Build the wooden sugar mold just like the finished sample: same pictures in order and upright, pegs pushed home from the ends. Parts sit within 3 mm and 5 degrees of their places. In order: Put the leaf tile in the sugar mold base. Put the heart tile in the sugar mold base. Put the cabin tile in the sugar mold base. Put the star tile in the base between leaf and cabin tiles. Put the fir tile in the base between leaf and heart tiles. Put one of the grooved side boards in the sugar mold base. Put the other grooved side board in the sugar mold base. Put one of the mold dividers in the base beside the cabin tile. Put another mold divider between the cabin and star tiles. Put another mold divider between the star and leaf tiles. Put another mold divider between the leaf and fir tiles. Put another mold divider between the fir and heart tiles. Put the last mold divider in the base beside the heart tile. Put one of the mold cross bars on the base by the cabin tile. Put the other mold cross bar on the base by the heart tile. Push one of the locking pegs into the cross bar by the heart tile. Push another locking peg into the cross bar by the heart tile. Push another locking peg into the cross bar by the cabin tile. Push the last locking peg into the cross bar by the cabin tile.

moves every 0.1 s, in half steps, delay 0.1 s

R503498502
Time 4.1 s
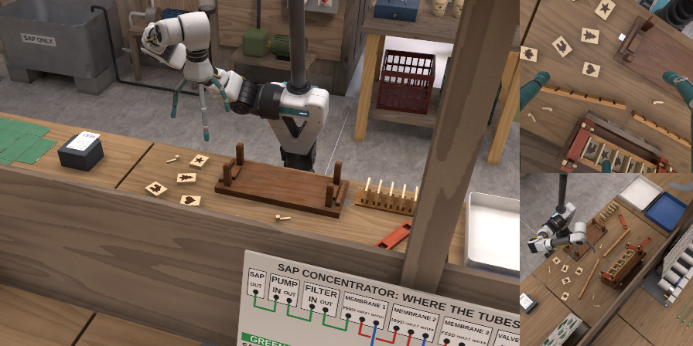C538 R460711590500600500595500469175t500404700i583548700m417548700e422680659

R505492503
R504480505e500488504
R505462507497500501500e504470509
R507446509e506456513
R507436509e511450509
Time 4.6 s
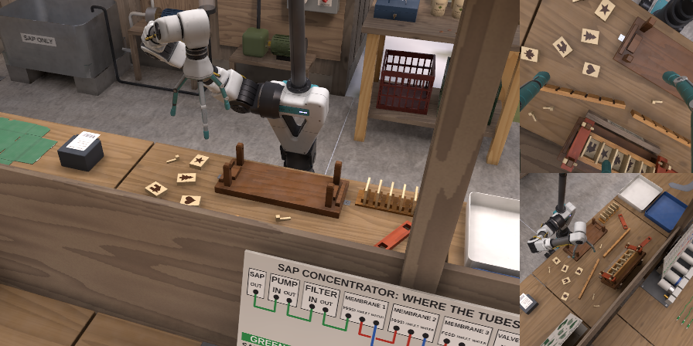C538 R460708590500600500595500469175t500404700i583548700m417548700e423677660

R503434502e514448504
R503440499e511452504
R502446501e510454503
R503454502e506456506
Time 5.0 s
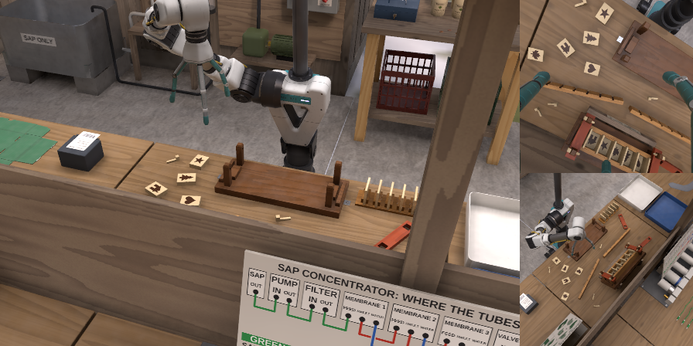C538 R460697591500600499595499469175t500404700i583548700m417548700e426668662

R503452499e507456504
R503452499e507456504
R503452499e506458501
R503458499e503460502
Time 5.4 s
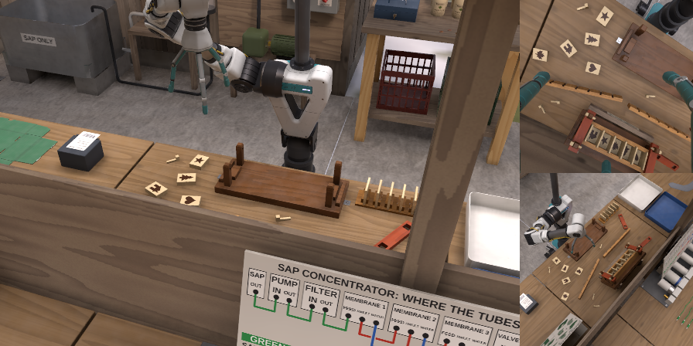C538 R460688591500600499595500469175t500404700i583548700m417548700e428659662

R503458499e503458502
R501456498e504458500
R502462497502500501500e503460499
R502474497e497468501
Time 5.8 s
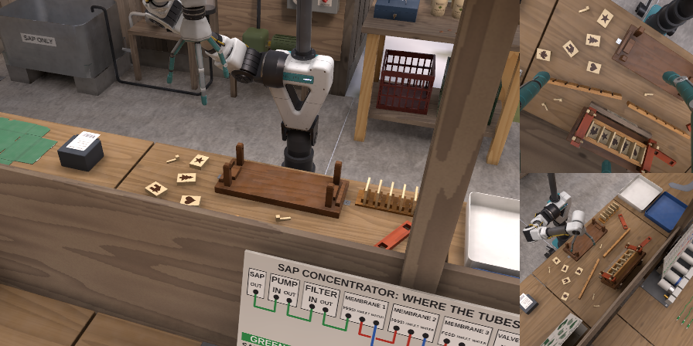C538 R460681591500600499595500469175t500404700i583548700m417548700e429651663

hold
hold
R502498501
hold
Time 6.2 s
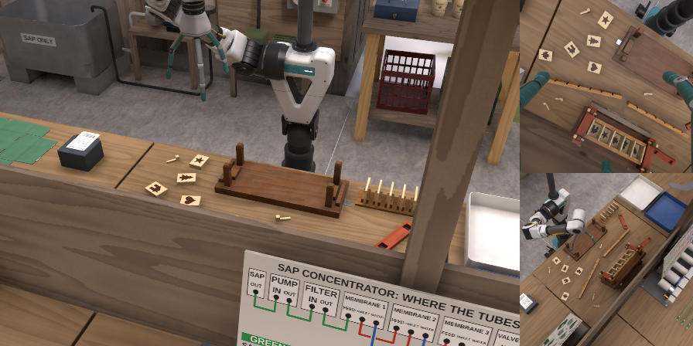C538 R460678590500600500595500469175t500404700i583548700m417548700e429646663

hold
hold
hold
R498502499500498500500
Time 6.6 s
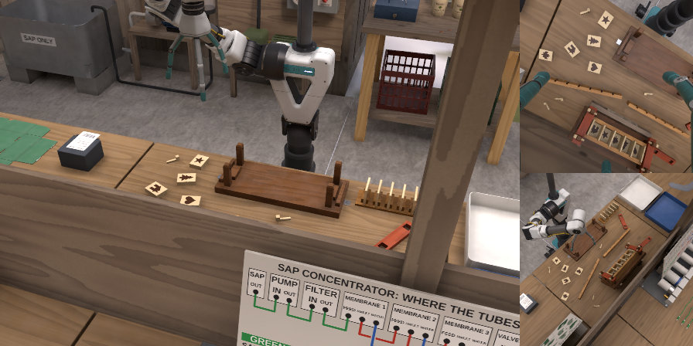C538 R460678590500600500595500469175t500404700i583548700m417548700e429647663

R488514493499496497500
R471530486499492495500e472534493
R455550478499488495500e458554489
R437566473499486495500e449570489
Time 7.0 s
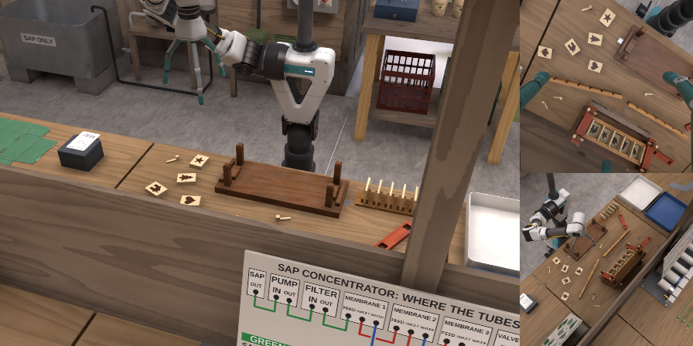C538 R456681588502600500596498472175t500404700i583548700m417548700e428649662

R424582472497484494500e441582491
R410596472495482493500e437594498
R398610477494482494500e434604505
R386622484496484495500e435612515
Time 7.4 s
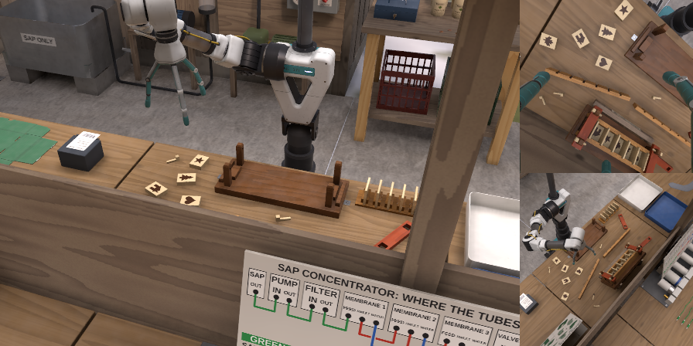C538 R442697583507600498598493482175t500404700i583548700m417548700e418662661

R379630494497486498500e438614526
R373632507497486501500e444612532
R371632522498488503500e450608542
R373628535499490506500e456600555
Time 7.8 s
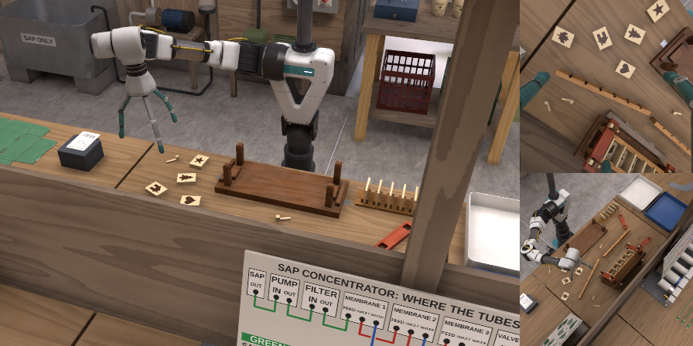C538 R420721581509600497599491492175t500404700i583548700m417548700e407682664

R380620543500492507500e464586558
R389606551501494510500
R401590553503496511500
R419570552503496511500e485550545
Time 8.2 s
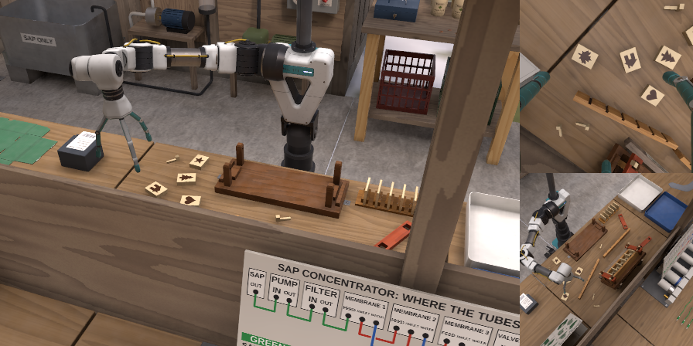C538 R397742589505600498600495496175t500404700i583548700m417548700e400697674

R437552544e489544535
R458536531503498506500e493534519
R477518519
hold
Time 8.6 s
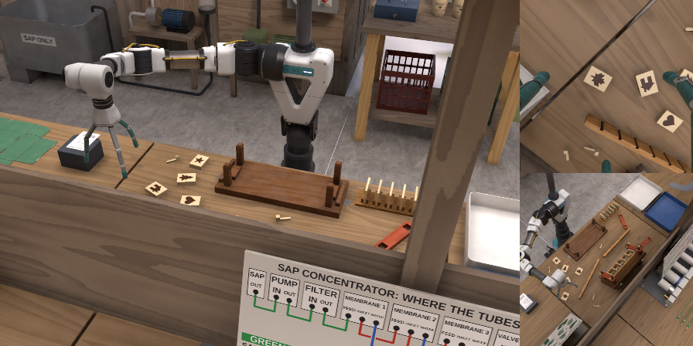C538 R386752596501600500600499498175t500404700i583548700m417548700e398705681

hold
hold
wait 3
R505494503
hold
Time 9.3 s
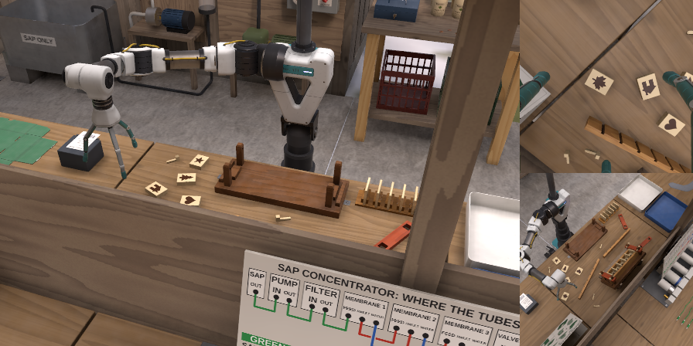C538 R385753597500600500600500498175t500404700i583548700m417548700e398705682

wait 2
Rt500502500i498499500m502499500
Rt500505500i493496501m507496501
Rt500506499i477487506m523487506
Rt500507500i476486506m524486506
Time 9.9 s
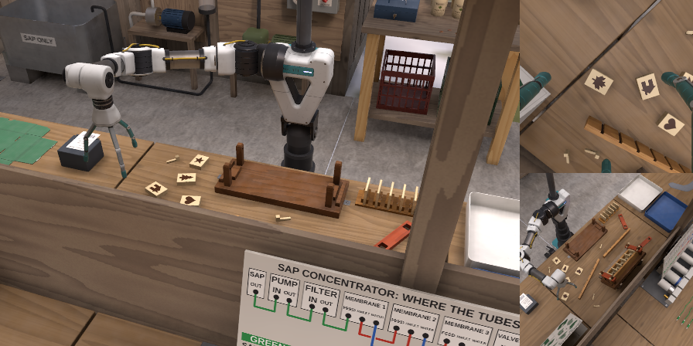C538 R385752597500600500600500498173t500407700i580546700m420546700e398705682

Rt500510500i475486504m525486504
Rt500512501i482490501m518490501
Rt500511500i487492499m513492499
Rt500509500i490494498m510494498
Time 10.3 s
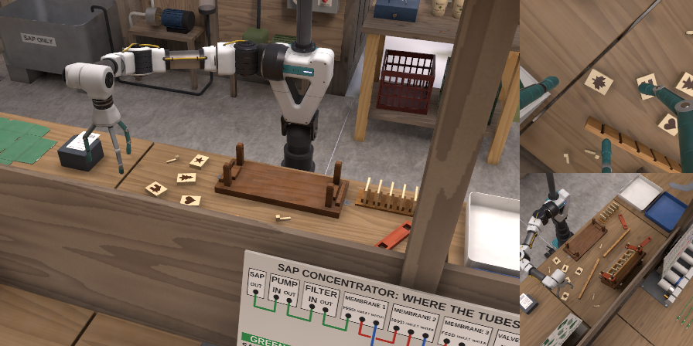C538 R385752597500600500600500498117t500419700i549529706m451529706e398705682

Ri491495498m509495498
Ri491495497m509495497
Ri492495497m508495497
Ri493496497m507496497
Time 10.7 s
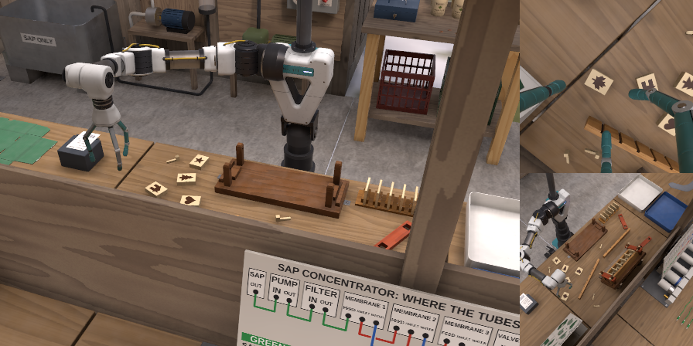C538 R385752597500600500600500498091t500428700i537521703m464521703e398705682

Ri495497498m505497498
hold
R504502500
R504528500
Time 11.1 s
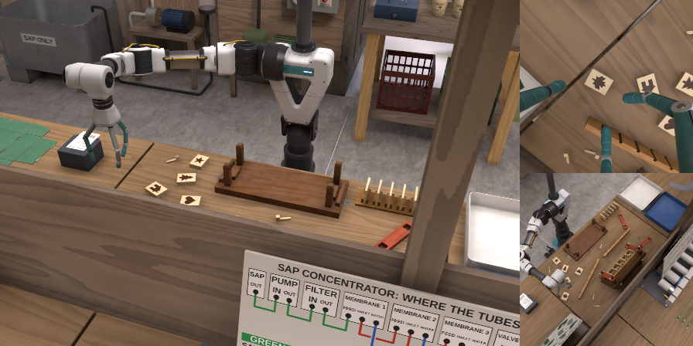C538 R385752597500600500600500498080t500428700i529517700m471517700e398705682

R504564500
R502604501
R502628501
R504626500
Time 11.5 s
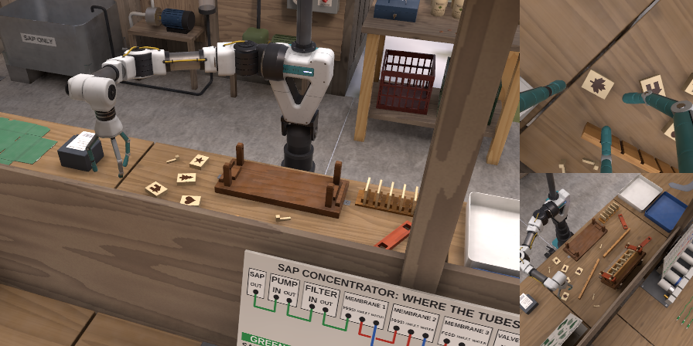C538 R385765597500600500600500498079t500428700i529517700m471517700e397708683

R504604500498500499500
R504562500
R503526502
hold
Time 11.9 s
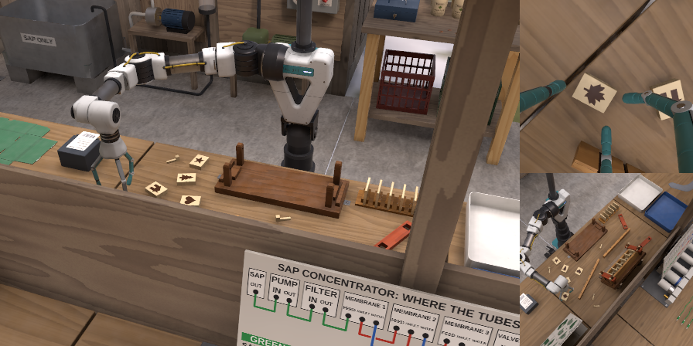C538 R386783597500600500600500498079t500428700i529517700m471517700e397714685

hold
hold
R502506501
R502518501
R502536501
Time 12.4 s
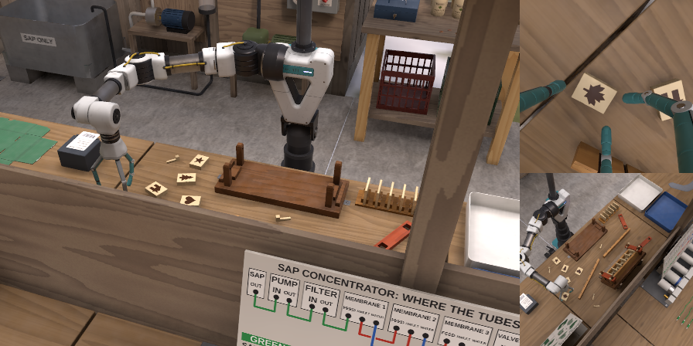C538 R386783597500600500600500498079t500428700i529517700m471517700e397715686

R503546499499502502500
R503542499
R503530502
R502514501
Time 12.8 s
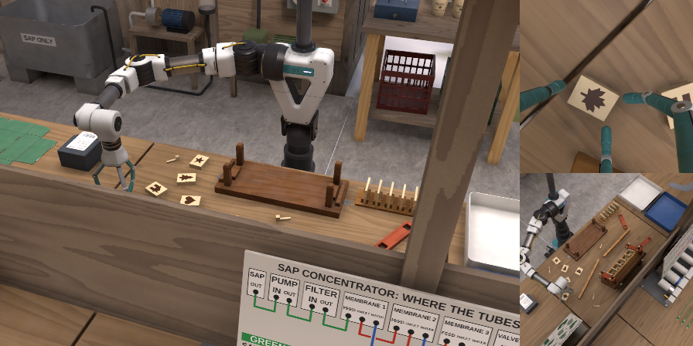C538 R386791596500600500600500497079t500428700i529517700m471517700e397717686

hold
hold
hold
Rt500509500i490495500m510495500
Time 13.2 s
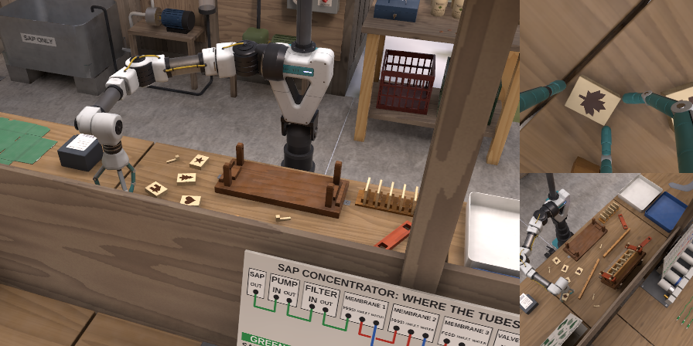C538 R385793596500600499600500497079t500428700i529517700m471517700e397717686

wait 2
Rt500502500m503498500
Rt500504500i498497499m502496499
Rt500505499i498496498m503495498
Rt500506500i497495498m503494498
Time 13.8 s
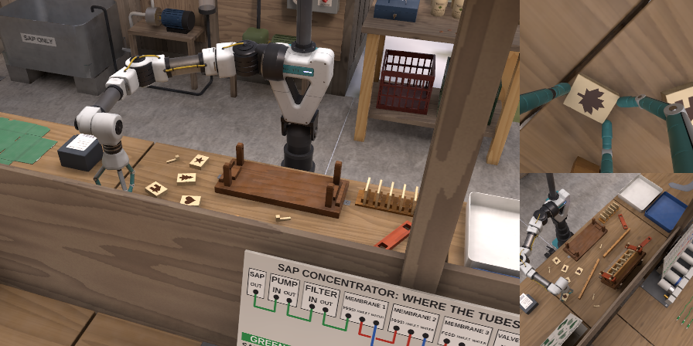C538 R385793596500600499600500497060t500436699i519512700m480512700e397718686

Rt500507500i497495499m503494498
Rt500509501i498495499
Rt500510501
hold
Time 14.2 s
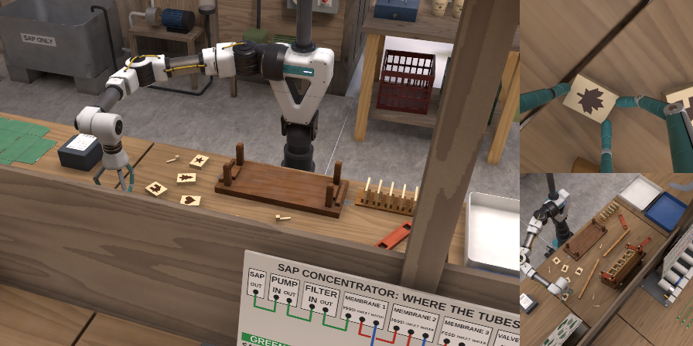C538 R385793596500600499600500497059t500436699i519511699m481511699e397718686

hold
R512476503500492500500
R526452504500480500500
R555424505500450500500
R585410508502422501500e499474502
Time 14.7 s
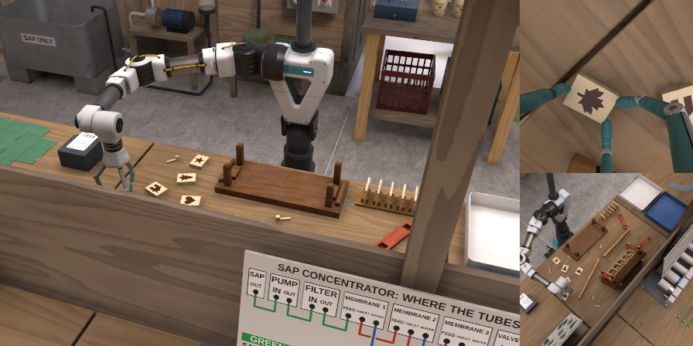C538 R387790597500600499600500502059t500436699i519511699m481511699e397717686

R611414509502398501500e499474502
R623428512502386501500
R629446513503380499500
R632458512501378498500
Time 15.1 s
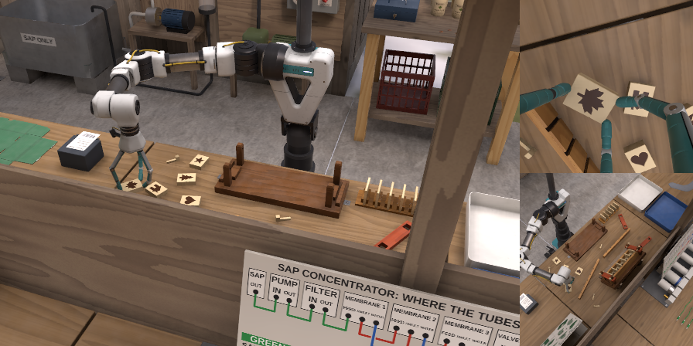C538 R404776598499600499584501555059t500436699i519511699m481511699e397712687

R633464511501376498500
R632464512501376498500
R632464512503376499500e506488462
R635464512503376499500
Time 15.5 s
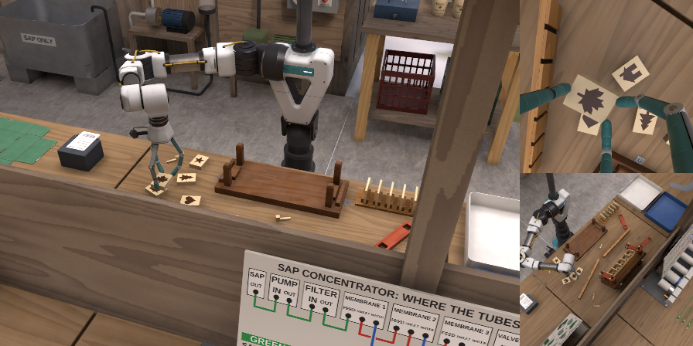C538 R427769600499600500522501597059t500436699i519511699m481511699e397711682

R635464512501376498500
R635466512501376498500
R632468512501378498500
R632470512501378498500
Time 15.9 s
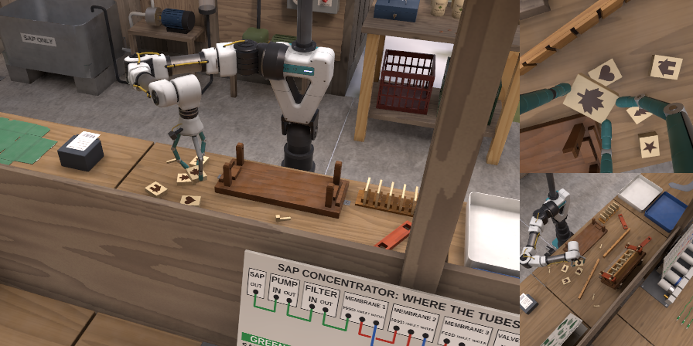C538 R451763602499600500448500585059t500436699i519511699m481511699e400709671

R632480512501376498500e531494419
R632490512501376498500e539496414
R632512512501376498500e545506411
R632532512501376498500e550520411
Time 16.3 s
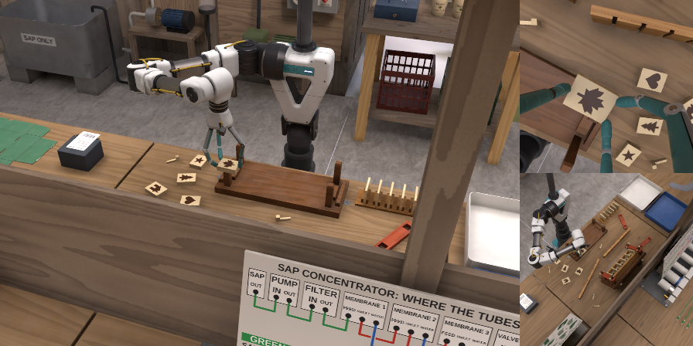C538 R474759604499600500403499525059t500436699i519511699m481511699e406708655

R632554512501378498500e557532411
R632568512501378498500
R632576512501378498500
R627576512501380498500
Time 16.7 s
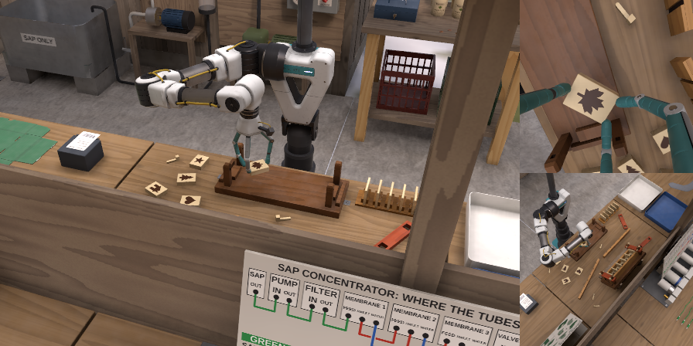C538 R497768606499600501413500451059t500436699i519511699m481511699e417712637

R610564511499400497500
R583546509499424497500
R547526507499456497500
hold
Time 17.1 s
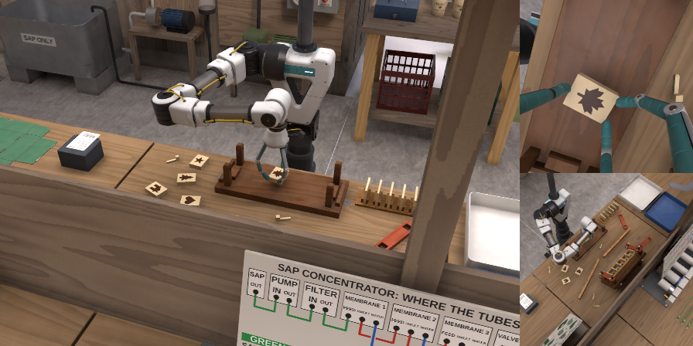C538 R517780607499600501460501408059t500436699i519511699m481511699e432719623

hold
hold
hold
hold
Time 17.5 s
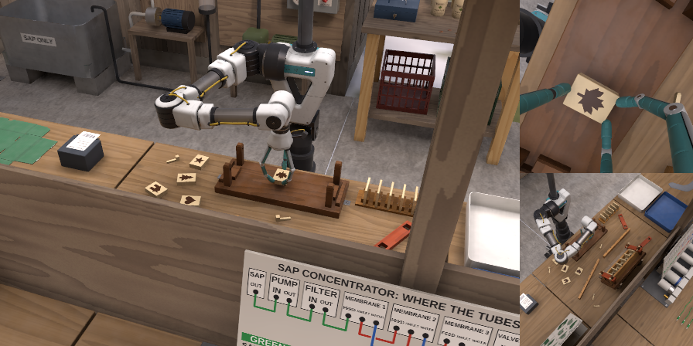C538 R519781608500600501468501405059t500436699i519511699m481511699e433720622

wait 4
R504504500
R505508499
R506514497
R506518497
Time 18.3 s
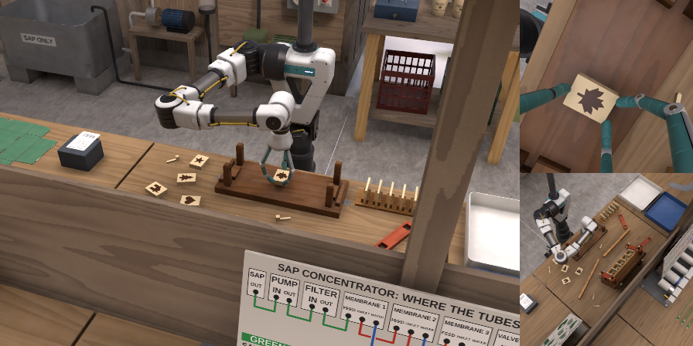C538 R519782607500600501468501405059t500436699i519511699m481511699e433721622

R505518499
R504516500
hold
R502504501
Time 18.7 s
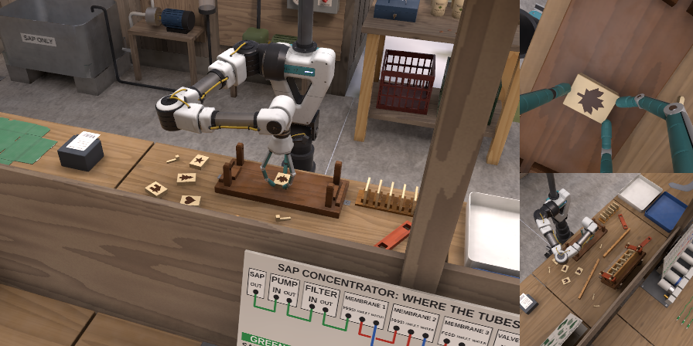C538 R520786607500600501468501405059t500436699i519511699m481511699e434723622

hold
hold
Rt500485500i515509500m485509500
Rt500482499
Rt500479497i515509499m485509499
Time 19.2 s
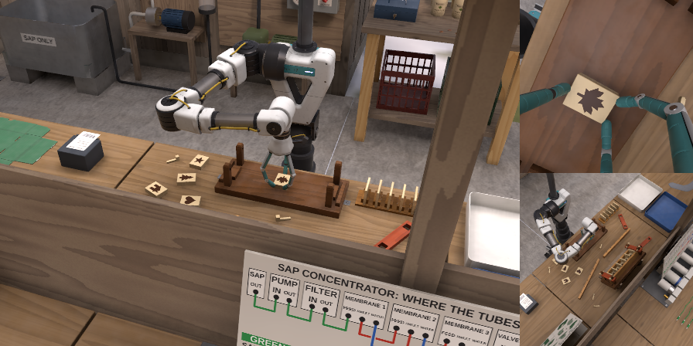C538 R520786607500600501468501405064t500434700i522512699m479512699e434723622

Rt500499500i503502500m497502500
Rt500508501i497498500m503498500
Rt500511502i495497501m505497501
Ri496498501
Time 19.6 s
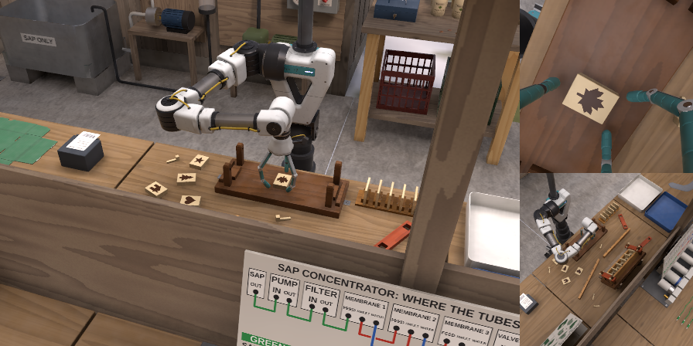C538 R520786607500600501468501405090t500422699i533519699m467519699e434723622

hold
Ri499499500m501499500
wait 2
R503486502
R501472503500502500500
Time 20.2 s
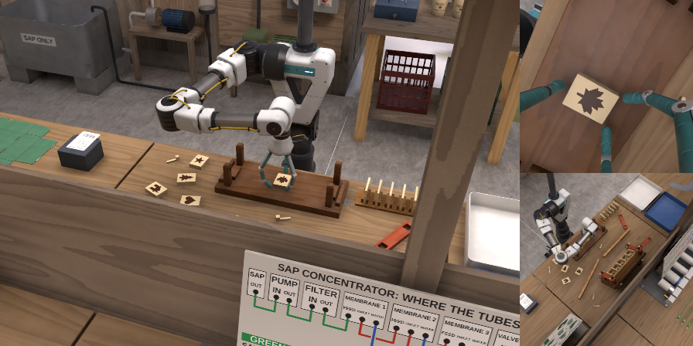C538 R520786607500600501468501405080t500428700i529517700m471517699e434723622

R487450499500518500500
R465434496500540500500
R435428492500572500500
R410432491499598502500e428458564
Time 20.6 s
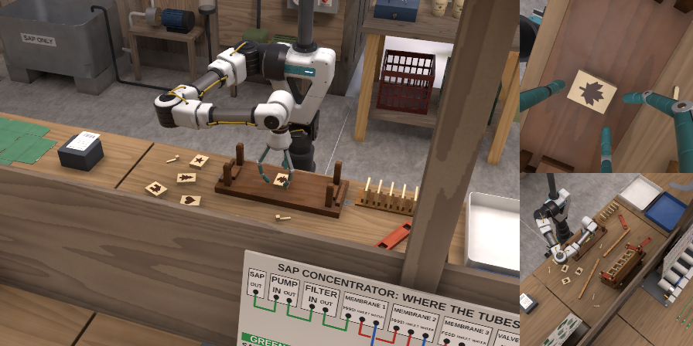C538 R517779606500600501458501409080t500428700i529517700m471517699e431719623

R397436490499614502500
R392438490501620503500
R390444489502622501500
R391448487500622500500
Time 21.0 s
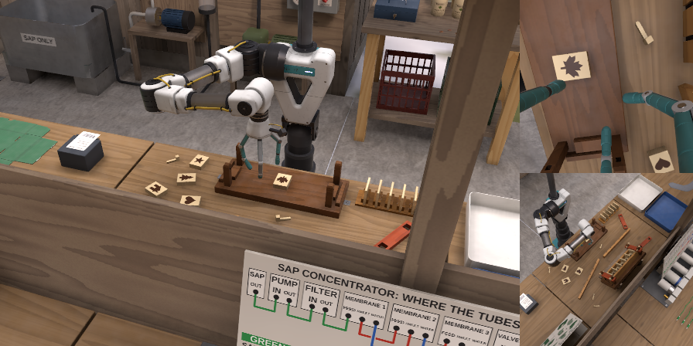C538 R500768604500600500412500453080t500428700i529517700m471517699e419712635

R390462489500622500500
R390476489501622503500e449484586
R391492487501622503500
R391506487501622503500
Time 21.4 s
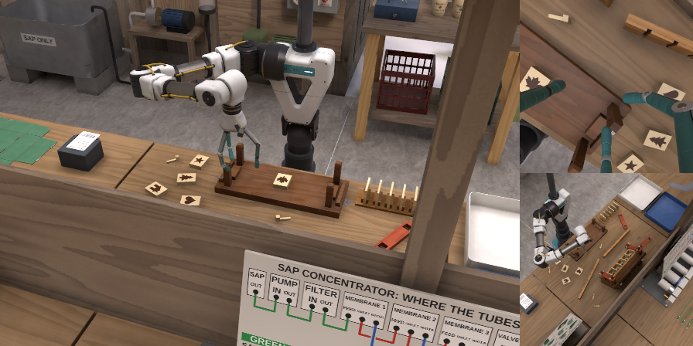C538 R480761602501600500404501527080t500428700i529517700m471517699e408709650

R393534488499620502500
R395562489499616502500
R401586491499612502500
R408596490499604502500
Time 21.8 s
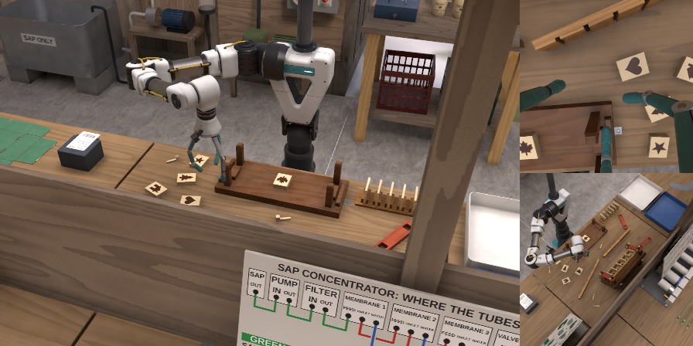C538 R460766600501600500448500585080t500428700i529517700m471517699e402711665

R423584492499586502500
R445562495499562502500e491514534
R472532497499534502500
R491512499
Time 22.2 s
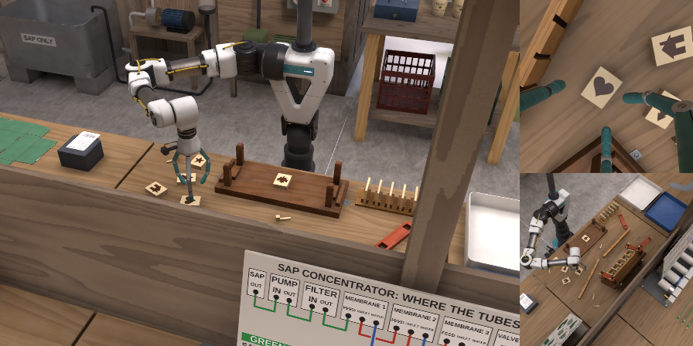C538 R445781598500600500501500600080t500428700i529517700m471517699e399716674

hold
hold
R502498501500500500500
hold
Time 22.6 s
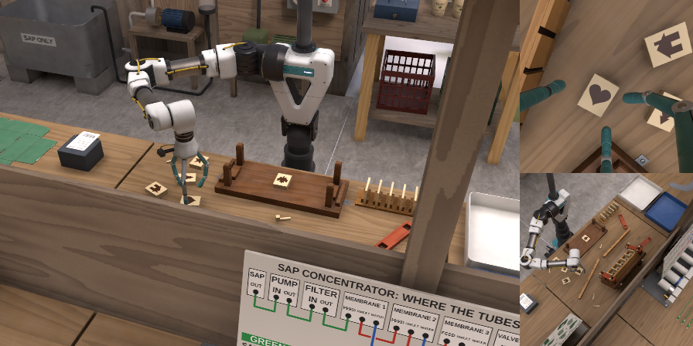C538 R443783598500600500507500600080t500428700i529517700m471517699e399716675

Rt500519500
R504496500
Rt500515499
hold
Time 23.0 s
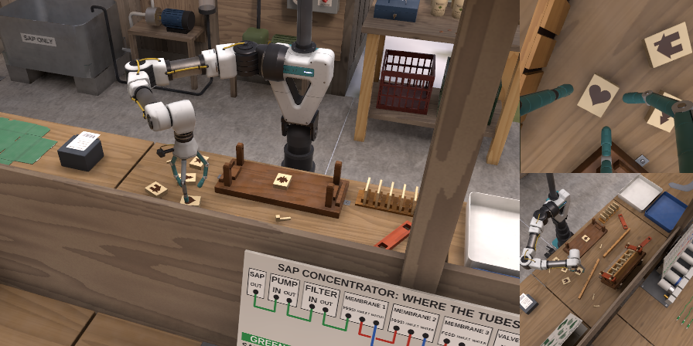C538 R443783598500600500507500600070t500444700i529517700m471517699e399716675

hold
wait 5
R503508502
R502520504
R502536504500502500500
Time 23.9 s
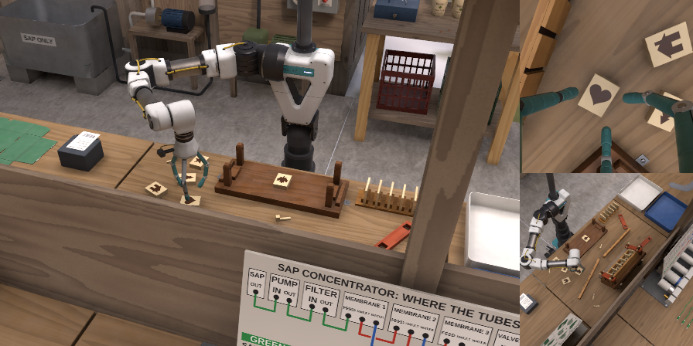C538 R443783598500600500507500600067t500448699i529517700m471517699e399716674

R501546503
R501542503
R503530502
R503516502
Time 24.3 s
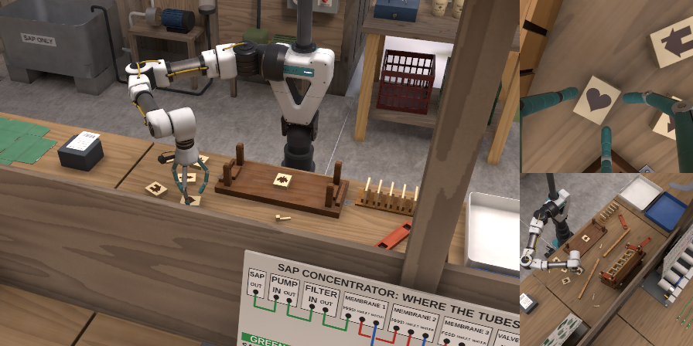C538 R443791598500600500508500600067t500448699i529517700m471517699e399719675

hold
hold
hold
Rt500507500i494497500m506497500
hold
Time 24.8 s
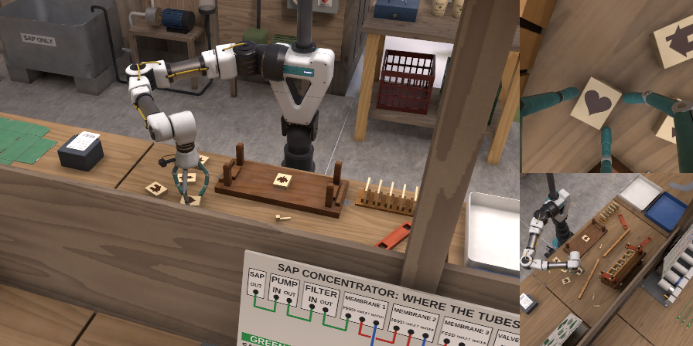C538 R443793598500600500508500600067t500448699i529517700m471517699e399719675

Rm505497500
Rt500503500
Rt500504500i497498500m503497500
Rt500506500i496497499
Rt500507500i496496499m504496500
Rt500508500i497495499m503495499
Ri498494499
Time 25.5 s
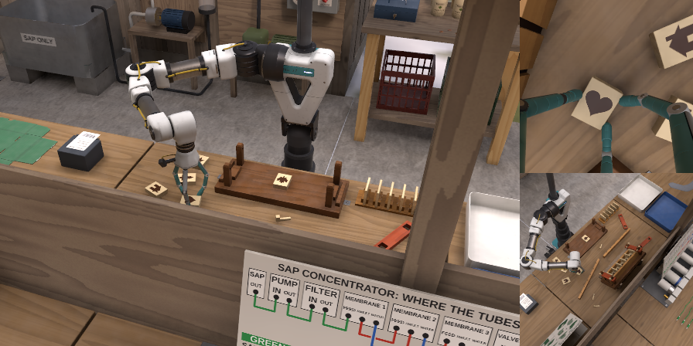C538 R443793598500600500508500600053t500455700i522514700m477514700e399719675

Rt500508500m503494498
hold
hold
R504480505500494500500
R508460514500484500500
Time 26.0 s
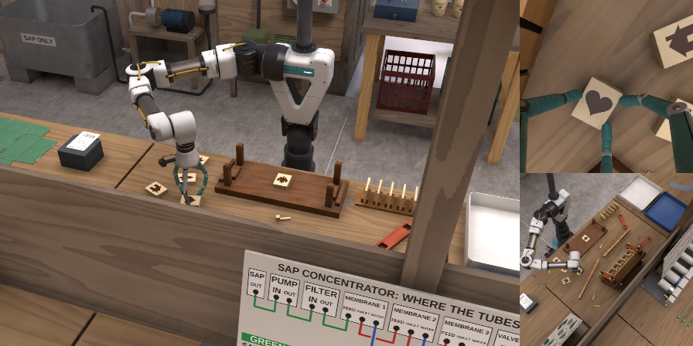C538 R443793598500600500508500600052t500455700i523513700m478514699e399719675

R517428533500460500500
R525406556500436500500
R534392576500412500500
R540388586502398501500e491460548
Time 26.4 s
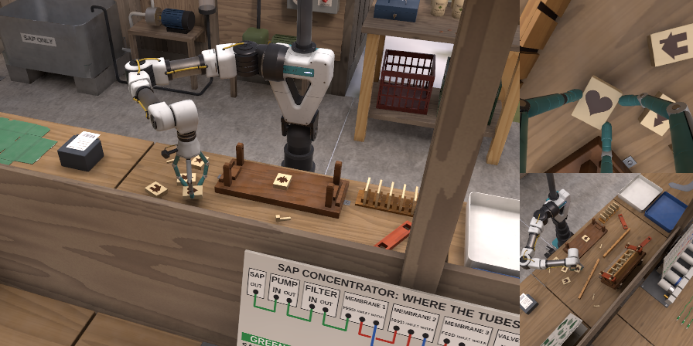C538 R445783603500600500487500599052t500455700i523513700m478514699e398716678

R541388589502392501500
R540394586502396501500
R533416570503416499500
R525440549503440499500
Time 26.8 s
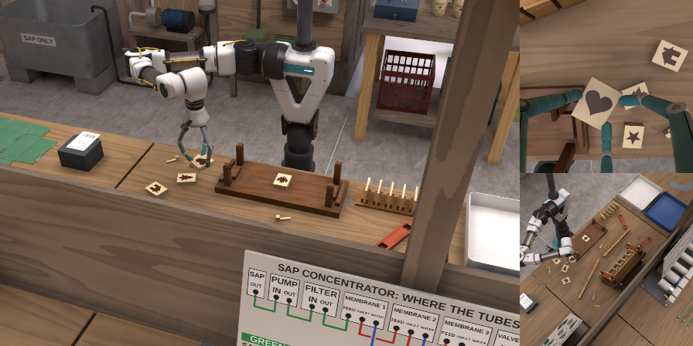C538 R452763618500600499430500572052t500455700i523513700m478514699e397709685

R513466526503468499500
hold
hold
R504498500
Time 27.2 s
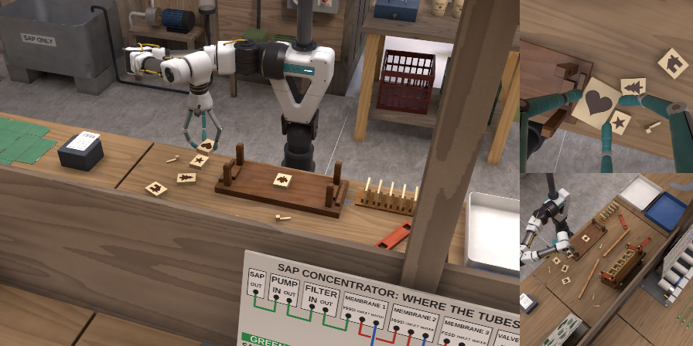C538 R455756625500600500414500551052t500455700i523513700m478513699e397707687

hold
hold
B499506502
B498516506
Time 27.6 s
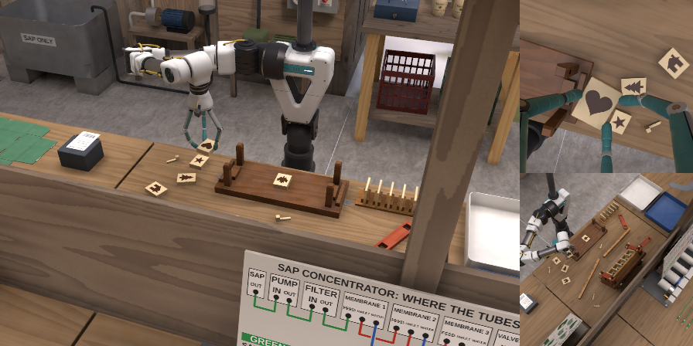C538 R455756625500600500414500551052t500455700i523513700m478513699e397707686

B496528511
B494539515
B492549518
B490556521
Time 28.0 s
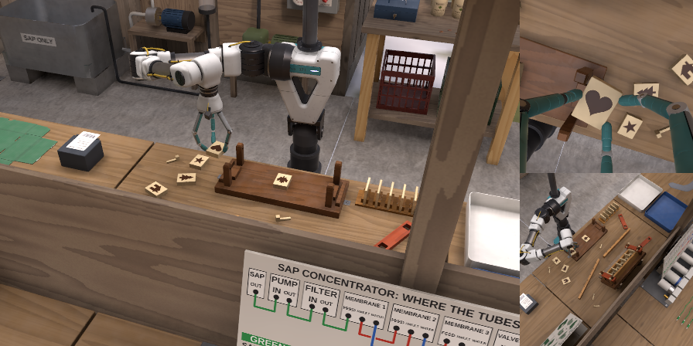C538 R466756621501600500412500548052t500455700i523513700m478514699e408707678

B489561523
B489564525
B489565526
B488564525
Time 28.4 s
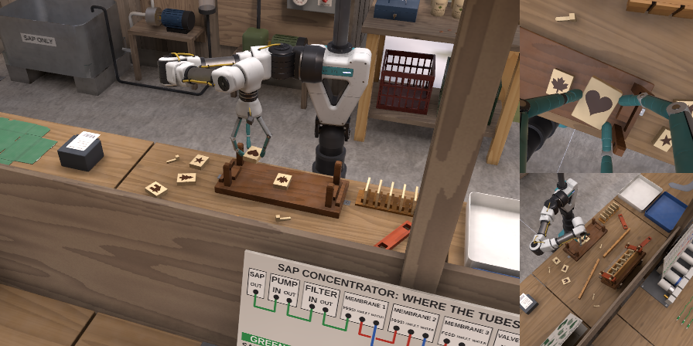C538 R498756612500600500409500542052t500455700i523513700m478513699e435707666

B489562524
B490557522
B492550520
B493542516
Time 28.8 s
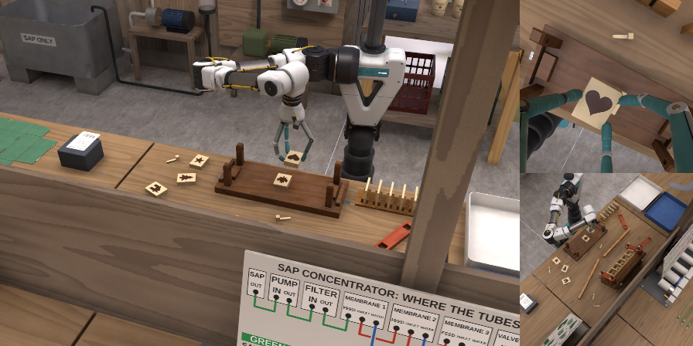C538 R531756605500600501407500536052t500455700i523513700m478513699e463707656

B495532512
B496520508
B498509504
hold
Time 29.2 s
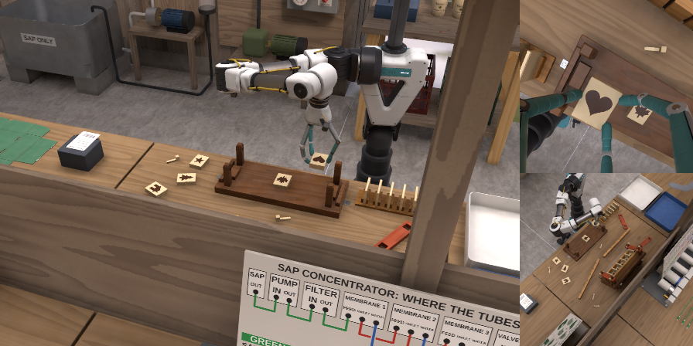C538 R549755603499600501405499532052t500455700i523513700m478513699e478708653

hold
hold
hold
hold
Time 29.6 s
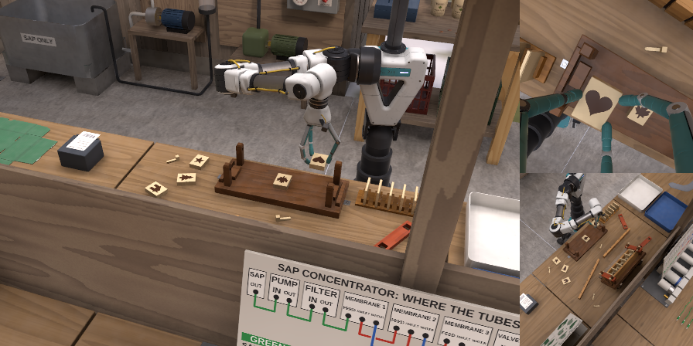C538 R547756603500600500405500532052t500455700i523513700m478514699e479708653

R508522502 B500500500
R504554505
R501596510
R498618511
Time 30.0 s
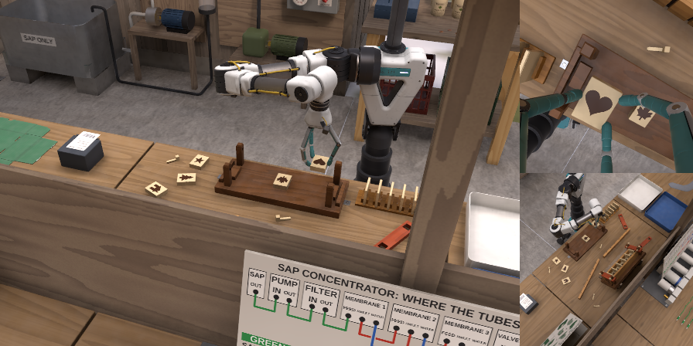C538 R548760603500600501405500532052t500455700i523513700m478513699e479709652

R501608510
R502580508498500499500
R502542504
R502518504
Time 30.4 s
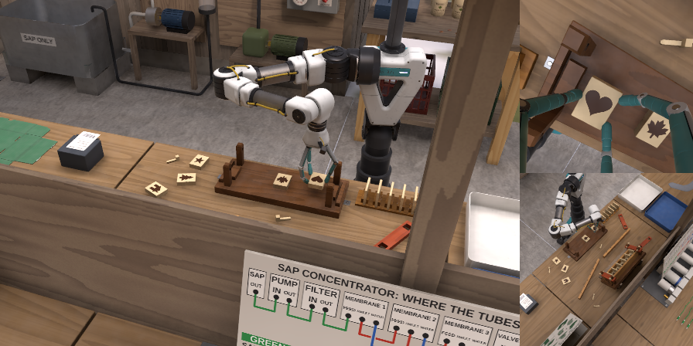C538 R548779604500600501405500532052t500455700i523513700m478513699e478714656

hold
hold
hold
R499502502
R499506502498500499500
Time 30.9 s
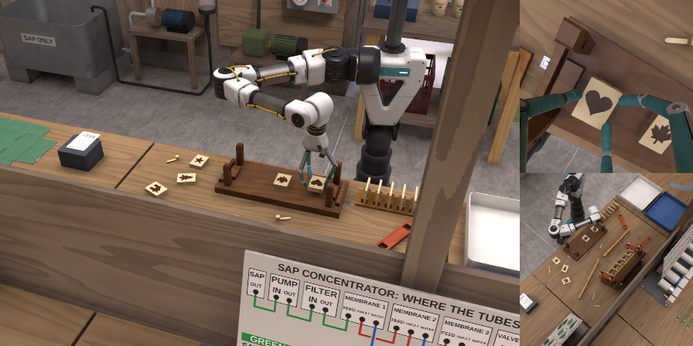C538 R548781605500600500405500532052t500455700i523513700m478513699e477715657

R497514501
R497518501
R499518502498500499500
R501514503
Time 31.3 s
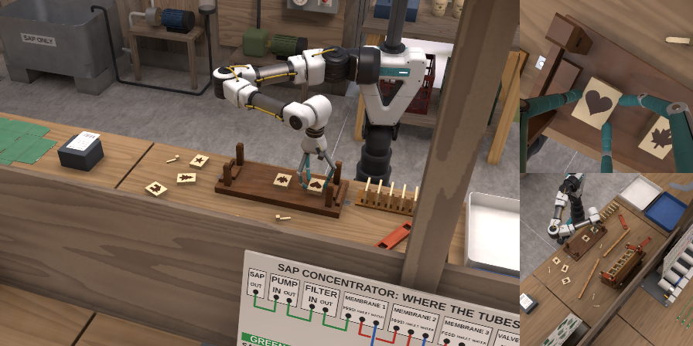C538 R547784605501600499405501532052t500455700i523513700m478513699e477715659

hold
hold
hold
Rt500488500i507504500m493504500
Rt500480499i513507500m487507500
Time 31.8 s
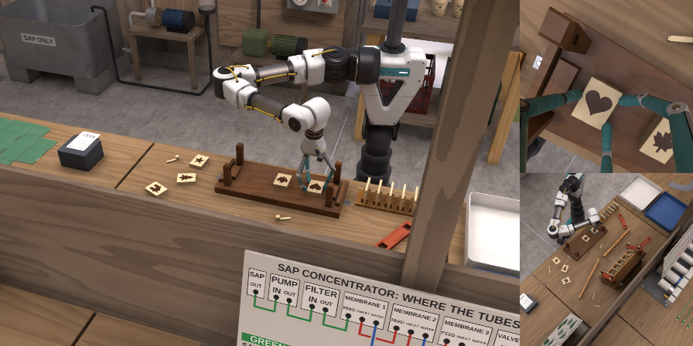C538 R547786605501600499405502532052t500455700i523513700m478514699e477716660

Rt500477498i516509499m484509499
Rt500497499i504503500m496503500
R504498500t500503499i495498500m504498500
Rt500504500i492496501m507496501
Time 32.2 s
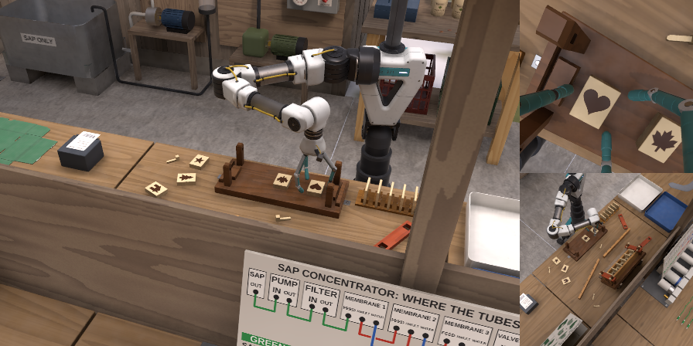C538 R546786605501600499405502532083t500440700i537521699m464521699e477716660

Rt500502500i495497500m505497500
hold
Rm501499500
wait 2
R502488501
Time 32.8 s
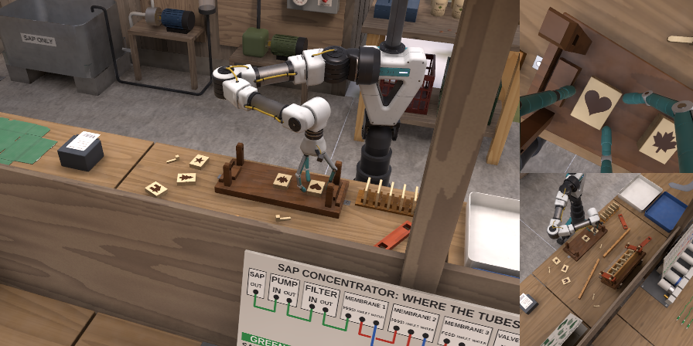C538 R547786605501600499405502532069t500443699i529517699m471517699e477716660

R501472503500502500500
R494444503500504500500
R481422505500510500500
R448418506500524500500
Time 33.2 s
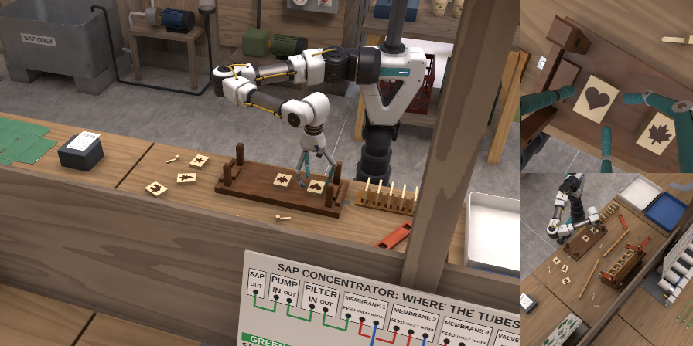C538 R546780605502600499406502533069t500443699i529517699m471517699e477715661

R413430509502538501500
R382446512502552501500
R365458513502558501500
R357464511500562500500
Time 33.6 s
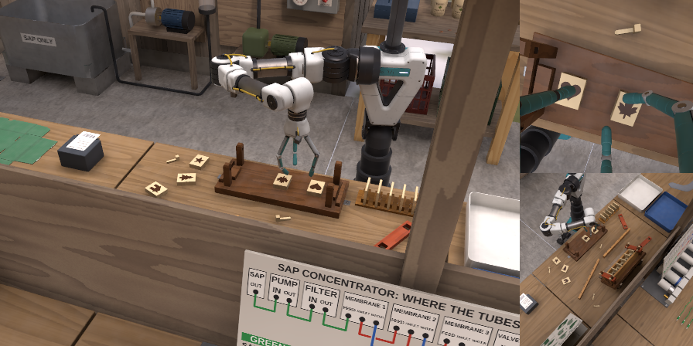C538 R530768606501600499417502555069t500443699i529517699m471517699e474711672

R356466513502564501500
R356466513501564503500
R357468511501562503500e504494560
R356474513501562503500e504500549
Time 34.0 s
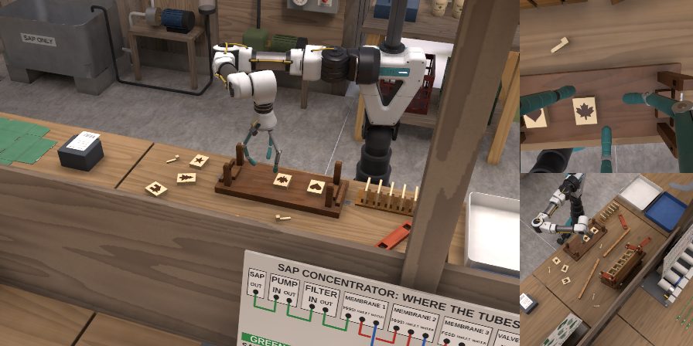C538 R503763608501600499444501583069t500443699i529517699m471517699e474708689

R356480513501564503500
R354488512501564503500
R354496512501564503500
R357506511499562502500
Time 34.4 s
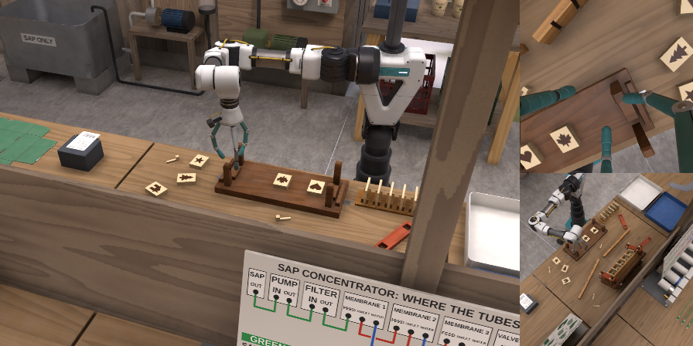C538 R477760610501600500481501598069t500443699i529517699m471517699e475707697

R358516512499562502500
R363534512501560503500
R366550512501560503500
R368562511501558503500
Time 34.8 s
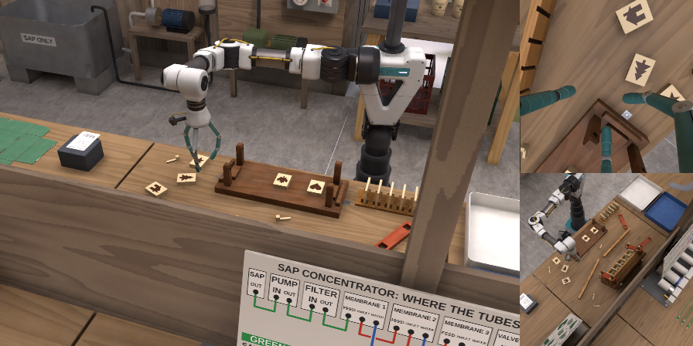C538 R451764612501600500519500598069t500443699i529517699m471517699e475707697

R369564509500558504500
R371564510500556504500
R378562510500554504500
R401550507500544504500
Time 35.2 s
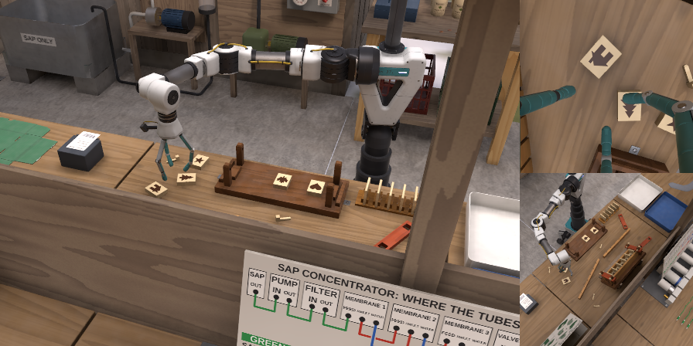C538 R427776613501600500552499585069t500443699i529517699m471517699e474708691

R430536505500532504500
R464518502
hold
hold
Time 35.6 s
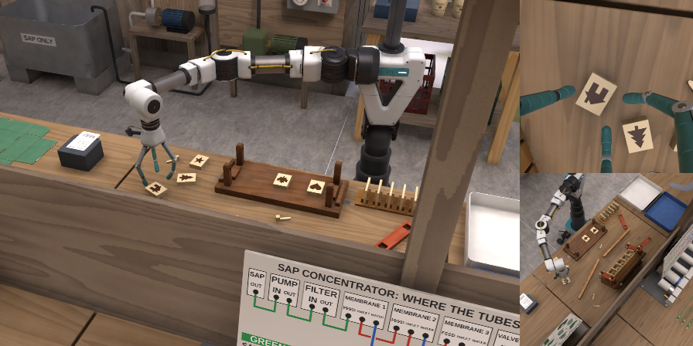C538 R414783614500600500567500574069t500443699i529517699m471517699e474710683

R503496502
hold
hold
R504506500
R504518498
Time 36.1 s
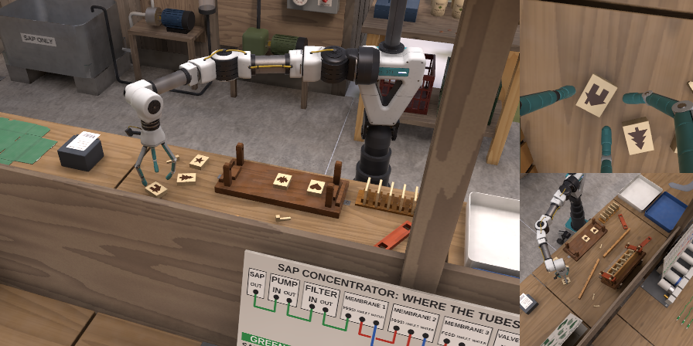C538 R414783614499600500567500574069t500443699i529517699m471517699e474710683

R505536496
R503546495
R503544499
R503530499498500499500
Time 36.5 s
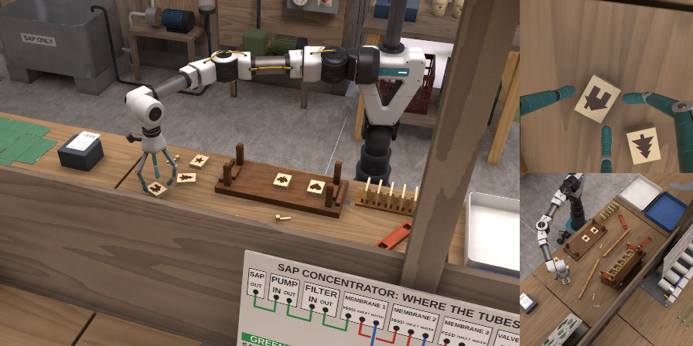C538 R414790613499600500567500574069t500443699i529517699m471517699e474711682

R503514502
hold
hold
hold
hold
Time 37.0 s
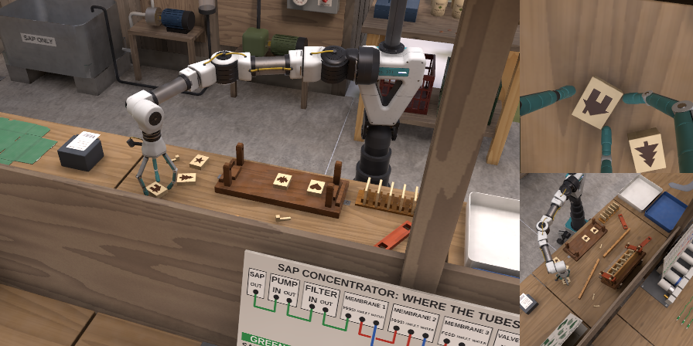C538 R414793613500600500567500574069t500443699i529517699m471517699e474712682

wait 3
Rt500511500i494497500m506497500
hold
Rt500509500
Rm501499500
Rt500505500i499499500
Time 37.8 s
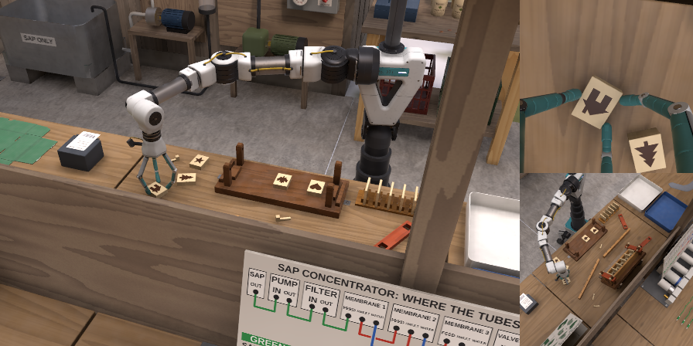C538 R414793613500600500567500574055t500454699i524515699m477514700e474712682

Rt500506500i499497500m501498500
Rt500507500i499496500m501497500
Rt500507500i498495500m501495500
Rt500507500i498494500m502494500
Ri498493499m502493499
Rt500508499
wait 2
R511478502500504500500
R521458503500508500500
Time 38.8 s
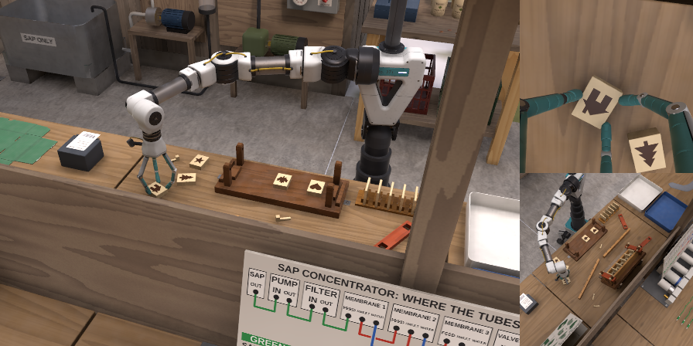C538 R414793613500600500567500574053t500455700i523513700m477513700e474712682

R550430506500518500500
R577414511500528500500
R605410511500540500500
R620414513501546498500e505490559
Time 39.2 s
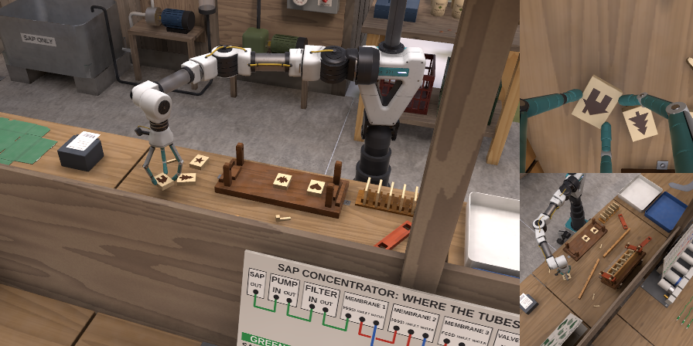C538 R423781614499600500576501565053t500454700i523513700m477513700e474709688

R632422512501552498500e506496552
R636426513501554498500e508500546
R638430514501554498500
R640436515502554497500
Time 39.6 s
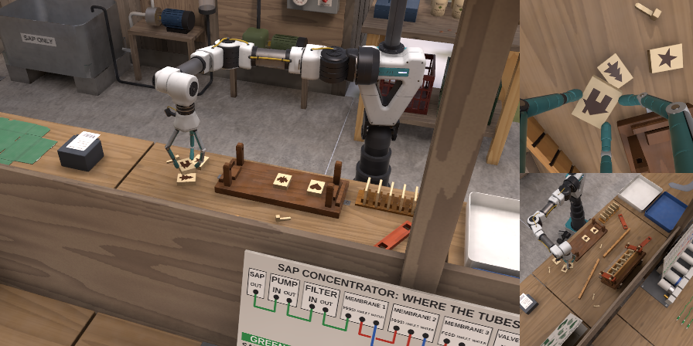C538 R446768616498600500592502539053t500454700i523513700m477513700e476707700

R642448514502556497500
R645462513500558496500
R649478515499560497500e504500516
R649492515501558498500e501504505
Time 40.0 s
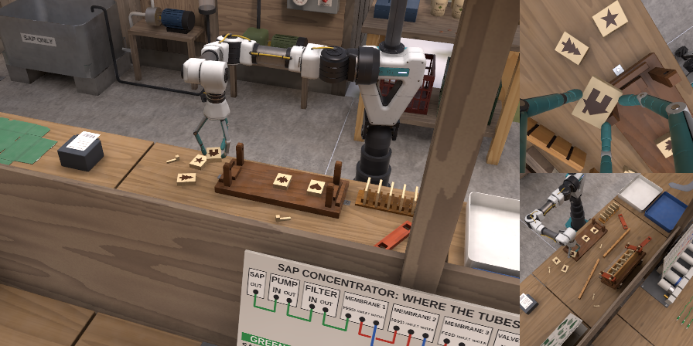C538 R471759618499600500600501505053t500454700i523513700m477513700e477706705

R639510512501554498500
R619528510502546497500
R584552507500532496500
R548570505500518496500
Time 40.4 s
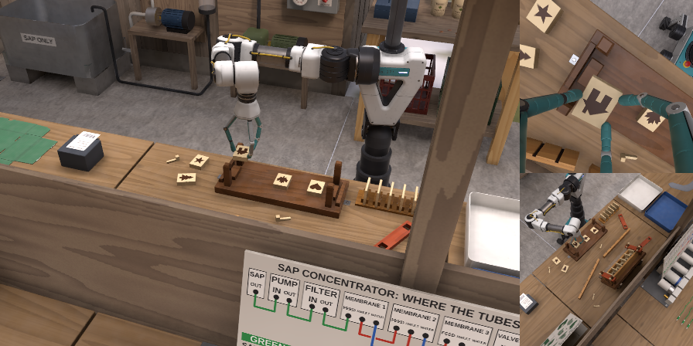C538 R494762620498600501596502473053t500454700i523513700m477513700e477706706

R521580503
R507580504
R502564504
R502546504
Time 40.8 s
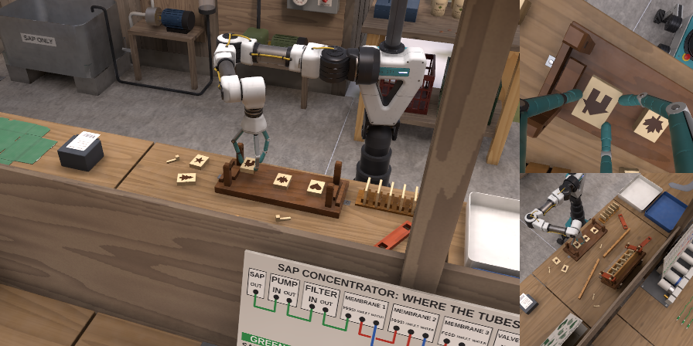C538 R498776621500600501595500468053t500454700i523513700m477513700e477706707

R503524502
hold
hold
R502496501499500502500
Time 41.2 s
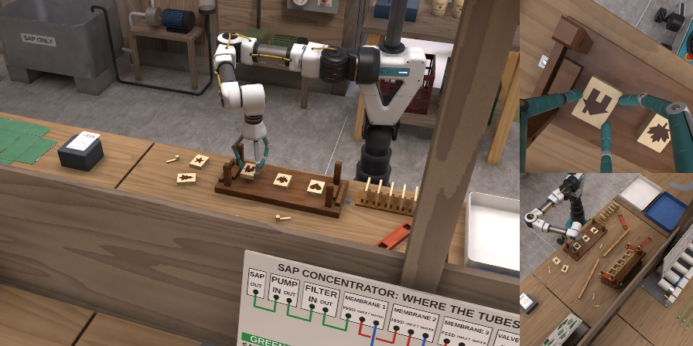C538 R498781621500600501595500468053t500454700i523513700m477513700e477705707

hold
hold
R503502502e501508503
R503508502
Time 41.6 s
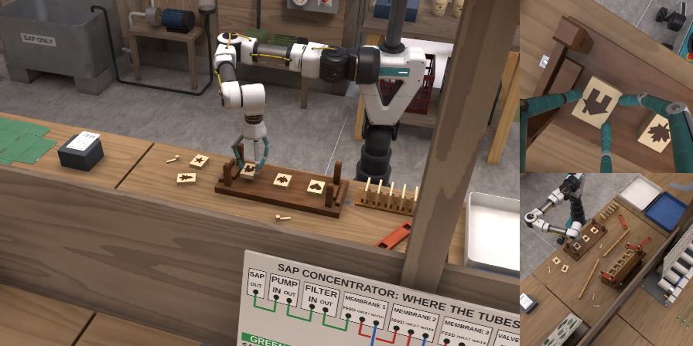C538 R498781621499600500595501468053t500454700i523513700m477513700e478705707

R503514502
R503518502
R503518502
R503514502
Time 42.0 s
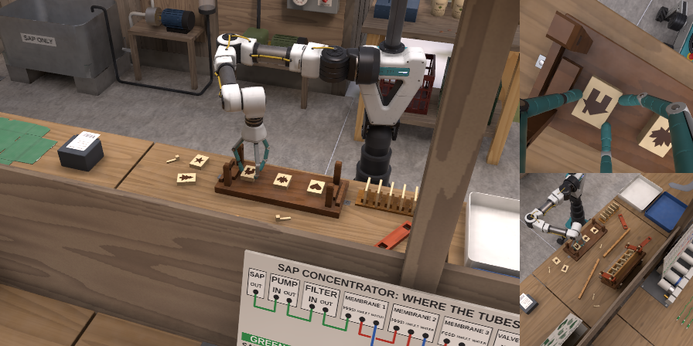C538 R498784621500600500595501468053t500454700i523513700m477513700e477706707

hold
hold
hold
Rt500491500i505503500m495503500
Rt500485499i509505500m492505500
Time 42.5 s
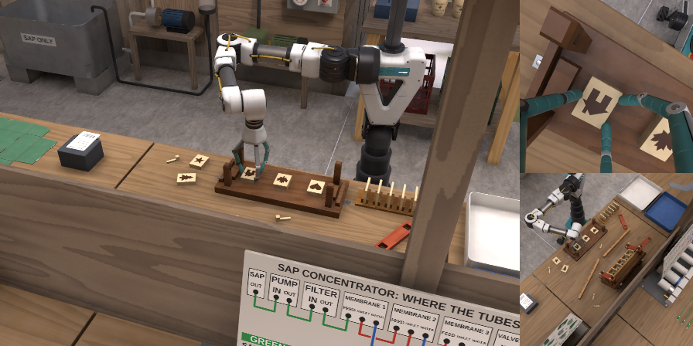C538 R498786621499600500595501468053t500454700i523513700m477513700e477706707

Rt500481499i511507500m489507500
Rt500496500i503502500m496502500
Rt500506501i498499500m502499500
Rt500514500i496498500
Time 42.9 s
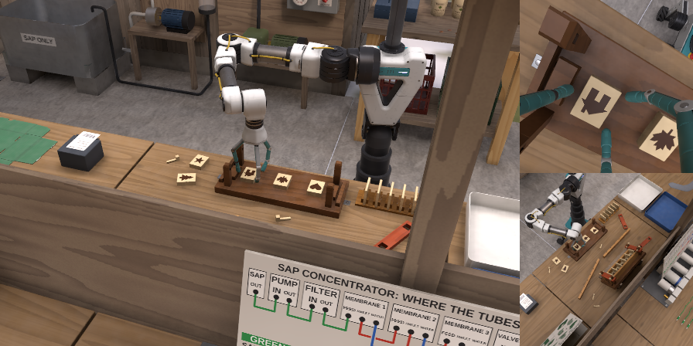C538 R498786621499600500595501468076t500441700i532518700m468518700e477706707

Rt500509500
Rt500502500
Rt500497500
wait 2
Rt500499500
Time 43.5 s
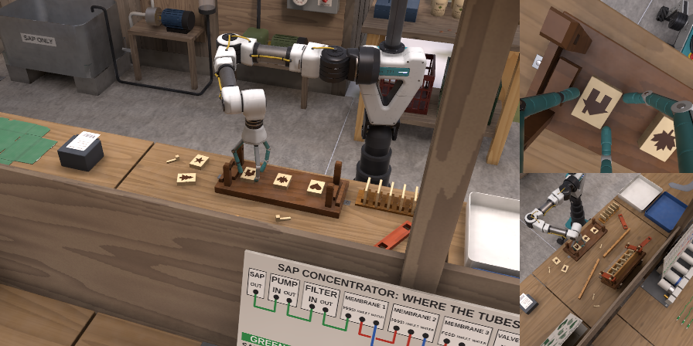C538 R498786621499600500595501468066t500449700i529517700m471517700e477706707

hold
R502496501
R503486502
R503468502499498502500
R497436505499494502500
R487406514500486500500
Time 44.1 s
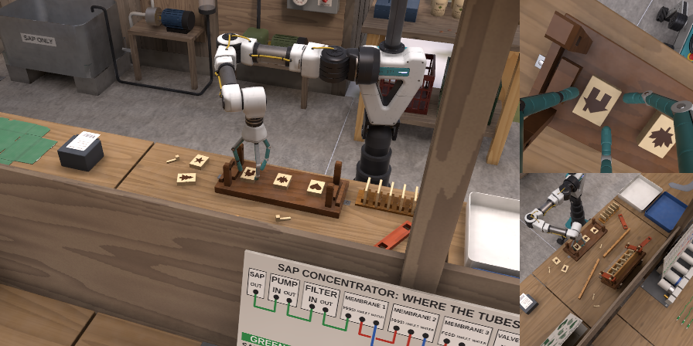C538 R498783621499600500595501469066t500449700i529517700m471517700e478706707

R464392530500466500500
R438396550500444500500e519500555
R414420568500426500500e526502573
R401446579500414500500e532502577
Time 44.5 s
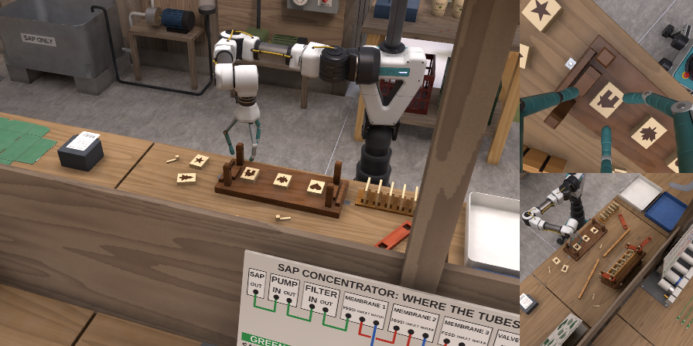C538 R490765627499600499600501492066t500449700i529517700m471517700e479705713

R390478584502406501500e534500576
R390504584502404501500e535502571
R395538580502408501500e532506560
R403564575501414503500
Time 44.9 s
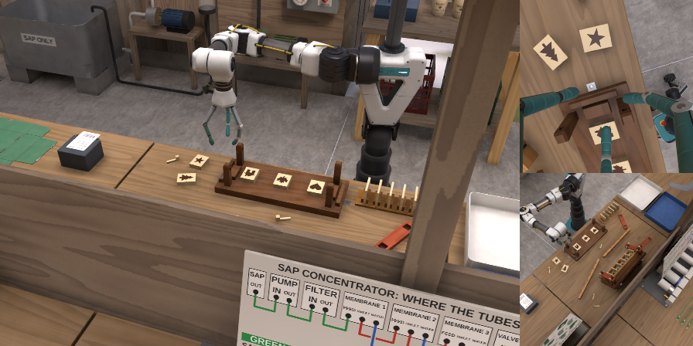C538 R471762641500600499588500547066t500449700i529517700m471517700e485706727

R407584571501418503500
R414590568501424503500
R428578555499436502500e515512522
R448558541499452502500e510514515
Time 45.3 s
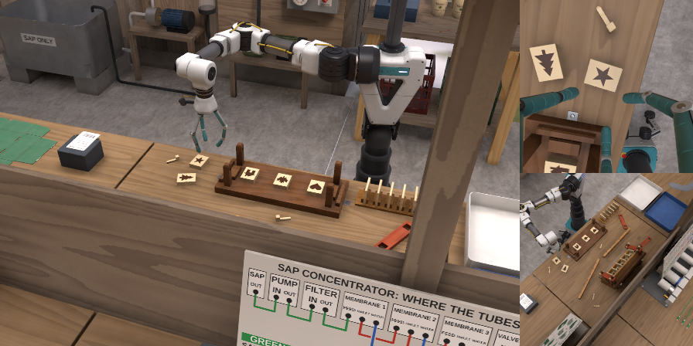C538 R454777654500600500556500583066t500449700i529517700m471517700e490706735

R473530522499472502500e502512504
R490512508
hold
R502498501
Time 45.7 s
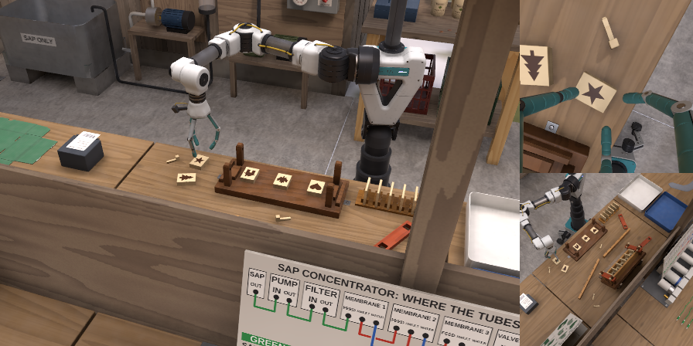C538 R448783658500600500541500591066t500449700i529517700m471517700e491708737

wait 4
R502498497
hold
hold
hold
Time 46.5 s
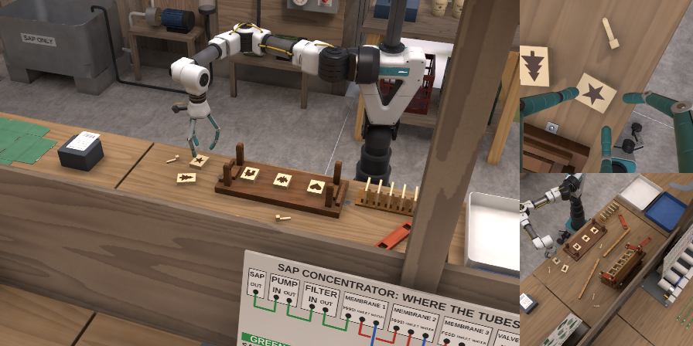C538 R448783657500600500541501591066t500449700i529517700m471517700e491708737

R502496501
hold
Rt500480500
hold
hold
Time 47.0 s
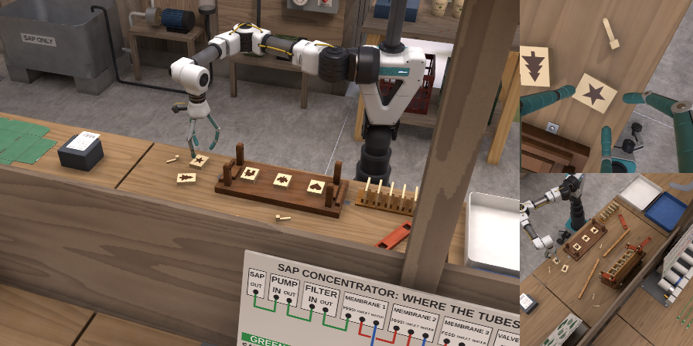C538 R448783657500600500541501591074t500436700i529517700m471517700e491708737

hold
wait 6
R503508502
R503520502
R503536502
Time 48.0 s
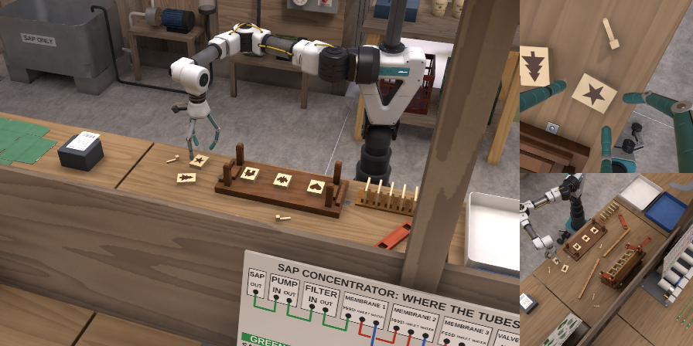C538 R448783657500600499541501591079t500429700i529517700m471517700e491708737

R503544502
R503542502
R503530502502500501500
R502514501e495512493
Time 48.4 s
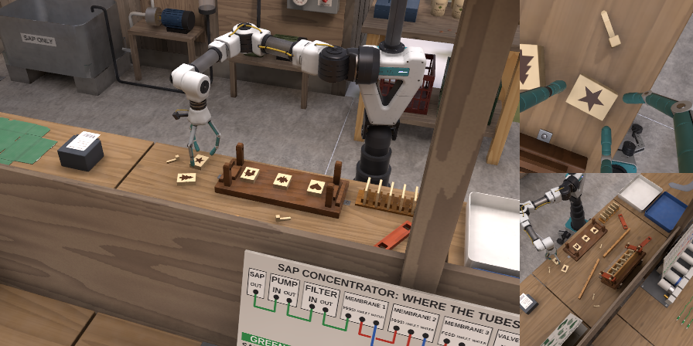C538 R448791658500600500541500591079t500429700i529517700m471517700e491708737

R502504501500500500500e495510493
hold
hold
hold
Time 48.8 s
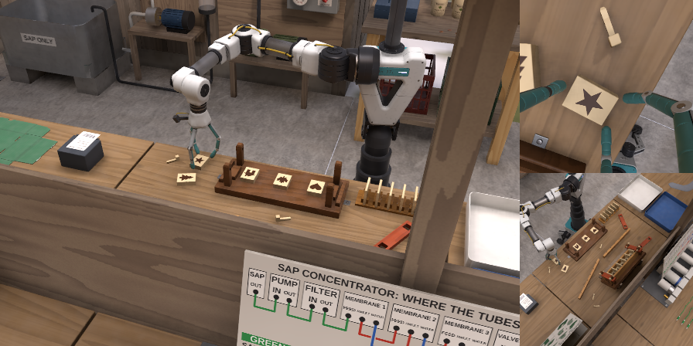C538 R448793658500600500541500591079t500429700i529517700m471517700e491710736

Rt500509500i490494500m510494500
hold
Rt500506500
Rt500502500i497498499m503498499
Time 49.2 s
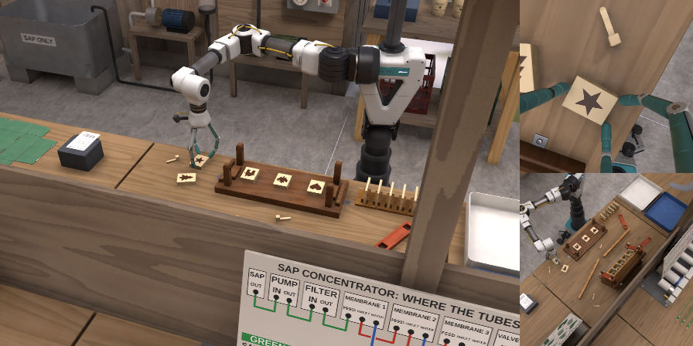C538 R448793658500600500541500591063t500436700i522513700m478513700e491709736

Rt500504500i497497499m504497499
Rt500506499i496496498m505496498
Rt500507499i496496498
Rt500508500m504495498
Rt500509500i497496498m502495498
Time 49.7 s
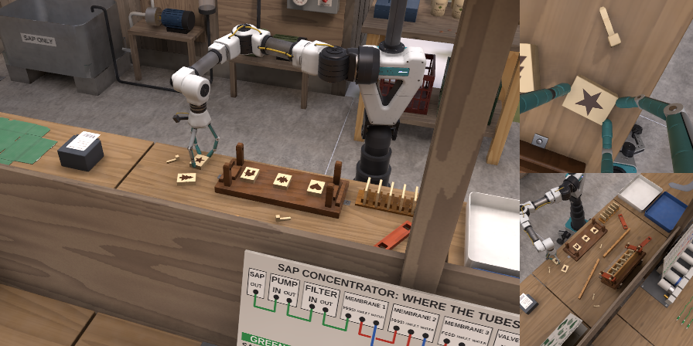C538 R448793658500600500541500591058t500436699i518512699m482512699e491709736

hold
hold
R506482497500494500500
R514462492500484500500
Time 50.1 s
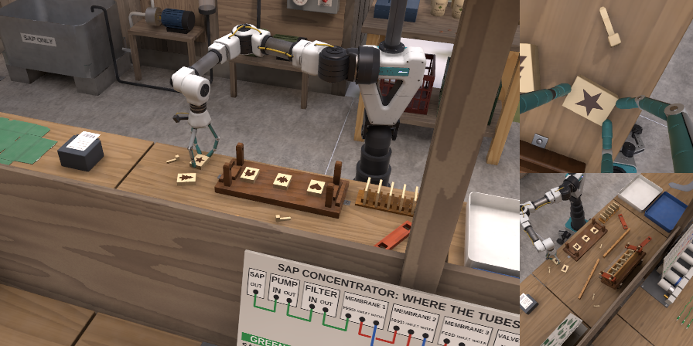C538 R448793658500600500541500591058t500437699i518512698m482512698e491709736

R528430479500460500500
R545406466500434500500e493490489
R561390452500406500500e485494478
R572386445500390500500e480496467
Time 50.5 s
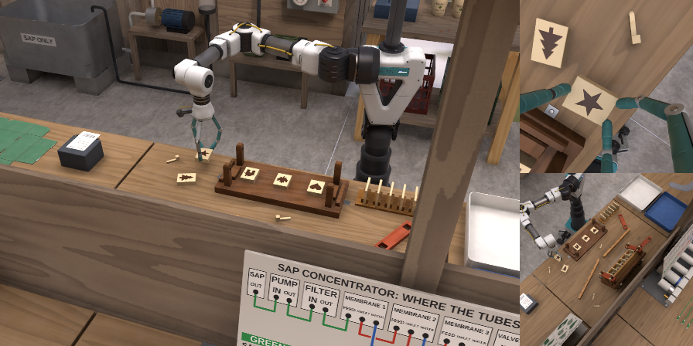C538 R453780654500600500514500599058t500437699i518512698m482512698e491707736

R577394441501382498500e475494460
R577408441501380498500e473484454
R577434441501378498500e474476453
R577458441501378498500e474486453
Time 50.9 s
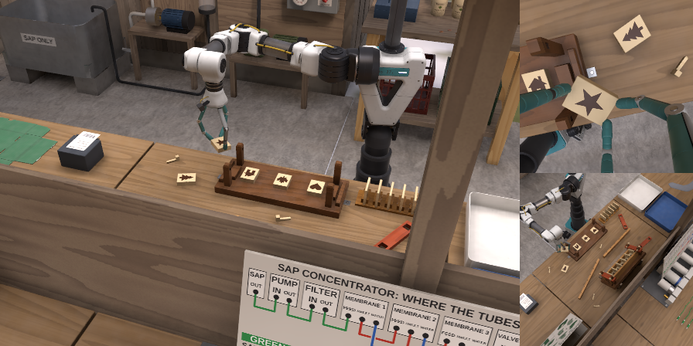C538 R466763643500600500445500583058t500437699i518512698m482512698e487706730

R578480442500378500500e475498451
R577494441500380500500e475508448
R577510441498380499500e477508445
R578524442501378498500e476510442
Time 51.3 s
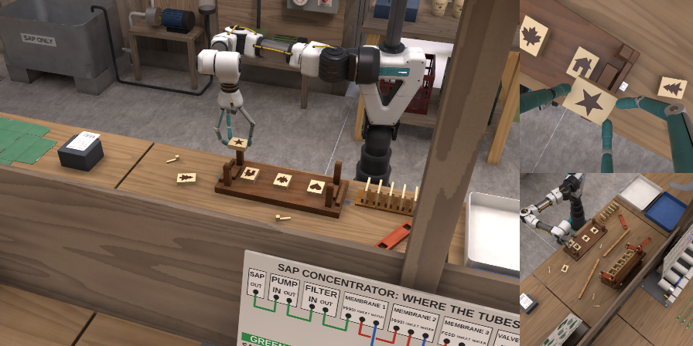C538 R480759632499600500403499522058t500437699i518512698m482512698e482705721

R578538442501378498500e478508443
R578548442499378497500e480510439
R577556443499380497500
R576558442498382499500
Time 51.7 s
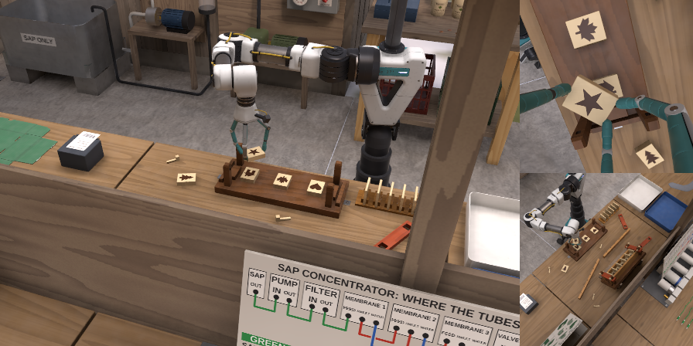C538 R493767622500600501414500449058t500437699i518512698m482512698e478706709

R567558449498394499500
R557556459498412499500
R537548476498442499500
R521534487498468499500
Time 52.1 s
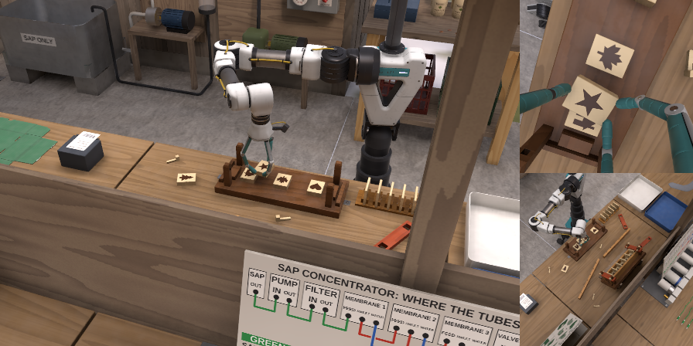C538 R505778613500600501460501408058t500437699i518512698m482512698e475708697

R511518497
hold
hold
hold
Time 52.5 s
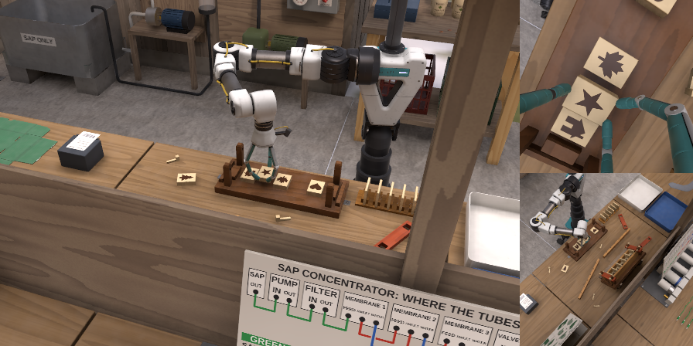C538 R506782611501600500468500405058t500437699i518512698m482512698e475708695

hold
hold
hold
R501496503
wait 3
R503502502501500503500
R506508501501498503500
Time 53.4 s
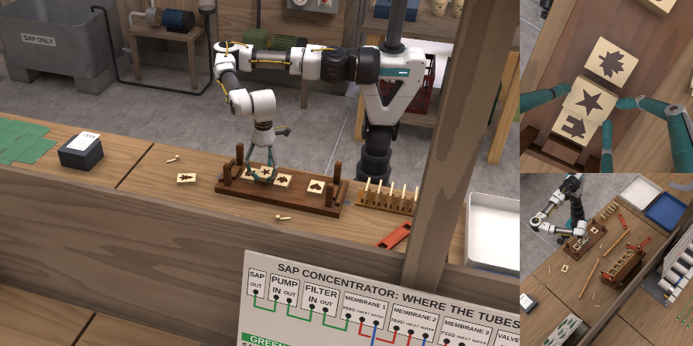C538 R506781612501600500468500405058t500437699i518512698m482512698e475708695

R506516501501498503500
R504520500501498503500
R503518502
R504512500
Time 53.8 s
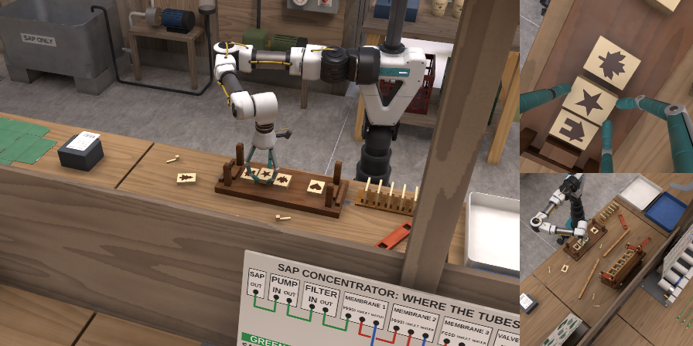C538 R506784612499600500469500405058t500437699i518512698m482512698e475708694

R504506500
hold
hold
hold
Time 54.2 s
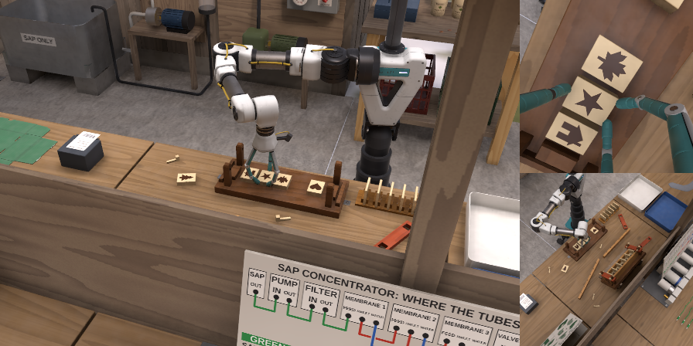C538 R507786612499600501469500405057t500437699i517512698m482512698e475709694

Rt500481499i515509500m485509500
Rt500476497i514508499m486508499
Rt500474495i515509499m485509499
Rt500499500i503501500m497501500
Rt500511503i498498501m502498501
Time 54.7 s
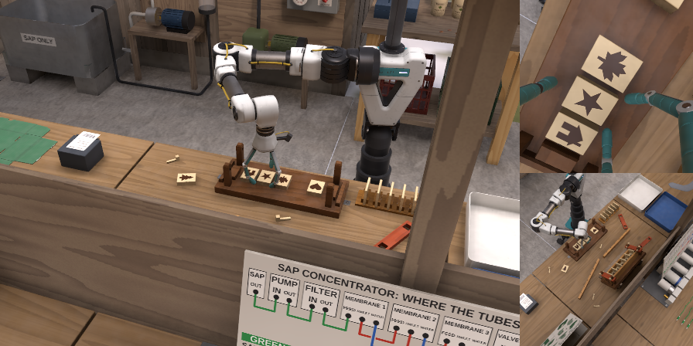C538 R507786612499600501469500405095t500413696i532520697m468520698e475709693

Rt500515504i496496502m504497502
Rt500509502m503498501
hold
Rm501499500
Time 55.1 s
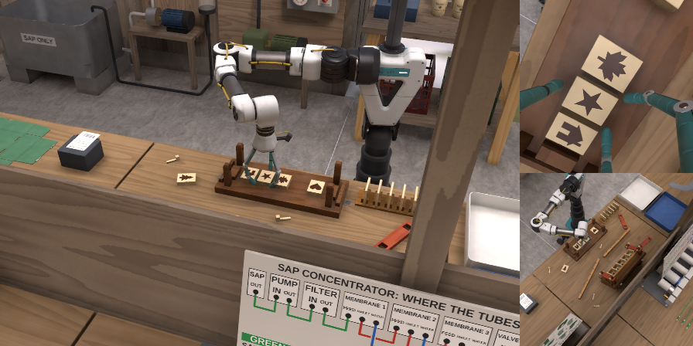C538 R507786612499600501469500405082t500427699i530517699m470518699e475709693

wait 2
R502486504
R501470503500502500500
R486440504499508502500
R468414507499516502500
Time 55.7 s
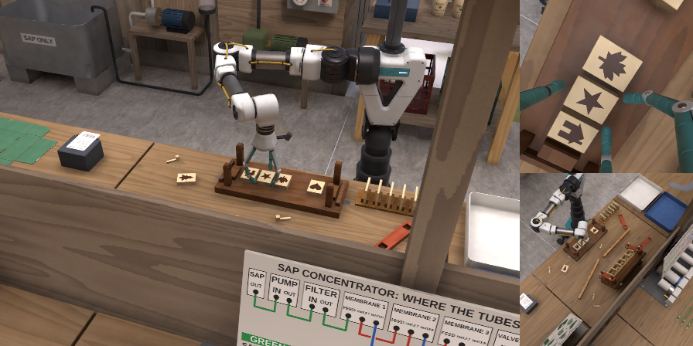C538 R506784612499600501469500405080t500428699i529517699m471517699e475708694

R441396514500528500500
R420394518500538500500
R397412521500548500500e506498534
R384436525500554500500e507504536
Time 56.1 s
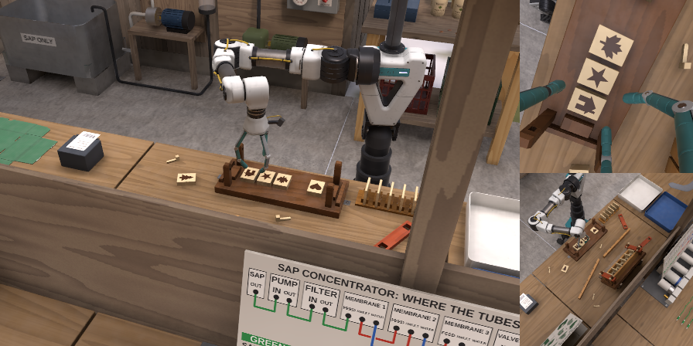C538 R497768613499600500455500411080t500428699i529517699m471517699e476707698

R369466525500560500500
R363492528500564500500
R363518528499564502500
R366540526499562502500
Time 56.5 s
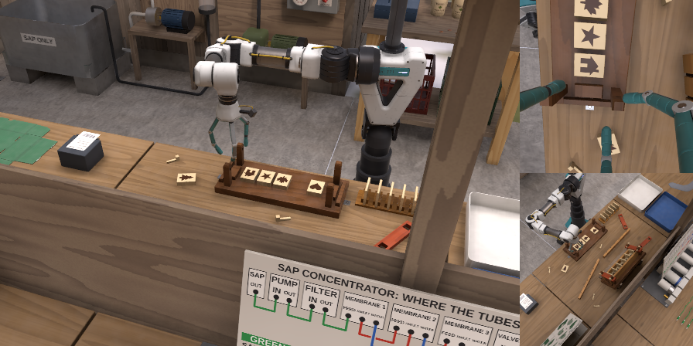C538 R475761617500600500427500432080t500428699i529517699m471517699e477707704

R371558526499560502500
R375568524499558502500
R376574525499558502500e498506492
R384570525498556503500e493510480
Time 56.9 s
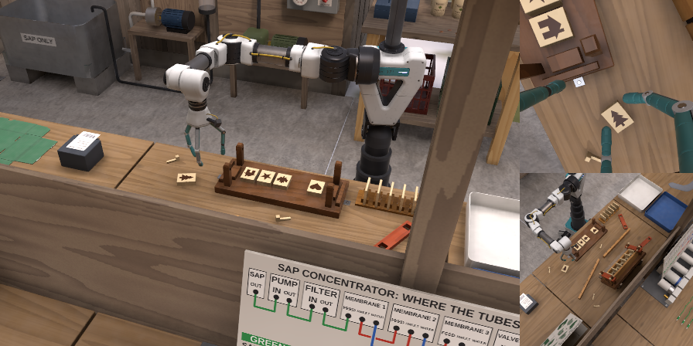C538 R451770622501600500407501464080t500428699i529517699m471517699e477706706

R405558521498546503500
R431540515498532503500
R464522509501518503500
hold
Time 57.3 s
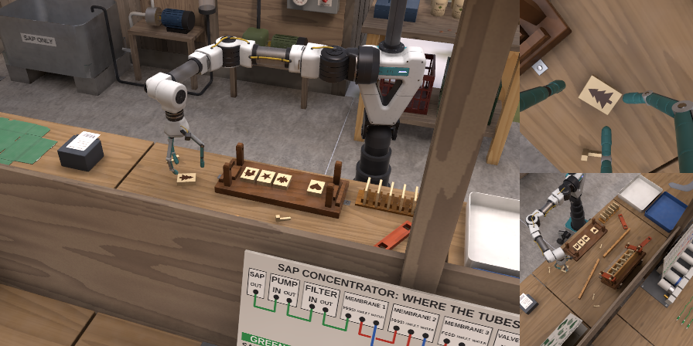C538 R432781625501600500400501493080t500428699i529517699m471517699e477707704

hold
R503496502499500502500
hold
R503498502
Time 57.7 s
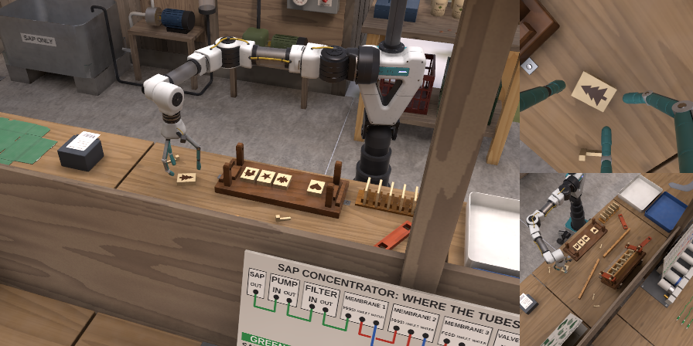C538 R430783626500600500400500497080t500428699i529517699m471517699e476707703

R503506499
R503518499
R503534499498498499500
R504546500
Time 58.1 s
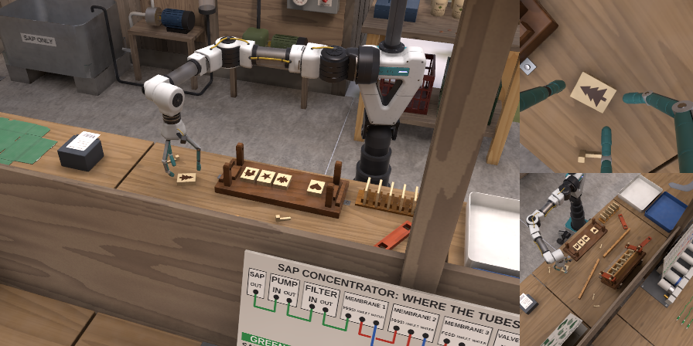C538 R430784625500600500400500497080t500428699i529517699m471517699e476707703

R503542502
R503530499499500502500
R502516501
hold
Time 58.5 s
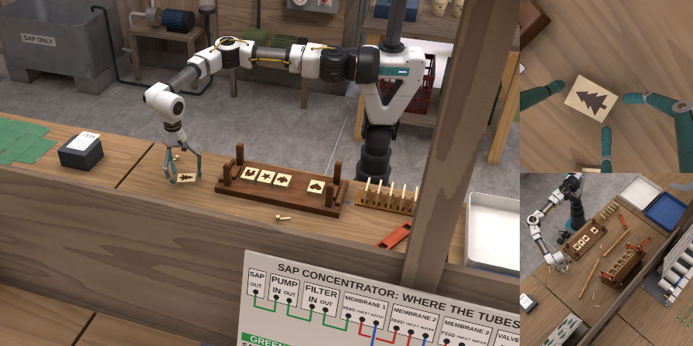C538 R430792625500600500400500496080t500428699i529517699m471517699e476708703

R503498502
hold
hold
hold
Rt500510500i490494500m510494500
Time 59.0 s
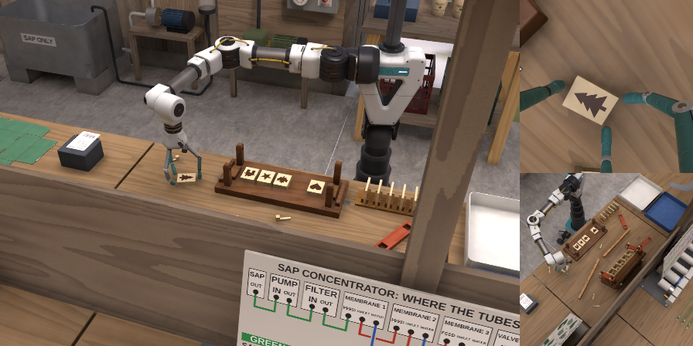C538 R430793625500600499400499496080t500428699i529517699m471517699e476708703

hold
hold
Ri497498500
Rt500504501i496497500m503497500
Rt500506501i495496500m504496500
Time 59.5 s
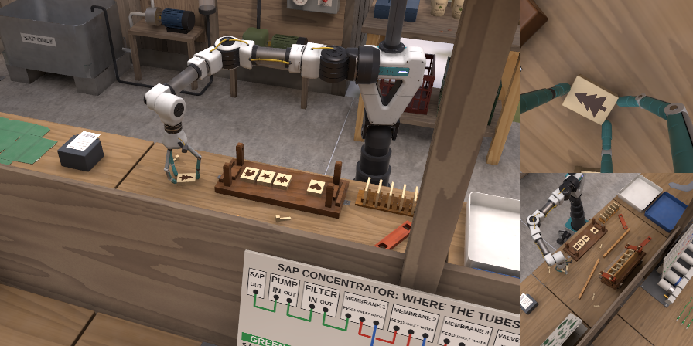C538 R430793625499600499400499496061t500436699i520512700m480512700e476708703

Rt500507501i495496499m505496500
Rt500508500i496495498m504495499
Ri498495497
Rt500509499i499494497m502494497
hold
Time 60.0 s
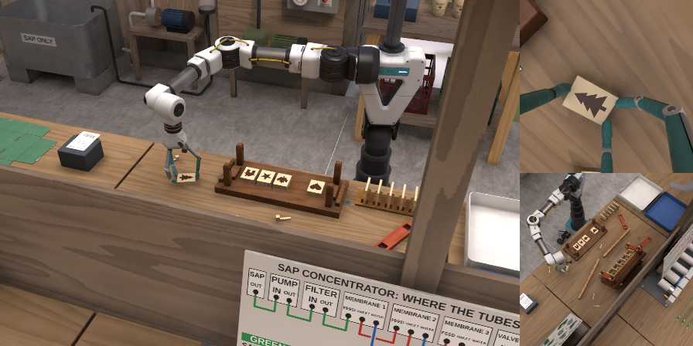C538 R430793625500600499400500496058t500437700i518511699m482511700e476708703

hold
R509474501500504500500
R521448500500508500500
R546414497500522500500
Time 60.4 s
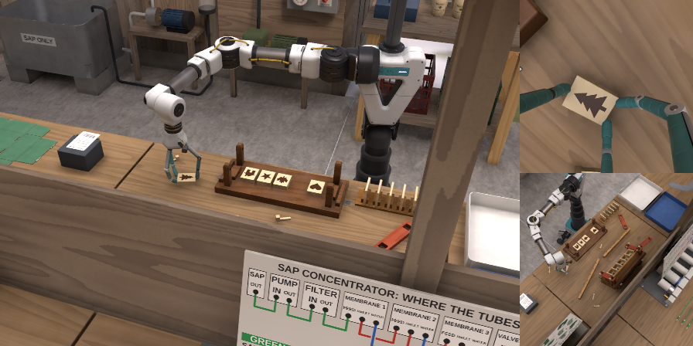C538 R430792625500600500400500497058t500437699i518511698m482511699e476708703

R570392495500534500500e506498522
R589380494500544500500e505500519
R599380493501548498500
R609396492501554498500
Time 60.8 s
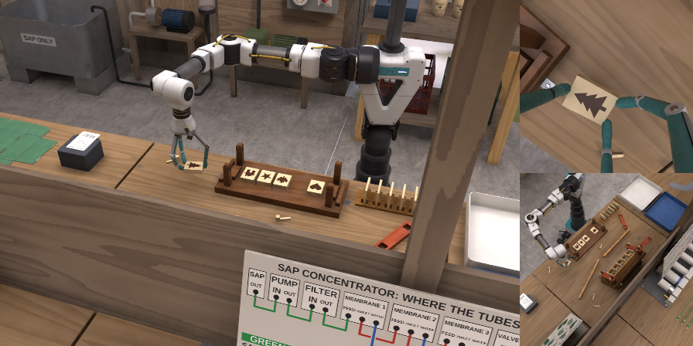C538 R440775624499600499401499514058t500437699i518511698m482511699e477707707

R620416489501560498500
R634446488501568498500
R646472488501574498500e499504495
R653494488499578497500
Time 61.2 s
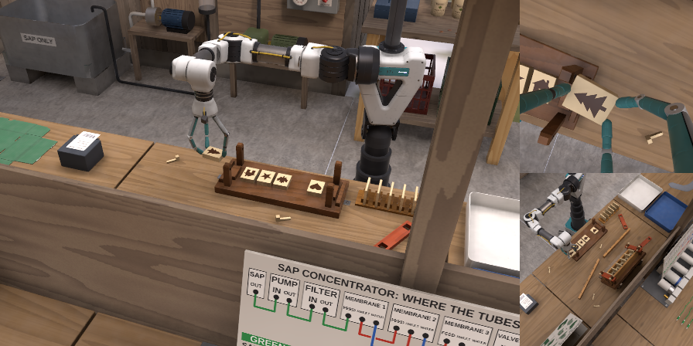C538 R461760622499600499413499549058t500437699i518511698m482511699e478706709

R653506488499578497500
R651520487499578497500
R649532488502576497500
R647542487502576497500
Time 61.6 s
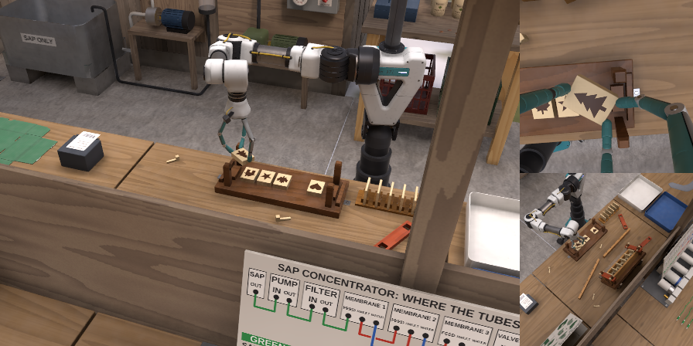C538 R488761620499600499444500583058t500437699i518511698m482511699e477706706

R647546487501576498500
R649546488499576497500
R648546489499574497500
R639546489499570497500
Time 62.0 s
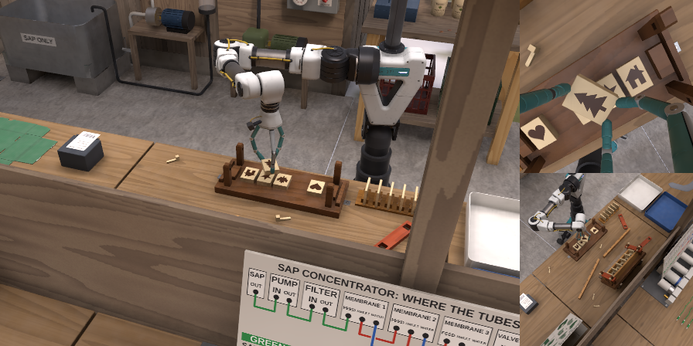C538 R514769617499600501488499599058t500437699i518511698m482511699e475707695

R624548489500564500500
R590546493500546500500
R552540498501528498500
R522524501
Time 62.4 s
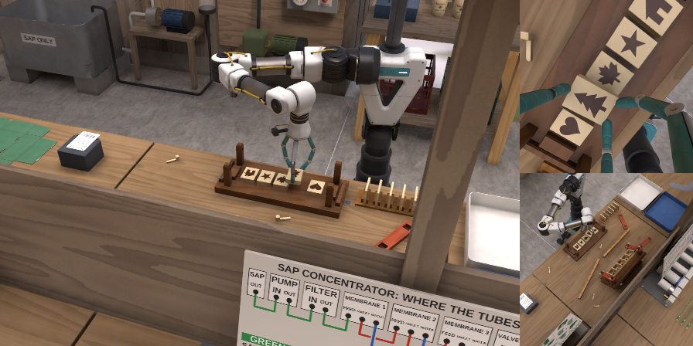C538 R536778615499600501526500597058t500437699i518511698m482511699e474712676

hold
hold
hold
hold
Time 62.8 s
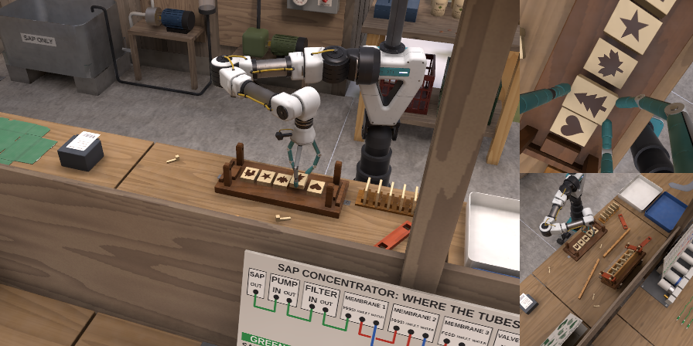C538 R538781615500600501531499595058t500437699i518511698m482511699e474713674

R502502501497500501500
R502508501
R503516502497502501500
R503520502
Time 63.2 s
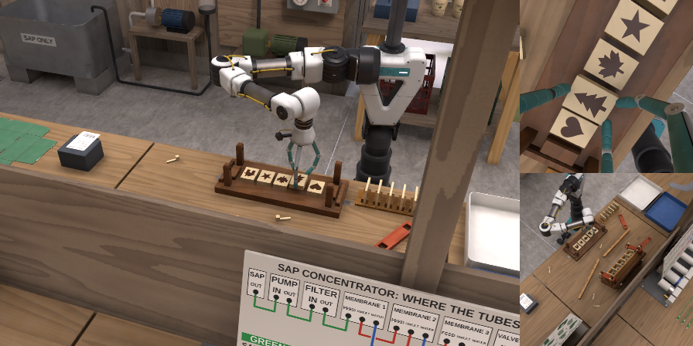C538 R538782615500600500531500595058t500437699i518511698m482511699e474713675

R503518502
R503514502498500499500
hold
hold
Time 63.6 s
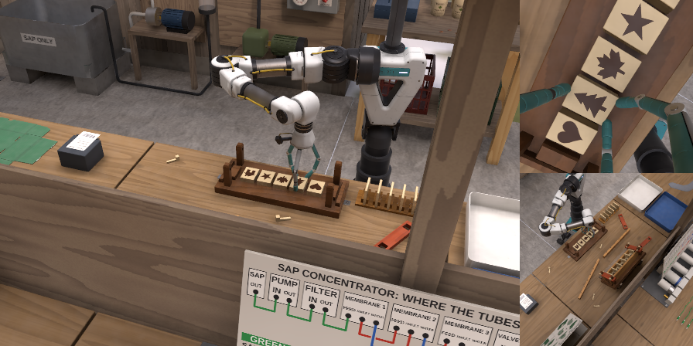C538 R538786615500600499532500595058t500437699i518511698m482511699e474713676

R502498501
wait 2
Rt500483499i515509500m485509500
Rt500479498
Rt500477497i514509499m486509499
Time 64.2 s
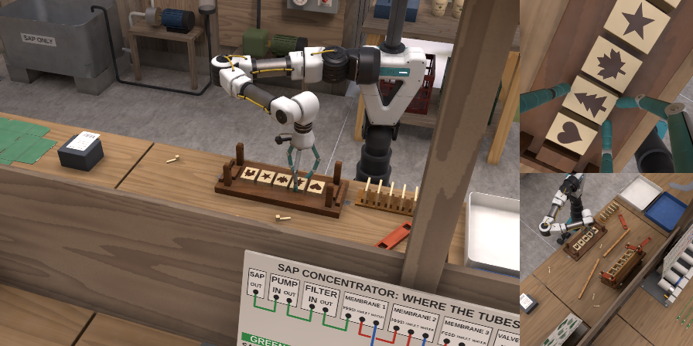C538 R538786615501600499532501595063t500434699i521512698m480512698e474713676

Rt500499500i503502500m497502500
Rt500510502i497498501m502498501
Rt500512503m504497502
Rt500507502i497498501m503497501
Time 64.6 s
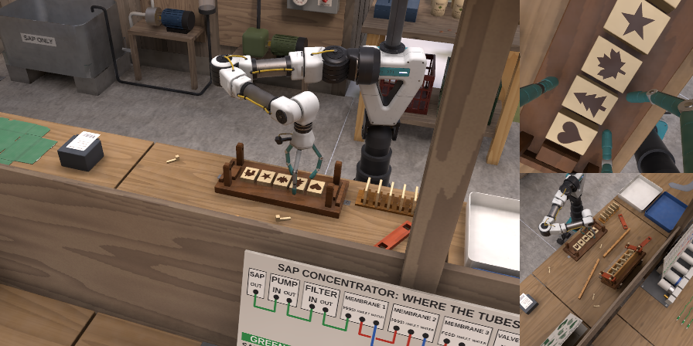C538 R538786615501600499532501595090t500421698i532519698m468519699e474713676

hold
Rt500502500
hold
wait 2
R503488502
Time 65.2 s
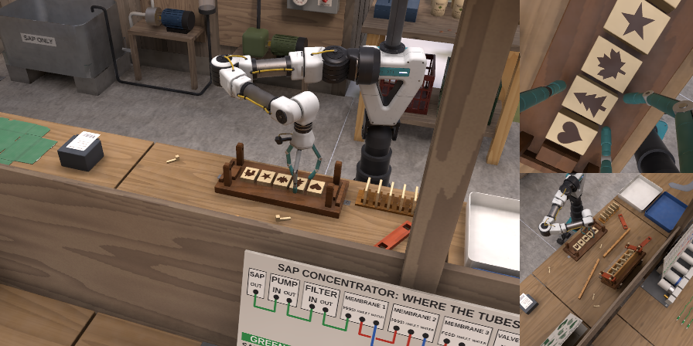C538 R538786615501600499532501595080t500429700i529517699m471517700e474713676

R504476500
R505452491
R507432476e504490474
R507422444e505490445
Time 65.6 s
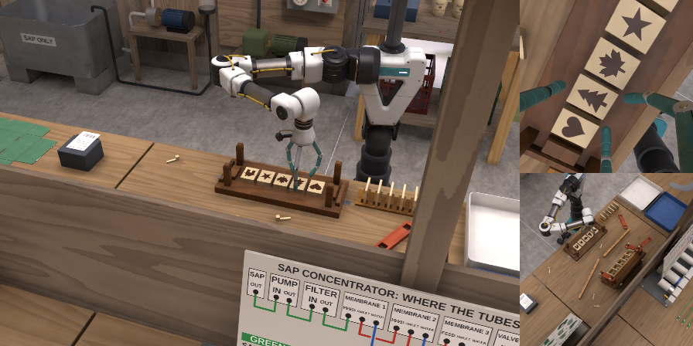C538 R539781614501600499532501595080t500429700i529517699m471517700e474713676

R509422413
R512430389
R513434375
R513438371501498503500
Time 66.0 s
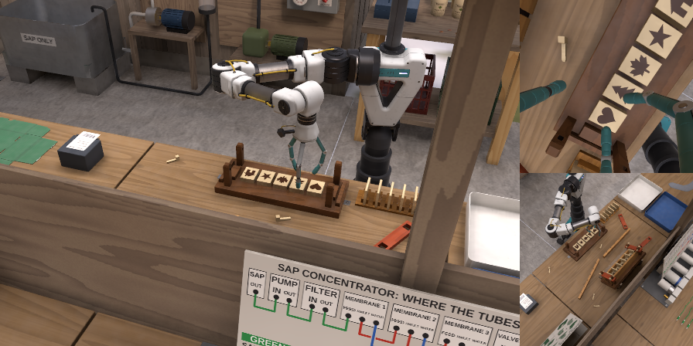C538 R540768598501600500532500595080t500429700i529517699m471517700e476711661

R514438369
R514438369
R514438369e549474404
R514438369e555452410
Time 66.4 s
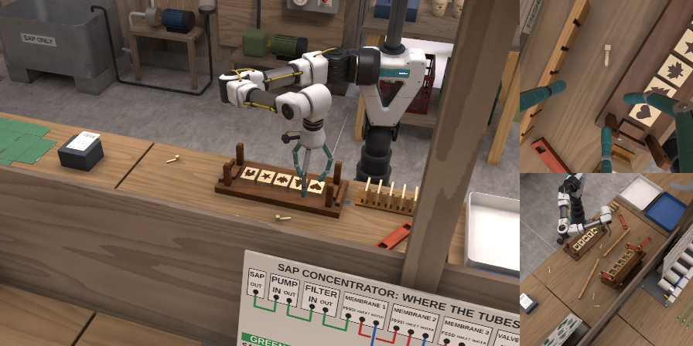C538 R542757574500600501531499595080t500429700i529517699m471517700e484709639

R515440372e556440420
R514444378e559440428
R512452389e560452433
R507466416
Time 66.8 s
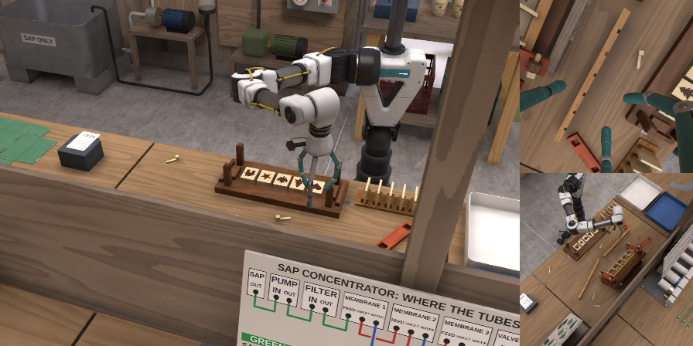C538 R544747551500600501531499595080t500429700i529517699m471517700e495700623

R504482449
R501492478
R502496492
hold
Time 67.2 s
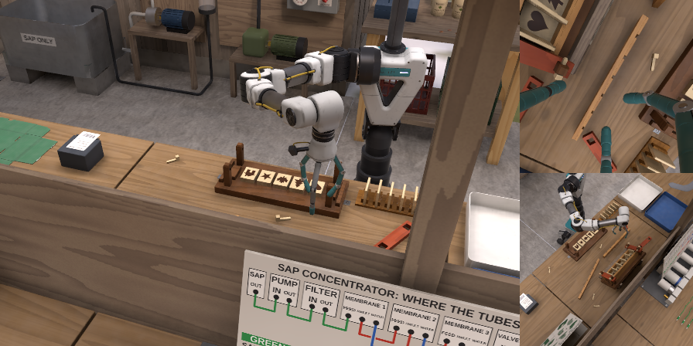C538 R544744541500600500531500595080t500429700i529517699m471517700e502696616

hold
hold
Rt500513500i503502500m497502500
Rt500528501
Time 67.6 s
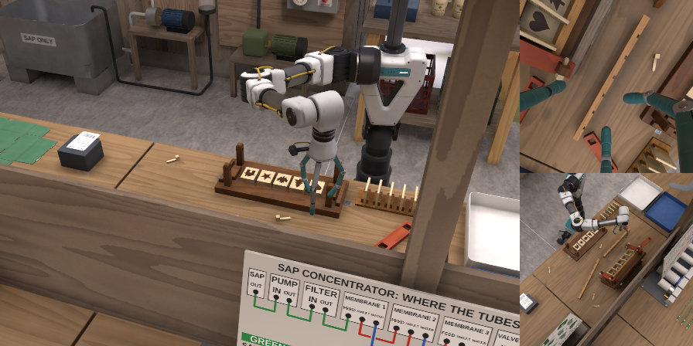C538 R544744541500600500531500595080t500429700i530517699m470517700e502696616

Rt500527500m497502500
Rt500522500
Rt500520499
Rt500518500
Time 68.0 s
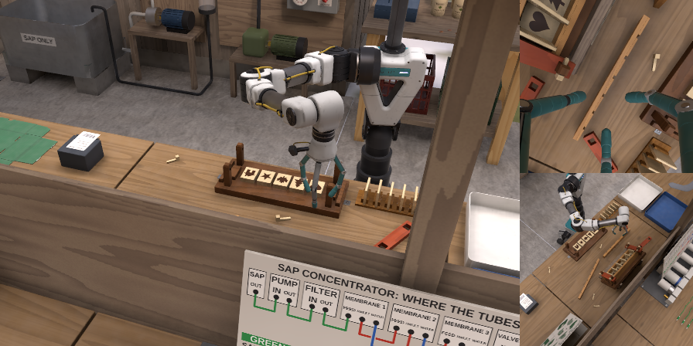C538 R544744541500600500531500595062t500463700i532519699m467519700e502696616

hold
Rt500504500
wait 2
R502514504500498500500
R501536503
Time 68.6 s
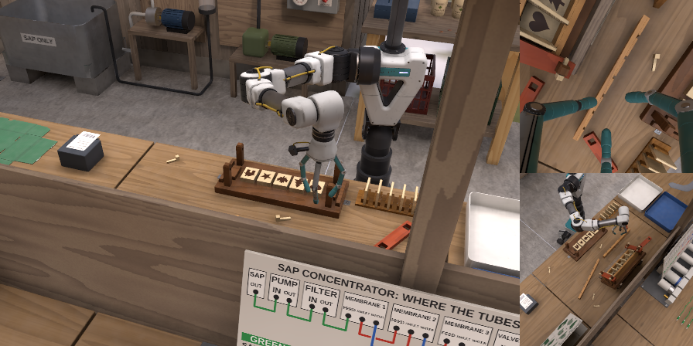C538 R544744541500600500531500595052t500478700i532519699m467519700e502696616

R501572503
R501600503
R502618504
R501620503
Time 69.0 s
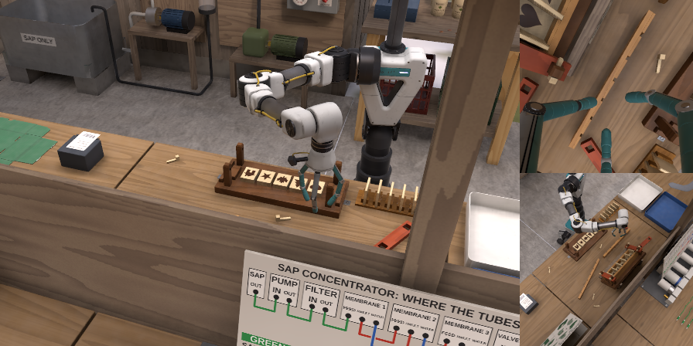C538 R544755541500600500530500595052t500478700i532519699m467519700e500701616

R501598503
R501568503
R502534504
hold
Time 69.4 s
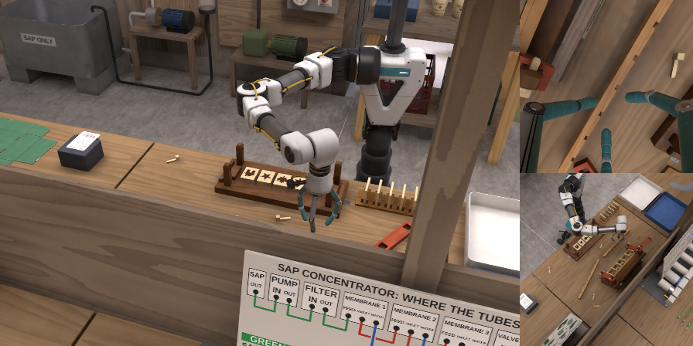C538 R544774541500600500530500595052t500478700i532519699m467519700e499709618

hold
hold
R503508502
R504520500
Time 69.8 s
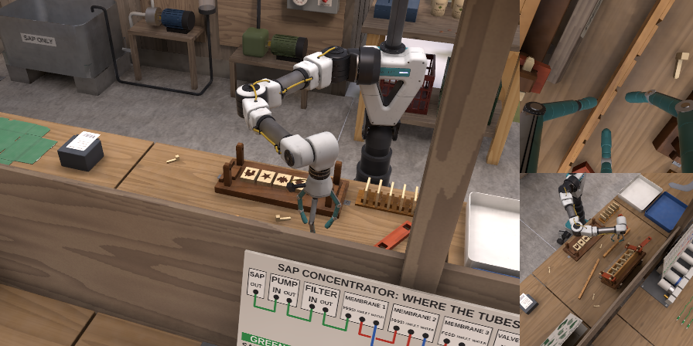C538 R544776541500600500530500595052t500478700i532519699m467519700e498710618

R504536500
R505544499
R504542500
R502530501500500500500
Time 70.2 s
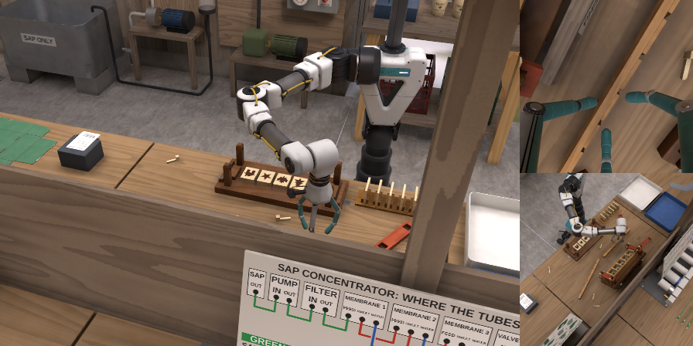C538 R544783541500600500530500595052t500478700i532519699m467519700e499712618

R502514501
hold
hold
hold
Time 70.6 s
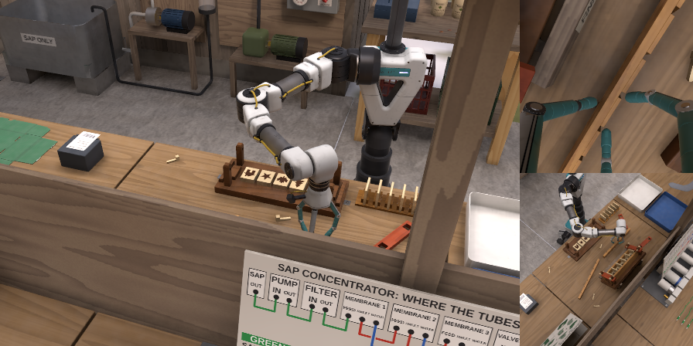C538 R544786541500600500530500595052t500478700i532519699m467519700e499714618

Rt500513500i491494500m510495500
hold
hold
Rt500507499i496497500m503497500
Rt500510497i494495500m503496499
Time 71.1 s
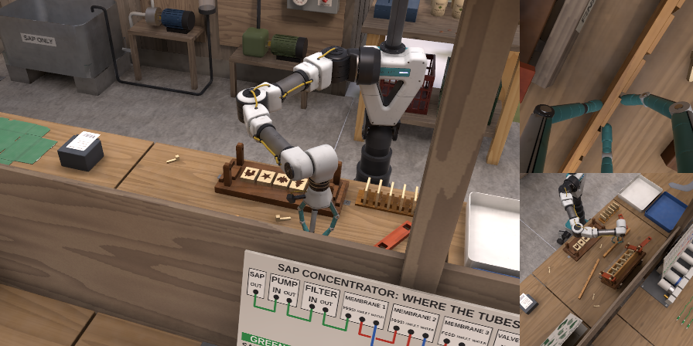C538 R544786541500600500530500595034t500487701i525515699m476515700e499714618

Rt500513496i493494500m504494499
Rt500516495i493492499m505492498
Rt500517494i493490498m506490497
Rt500518493i494488497m506488497
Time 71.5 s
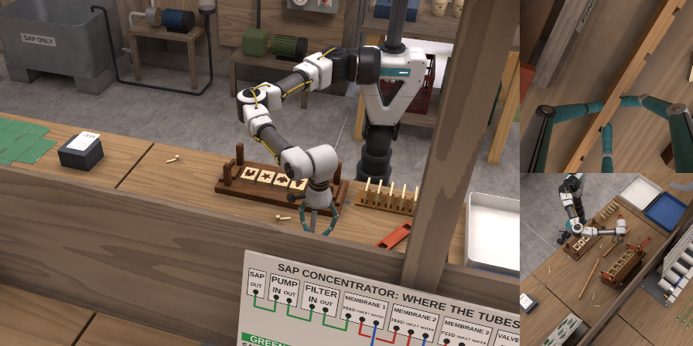C538 R544786541500600500530500595031t500490700i522516701m476516700e499714618

hold
hold
R498476511
R494454522
R485424549
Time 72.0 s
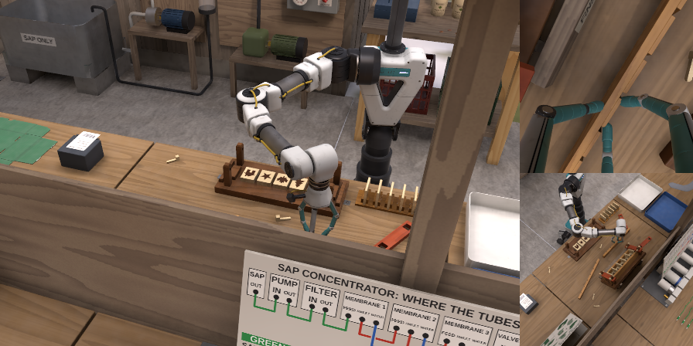C538 R544784542500600500530500595031t500490700i522516700m477515700e498714618

R474408580e455462557
R464404604
R459410617
R458420624
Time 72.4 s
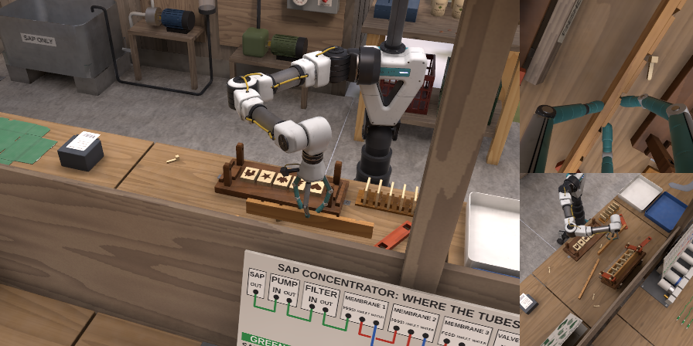C538 R539769556500600499530501595031t500490700i522516700m477515700e491708627

R456424627
R456428630503502499500
R455432631
R454444633
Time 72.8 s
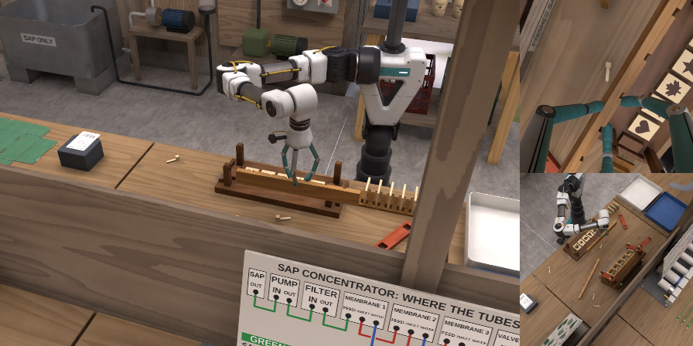C538 R531757578500600499531501595031t500490700i522516700m477515700e481705646

R454460633
R459482622
R466504601
R481536563
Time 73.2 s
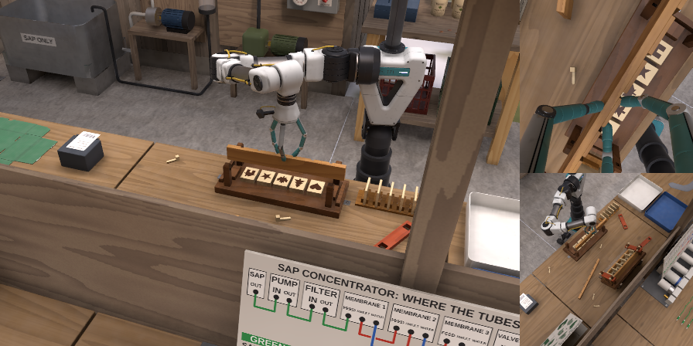C538 R522751601500600499531501595031t500490700i522516700m477515700e475705668

R492562530
R499580509
R503582502
R503570502
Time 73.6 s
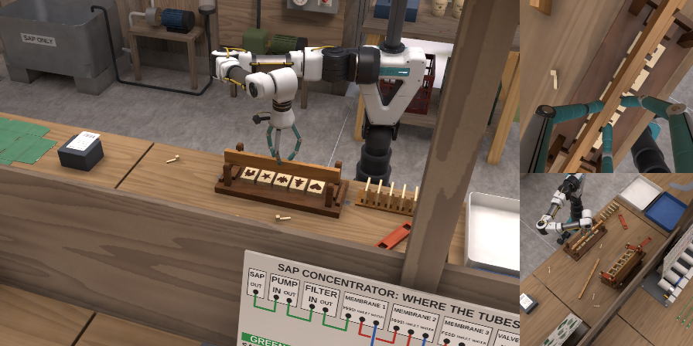C538 R520763606500600500531500595031t500490700i522515700m477515700e474708679

R502550504
R502526504
R503510502
hold
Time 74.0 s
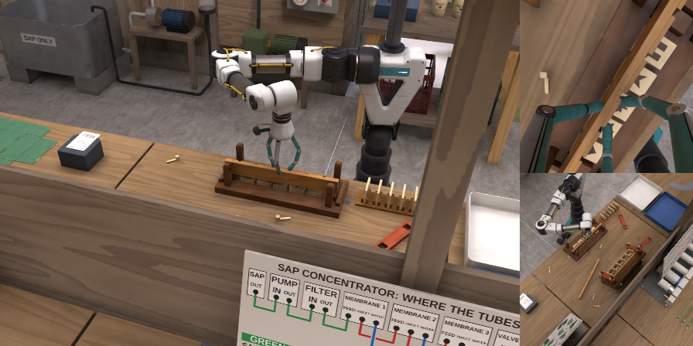C538 R520772607500600500531500595031t500490700i522516700m477515700e474709681

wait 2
R502494501
R502494497
R501494491501500503500
R500496488
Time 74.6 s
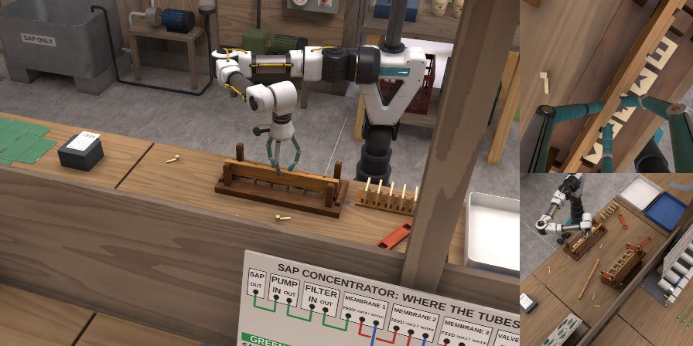C538 R520772606500600500531500595031t500490700i522516700m477515700e474709681

R498496487
R497496489
R499496490
R499498490
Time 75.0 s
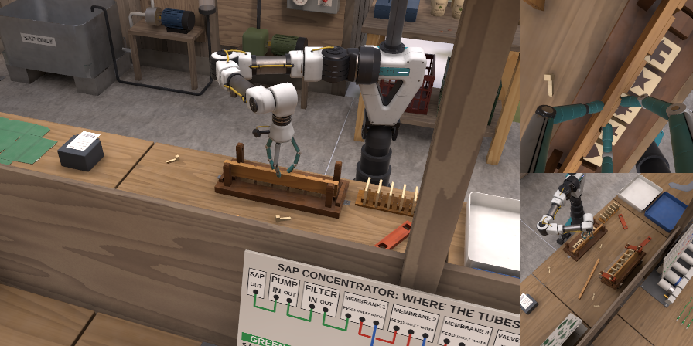C538 R519772604499600501531500595031t500490700i522516700m477515700e474709678

R501500491
R500502496
R501504498
R502508501
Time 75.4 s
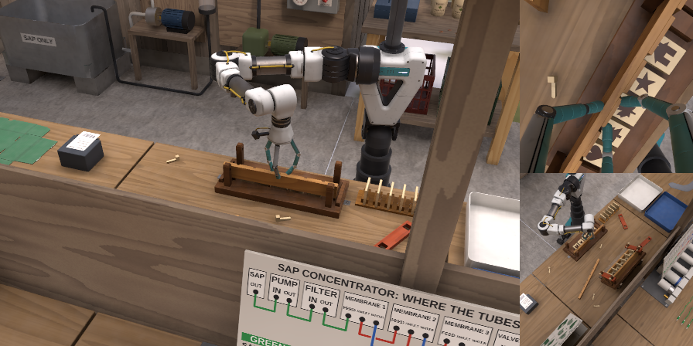C538 R519772602499600501531500595031t500490700i522516700m477515700e474709677

R502510501
R502510501
R502510501
R503510502
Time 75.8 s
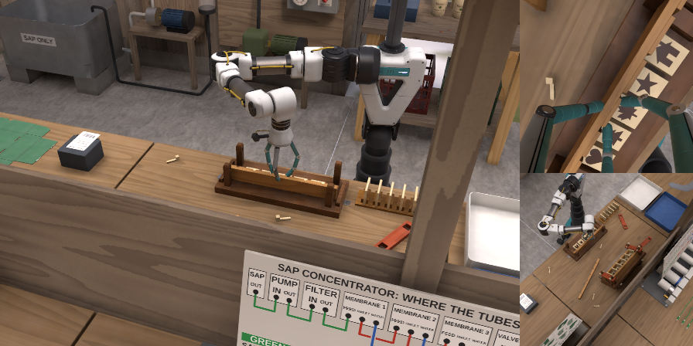C538 R519775602499600501531500595031t500490700i522516700m477515700e474710677

R503510502
R502510501
R502510501502500501500
R502510501
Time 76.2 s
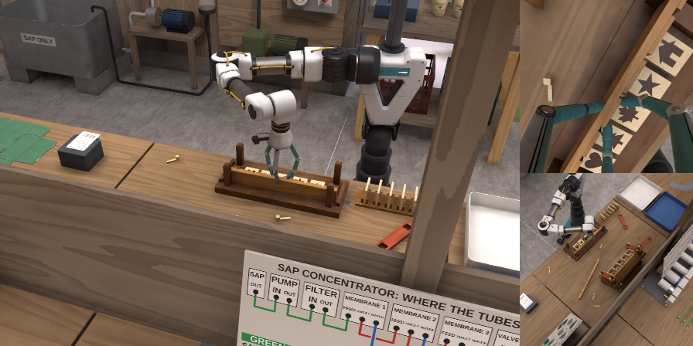C538 R519777602499600501531500595031t500490700i522516700m477515700e474710677

hold
hold
hold
Rt500489500i510506500m490506500
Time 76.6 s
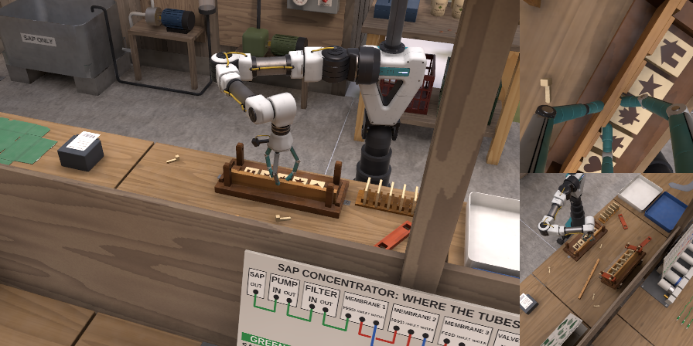C538 R519779602499600502531499595031t500490700i522516700m477515700e474710677

Rt500490498i518511500m482511500
Rt500491497i520511501m480511501
R503498502t500490499i516509499m484509499
Rt500495501i504501499m497501499
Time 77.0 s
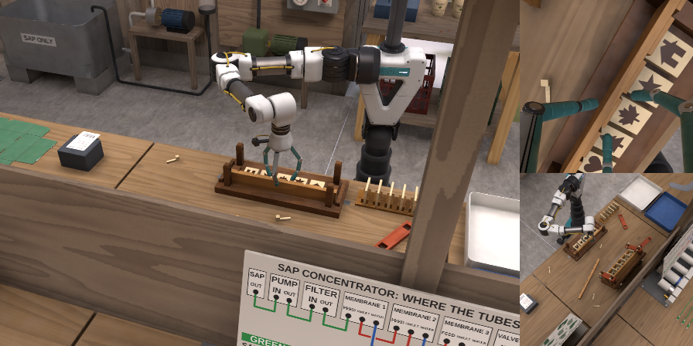C538 R519779602499600501531499595066t500480697i541526701m458526700e474710677

R503500502t500499502i498497499m503497499
Rm505496500
Rt500502501i498497500
hold
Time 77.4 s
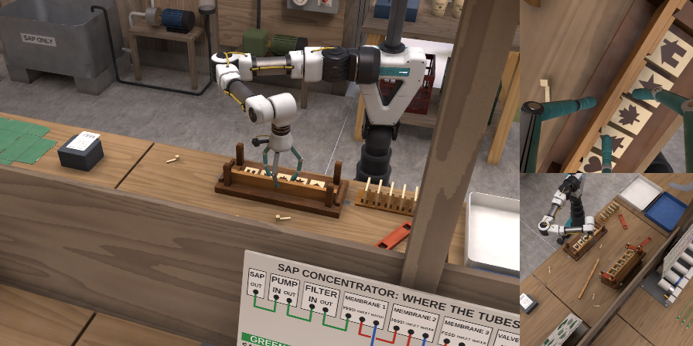C538 R519779602499600501531499595066t500477699i541524700m459524699e474710677

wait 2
R502486501501500498500
R500472500501502498500
R493448496500510500500
R480436491499524502500
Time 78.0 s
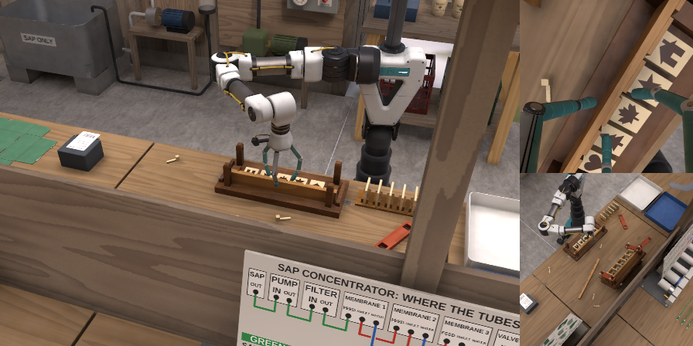C538 R519777602500600502531498595065t500478700i541524700m459524699e474710677

R449446477499554502500
R416470465499584502500
R394494456499606502500
R382506452499616502500
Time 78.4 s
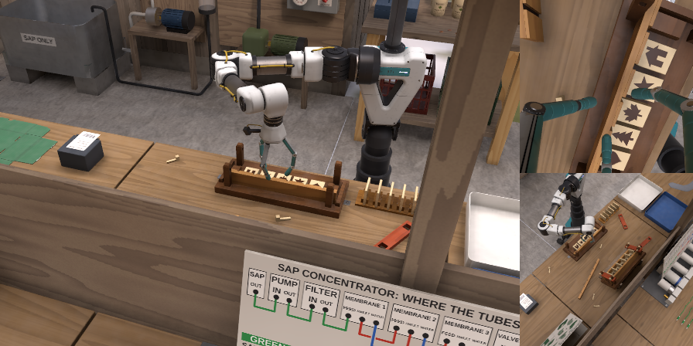C538 R511769598500600502557499582065t500478700i541524700m459524699e474709677

R380510451499620502500
R379510450498622503500
R379510450498622503500
R380510451498622503500e501494466
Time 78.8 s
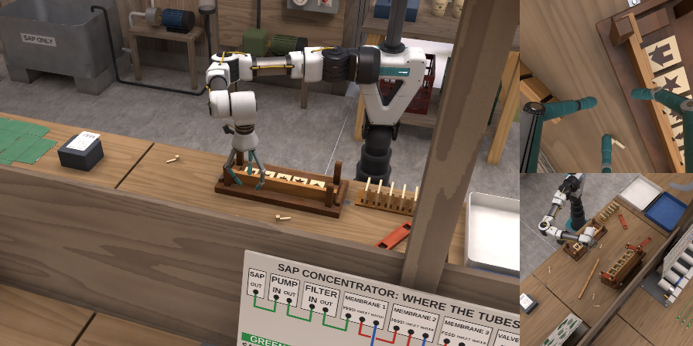C538 R489770589501600502597499523065t500478700i541524700m459524699e474710675

R380510451498622503500e503490455
R379508450498622503500
R379510450498622503500
R380510451498622503500
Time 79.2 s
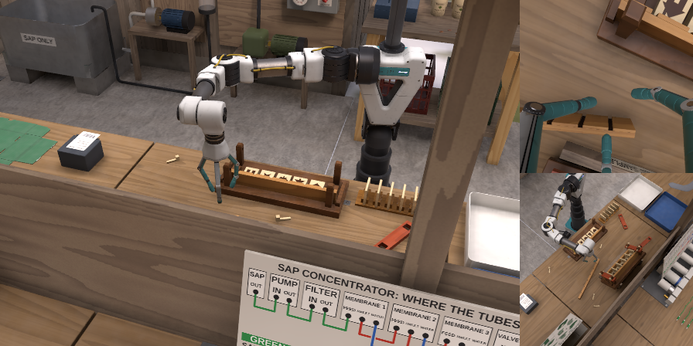C538 R467773580501600501586500449065t500478700i541524700m459524699e475709668

R383510450498620503500
R387510452499616502500
R408508460501594503500
R436504471500570504500
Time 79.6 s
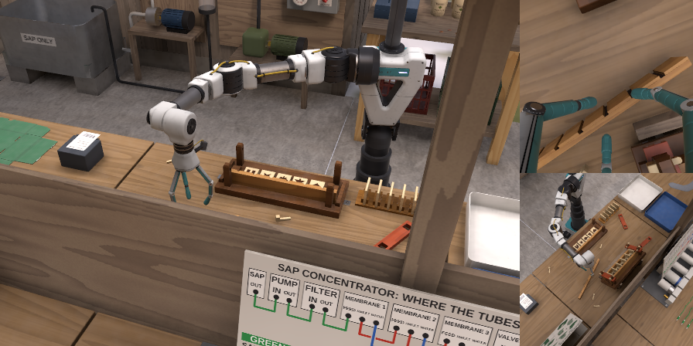C538 R445775570502600501528500404065t500478700i541524700m459524699e478709653

R467500485500538504500
R488496497498516503500
hold
hold
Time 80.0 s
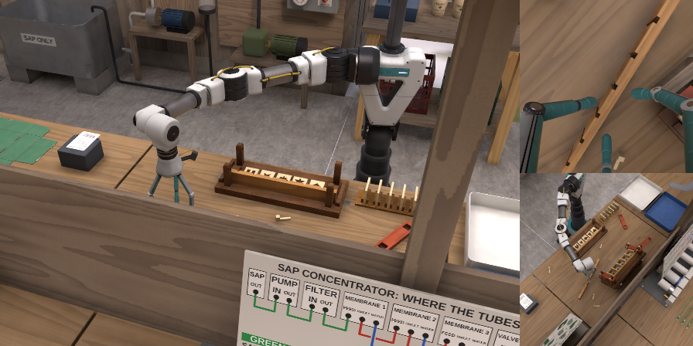C538 R436776567501600501497501400065t500478700i541524700m459524699e482708644

hold
hold
hold
R503506502
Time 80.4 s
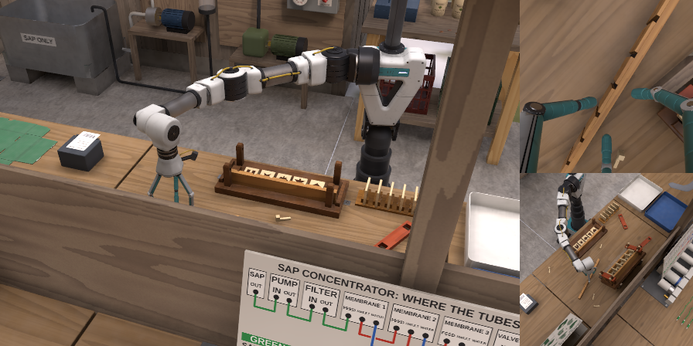C538 R436776567500600500497500400065t500478700i541524700m459524699e482708644

R504518500
R504534500
R506544501499502502500
R505540503
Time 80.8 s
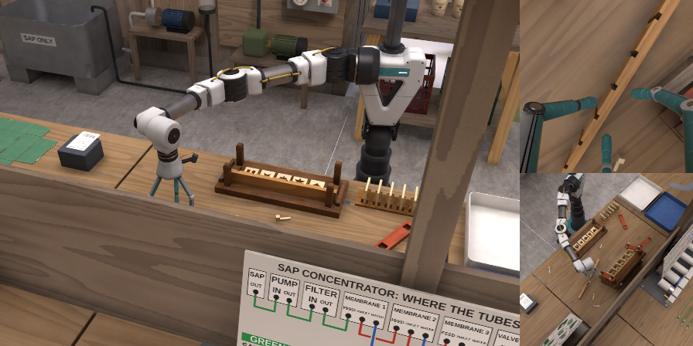C538 R436779566500600500497500400065t500478700i541524700m459524699e482710644

R504528505
R502512504
hold
R503498502
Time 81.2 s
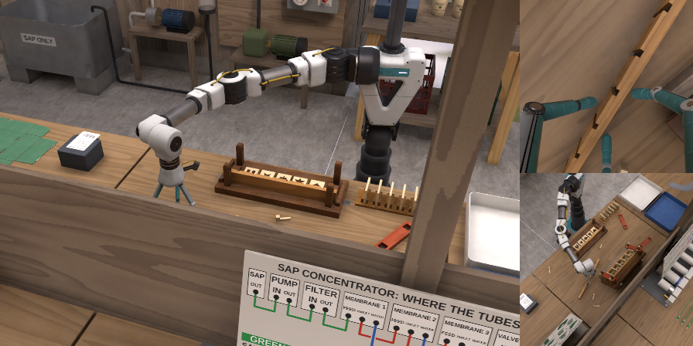C538 R436786566500600500496500400065t500478700i541524700m459524699e481712645

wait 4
R507496504
hold
hold
hold
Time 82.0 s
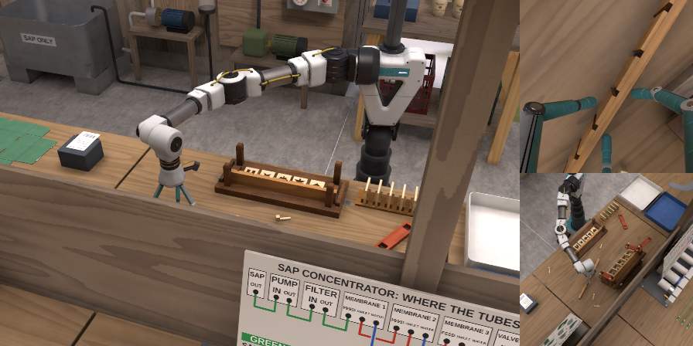C538 R436786566500600500496500400065t500478700i541524700m459524699e481712645

hold
Rt500514499i490494499m510494500
hold
Rt500515499i492496500
hold
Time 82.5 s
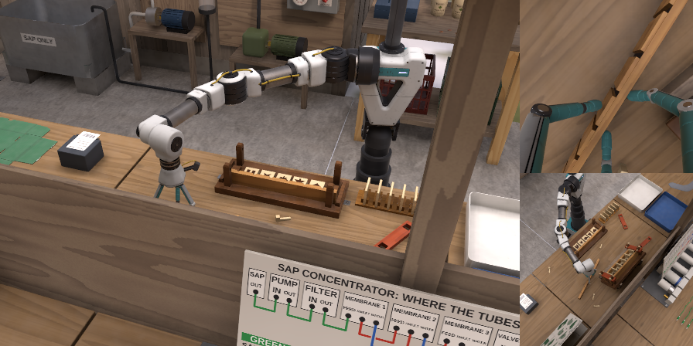C538 R436786566500600500496500400046t500489699i533519699m467520699e481712645

Rt500511498i497498500m503497500
Rt500513497i496496500m503495500
Rt500516495i495494500m504492500
Rt500516494i495491500m505489499
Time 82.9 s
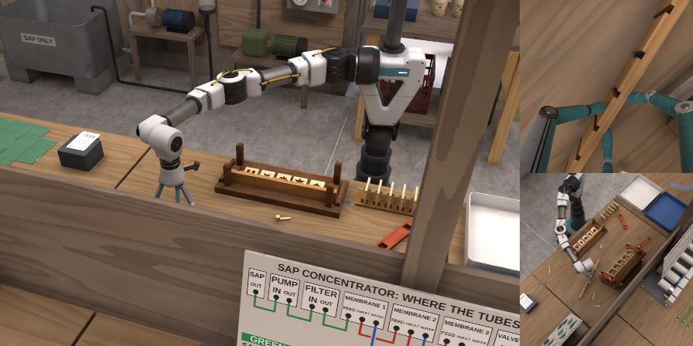C538 R436786567500600500496500400042t500494700i532521700m468521700e481712645

Rt500517493i495488499m506486499
Rt500517491i494485497m507483497
hold
hold
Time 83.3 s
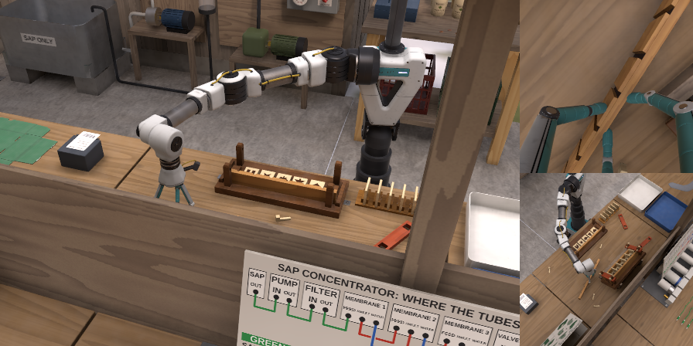C538 R436786566500600500496500400040t500494699i531519700m469520700e481712645

hold
R506480506500496500500
R513460510500490500500
R528426519500476500500t500503500i500499500m501499500
R547398530500460500500t500506499i500497499m501499499
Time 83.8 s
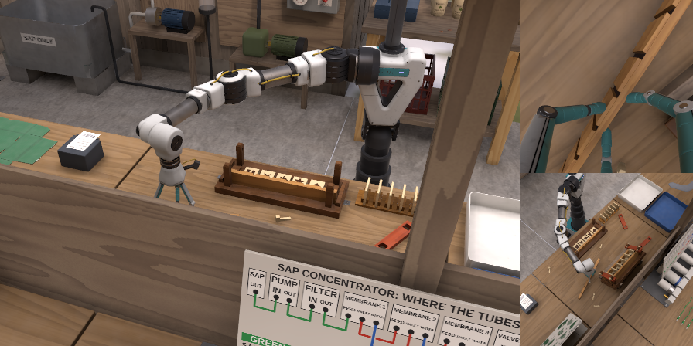C538 R436784567500600500499500400040t500493699i531519700m469518700e481712646

R563382539500446500500t500509499i500496499m502498499
R574376543500436500500t500513497i499494499m503495498
R579378547501430498500t500515495i498492499m503492498
R580376549501428498500t500516492i497490498m503489497
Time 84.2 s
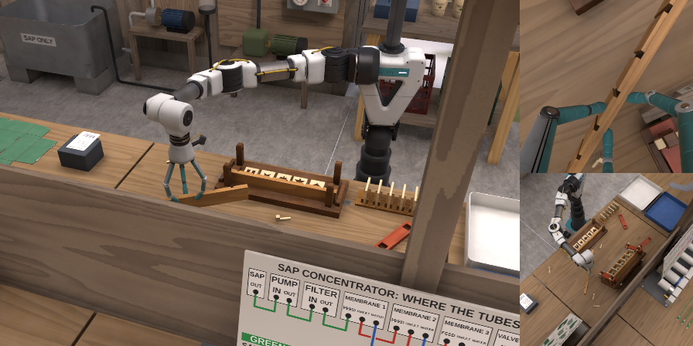C538 R446765572499600499528500404041t500494701i532520700m469521700e477707656

R580378549503426499500
R580382549501426498500e499476525
R583406549503426499500e498482527
R583430549501426498500e498482531
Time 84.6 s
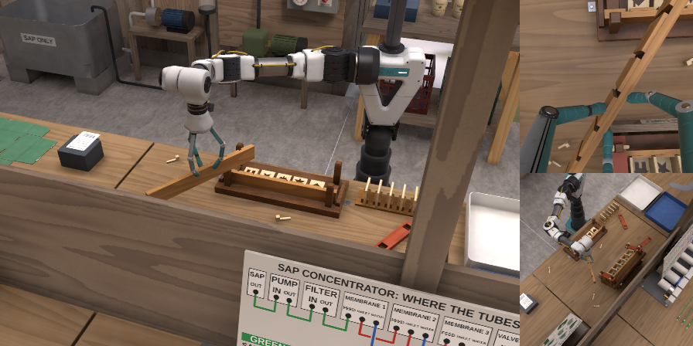C538 R459745581499600499567500426041t500495699i532520699m469521698e476703664

R590458553503420499500e496492542
R603484562501406498500e495502553
R616510571501394498500
R623528575501388498500
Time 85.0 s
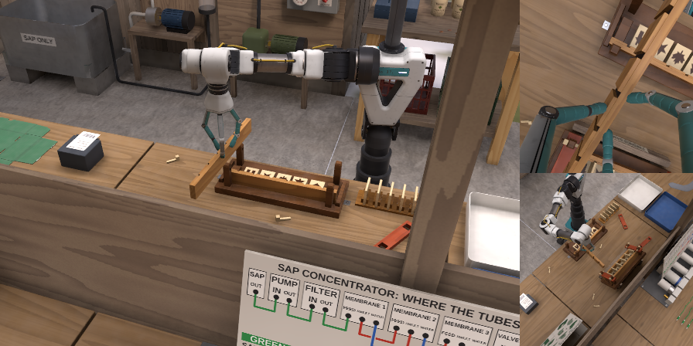C538 R475736590499600500595501467041t500495699i532520699m469521698e475701671

R625536576502386497500
R625540576504386498500
R625540576502386497500
R624540573501386498500
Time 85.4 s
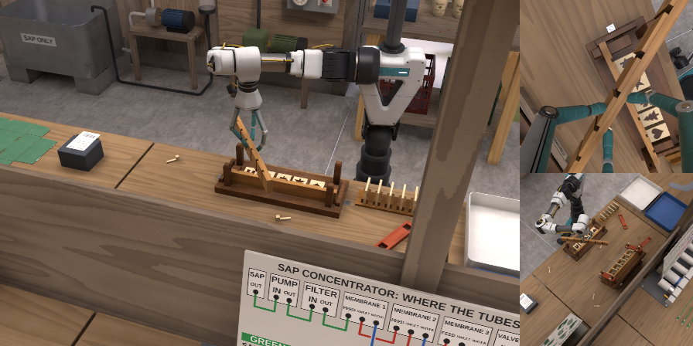C538 R497742603499600500593501536041t500495699i532520699m469521698e474705681

R619544570501392498500
R605550562502404497500
R581558548502428497500
R550568529502456497500
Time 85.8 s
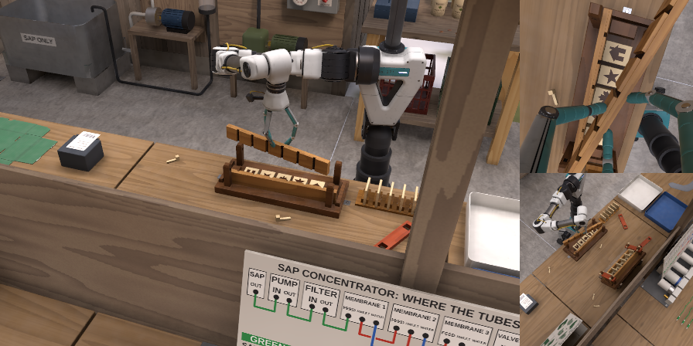C538 R517751615499600500551501586041t500495699i532520699m469521698e474708686

R526574515501478498500
R510576506
R505568503
R502552504e502514524
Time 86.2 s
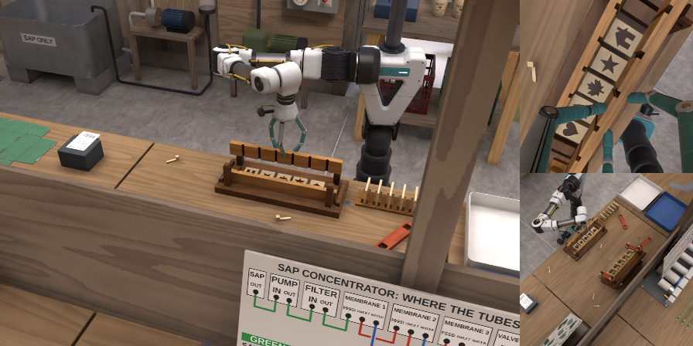C538 R524764619500600501532499595041t500495699i532520699m469521698e474709690

R502532504
R502514501
hold
hold
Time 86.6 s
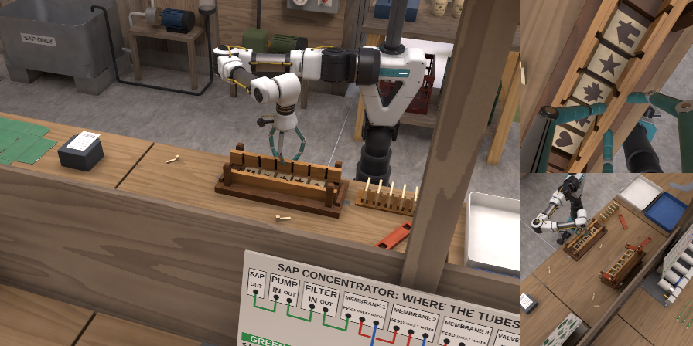C538 R523772619500600501532499595041t500495699i532520699m469521698e474711692

hold
hold
hold
R502496501
R503496499
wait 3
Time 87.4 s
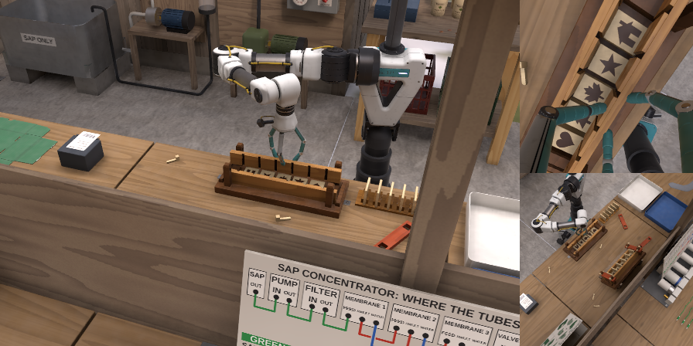C538 R523772619500600501532499595041t500495699i532520699m469521698e474711691

hold
R506496506
R509498508499502502500
R510498511
R509498512
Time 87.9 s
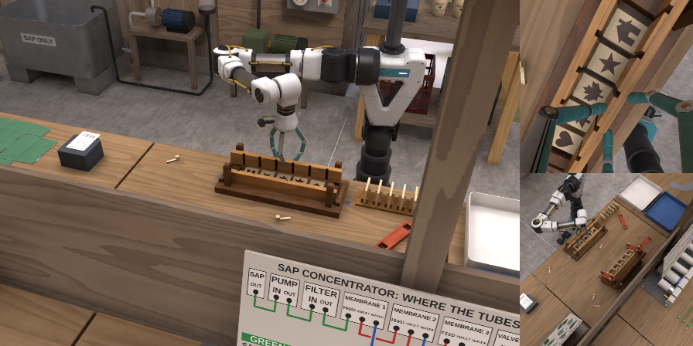C538 R524772620500600500533500595041t500495699i532520699m469521698e475711692

R506498513502500501500
R506500510
R505504507
R505506503
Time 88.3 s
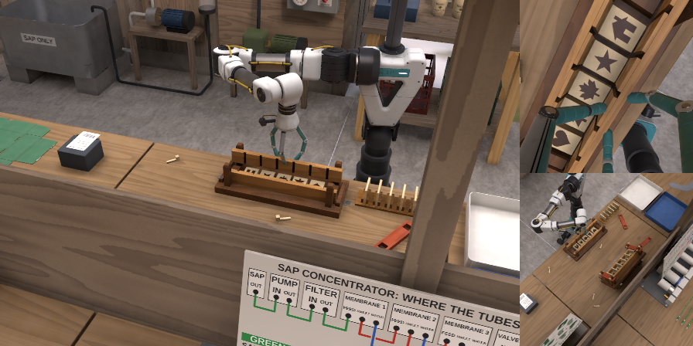C538 R525773621499600501533499594041t500495699i532520699m469521698e475711692

R503508502
R503510502t500502499i499497501m500496502
R503510502t500503499i498495501m501494503
R502510504t500505498i498493501m501491503
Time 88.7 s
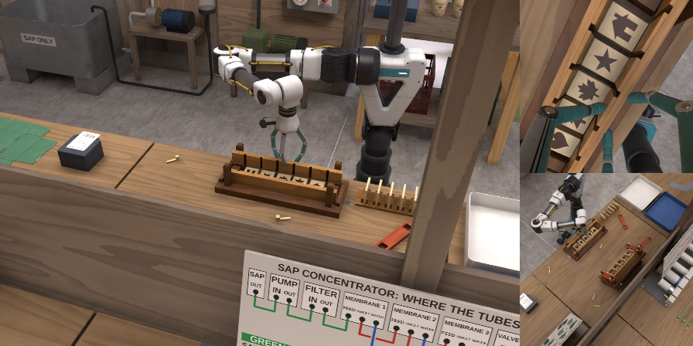C538 R525775622499600501533499595042t500493699i532520700m468520700e475711692

R503510502t500509497i497492500m502489501
R502510501498500499500t500513495i497491499m503488499
R502510501t500517494i496492498m503488496
R502510501497500501500
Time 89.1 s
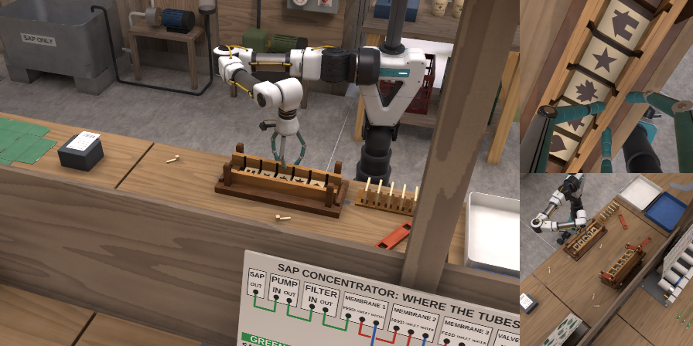C538 R525777622500600501532499595040t500492700i531518701m469518702e475711693

R502510501
R503506502497500501500t500505498i500499499m501499499
R503500502t500507498m501498499
Rt500510496i500497498m502496499
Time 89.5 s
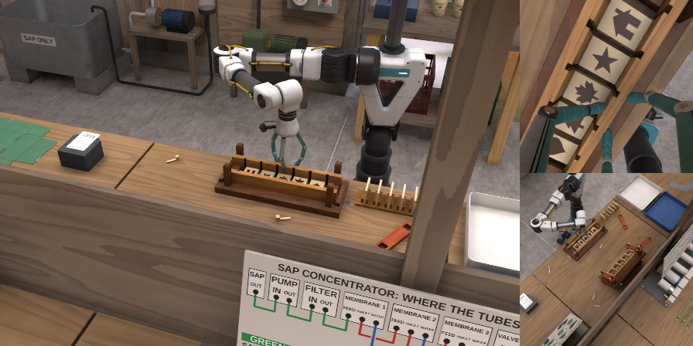C538 R525779622499600499532501595041t500493699i531520700m469520700e475712694

Rt500512495i499494498m502493499
Rt500514495i498492499m502491499
Rt500493498i509502500m491501500
Rt500492497i516506500m484505500
Rt500492497i520509499m480508499
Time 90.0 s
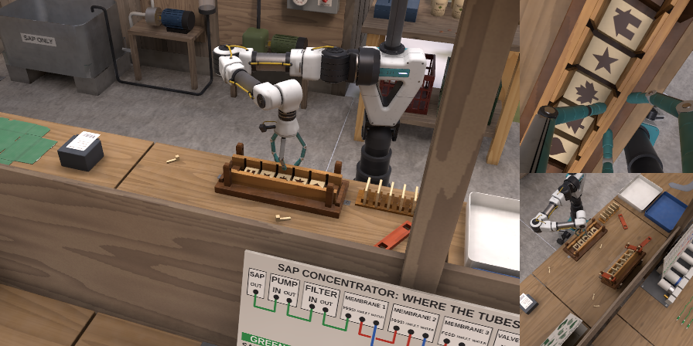C538 R525779622500600499532501595043t500493698i533520699m468521699e475712695

Rt500490501i508506500m487508499
Rt500495503i496499501m502501500
Rt500498503i492496501m508497501
Ri493496501m509495501
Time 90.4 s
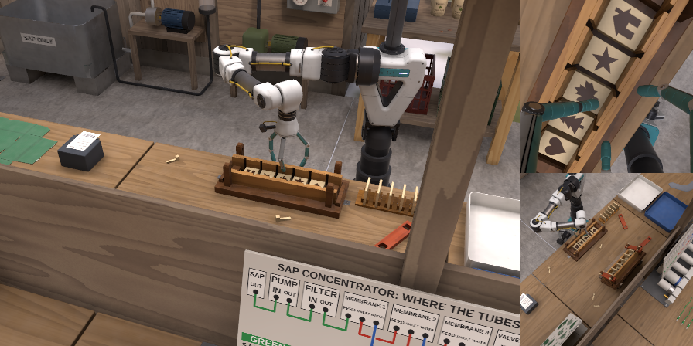C538 R525779622499600499532501595075t500481698i547527699m450529699e475712695

hold
hold
hold
R502490501
R504478500
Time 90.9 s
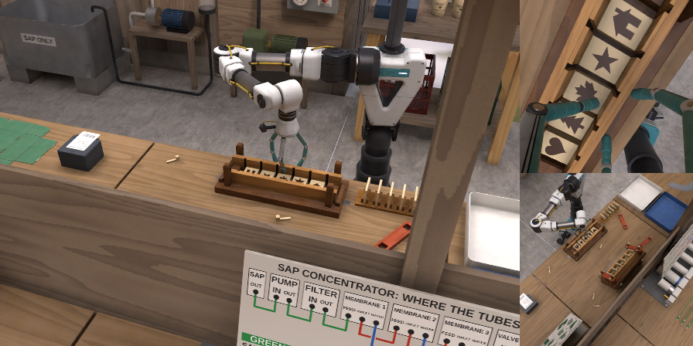C538 R525779622499600499532501595062t500482699i541523700m459524700e475712695

R513454498500496500500
R527434493500490500500
R557428482500478500500
R589434471502466501500
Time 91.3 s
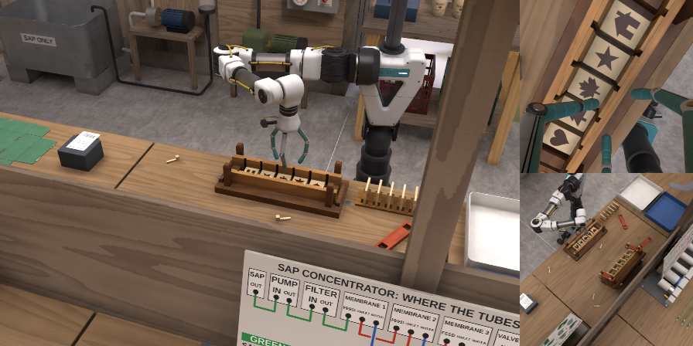C538 R527773621500600499530501595062t500482699i541523700m459524700e475711692

R617448462502456501500
R632460457502450501500
R640472455500448500500
R642482456500446500500e550456332
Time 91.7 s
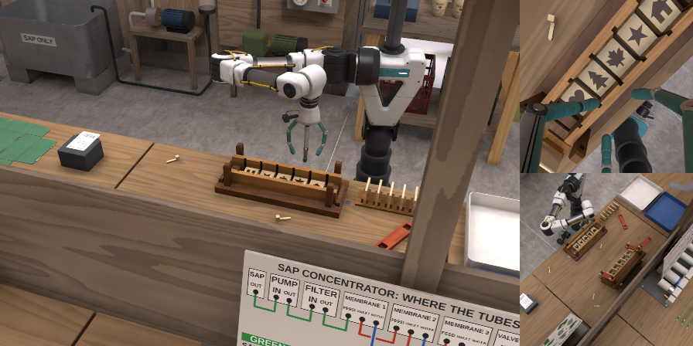C538 R544763615499600499506501600062t500482699i541523700m459524700e475706666

R645492455501446498500e566458339
R644502457501446498500e579462349
R644510457501444498500
R642514456499444497500
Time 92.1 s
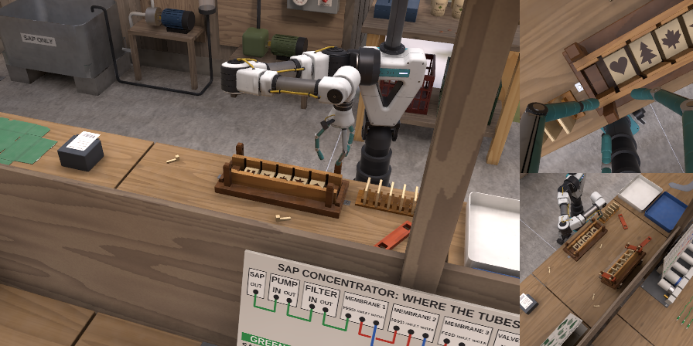C538 R570761606499600500473500596062t500482699i541523700m459524700e488698634

R642516456499446497500
R642518456499446497500
R642518456498446499500
R642518456498446499500e623508412
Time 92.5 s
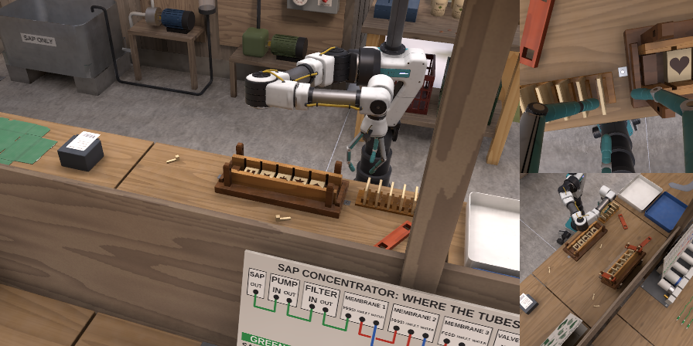C538 R595764598499600501442499582062t500482699i541523700m459524700e509697609

R642518456498446499500e622506426
R642520456499446497500e627506438
R636518457499446497500e625512448
R628516459499450497500
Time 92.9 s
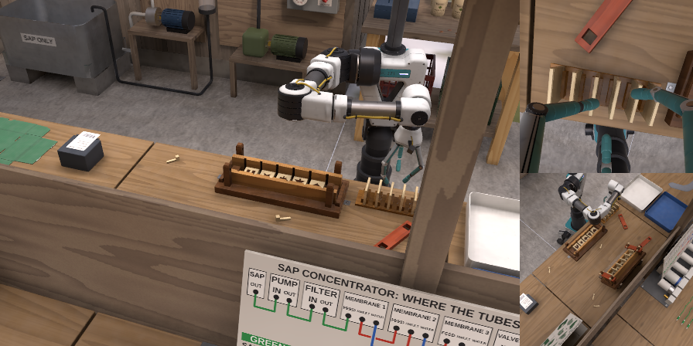C538 R620768589499600501418499558062t500482699i541523700m459524700e533698594

R602512469498460499500
R570508479498472499500
R538504490
hold
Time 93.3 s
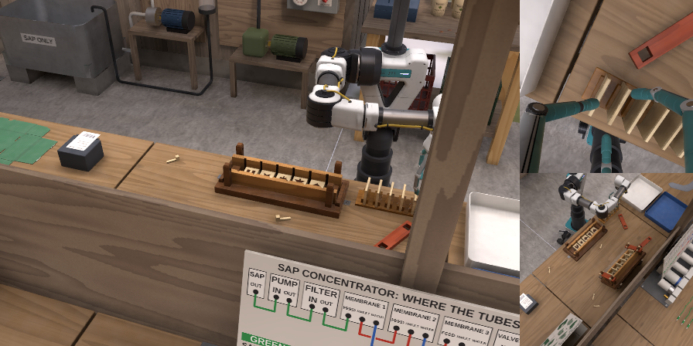C538 R639771583499600501406499534062t500482699i541523700m459524700e552700588

R504498500
hold
hold
Rt500503500i483490500m517490500
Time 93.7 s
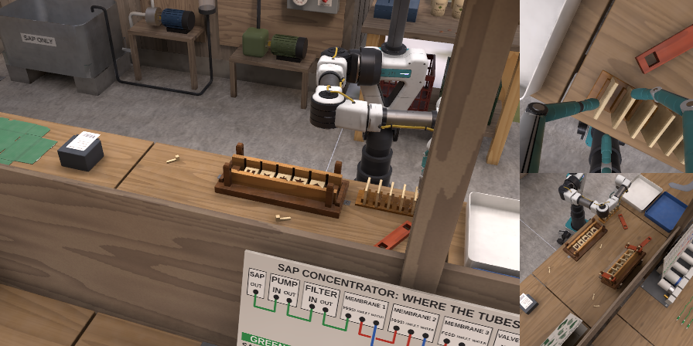C538 R641771582499600500405499532062t500482699i541523700m459524700e553700587

hold
Ri483490500m517490500
Rm509495500
hold
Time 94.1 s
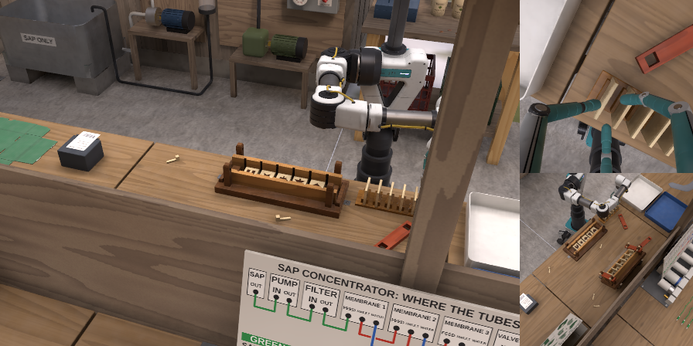C538 R641771582500600500405499532034t500485699i524514700m476514700e553700587

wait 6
R501500503
hold
hold
R502508504
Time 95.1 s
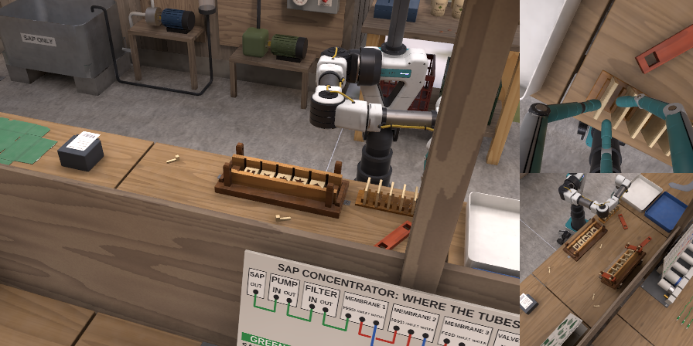C538 R641771582500600500405499532027t500485699i520511700m481511700e553700587

R502518504498498499500
R501534505499498497500
R500542504
R500540504
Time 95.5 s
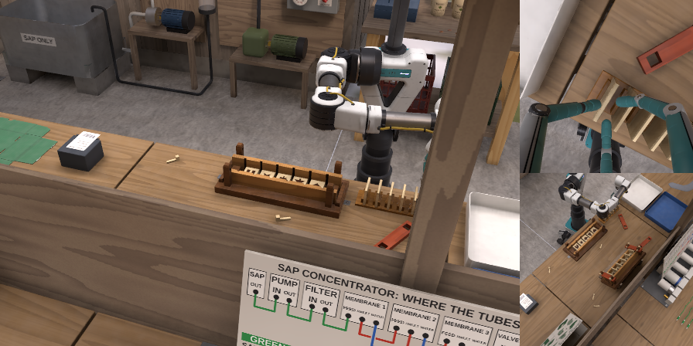C538 R641774583500600500405500531027t500485699i520511700m481511700e553702587

R502528501
R503514502
hold
hold
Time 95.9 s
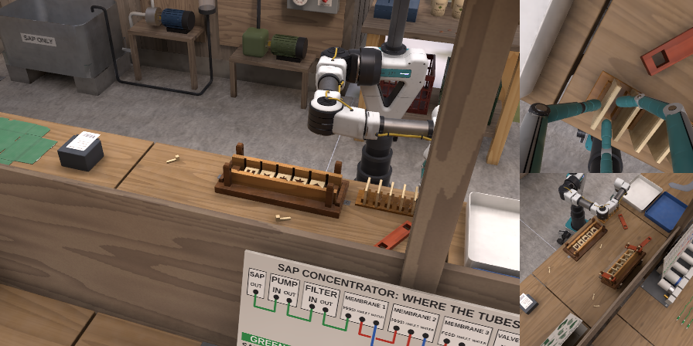C538 R641780583501600500405501531027t500485699i520511700m481511700e552705587

hold
R502498501t500509501i494496500m506496500
hold
hold
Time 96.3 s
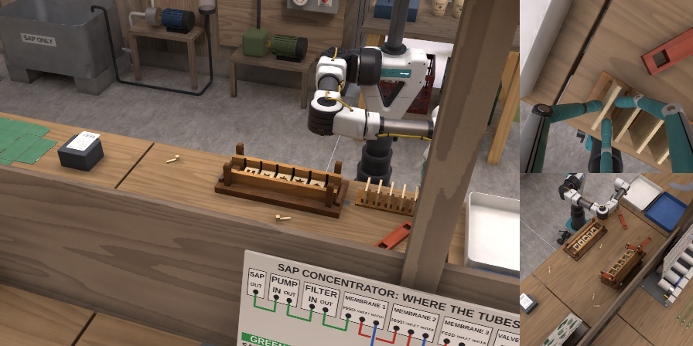C538 R641780583501600500405501531019t500490700i517509700m484509700e552705587

Rt500505499i496498499m503498499
Rt500507497i495497498m504497498
Rt500509496i494495497m505495498
Rt500510495i494493497m505494498
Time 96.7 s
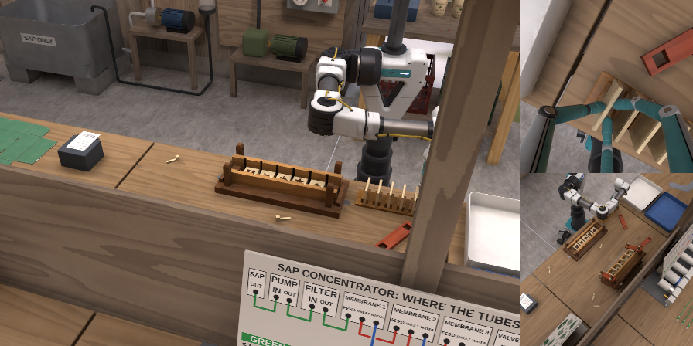C538 R641780583501600500405501531014t500492700i513510700m486509700e552705587

Rt500511495i495492497m505492497
Ri496490497m505491497
hold
hold
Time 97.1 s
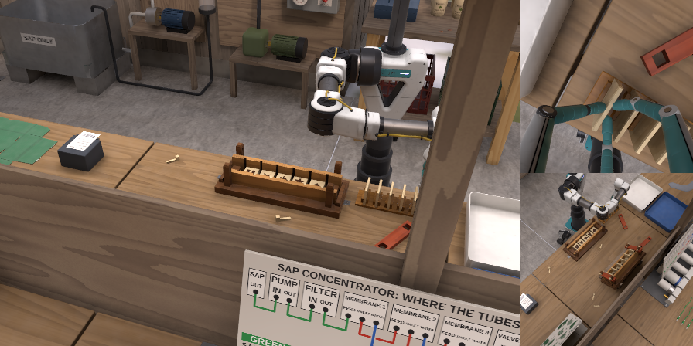C538 R641780583501600500405501531013t500492699i513508699m487509699e552705587

R502484501
R502466501
R501436503
R495412504
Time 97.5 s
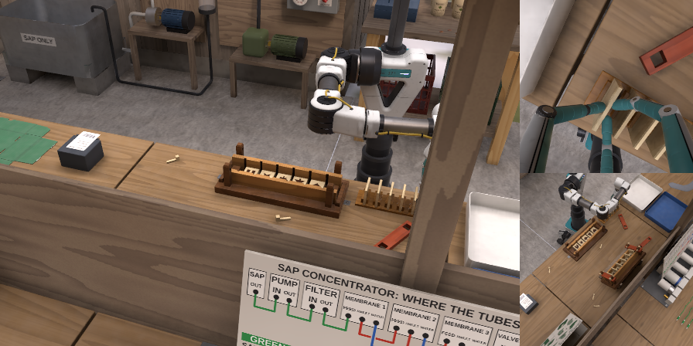C538 R641777583501600500405501531013t500492699i513508699m487508699e552704587

R468406511
R435416520
R398438531
R374456537
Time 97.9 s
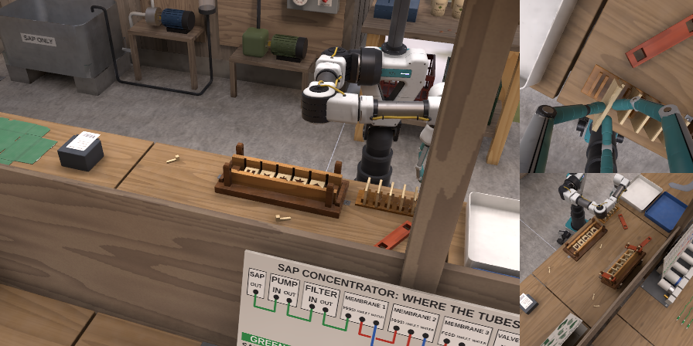C538 R634761585501600500405501531013t500492699i513508699m487508699e547696589

R360468541
R357472542e364498571
R359472543e366500582
R360472541e371500594
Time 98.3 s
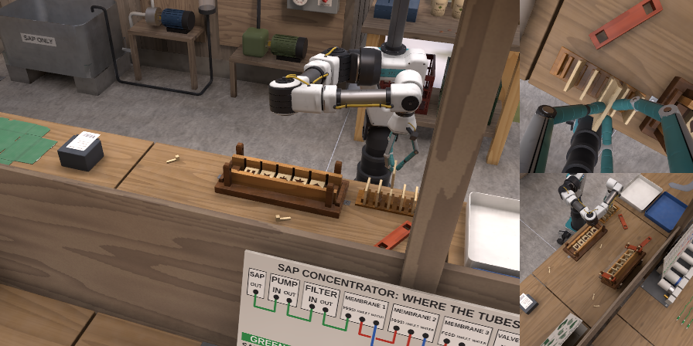C538 R608756592502600499405502531013t500492699i513508699m487508699e523695599

R362472542
R360472541
R360474541
R358478540
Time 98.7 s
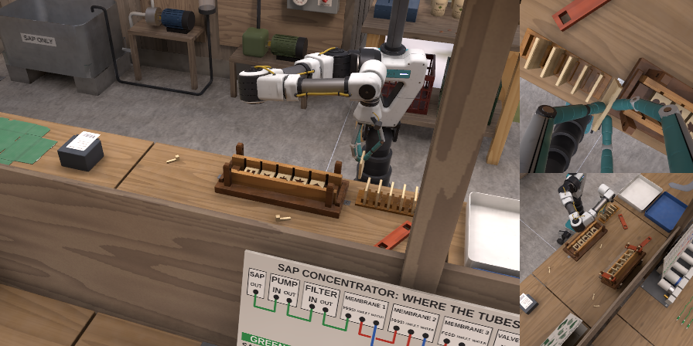C538 R583751599502600499405502531013t500492699i513508699m487508699e500696617

R359488543e406524649
R359498543
R359508543
R360514541
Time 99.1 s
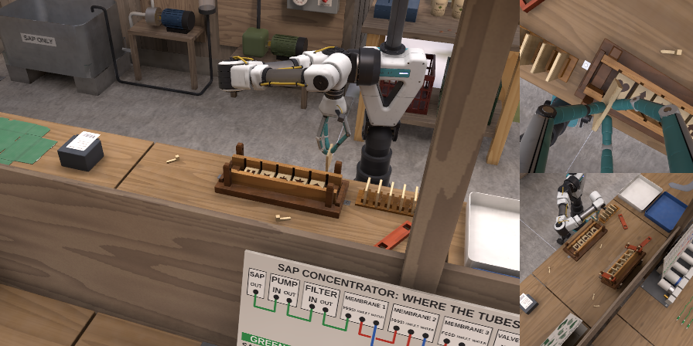C538 R557749606502600500405502531013t500492699i513508699m487508699e483700643

R358516540
R358516540
R357516542501500503500
R359516543
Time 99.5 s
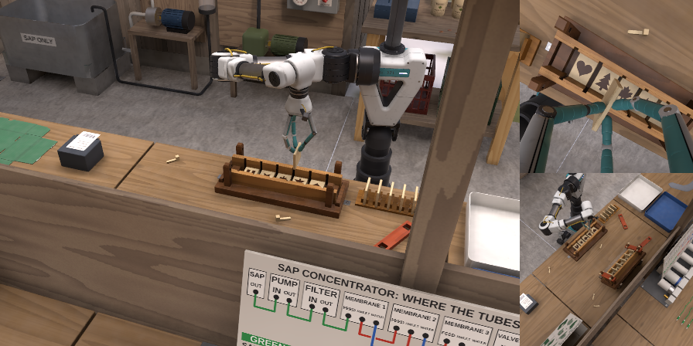C538 R531753613502600500405502531013t500492699i513508699m487508699e475706673

R358516540e507520634
R360516541e514520622
R361518539e517522605
R368518539
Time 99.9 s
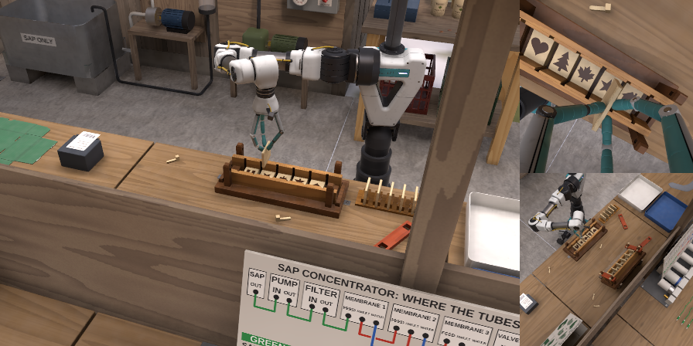C538 R505756620502600500405501531013t500492699i513508699m487508699e475710697

R398520531
R434520522
R471512511
R491504504
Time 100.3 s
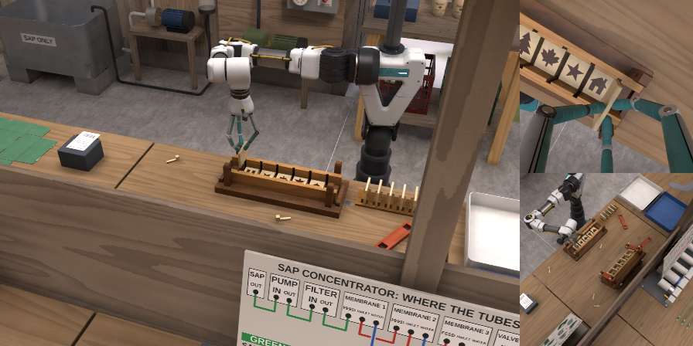C538 R487760625501600500405501531013t500492699i513508699m487508699e478712709

hold
hold
hold
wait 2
R504496500
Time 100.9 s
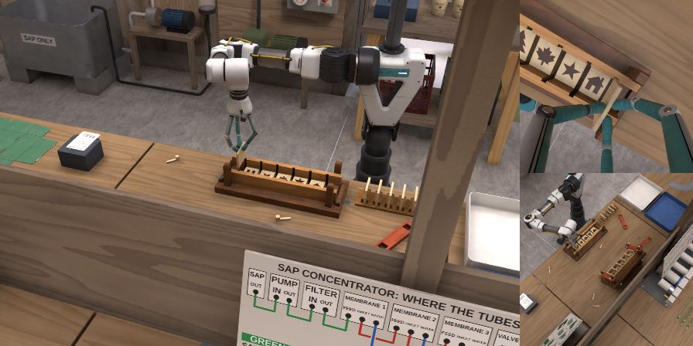C538 R486761625501600500405501531013t500492699i513508699m487508699e478712710

hold
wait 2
R503498502501502503500
R503502502
R503506502502502504500
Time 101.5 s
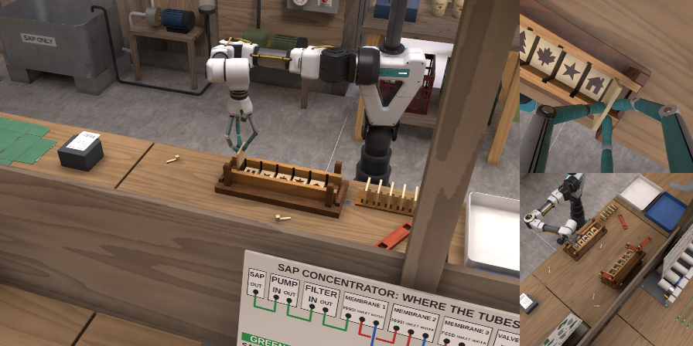C538 R487761625500600500405500532013t500492699i513508699m487508699e478712710

R503512502502502504500
R503518502502502504500
R503524502
R503534502
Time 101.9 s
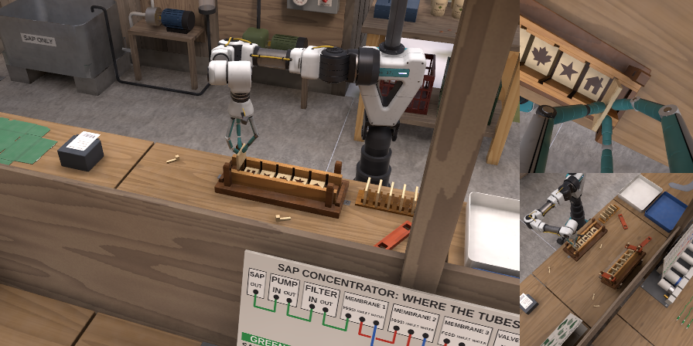C538 R487763625498600502406498533013t500492699i513508699m487508699e478711709

R503540502
R503544502
R502542501
R502536501
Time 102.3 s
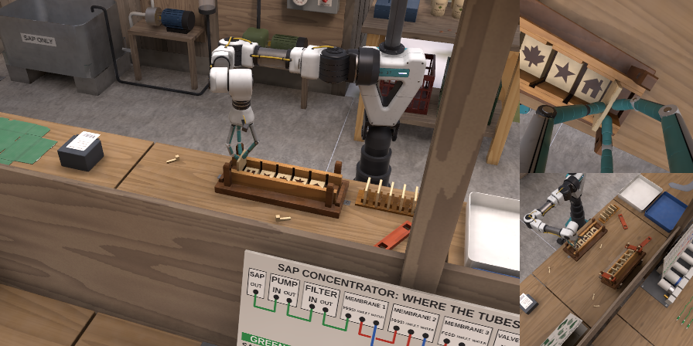C538 R487770625498600502406497533013t500492699i513508699m487508699e478711711

R502526501e502508508
hold
hold
hold
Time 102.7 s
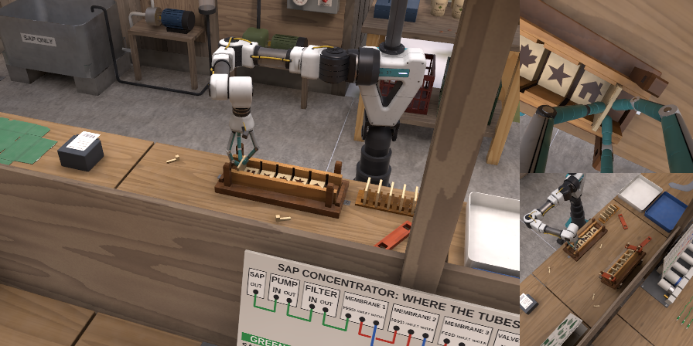C538 R487776625498600502406497533012t500492699i513508699m487508699e479712712

Rt500491500i507504500m493504500
Rt500488500i513507500m487507500
Rt500488499i513508499m487508499
Rt500496500i505503500m495503500
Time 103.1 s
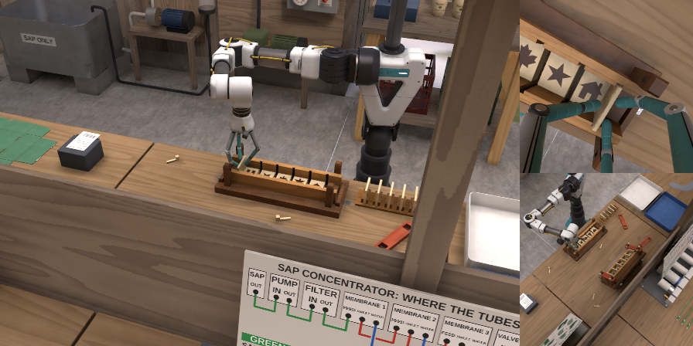C538 R487776625498600502406497533033t500482699i522513699m478513699e479712712

Rt500502501i497498501m503498501
Rt500505501i495497501m508494502
Ri496497501m506496501
Rm502498500
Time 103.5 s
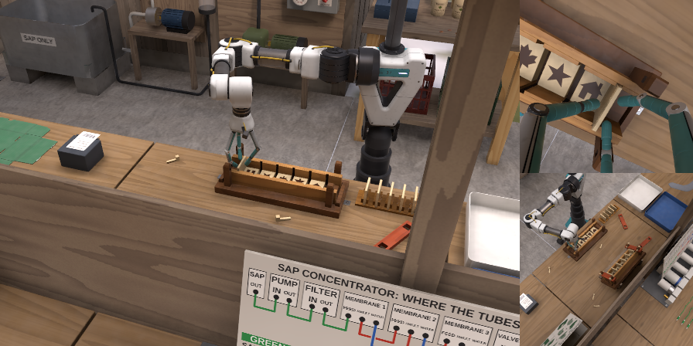C538 R487776625498600502406497533029t500484699i521512699m481511700e479712712

Ri499499500
hold
Rm499501500
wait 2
R502486501
R502468501
R504432500
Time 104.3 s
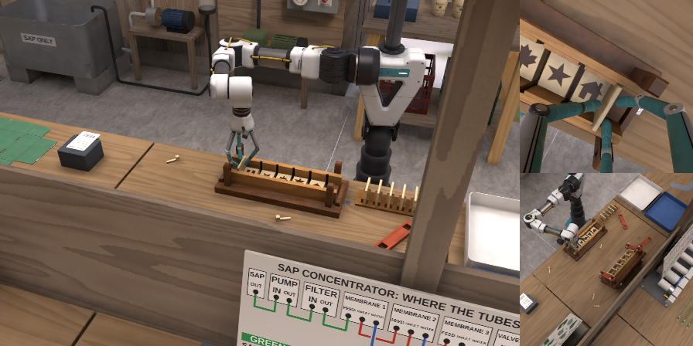C538 R487776625498600502406497533027t500485699i519511699m481511700e479712712

R513404498
R543408490
R578434481
R614466472
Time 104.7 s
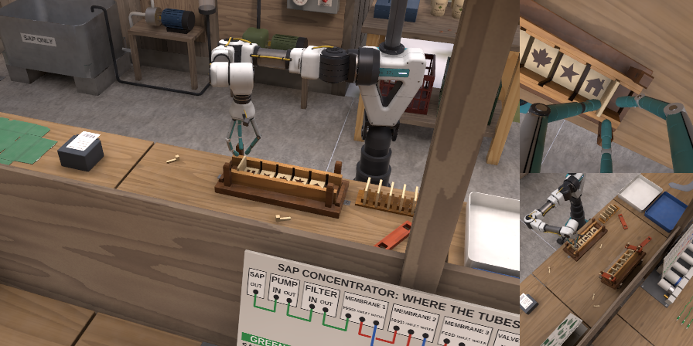C538 R489762624498600502406497533027t500485699i519511699m481511700e478711708

R634486465500500500500
R644498464
R647502463499500497500
R650504462
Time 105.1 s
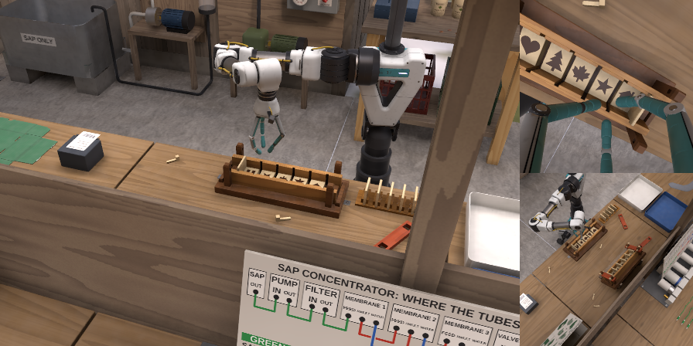C538 R510758618497600502406497533027t500485699i519511699m481511700e475709693

R650504462
R648502461
R647502463e525476355
R649502464499500497500
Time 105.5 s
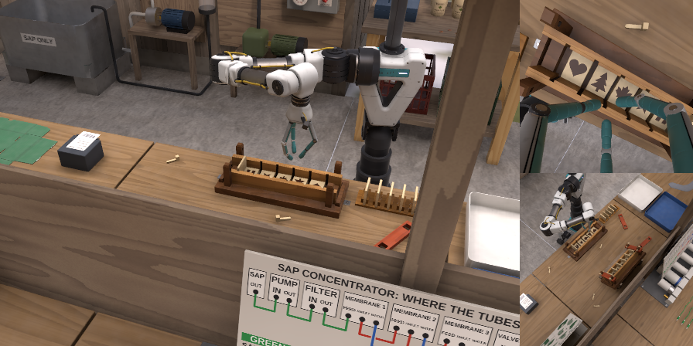C538 R536759611498600502406497533027t500485699i519511699m481511700e475708667

R649500464
R649502464
R646504460497498498500e579486356
R647510463e587484368
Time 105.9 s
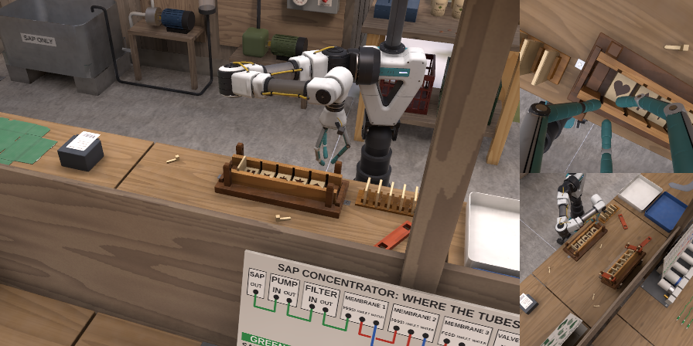C538 R563760604498600502406498533027t500485699i519511699m481511700e485703638

R646514465e599490375
R646518465499500497500e607498384
R644522464e612500396
R645524462
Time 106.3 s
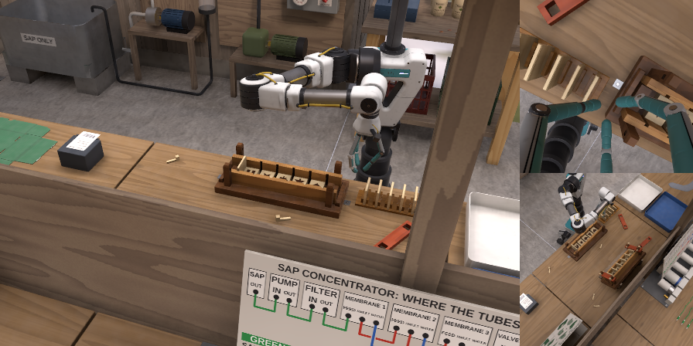C538 R589762597498600501405498532027t500485699i519511699m481511700e504701612

R644524464497500498500
R646524465
R640522464
R619518470
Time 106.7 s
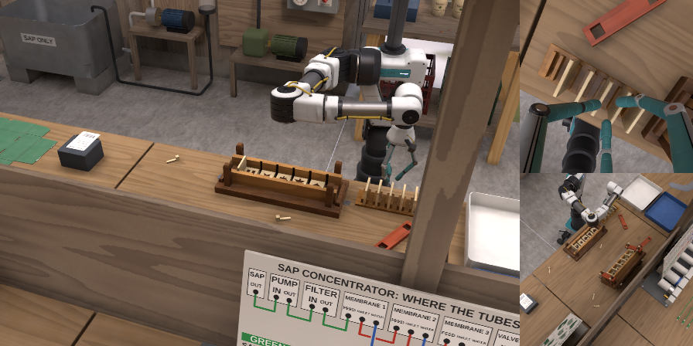C538 R614767590499600500405499532027t500485699i519511699m481511700e528701596

R589514478
R550508490
hold
hold
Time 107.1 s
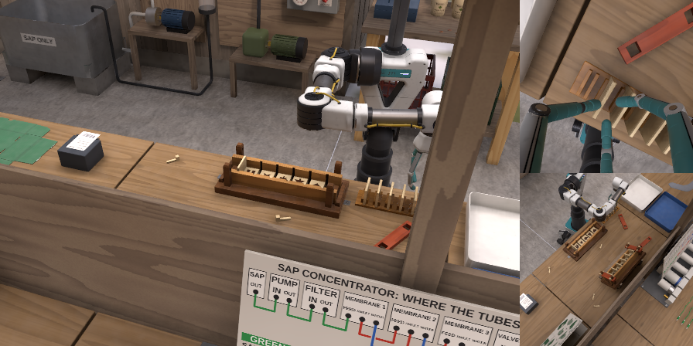C538 R632770585499600500405499532027t500485699i519511699m481511700e544702589

R501498503
hold
R503498502
hold
Ri506503500m494503499
hold
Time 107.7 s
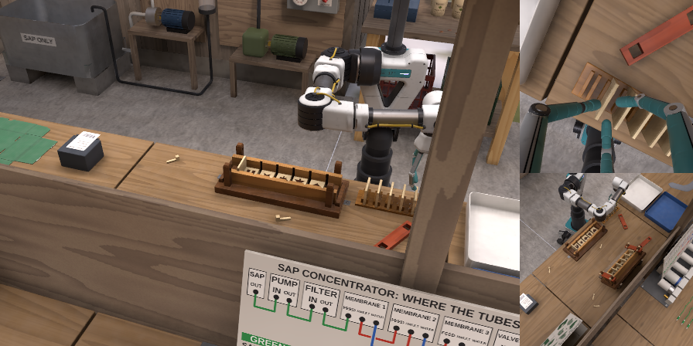C538 R632770585500600500405500532027t500485699i519511699m481511700e544702589

hold
Ri501501500m499501500
hold
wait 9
R502510504
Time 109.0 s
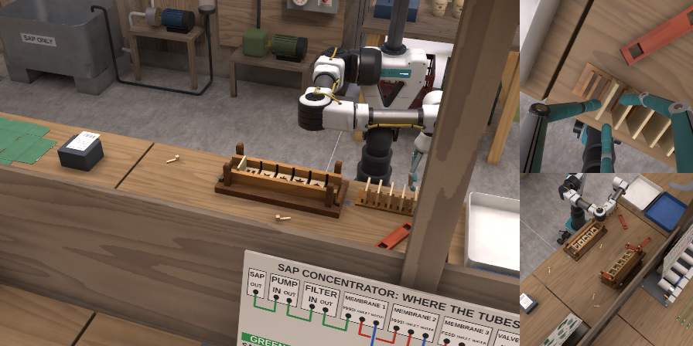C538 R632770585500600500405500532036t500485699i525514699m475515699e544702589

R501520505501498498500
R501536505
R501544505
R502544504
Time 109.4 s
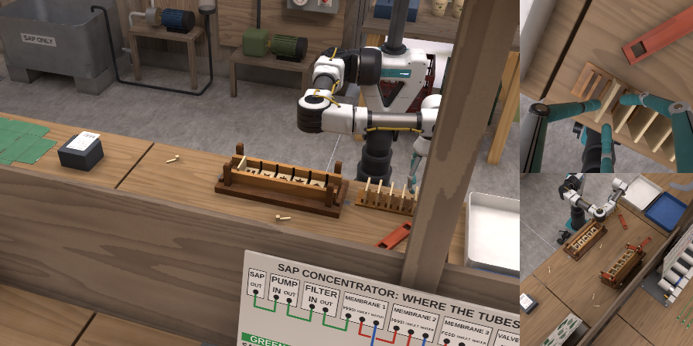C538 R632775586500600500405500531036t500485699i525514699m475515699e544705589

R502532504
R502516501
hold
hold
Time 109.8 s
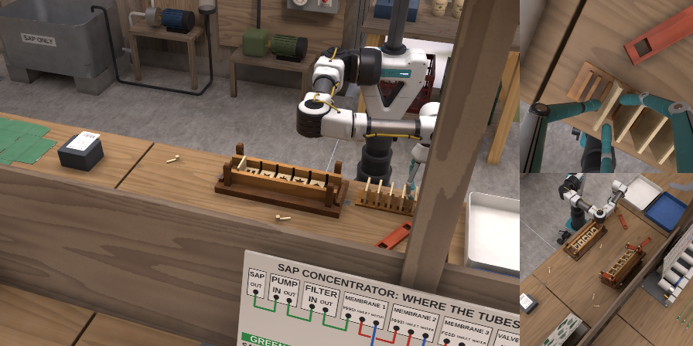C538 R632780586500600500405500531036t500485699i525514699m475515699e544708589

hold
Rt500512499i492496500m508495500
hold
hold
Rt500504499i497497500m503498500
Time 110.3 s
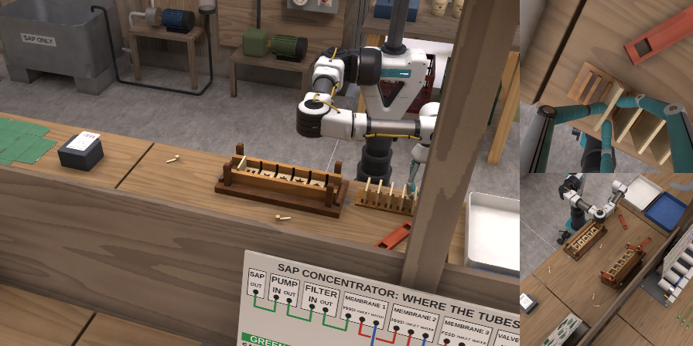C538 R632780586500600500405500531021t500494699i519512700m481512699e543708589

Rt500506499i497496500m504496500
Rt500508498i496494499m505494500
Rt500510498i495493499m505493500
Rt500511497i495491498m505492499
Rt500512496i495490497m505491497
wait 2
R502490504
R501476503
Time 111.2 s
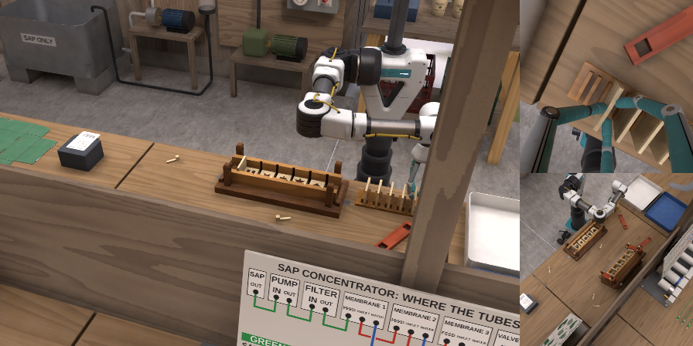C538 R632780586500600500405500531017t500495700i517511700m483511700e544708589

R502448501
R499424502e493456505
R485406505
R467402513
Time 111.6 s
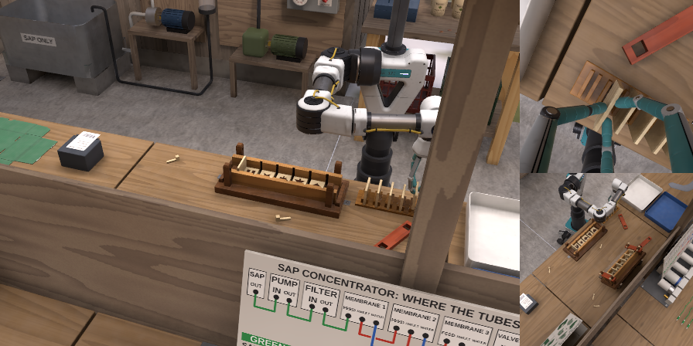C538 R632773586501600500405501531017t500495700i517510700m483511700e543704589

R432420521
R400442527
R373462535
R364470538
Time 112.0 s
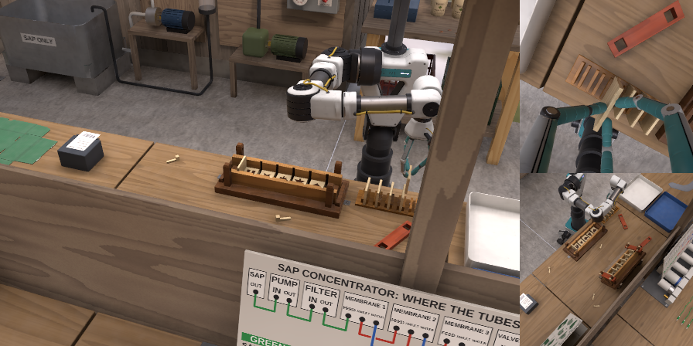C538 R622758589501600500405501531017t500495700i517510700m483511700e533697594

R360474541
R361474539e369506597
R361474539e374508609
R361476539e380508622
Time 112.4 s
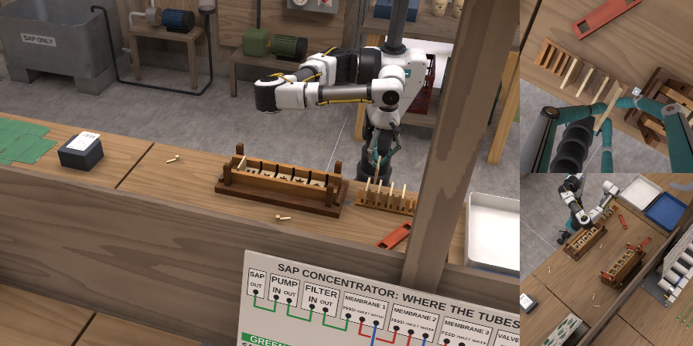C538 R596753595501600500405501531017t500495700i517510700m483511700e510697608

R361480539
R361486539
R361496539
R361506539
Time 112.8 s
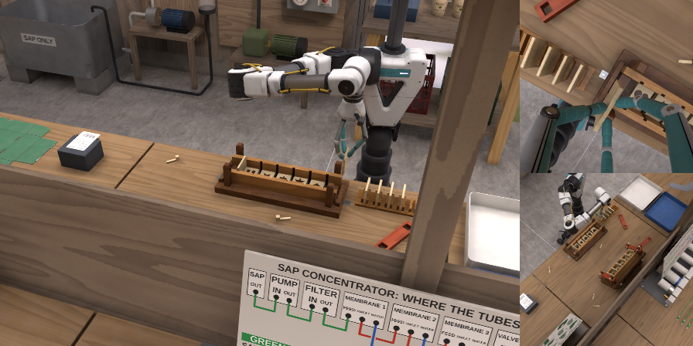C538 R571750602501600500405501531017t500495700i517510700m483511700e489700631

R359514538
R359518538
R361522539
R361522539
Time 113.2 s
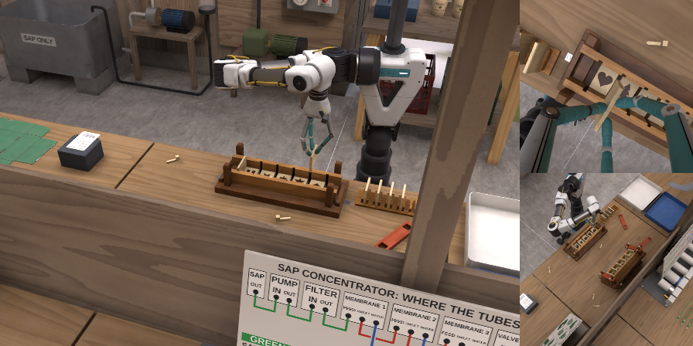C538 R545752608501600500405501531017t500495700i517510700m483511700e477705659

R361522539
R362520537
R370522535e508512625
R386524533e514510603
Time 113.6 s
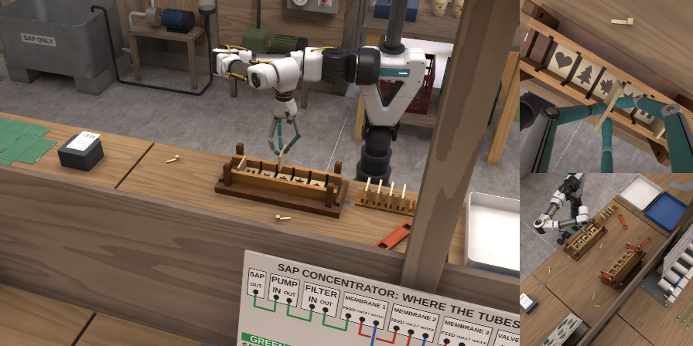C538 R519757615501600500405501531017t500495700i517510700m483511700e474708688

R417522523e511512572
R449518516
R479510508
hold
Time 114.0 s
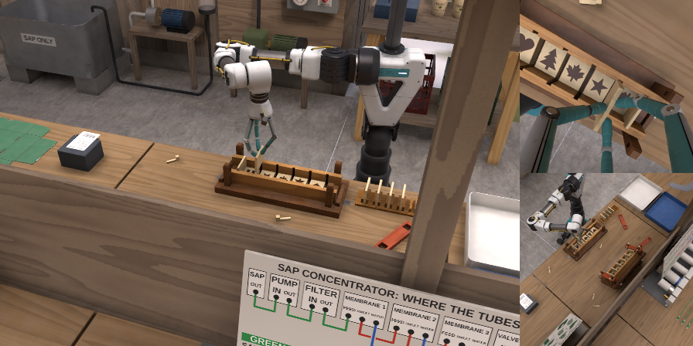C538 R502761620501600500405501531017t500495700i517510700m483511700e476710702

R502498501
hold
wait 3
R504496500
hold
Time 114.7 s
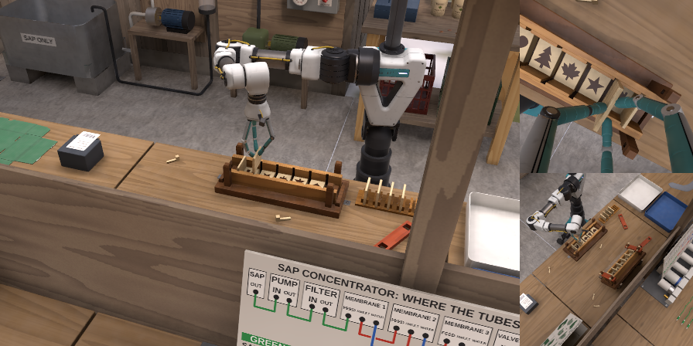C538 R501762620500600500405500531017t500495700i517510700m483511700e476710703

hold
hold
R503498502502502501500
R504502500503502499500
R504510500503502499500
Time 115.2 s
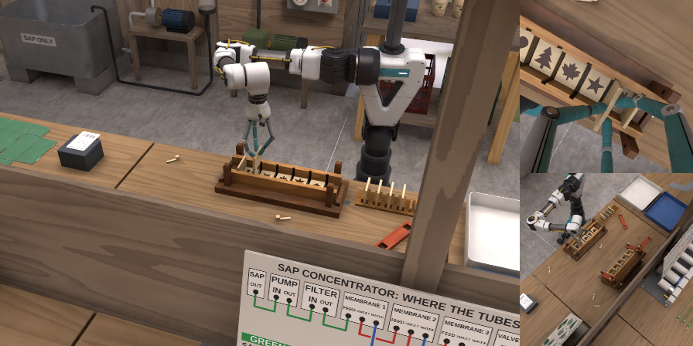C538 R501762620500600501405500532017t500495700i517510700m483511700e476710702

R503520502503502499500
R503530502
R503538502
R503544502
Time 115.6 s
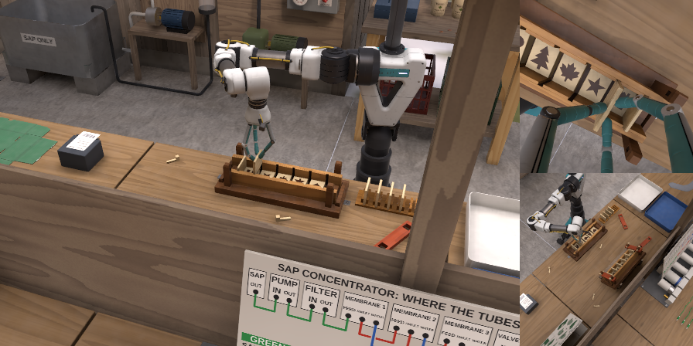C538 R502766620501600502406500533017t500495700i517510700m483511700e476710702

R503546502
R503538502
R503528502
R503514502
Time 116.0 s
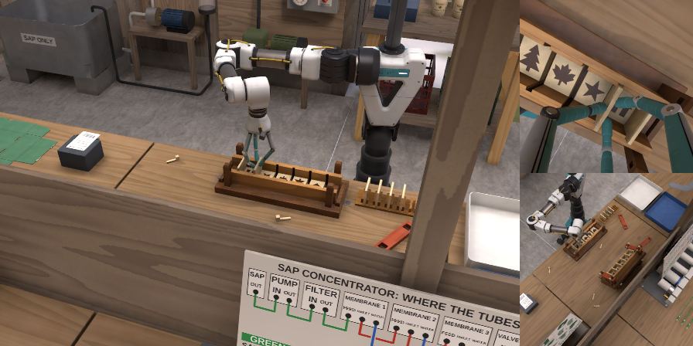C538 R502774620501600502406500533017t500495700i517510700m483511700e476710703

hold
hold
Rt500489500i507504500m493504500
Rt500489499i513507500m487507500
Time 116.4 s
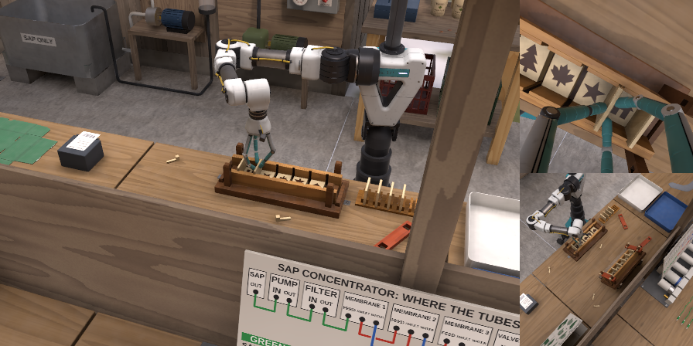C538 R502776620501600502406500533018t500494700i517510700m483511700e476710703

Rt500490498i515509500m485509500
Rt500495500i507504500m493504500
Rt500499501i498499500m502498500
Rt500501501i494496500m505496499
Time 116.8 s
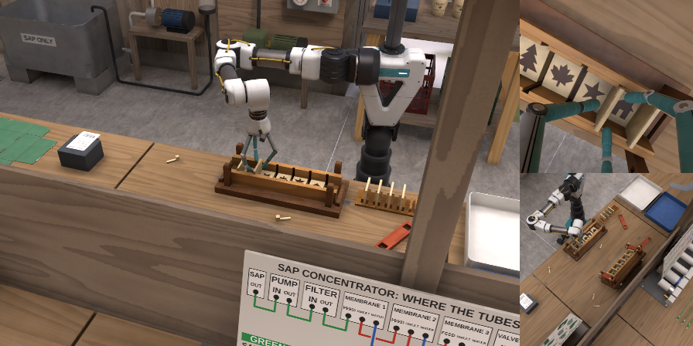C538 R502776620501600502406500533047t500482699i531518700m470518700e476710703

Rt500502500m504497499
hold
Rt500501500
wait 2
R502484501
R502468501
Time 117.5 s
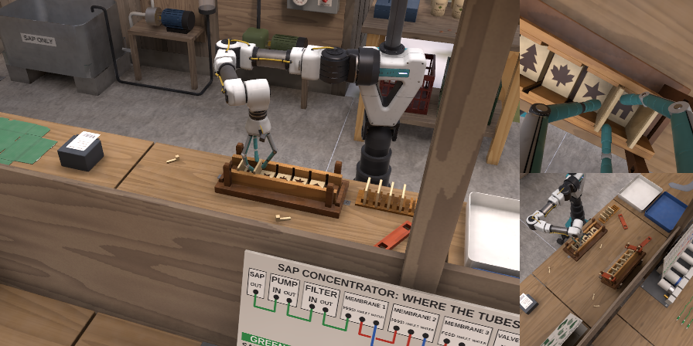C538 R502776620501600502406500533037t500485699i525515700m474515699e476710703

R504434500
R514408499
R547412491
R583438481
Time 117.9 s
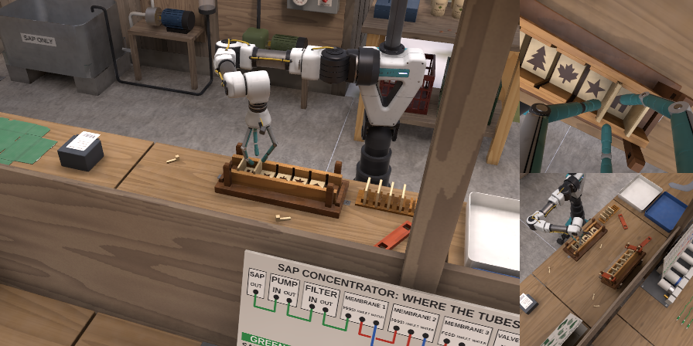C538 R502766620501600502406500533037t500485699i525515700m474515699e476710702

R618470472
R636490466
R649500464500500500500
R650502462
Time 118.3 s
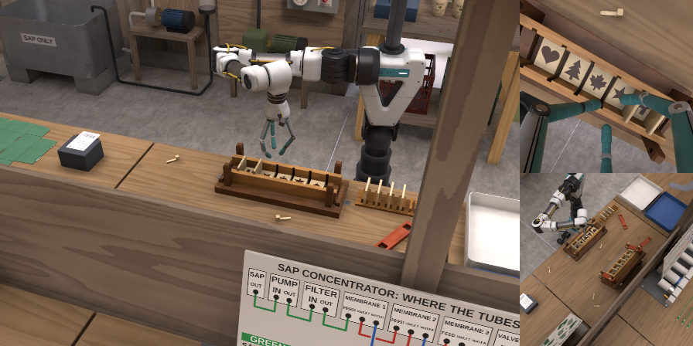C538 R520759615500600502406500533037t500485699i525515700m474515699e474709686

R650502465498498499500e517488357
R650502465e531480351
R649500467
R650502465
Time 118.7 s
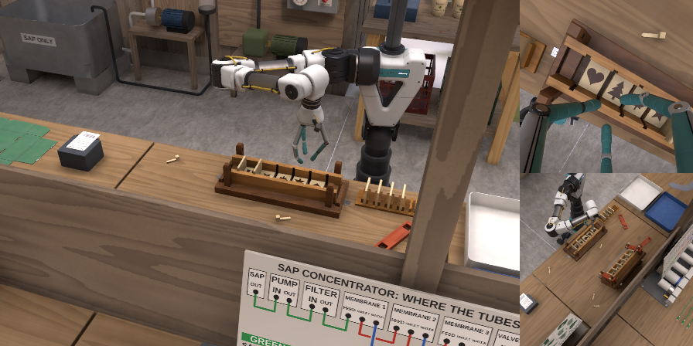C538 R546759608500600502405499532037t500485699i525515700m474515699e477707658

R649504464498500499500
R649506464e584488357
R647512466
R645520467
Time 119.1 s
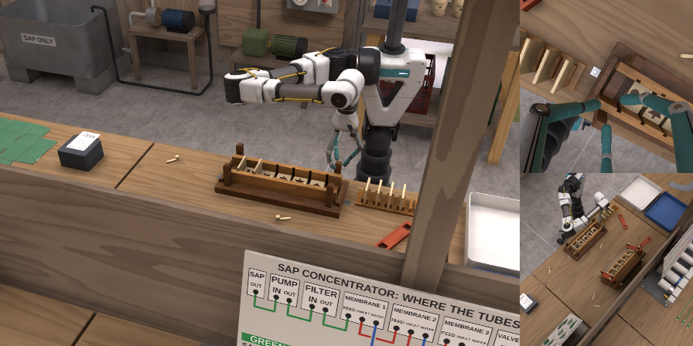C538 R572760601500600501405499532037t500485699i525515700m474515699e491704628

R645526467
R645528467498500499500
R645528467e622504411
R642528467e621504425
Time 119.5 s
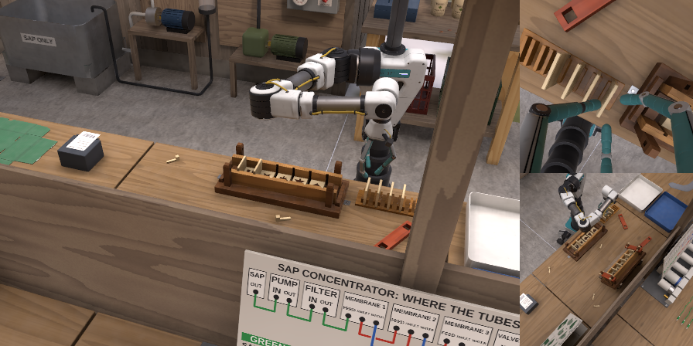C538 R598765595499600501405499532037t500485699i525515700m474515699e512704605

R618524472
R590518481497500498500
R550510490
hold
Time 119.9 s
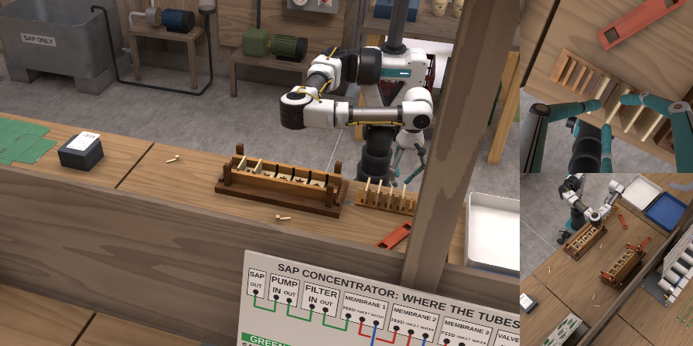C538 R620770589499600501405499532037t500485699i525515700m474515699e533704593

hold
R502498501
hold
R503500502
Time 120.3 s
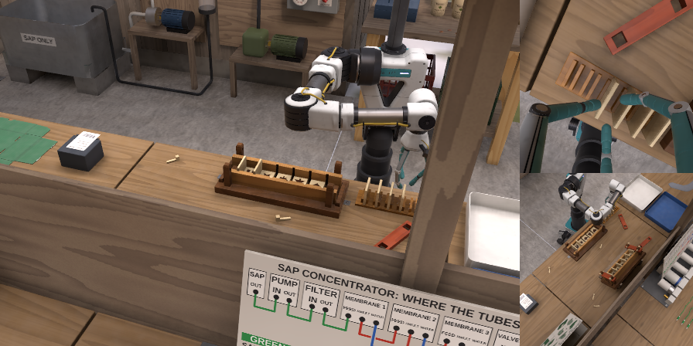C538 R623770589500600500405500532037t500485699i525515700m474515699e535705592

R503508502500498500500
R502520504
R503534502
R503544502
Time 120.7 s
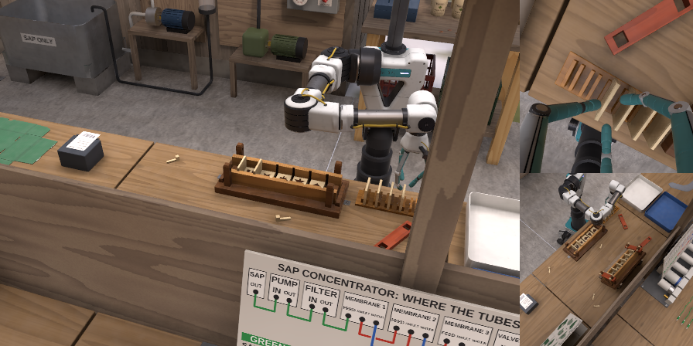C538 R623773589500600500405500531037t500485699i525515700m474515699e535706592

R502542501
R501532503
R501516503
hold
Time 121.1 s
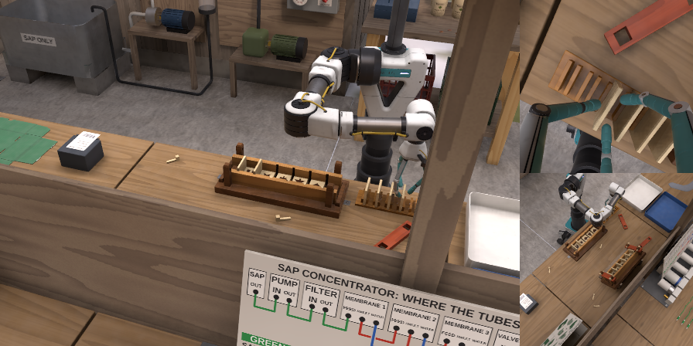C538 R623780589500600500405500531037t500485699i525515700m474515699e535710592

hold
hold
hold
R503498502
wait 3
Rt500511499i492495500m508495500
hold
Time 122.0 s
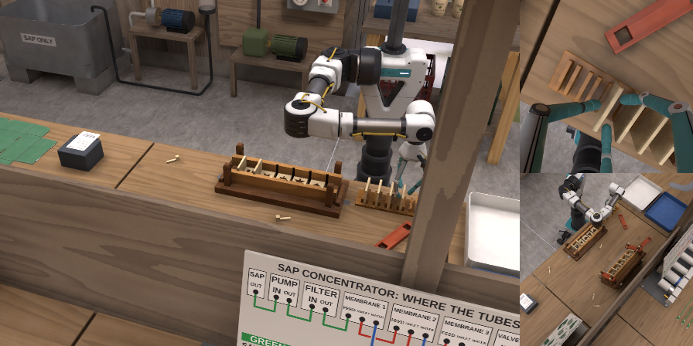C538 R623780589500600500405500531036t500485699i525514700m475515699e535710592

hold
Rt500505499i497498499m504498500
Rt500507499i496497499m505496500
Rt500509498i494496498m506495499
Rt500511497i494494498m506493499
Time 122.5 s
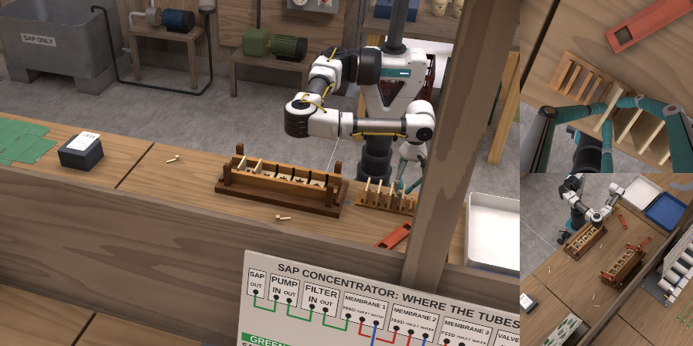C538 R623780589500600500405500531019t500495700i518512700m483512700e535710592

Rt500511496i494492498m505491498
Rt500512495i495490498m505490497
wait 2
R502490504
R502476504
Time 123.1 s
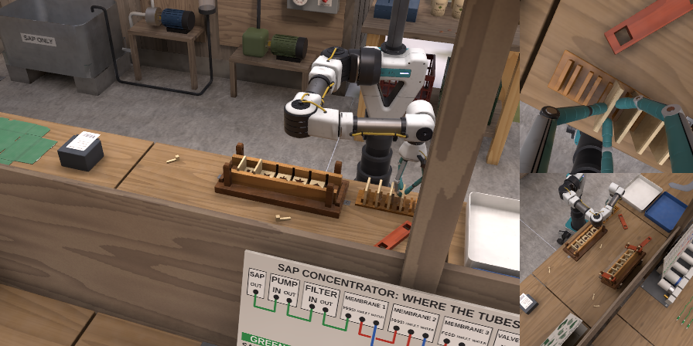C538 R623780589500600500405500531017t500495699i517511700m483511700e535710592

R501448503
R496424502
R477410507
R454410515
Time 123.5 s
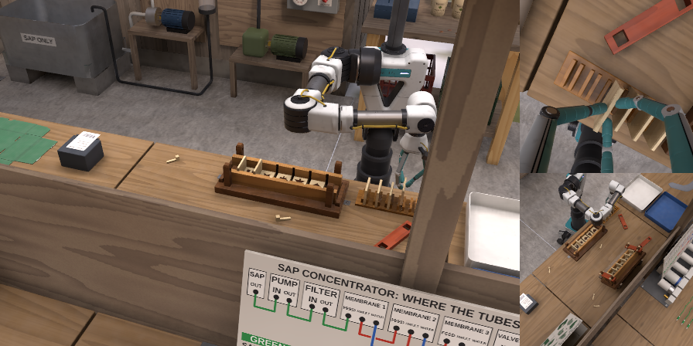C538 R622771589500600500405500531017t500495699i517511700m483511700e534706592

R419426524
R391442529
R369456534
R363460536e374494593
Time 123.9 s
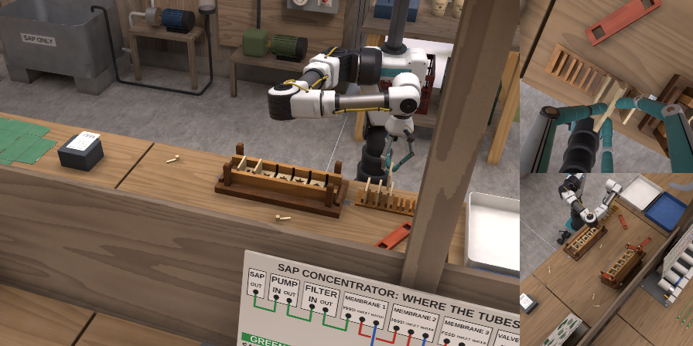C538 R607758593501600499405501531017t500495699i517511700m483511700e522700599

R362462537e376496606
R362464537e383500617
R362468537e388510627
R362476537e398512638
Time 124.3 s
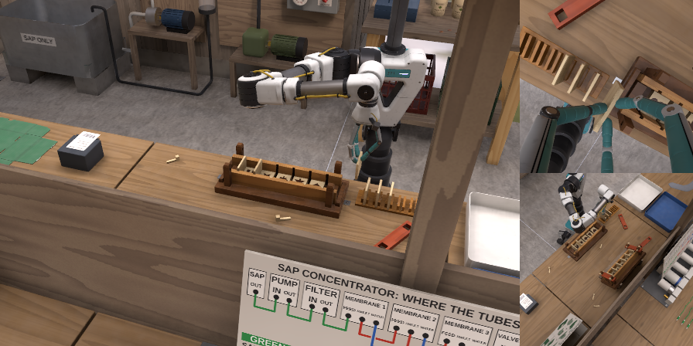C538 R581752599501600499405501531017t500495699i517511700m483511700e500700617

R362490537
R360504536
R360516536
R360524536
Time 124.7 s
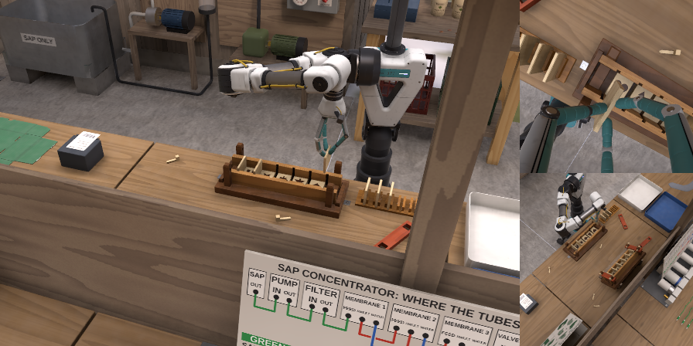C538 R556751605501600500405501531017t500495699i517511700m483511700e483703642

R362528537
R363528536
R371530534
R387530531
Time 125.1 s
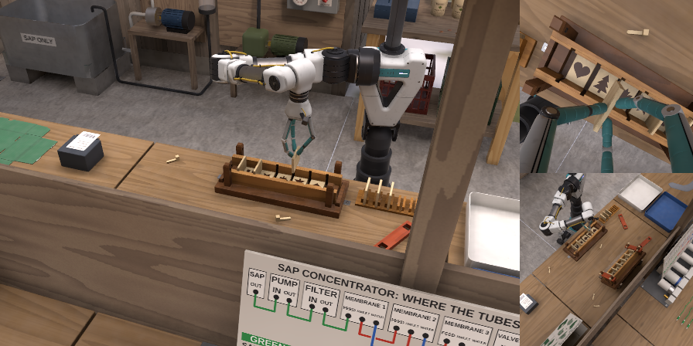C538 R530756612501600500405501531017t500495699i517511700m483511700e475708672

R417526523
R450520515
R478510506
hold
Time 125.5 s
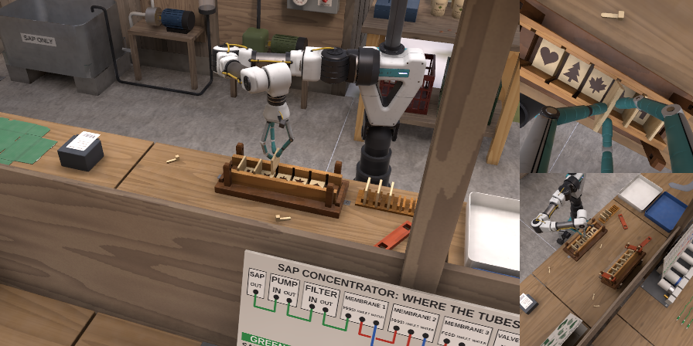C538 R516761615501600500405501531017t500495699i517511700m483511700e474709690

R502498501
hold
hold
R504498500501500503500
R504500500501500505500
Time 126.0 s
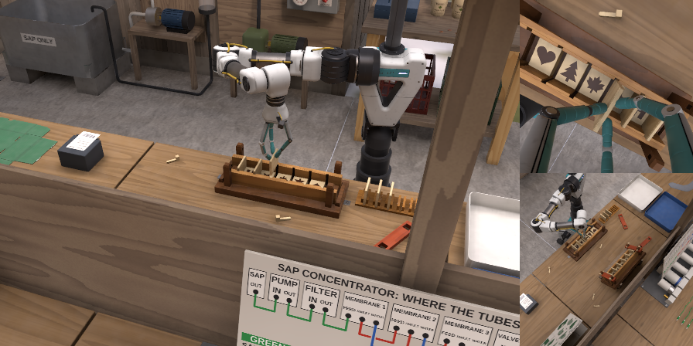C538 R515761615500600500405500531017t500495699i517511700m483511700e475709691

R507506500501500505500
R507512500501500505500
R506520501
R503526502
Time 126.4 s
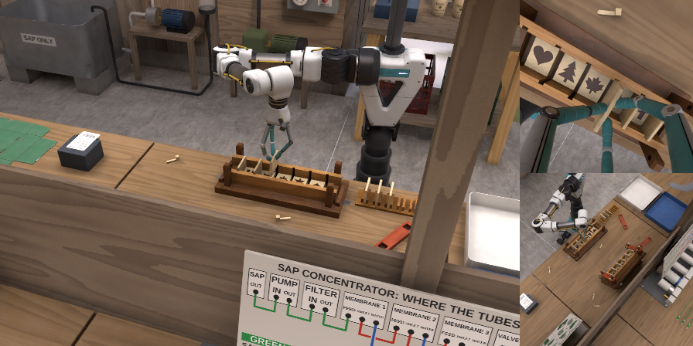C538 R516763615497600501405497531017t500495699i517511700m483511700e474709689

R503534502
R503540502
R503542502
R502540501
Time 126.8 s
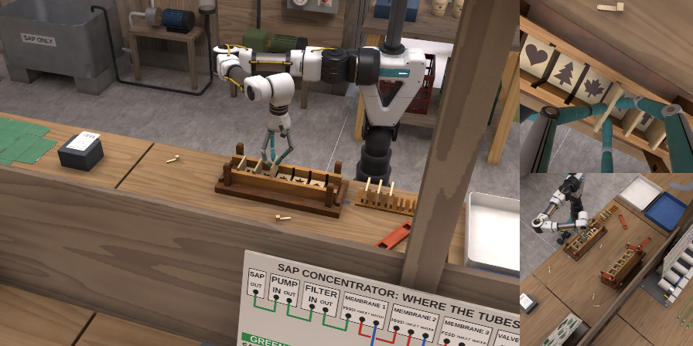C538 R516770615497600501405496531017t500495699i517511700m483511700e474709690

R502530501
R503520502
R502510501
hold
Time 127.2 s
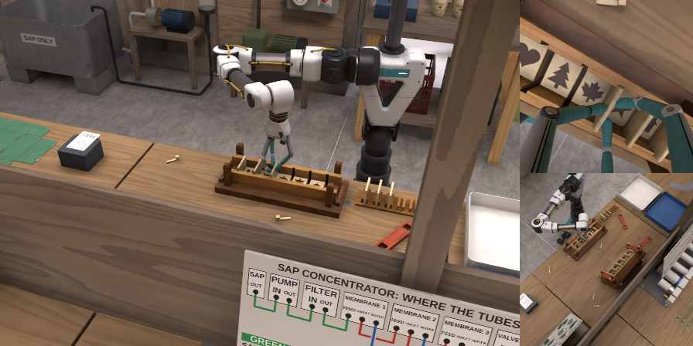C538 R516776615497600501405496531017t500495699i517511700m483511700e474709691

hold
Rt500489500i507504500m493504500
Rt500489499i513507500m487507500
R503498502t500490499i515509500m485509500
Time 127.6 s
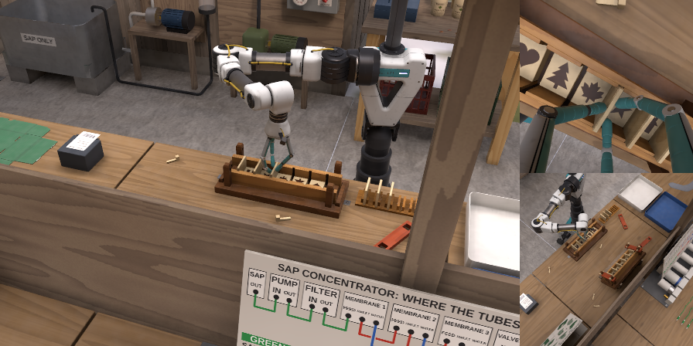C538 R516776615497600501405496531024t500490699i519512700m480512700e474709691

Rt500494500i506504500m494504500
Rt500499501i498498500m502498500
Rt500501501i495496500m505496500
hold
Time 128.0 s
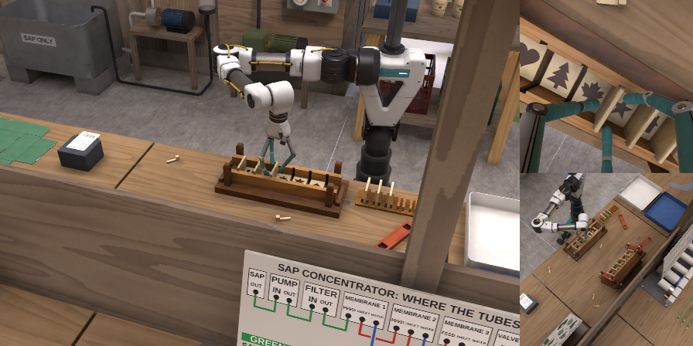C538 R516776615497600501405496531042t500483699i528517700m472517700e474709691

Ri498498500
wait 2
R502486501
R504468500
R510438499
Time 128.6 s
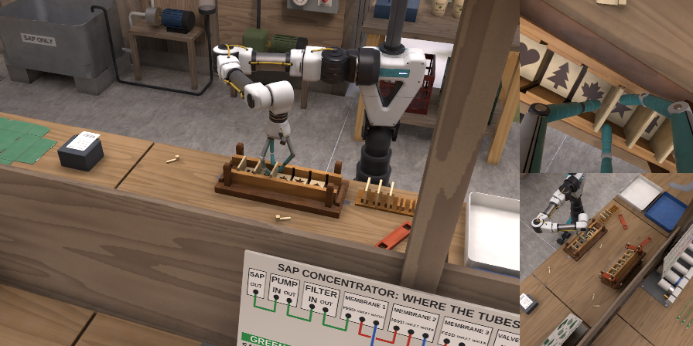C538 R516775615497600501405496531037t500484699i525514700m474515700e474709691

R525418496
R561426487
R598450479e498498401
R628476471
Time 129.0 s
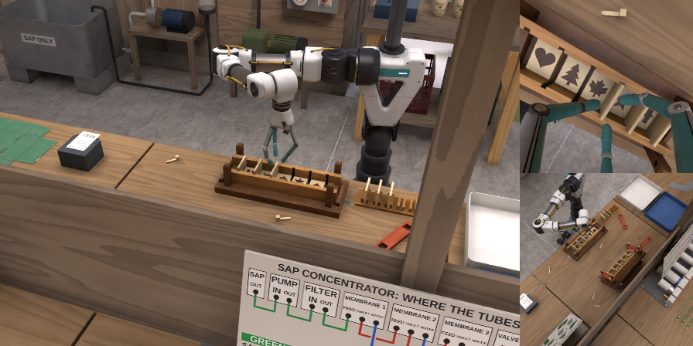C538 R520764614497600500405497531037t500484699i525514700m474515700e474709685

R644488468501500498500e518488355
R649494467
R649496467
R648496469499500497500
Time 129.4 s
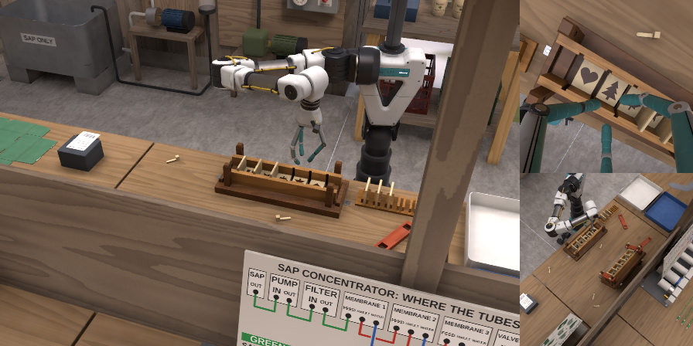C538 R544761608497600501405497531037t500484699i525514700m474515700e477708658

R648498469e567486354
R646502468e580490359
R646508468e590492367
R646520468499502497500e600500378
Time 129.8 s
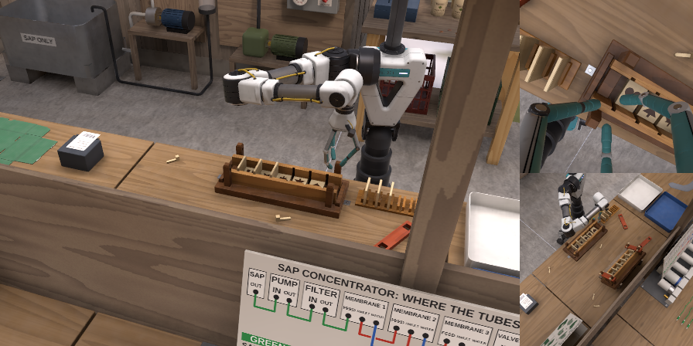C538 R570761602497600501405497531037t500484699i525514700m474515700e490705629

R644528468498502496500
R643534470
R637536472
R616530475
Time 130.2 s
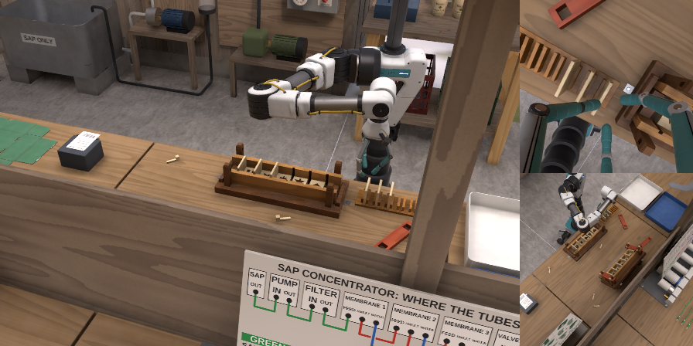C538 R595765596498600501405498532037t500484699i525514700m474515700e510705606

R590522481
R552512491
hold
hold
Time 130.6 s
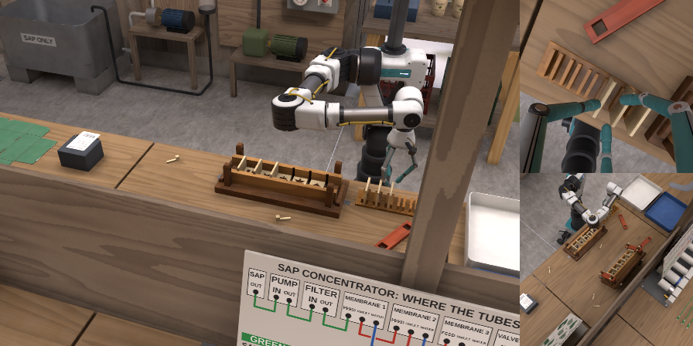C538 R613770592498600501405498532037t500484699i525514700m474515700e526707596

hold
hold
R503508502498498499500
R502518504
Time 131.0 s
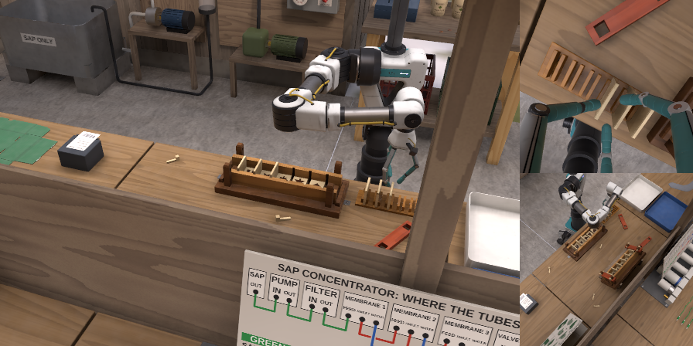C538 R613770592499600500405499532037t500484699i525514700m474515700e526708596

R502534504499500497500
R502544504499500497500
R502542504
R502530504
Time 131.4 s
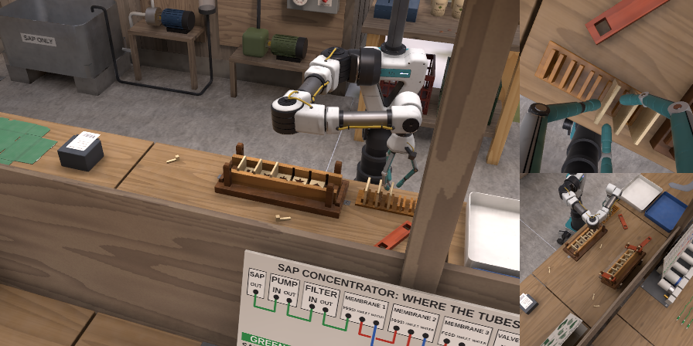C538 R613776592500600500405501532037t500484699i525514700m474515700e525711596

R503514502
hold
hold
hold
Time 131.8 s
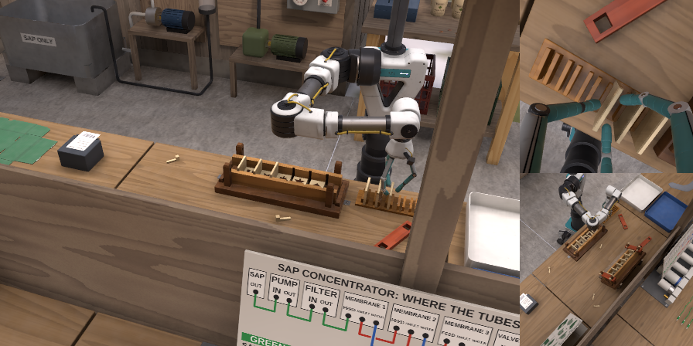C538 R613780592501600499405501531037t500484699i525514700m474515700e525713597

Rt500512500i492496500m508495500
hold
hold
Rt500504498i497497499m504497499
Rt500506497i497496499m505496498
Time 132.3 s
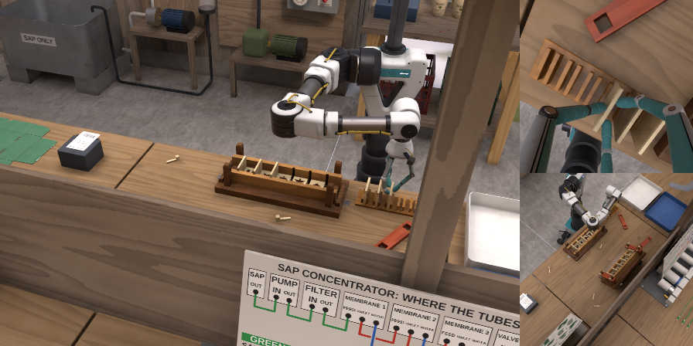C538 R613780592501600499405501531021t500494700i518512700m481512700e525713597

Rt500508496i496494498m506494497
Rt500510496i496493498m506493497
Rt500511496i495491498m506492498
Rt500512497i495490498m505491499
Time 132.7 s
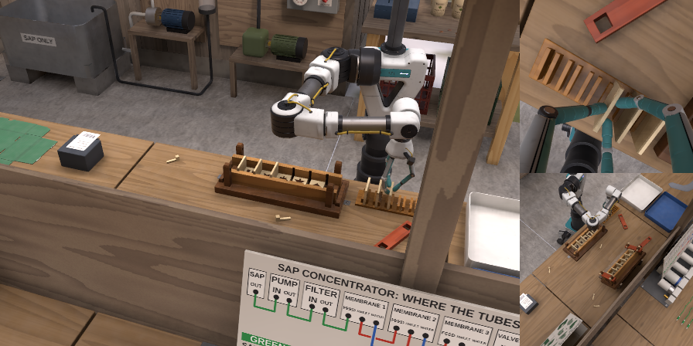C538 R613780592501600499405501531018t500495698i518511700m483511699e525713597

hold
hold
hold
hold
R502488501
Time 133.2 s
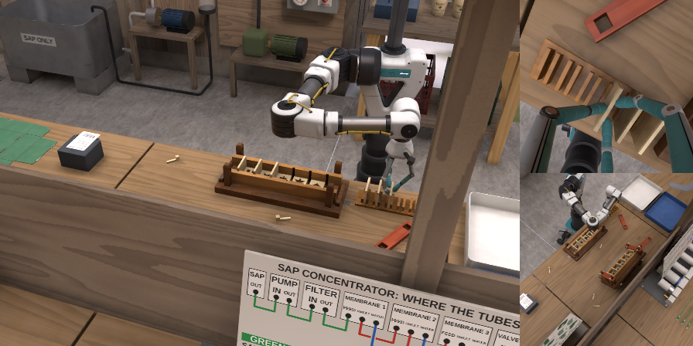C538 R613780592501600499405501531018t500495700i518510700m483511700e525713597

R502474501
R499448502
R493426505
R469408510
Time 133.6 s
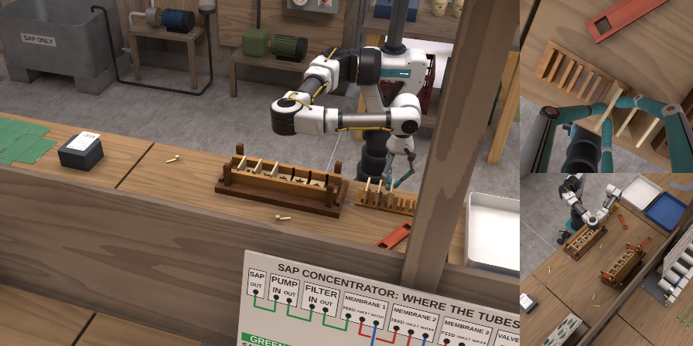C538 R613774592501600499405501531018t500495700i518510700m483511700e525711597

R443406515
R408418523e413460561
R384434527
R368446532
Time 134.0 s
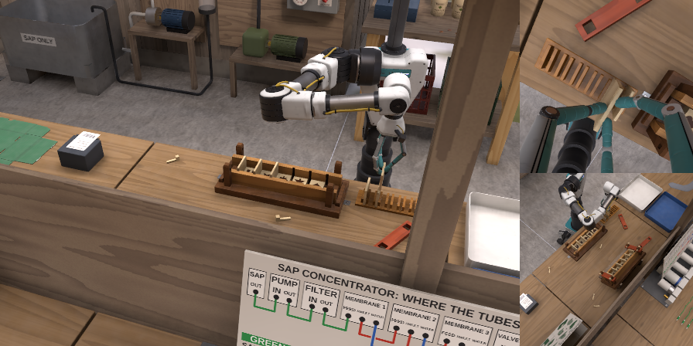C538 R601759595501600499405501531018t500495700i518510700m483511700e517703602

R364452534
R361460535
R362468533
R361484532
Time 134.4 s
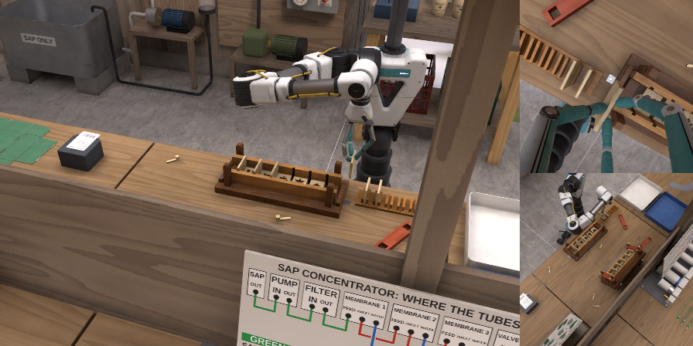C538 R576751600502600499405502531018t500495700i518510700m483511700e496702621

R361502535e415520657
R362522533e428520666
R365534532e443520668
R372540532e459522661
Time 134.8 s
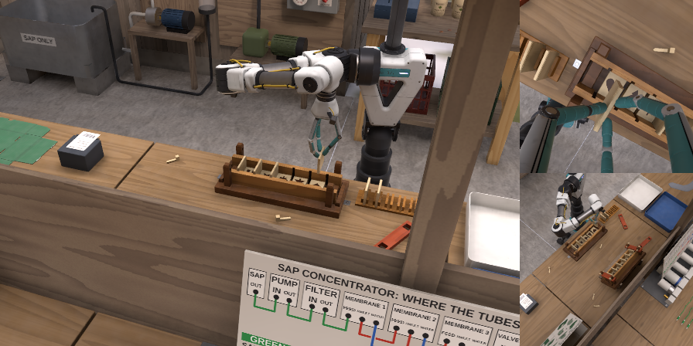C538 R551752606502600499405502531018t500495700i518510700m483511700e480705648

R386542528
R416534520
R448526514
R478514506
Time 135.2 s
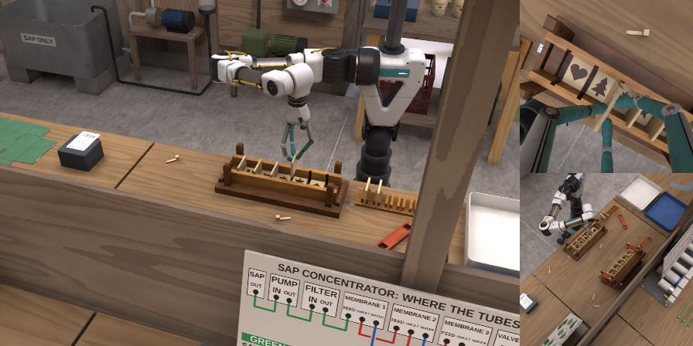C538 R532760610501600499405502531018t500495700i518510700m483511700e474709673

hold
hold
hold
R503498502502502501500
R506500501503502502500
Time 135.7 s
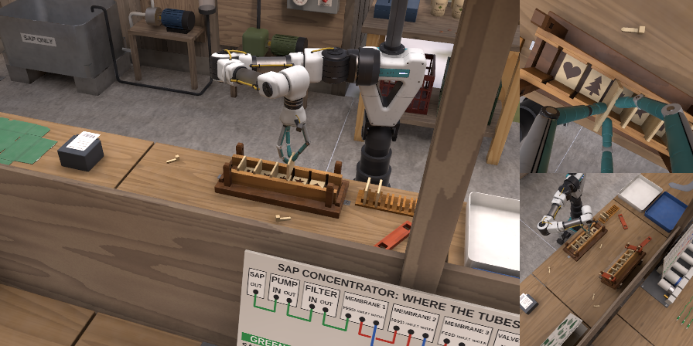C538 R530761610501600499405501531017t500495700i518510700m483511700e474709677

R506506501505504503500
R506512501
R504520500
R503526502
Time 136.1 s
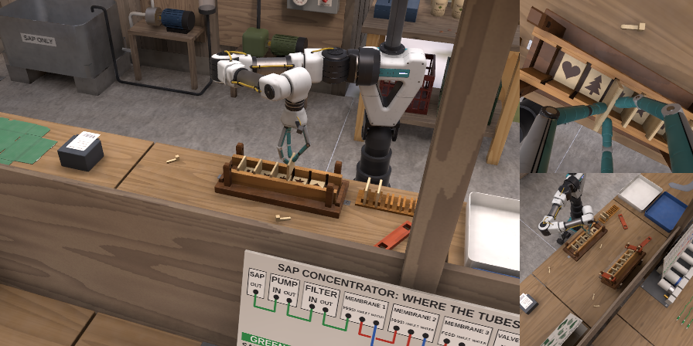C538 R530763611500600502406499533017t500495700i518510700m483511700e474709675

R503534502
R503540502
R503542502
R502540501
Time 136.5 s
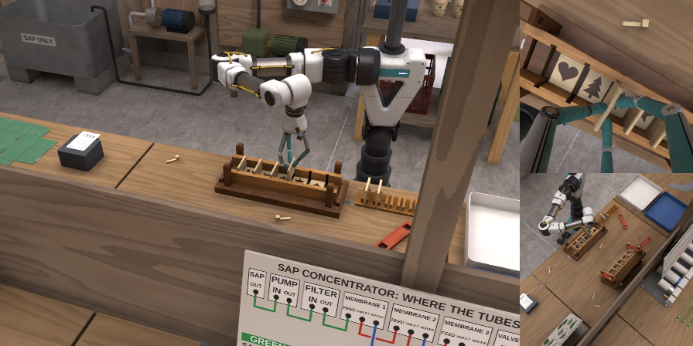C538 R530769611500600502406499533017t500495700i518510700m483511700e474710676

R502532501
R502520501
R503510502
hold
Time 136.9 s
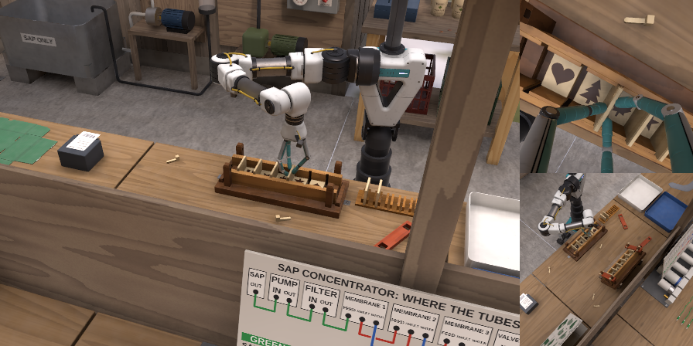C538 R530775610499600502406499533017t500495700i518510700m483511700e474711677

hold
hold
Rt500488500i510506500m490506500
Rt500490498i514508500m485508500
Rt500491498i515508500m485509500
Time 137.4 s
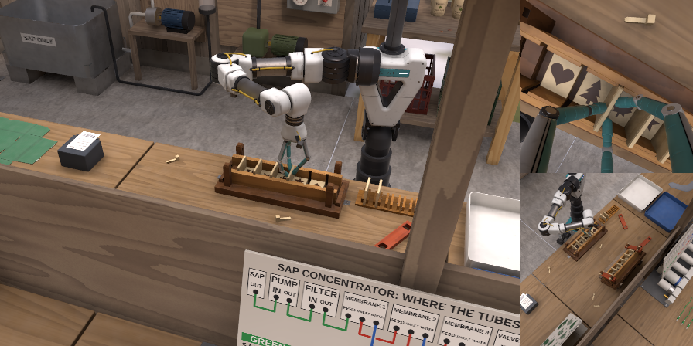C538 R530776610499600502406499533020t500493699i518511700m483511700e474711677

Rt500495500i504503500m496502500
Rt500499502i496498500m504497500
Rt500501502i494497500m506496500
Ri496497500
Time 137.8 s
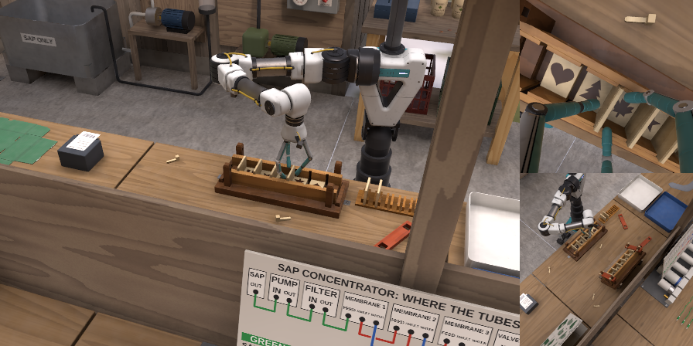C538 R530776611499600502406499533044t500482699i530517700m471517700e474711677

hold
Ri499499500
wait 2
R502484501
R503468502
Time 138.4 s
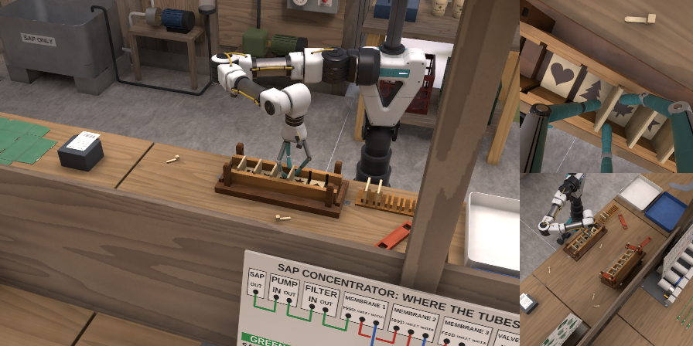C538 R530776611499600502406499533036t500485700i525514700m475515700e474711677

R512438500
R528418496
R565426487
R604452480e517490387
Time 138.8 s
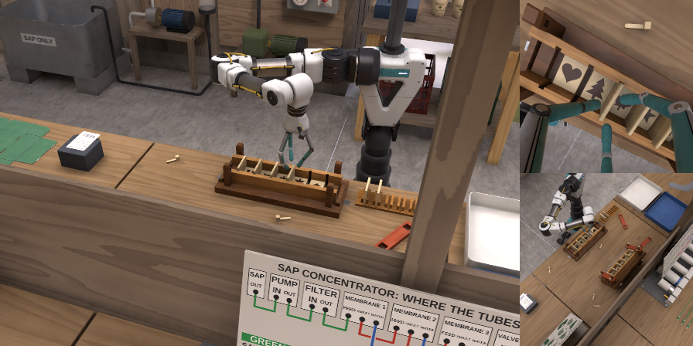C538 R533765610500600501406499533036t500485700i525514700m475515700e474710674

R636476473e531490356
R649488471e548488343
R654494470
R653498472498498499500
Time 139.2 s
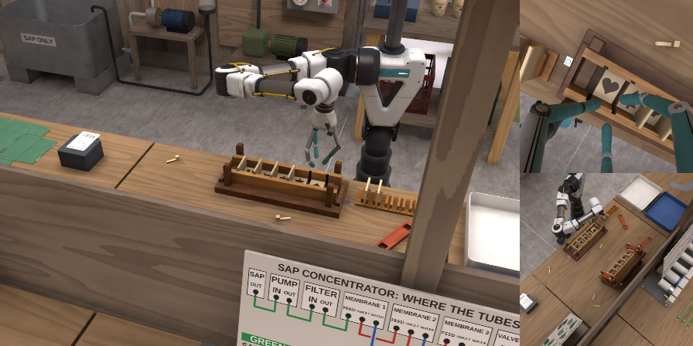C538 R556761605499600502406498533036t500485700i525514700m475515700e480708648

R653508472
R651520472e596500368
R648534473497500498500
R641542474
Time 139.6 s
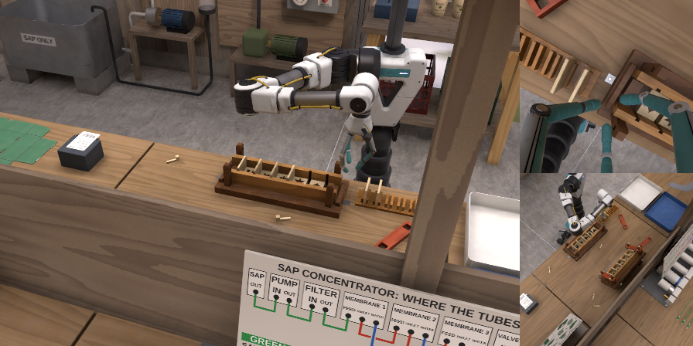C538 R583763599499600501405498532036t500485700i525514700m475515700e497707619

R617540478
R588532484
R551518493
hold
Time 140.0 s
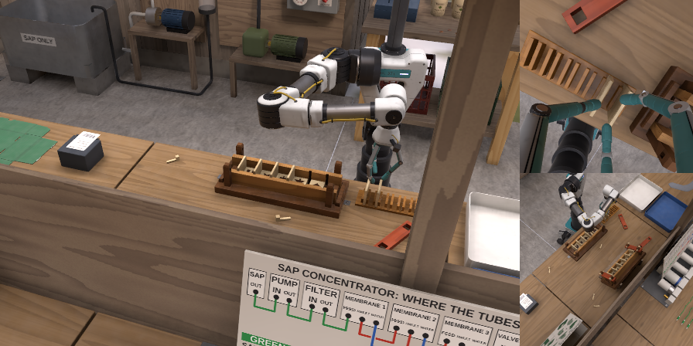C538 R602770595499600501405499533036t500485700i525514700m475515700e515709603

hold
hold
hold
R503508502500498500500
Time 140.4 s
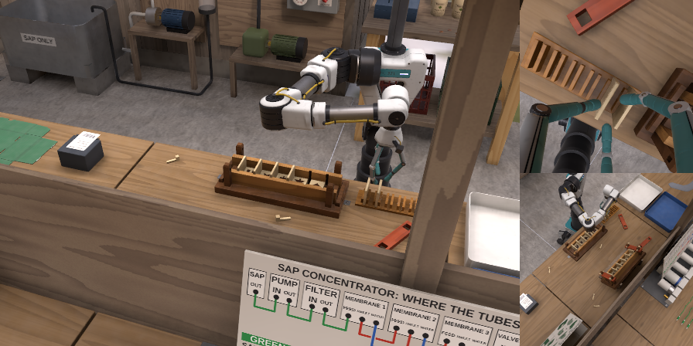C538 R604771595500600500405500533036t500485700i525514700m475515700e517710601

R502518504
R502534504498498499500
R502544504
R503540502
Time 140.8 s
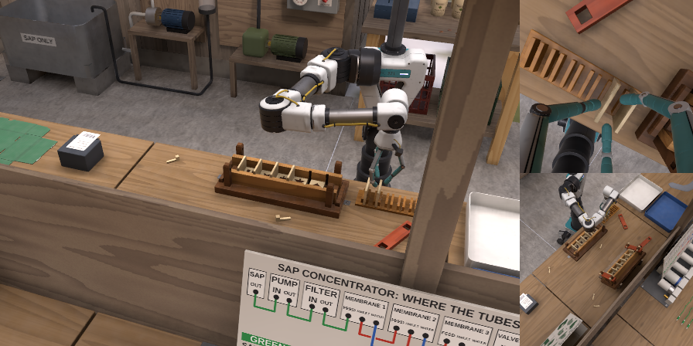C538 R604775595500600500405500532036t500485700i525514700m475515700e517712602

R503530502
R502516501
hold
hold
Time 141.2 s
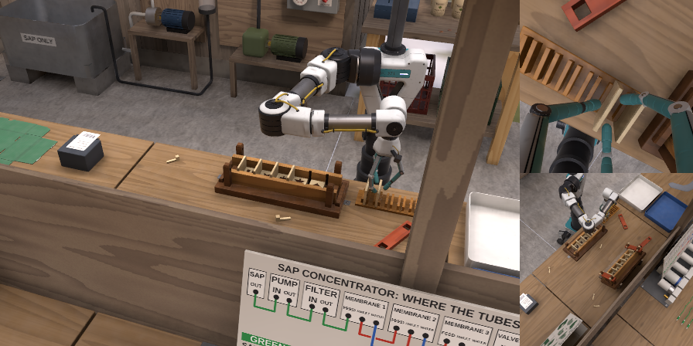C538 R604780595500600499405500531036t500485700i525514700m475515700e516715602

hold
Rt500512499i492496500m508495500
hold
Rt500508499
Rt500504499i496497499m503497499
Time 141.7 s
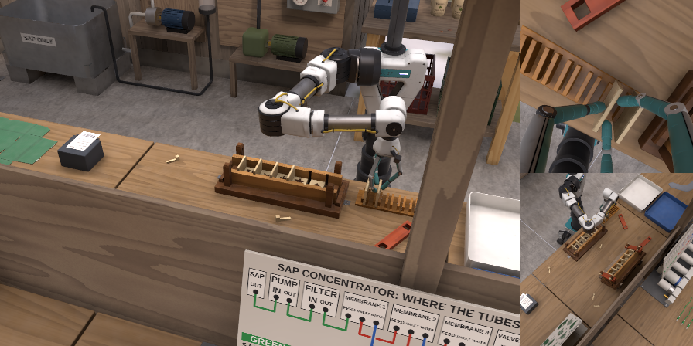C538 R604780595500600499405501531022t500493699i520512700m481512700e516715602

Rt500506498i495495499m504495498
Rt500508497i494494498m505494497
Rt500510496i494493498m505493497
Rt500512495i495492497m505492497
Rt500513495m504491498
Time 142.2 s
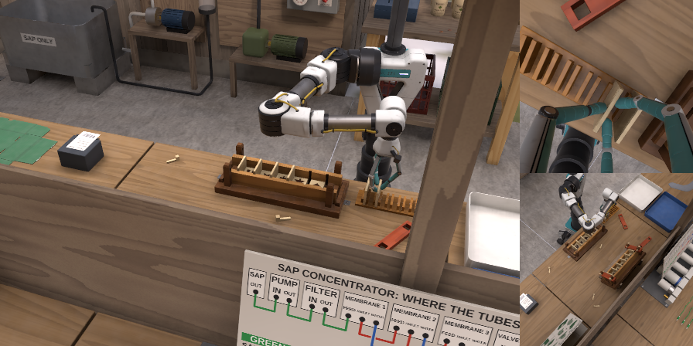C538 R604780595500600499405501531018t500494699i517511700m483511699e516715602

hold
hold
R503486502
R501470503
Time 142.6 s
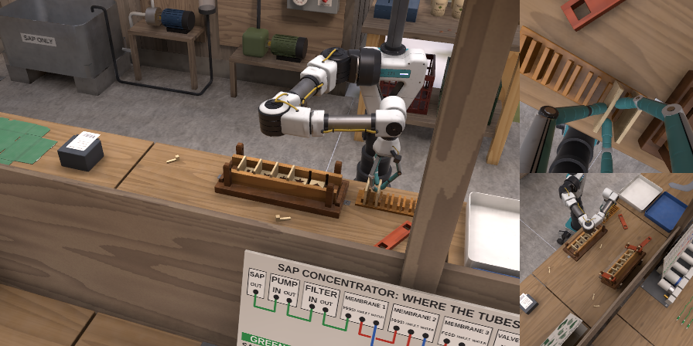C538 R604780595500600499405501531017t500495699i516511699m483511699e516715602

R496442502
R485418505
R460402509e461446531
R431400515
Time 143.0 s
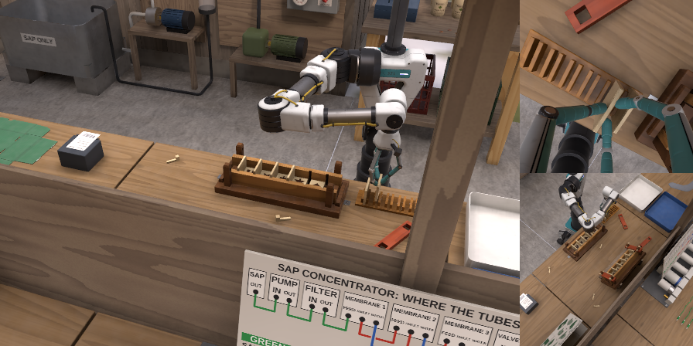C538 R603772595500600499405501531017t500495699i516511699m483511699e515711602

R400410520
R382426523
R369440525
R366452526
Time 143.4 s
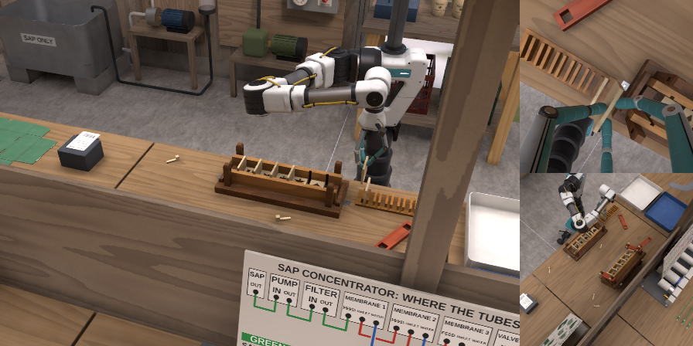C538 R587756598501600499405501532017t500495699i516511699m483511699e502704614

R364474527
R366502526
R374534526
R387552522
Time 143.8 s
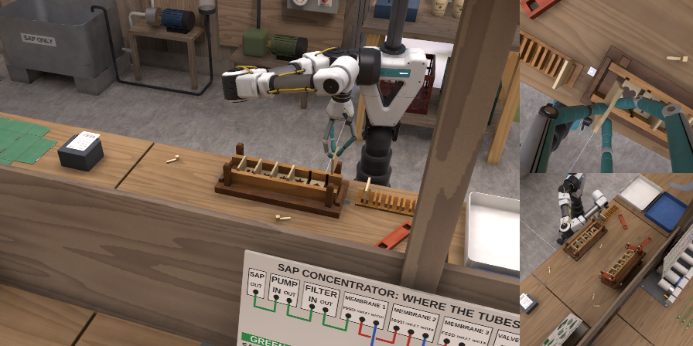C538 R562751602501600499405502531017t500495699i516511699m483511699e485705638

R416552516
R449540512
R478522506
hold
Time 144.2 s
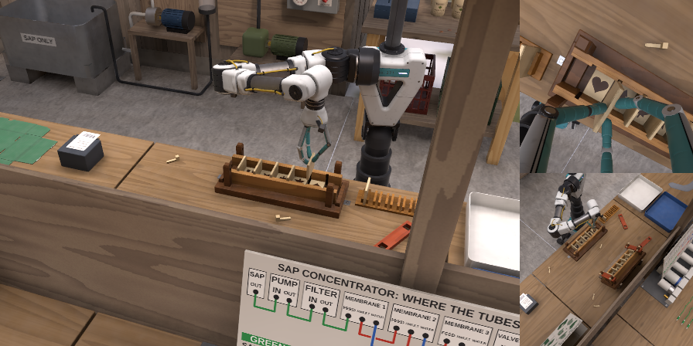C538 R545760606501600499405501531017t500495699i516511699m483511699e477710658

hold
hold
R504500500501500503500
R504502500501498503500
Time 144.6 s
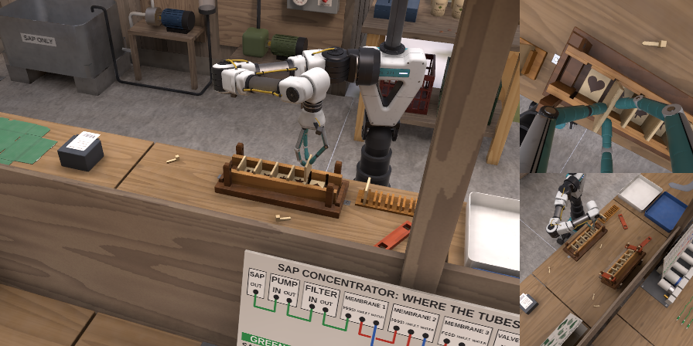C538 R544761606500600499405501531017t500495699i516511699m483511699e477710659

R506508501501498503500
R506512501501498503500
R505520503e500498507
R503526502
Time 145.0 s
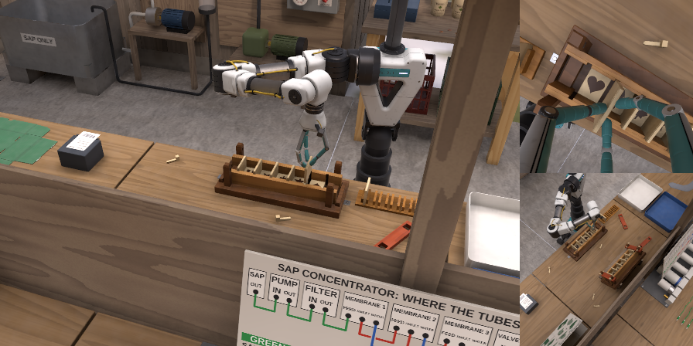C538 R544763606499600500405499530017t500495699i516511699m483511699e477710658

R502534501
R502540501
R502544501
R503542502
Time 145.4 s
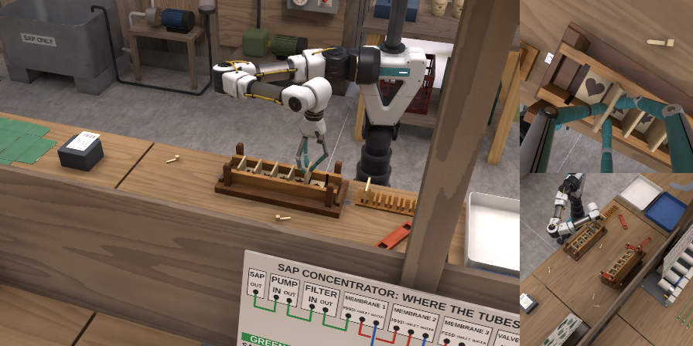C538 R544770605498600500405498530017t500495699i516511699m483511699e477711659

R502534504
R503522502
R502510501
hold
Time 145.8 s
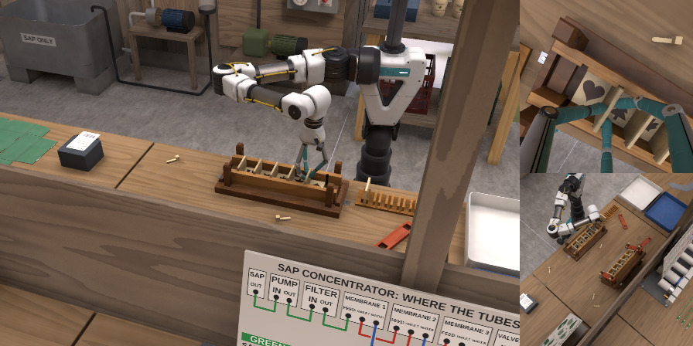C538 R544776606498600500405498530017t500495699i516511699m483511699e477713660

hold
Rt500486501i509505500m490506500
Rt500487500i514508499m486508499
Rt500487500i514508499m486508499
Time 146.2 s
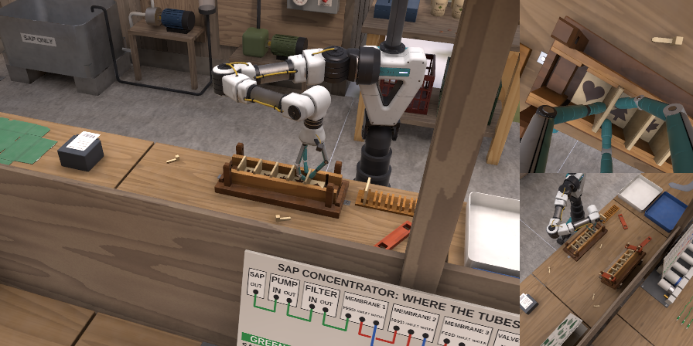C538 R544776605498600500405498530027t500489699i520513699m479512699e477713660

R503498502t500494500i506504500m495503500
Rt500501501i498498501m503498501
Rt500504501i495496501m505497501
Rm504497501
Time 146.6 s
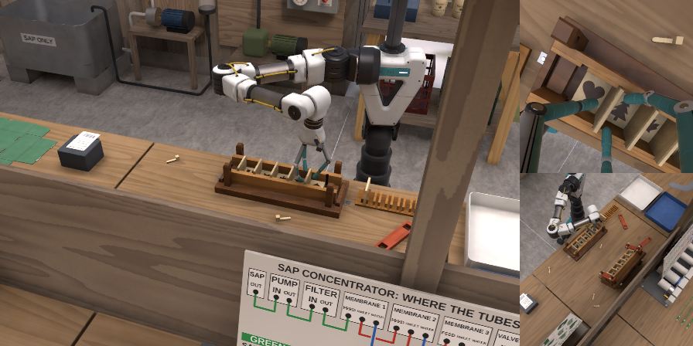C538 R544776606498600500405498530044t500481700i528517699m472517699e477713660

Rm502498500
Rm501499500
Rt500501500
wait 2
R502490501
R503476502
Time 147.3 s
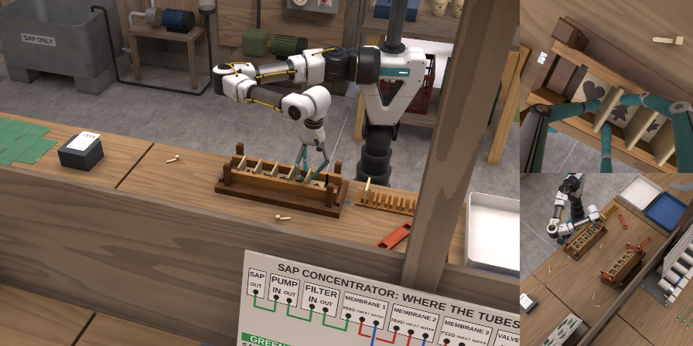C538 R544776606498600500405498530036t500485700i525515699m475515699e477713660

R509450501
R519430499
R545426494
R575436491e525480417
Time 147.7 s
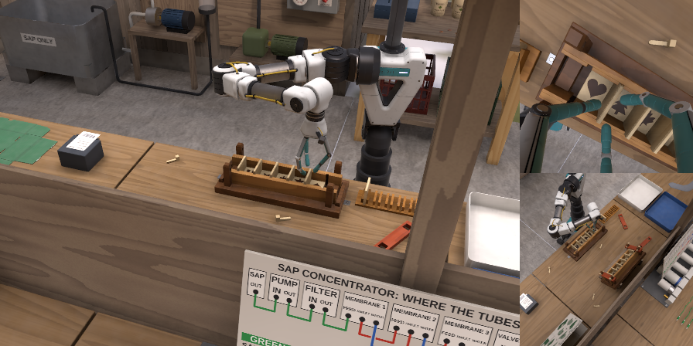C538 R546767605499600500405499530036t500485700i525515699m475515699e477711658

R610458486
R633478483501502498500
R643498482
R643516482
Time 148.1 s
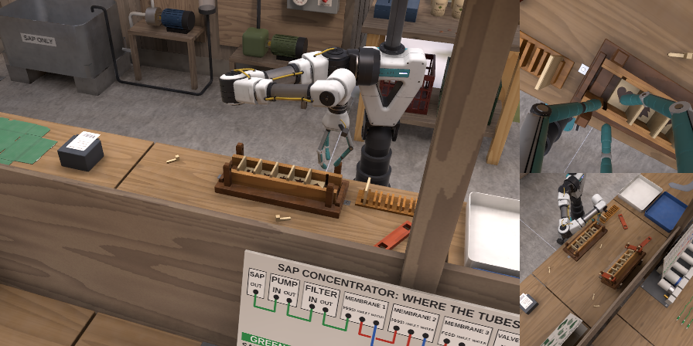C538 R565761602499600500405499531036t500485700i525515699m475515699e485708637

R635534484e585506387
R622544486
R594542490499502497500
R566532495
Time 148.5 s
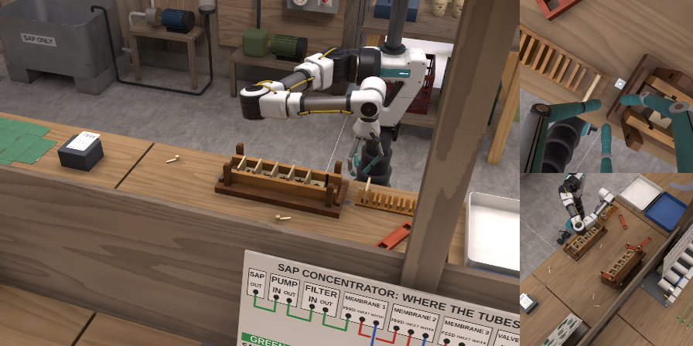C538 R588767599499600501405499531036t500485700i525515699m475515699e502709614

R534518497
hold
hold
hold
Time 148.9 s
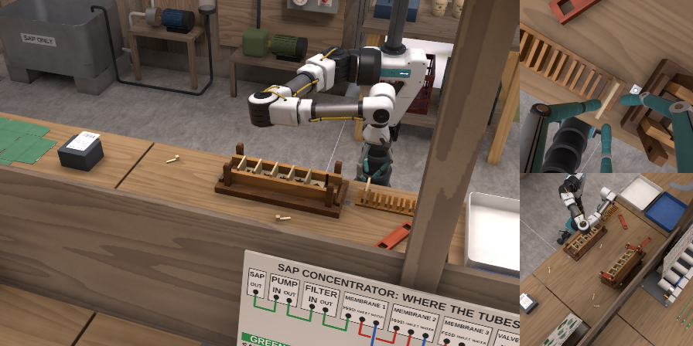C538 R594770598500600500405500532036t500485700i525515699m475515699e508711608

hold
R503498502
R503504502
R502514504
R502528504499500502500
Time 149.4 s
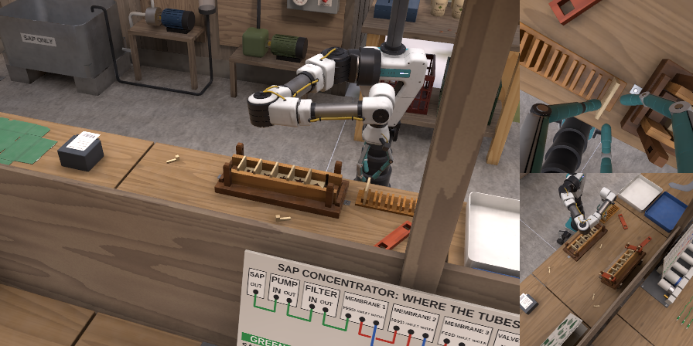C538 R594771598500600500405500532036t500485700i525515699m475515699e508711608

R502542504
R503544502
R503536502
R502522501
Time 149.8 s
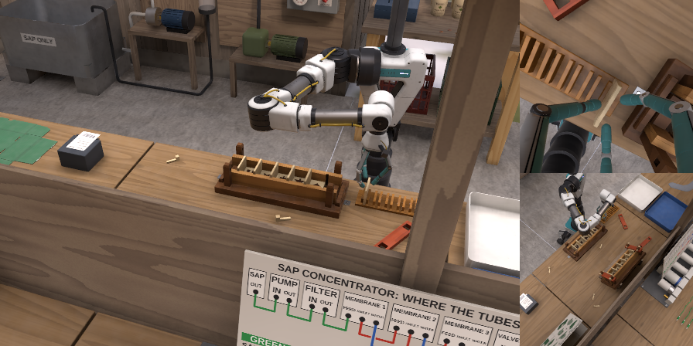C538 R594778598500600500405500532036t500485700i525515699m475515699e508715608

R502510504
hold
hold
R502498501
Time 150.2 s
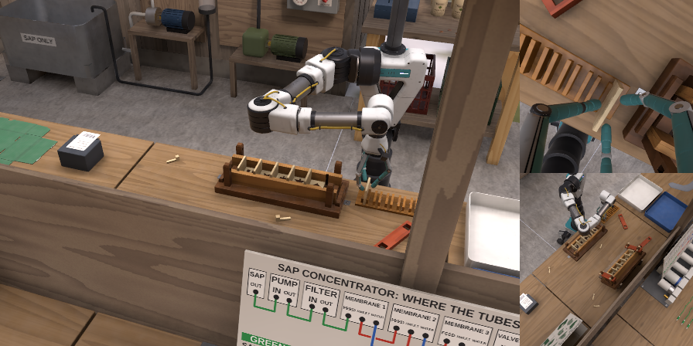C538 R594780599500600500405500532036t500485700i525515699m475515699e508717609

hold
Rt500511499i492495500m508495500
hold
hold
Rt500505499i497498500m504498500
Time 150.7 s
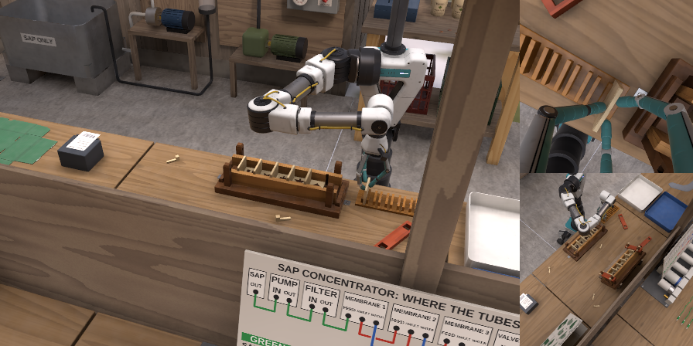C538 R594780598500600500405500532021t500493700i519511699m481511700e508717609

Rt500507498i496497500m505497500
Rt500509497i495495500m506495499
Rt500510496i495493500m506493499
Rt500511495i495492499m505492498
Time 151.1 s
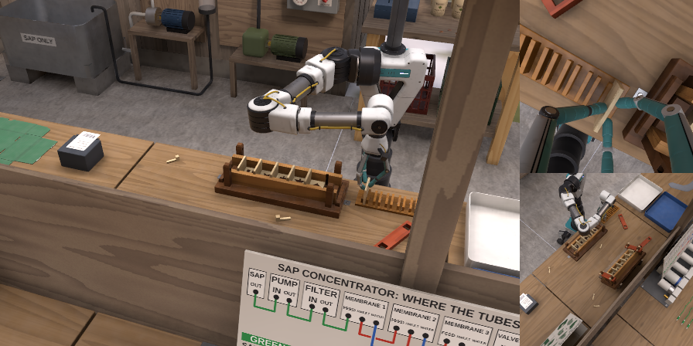C538 R594780598500600500405500532018t500495699i517511700m483512700e508717609

Rt500512494i496491497m504491497
hold
hold
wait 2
R503488502
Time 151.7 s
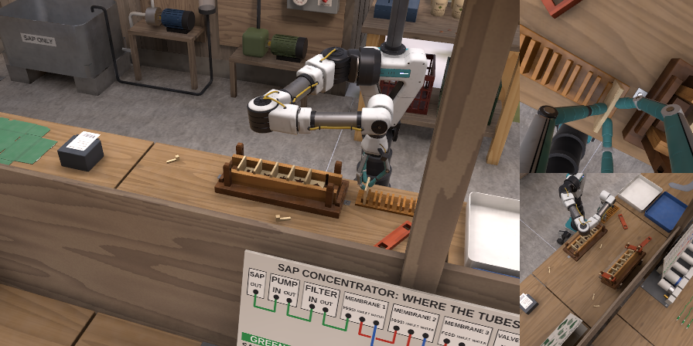C538 R594780598500600500405500532017t500495698i517511700m484511700e508717609

R503474502
R501450503
R494428503
R473410503
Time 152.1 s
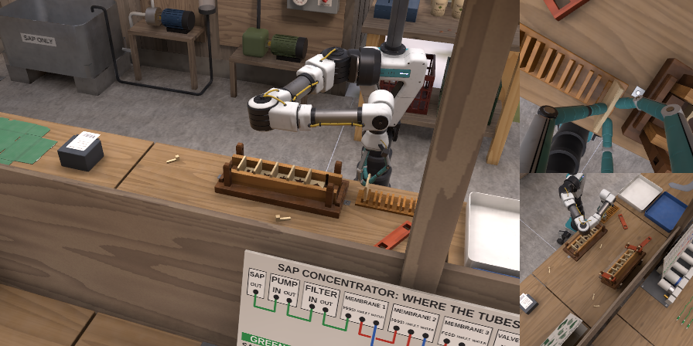C538 R594775598500600500405500532017t500495698i517511700m484511700e508715608

R449402505
R419404508e431456571
R396412511e414444600
R382426512e411454617
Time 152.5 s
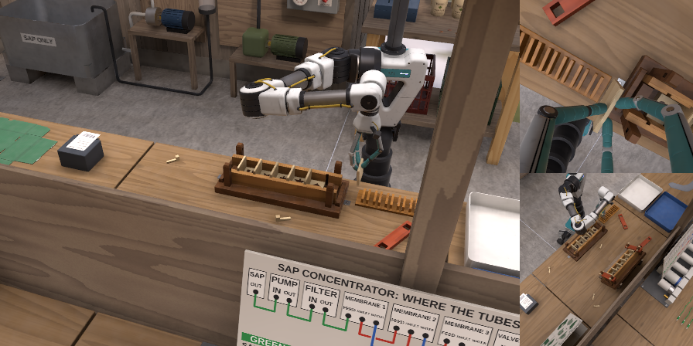C538 R584758599500600500405500532017t500495698i517511700m484511700e501707614

R379442513e417474623
R394474510e433504607
R419506508
R454540503
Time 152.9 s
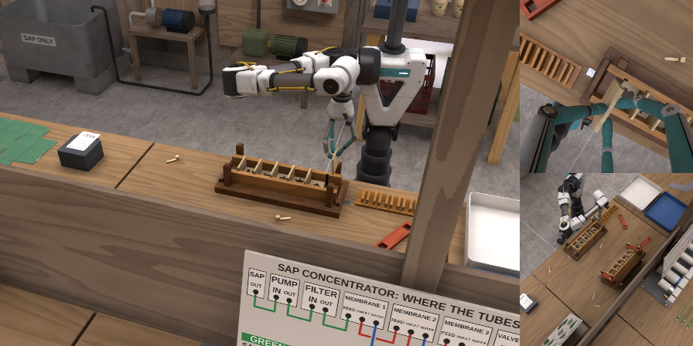C538 R563750601500600500405501532017t500495698i517511700m484511700e487701635

R481556501
R496556502
R503540502
R503522502
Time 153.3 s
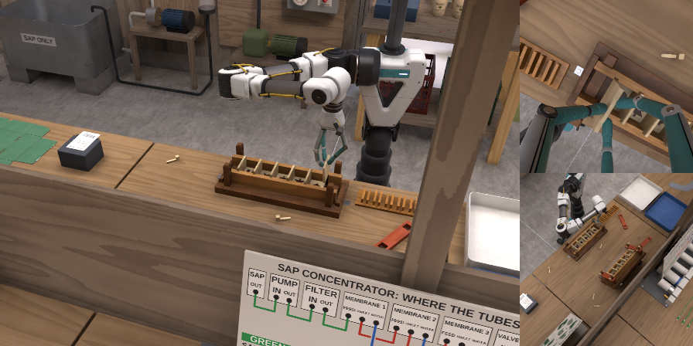C538 R558759601500600500405500532017t500495698i517511700m484511700e483706641

hold
hold
hold
R503498502500500504500
R504500500502500508500
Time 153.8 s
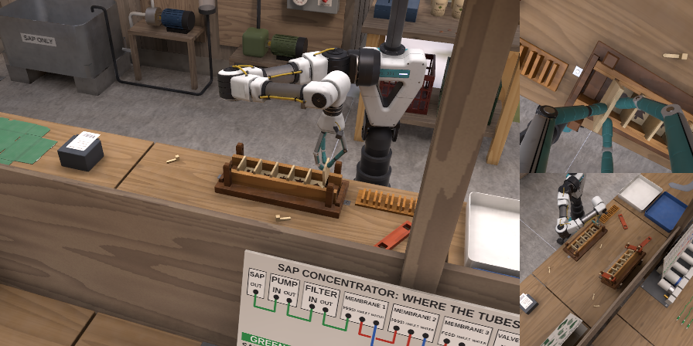C538 R558761601500600500405500532017t500495698i517511700m484511700e483707642

R507506500505500512500
R507512500504500514500
R506520501503500511500
R503526502
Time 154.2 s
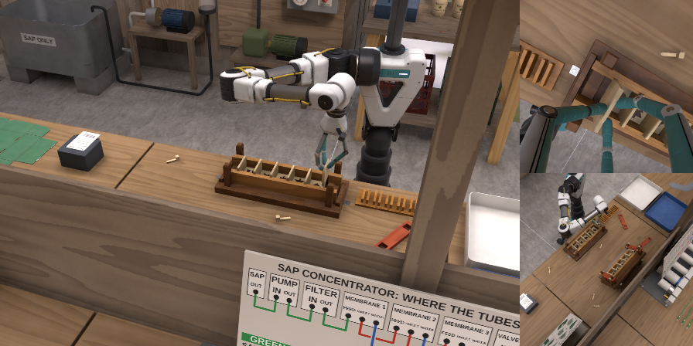C538 R558763601494600502405493532017t500495698i517511700m484511700e485707637

R503536502
R503540502
R502544501
R503540502
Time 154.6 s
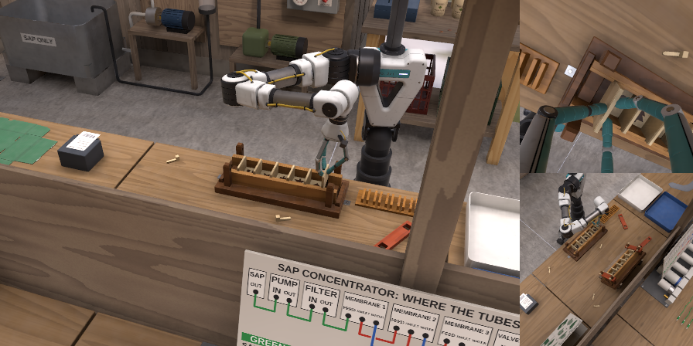C538 R558769601491600503406491532017t500495698i517511700m484511700e486709635

R502532501
R502522504
R502512501
hold
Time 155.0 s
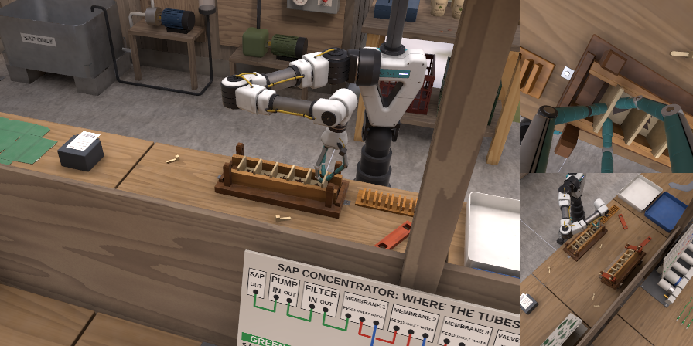C538 R558775601491600503406491532017t500495698i517511700m484511700e485712636

hold
hold
Rt500484502i513508500m487507500
Rt500485501i514508499m486508499
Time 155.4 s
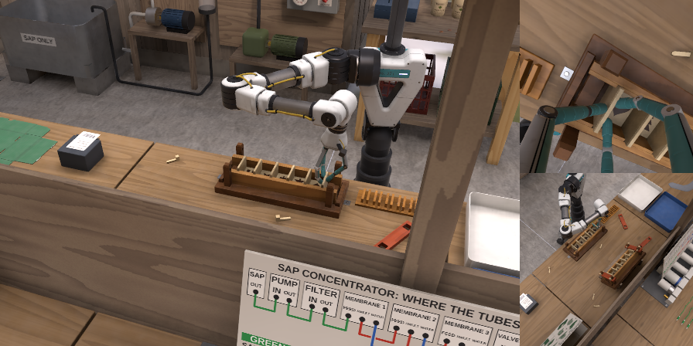C538 R558776601491600502406491532017t500495698i517511700m484511700e485712636

Rt500484501i514509499m486509499
Rt500494501i503502500m497502500
Rt500502501i497497501m503497501
Rt500506501i495496501m505496501
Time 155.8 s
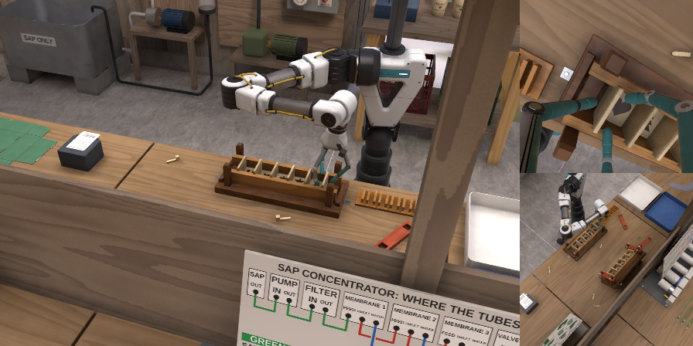C538 R558776601491600502406491532049t500478700i530519699m470519699e485712636

Rt500506500i496497500m504497500
hold
Ri499499500m501499500
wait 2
R503484502e495490509
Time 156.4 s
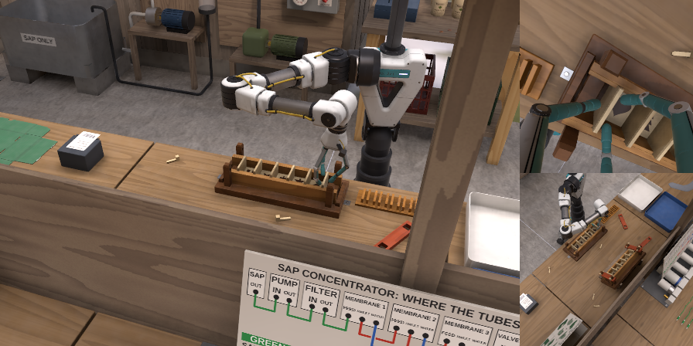C538 R558776601491600502406491532036t500484700i525515700m475515699e485712636

R506466501e498484503
R511434497e503470495
R520414486500504500500
R547424460498512499500
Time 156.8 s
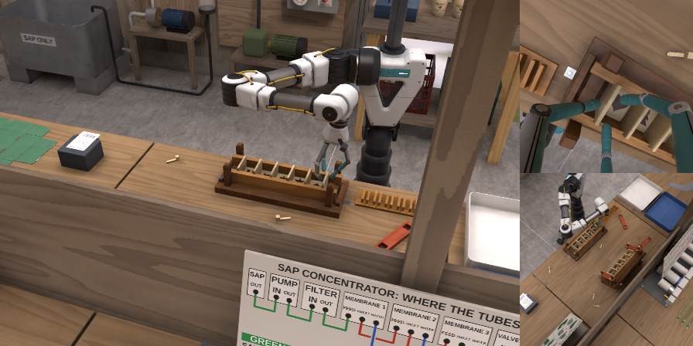C538 R559769600491600502406491532036t500484700i525515700m475515699e486709635

R574452432498520496500
R595488410498526496500
R604514398498530496500
R606534398496530495500
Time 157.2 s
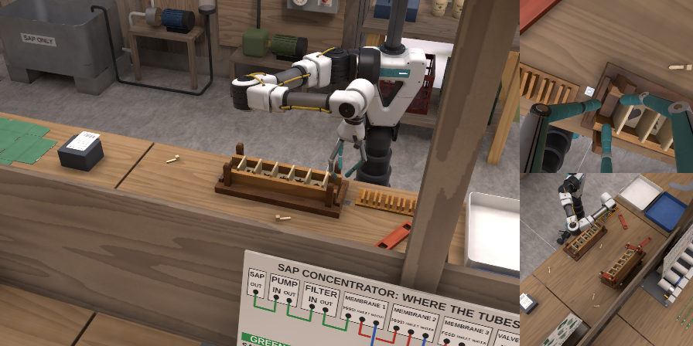C538 R572762588493600502410493544036t500484700i525515700m475515699e495705622

R605546399496530495500e584514420
R604552401494530494500
R603554400494530494500
R603554400494530494500
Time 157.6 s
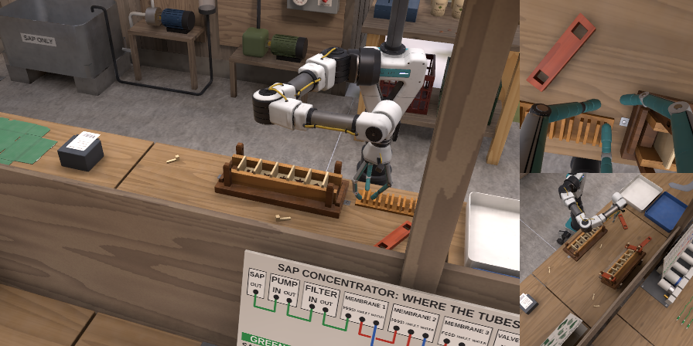C538 R591770569496600502420496560036t500484700i525515700m475515699e512707605

R599552403496530495500
R585544418496526495500
R563534440495518497500
R536518466495510497500
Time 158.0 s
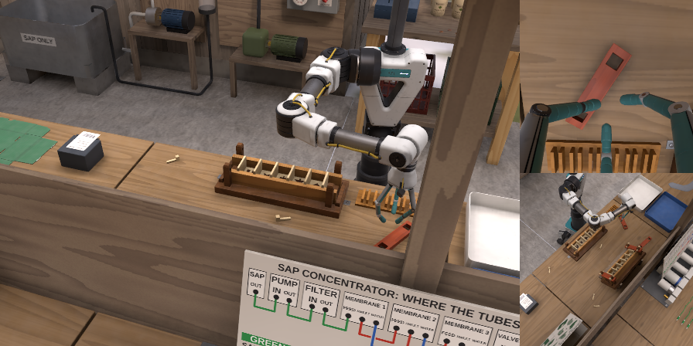C538 R608779553499600502431498573036t500484700i525515700m475515699e529712595

hold
hold
hold
hold
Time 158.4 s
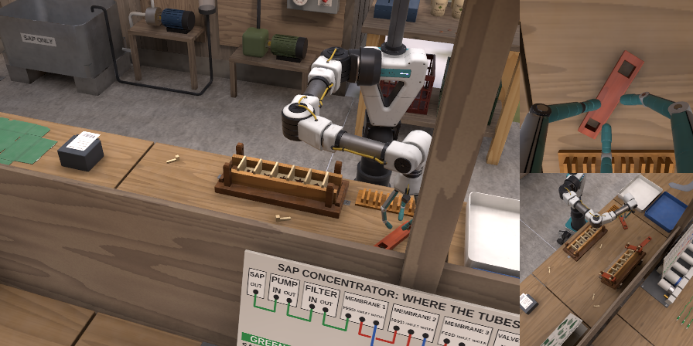C538 R610781549500600500434500575036t500484700i525515700m475515699e533713593

hold
Rt500487500i520511501m480511501
Ri524513502m476513502
Ri522513501m477513501
Ri516510498m483510498
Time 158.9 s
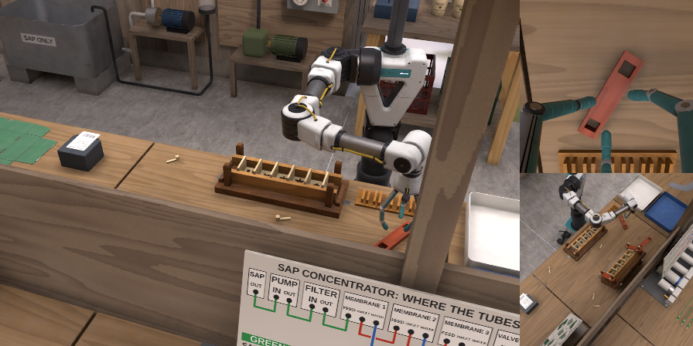C538 R610781549500600500433500575069t500474700i542524701m459524701e533713593

Ri510506498m490506498
hold
hold
hold
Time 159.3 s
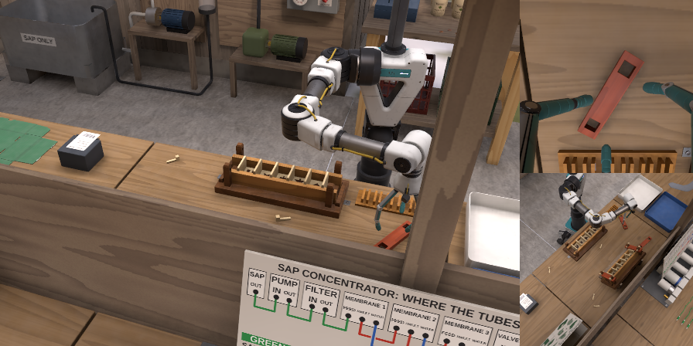C538 R610781549500600500433500575095t500471700i558533700m442533699e533713593

hold
R502510501
R502526501
R499546502
R499556502
R501552503500502500500
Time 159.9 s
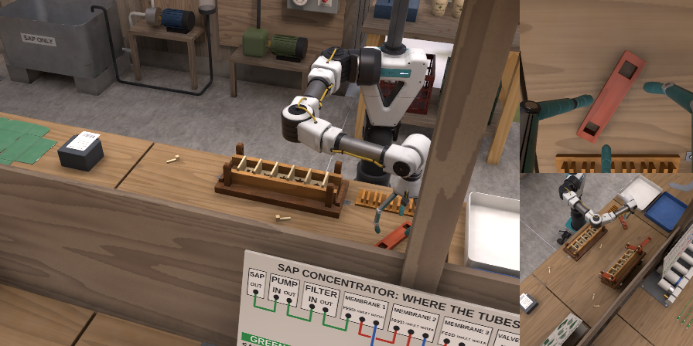C538 R610785549500600500433500575095t500471700i558533700m442533699e533715593

R501540503
R502520501
R502508501
hold
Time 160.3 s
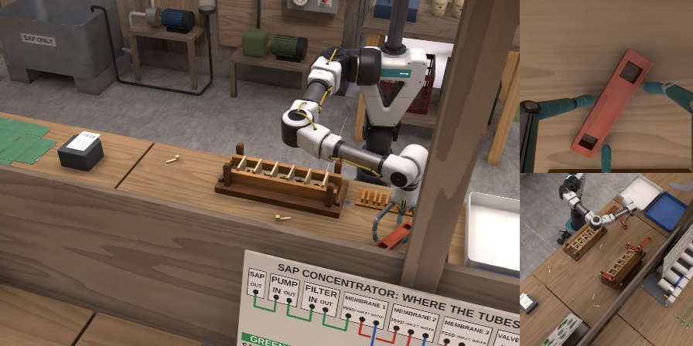C538 R610793549500600500434500575095t500471700i558533700m442533699e533719593

hold
hold
Rt500511500i491495500m509495500
hold
hold
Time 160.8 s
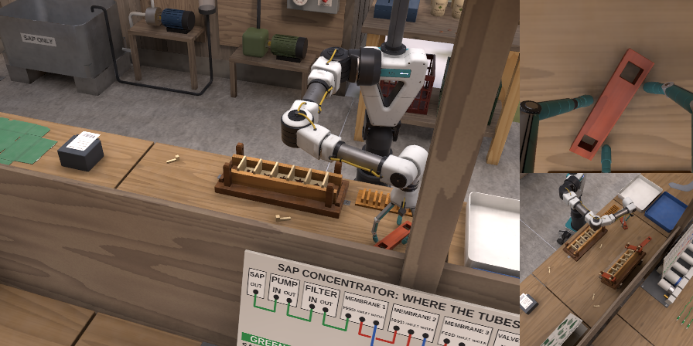C538 R610793549500600500434500575090t500474700i556532700m444532699e533719593

Rt500505499i496497500m504497500
Rt500508497i495495499m506496500
Rt500510496i494494499m507494500
Rt500511496i494493499m507492500
Rt500512496i494491500m507490500
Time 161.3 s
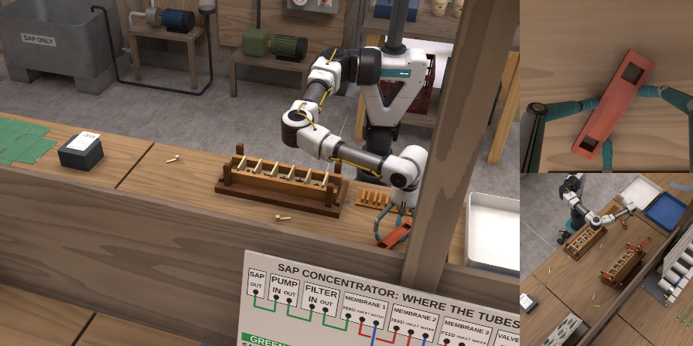C538 R610793549500600500434500575076t500481699i548529699m452530699e533719593

Rt500513497i495490500m506489500
hold
hold
R497482505500502500500
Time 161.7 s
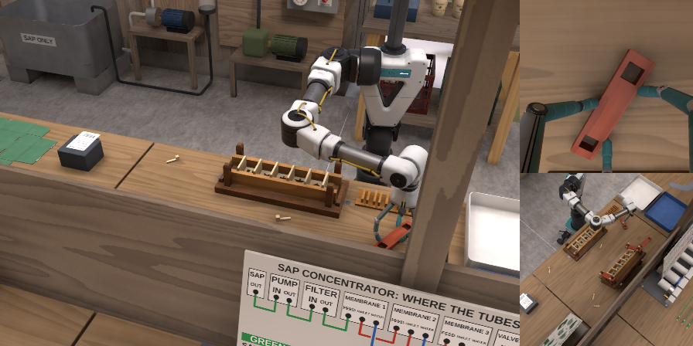C538 R610793549500600500434500575075t500481700i548529699m452529700e533719593

R489462510500508500500
R468436523499520502500
R444418537499534502500
R420408550500546500500
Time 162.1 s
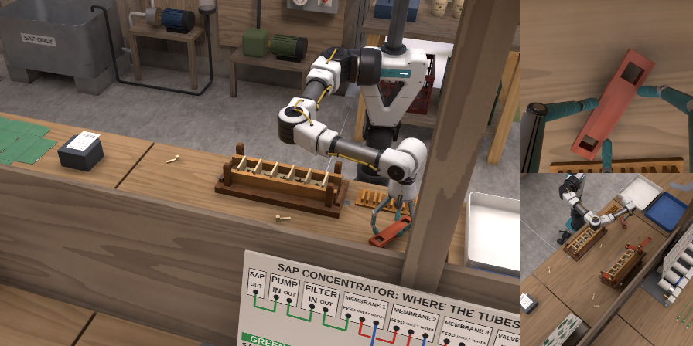C538 R606786552500600500440500580075t500481700i548529699m452529700e530717594

R405408560500554500500
R397412565502560501500
R393416567502562501500
R391424568502564501500
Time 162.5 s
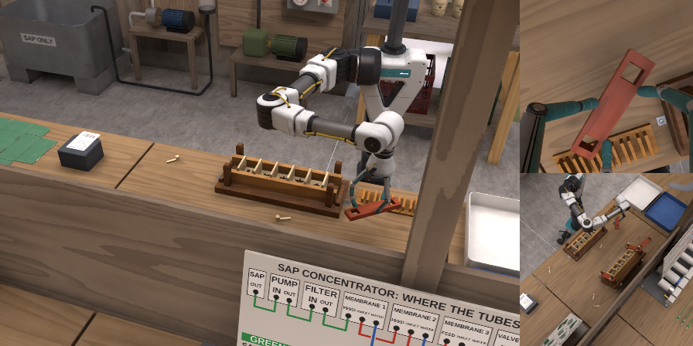C538 R589770562500600499470501595075t500481700i548529699m452529700e514710603

R388436569502566501500
R383454573503568502500e409482600
R379472575503570502500e407490615
R376486578502572501500
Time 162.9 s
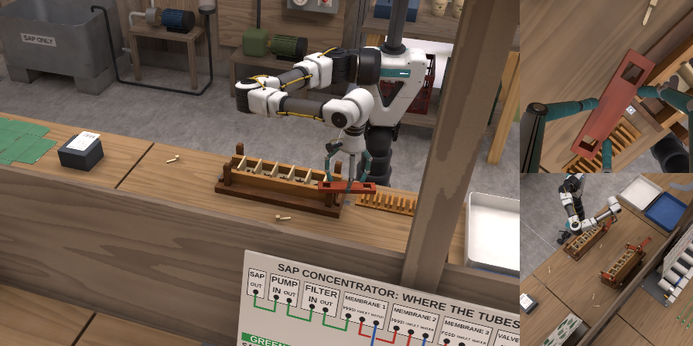C538 R568760574500600499511501599075t500481700i548529699m452529700e497706619

R375494579502574501500
R375496579502574501500
R376498578502574501500
R376496578502574501500
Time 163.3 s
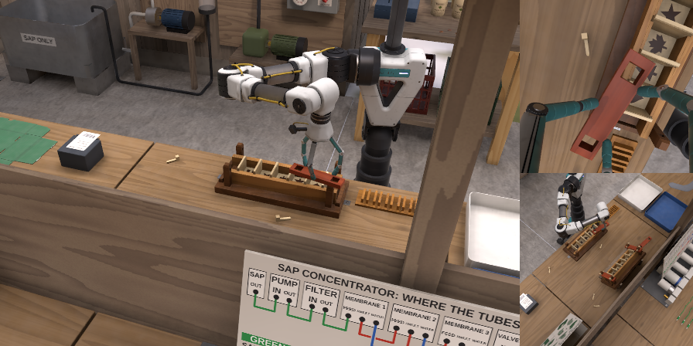C538 R545759588500600500554500584075t500481700i548529699m452529700e482706643

R375496579502574501500
R375496579502574501500
R375498579502574501500
R374496577501574503500
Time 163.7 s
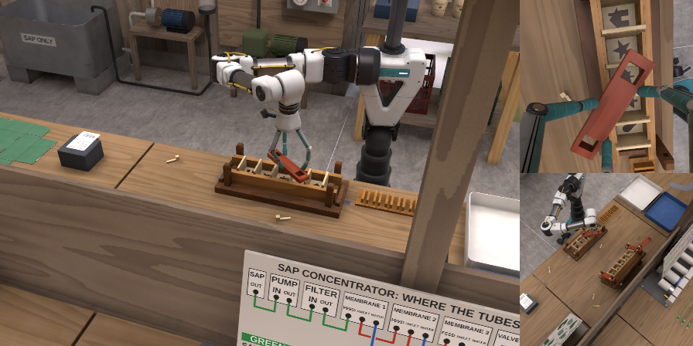C538 R522759602501600500586500551075t500481700i548529699m452529700e475708670

R374496577501574503500
R375496579501574503500e512510630
R376498578500572500500e520512621
R382500575500568500500e523512604
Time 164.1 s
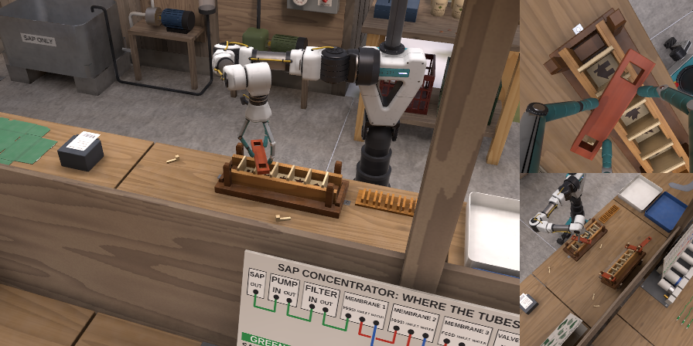C538 R499759616500600500600500508075t500481700i548529699m452529700e475709695

R393502567499562502500e524510590
R421504551501548503500e517510561
R450506531501530503500e512504539
R478504515502514501500e505502515
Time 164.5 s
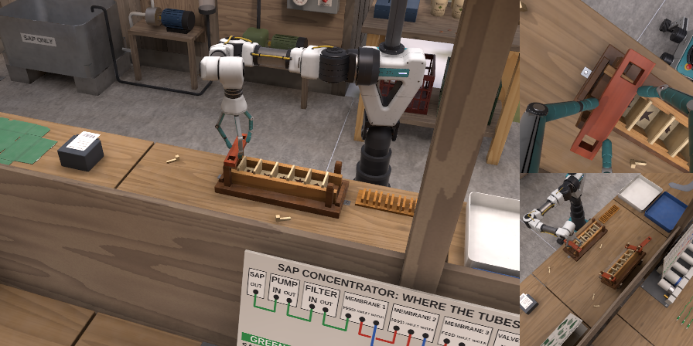C538 R481760627500600500596500472075t500481700i548529699m452529700e479711712

hold
hold
R503494502499500502500
R503496502
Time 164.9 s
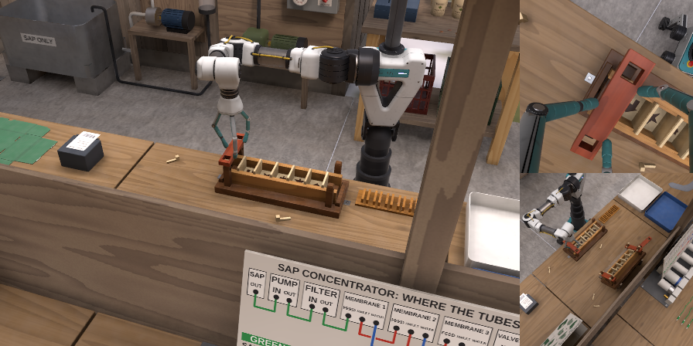C538 R479761628500600500595500468075t500481700i548529699m452529700e479711713

hold
hold
R503500499
R503502499
R502508501497502501500
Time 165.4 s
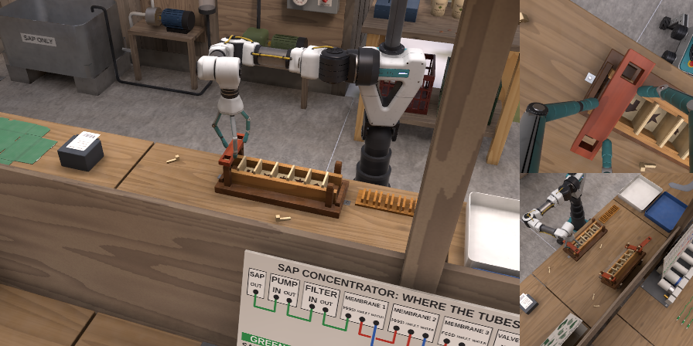C538 R479761628500600500595500468075t500481700i548529699m452529700e479711714

R503512502
R502518504
R503524502
R502530501
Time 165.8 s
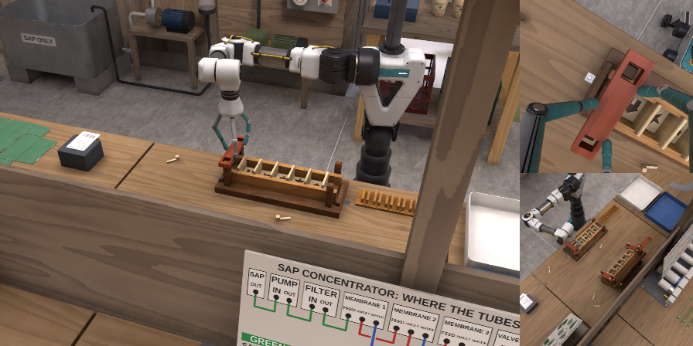C538 R479764628499600499595500468075t500481700i548529699m452529700e480712715

R503532502
R503534502
R503532502
R502526501
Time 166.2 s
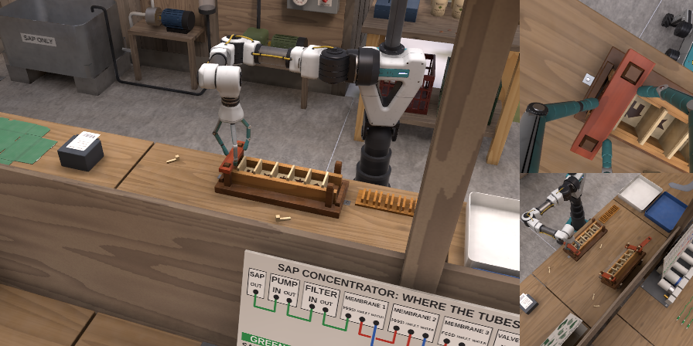C538 R479770627499600499595500468075t500481700i548529699m452529700e480711716

R502518501
hold
hold
R503498502
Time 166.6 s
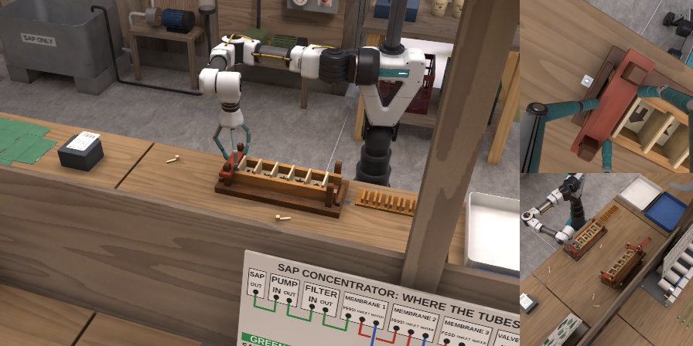C538 R479774627499600499595500468075t500481700i548528699m452529700e481711717

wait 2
Rt500486500i516509500m487507500
Rt500487499i521512498m482510499
Rt500487498i524514496m479513497
Rt500495499i504503499m496503499
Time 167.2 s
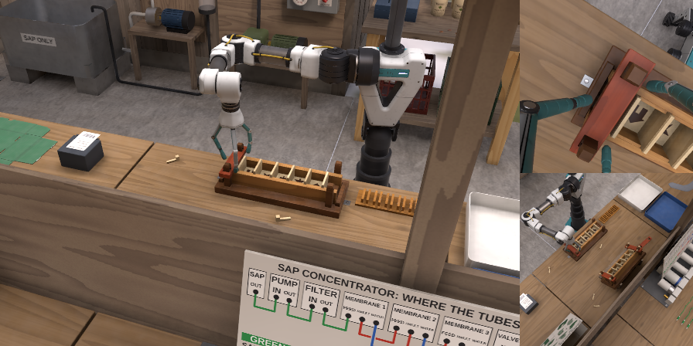C538 R479774627499600499595500468106t500469699i565538698m438536699e481711717

Rt500501501i492495502m506497501
Rt500504501i488493502m509494501
Rt500504501m505496501
hold
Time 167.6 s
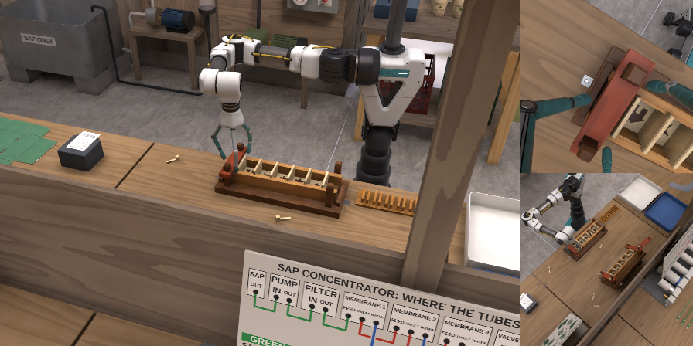C538 R479774627499600499595500468100t500469699i560535699m441535699e481711717

Rt500501500i499499501
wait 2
R502488501
R502474501
R506446494500498500500e494506490
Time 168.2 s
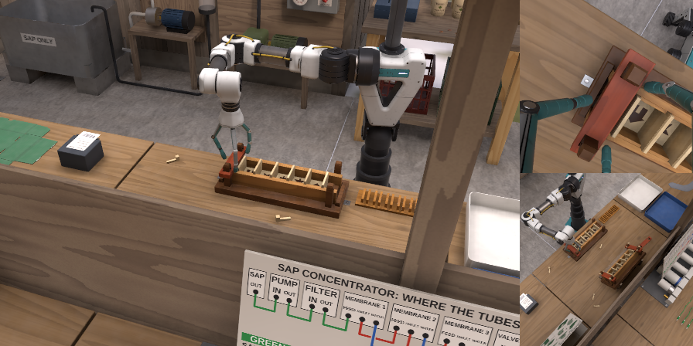C538 R479773627499600499595500468096t500471699i558534700m442534700e481711717

R512422484500494500500
R525416454500488500500
R540426424500480500500
R553442394502474501500
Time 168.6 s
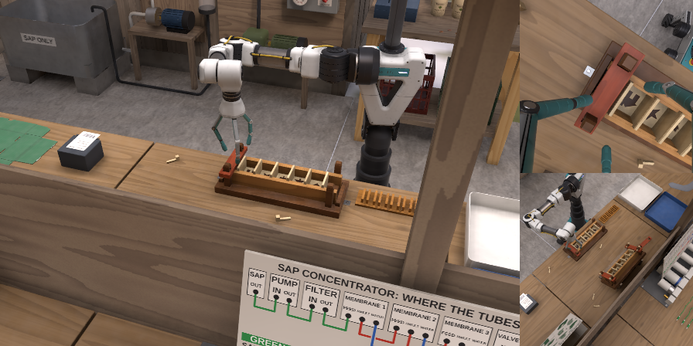C538 R481761623500600498596500472096t500471699i558534700m442534700e479711712

R562452379502470501500
R566458372502468501500
R567460370500466500500
R566460372500466500500
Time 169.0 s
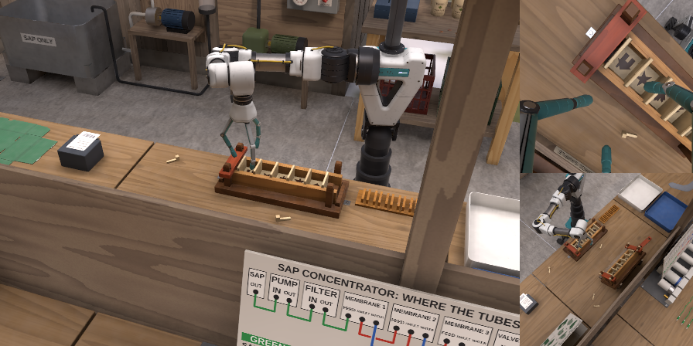C538 R491753601500600500600500490096t500471699i558534700m442534700e474708687

R566460372499466502500
R566460372499466502500e525478362
R566460372497468501500
R565458373498468499500
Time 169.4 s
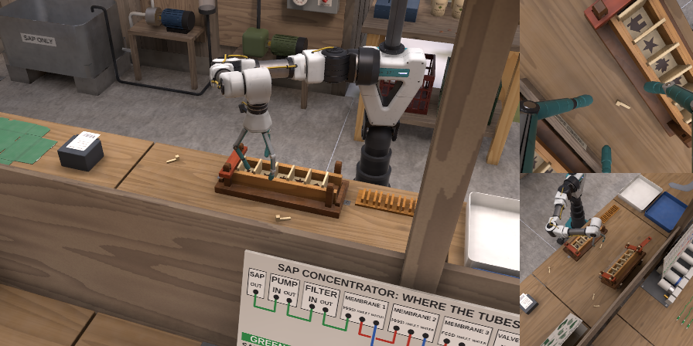C538 R502746577500600500599500512096t500471699i558534700m442534700e477705659

R563462381498470499500e549462385
R551468405499474502500e544462412
R537476433499482502500
R520486465497490501500
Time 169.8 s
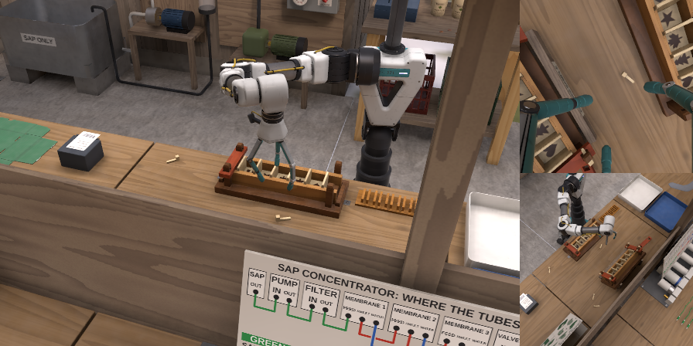C538 R512740557500600501596500529096t500471699i558534700m442534700e486699638

hold
hold
hold
hold
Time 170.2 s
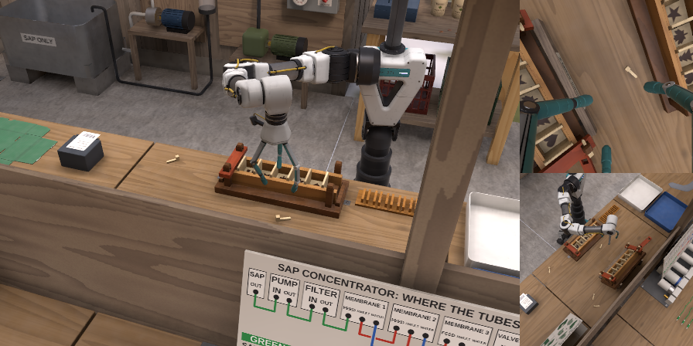C538 R514739554500600500595500532096t500471699i558534700m442534700e488697633

hold
B499496505
B498488515
B496479527
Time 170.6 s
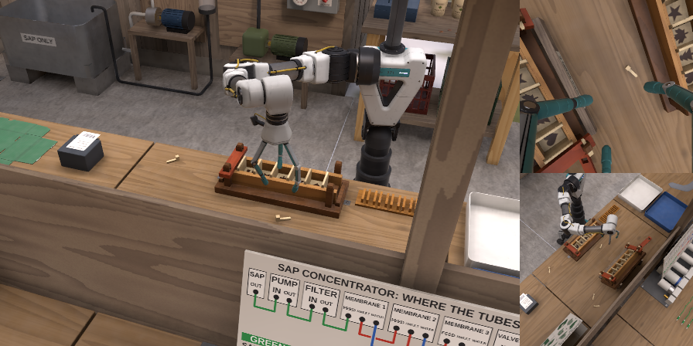C538 R515739553500600499594500533096t500471699i558534700m442534700e488697633

B495471537
B494464547
B493458556
B492452564
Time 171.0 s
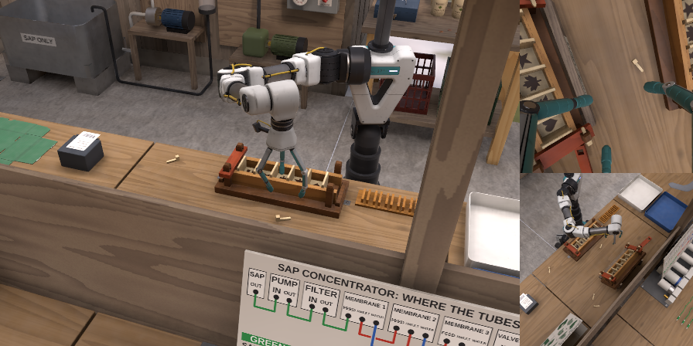C538 R518739544500600499590500544096t500471699i558534700m442534700e482697623

B492447570
B492443575
B491441579
B491440580
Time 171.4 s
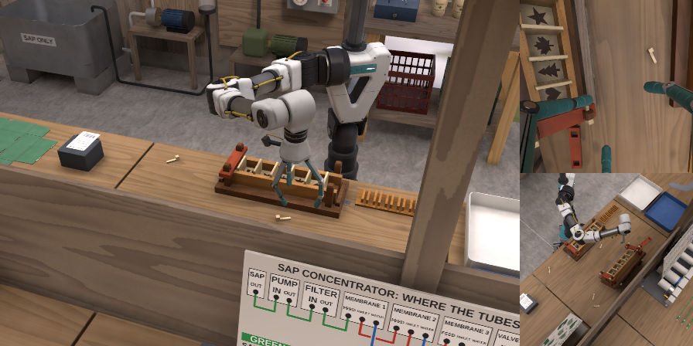C538 R527739531500600500579500562096t500471699i558534700m442534700e476697601

B491439580
B492440579
B492442577
Re502490501 B492446572
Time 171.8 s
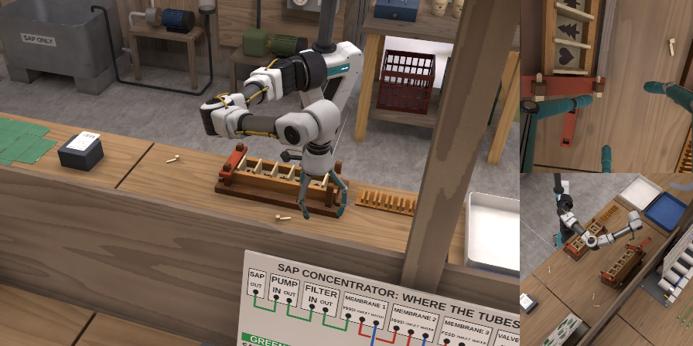C538 R541739518501600500562500579096t500471699i558534700m442534700e475697574

B492451566
B493456558
B494462549
B495470540
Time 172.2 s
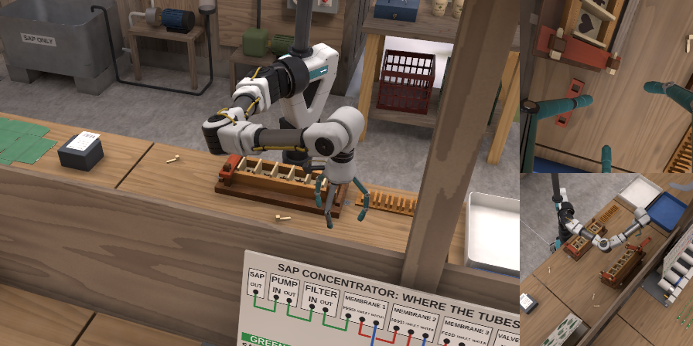C538 R554739511500600500546500589096t500471699i558534700m442534700e479696553

B496478530
B497486519
hold
hold
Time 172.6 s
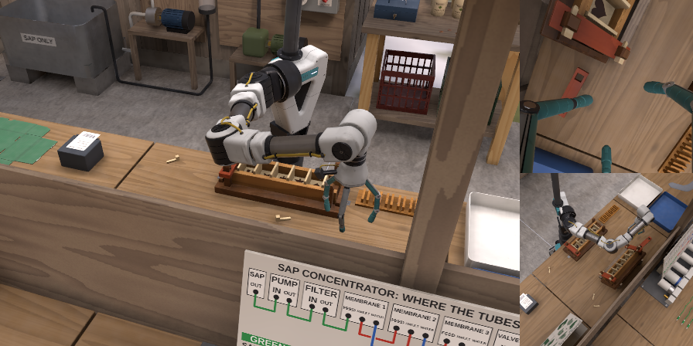C538 R560739508500600500539500592096t500471699i558534700m442534700e483696542

hold
hold
hold
hold
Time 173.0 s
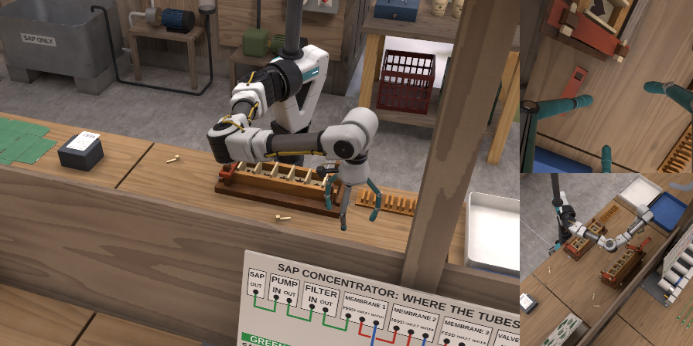C538 R560739509500600500539500592096t500471699i558534700m442534700e483696542

R503518488
R512540472
R525574450
R533596431
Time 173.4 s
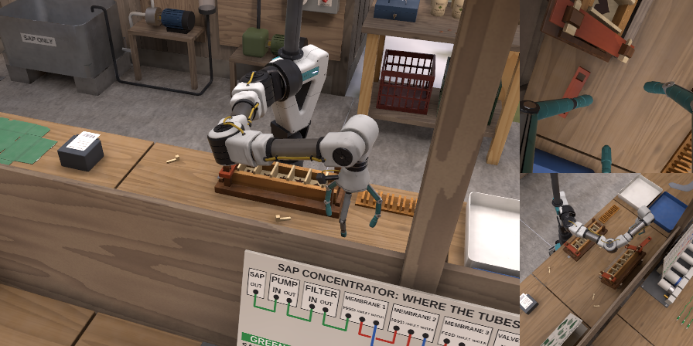C538 R561744506500600500539500592096t500471699i558534700m442534700e483697542

R535612421
R536614419500502500500
R534616418
R535612421
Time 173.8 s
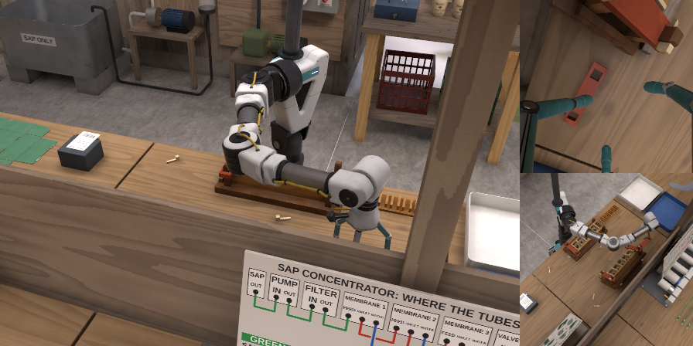C538 R567763491500600501540499592096t500471699i558534700m442534700e492704540

R530594434
R522570450
R512536475
R505514491
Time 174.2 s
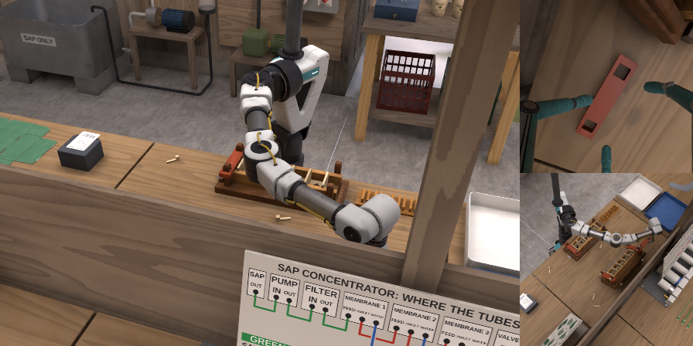C538 R572780479500600502540499592096t500471699i558534700m442534700e505710540

hold
hold
hold
hold
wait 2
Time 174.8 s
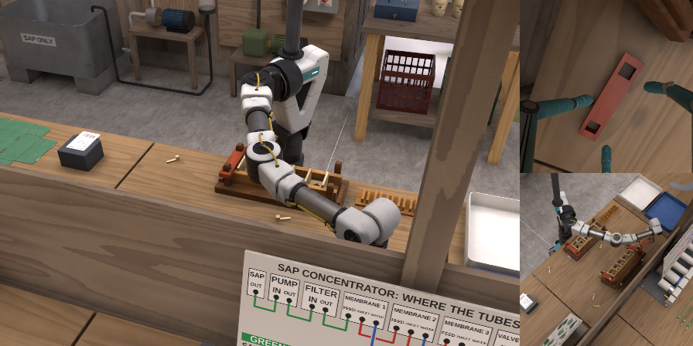C538 R573781479500600500540499592096t500471699i558534700m442534700e506711540

R501494503
hold
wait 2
R501510505
R503526506499500502500
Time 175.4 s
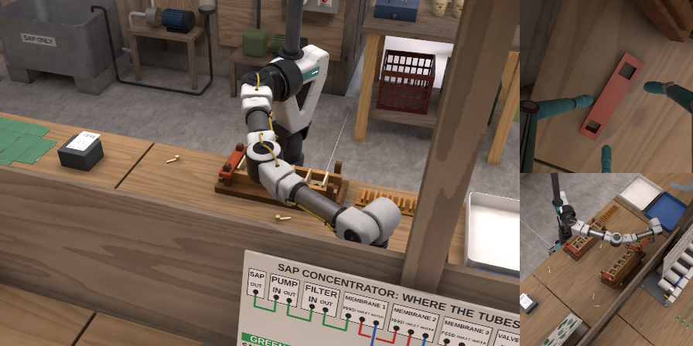C538 R573781478500600500540499592096t500471699i558534700m442534700e507711540

R502546508
R502556508
R500552507
R501538505
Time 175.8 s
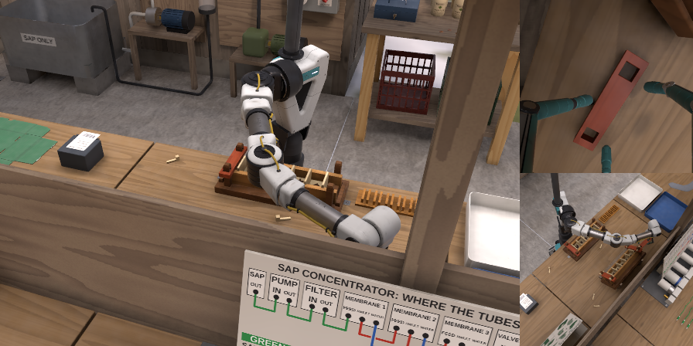C538 R573789479499600500540500592096t500471699i558534700m442534700e507714540

R500520504
hold
hold
R501498503
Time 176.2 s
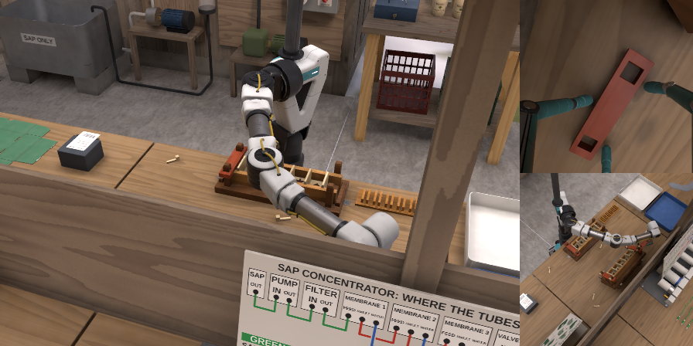C538 R573793479499600500540500592096t500471699i558534700m442534700e507716540

hold
hold
R500496504t500511500i490494500m510494500
hold
hold
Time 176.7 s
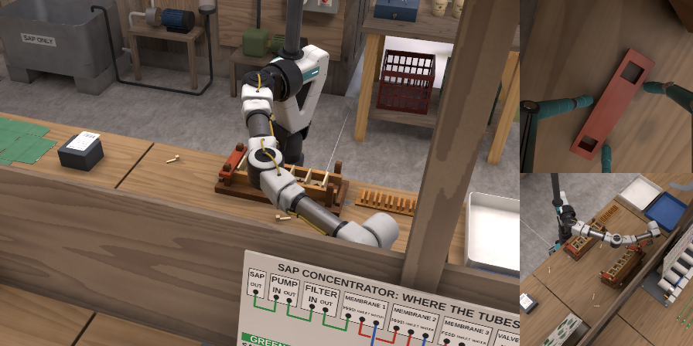C538 R573794479500600500540500592091t500474699i556532700m444532700e507717540

Rt500506500i497498500m504498500
Rt500509499i496497499m505496499
Rt500511498i495495499m506495499
Rt500512497i494493499m506493499
Rt500512496i494491500m505491500
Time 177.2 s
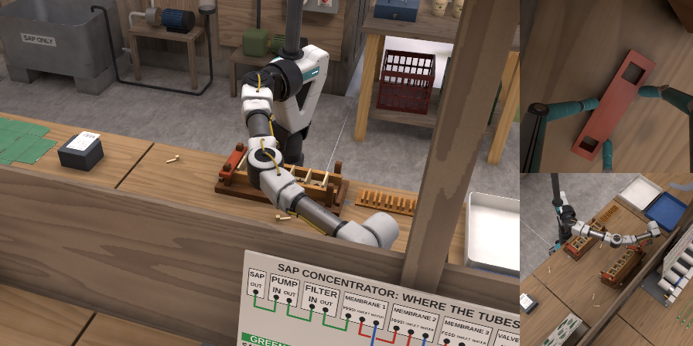C538 R573793479500600500540500592076t500481700i549530699m452530699e507717540

Rt500513495i494489500m504489501
hold
hold
hold
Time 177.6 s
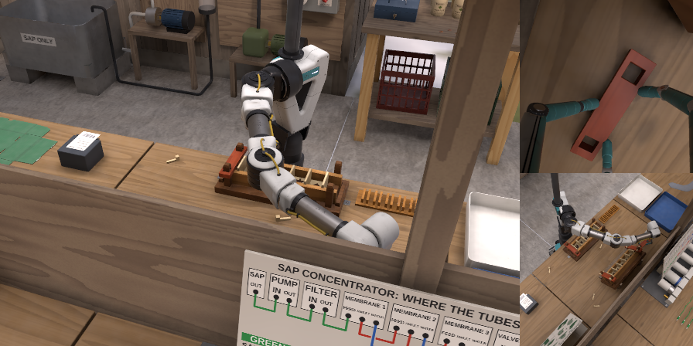C538 R573793479500600500540500592075t500481700i548529699m452529700e507717540

R503476511500498500500
R506452525500494500500
R517424554498480499500
R524412586500468500500
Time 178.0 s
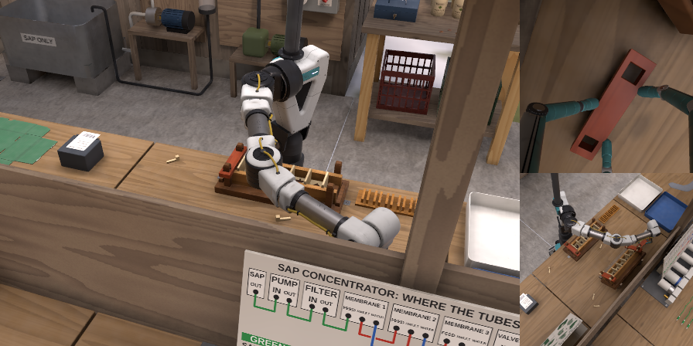C538 R574789481500600500538500593075t500481700i548529699m452529700e506715540

R530418615500456500500
R532432632502450501500
R530450643502446501500e471482502
R524460649502444501500
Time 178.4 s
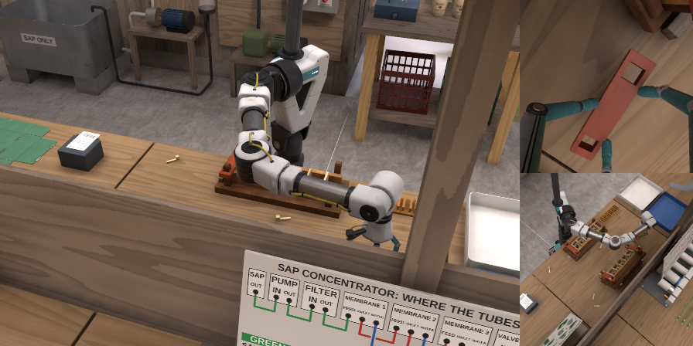C538 R579776501500600499512501599075t500481700i548529699m452529700e499710539

R518468652502442501500
R511470655502440501500
R507470655502440501500
R500468655502440501500
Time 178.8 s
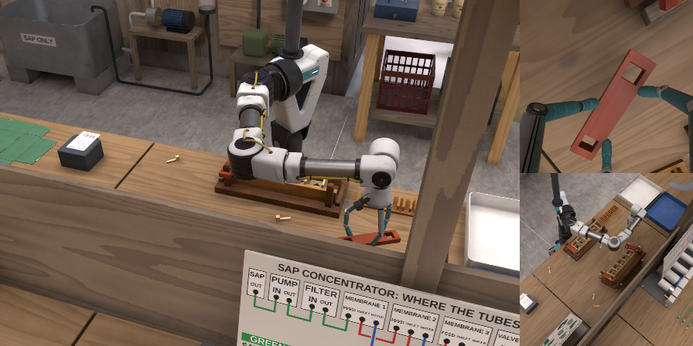C538 R582770528500600499476501597075t500481700i548529699m452529700e495708540

R492468653502440501500
R484468653503440502500
R476470651503440502500e500486500
R472470651503440502500
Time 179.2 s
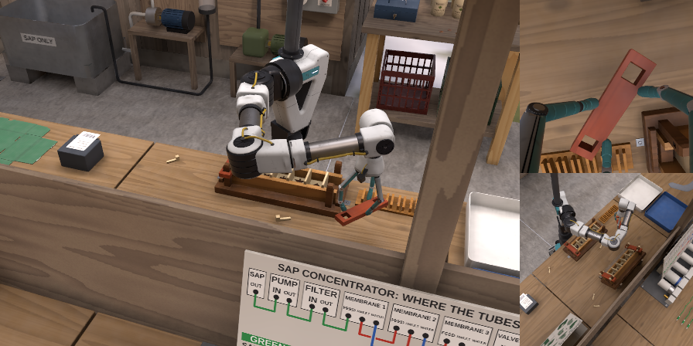C538 R581765555500600498442501581075t500481700i548529699m452529700e495707540

R464472648502440501500
R460476648502442501500
R453484644502444501500
R451492636502446501500
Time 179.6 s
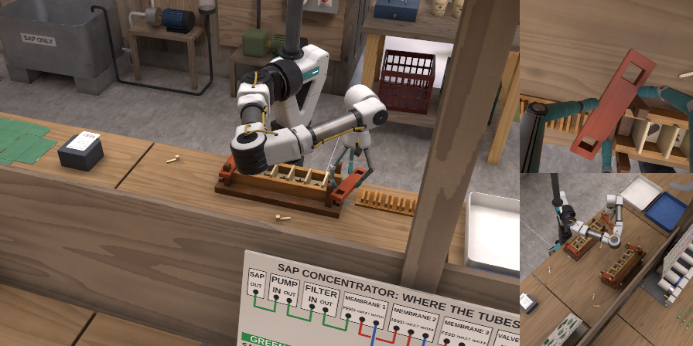C538 R574761581500600498417501555075t500481700i548529699m452529700e498704540

R458502607502458501500
R469508572503472502500
R485508538503486502500
hold
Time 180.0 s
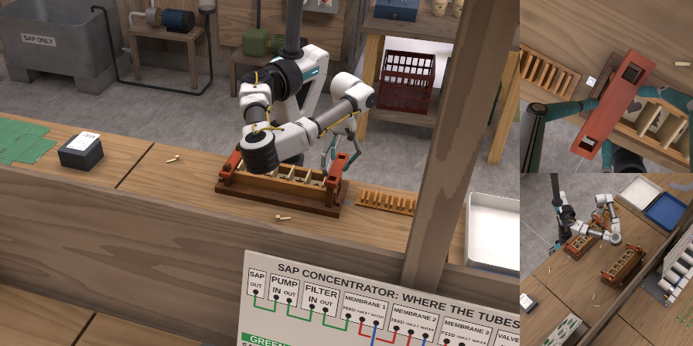C538 R567761598500600499406501533075t500481700i548529699m452529700e503703540

hold
hold
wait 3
R501500503
hold
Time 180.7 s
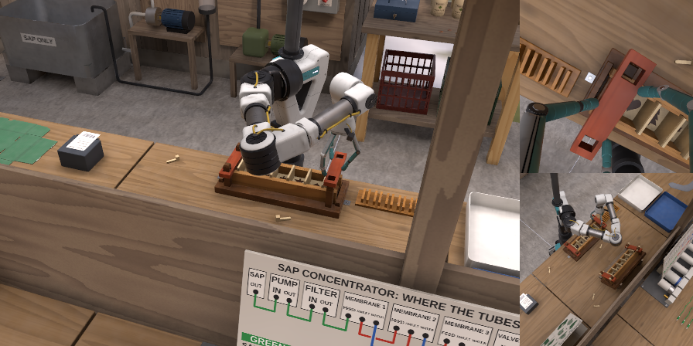C538 R567762599500600500405500532075t500481700i548529699m452529700e504704540

hold
hold
R499500502501498498500
R499504502
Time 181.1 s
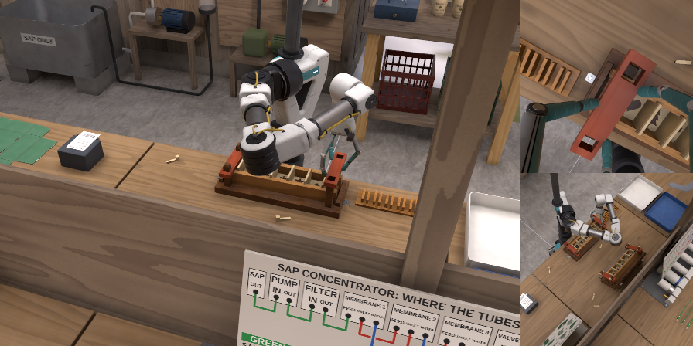C538 R567762599500600500405500532075t500481700i548529699m452529700e504704540

R497512501501498498500
R499518502e480510498
R499526502e482512499
R501532503e485516498
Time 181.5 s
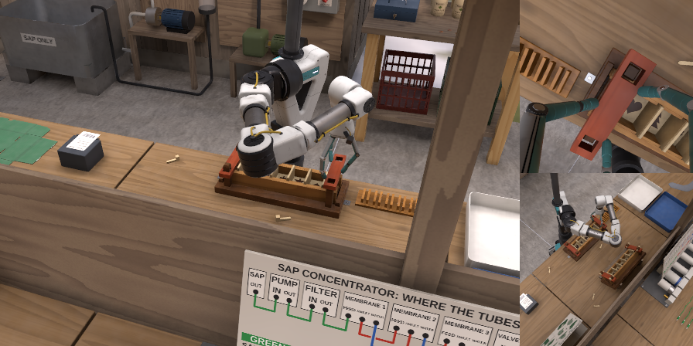C538 R566765598501600500405500531075t500481700i548529699m452529700e502706540

R501538503e487520499
R501538503
R501532503
R501522503
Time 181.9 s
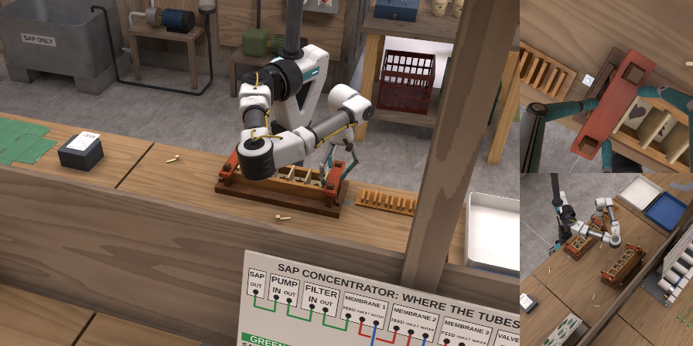C538 R566772598500600500405500531075t500481700i548529699m452529700e501708539

R500512504
hold
hold
Rt500487500i509505500m491505500
Rt500486499i516509499m484509499
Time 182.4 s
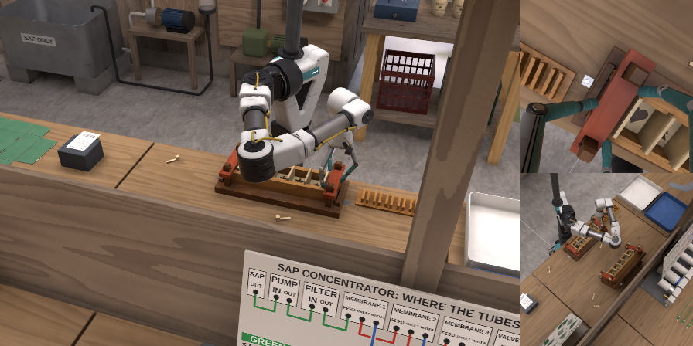C538 R566774598501600500405500531075t500481700i548529699m452528700e501710539

Rt500486499i519512498m481511498
Rt500494500i507504500m493505499
Rt500502501i497497501m503498501
Rt500505501i493495502m507496501
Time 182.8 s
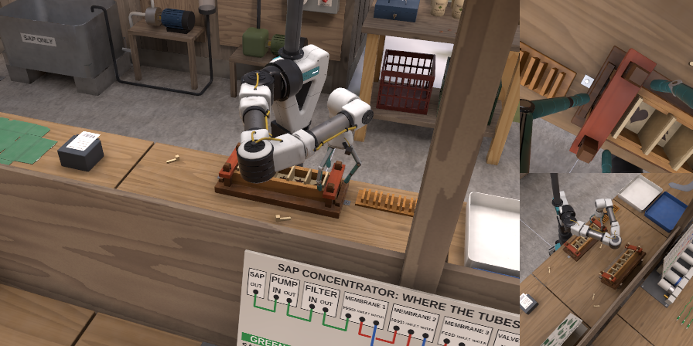C538 R566774599501600500405500531112t500466699i566539698m435538699e501710539

Rm505496500
Rt500502500i497498500
Rm501499500
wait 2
R501488503
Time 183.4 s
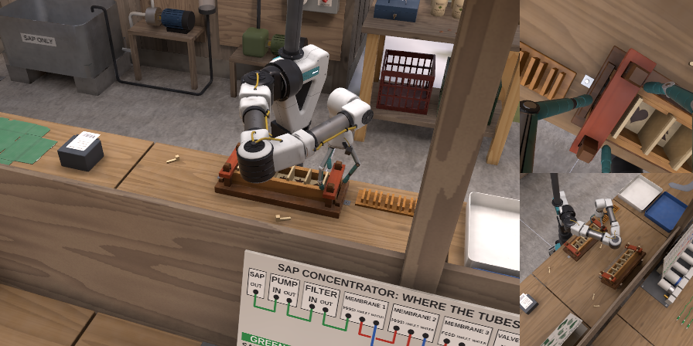C538 R566774599501600500405500531096t500471700i558533699m442533700e501710539

R499472502
R495444497500498500500
R484422491
R456422472500496500500
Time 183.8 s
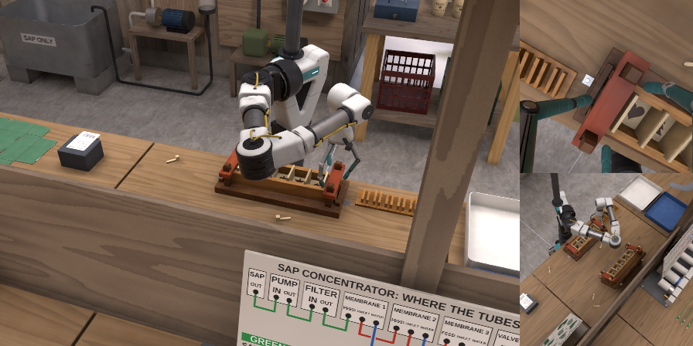C538 R566768598501600500405501531096t500471700i558533699m442533700e501708540

R426436452500492500500
R397454435500490500500
R383466427500488500500
R375472424499488502500
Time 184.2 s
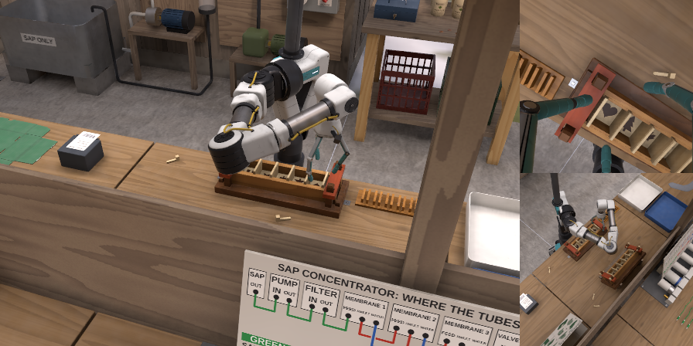C538 R552757589501600501403501526096t500471700i558533699m442533700e483705541

R373474428499488502500
R374474431499488502500
R372474434499488502500
R370474438499488502500
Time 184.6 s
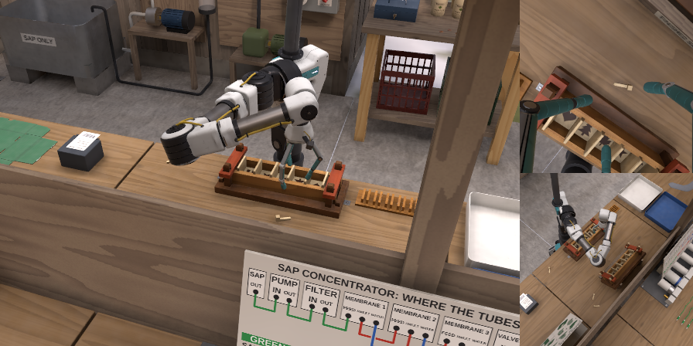C538 R530753575502600501402501519096t500471700i558533699m442533700e450707554

R368474441498488503500e371512621
R367474443498488503500e389514623
R365474446499486502500e407514624
R363474450499488502500e413492632
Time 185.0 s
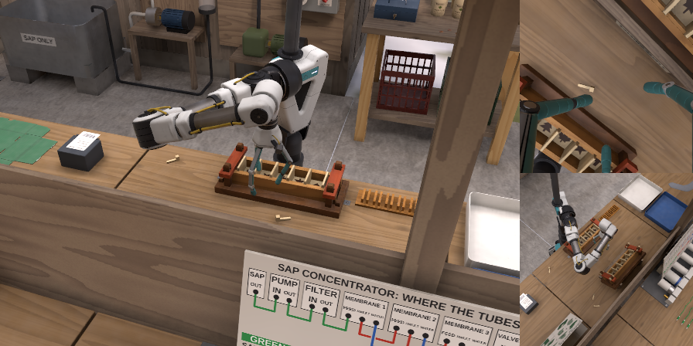C538 R506749563501600501401501511096t500471700i558533699m442533700e426708575

R362474454499488502500e424464638
R360474458499488502500e437436644
R359476459499486502500e454414642
R358480461497486501500e472398639
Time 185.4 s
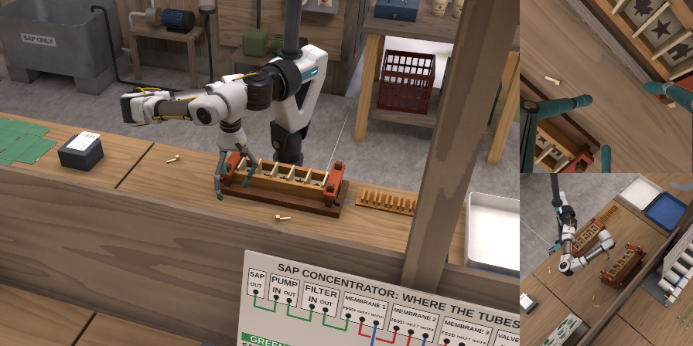C538 R480745555501600502400501504096t500471700i558533699m442533700e412704599

R356484464496486502500e487398625
R356488469496488502500e496430597
R355494471497488501500e495476569
R357506474497488501500
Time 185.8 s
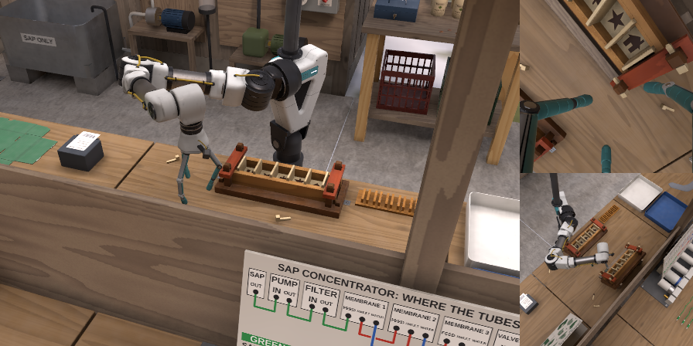C538 R454743548501600501400501496096t500471700i558533699m442533700e409687621

R364522478497488501500
R380552483499490502500
R400582488499490502500
R415608492501492503500
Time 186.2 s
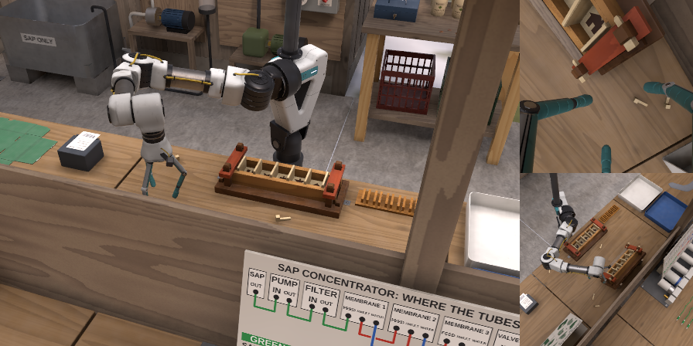C538 R431749544501600501401502489096t500471700i558533699m442533700e407689629

R422620494498494503500e491546507
R429624495499494502500e492550502
R433620496499494502500e493548496
R445598498499494502500e495538493
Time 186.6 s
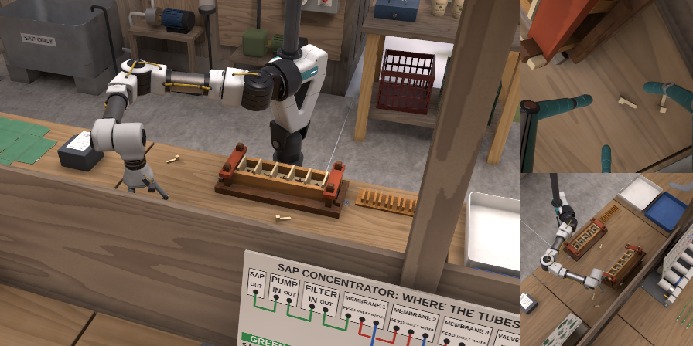C538 R416770543501600501401501485096t500471700i558533699m442533700e406696632

R462570498
R479538500
hold
hold
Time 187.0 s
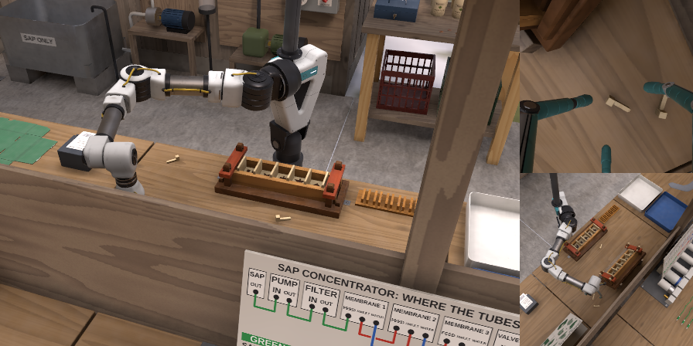C538 R409783542501600500402501483096t500471700i558533699m442533700e405701632

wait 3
R503496499
hold
R504496498
R504496500
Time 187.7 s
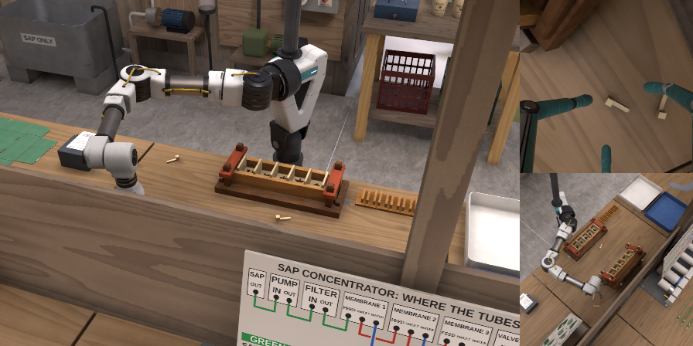C538 R409783542500600500402500483096t500471700i558533699m442533700e405701632

hold
hold
hold
Rt500514500i477487500m523487500
hold
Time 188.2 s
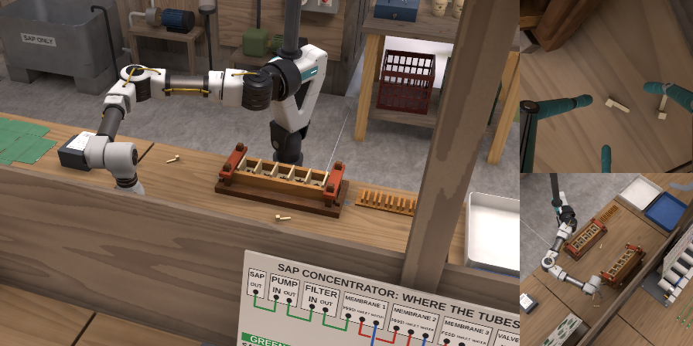C538 R409782542500600500402500483096t500471700i558533699m442533700e405700632

Ri479488500m521488500
Ri483490500m517490500
Ri484491500m516491500
hold
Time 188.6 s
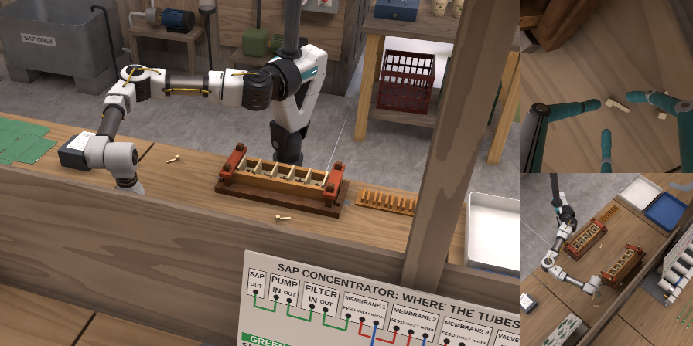C538 R409782542500600500402500483044t500485700i530518700m469518700e405700632

hold
hold
hold
R502508501
R501520503
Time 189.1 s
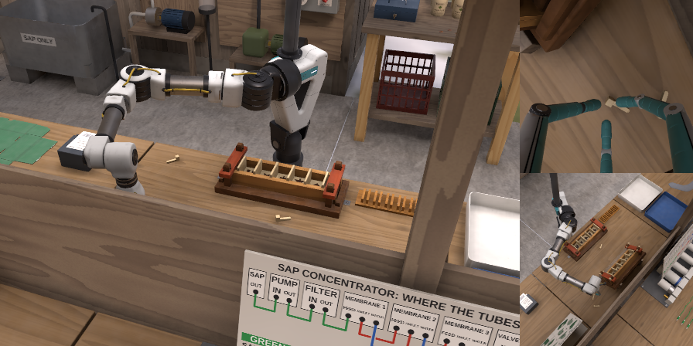C538 R409782542500600500402500483027t500485700i519511700m480511700e405700632

R501536503
R501546503500502500500
R502542504
R502530504e499524495
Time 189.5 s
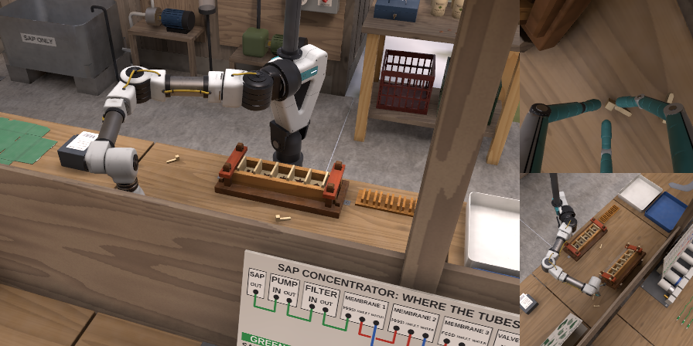C538 R409788542500600500401500483027t500485700i519511700m480511700e405702631

R502514504e500516493
R502504501
R502500501
hold
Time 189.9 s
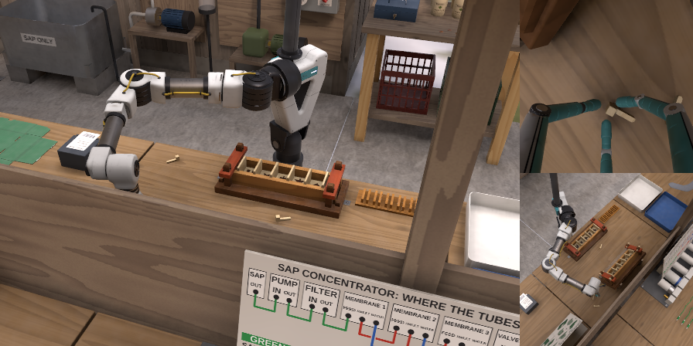C538 R409793542500600500401500484027t500485700i519511700m480511700e405704631

hold
Rt500509500i490494500m510494500
hold
hold
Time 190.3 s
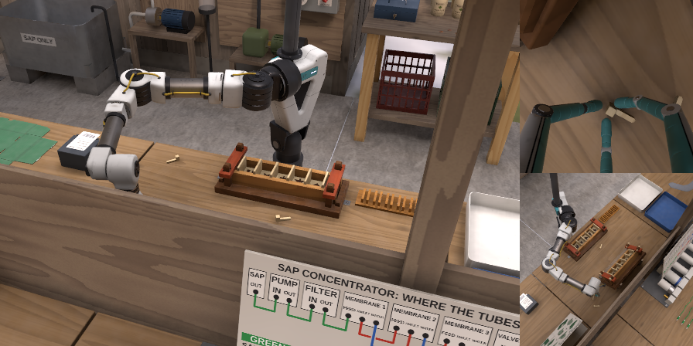C538 R409793542500600500401500484016t500490700i514508700m486508700e405704631

Rm504498500
Ri494498499m506498499
Ri492497498m509497498
Ri490497497m511497496
Ri488497496m512497495
Rt500501499i486497495m513497494
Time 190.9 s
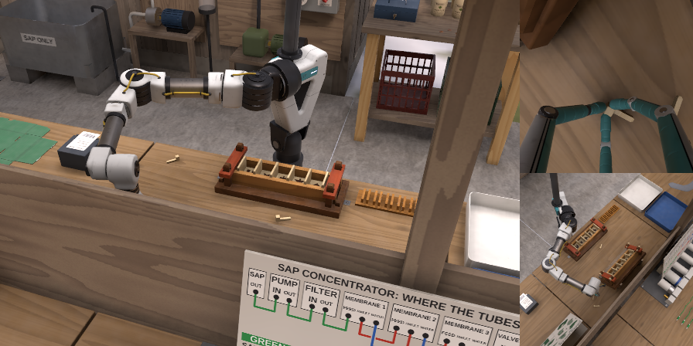C538 R409793542500600500401500484009t500493700i512505700m489505700e405704631

Rt500502499i485497494m514498494
hold
hold
R508472502
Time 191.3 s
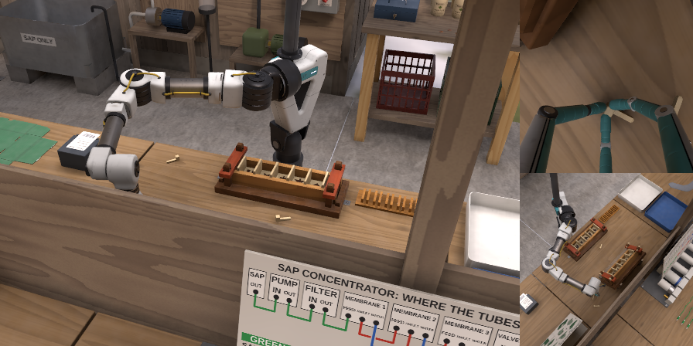C538 R409793542500600500401500484008t500493699i511505700m489505699e405704631

R516446505
R539410509499504502500e501474505
R561386515500506500500e503470506
R578372518500506500500e504464505
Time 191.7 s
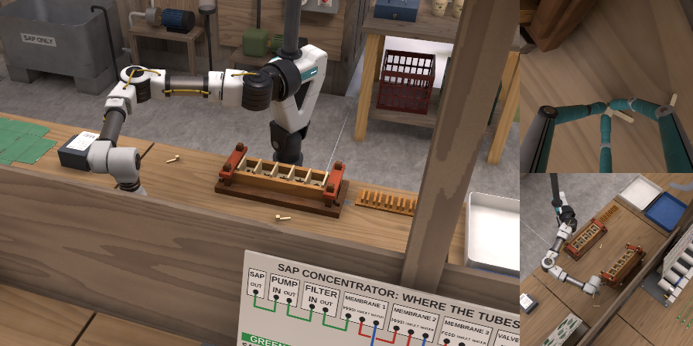C538 R412785543500600500401500484008t500493699i511505699m489505699e405701632

R583368521500506500500e506460497
R586370520500506500500e507460492
R588372519501508498500e507462483
R595380521501508498500e509464477
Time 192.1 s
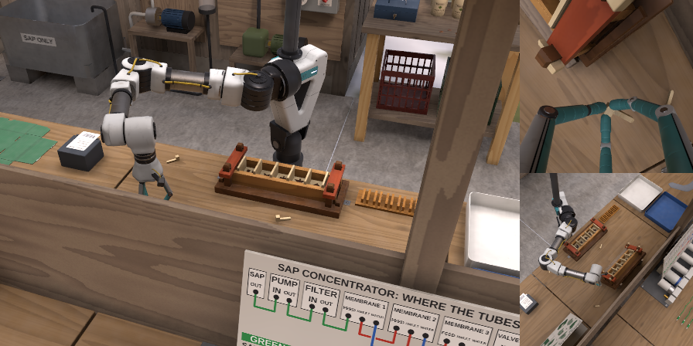C538 R425762546499600499401499488008t500493699i511505699m489505699e406693634

R603394521503508499500e508466470
R621428527503510499500
R636460529501510498500
R647488533501512498500
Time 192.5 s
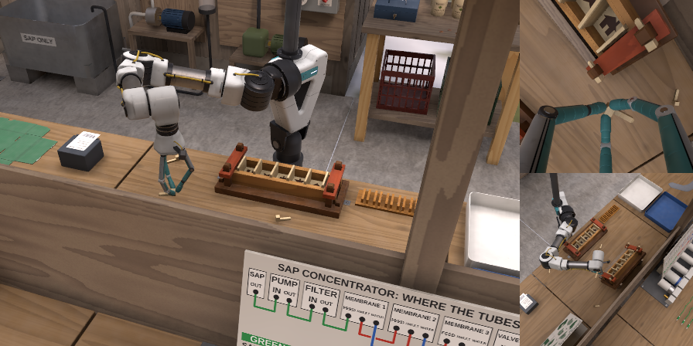C538 R443743550499600500400499494008t500493699i511505699m489505699e408687631

R652500533501512498500
R652510533501512498500
R652514533501512498500e521496405
R652516533501514498500e524504391
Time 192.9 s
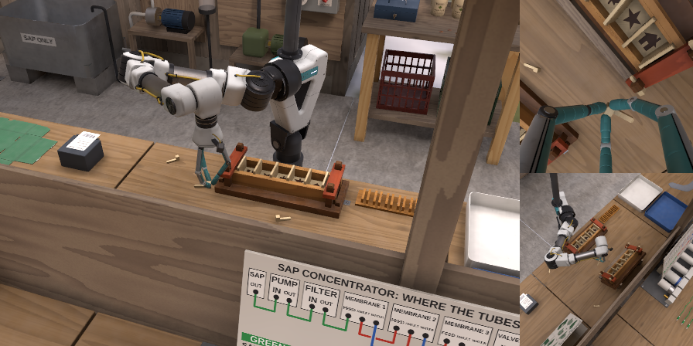C538 R470742555499600500400499501008t500493699i511505699m489505699e410683620

R651518535501514498500e537512373
R652518533501514498500e550526355
R646518532499512497500e566550344
R617512527499510497500
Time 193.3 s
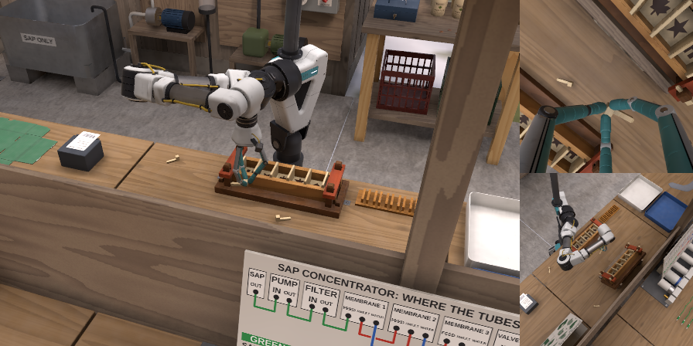C538 R497746561499600500400499509008t500493699i511505699m489505699e417685597

R583508521
R558504516501506498500
R551504516
R550504513501504498500
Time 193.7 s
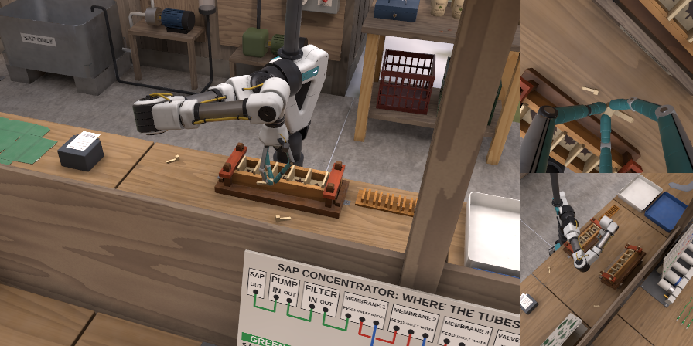C538 R514748565500600500401500514008t500493699i511505699m489505699e429698573

R552504514500504500500e577590427
R564504517500506500500e586564432
R578504520499506502500e592538434
R589506522499506502500e598516439
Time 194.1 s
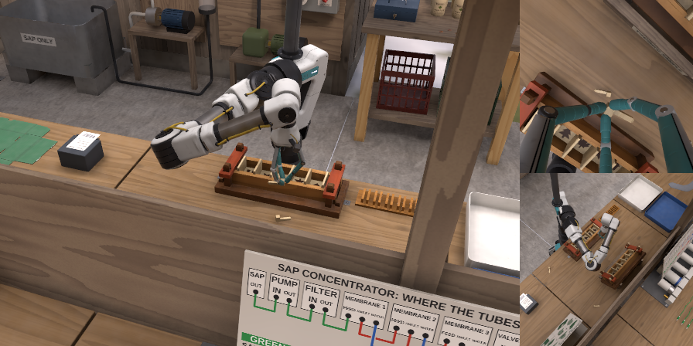C538 R523750567501600500401501517008t500493699i511505699m489505699e444715559

R603510526500508500500e607502444
R623512531500510500500e618486444
R641516536500512500500e630466449
R650516537498512499500e631448459
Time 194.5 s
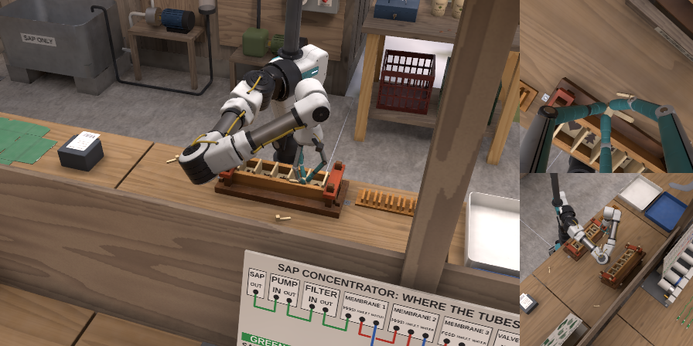C538 R541752571500600500402500521008t500493699i511505699m489505699e466717546

R645518537499512497500e620438473
R638520534499512497500e610440483
R612534526499510497500e588466492
R575554518e553500496
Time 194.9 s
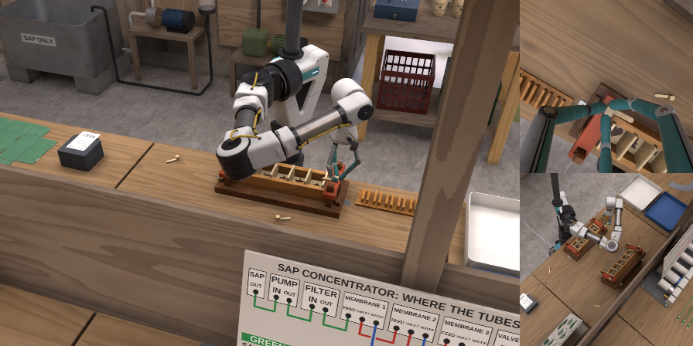C538 R567755576499600500404499529008t500493699i511505699m489505699e491707540

R536564510501504498500
R511558504
R501540503
R498520503
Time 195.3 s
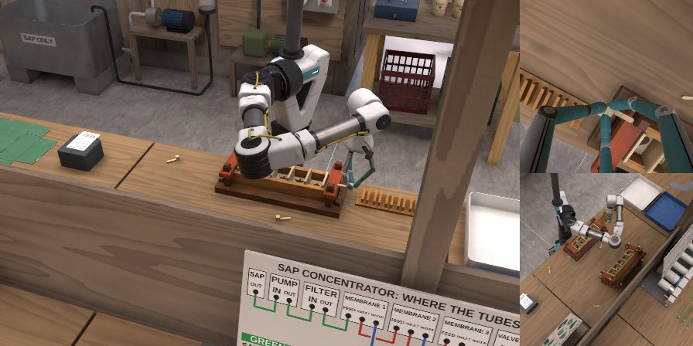C538 R577765578499600500405499532008t500493699i511505699m489505699e500708539

hold
hold
R501498503
hold
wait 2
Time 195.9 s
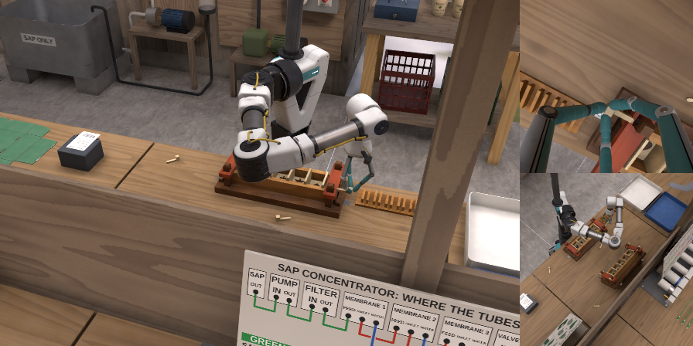C538 R577768578500600500405500532008t500493699i511505699m489505699e499710539

R499498506
hold
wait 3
R498500503498500499500
R496502502
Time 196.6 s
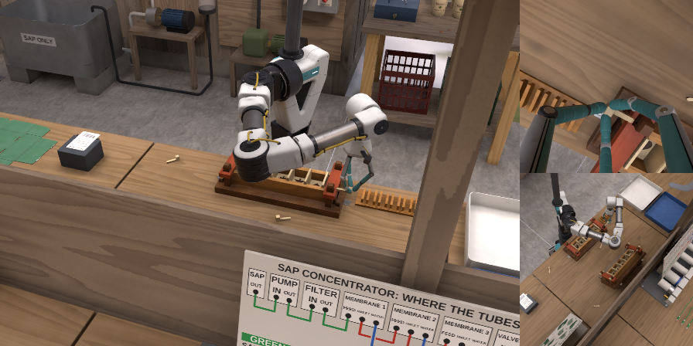C538 R577768579500600500405500532008t500493699i511505699m489505699e499710539

R493502505498502496500
R488502505
R487500506499502497500
R487500506
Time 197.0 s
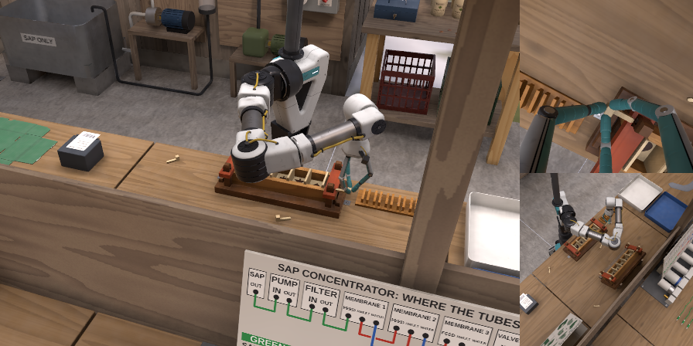C538 R576769579502600499405502532008t500493699i511505699m489505699e497710540

R487500506
R487498506
R486498508
R486498508
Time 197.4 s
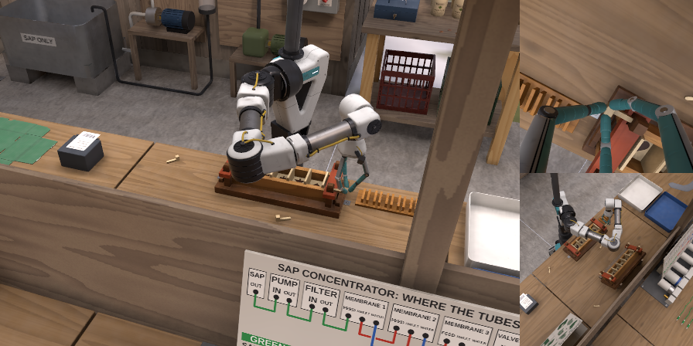C538 R573769579502600499406502533008t500493699i511505699m489505699e494710540

R489498507
R489498507
R488498509
R486498508
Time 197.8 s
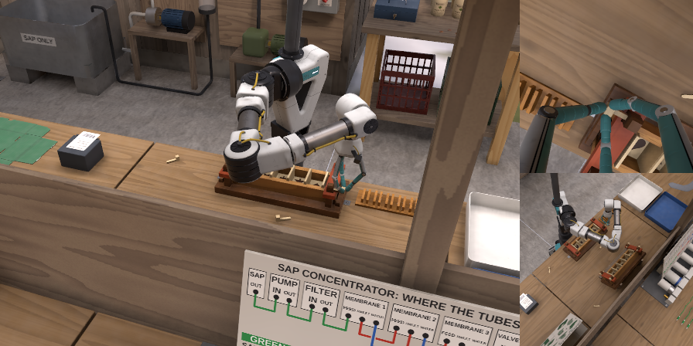C538 R571769580502600499406502533008t500493699i511505699m489505699e492710540

R486498508
R487498506
R487498506
R487498506
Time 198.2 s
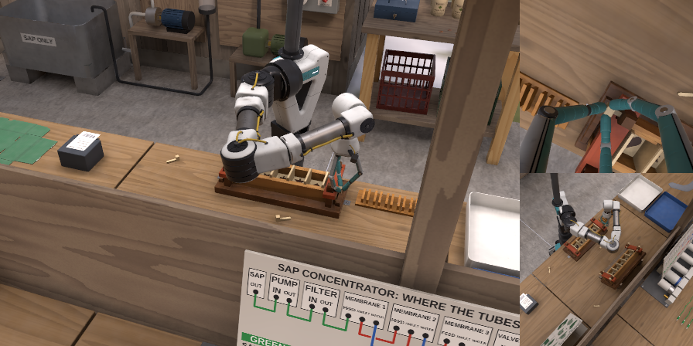C538 R568769581502600499406502533008t500493699i511505699m489505699e490710540

R486498508
R488498509
R489498507
R491498507
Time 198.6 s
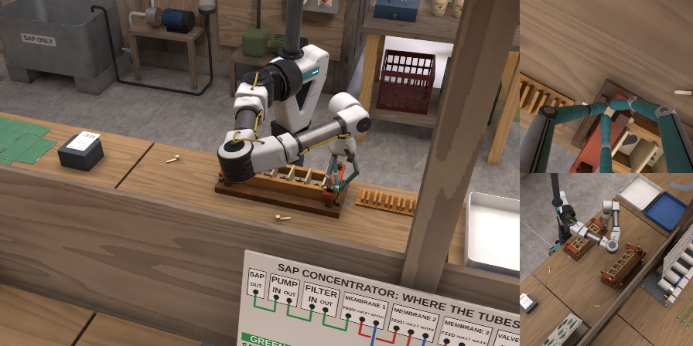C538 R566769582502600499406502533008t500493699i511505699m489505699e488710540

hold
hold
Rt500501500i497502500m502502501
Rt500502500i496503500m504503502
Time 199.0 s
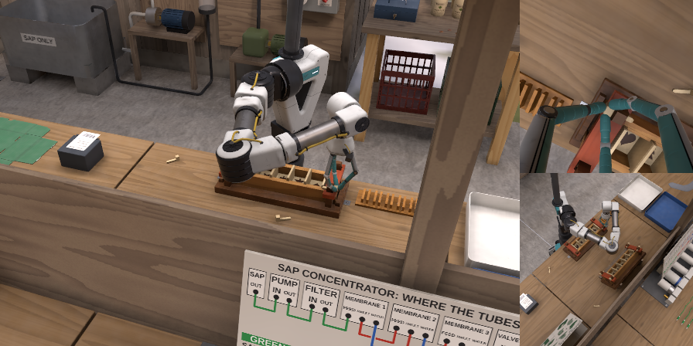C538 R565769582502600499406503533008t500493699i511504699m489504699e487710540

Rt500503500i494504500m505504502
Rt500491500i505508500m495508501
Rt500489499i511511500m489510499
Rt500489498i510509498m492507497
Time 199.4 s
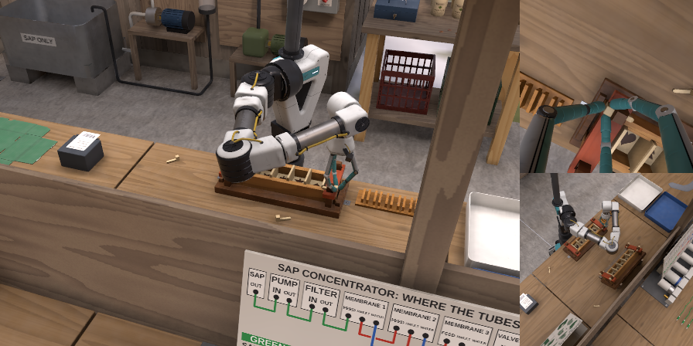C538 R565769582502600499406503533016t500488700i514507700m486507701e487710540

Rt500496500i511508499m491505497
Rt500501501i502499500m498499499
Rt500503501i498496501m501497501
Rt500503500i495495500m504497501
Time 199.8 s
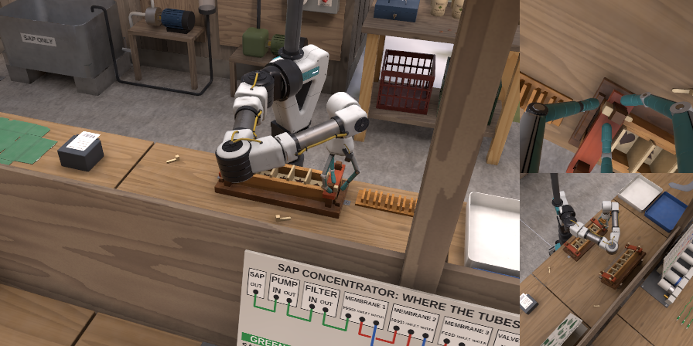C538 R565769582502600499406502533036t500482700i524515699m477514699e487710540

Ri496497500
Ri498499500
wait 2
R503488502
R506474501
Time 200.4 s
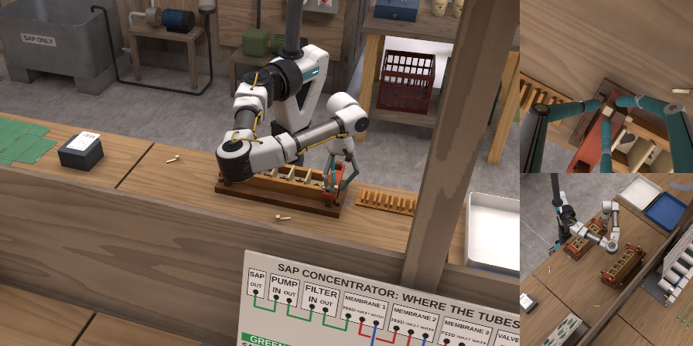C538 R565769582502600499406502533028t500484700i520511699m480511699e487710540

R507442500498502499500
R501416498498504499500
R476408493500518500500e466458506
R443418487500536500500
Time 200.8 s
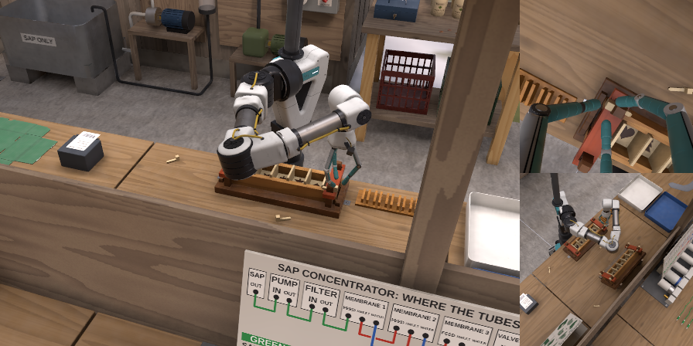C538 R566761581503600499406503534028t500484700i520511699m480511699e489707540

R402444477503560499500
R374466470503576499500
R360482466503586499500
R355486466502588501500
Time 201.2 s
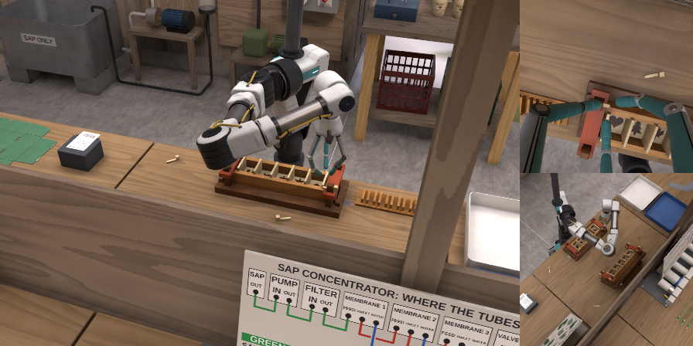C538 R551750577503600499421503561028t500484700i520511699m480511699e471703545

R357486467502588501500
R357486467503588502500
R358484465502588501500
R358486465501588503500e371528629
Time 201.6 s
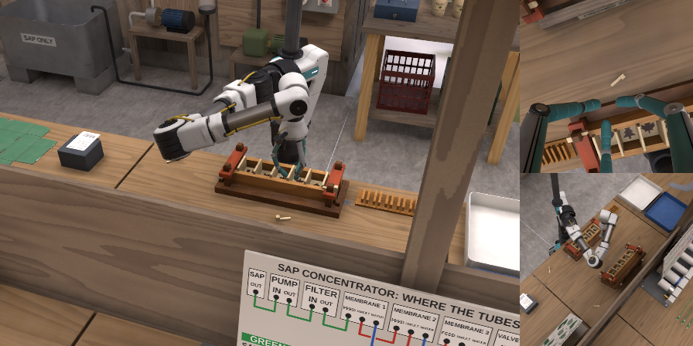C538 R525748571503600499465502594028t500484700i520511699m480511699e441706561

R357486467501590503500e388526636
R357488467503590502500e400506647
R358486465503588502500e406476660
R355486466502588501500e424436673
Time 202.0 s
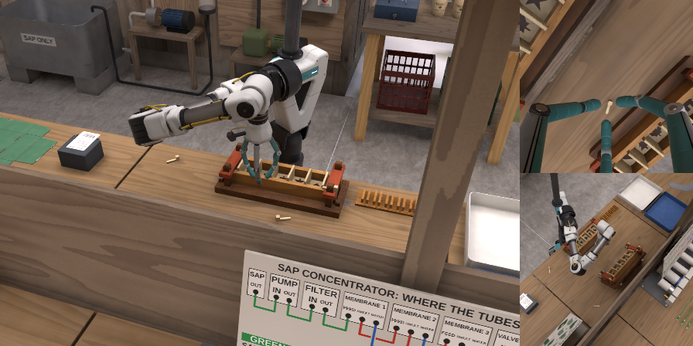C538 R500746564503600499520500598028t500484700i520511699m480511699e420710585

R356484464501588503500e442408674
R356484464501588503500e468380669
R356486464499588502500e489392642
R357488463499588502500
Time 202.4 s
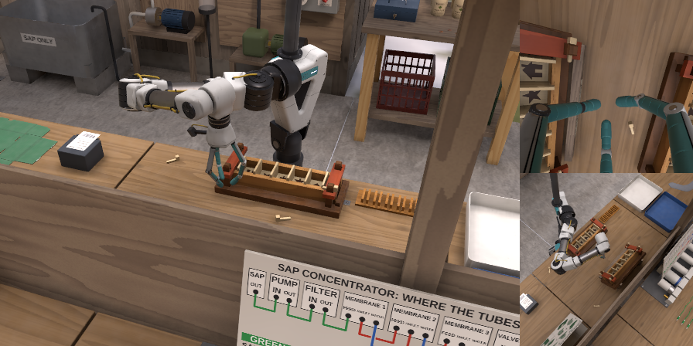C538 R473744557502600500568498573028t500484700i520511699m480511699e408695615

R357494463499588502500
R357504463499588502500
R363522464499586502500e498504527
R369540467499582502500e495522513
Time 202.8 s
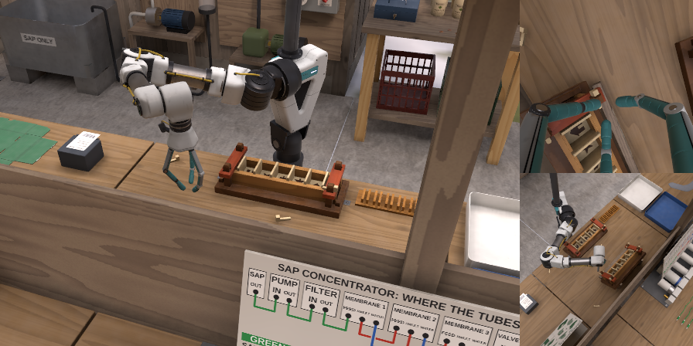C538 R447743550502600500596498527028t500484700i520511699m480511699e408684631

R378560468499576502500e494528499
R379576469501574503500e495522493
R384582469501572503500e496520484
R385584470501572503500e495524476
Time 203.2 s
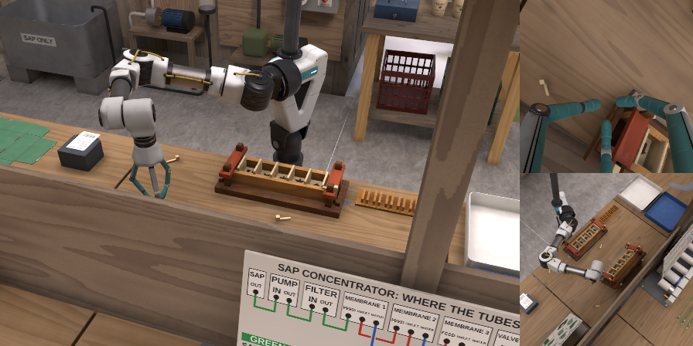C538 R424753544502600500597498478028t500484700i520511699m480511699e407688633

R385584470499572502500
R385584470499572502500
R386584468499572502500
R390580470499568502500
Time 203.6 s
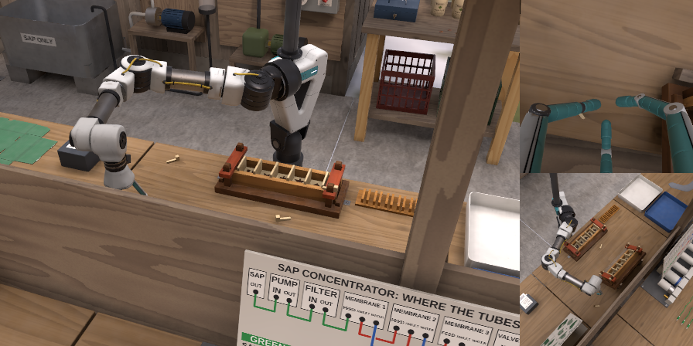C538 R403768538502600500578499437028t500484700i520511699m480511699e407692629

R410564475498556503500
R436546483500540504500
R467522492498522503500
R489508498499510502500
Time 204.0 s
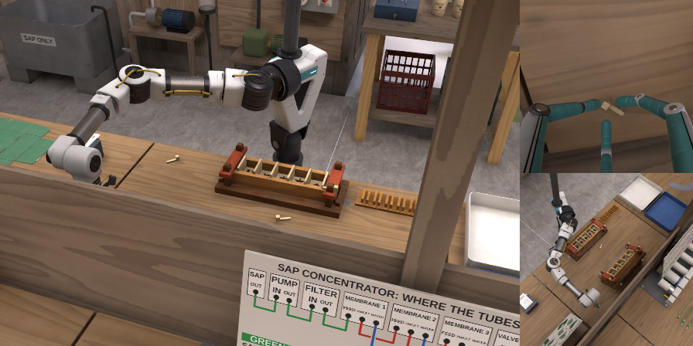C538 R385781534501600500550499414028t500484700i520511699m480511699e407696621

R499498502
hold
hold
hold
hold
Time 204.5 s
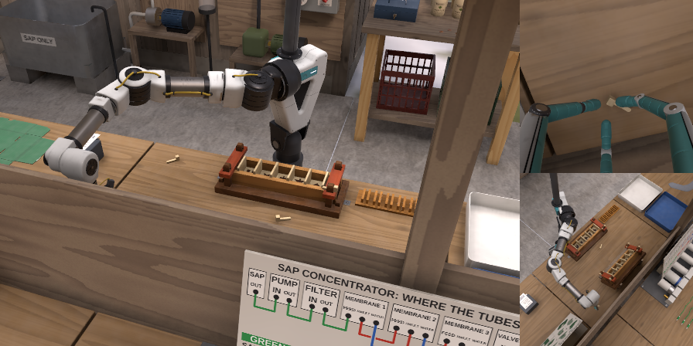C538 R384783533500600499546499411028t500484700i520511699m480511699e407697621

R504496500
R505496499
hold
hold
hold
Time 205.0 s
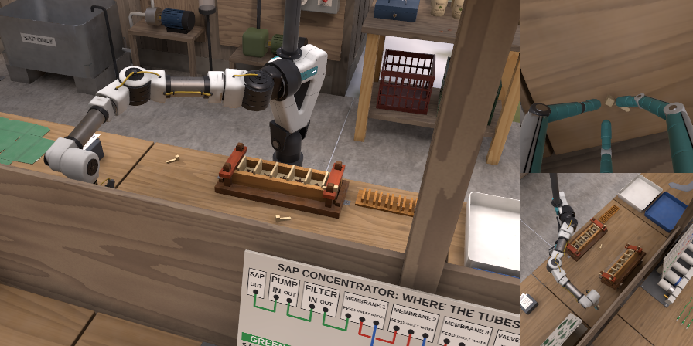C538 R384782533500600499547499412028t500484700i520511699m480511699e407696620

R502508501
R502520501
R502536501502498501500
R503546499
R504542500
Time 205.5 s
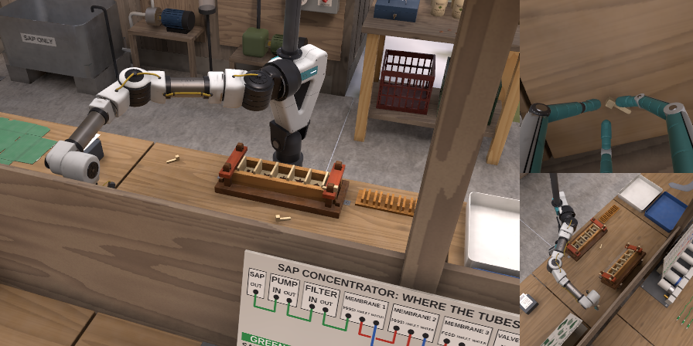C538 R384786533500600500547500412028t500484700i520511699m480511699e407698620

R503532502
hold
hold
hold
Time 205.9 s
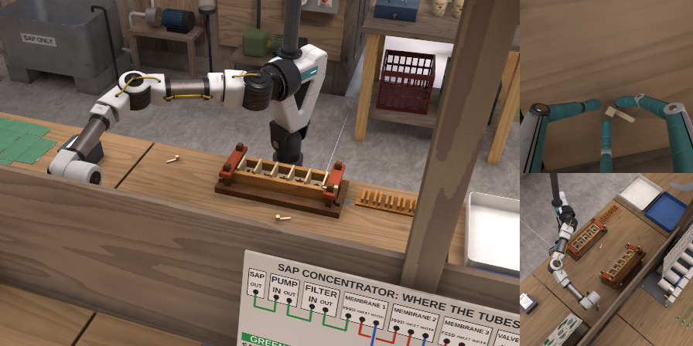C538 R384792533500600500547500412028t500484700i520511699m480511699e407700618

R502498501
hold
Rt500509500i490495500m510494500
hold
Rt500507500
Ri496498500m504498500
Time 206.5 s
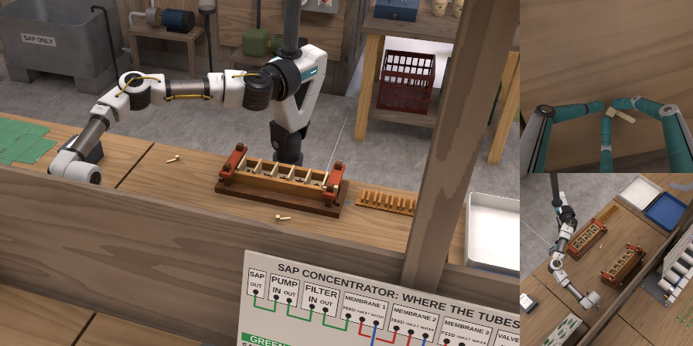C538 R384793533500600500547500412012t500492700i513507700m487507700e407700618

Ri494497499m506499499
Ri491496498m509498499
Ri490496497m511498498
Ri488497496m512499497
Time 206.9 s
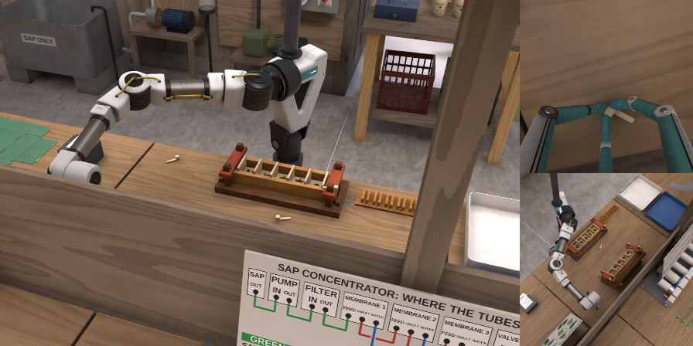C538 R384793533500600500547500412008t500493700i512505700m488505700e407700618

Ri486498496m513499496
Ri484499494m514499494
hold
hold
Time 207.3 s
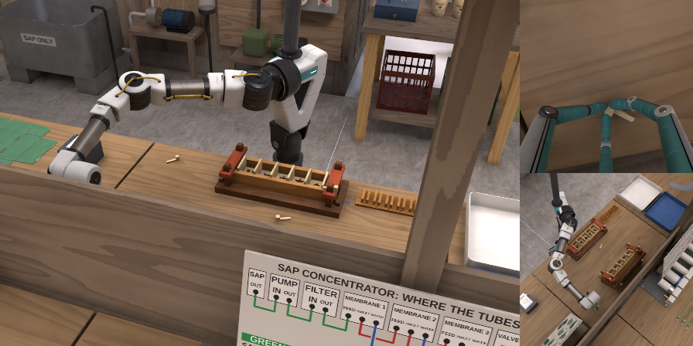C538 R384793533500600500547500412008t500493700i511505700m489505700e407700618

hold
R508480502500498500500
R517460503500492500500
R540432507500482500500
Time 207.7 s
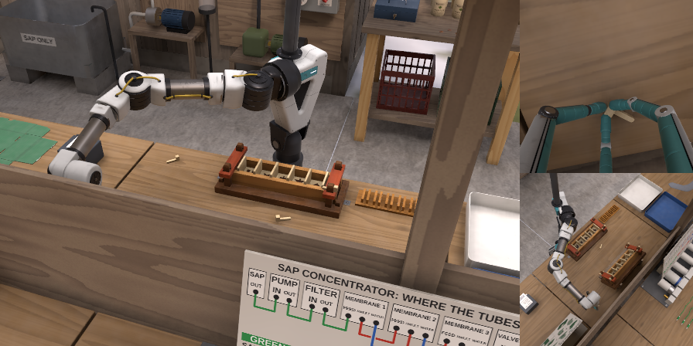C538 R384791533500600500548500412008t500493700i510505699m489506700e407699619

R563410511500470500500e502472517
R587396514500458500500e503466527
R599390516500450500500e504466525
R604390520500448500500e505464515
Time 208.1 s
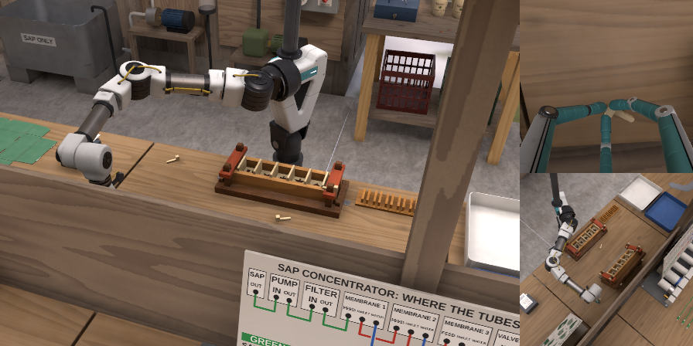C538 R396776534500600500564500423008t500493700i510505699m489506700e407693623

R606390521501446498500e506468510
R606392521501446498500e507470504
R606394521501446498500e507474500
R610402523501446498500e507478495
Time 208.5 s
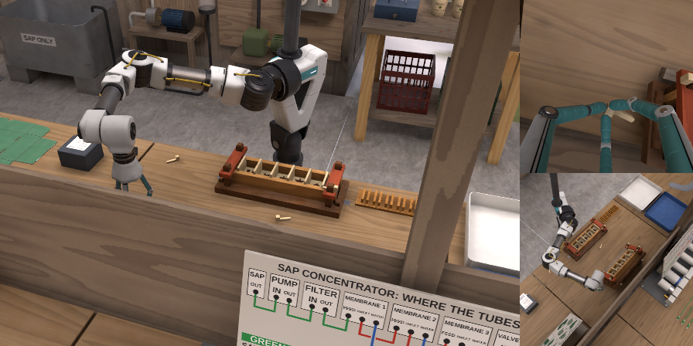C538 R414756538499600499586500449008t500493700i510505699m489506700e408686628

R615412526501442498500e506484490
R624438529503436499500e503494483
R633464534503430499500e500504477
R641486536501426498500e499512469
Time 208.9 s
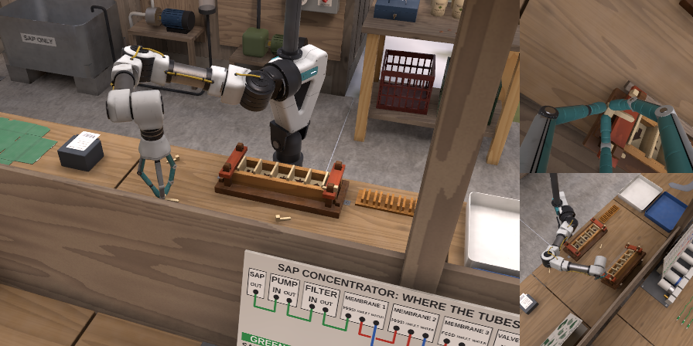C538 R435742542499600500599500484008t500493700i510505699m489506700e409682628

R643494540501424498500e499516462
R645500541501422498500e502518450
R646504544501422498500e504522438
R645510546501422498500e509524426
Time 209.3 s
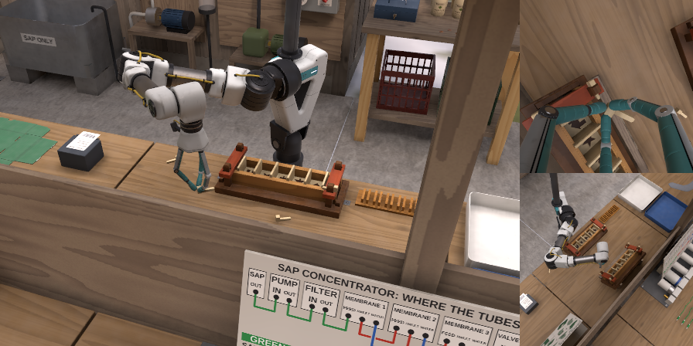C538 R460742549499600500595501531008t500493700i510505699m489506700e409684622

R643512549501424498500e516526414
R642514551501424498500e524528400
R643514553501424498500e533536385
R642514555501422498500
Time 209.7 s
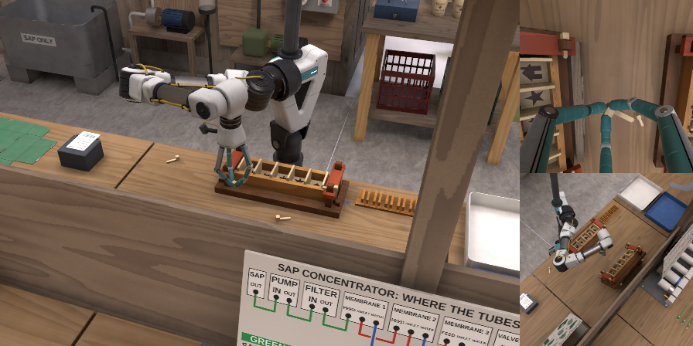C538 R486744558499600500570501571008t500493700i510505699m489506700e412688607

R639514556501424498500
R631512554501428498500
R622512553501434498500
R616512554501436498500
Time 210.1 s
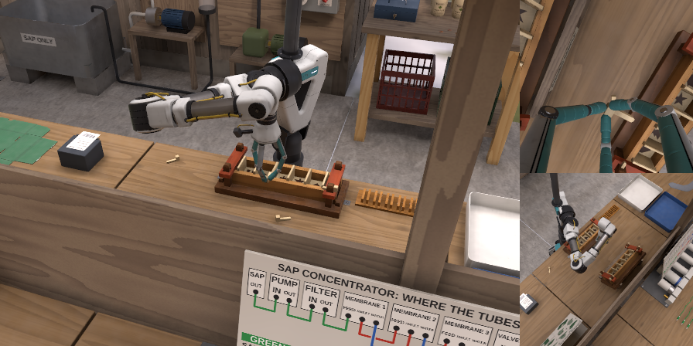C538 R510747567500600500531501595008t500493700i510505699m489506700e424698580

R619512558501434498500e657592363
R626512562500430500500e667556382
R633510566500426500500e668510406
R634510572500424500500e658476428
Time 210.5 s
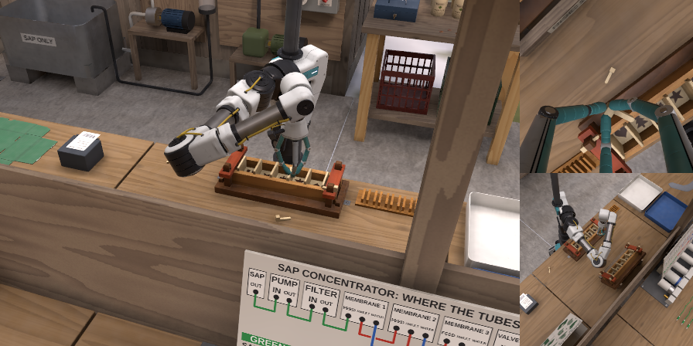C538 R531750576500600500489500599008t500493700i510505699m489506700e452715553

R632512575500424500500e651454447
R629514576500424500500e644438464
R629514576501424498500e647442479
R628514578501424498500e651454491
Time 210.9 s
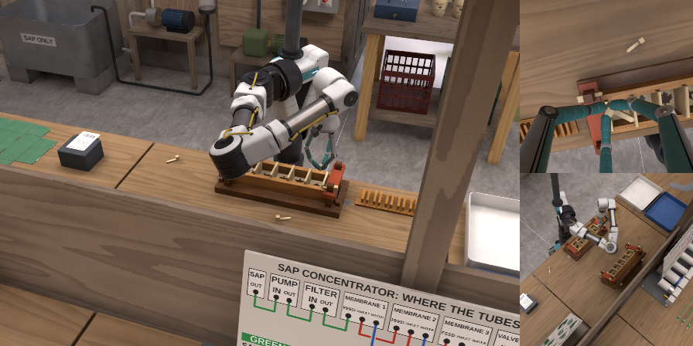C538 R555752589499600499445500583008t500493700i510505699m489506700e484708541

R627514579501424498500e651462503
R621516578501428498500e645476513
R609524571502436497500
R585536557502448497500
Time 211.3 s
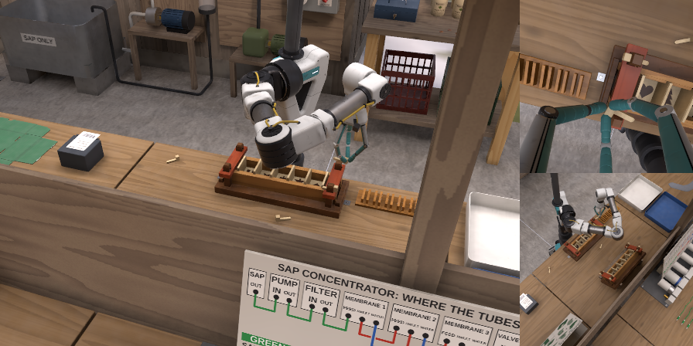C538 R578755602499600499413499550008t500493700i510505699m489506700e514699541

R552554538501466498500
R526560520501482498500
R508552510
R501534505
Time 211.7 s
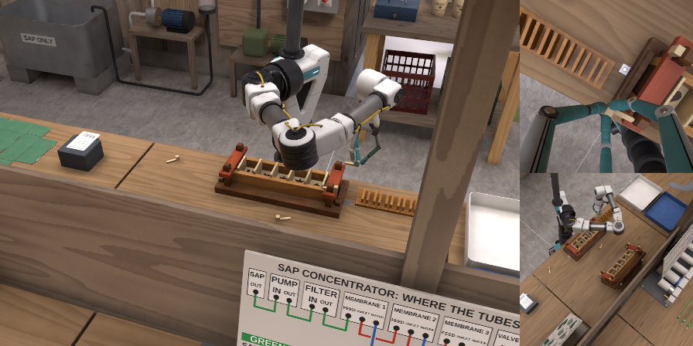C538 R587765608499600500405499532008t500493700i510505699m489506700e529704544

R500516504
hold
R499500502
hold
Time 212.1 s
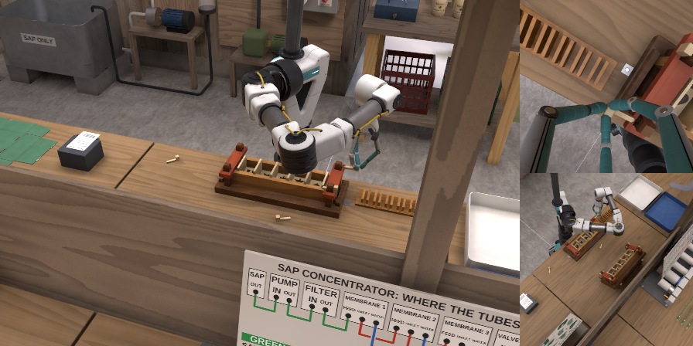C538 R587768609500600500405500531008t500493700i510505699m489506700e529706544

hold
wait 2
R499498506
hold
hold
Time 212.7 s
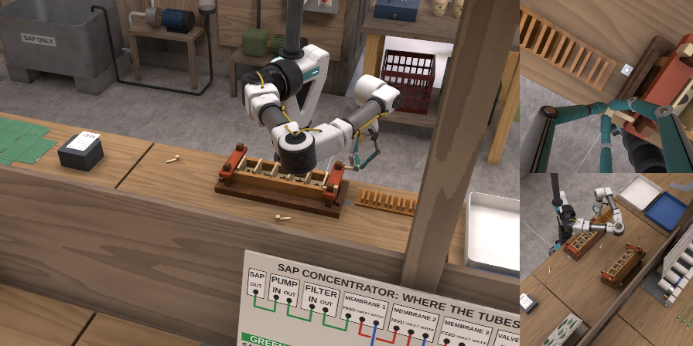C538 R587768609500600500405500531008t500493700i510505699m489506700e529707543

hold
hold
R498500503498502499500
R496500502
R494502503498504499500
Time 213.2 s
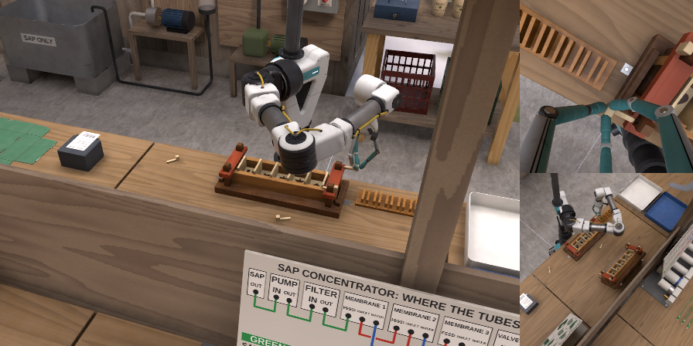C538 R587769609500600500405500532008t500493700i510505699m489506700e529706544

R491502504498504499500
R488502505499504497500
R485500505
R485498505498502499500
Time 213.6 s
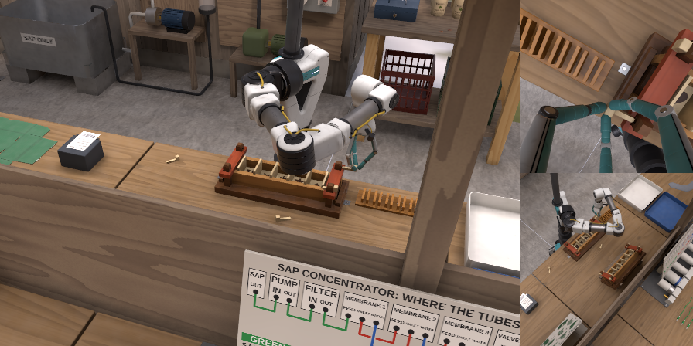C538 R585769609501600499406501534008t500493700i510505699m489506700e528707543

R487498506
R489498507
R488500509
R486498508
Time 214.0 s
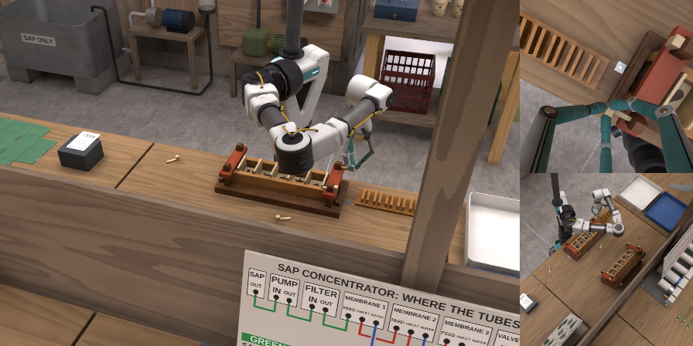C538 R583769610501600498406502535008t500493700i510505699m489506700e526706543

R486498508
R486498508
R486498508
R486498508
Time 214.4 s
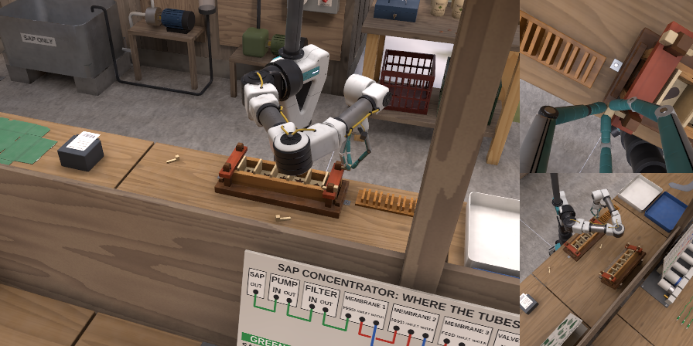C538 R580769610502600498406502535008t500493700i510505699m489506700e525706543

R489498507
R489498507
R487500506
R486500508
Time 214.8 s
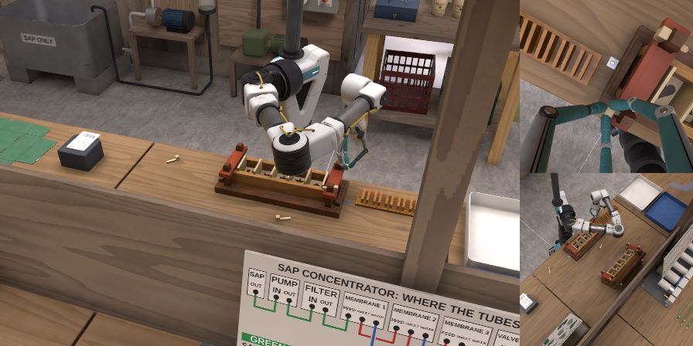C538 R578769611501600498406502535008t500493700i510505699m489506700e525706542

R486498508
R489498507
R491498507
hold
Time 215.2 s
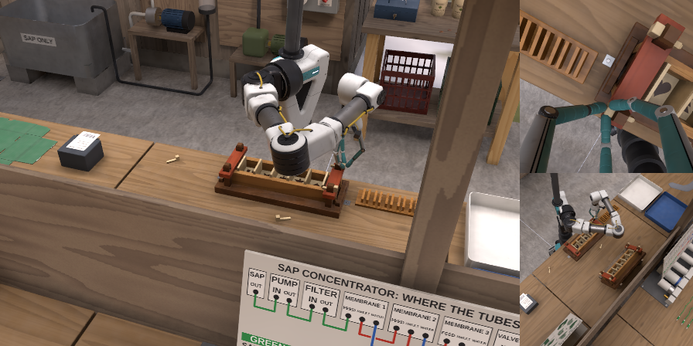C538 R576769612502600498406502535008t500493700i510505699m489506699e524706542

R495498504i499501501m504500500
Rt500501499i498503501m505500500
Rt500502499i496504501m508501500
Rt500503499i494505500m510502499
Rt500496499i502507500m502505499
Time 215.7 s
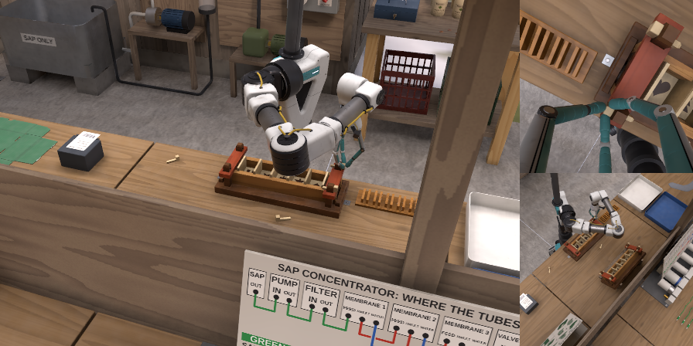C538 R575769612502600498406502535009t500493700i511504701m488505701e523706542

Rt500490498i510511499m492510499
Ri509510498m492509498
Rt500492501i511509499m489508499
Rt500499501i504500500m491503499
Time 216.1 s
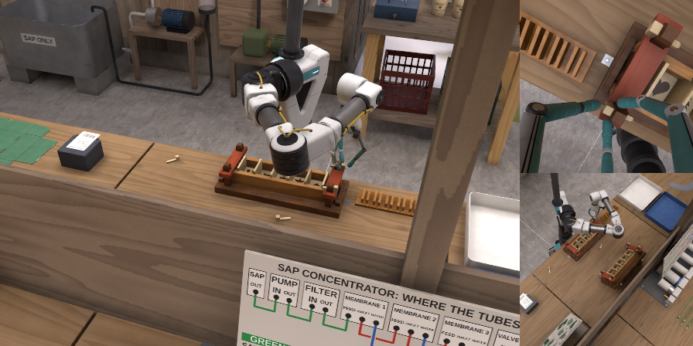C538 R575769612501600499406502535030t500483698i520514699m482513699e523706542

Rt500501502i499496501m498498501
Rt500503501i496496501m503497501
Ri496497500
Rm503498500
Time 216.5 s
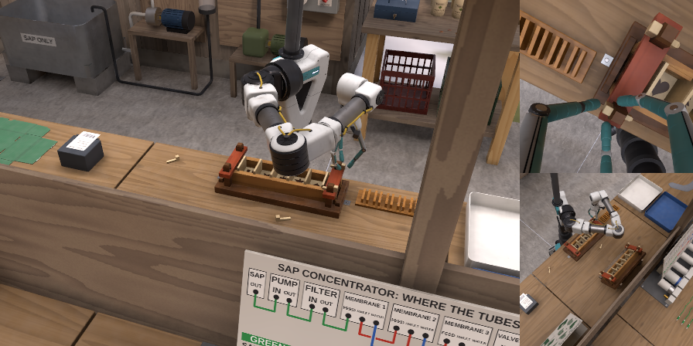C538 R575769612501600499406502535030t500484700i521512700m478512700e523706542

hold
hold
R506484501
R514464499
R523438497
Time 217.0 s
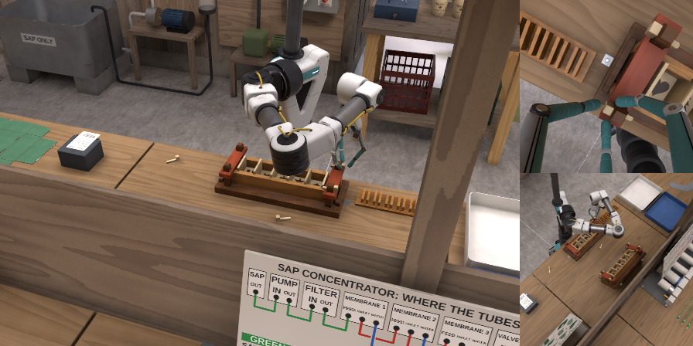C538 R575768612501600499406502535027t500484700i519511700m480511700e523706542

R525424496
R520440498
hold
hold
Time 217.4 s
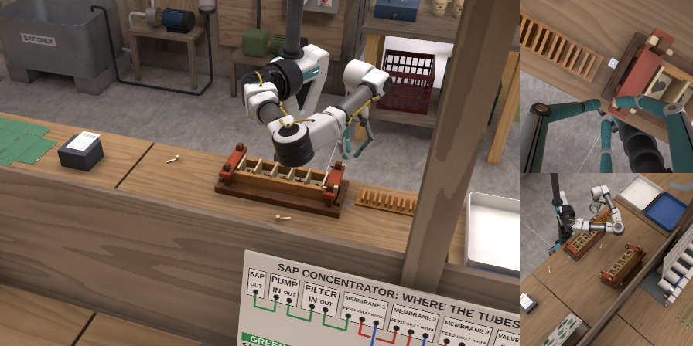C538 R579757611501600499406502535027t500484700i519511700m480511700e525700543

R501498503
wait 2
B500501496
B499501490
B499502482
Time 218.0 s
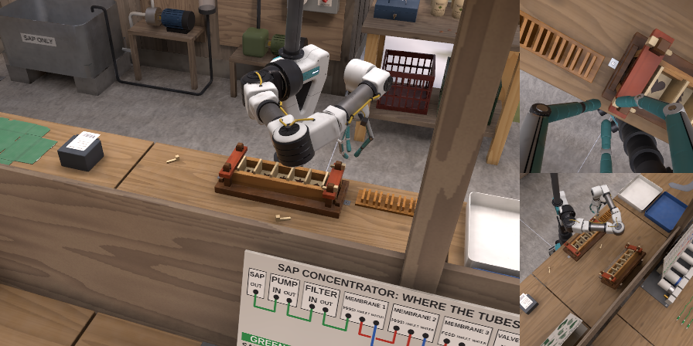C538 R579757611501600499406502535027t500484700i519511700m480511700e525700543

B498502475
B498503467
B497504460
B497505453
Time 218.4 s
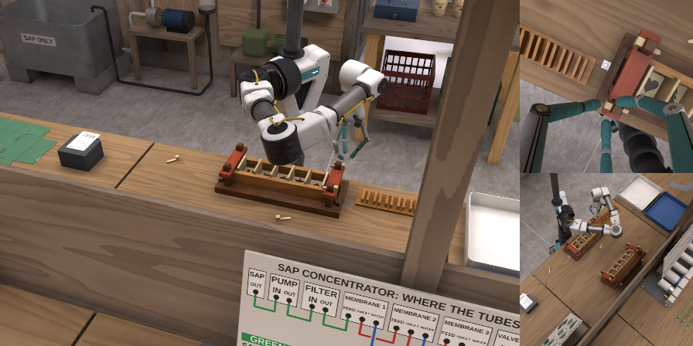C538 R575757609501600498409502541027t500484700i519511700m480511700e516700545

B496505447
B496505442
B495506436
B495506431
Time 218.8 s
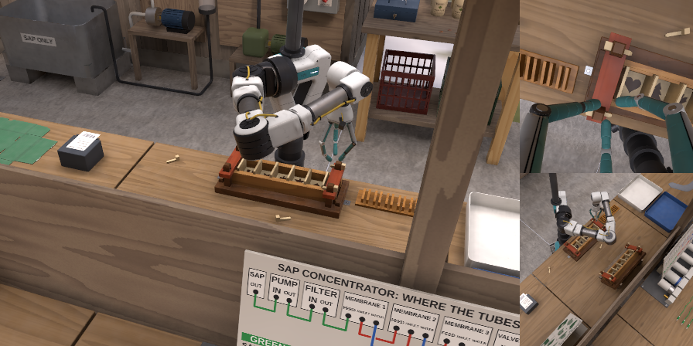C538 R564757606501600498416502555027t500484700i519511700m480511700e497700552

B495507427
B495507423
B494508420
B494508418
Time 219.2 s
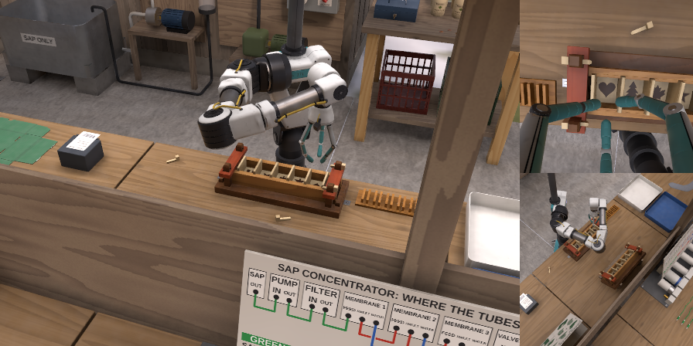C538 R549757604501600498430502572027t500484700i519511700m480511700e472700566

B494508416
B494508415
B494508414
B494508415
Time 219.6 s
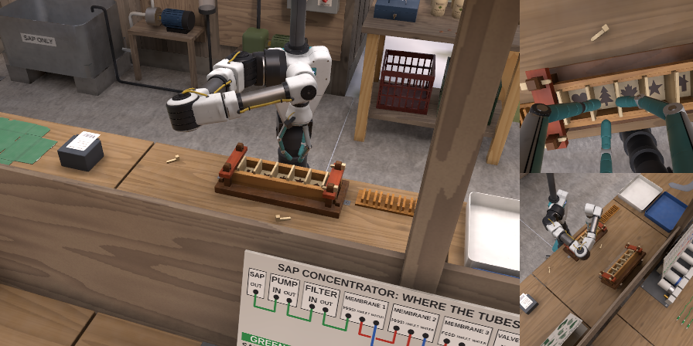C538 R531757606500600498450502587027t500484700i519511700m480511700e447700588

B495508416
B495508417
B495508420
B494507423
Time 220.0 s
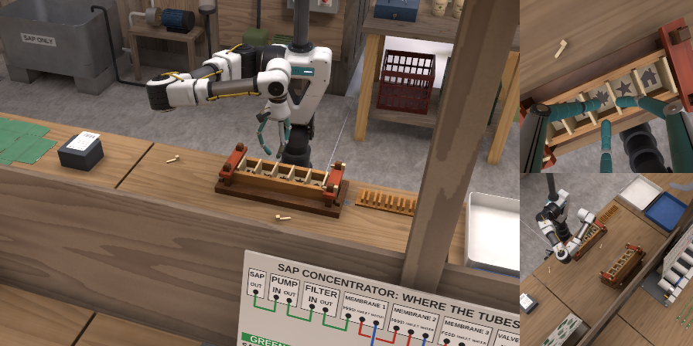C538 R515757612500600498473502596027t500484700i519511700m480511700e429700616

B495507427
B495506431
B495506435
B496505441
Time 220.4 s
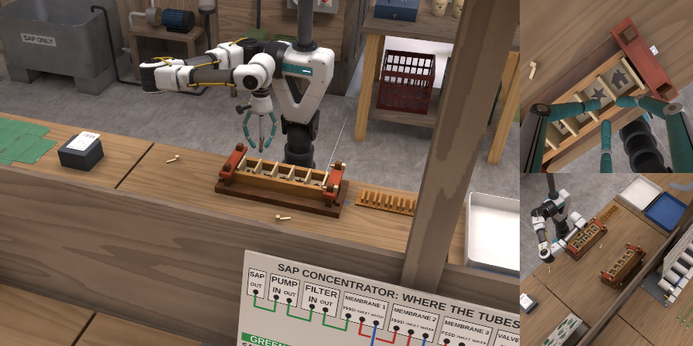C538 R502757621499600498495502600027t500484700i519511700m480511700e419700644

B496505447
B497505453
B497504460
B498503467
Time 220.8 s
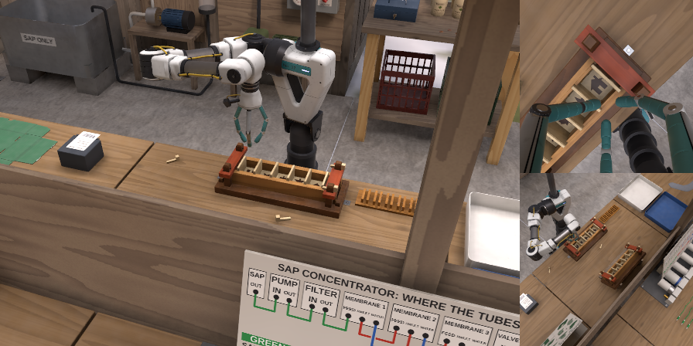C538 R494757630499600498511502599027t500484700i519511700m480511700e415700665

B498502474
B499502481
B499501489
hold
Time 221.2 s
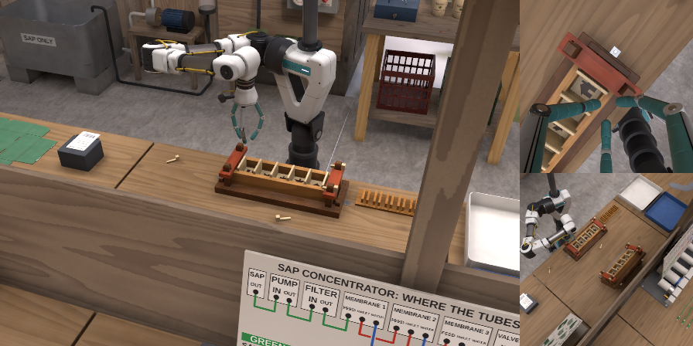C538 R490757634499600498519502598027t500484700i519511700m480511700e415700676

hold
R483502509500480500500
R460508516502458501500
R427518529502426501500
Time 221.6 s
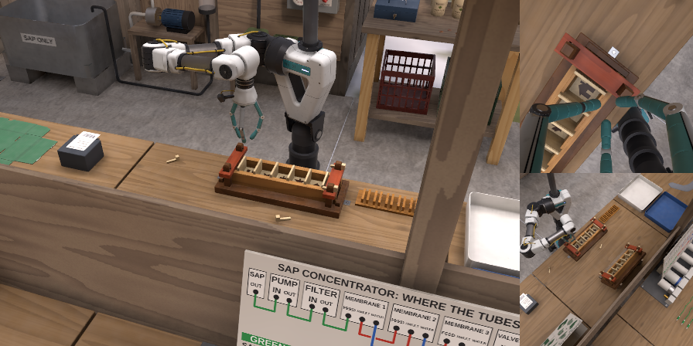C538 R489757635499600498517502599027t500484700i519511700m480511700e415700678

R402526540502400501500
R388534545502386501500
R385542546502382501500
R387546543502382501500e486534650
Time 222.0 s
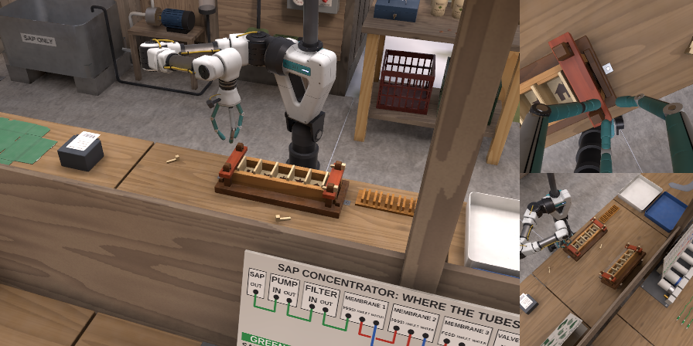C538 R474761641500600499464501593027t500484700i519511700m480511700e408708697

R390548542501382503500
R390548542501382503500
R389550544501382503500
R387550543502382501500
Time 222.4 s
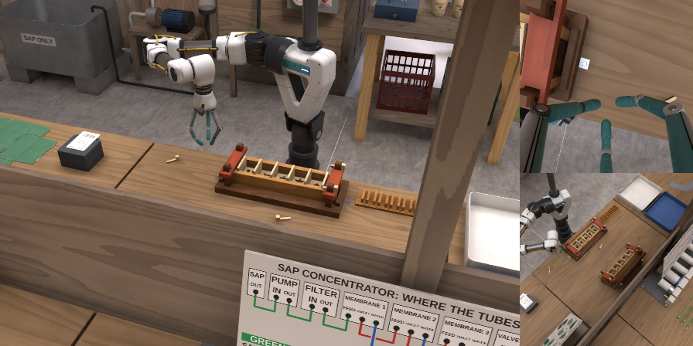C538 R453770649500600499411500546027t500484700i519511700m480511700e407714722

R387550543502384501500
R401544539502396501500
R422534531499416502500
R451522520499444502500
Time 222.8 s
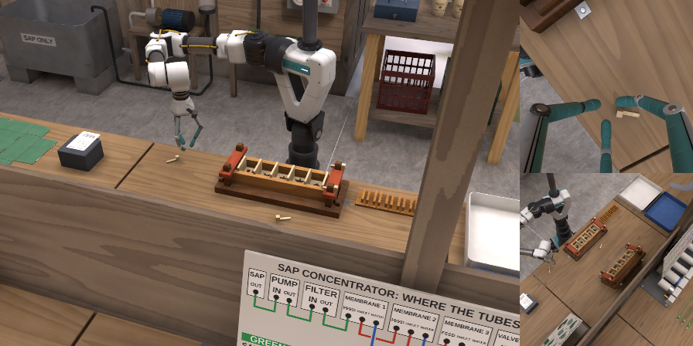C538 R432780656501600500402501478027t500484700i519511700m480511700e410716741

hold
R496500502501490503500
hold
hold
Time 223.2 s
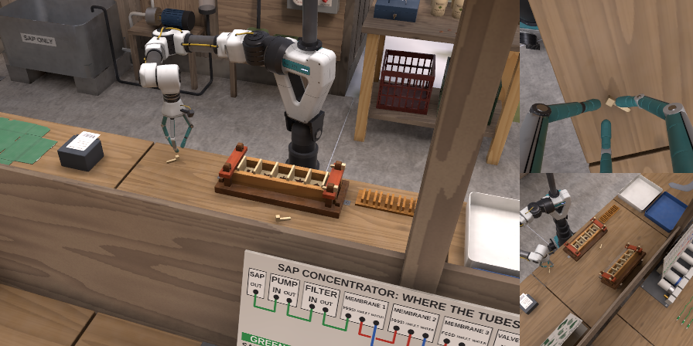C538 R426783659500600500411500455027t500484700i519511700m480511700e412716746

R503498499500500500500
hold
R503500499
R503508499
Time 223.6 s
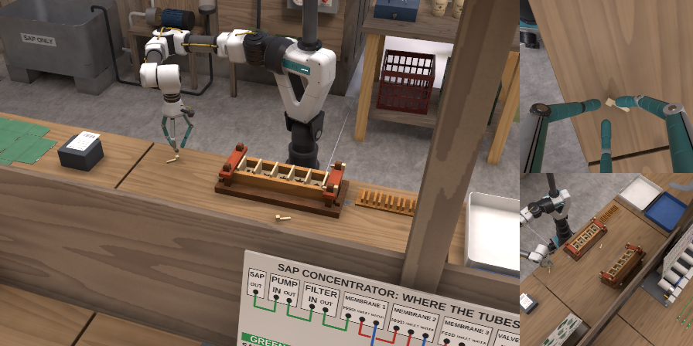C538 R426783659500600500411500454027t500484700i519511700m480511700e411716746

R502520501
R503536502
R503546502
R504542500
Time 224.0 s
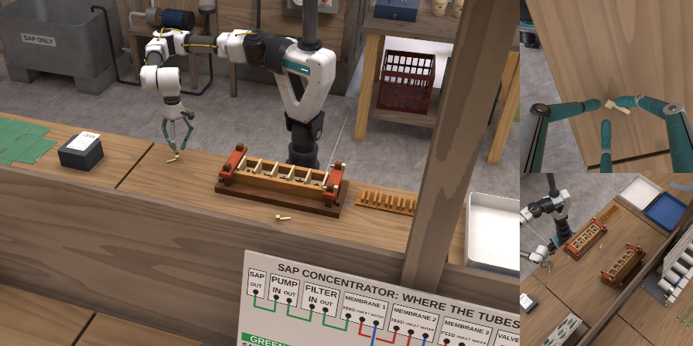C538 R426786659500600500411500454027t500484700i519511700m480511700e412717746

R503528499498500499500
R503514499
hold
hold
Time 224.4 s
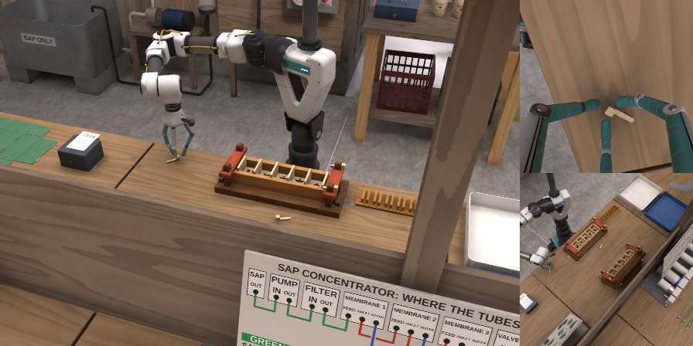C538 R426792659500600500411500454027t500484700i519511700m480511700e412719746

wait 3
R503496502
R502496504
hold
hold
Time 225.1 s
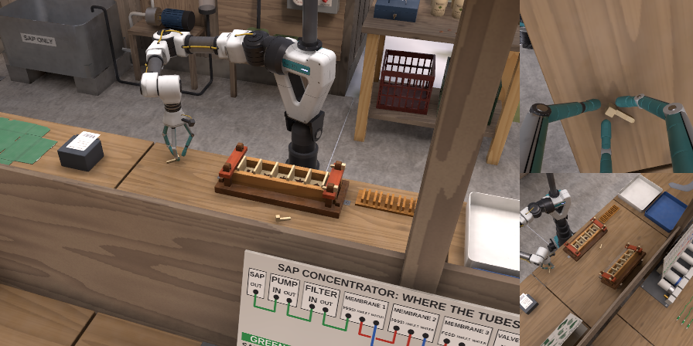C538 R426793659500600500411500454027t500484700i519511700m480511700e412718747

hold
Rt500509500i490495500m510495500
hold
hold
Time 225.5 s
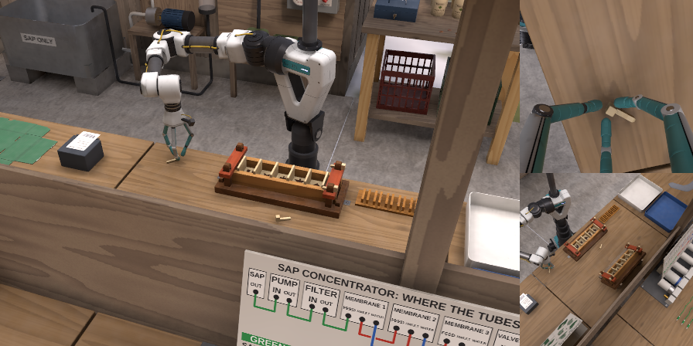C538 R426792659500600500411500454016t500490700i514508700m486508700e412718747

R503498499i496498499m504498499
Ri494497499m506497499
Ri492497498m509497498
Ri490497497m511497497
Ri488497496m512497496
Rt500501499i486498495m513498495
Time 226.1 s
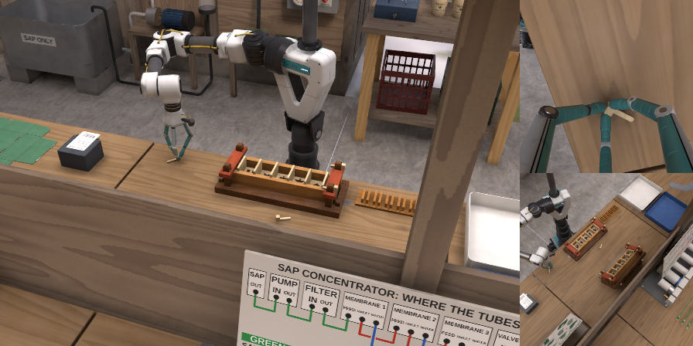C538 R426792659500600500411500454008t500493700i511505700m489505700e412718747

Rt500502498i485498494m515498494
hold
hold
hold
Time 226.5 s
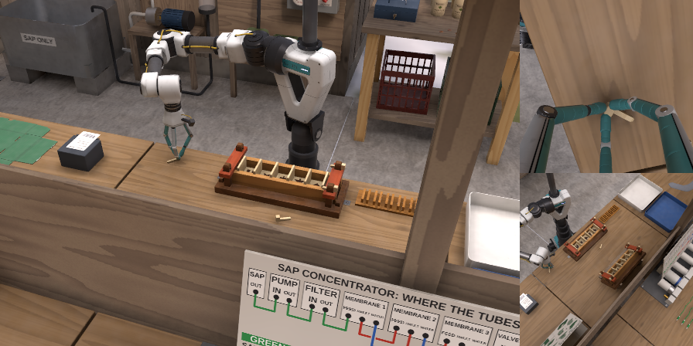C538 R426793659500600500411500454008t500494699i511505699m489505699e412718747

R505482499500508500500
R510464499500520500500
R522450494500550500500e497484494
R533448491502580501500
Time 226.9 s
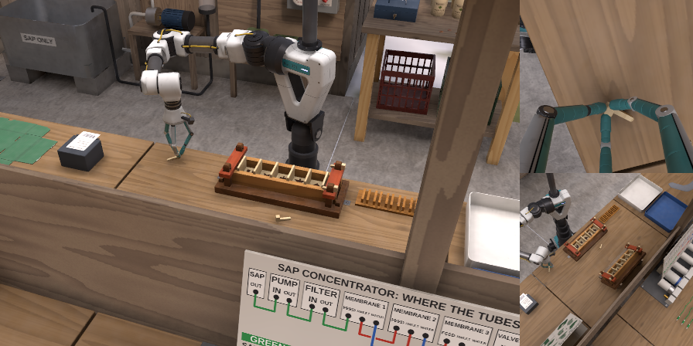C538 R427789659501600499408500461008t500494698i511505699m489505699e412718747

R543452490502604501500
R547456488502616501500
R548460489500622500500
R549460487500622500500
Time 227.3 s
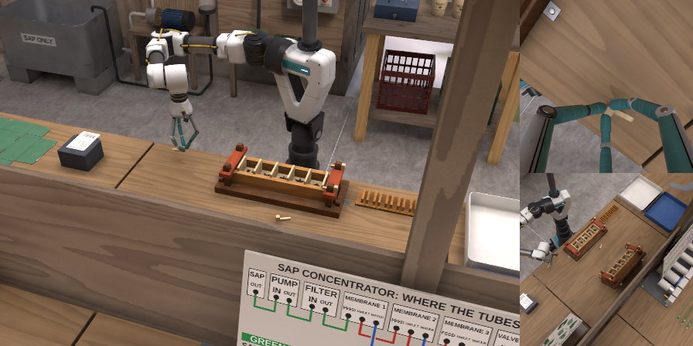C538 R433781657500600500403500523008t500494698i511505699m489505699e410716743

R548462486500622500500e493490473
R549464487501622498500e493488473
R549466487501624498500
R548468489503624499500
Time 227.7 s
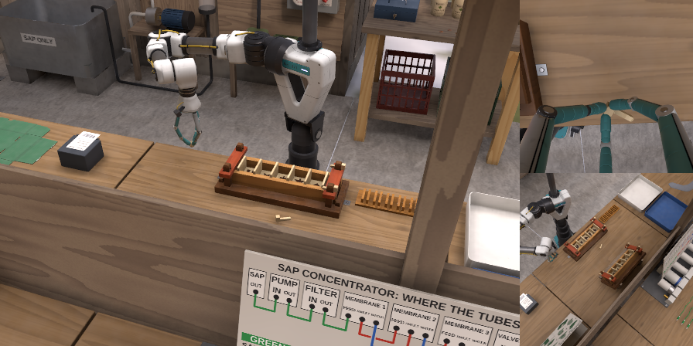C538 R442775655500600500445500584007t500494698i511505699m489505699e409715736

R548468489502624501500
R549468487502622501500
R549468487502622501500e494486462
R548468489502624501500
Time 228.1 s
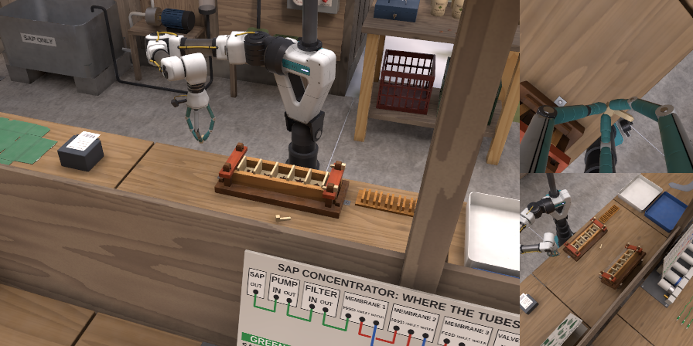C538 R450769653500600501518499598007t500494698i511505699m489505699e407714729

R548470489502624501500
R548470489500624500500
R549470487500622500500
R549470487502622501500e498478460
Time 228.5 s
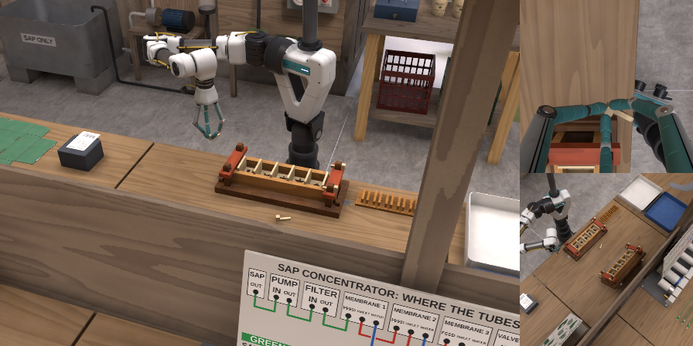C538 R458764651500600501581499559007t500494698i511505699m489505699e407711720

R549472487502622501500e501472459
R546480490502616501500
R537502492500594500500
R528528496500566500500
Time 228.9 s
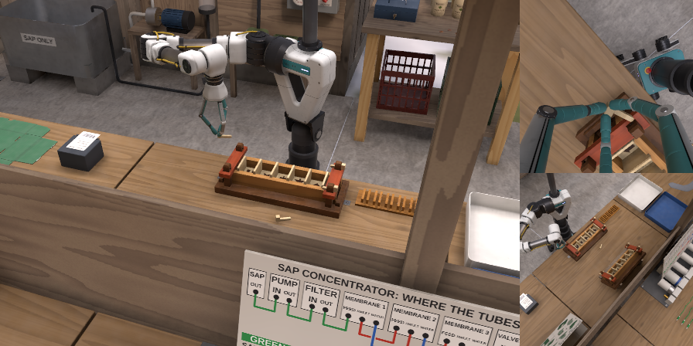C538 R466760648500600501600500490007t500494698i511505699m489505699e407706711

R515542497500536500500
R507540500
R504526500
hold
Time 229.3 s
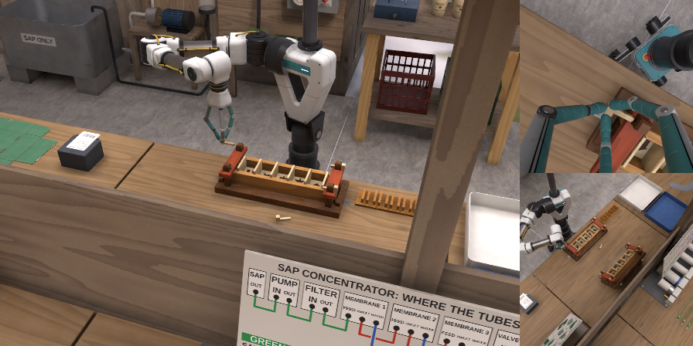C538 R468767648500600501595500468007t500494698i511505699m489505699e407708708

R503500499
hold
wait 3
R504500500500502500500
R507502500
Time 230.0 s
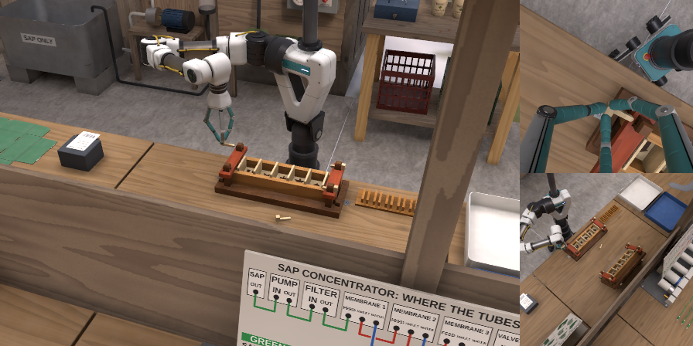C538 R468768648500600501595500469007t500494698i511505699m489505699e407709709

R510504499498504499500
R511506497
R514504496498502499500
R515502495
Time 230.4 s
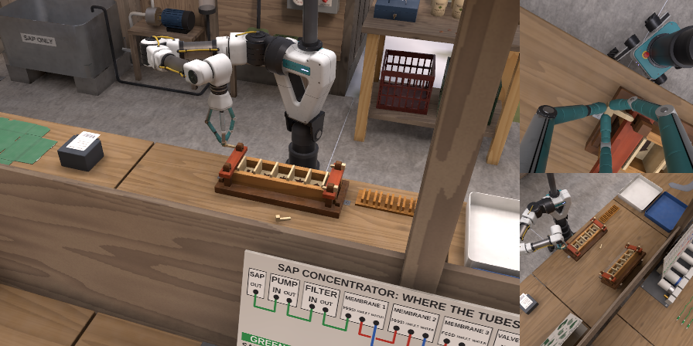C538 R469769648501600500594499467007t500494698i511505699m489505699e407710708

R516500496
R516498496
R516498496
R516498496
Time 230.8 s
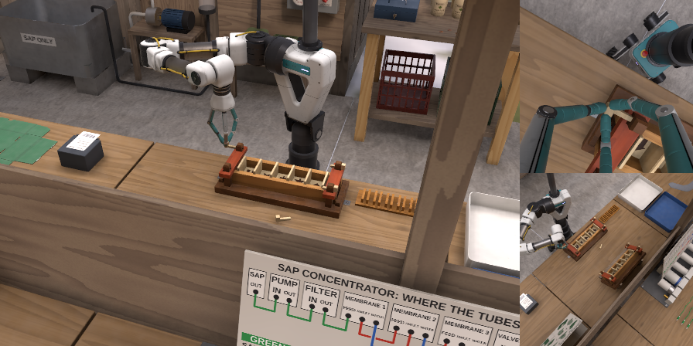C538 R472769647501600500594499467007t500494698i511505699m489505699e407710706

R516498496
R516498496
R516498496
R516498496
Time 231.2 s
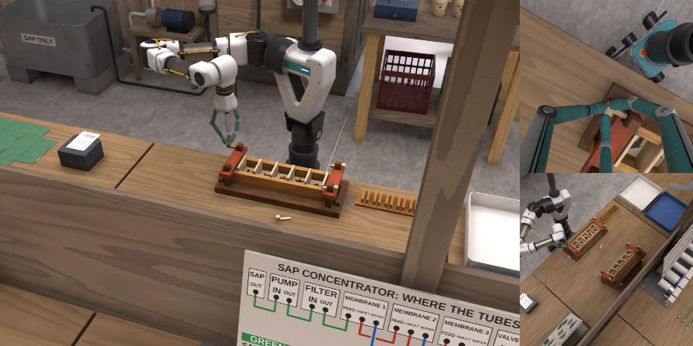C538 R474769646501600500594499467007t500494698i511505699m489505699e407710703

R516498496
R516498496
R516498496
R516498496
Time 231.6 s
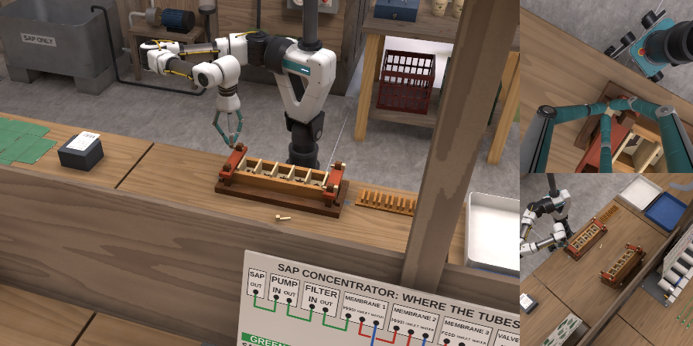C538 R476769645501600500594499467007t500494698i511505699m489505699e408710700

R516498496
R516498496
R515498495
R514498496
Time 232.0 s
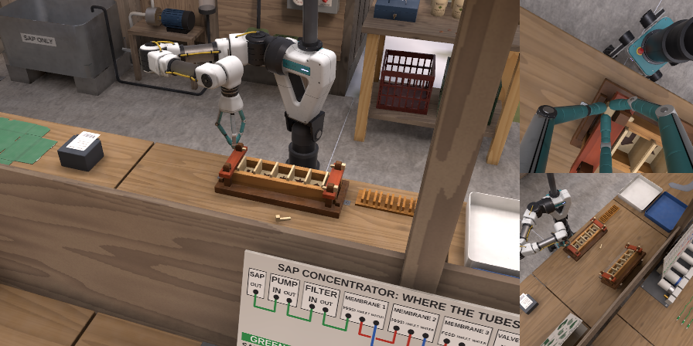C538 R479769644501600500594499467007t500494698i511505699m489505699e408710697

R511498497
Rt500500501i498501500m502501500
Rt500501502i497503501m503502501
Rt500502502i495504501m505503500
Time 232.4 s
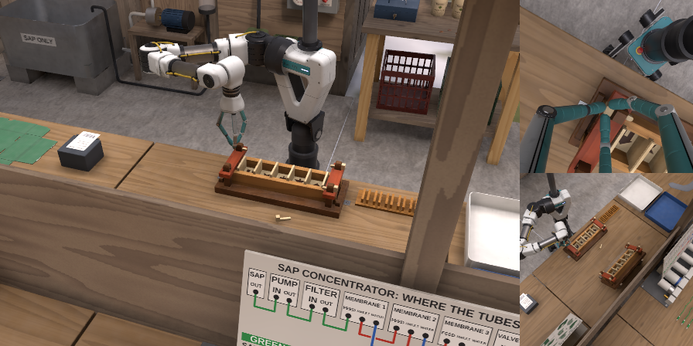C538 R480769644501600500594499466009t500492700i512504699m488504700e409710695

Rt500504501i492505501m507503500
Rt500496501i500507501m500506500
Rt500488500i510512500m490511500
Rt500492497i507509497m491510498
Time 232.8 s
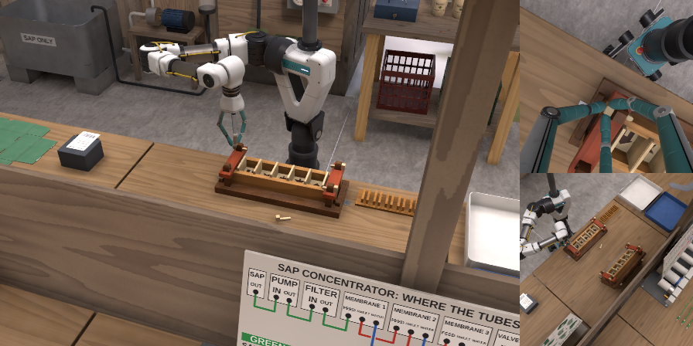C538 R479769644501600500594499466012t500490702i512506701m487506701e409710695

Rt500492499i508508497m490509498
Rt500499500i505500499m495500500
Rt500501500i502498501m500497501
R502498501t500503499i499497501m503496500
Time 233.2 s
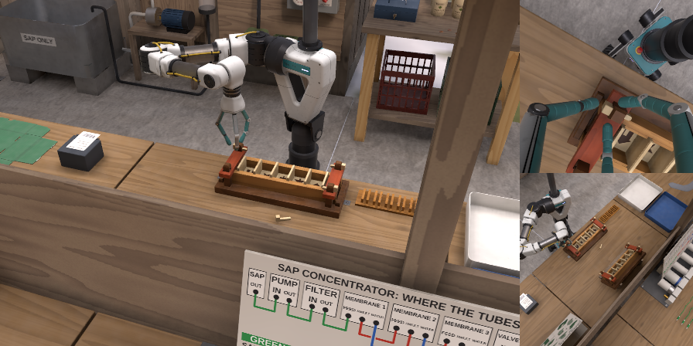C538 R480769644501600500594499467035t500482701i522514699m476515699e409710694

Rt500502499i497498501m504497500
Ri498499500
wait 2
R499492502
R496480502
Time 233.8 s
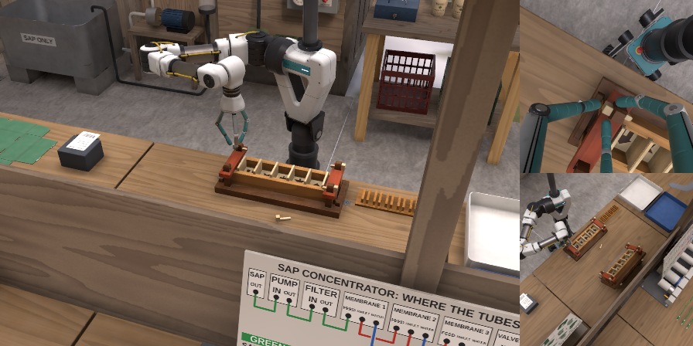C538 R480769644501600500594499467028t500484700i519511699m481511700e409710695

R494454503500502500500
R496430500500500500500e500458512
R507424483500498500500e506436494
R522434459500492500500e512436468
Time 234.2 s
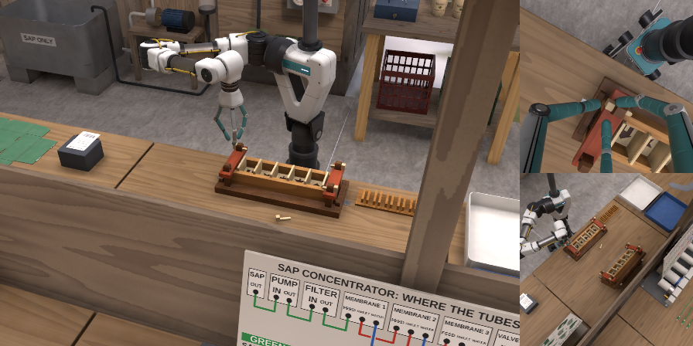C538 R479763644501600500594499466028t500484700i519511699m481511700e409706696

R541470427500486500500e525458426
R553504401502482501500
R562530386502480501500
R566540379499478502500
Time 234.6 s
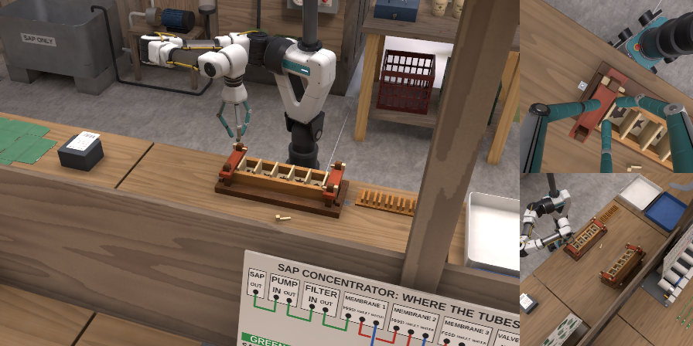C538 R484756633501600500596499473028t500484700i519511699m481511700e413697684

R567544377497476501500
R566544379497476501500
R565546378497478501500
R564548380497478501500
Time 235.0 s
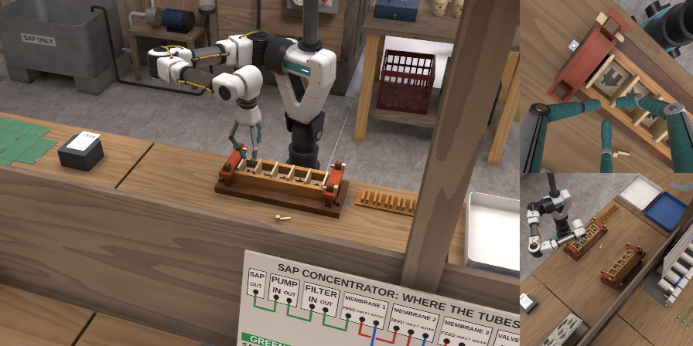C538 R495763611501600502599499487028t500484700i519511699m481511700e424700662

R564554382497478501500
R563556384496478500500
R561558388496478500500
R555556395497480501500
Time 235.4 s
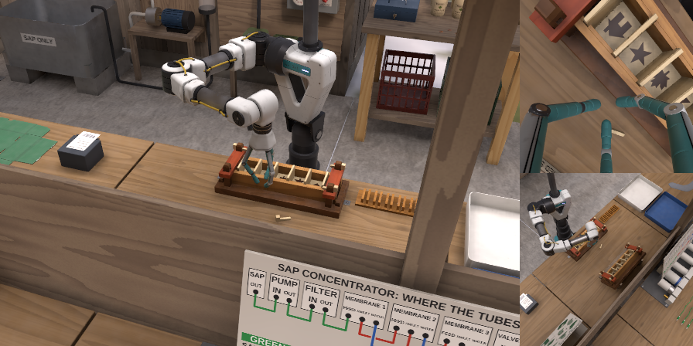C538 R506773590500600502600500501028t500484700i519511699m481511700e438705645

R544546417497484501500
R532532442497490501500
R517516471
hold
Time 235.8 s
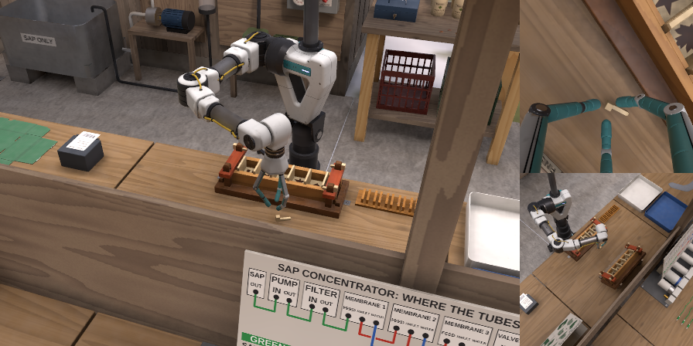C538 R515782574500600502599500511028t500484700i519511699m481511700e450710635

hold
hold
hold
hold
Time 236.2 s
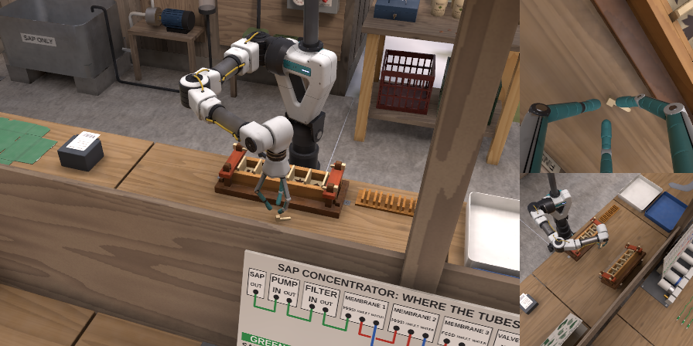C538 R515783572500600500599500512028t500484700i519511699m481511700e451710634

hold
R501500498
hold
hold
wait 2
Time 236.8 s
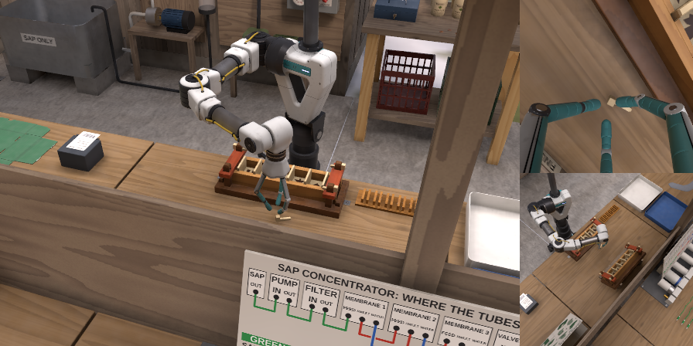C538 R515783572500600500599500511028t500484700i519511699m481511700e451710634

R503508502500498500500
R505520503
R507536504500498500500
R505546503
R505542503
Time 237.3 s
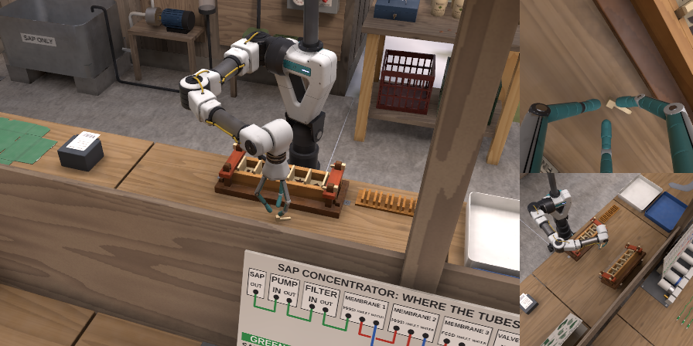C538 R515786573500600500599500512028t500484700i519511699m481511700e451712634

R504530500
R504516500
R502506501
hold
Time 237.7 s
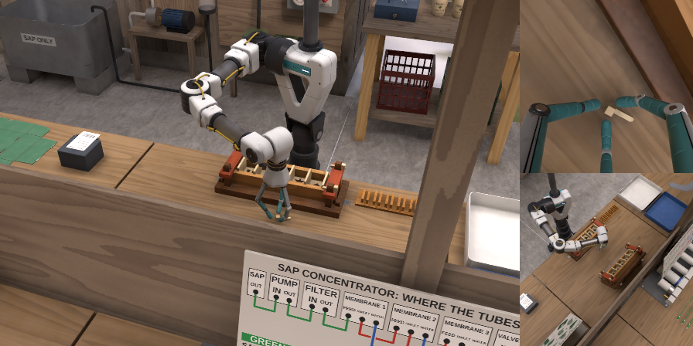C538 R516792573500600500599500513028t500484700i519511699m481511700e451715634

hold
hold
Rt500510500i490494500m510494500
hold
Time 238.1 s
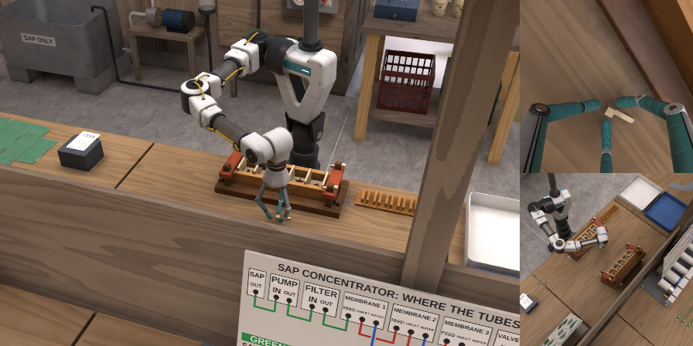C538 R516793573500600500599500513027t500485700i519511699m481511700e451715634

Rt500507500
Ri496498500m504498499
Ri494498499m506498498
Ri492498498m509497497
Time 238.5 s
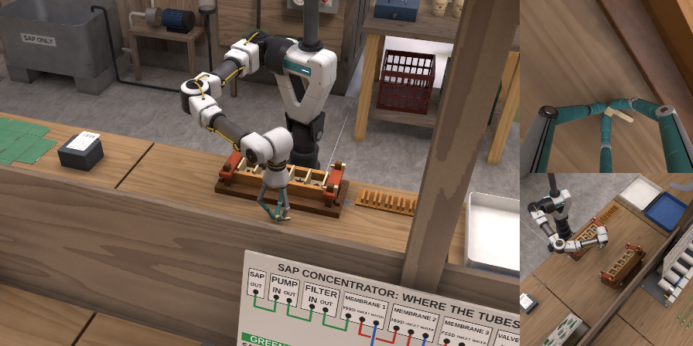C538 R516793573500600500599500513010t500493700i512506700m488506700e451715634

Rt500501499i490497497m511497497
Rt500502499i489497496m513497496
Ri487497496m514497496
Ri485497495m515497495
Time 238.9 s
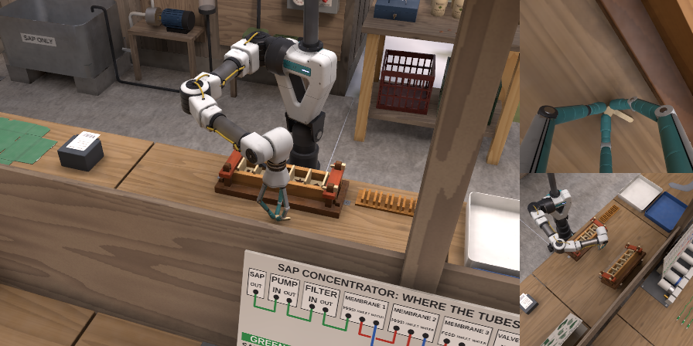C538 R516793573500600500599500513008t500493699i511505700m489506700e451715634

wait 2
R498484503
R492466509500502500500
R472440523500506500500
R453422540500512500500
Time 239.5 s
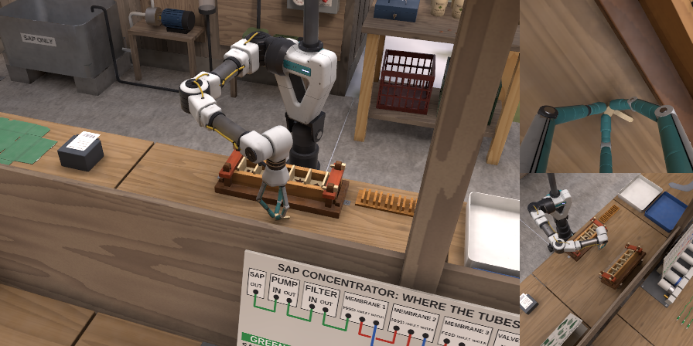C538 R515790573500600500599500512008t500493699i511506700m489505700e450714635

R430414556500516500500
R415416570500520500500
R403424578500522500500
R399432582502522501500
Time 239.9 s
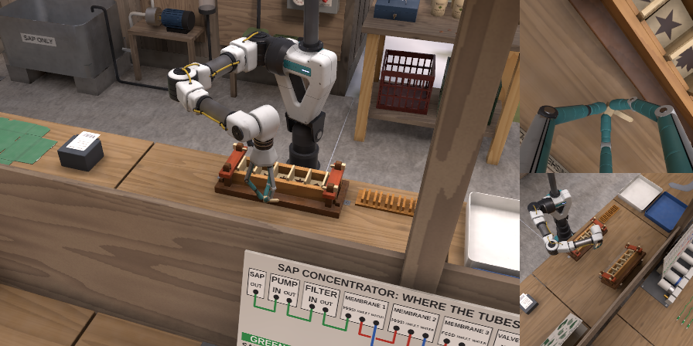C538 R504776582500600499600500504008t500493699i511506700m489505700e439707644

R399436582502522501500
R399440582504524500500
R399442582503524499500
R396446583502524501500
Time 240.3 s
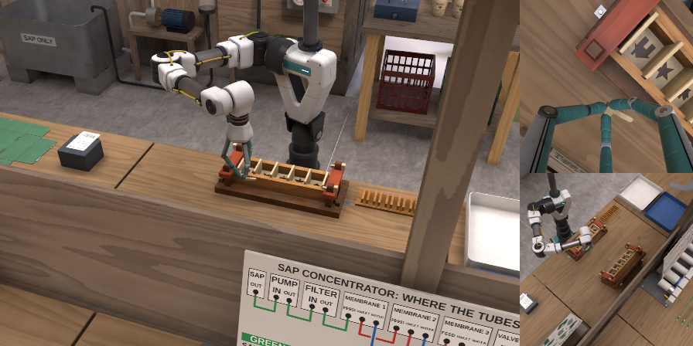C538 R485765597501600499599499489008t500493699i511506700m489505700e424702661

R398454584502524501500
R402464580502522501500
R421488563502518501500
R443514546502512501500e476508572
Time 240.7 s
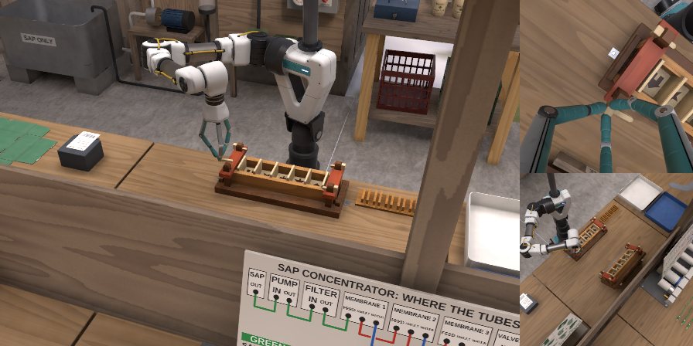C538 R466757611501600499597499475008t500493699i511506700m489505700e413699682

R471542525502508501500
R489558510
R501556503
R503542499502500501500
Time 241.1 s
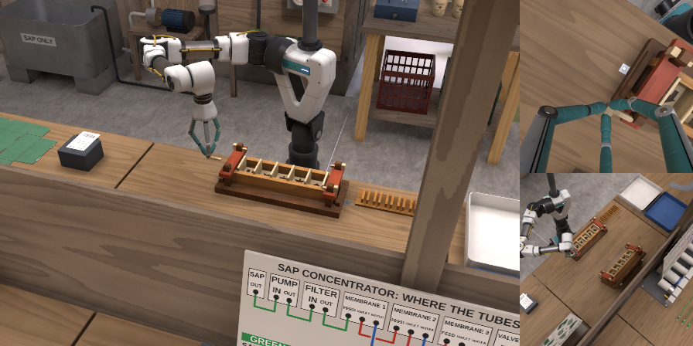C538 R458762618501600500595499469008t500493699i511506700m489505700e410702691

R504522500
R504508500
hold
hold
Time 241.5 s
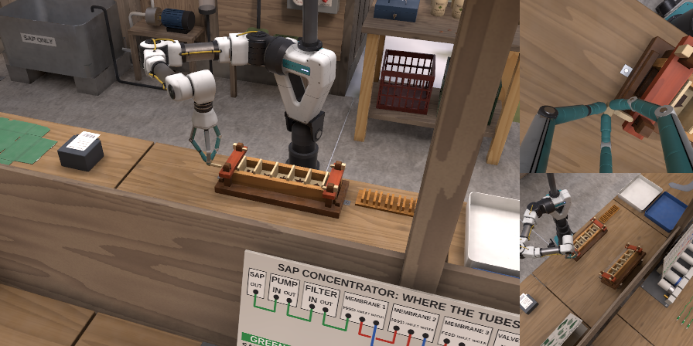C538 R458768618500600500595500469008t500493699i511506700m489505700e410705691

hold
R505500499
R508500498
R511502497
R513502498
R514502496
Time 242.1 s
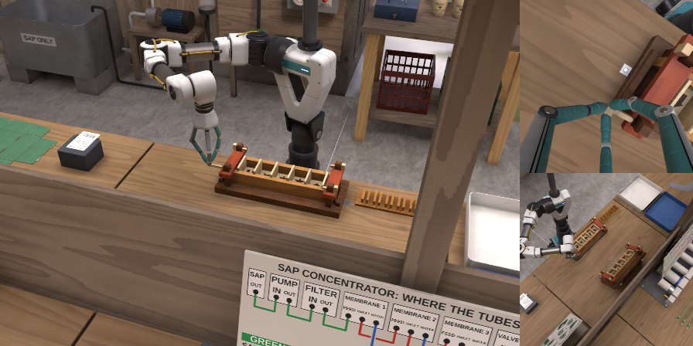C538 R459768617500600500595500469008t500493699i511506700m489505700e410705690

R516500496
R516500496
R516498496
R516498496
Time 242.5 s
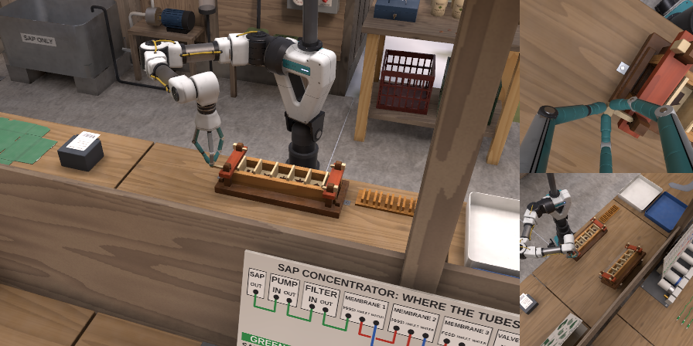C538 R461769617500600500595500469008t500493699i511506700m489505700e410705689

R516498496
R516498496
R515498497
R516498496
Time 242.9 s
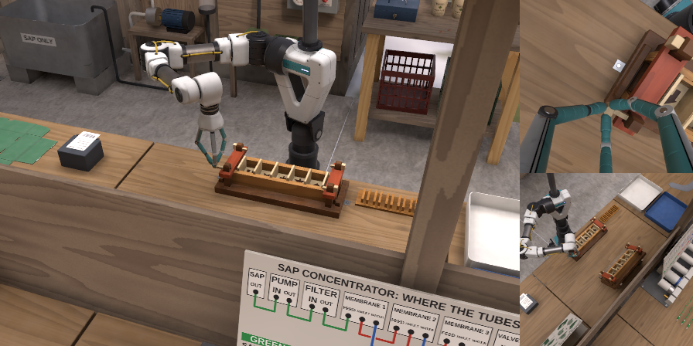C538 R463769616500600500595500469008t500493699i511506700m489505700e411705686

R516498496
R516498496
R516498496
R516498496
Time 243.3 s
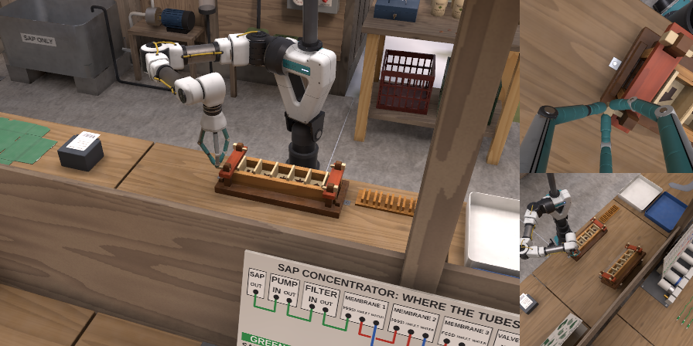C538 R466769615500600500595500469008t500493699i511506700m489505700e412705684

R516498496
R516498496
R515498497
R514498496
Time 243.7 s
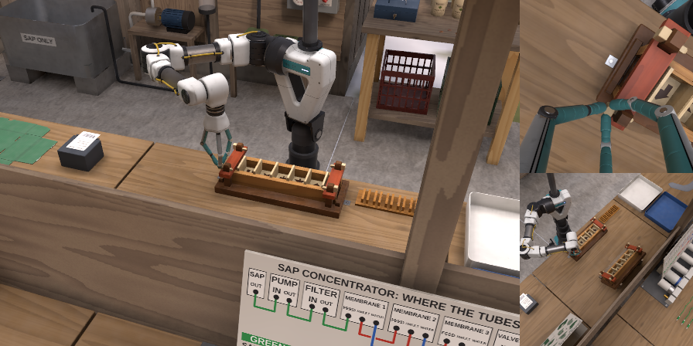C538 R468769614500600500595500469008t500493699i511506700m489505700e413705682

R514498496
hold
Rt500501500i498500499m502501500
Ri496501499m503503500
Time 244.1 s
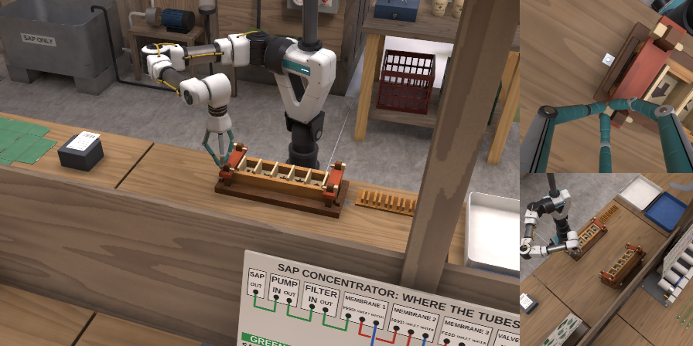C538 R470769614500600500595500469008t500493700i511505700m489504700e413705681

Rt500503500i494502499m504504500
Rt500504499i492503498m507505498
R507498500t500500499i496504499m502506499
Rt500489499i508510499m491511499
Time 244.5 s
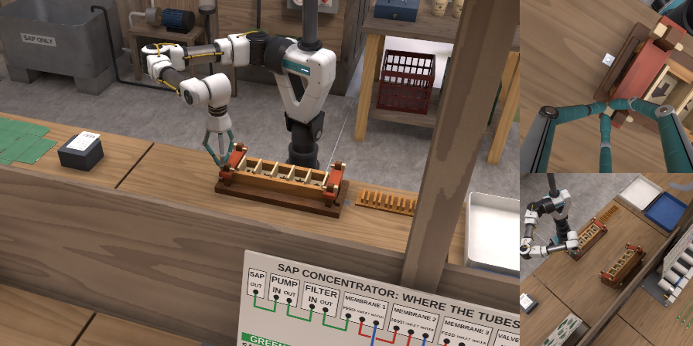C538 R469769614500600500595500469009t500493700i512506700m488506700e413705681

Rt500490498i509509498m490510499
Rt500488500i511509499m488511500
Rt500498501i508503500m492503501
Rt500502501i501498501m500497501
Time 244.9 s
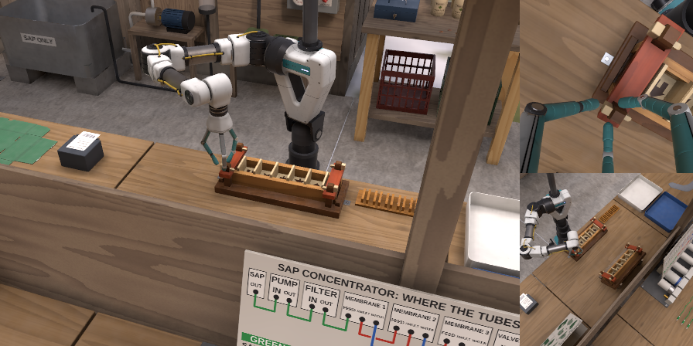C538 R470769614500600500595500469037t500480699i522515698m477516699e413705680

Ri497496501m504495500
Rt500502500m505496500
Rt500501500i497498500m503498500
hold
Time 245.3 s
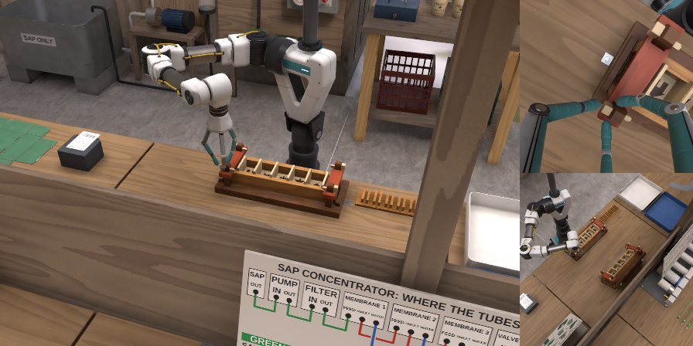C538 R470769614500600500595500469029t500484699i520511699m480512700e413705680

hold
R502496501t500496500i498499500m502498500
R499492502t500490500i503502500m497501500
R496484502t500486500i508505500m492505500
R494466503t500484500i513508500m488508500
R494446503
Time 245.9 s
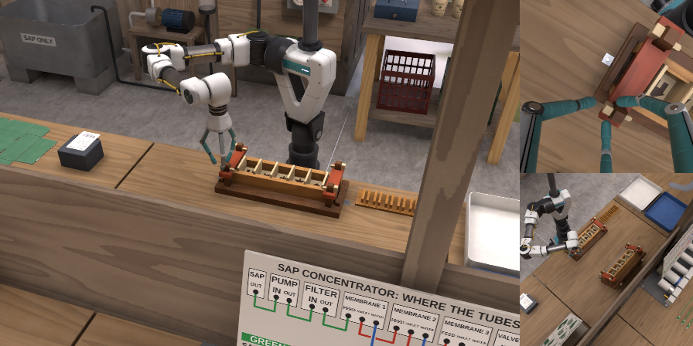C538 R470768614500600500595500469039t500474699i522513699m477513700e413704681

R497426501i505503500
R505412499
R525400494e515444483
R542392488e524416479
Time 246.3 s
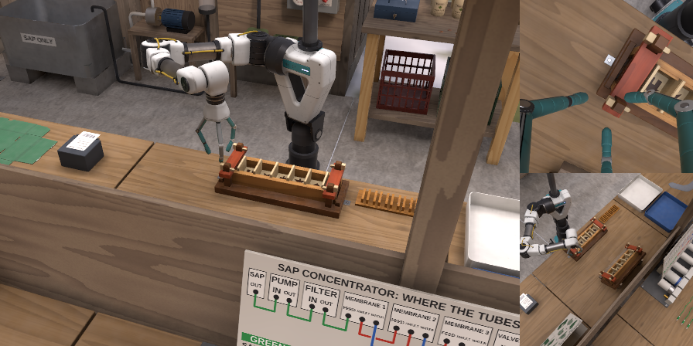C538 R468757614500600500595500469060t500464699i531518699m469518700e413699681

R559390482e534406469
R565392480e540396475
R556416484e538418478
R539438488
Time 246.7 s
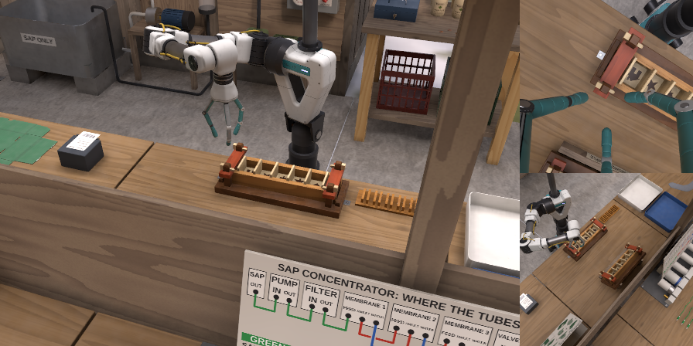C538 R477738611500600500595500469060t500464699i531518699m469519700e419683676

R522468494
R511486497
hold
hold
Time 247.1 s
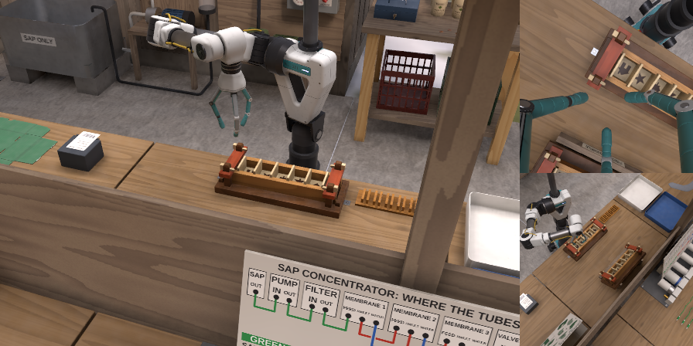C538 R482730610500600500595500469060t500464699i531518699m469519700e423675674

hold
hold
hold
hold
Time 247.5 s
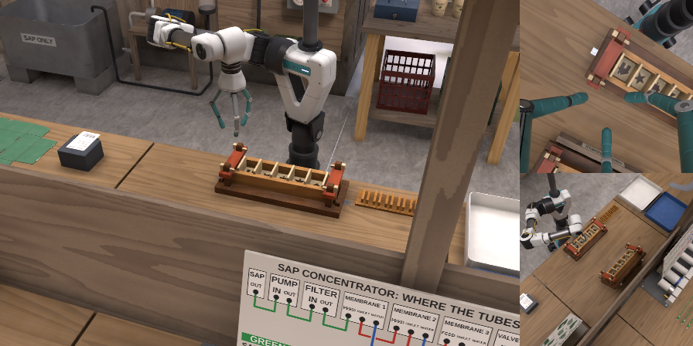C538 R482730610500600500595500469060t500464699i531518699m469519700e423675674

hold
hold
hold
hold
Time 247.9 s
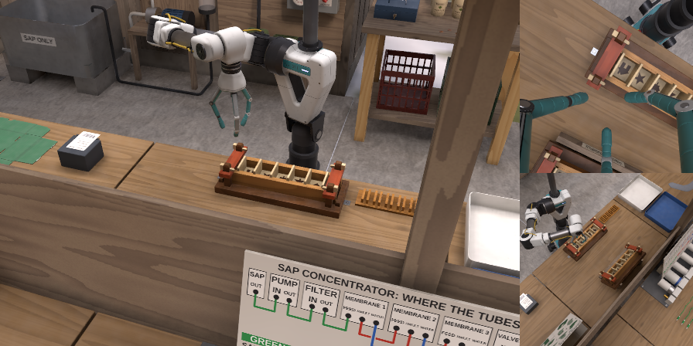C538 R482730610500600500595500469060t500464699i531518699m469519700e423675674

done
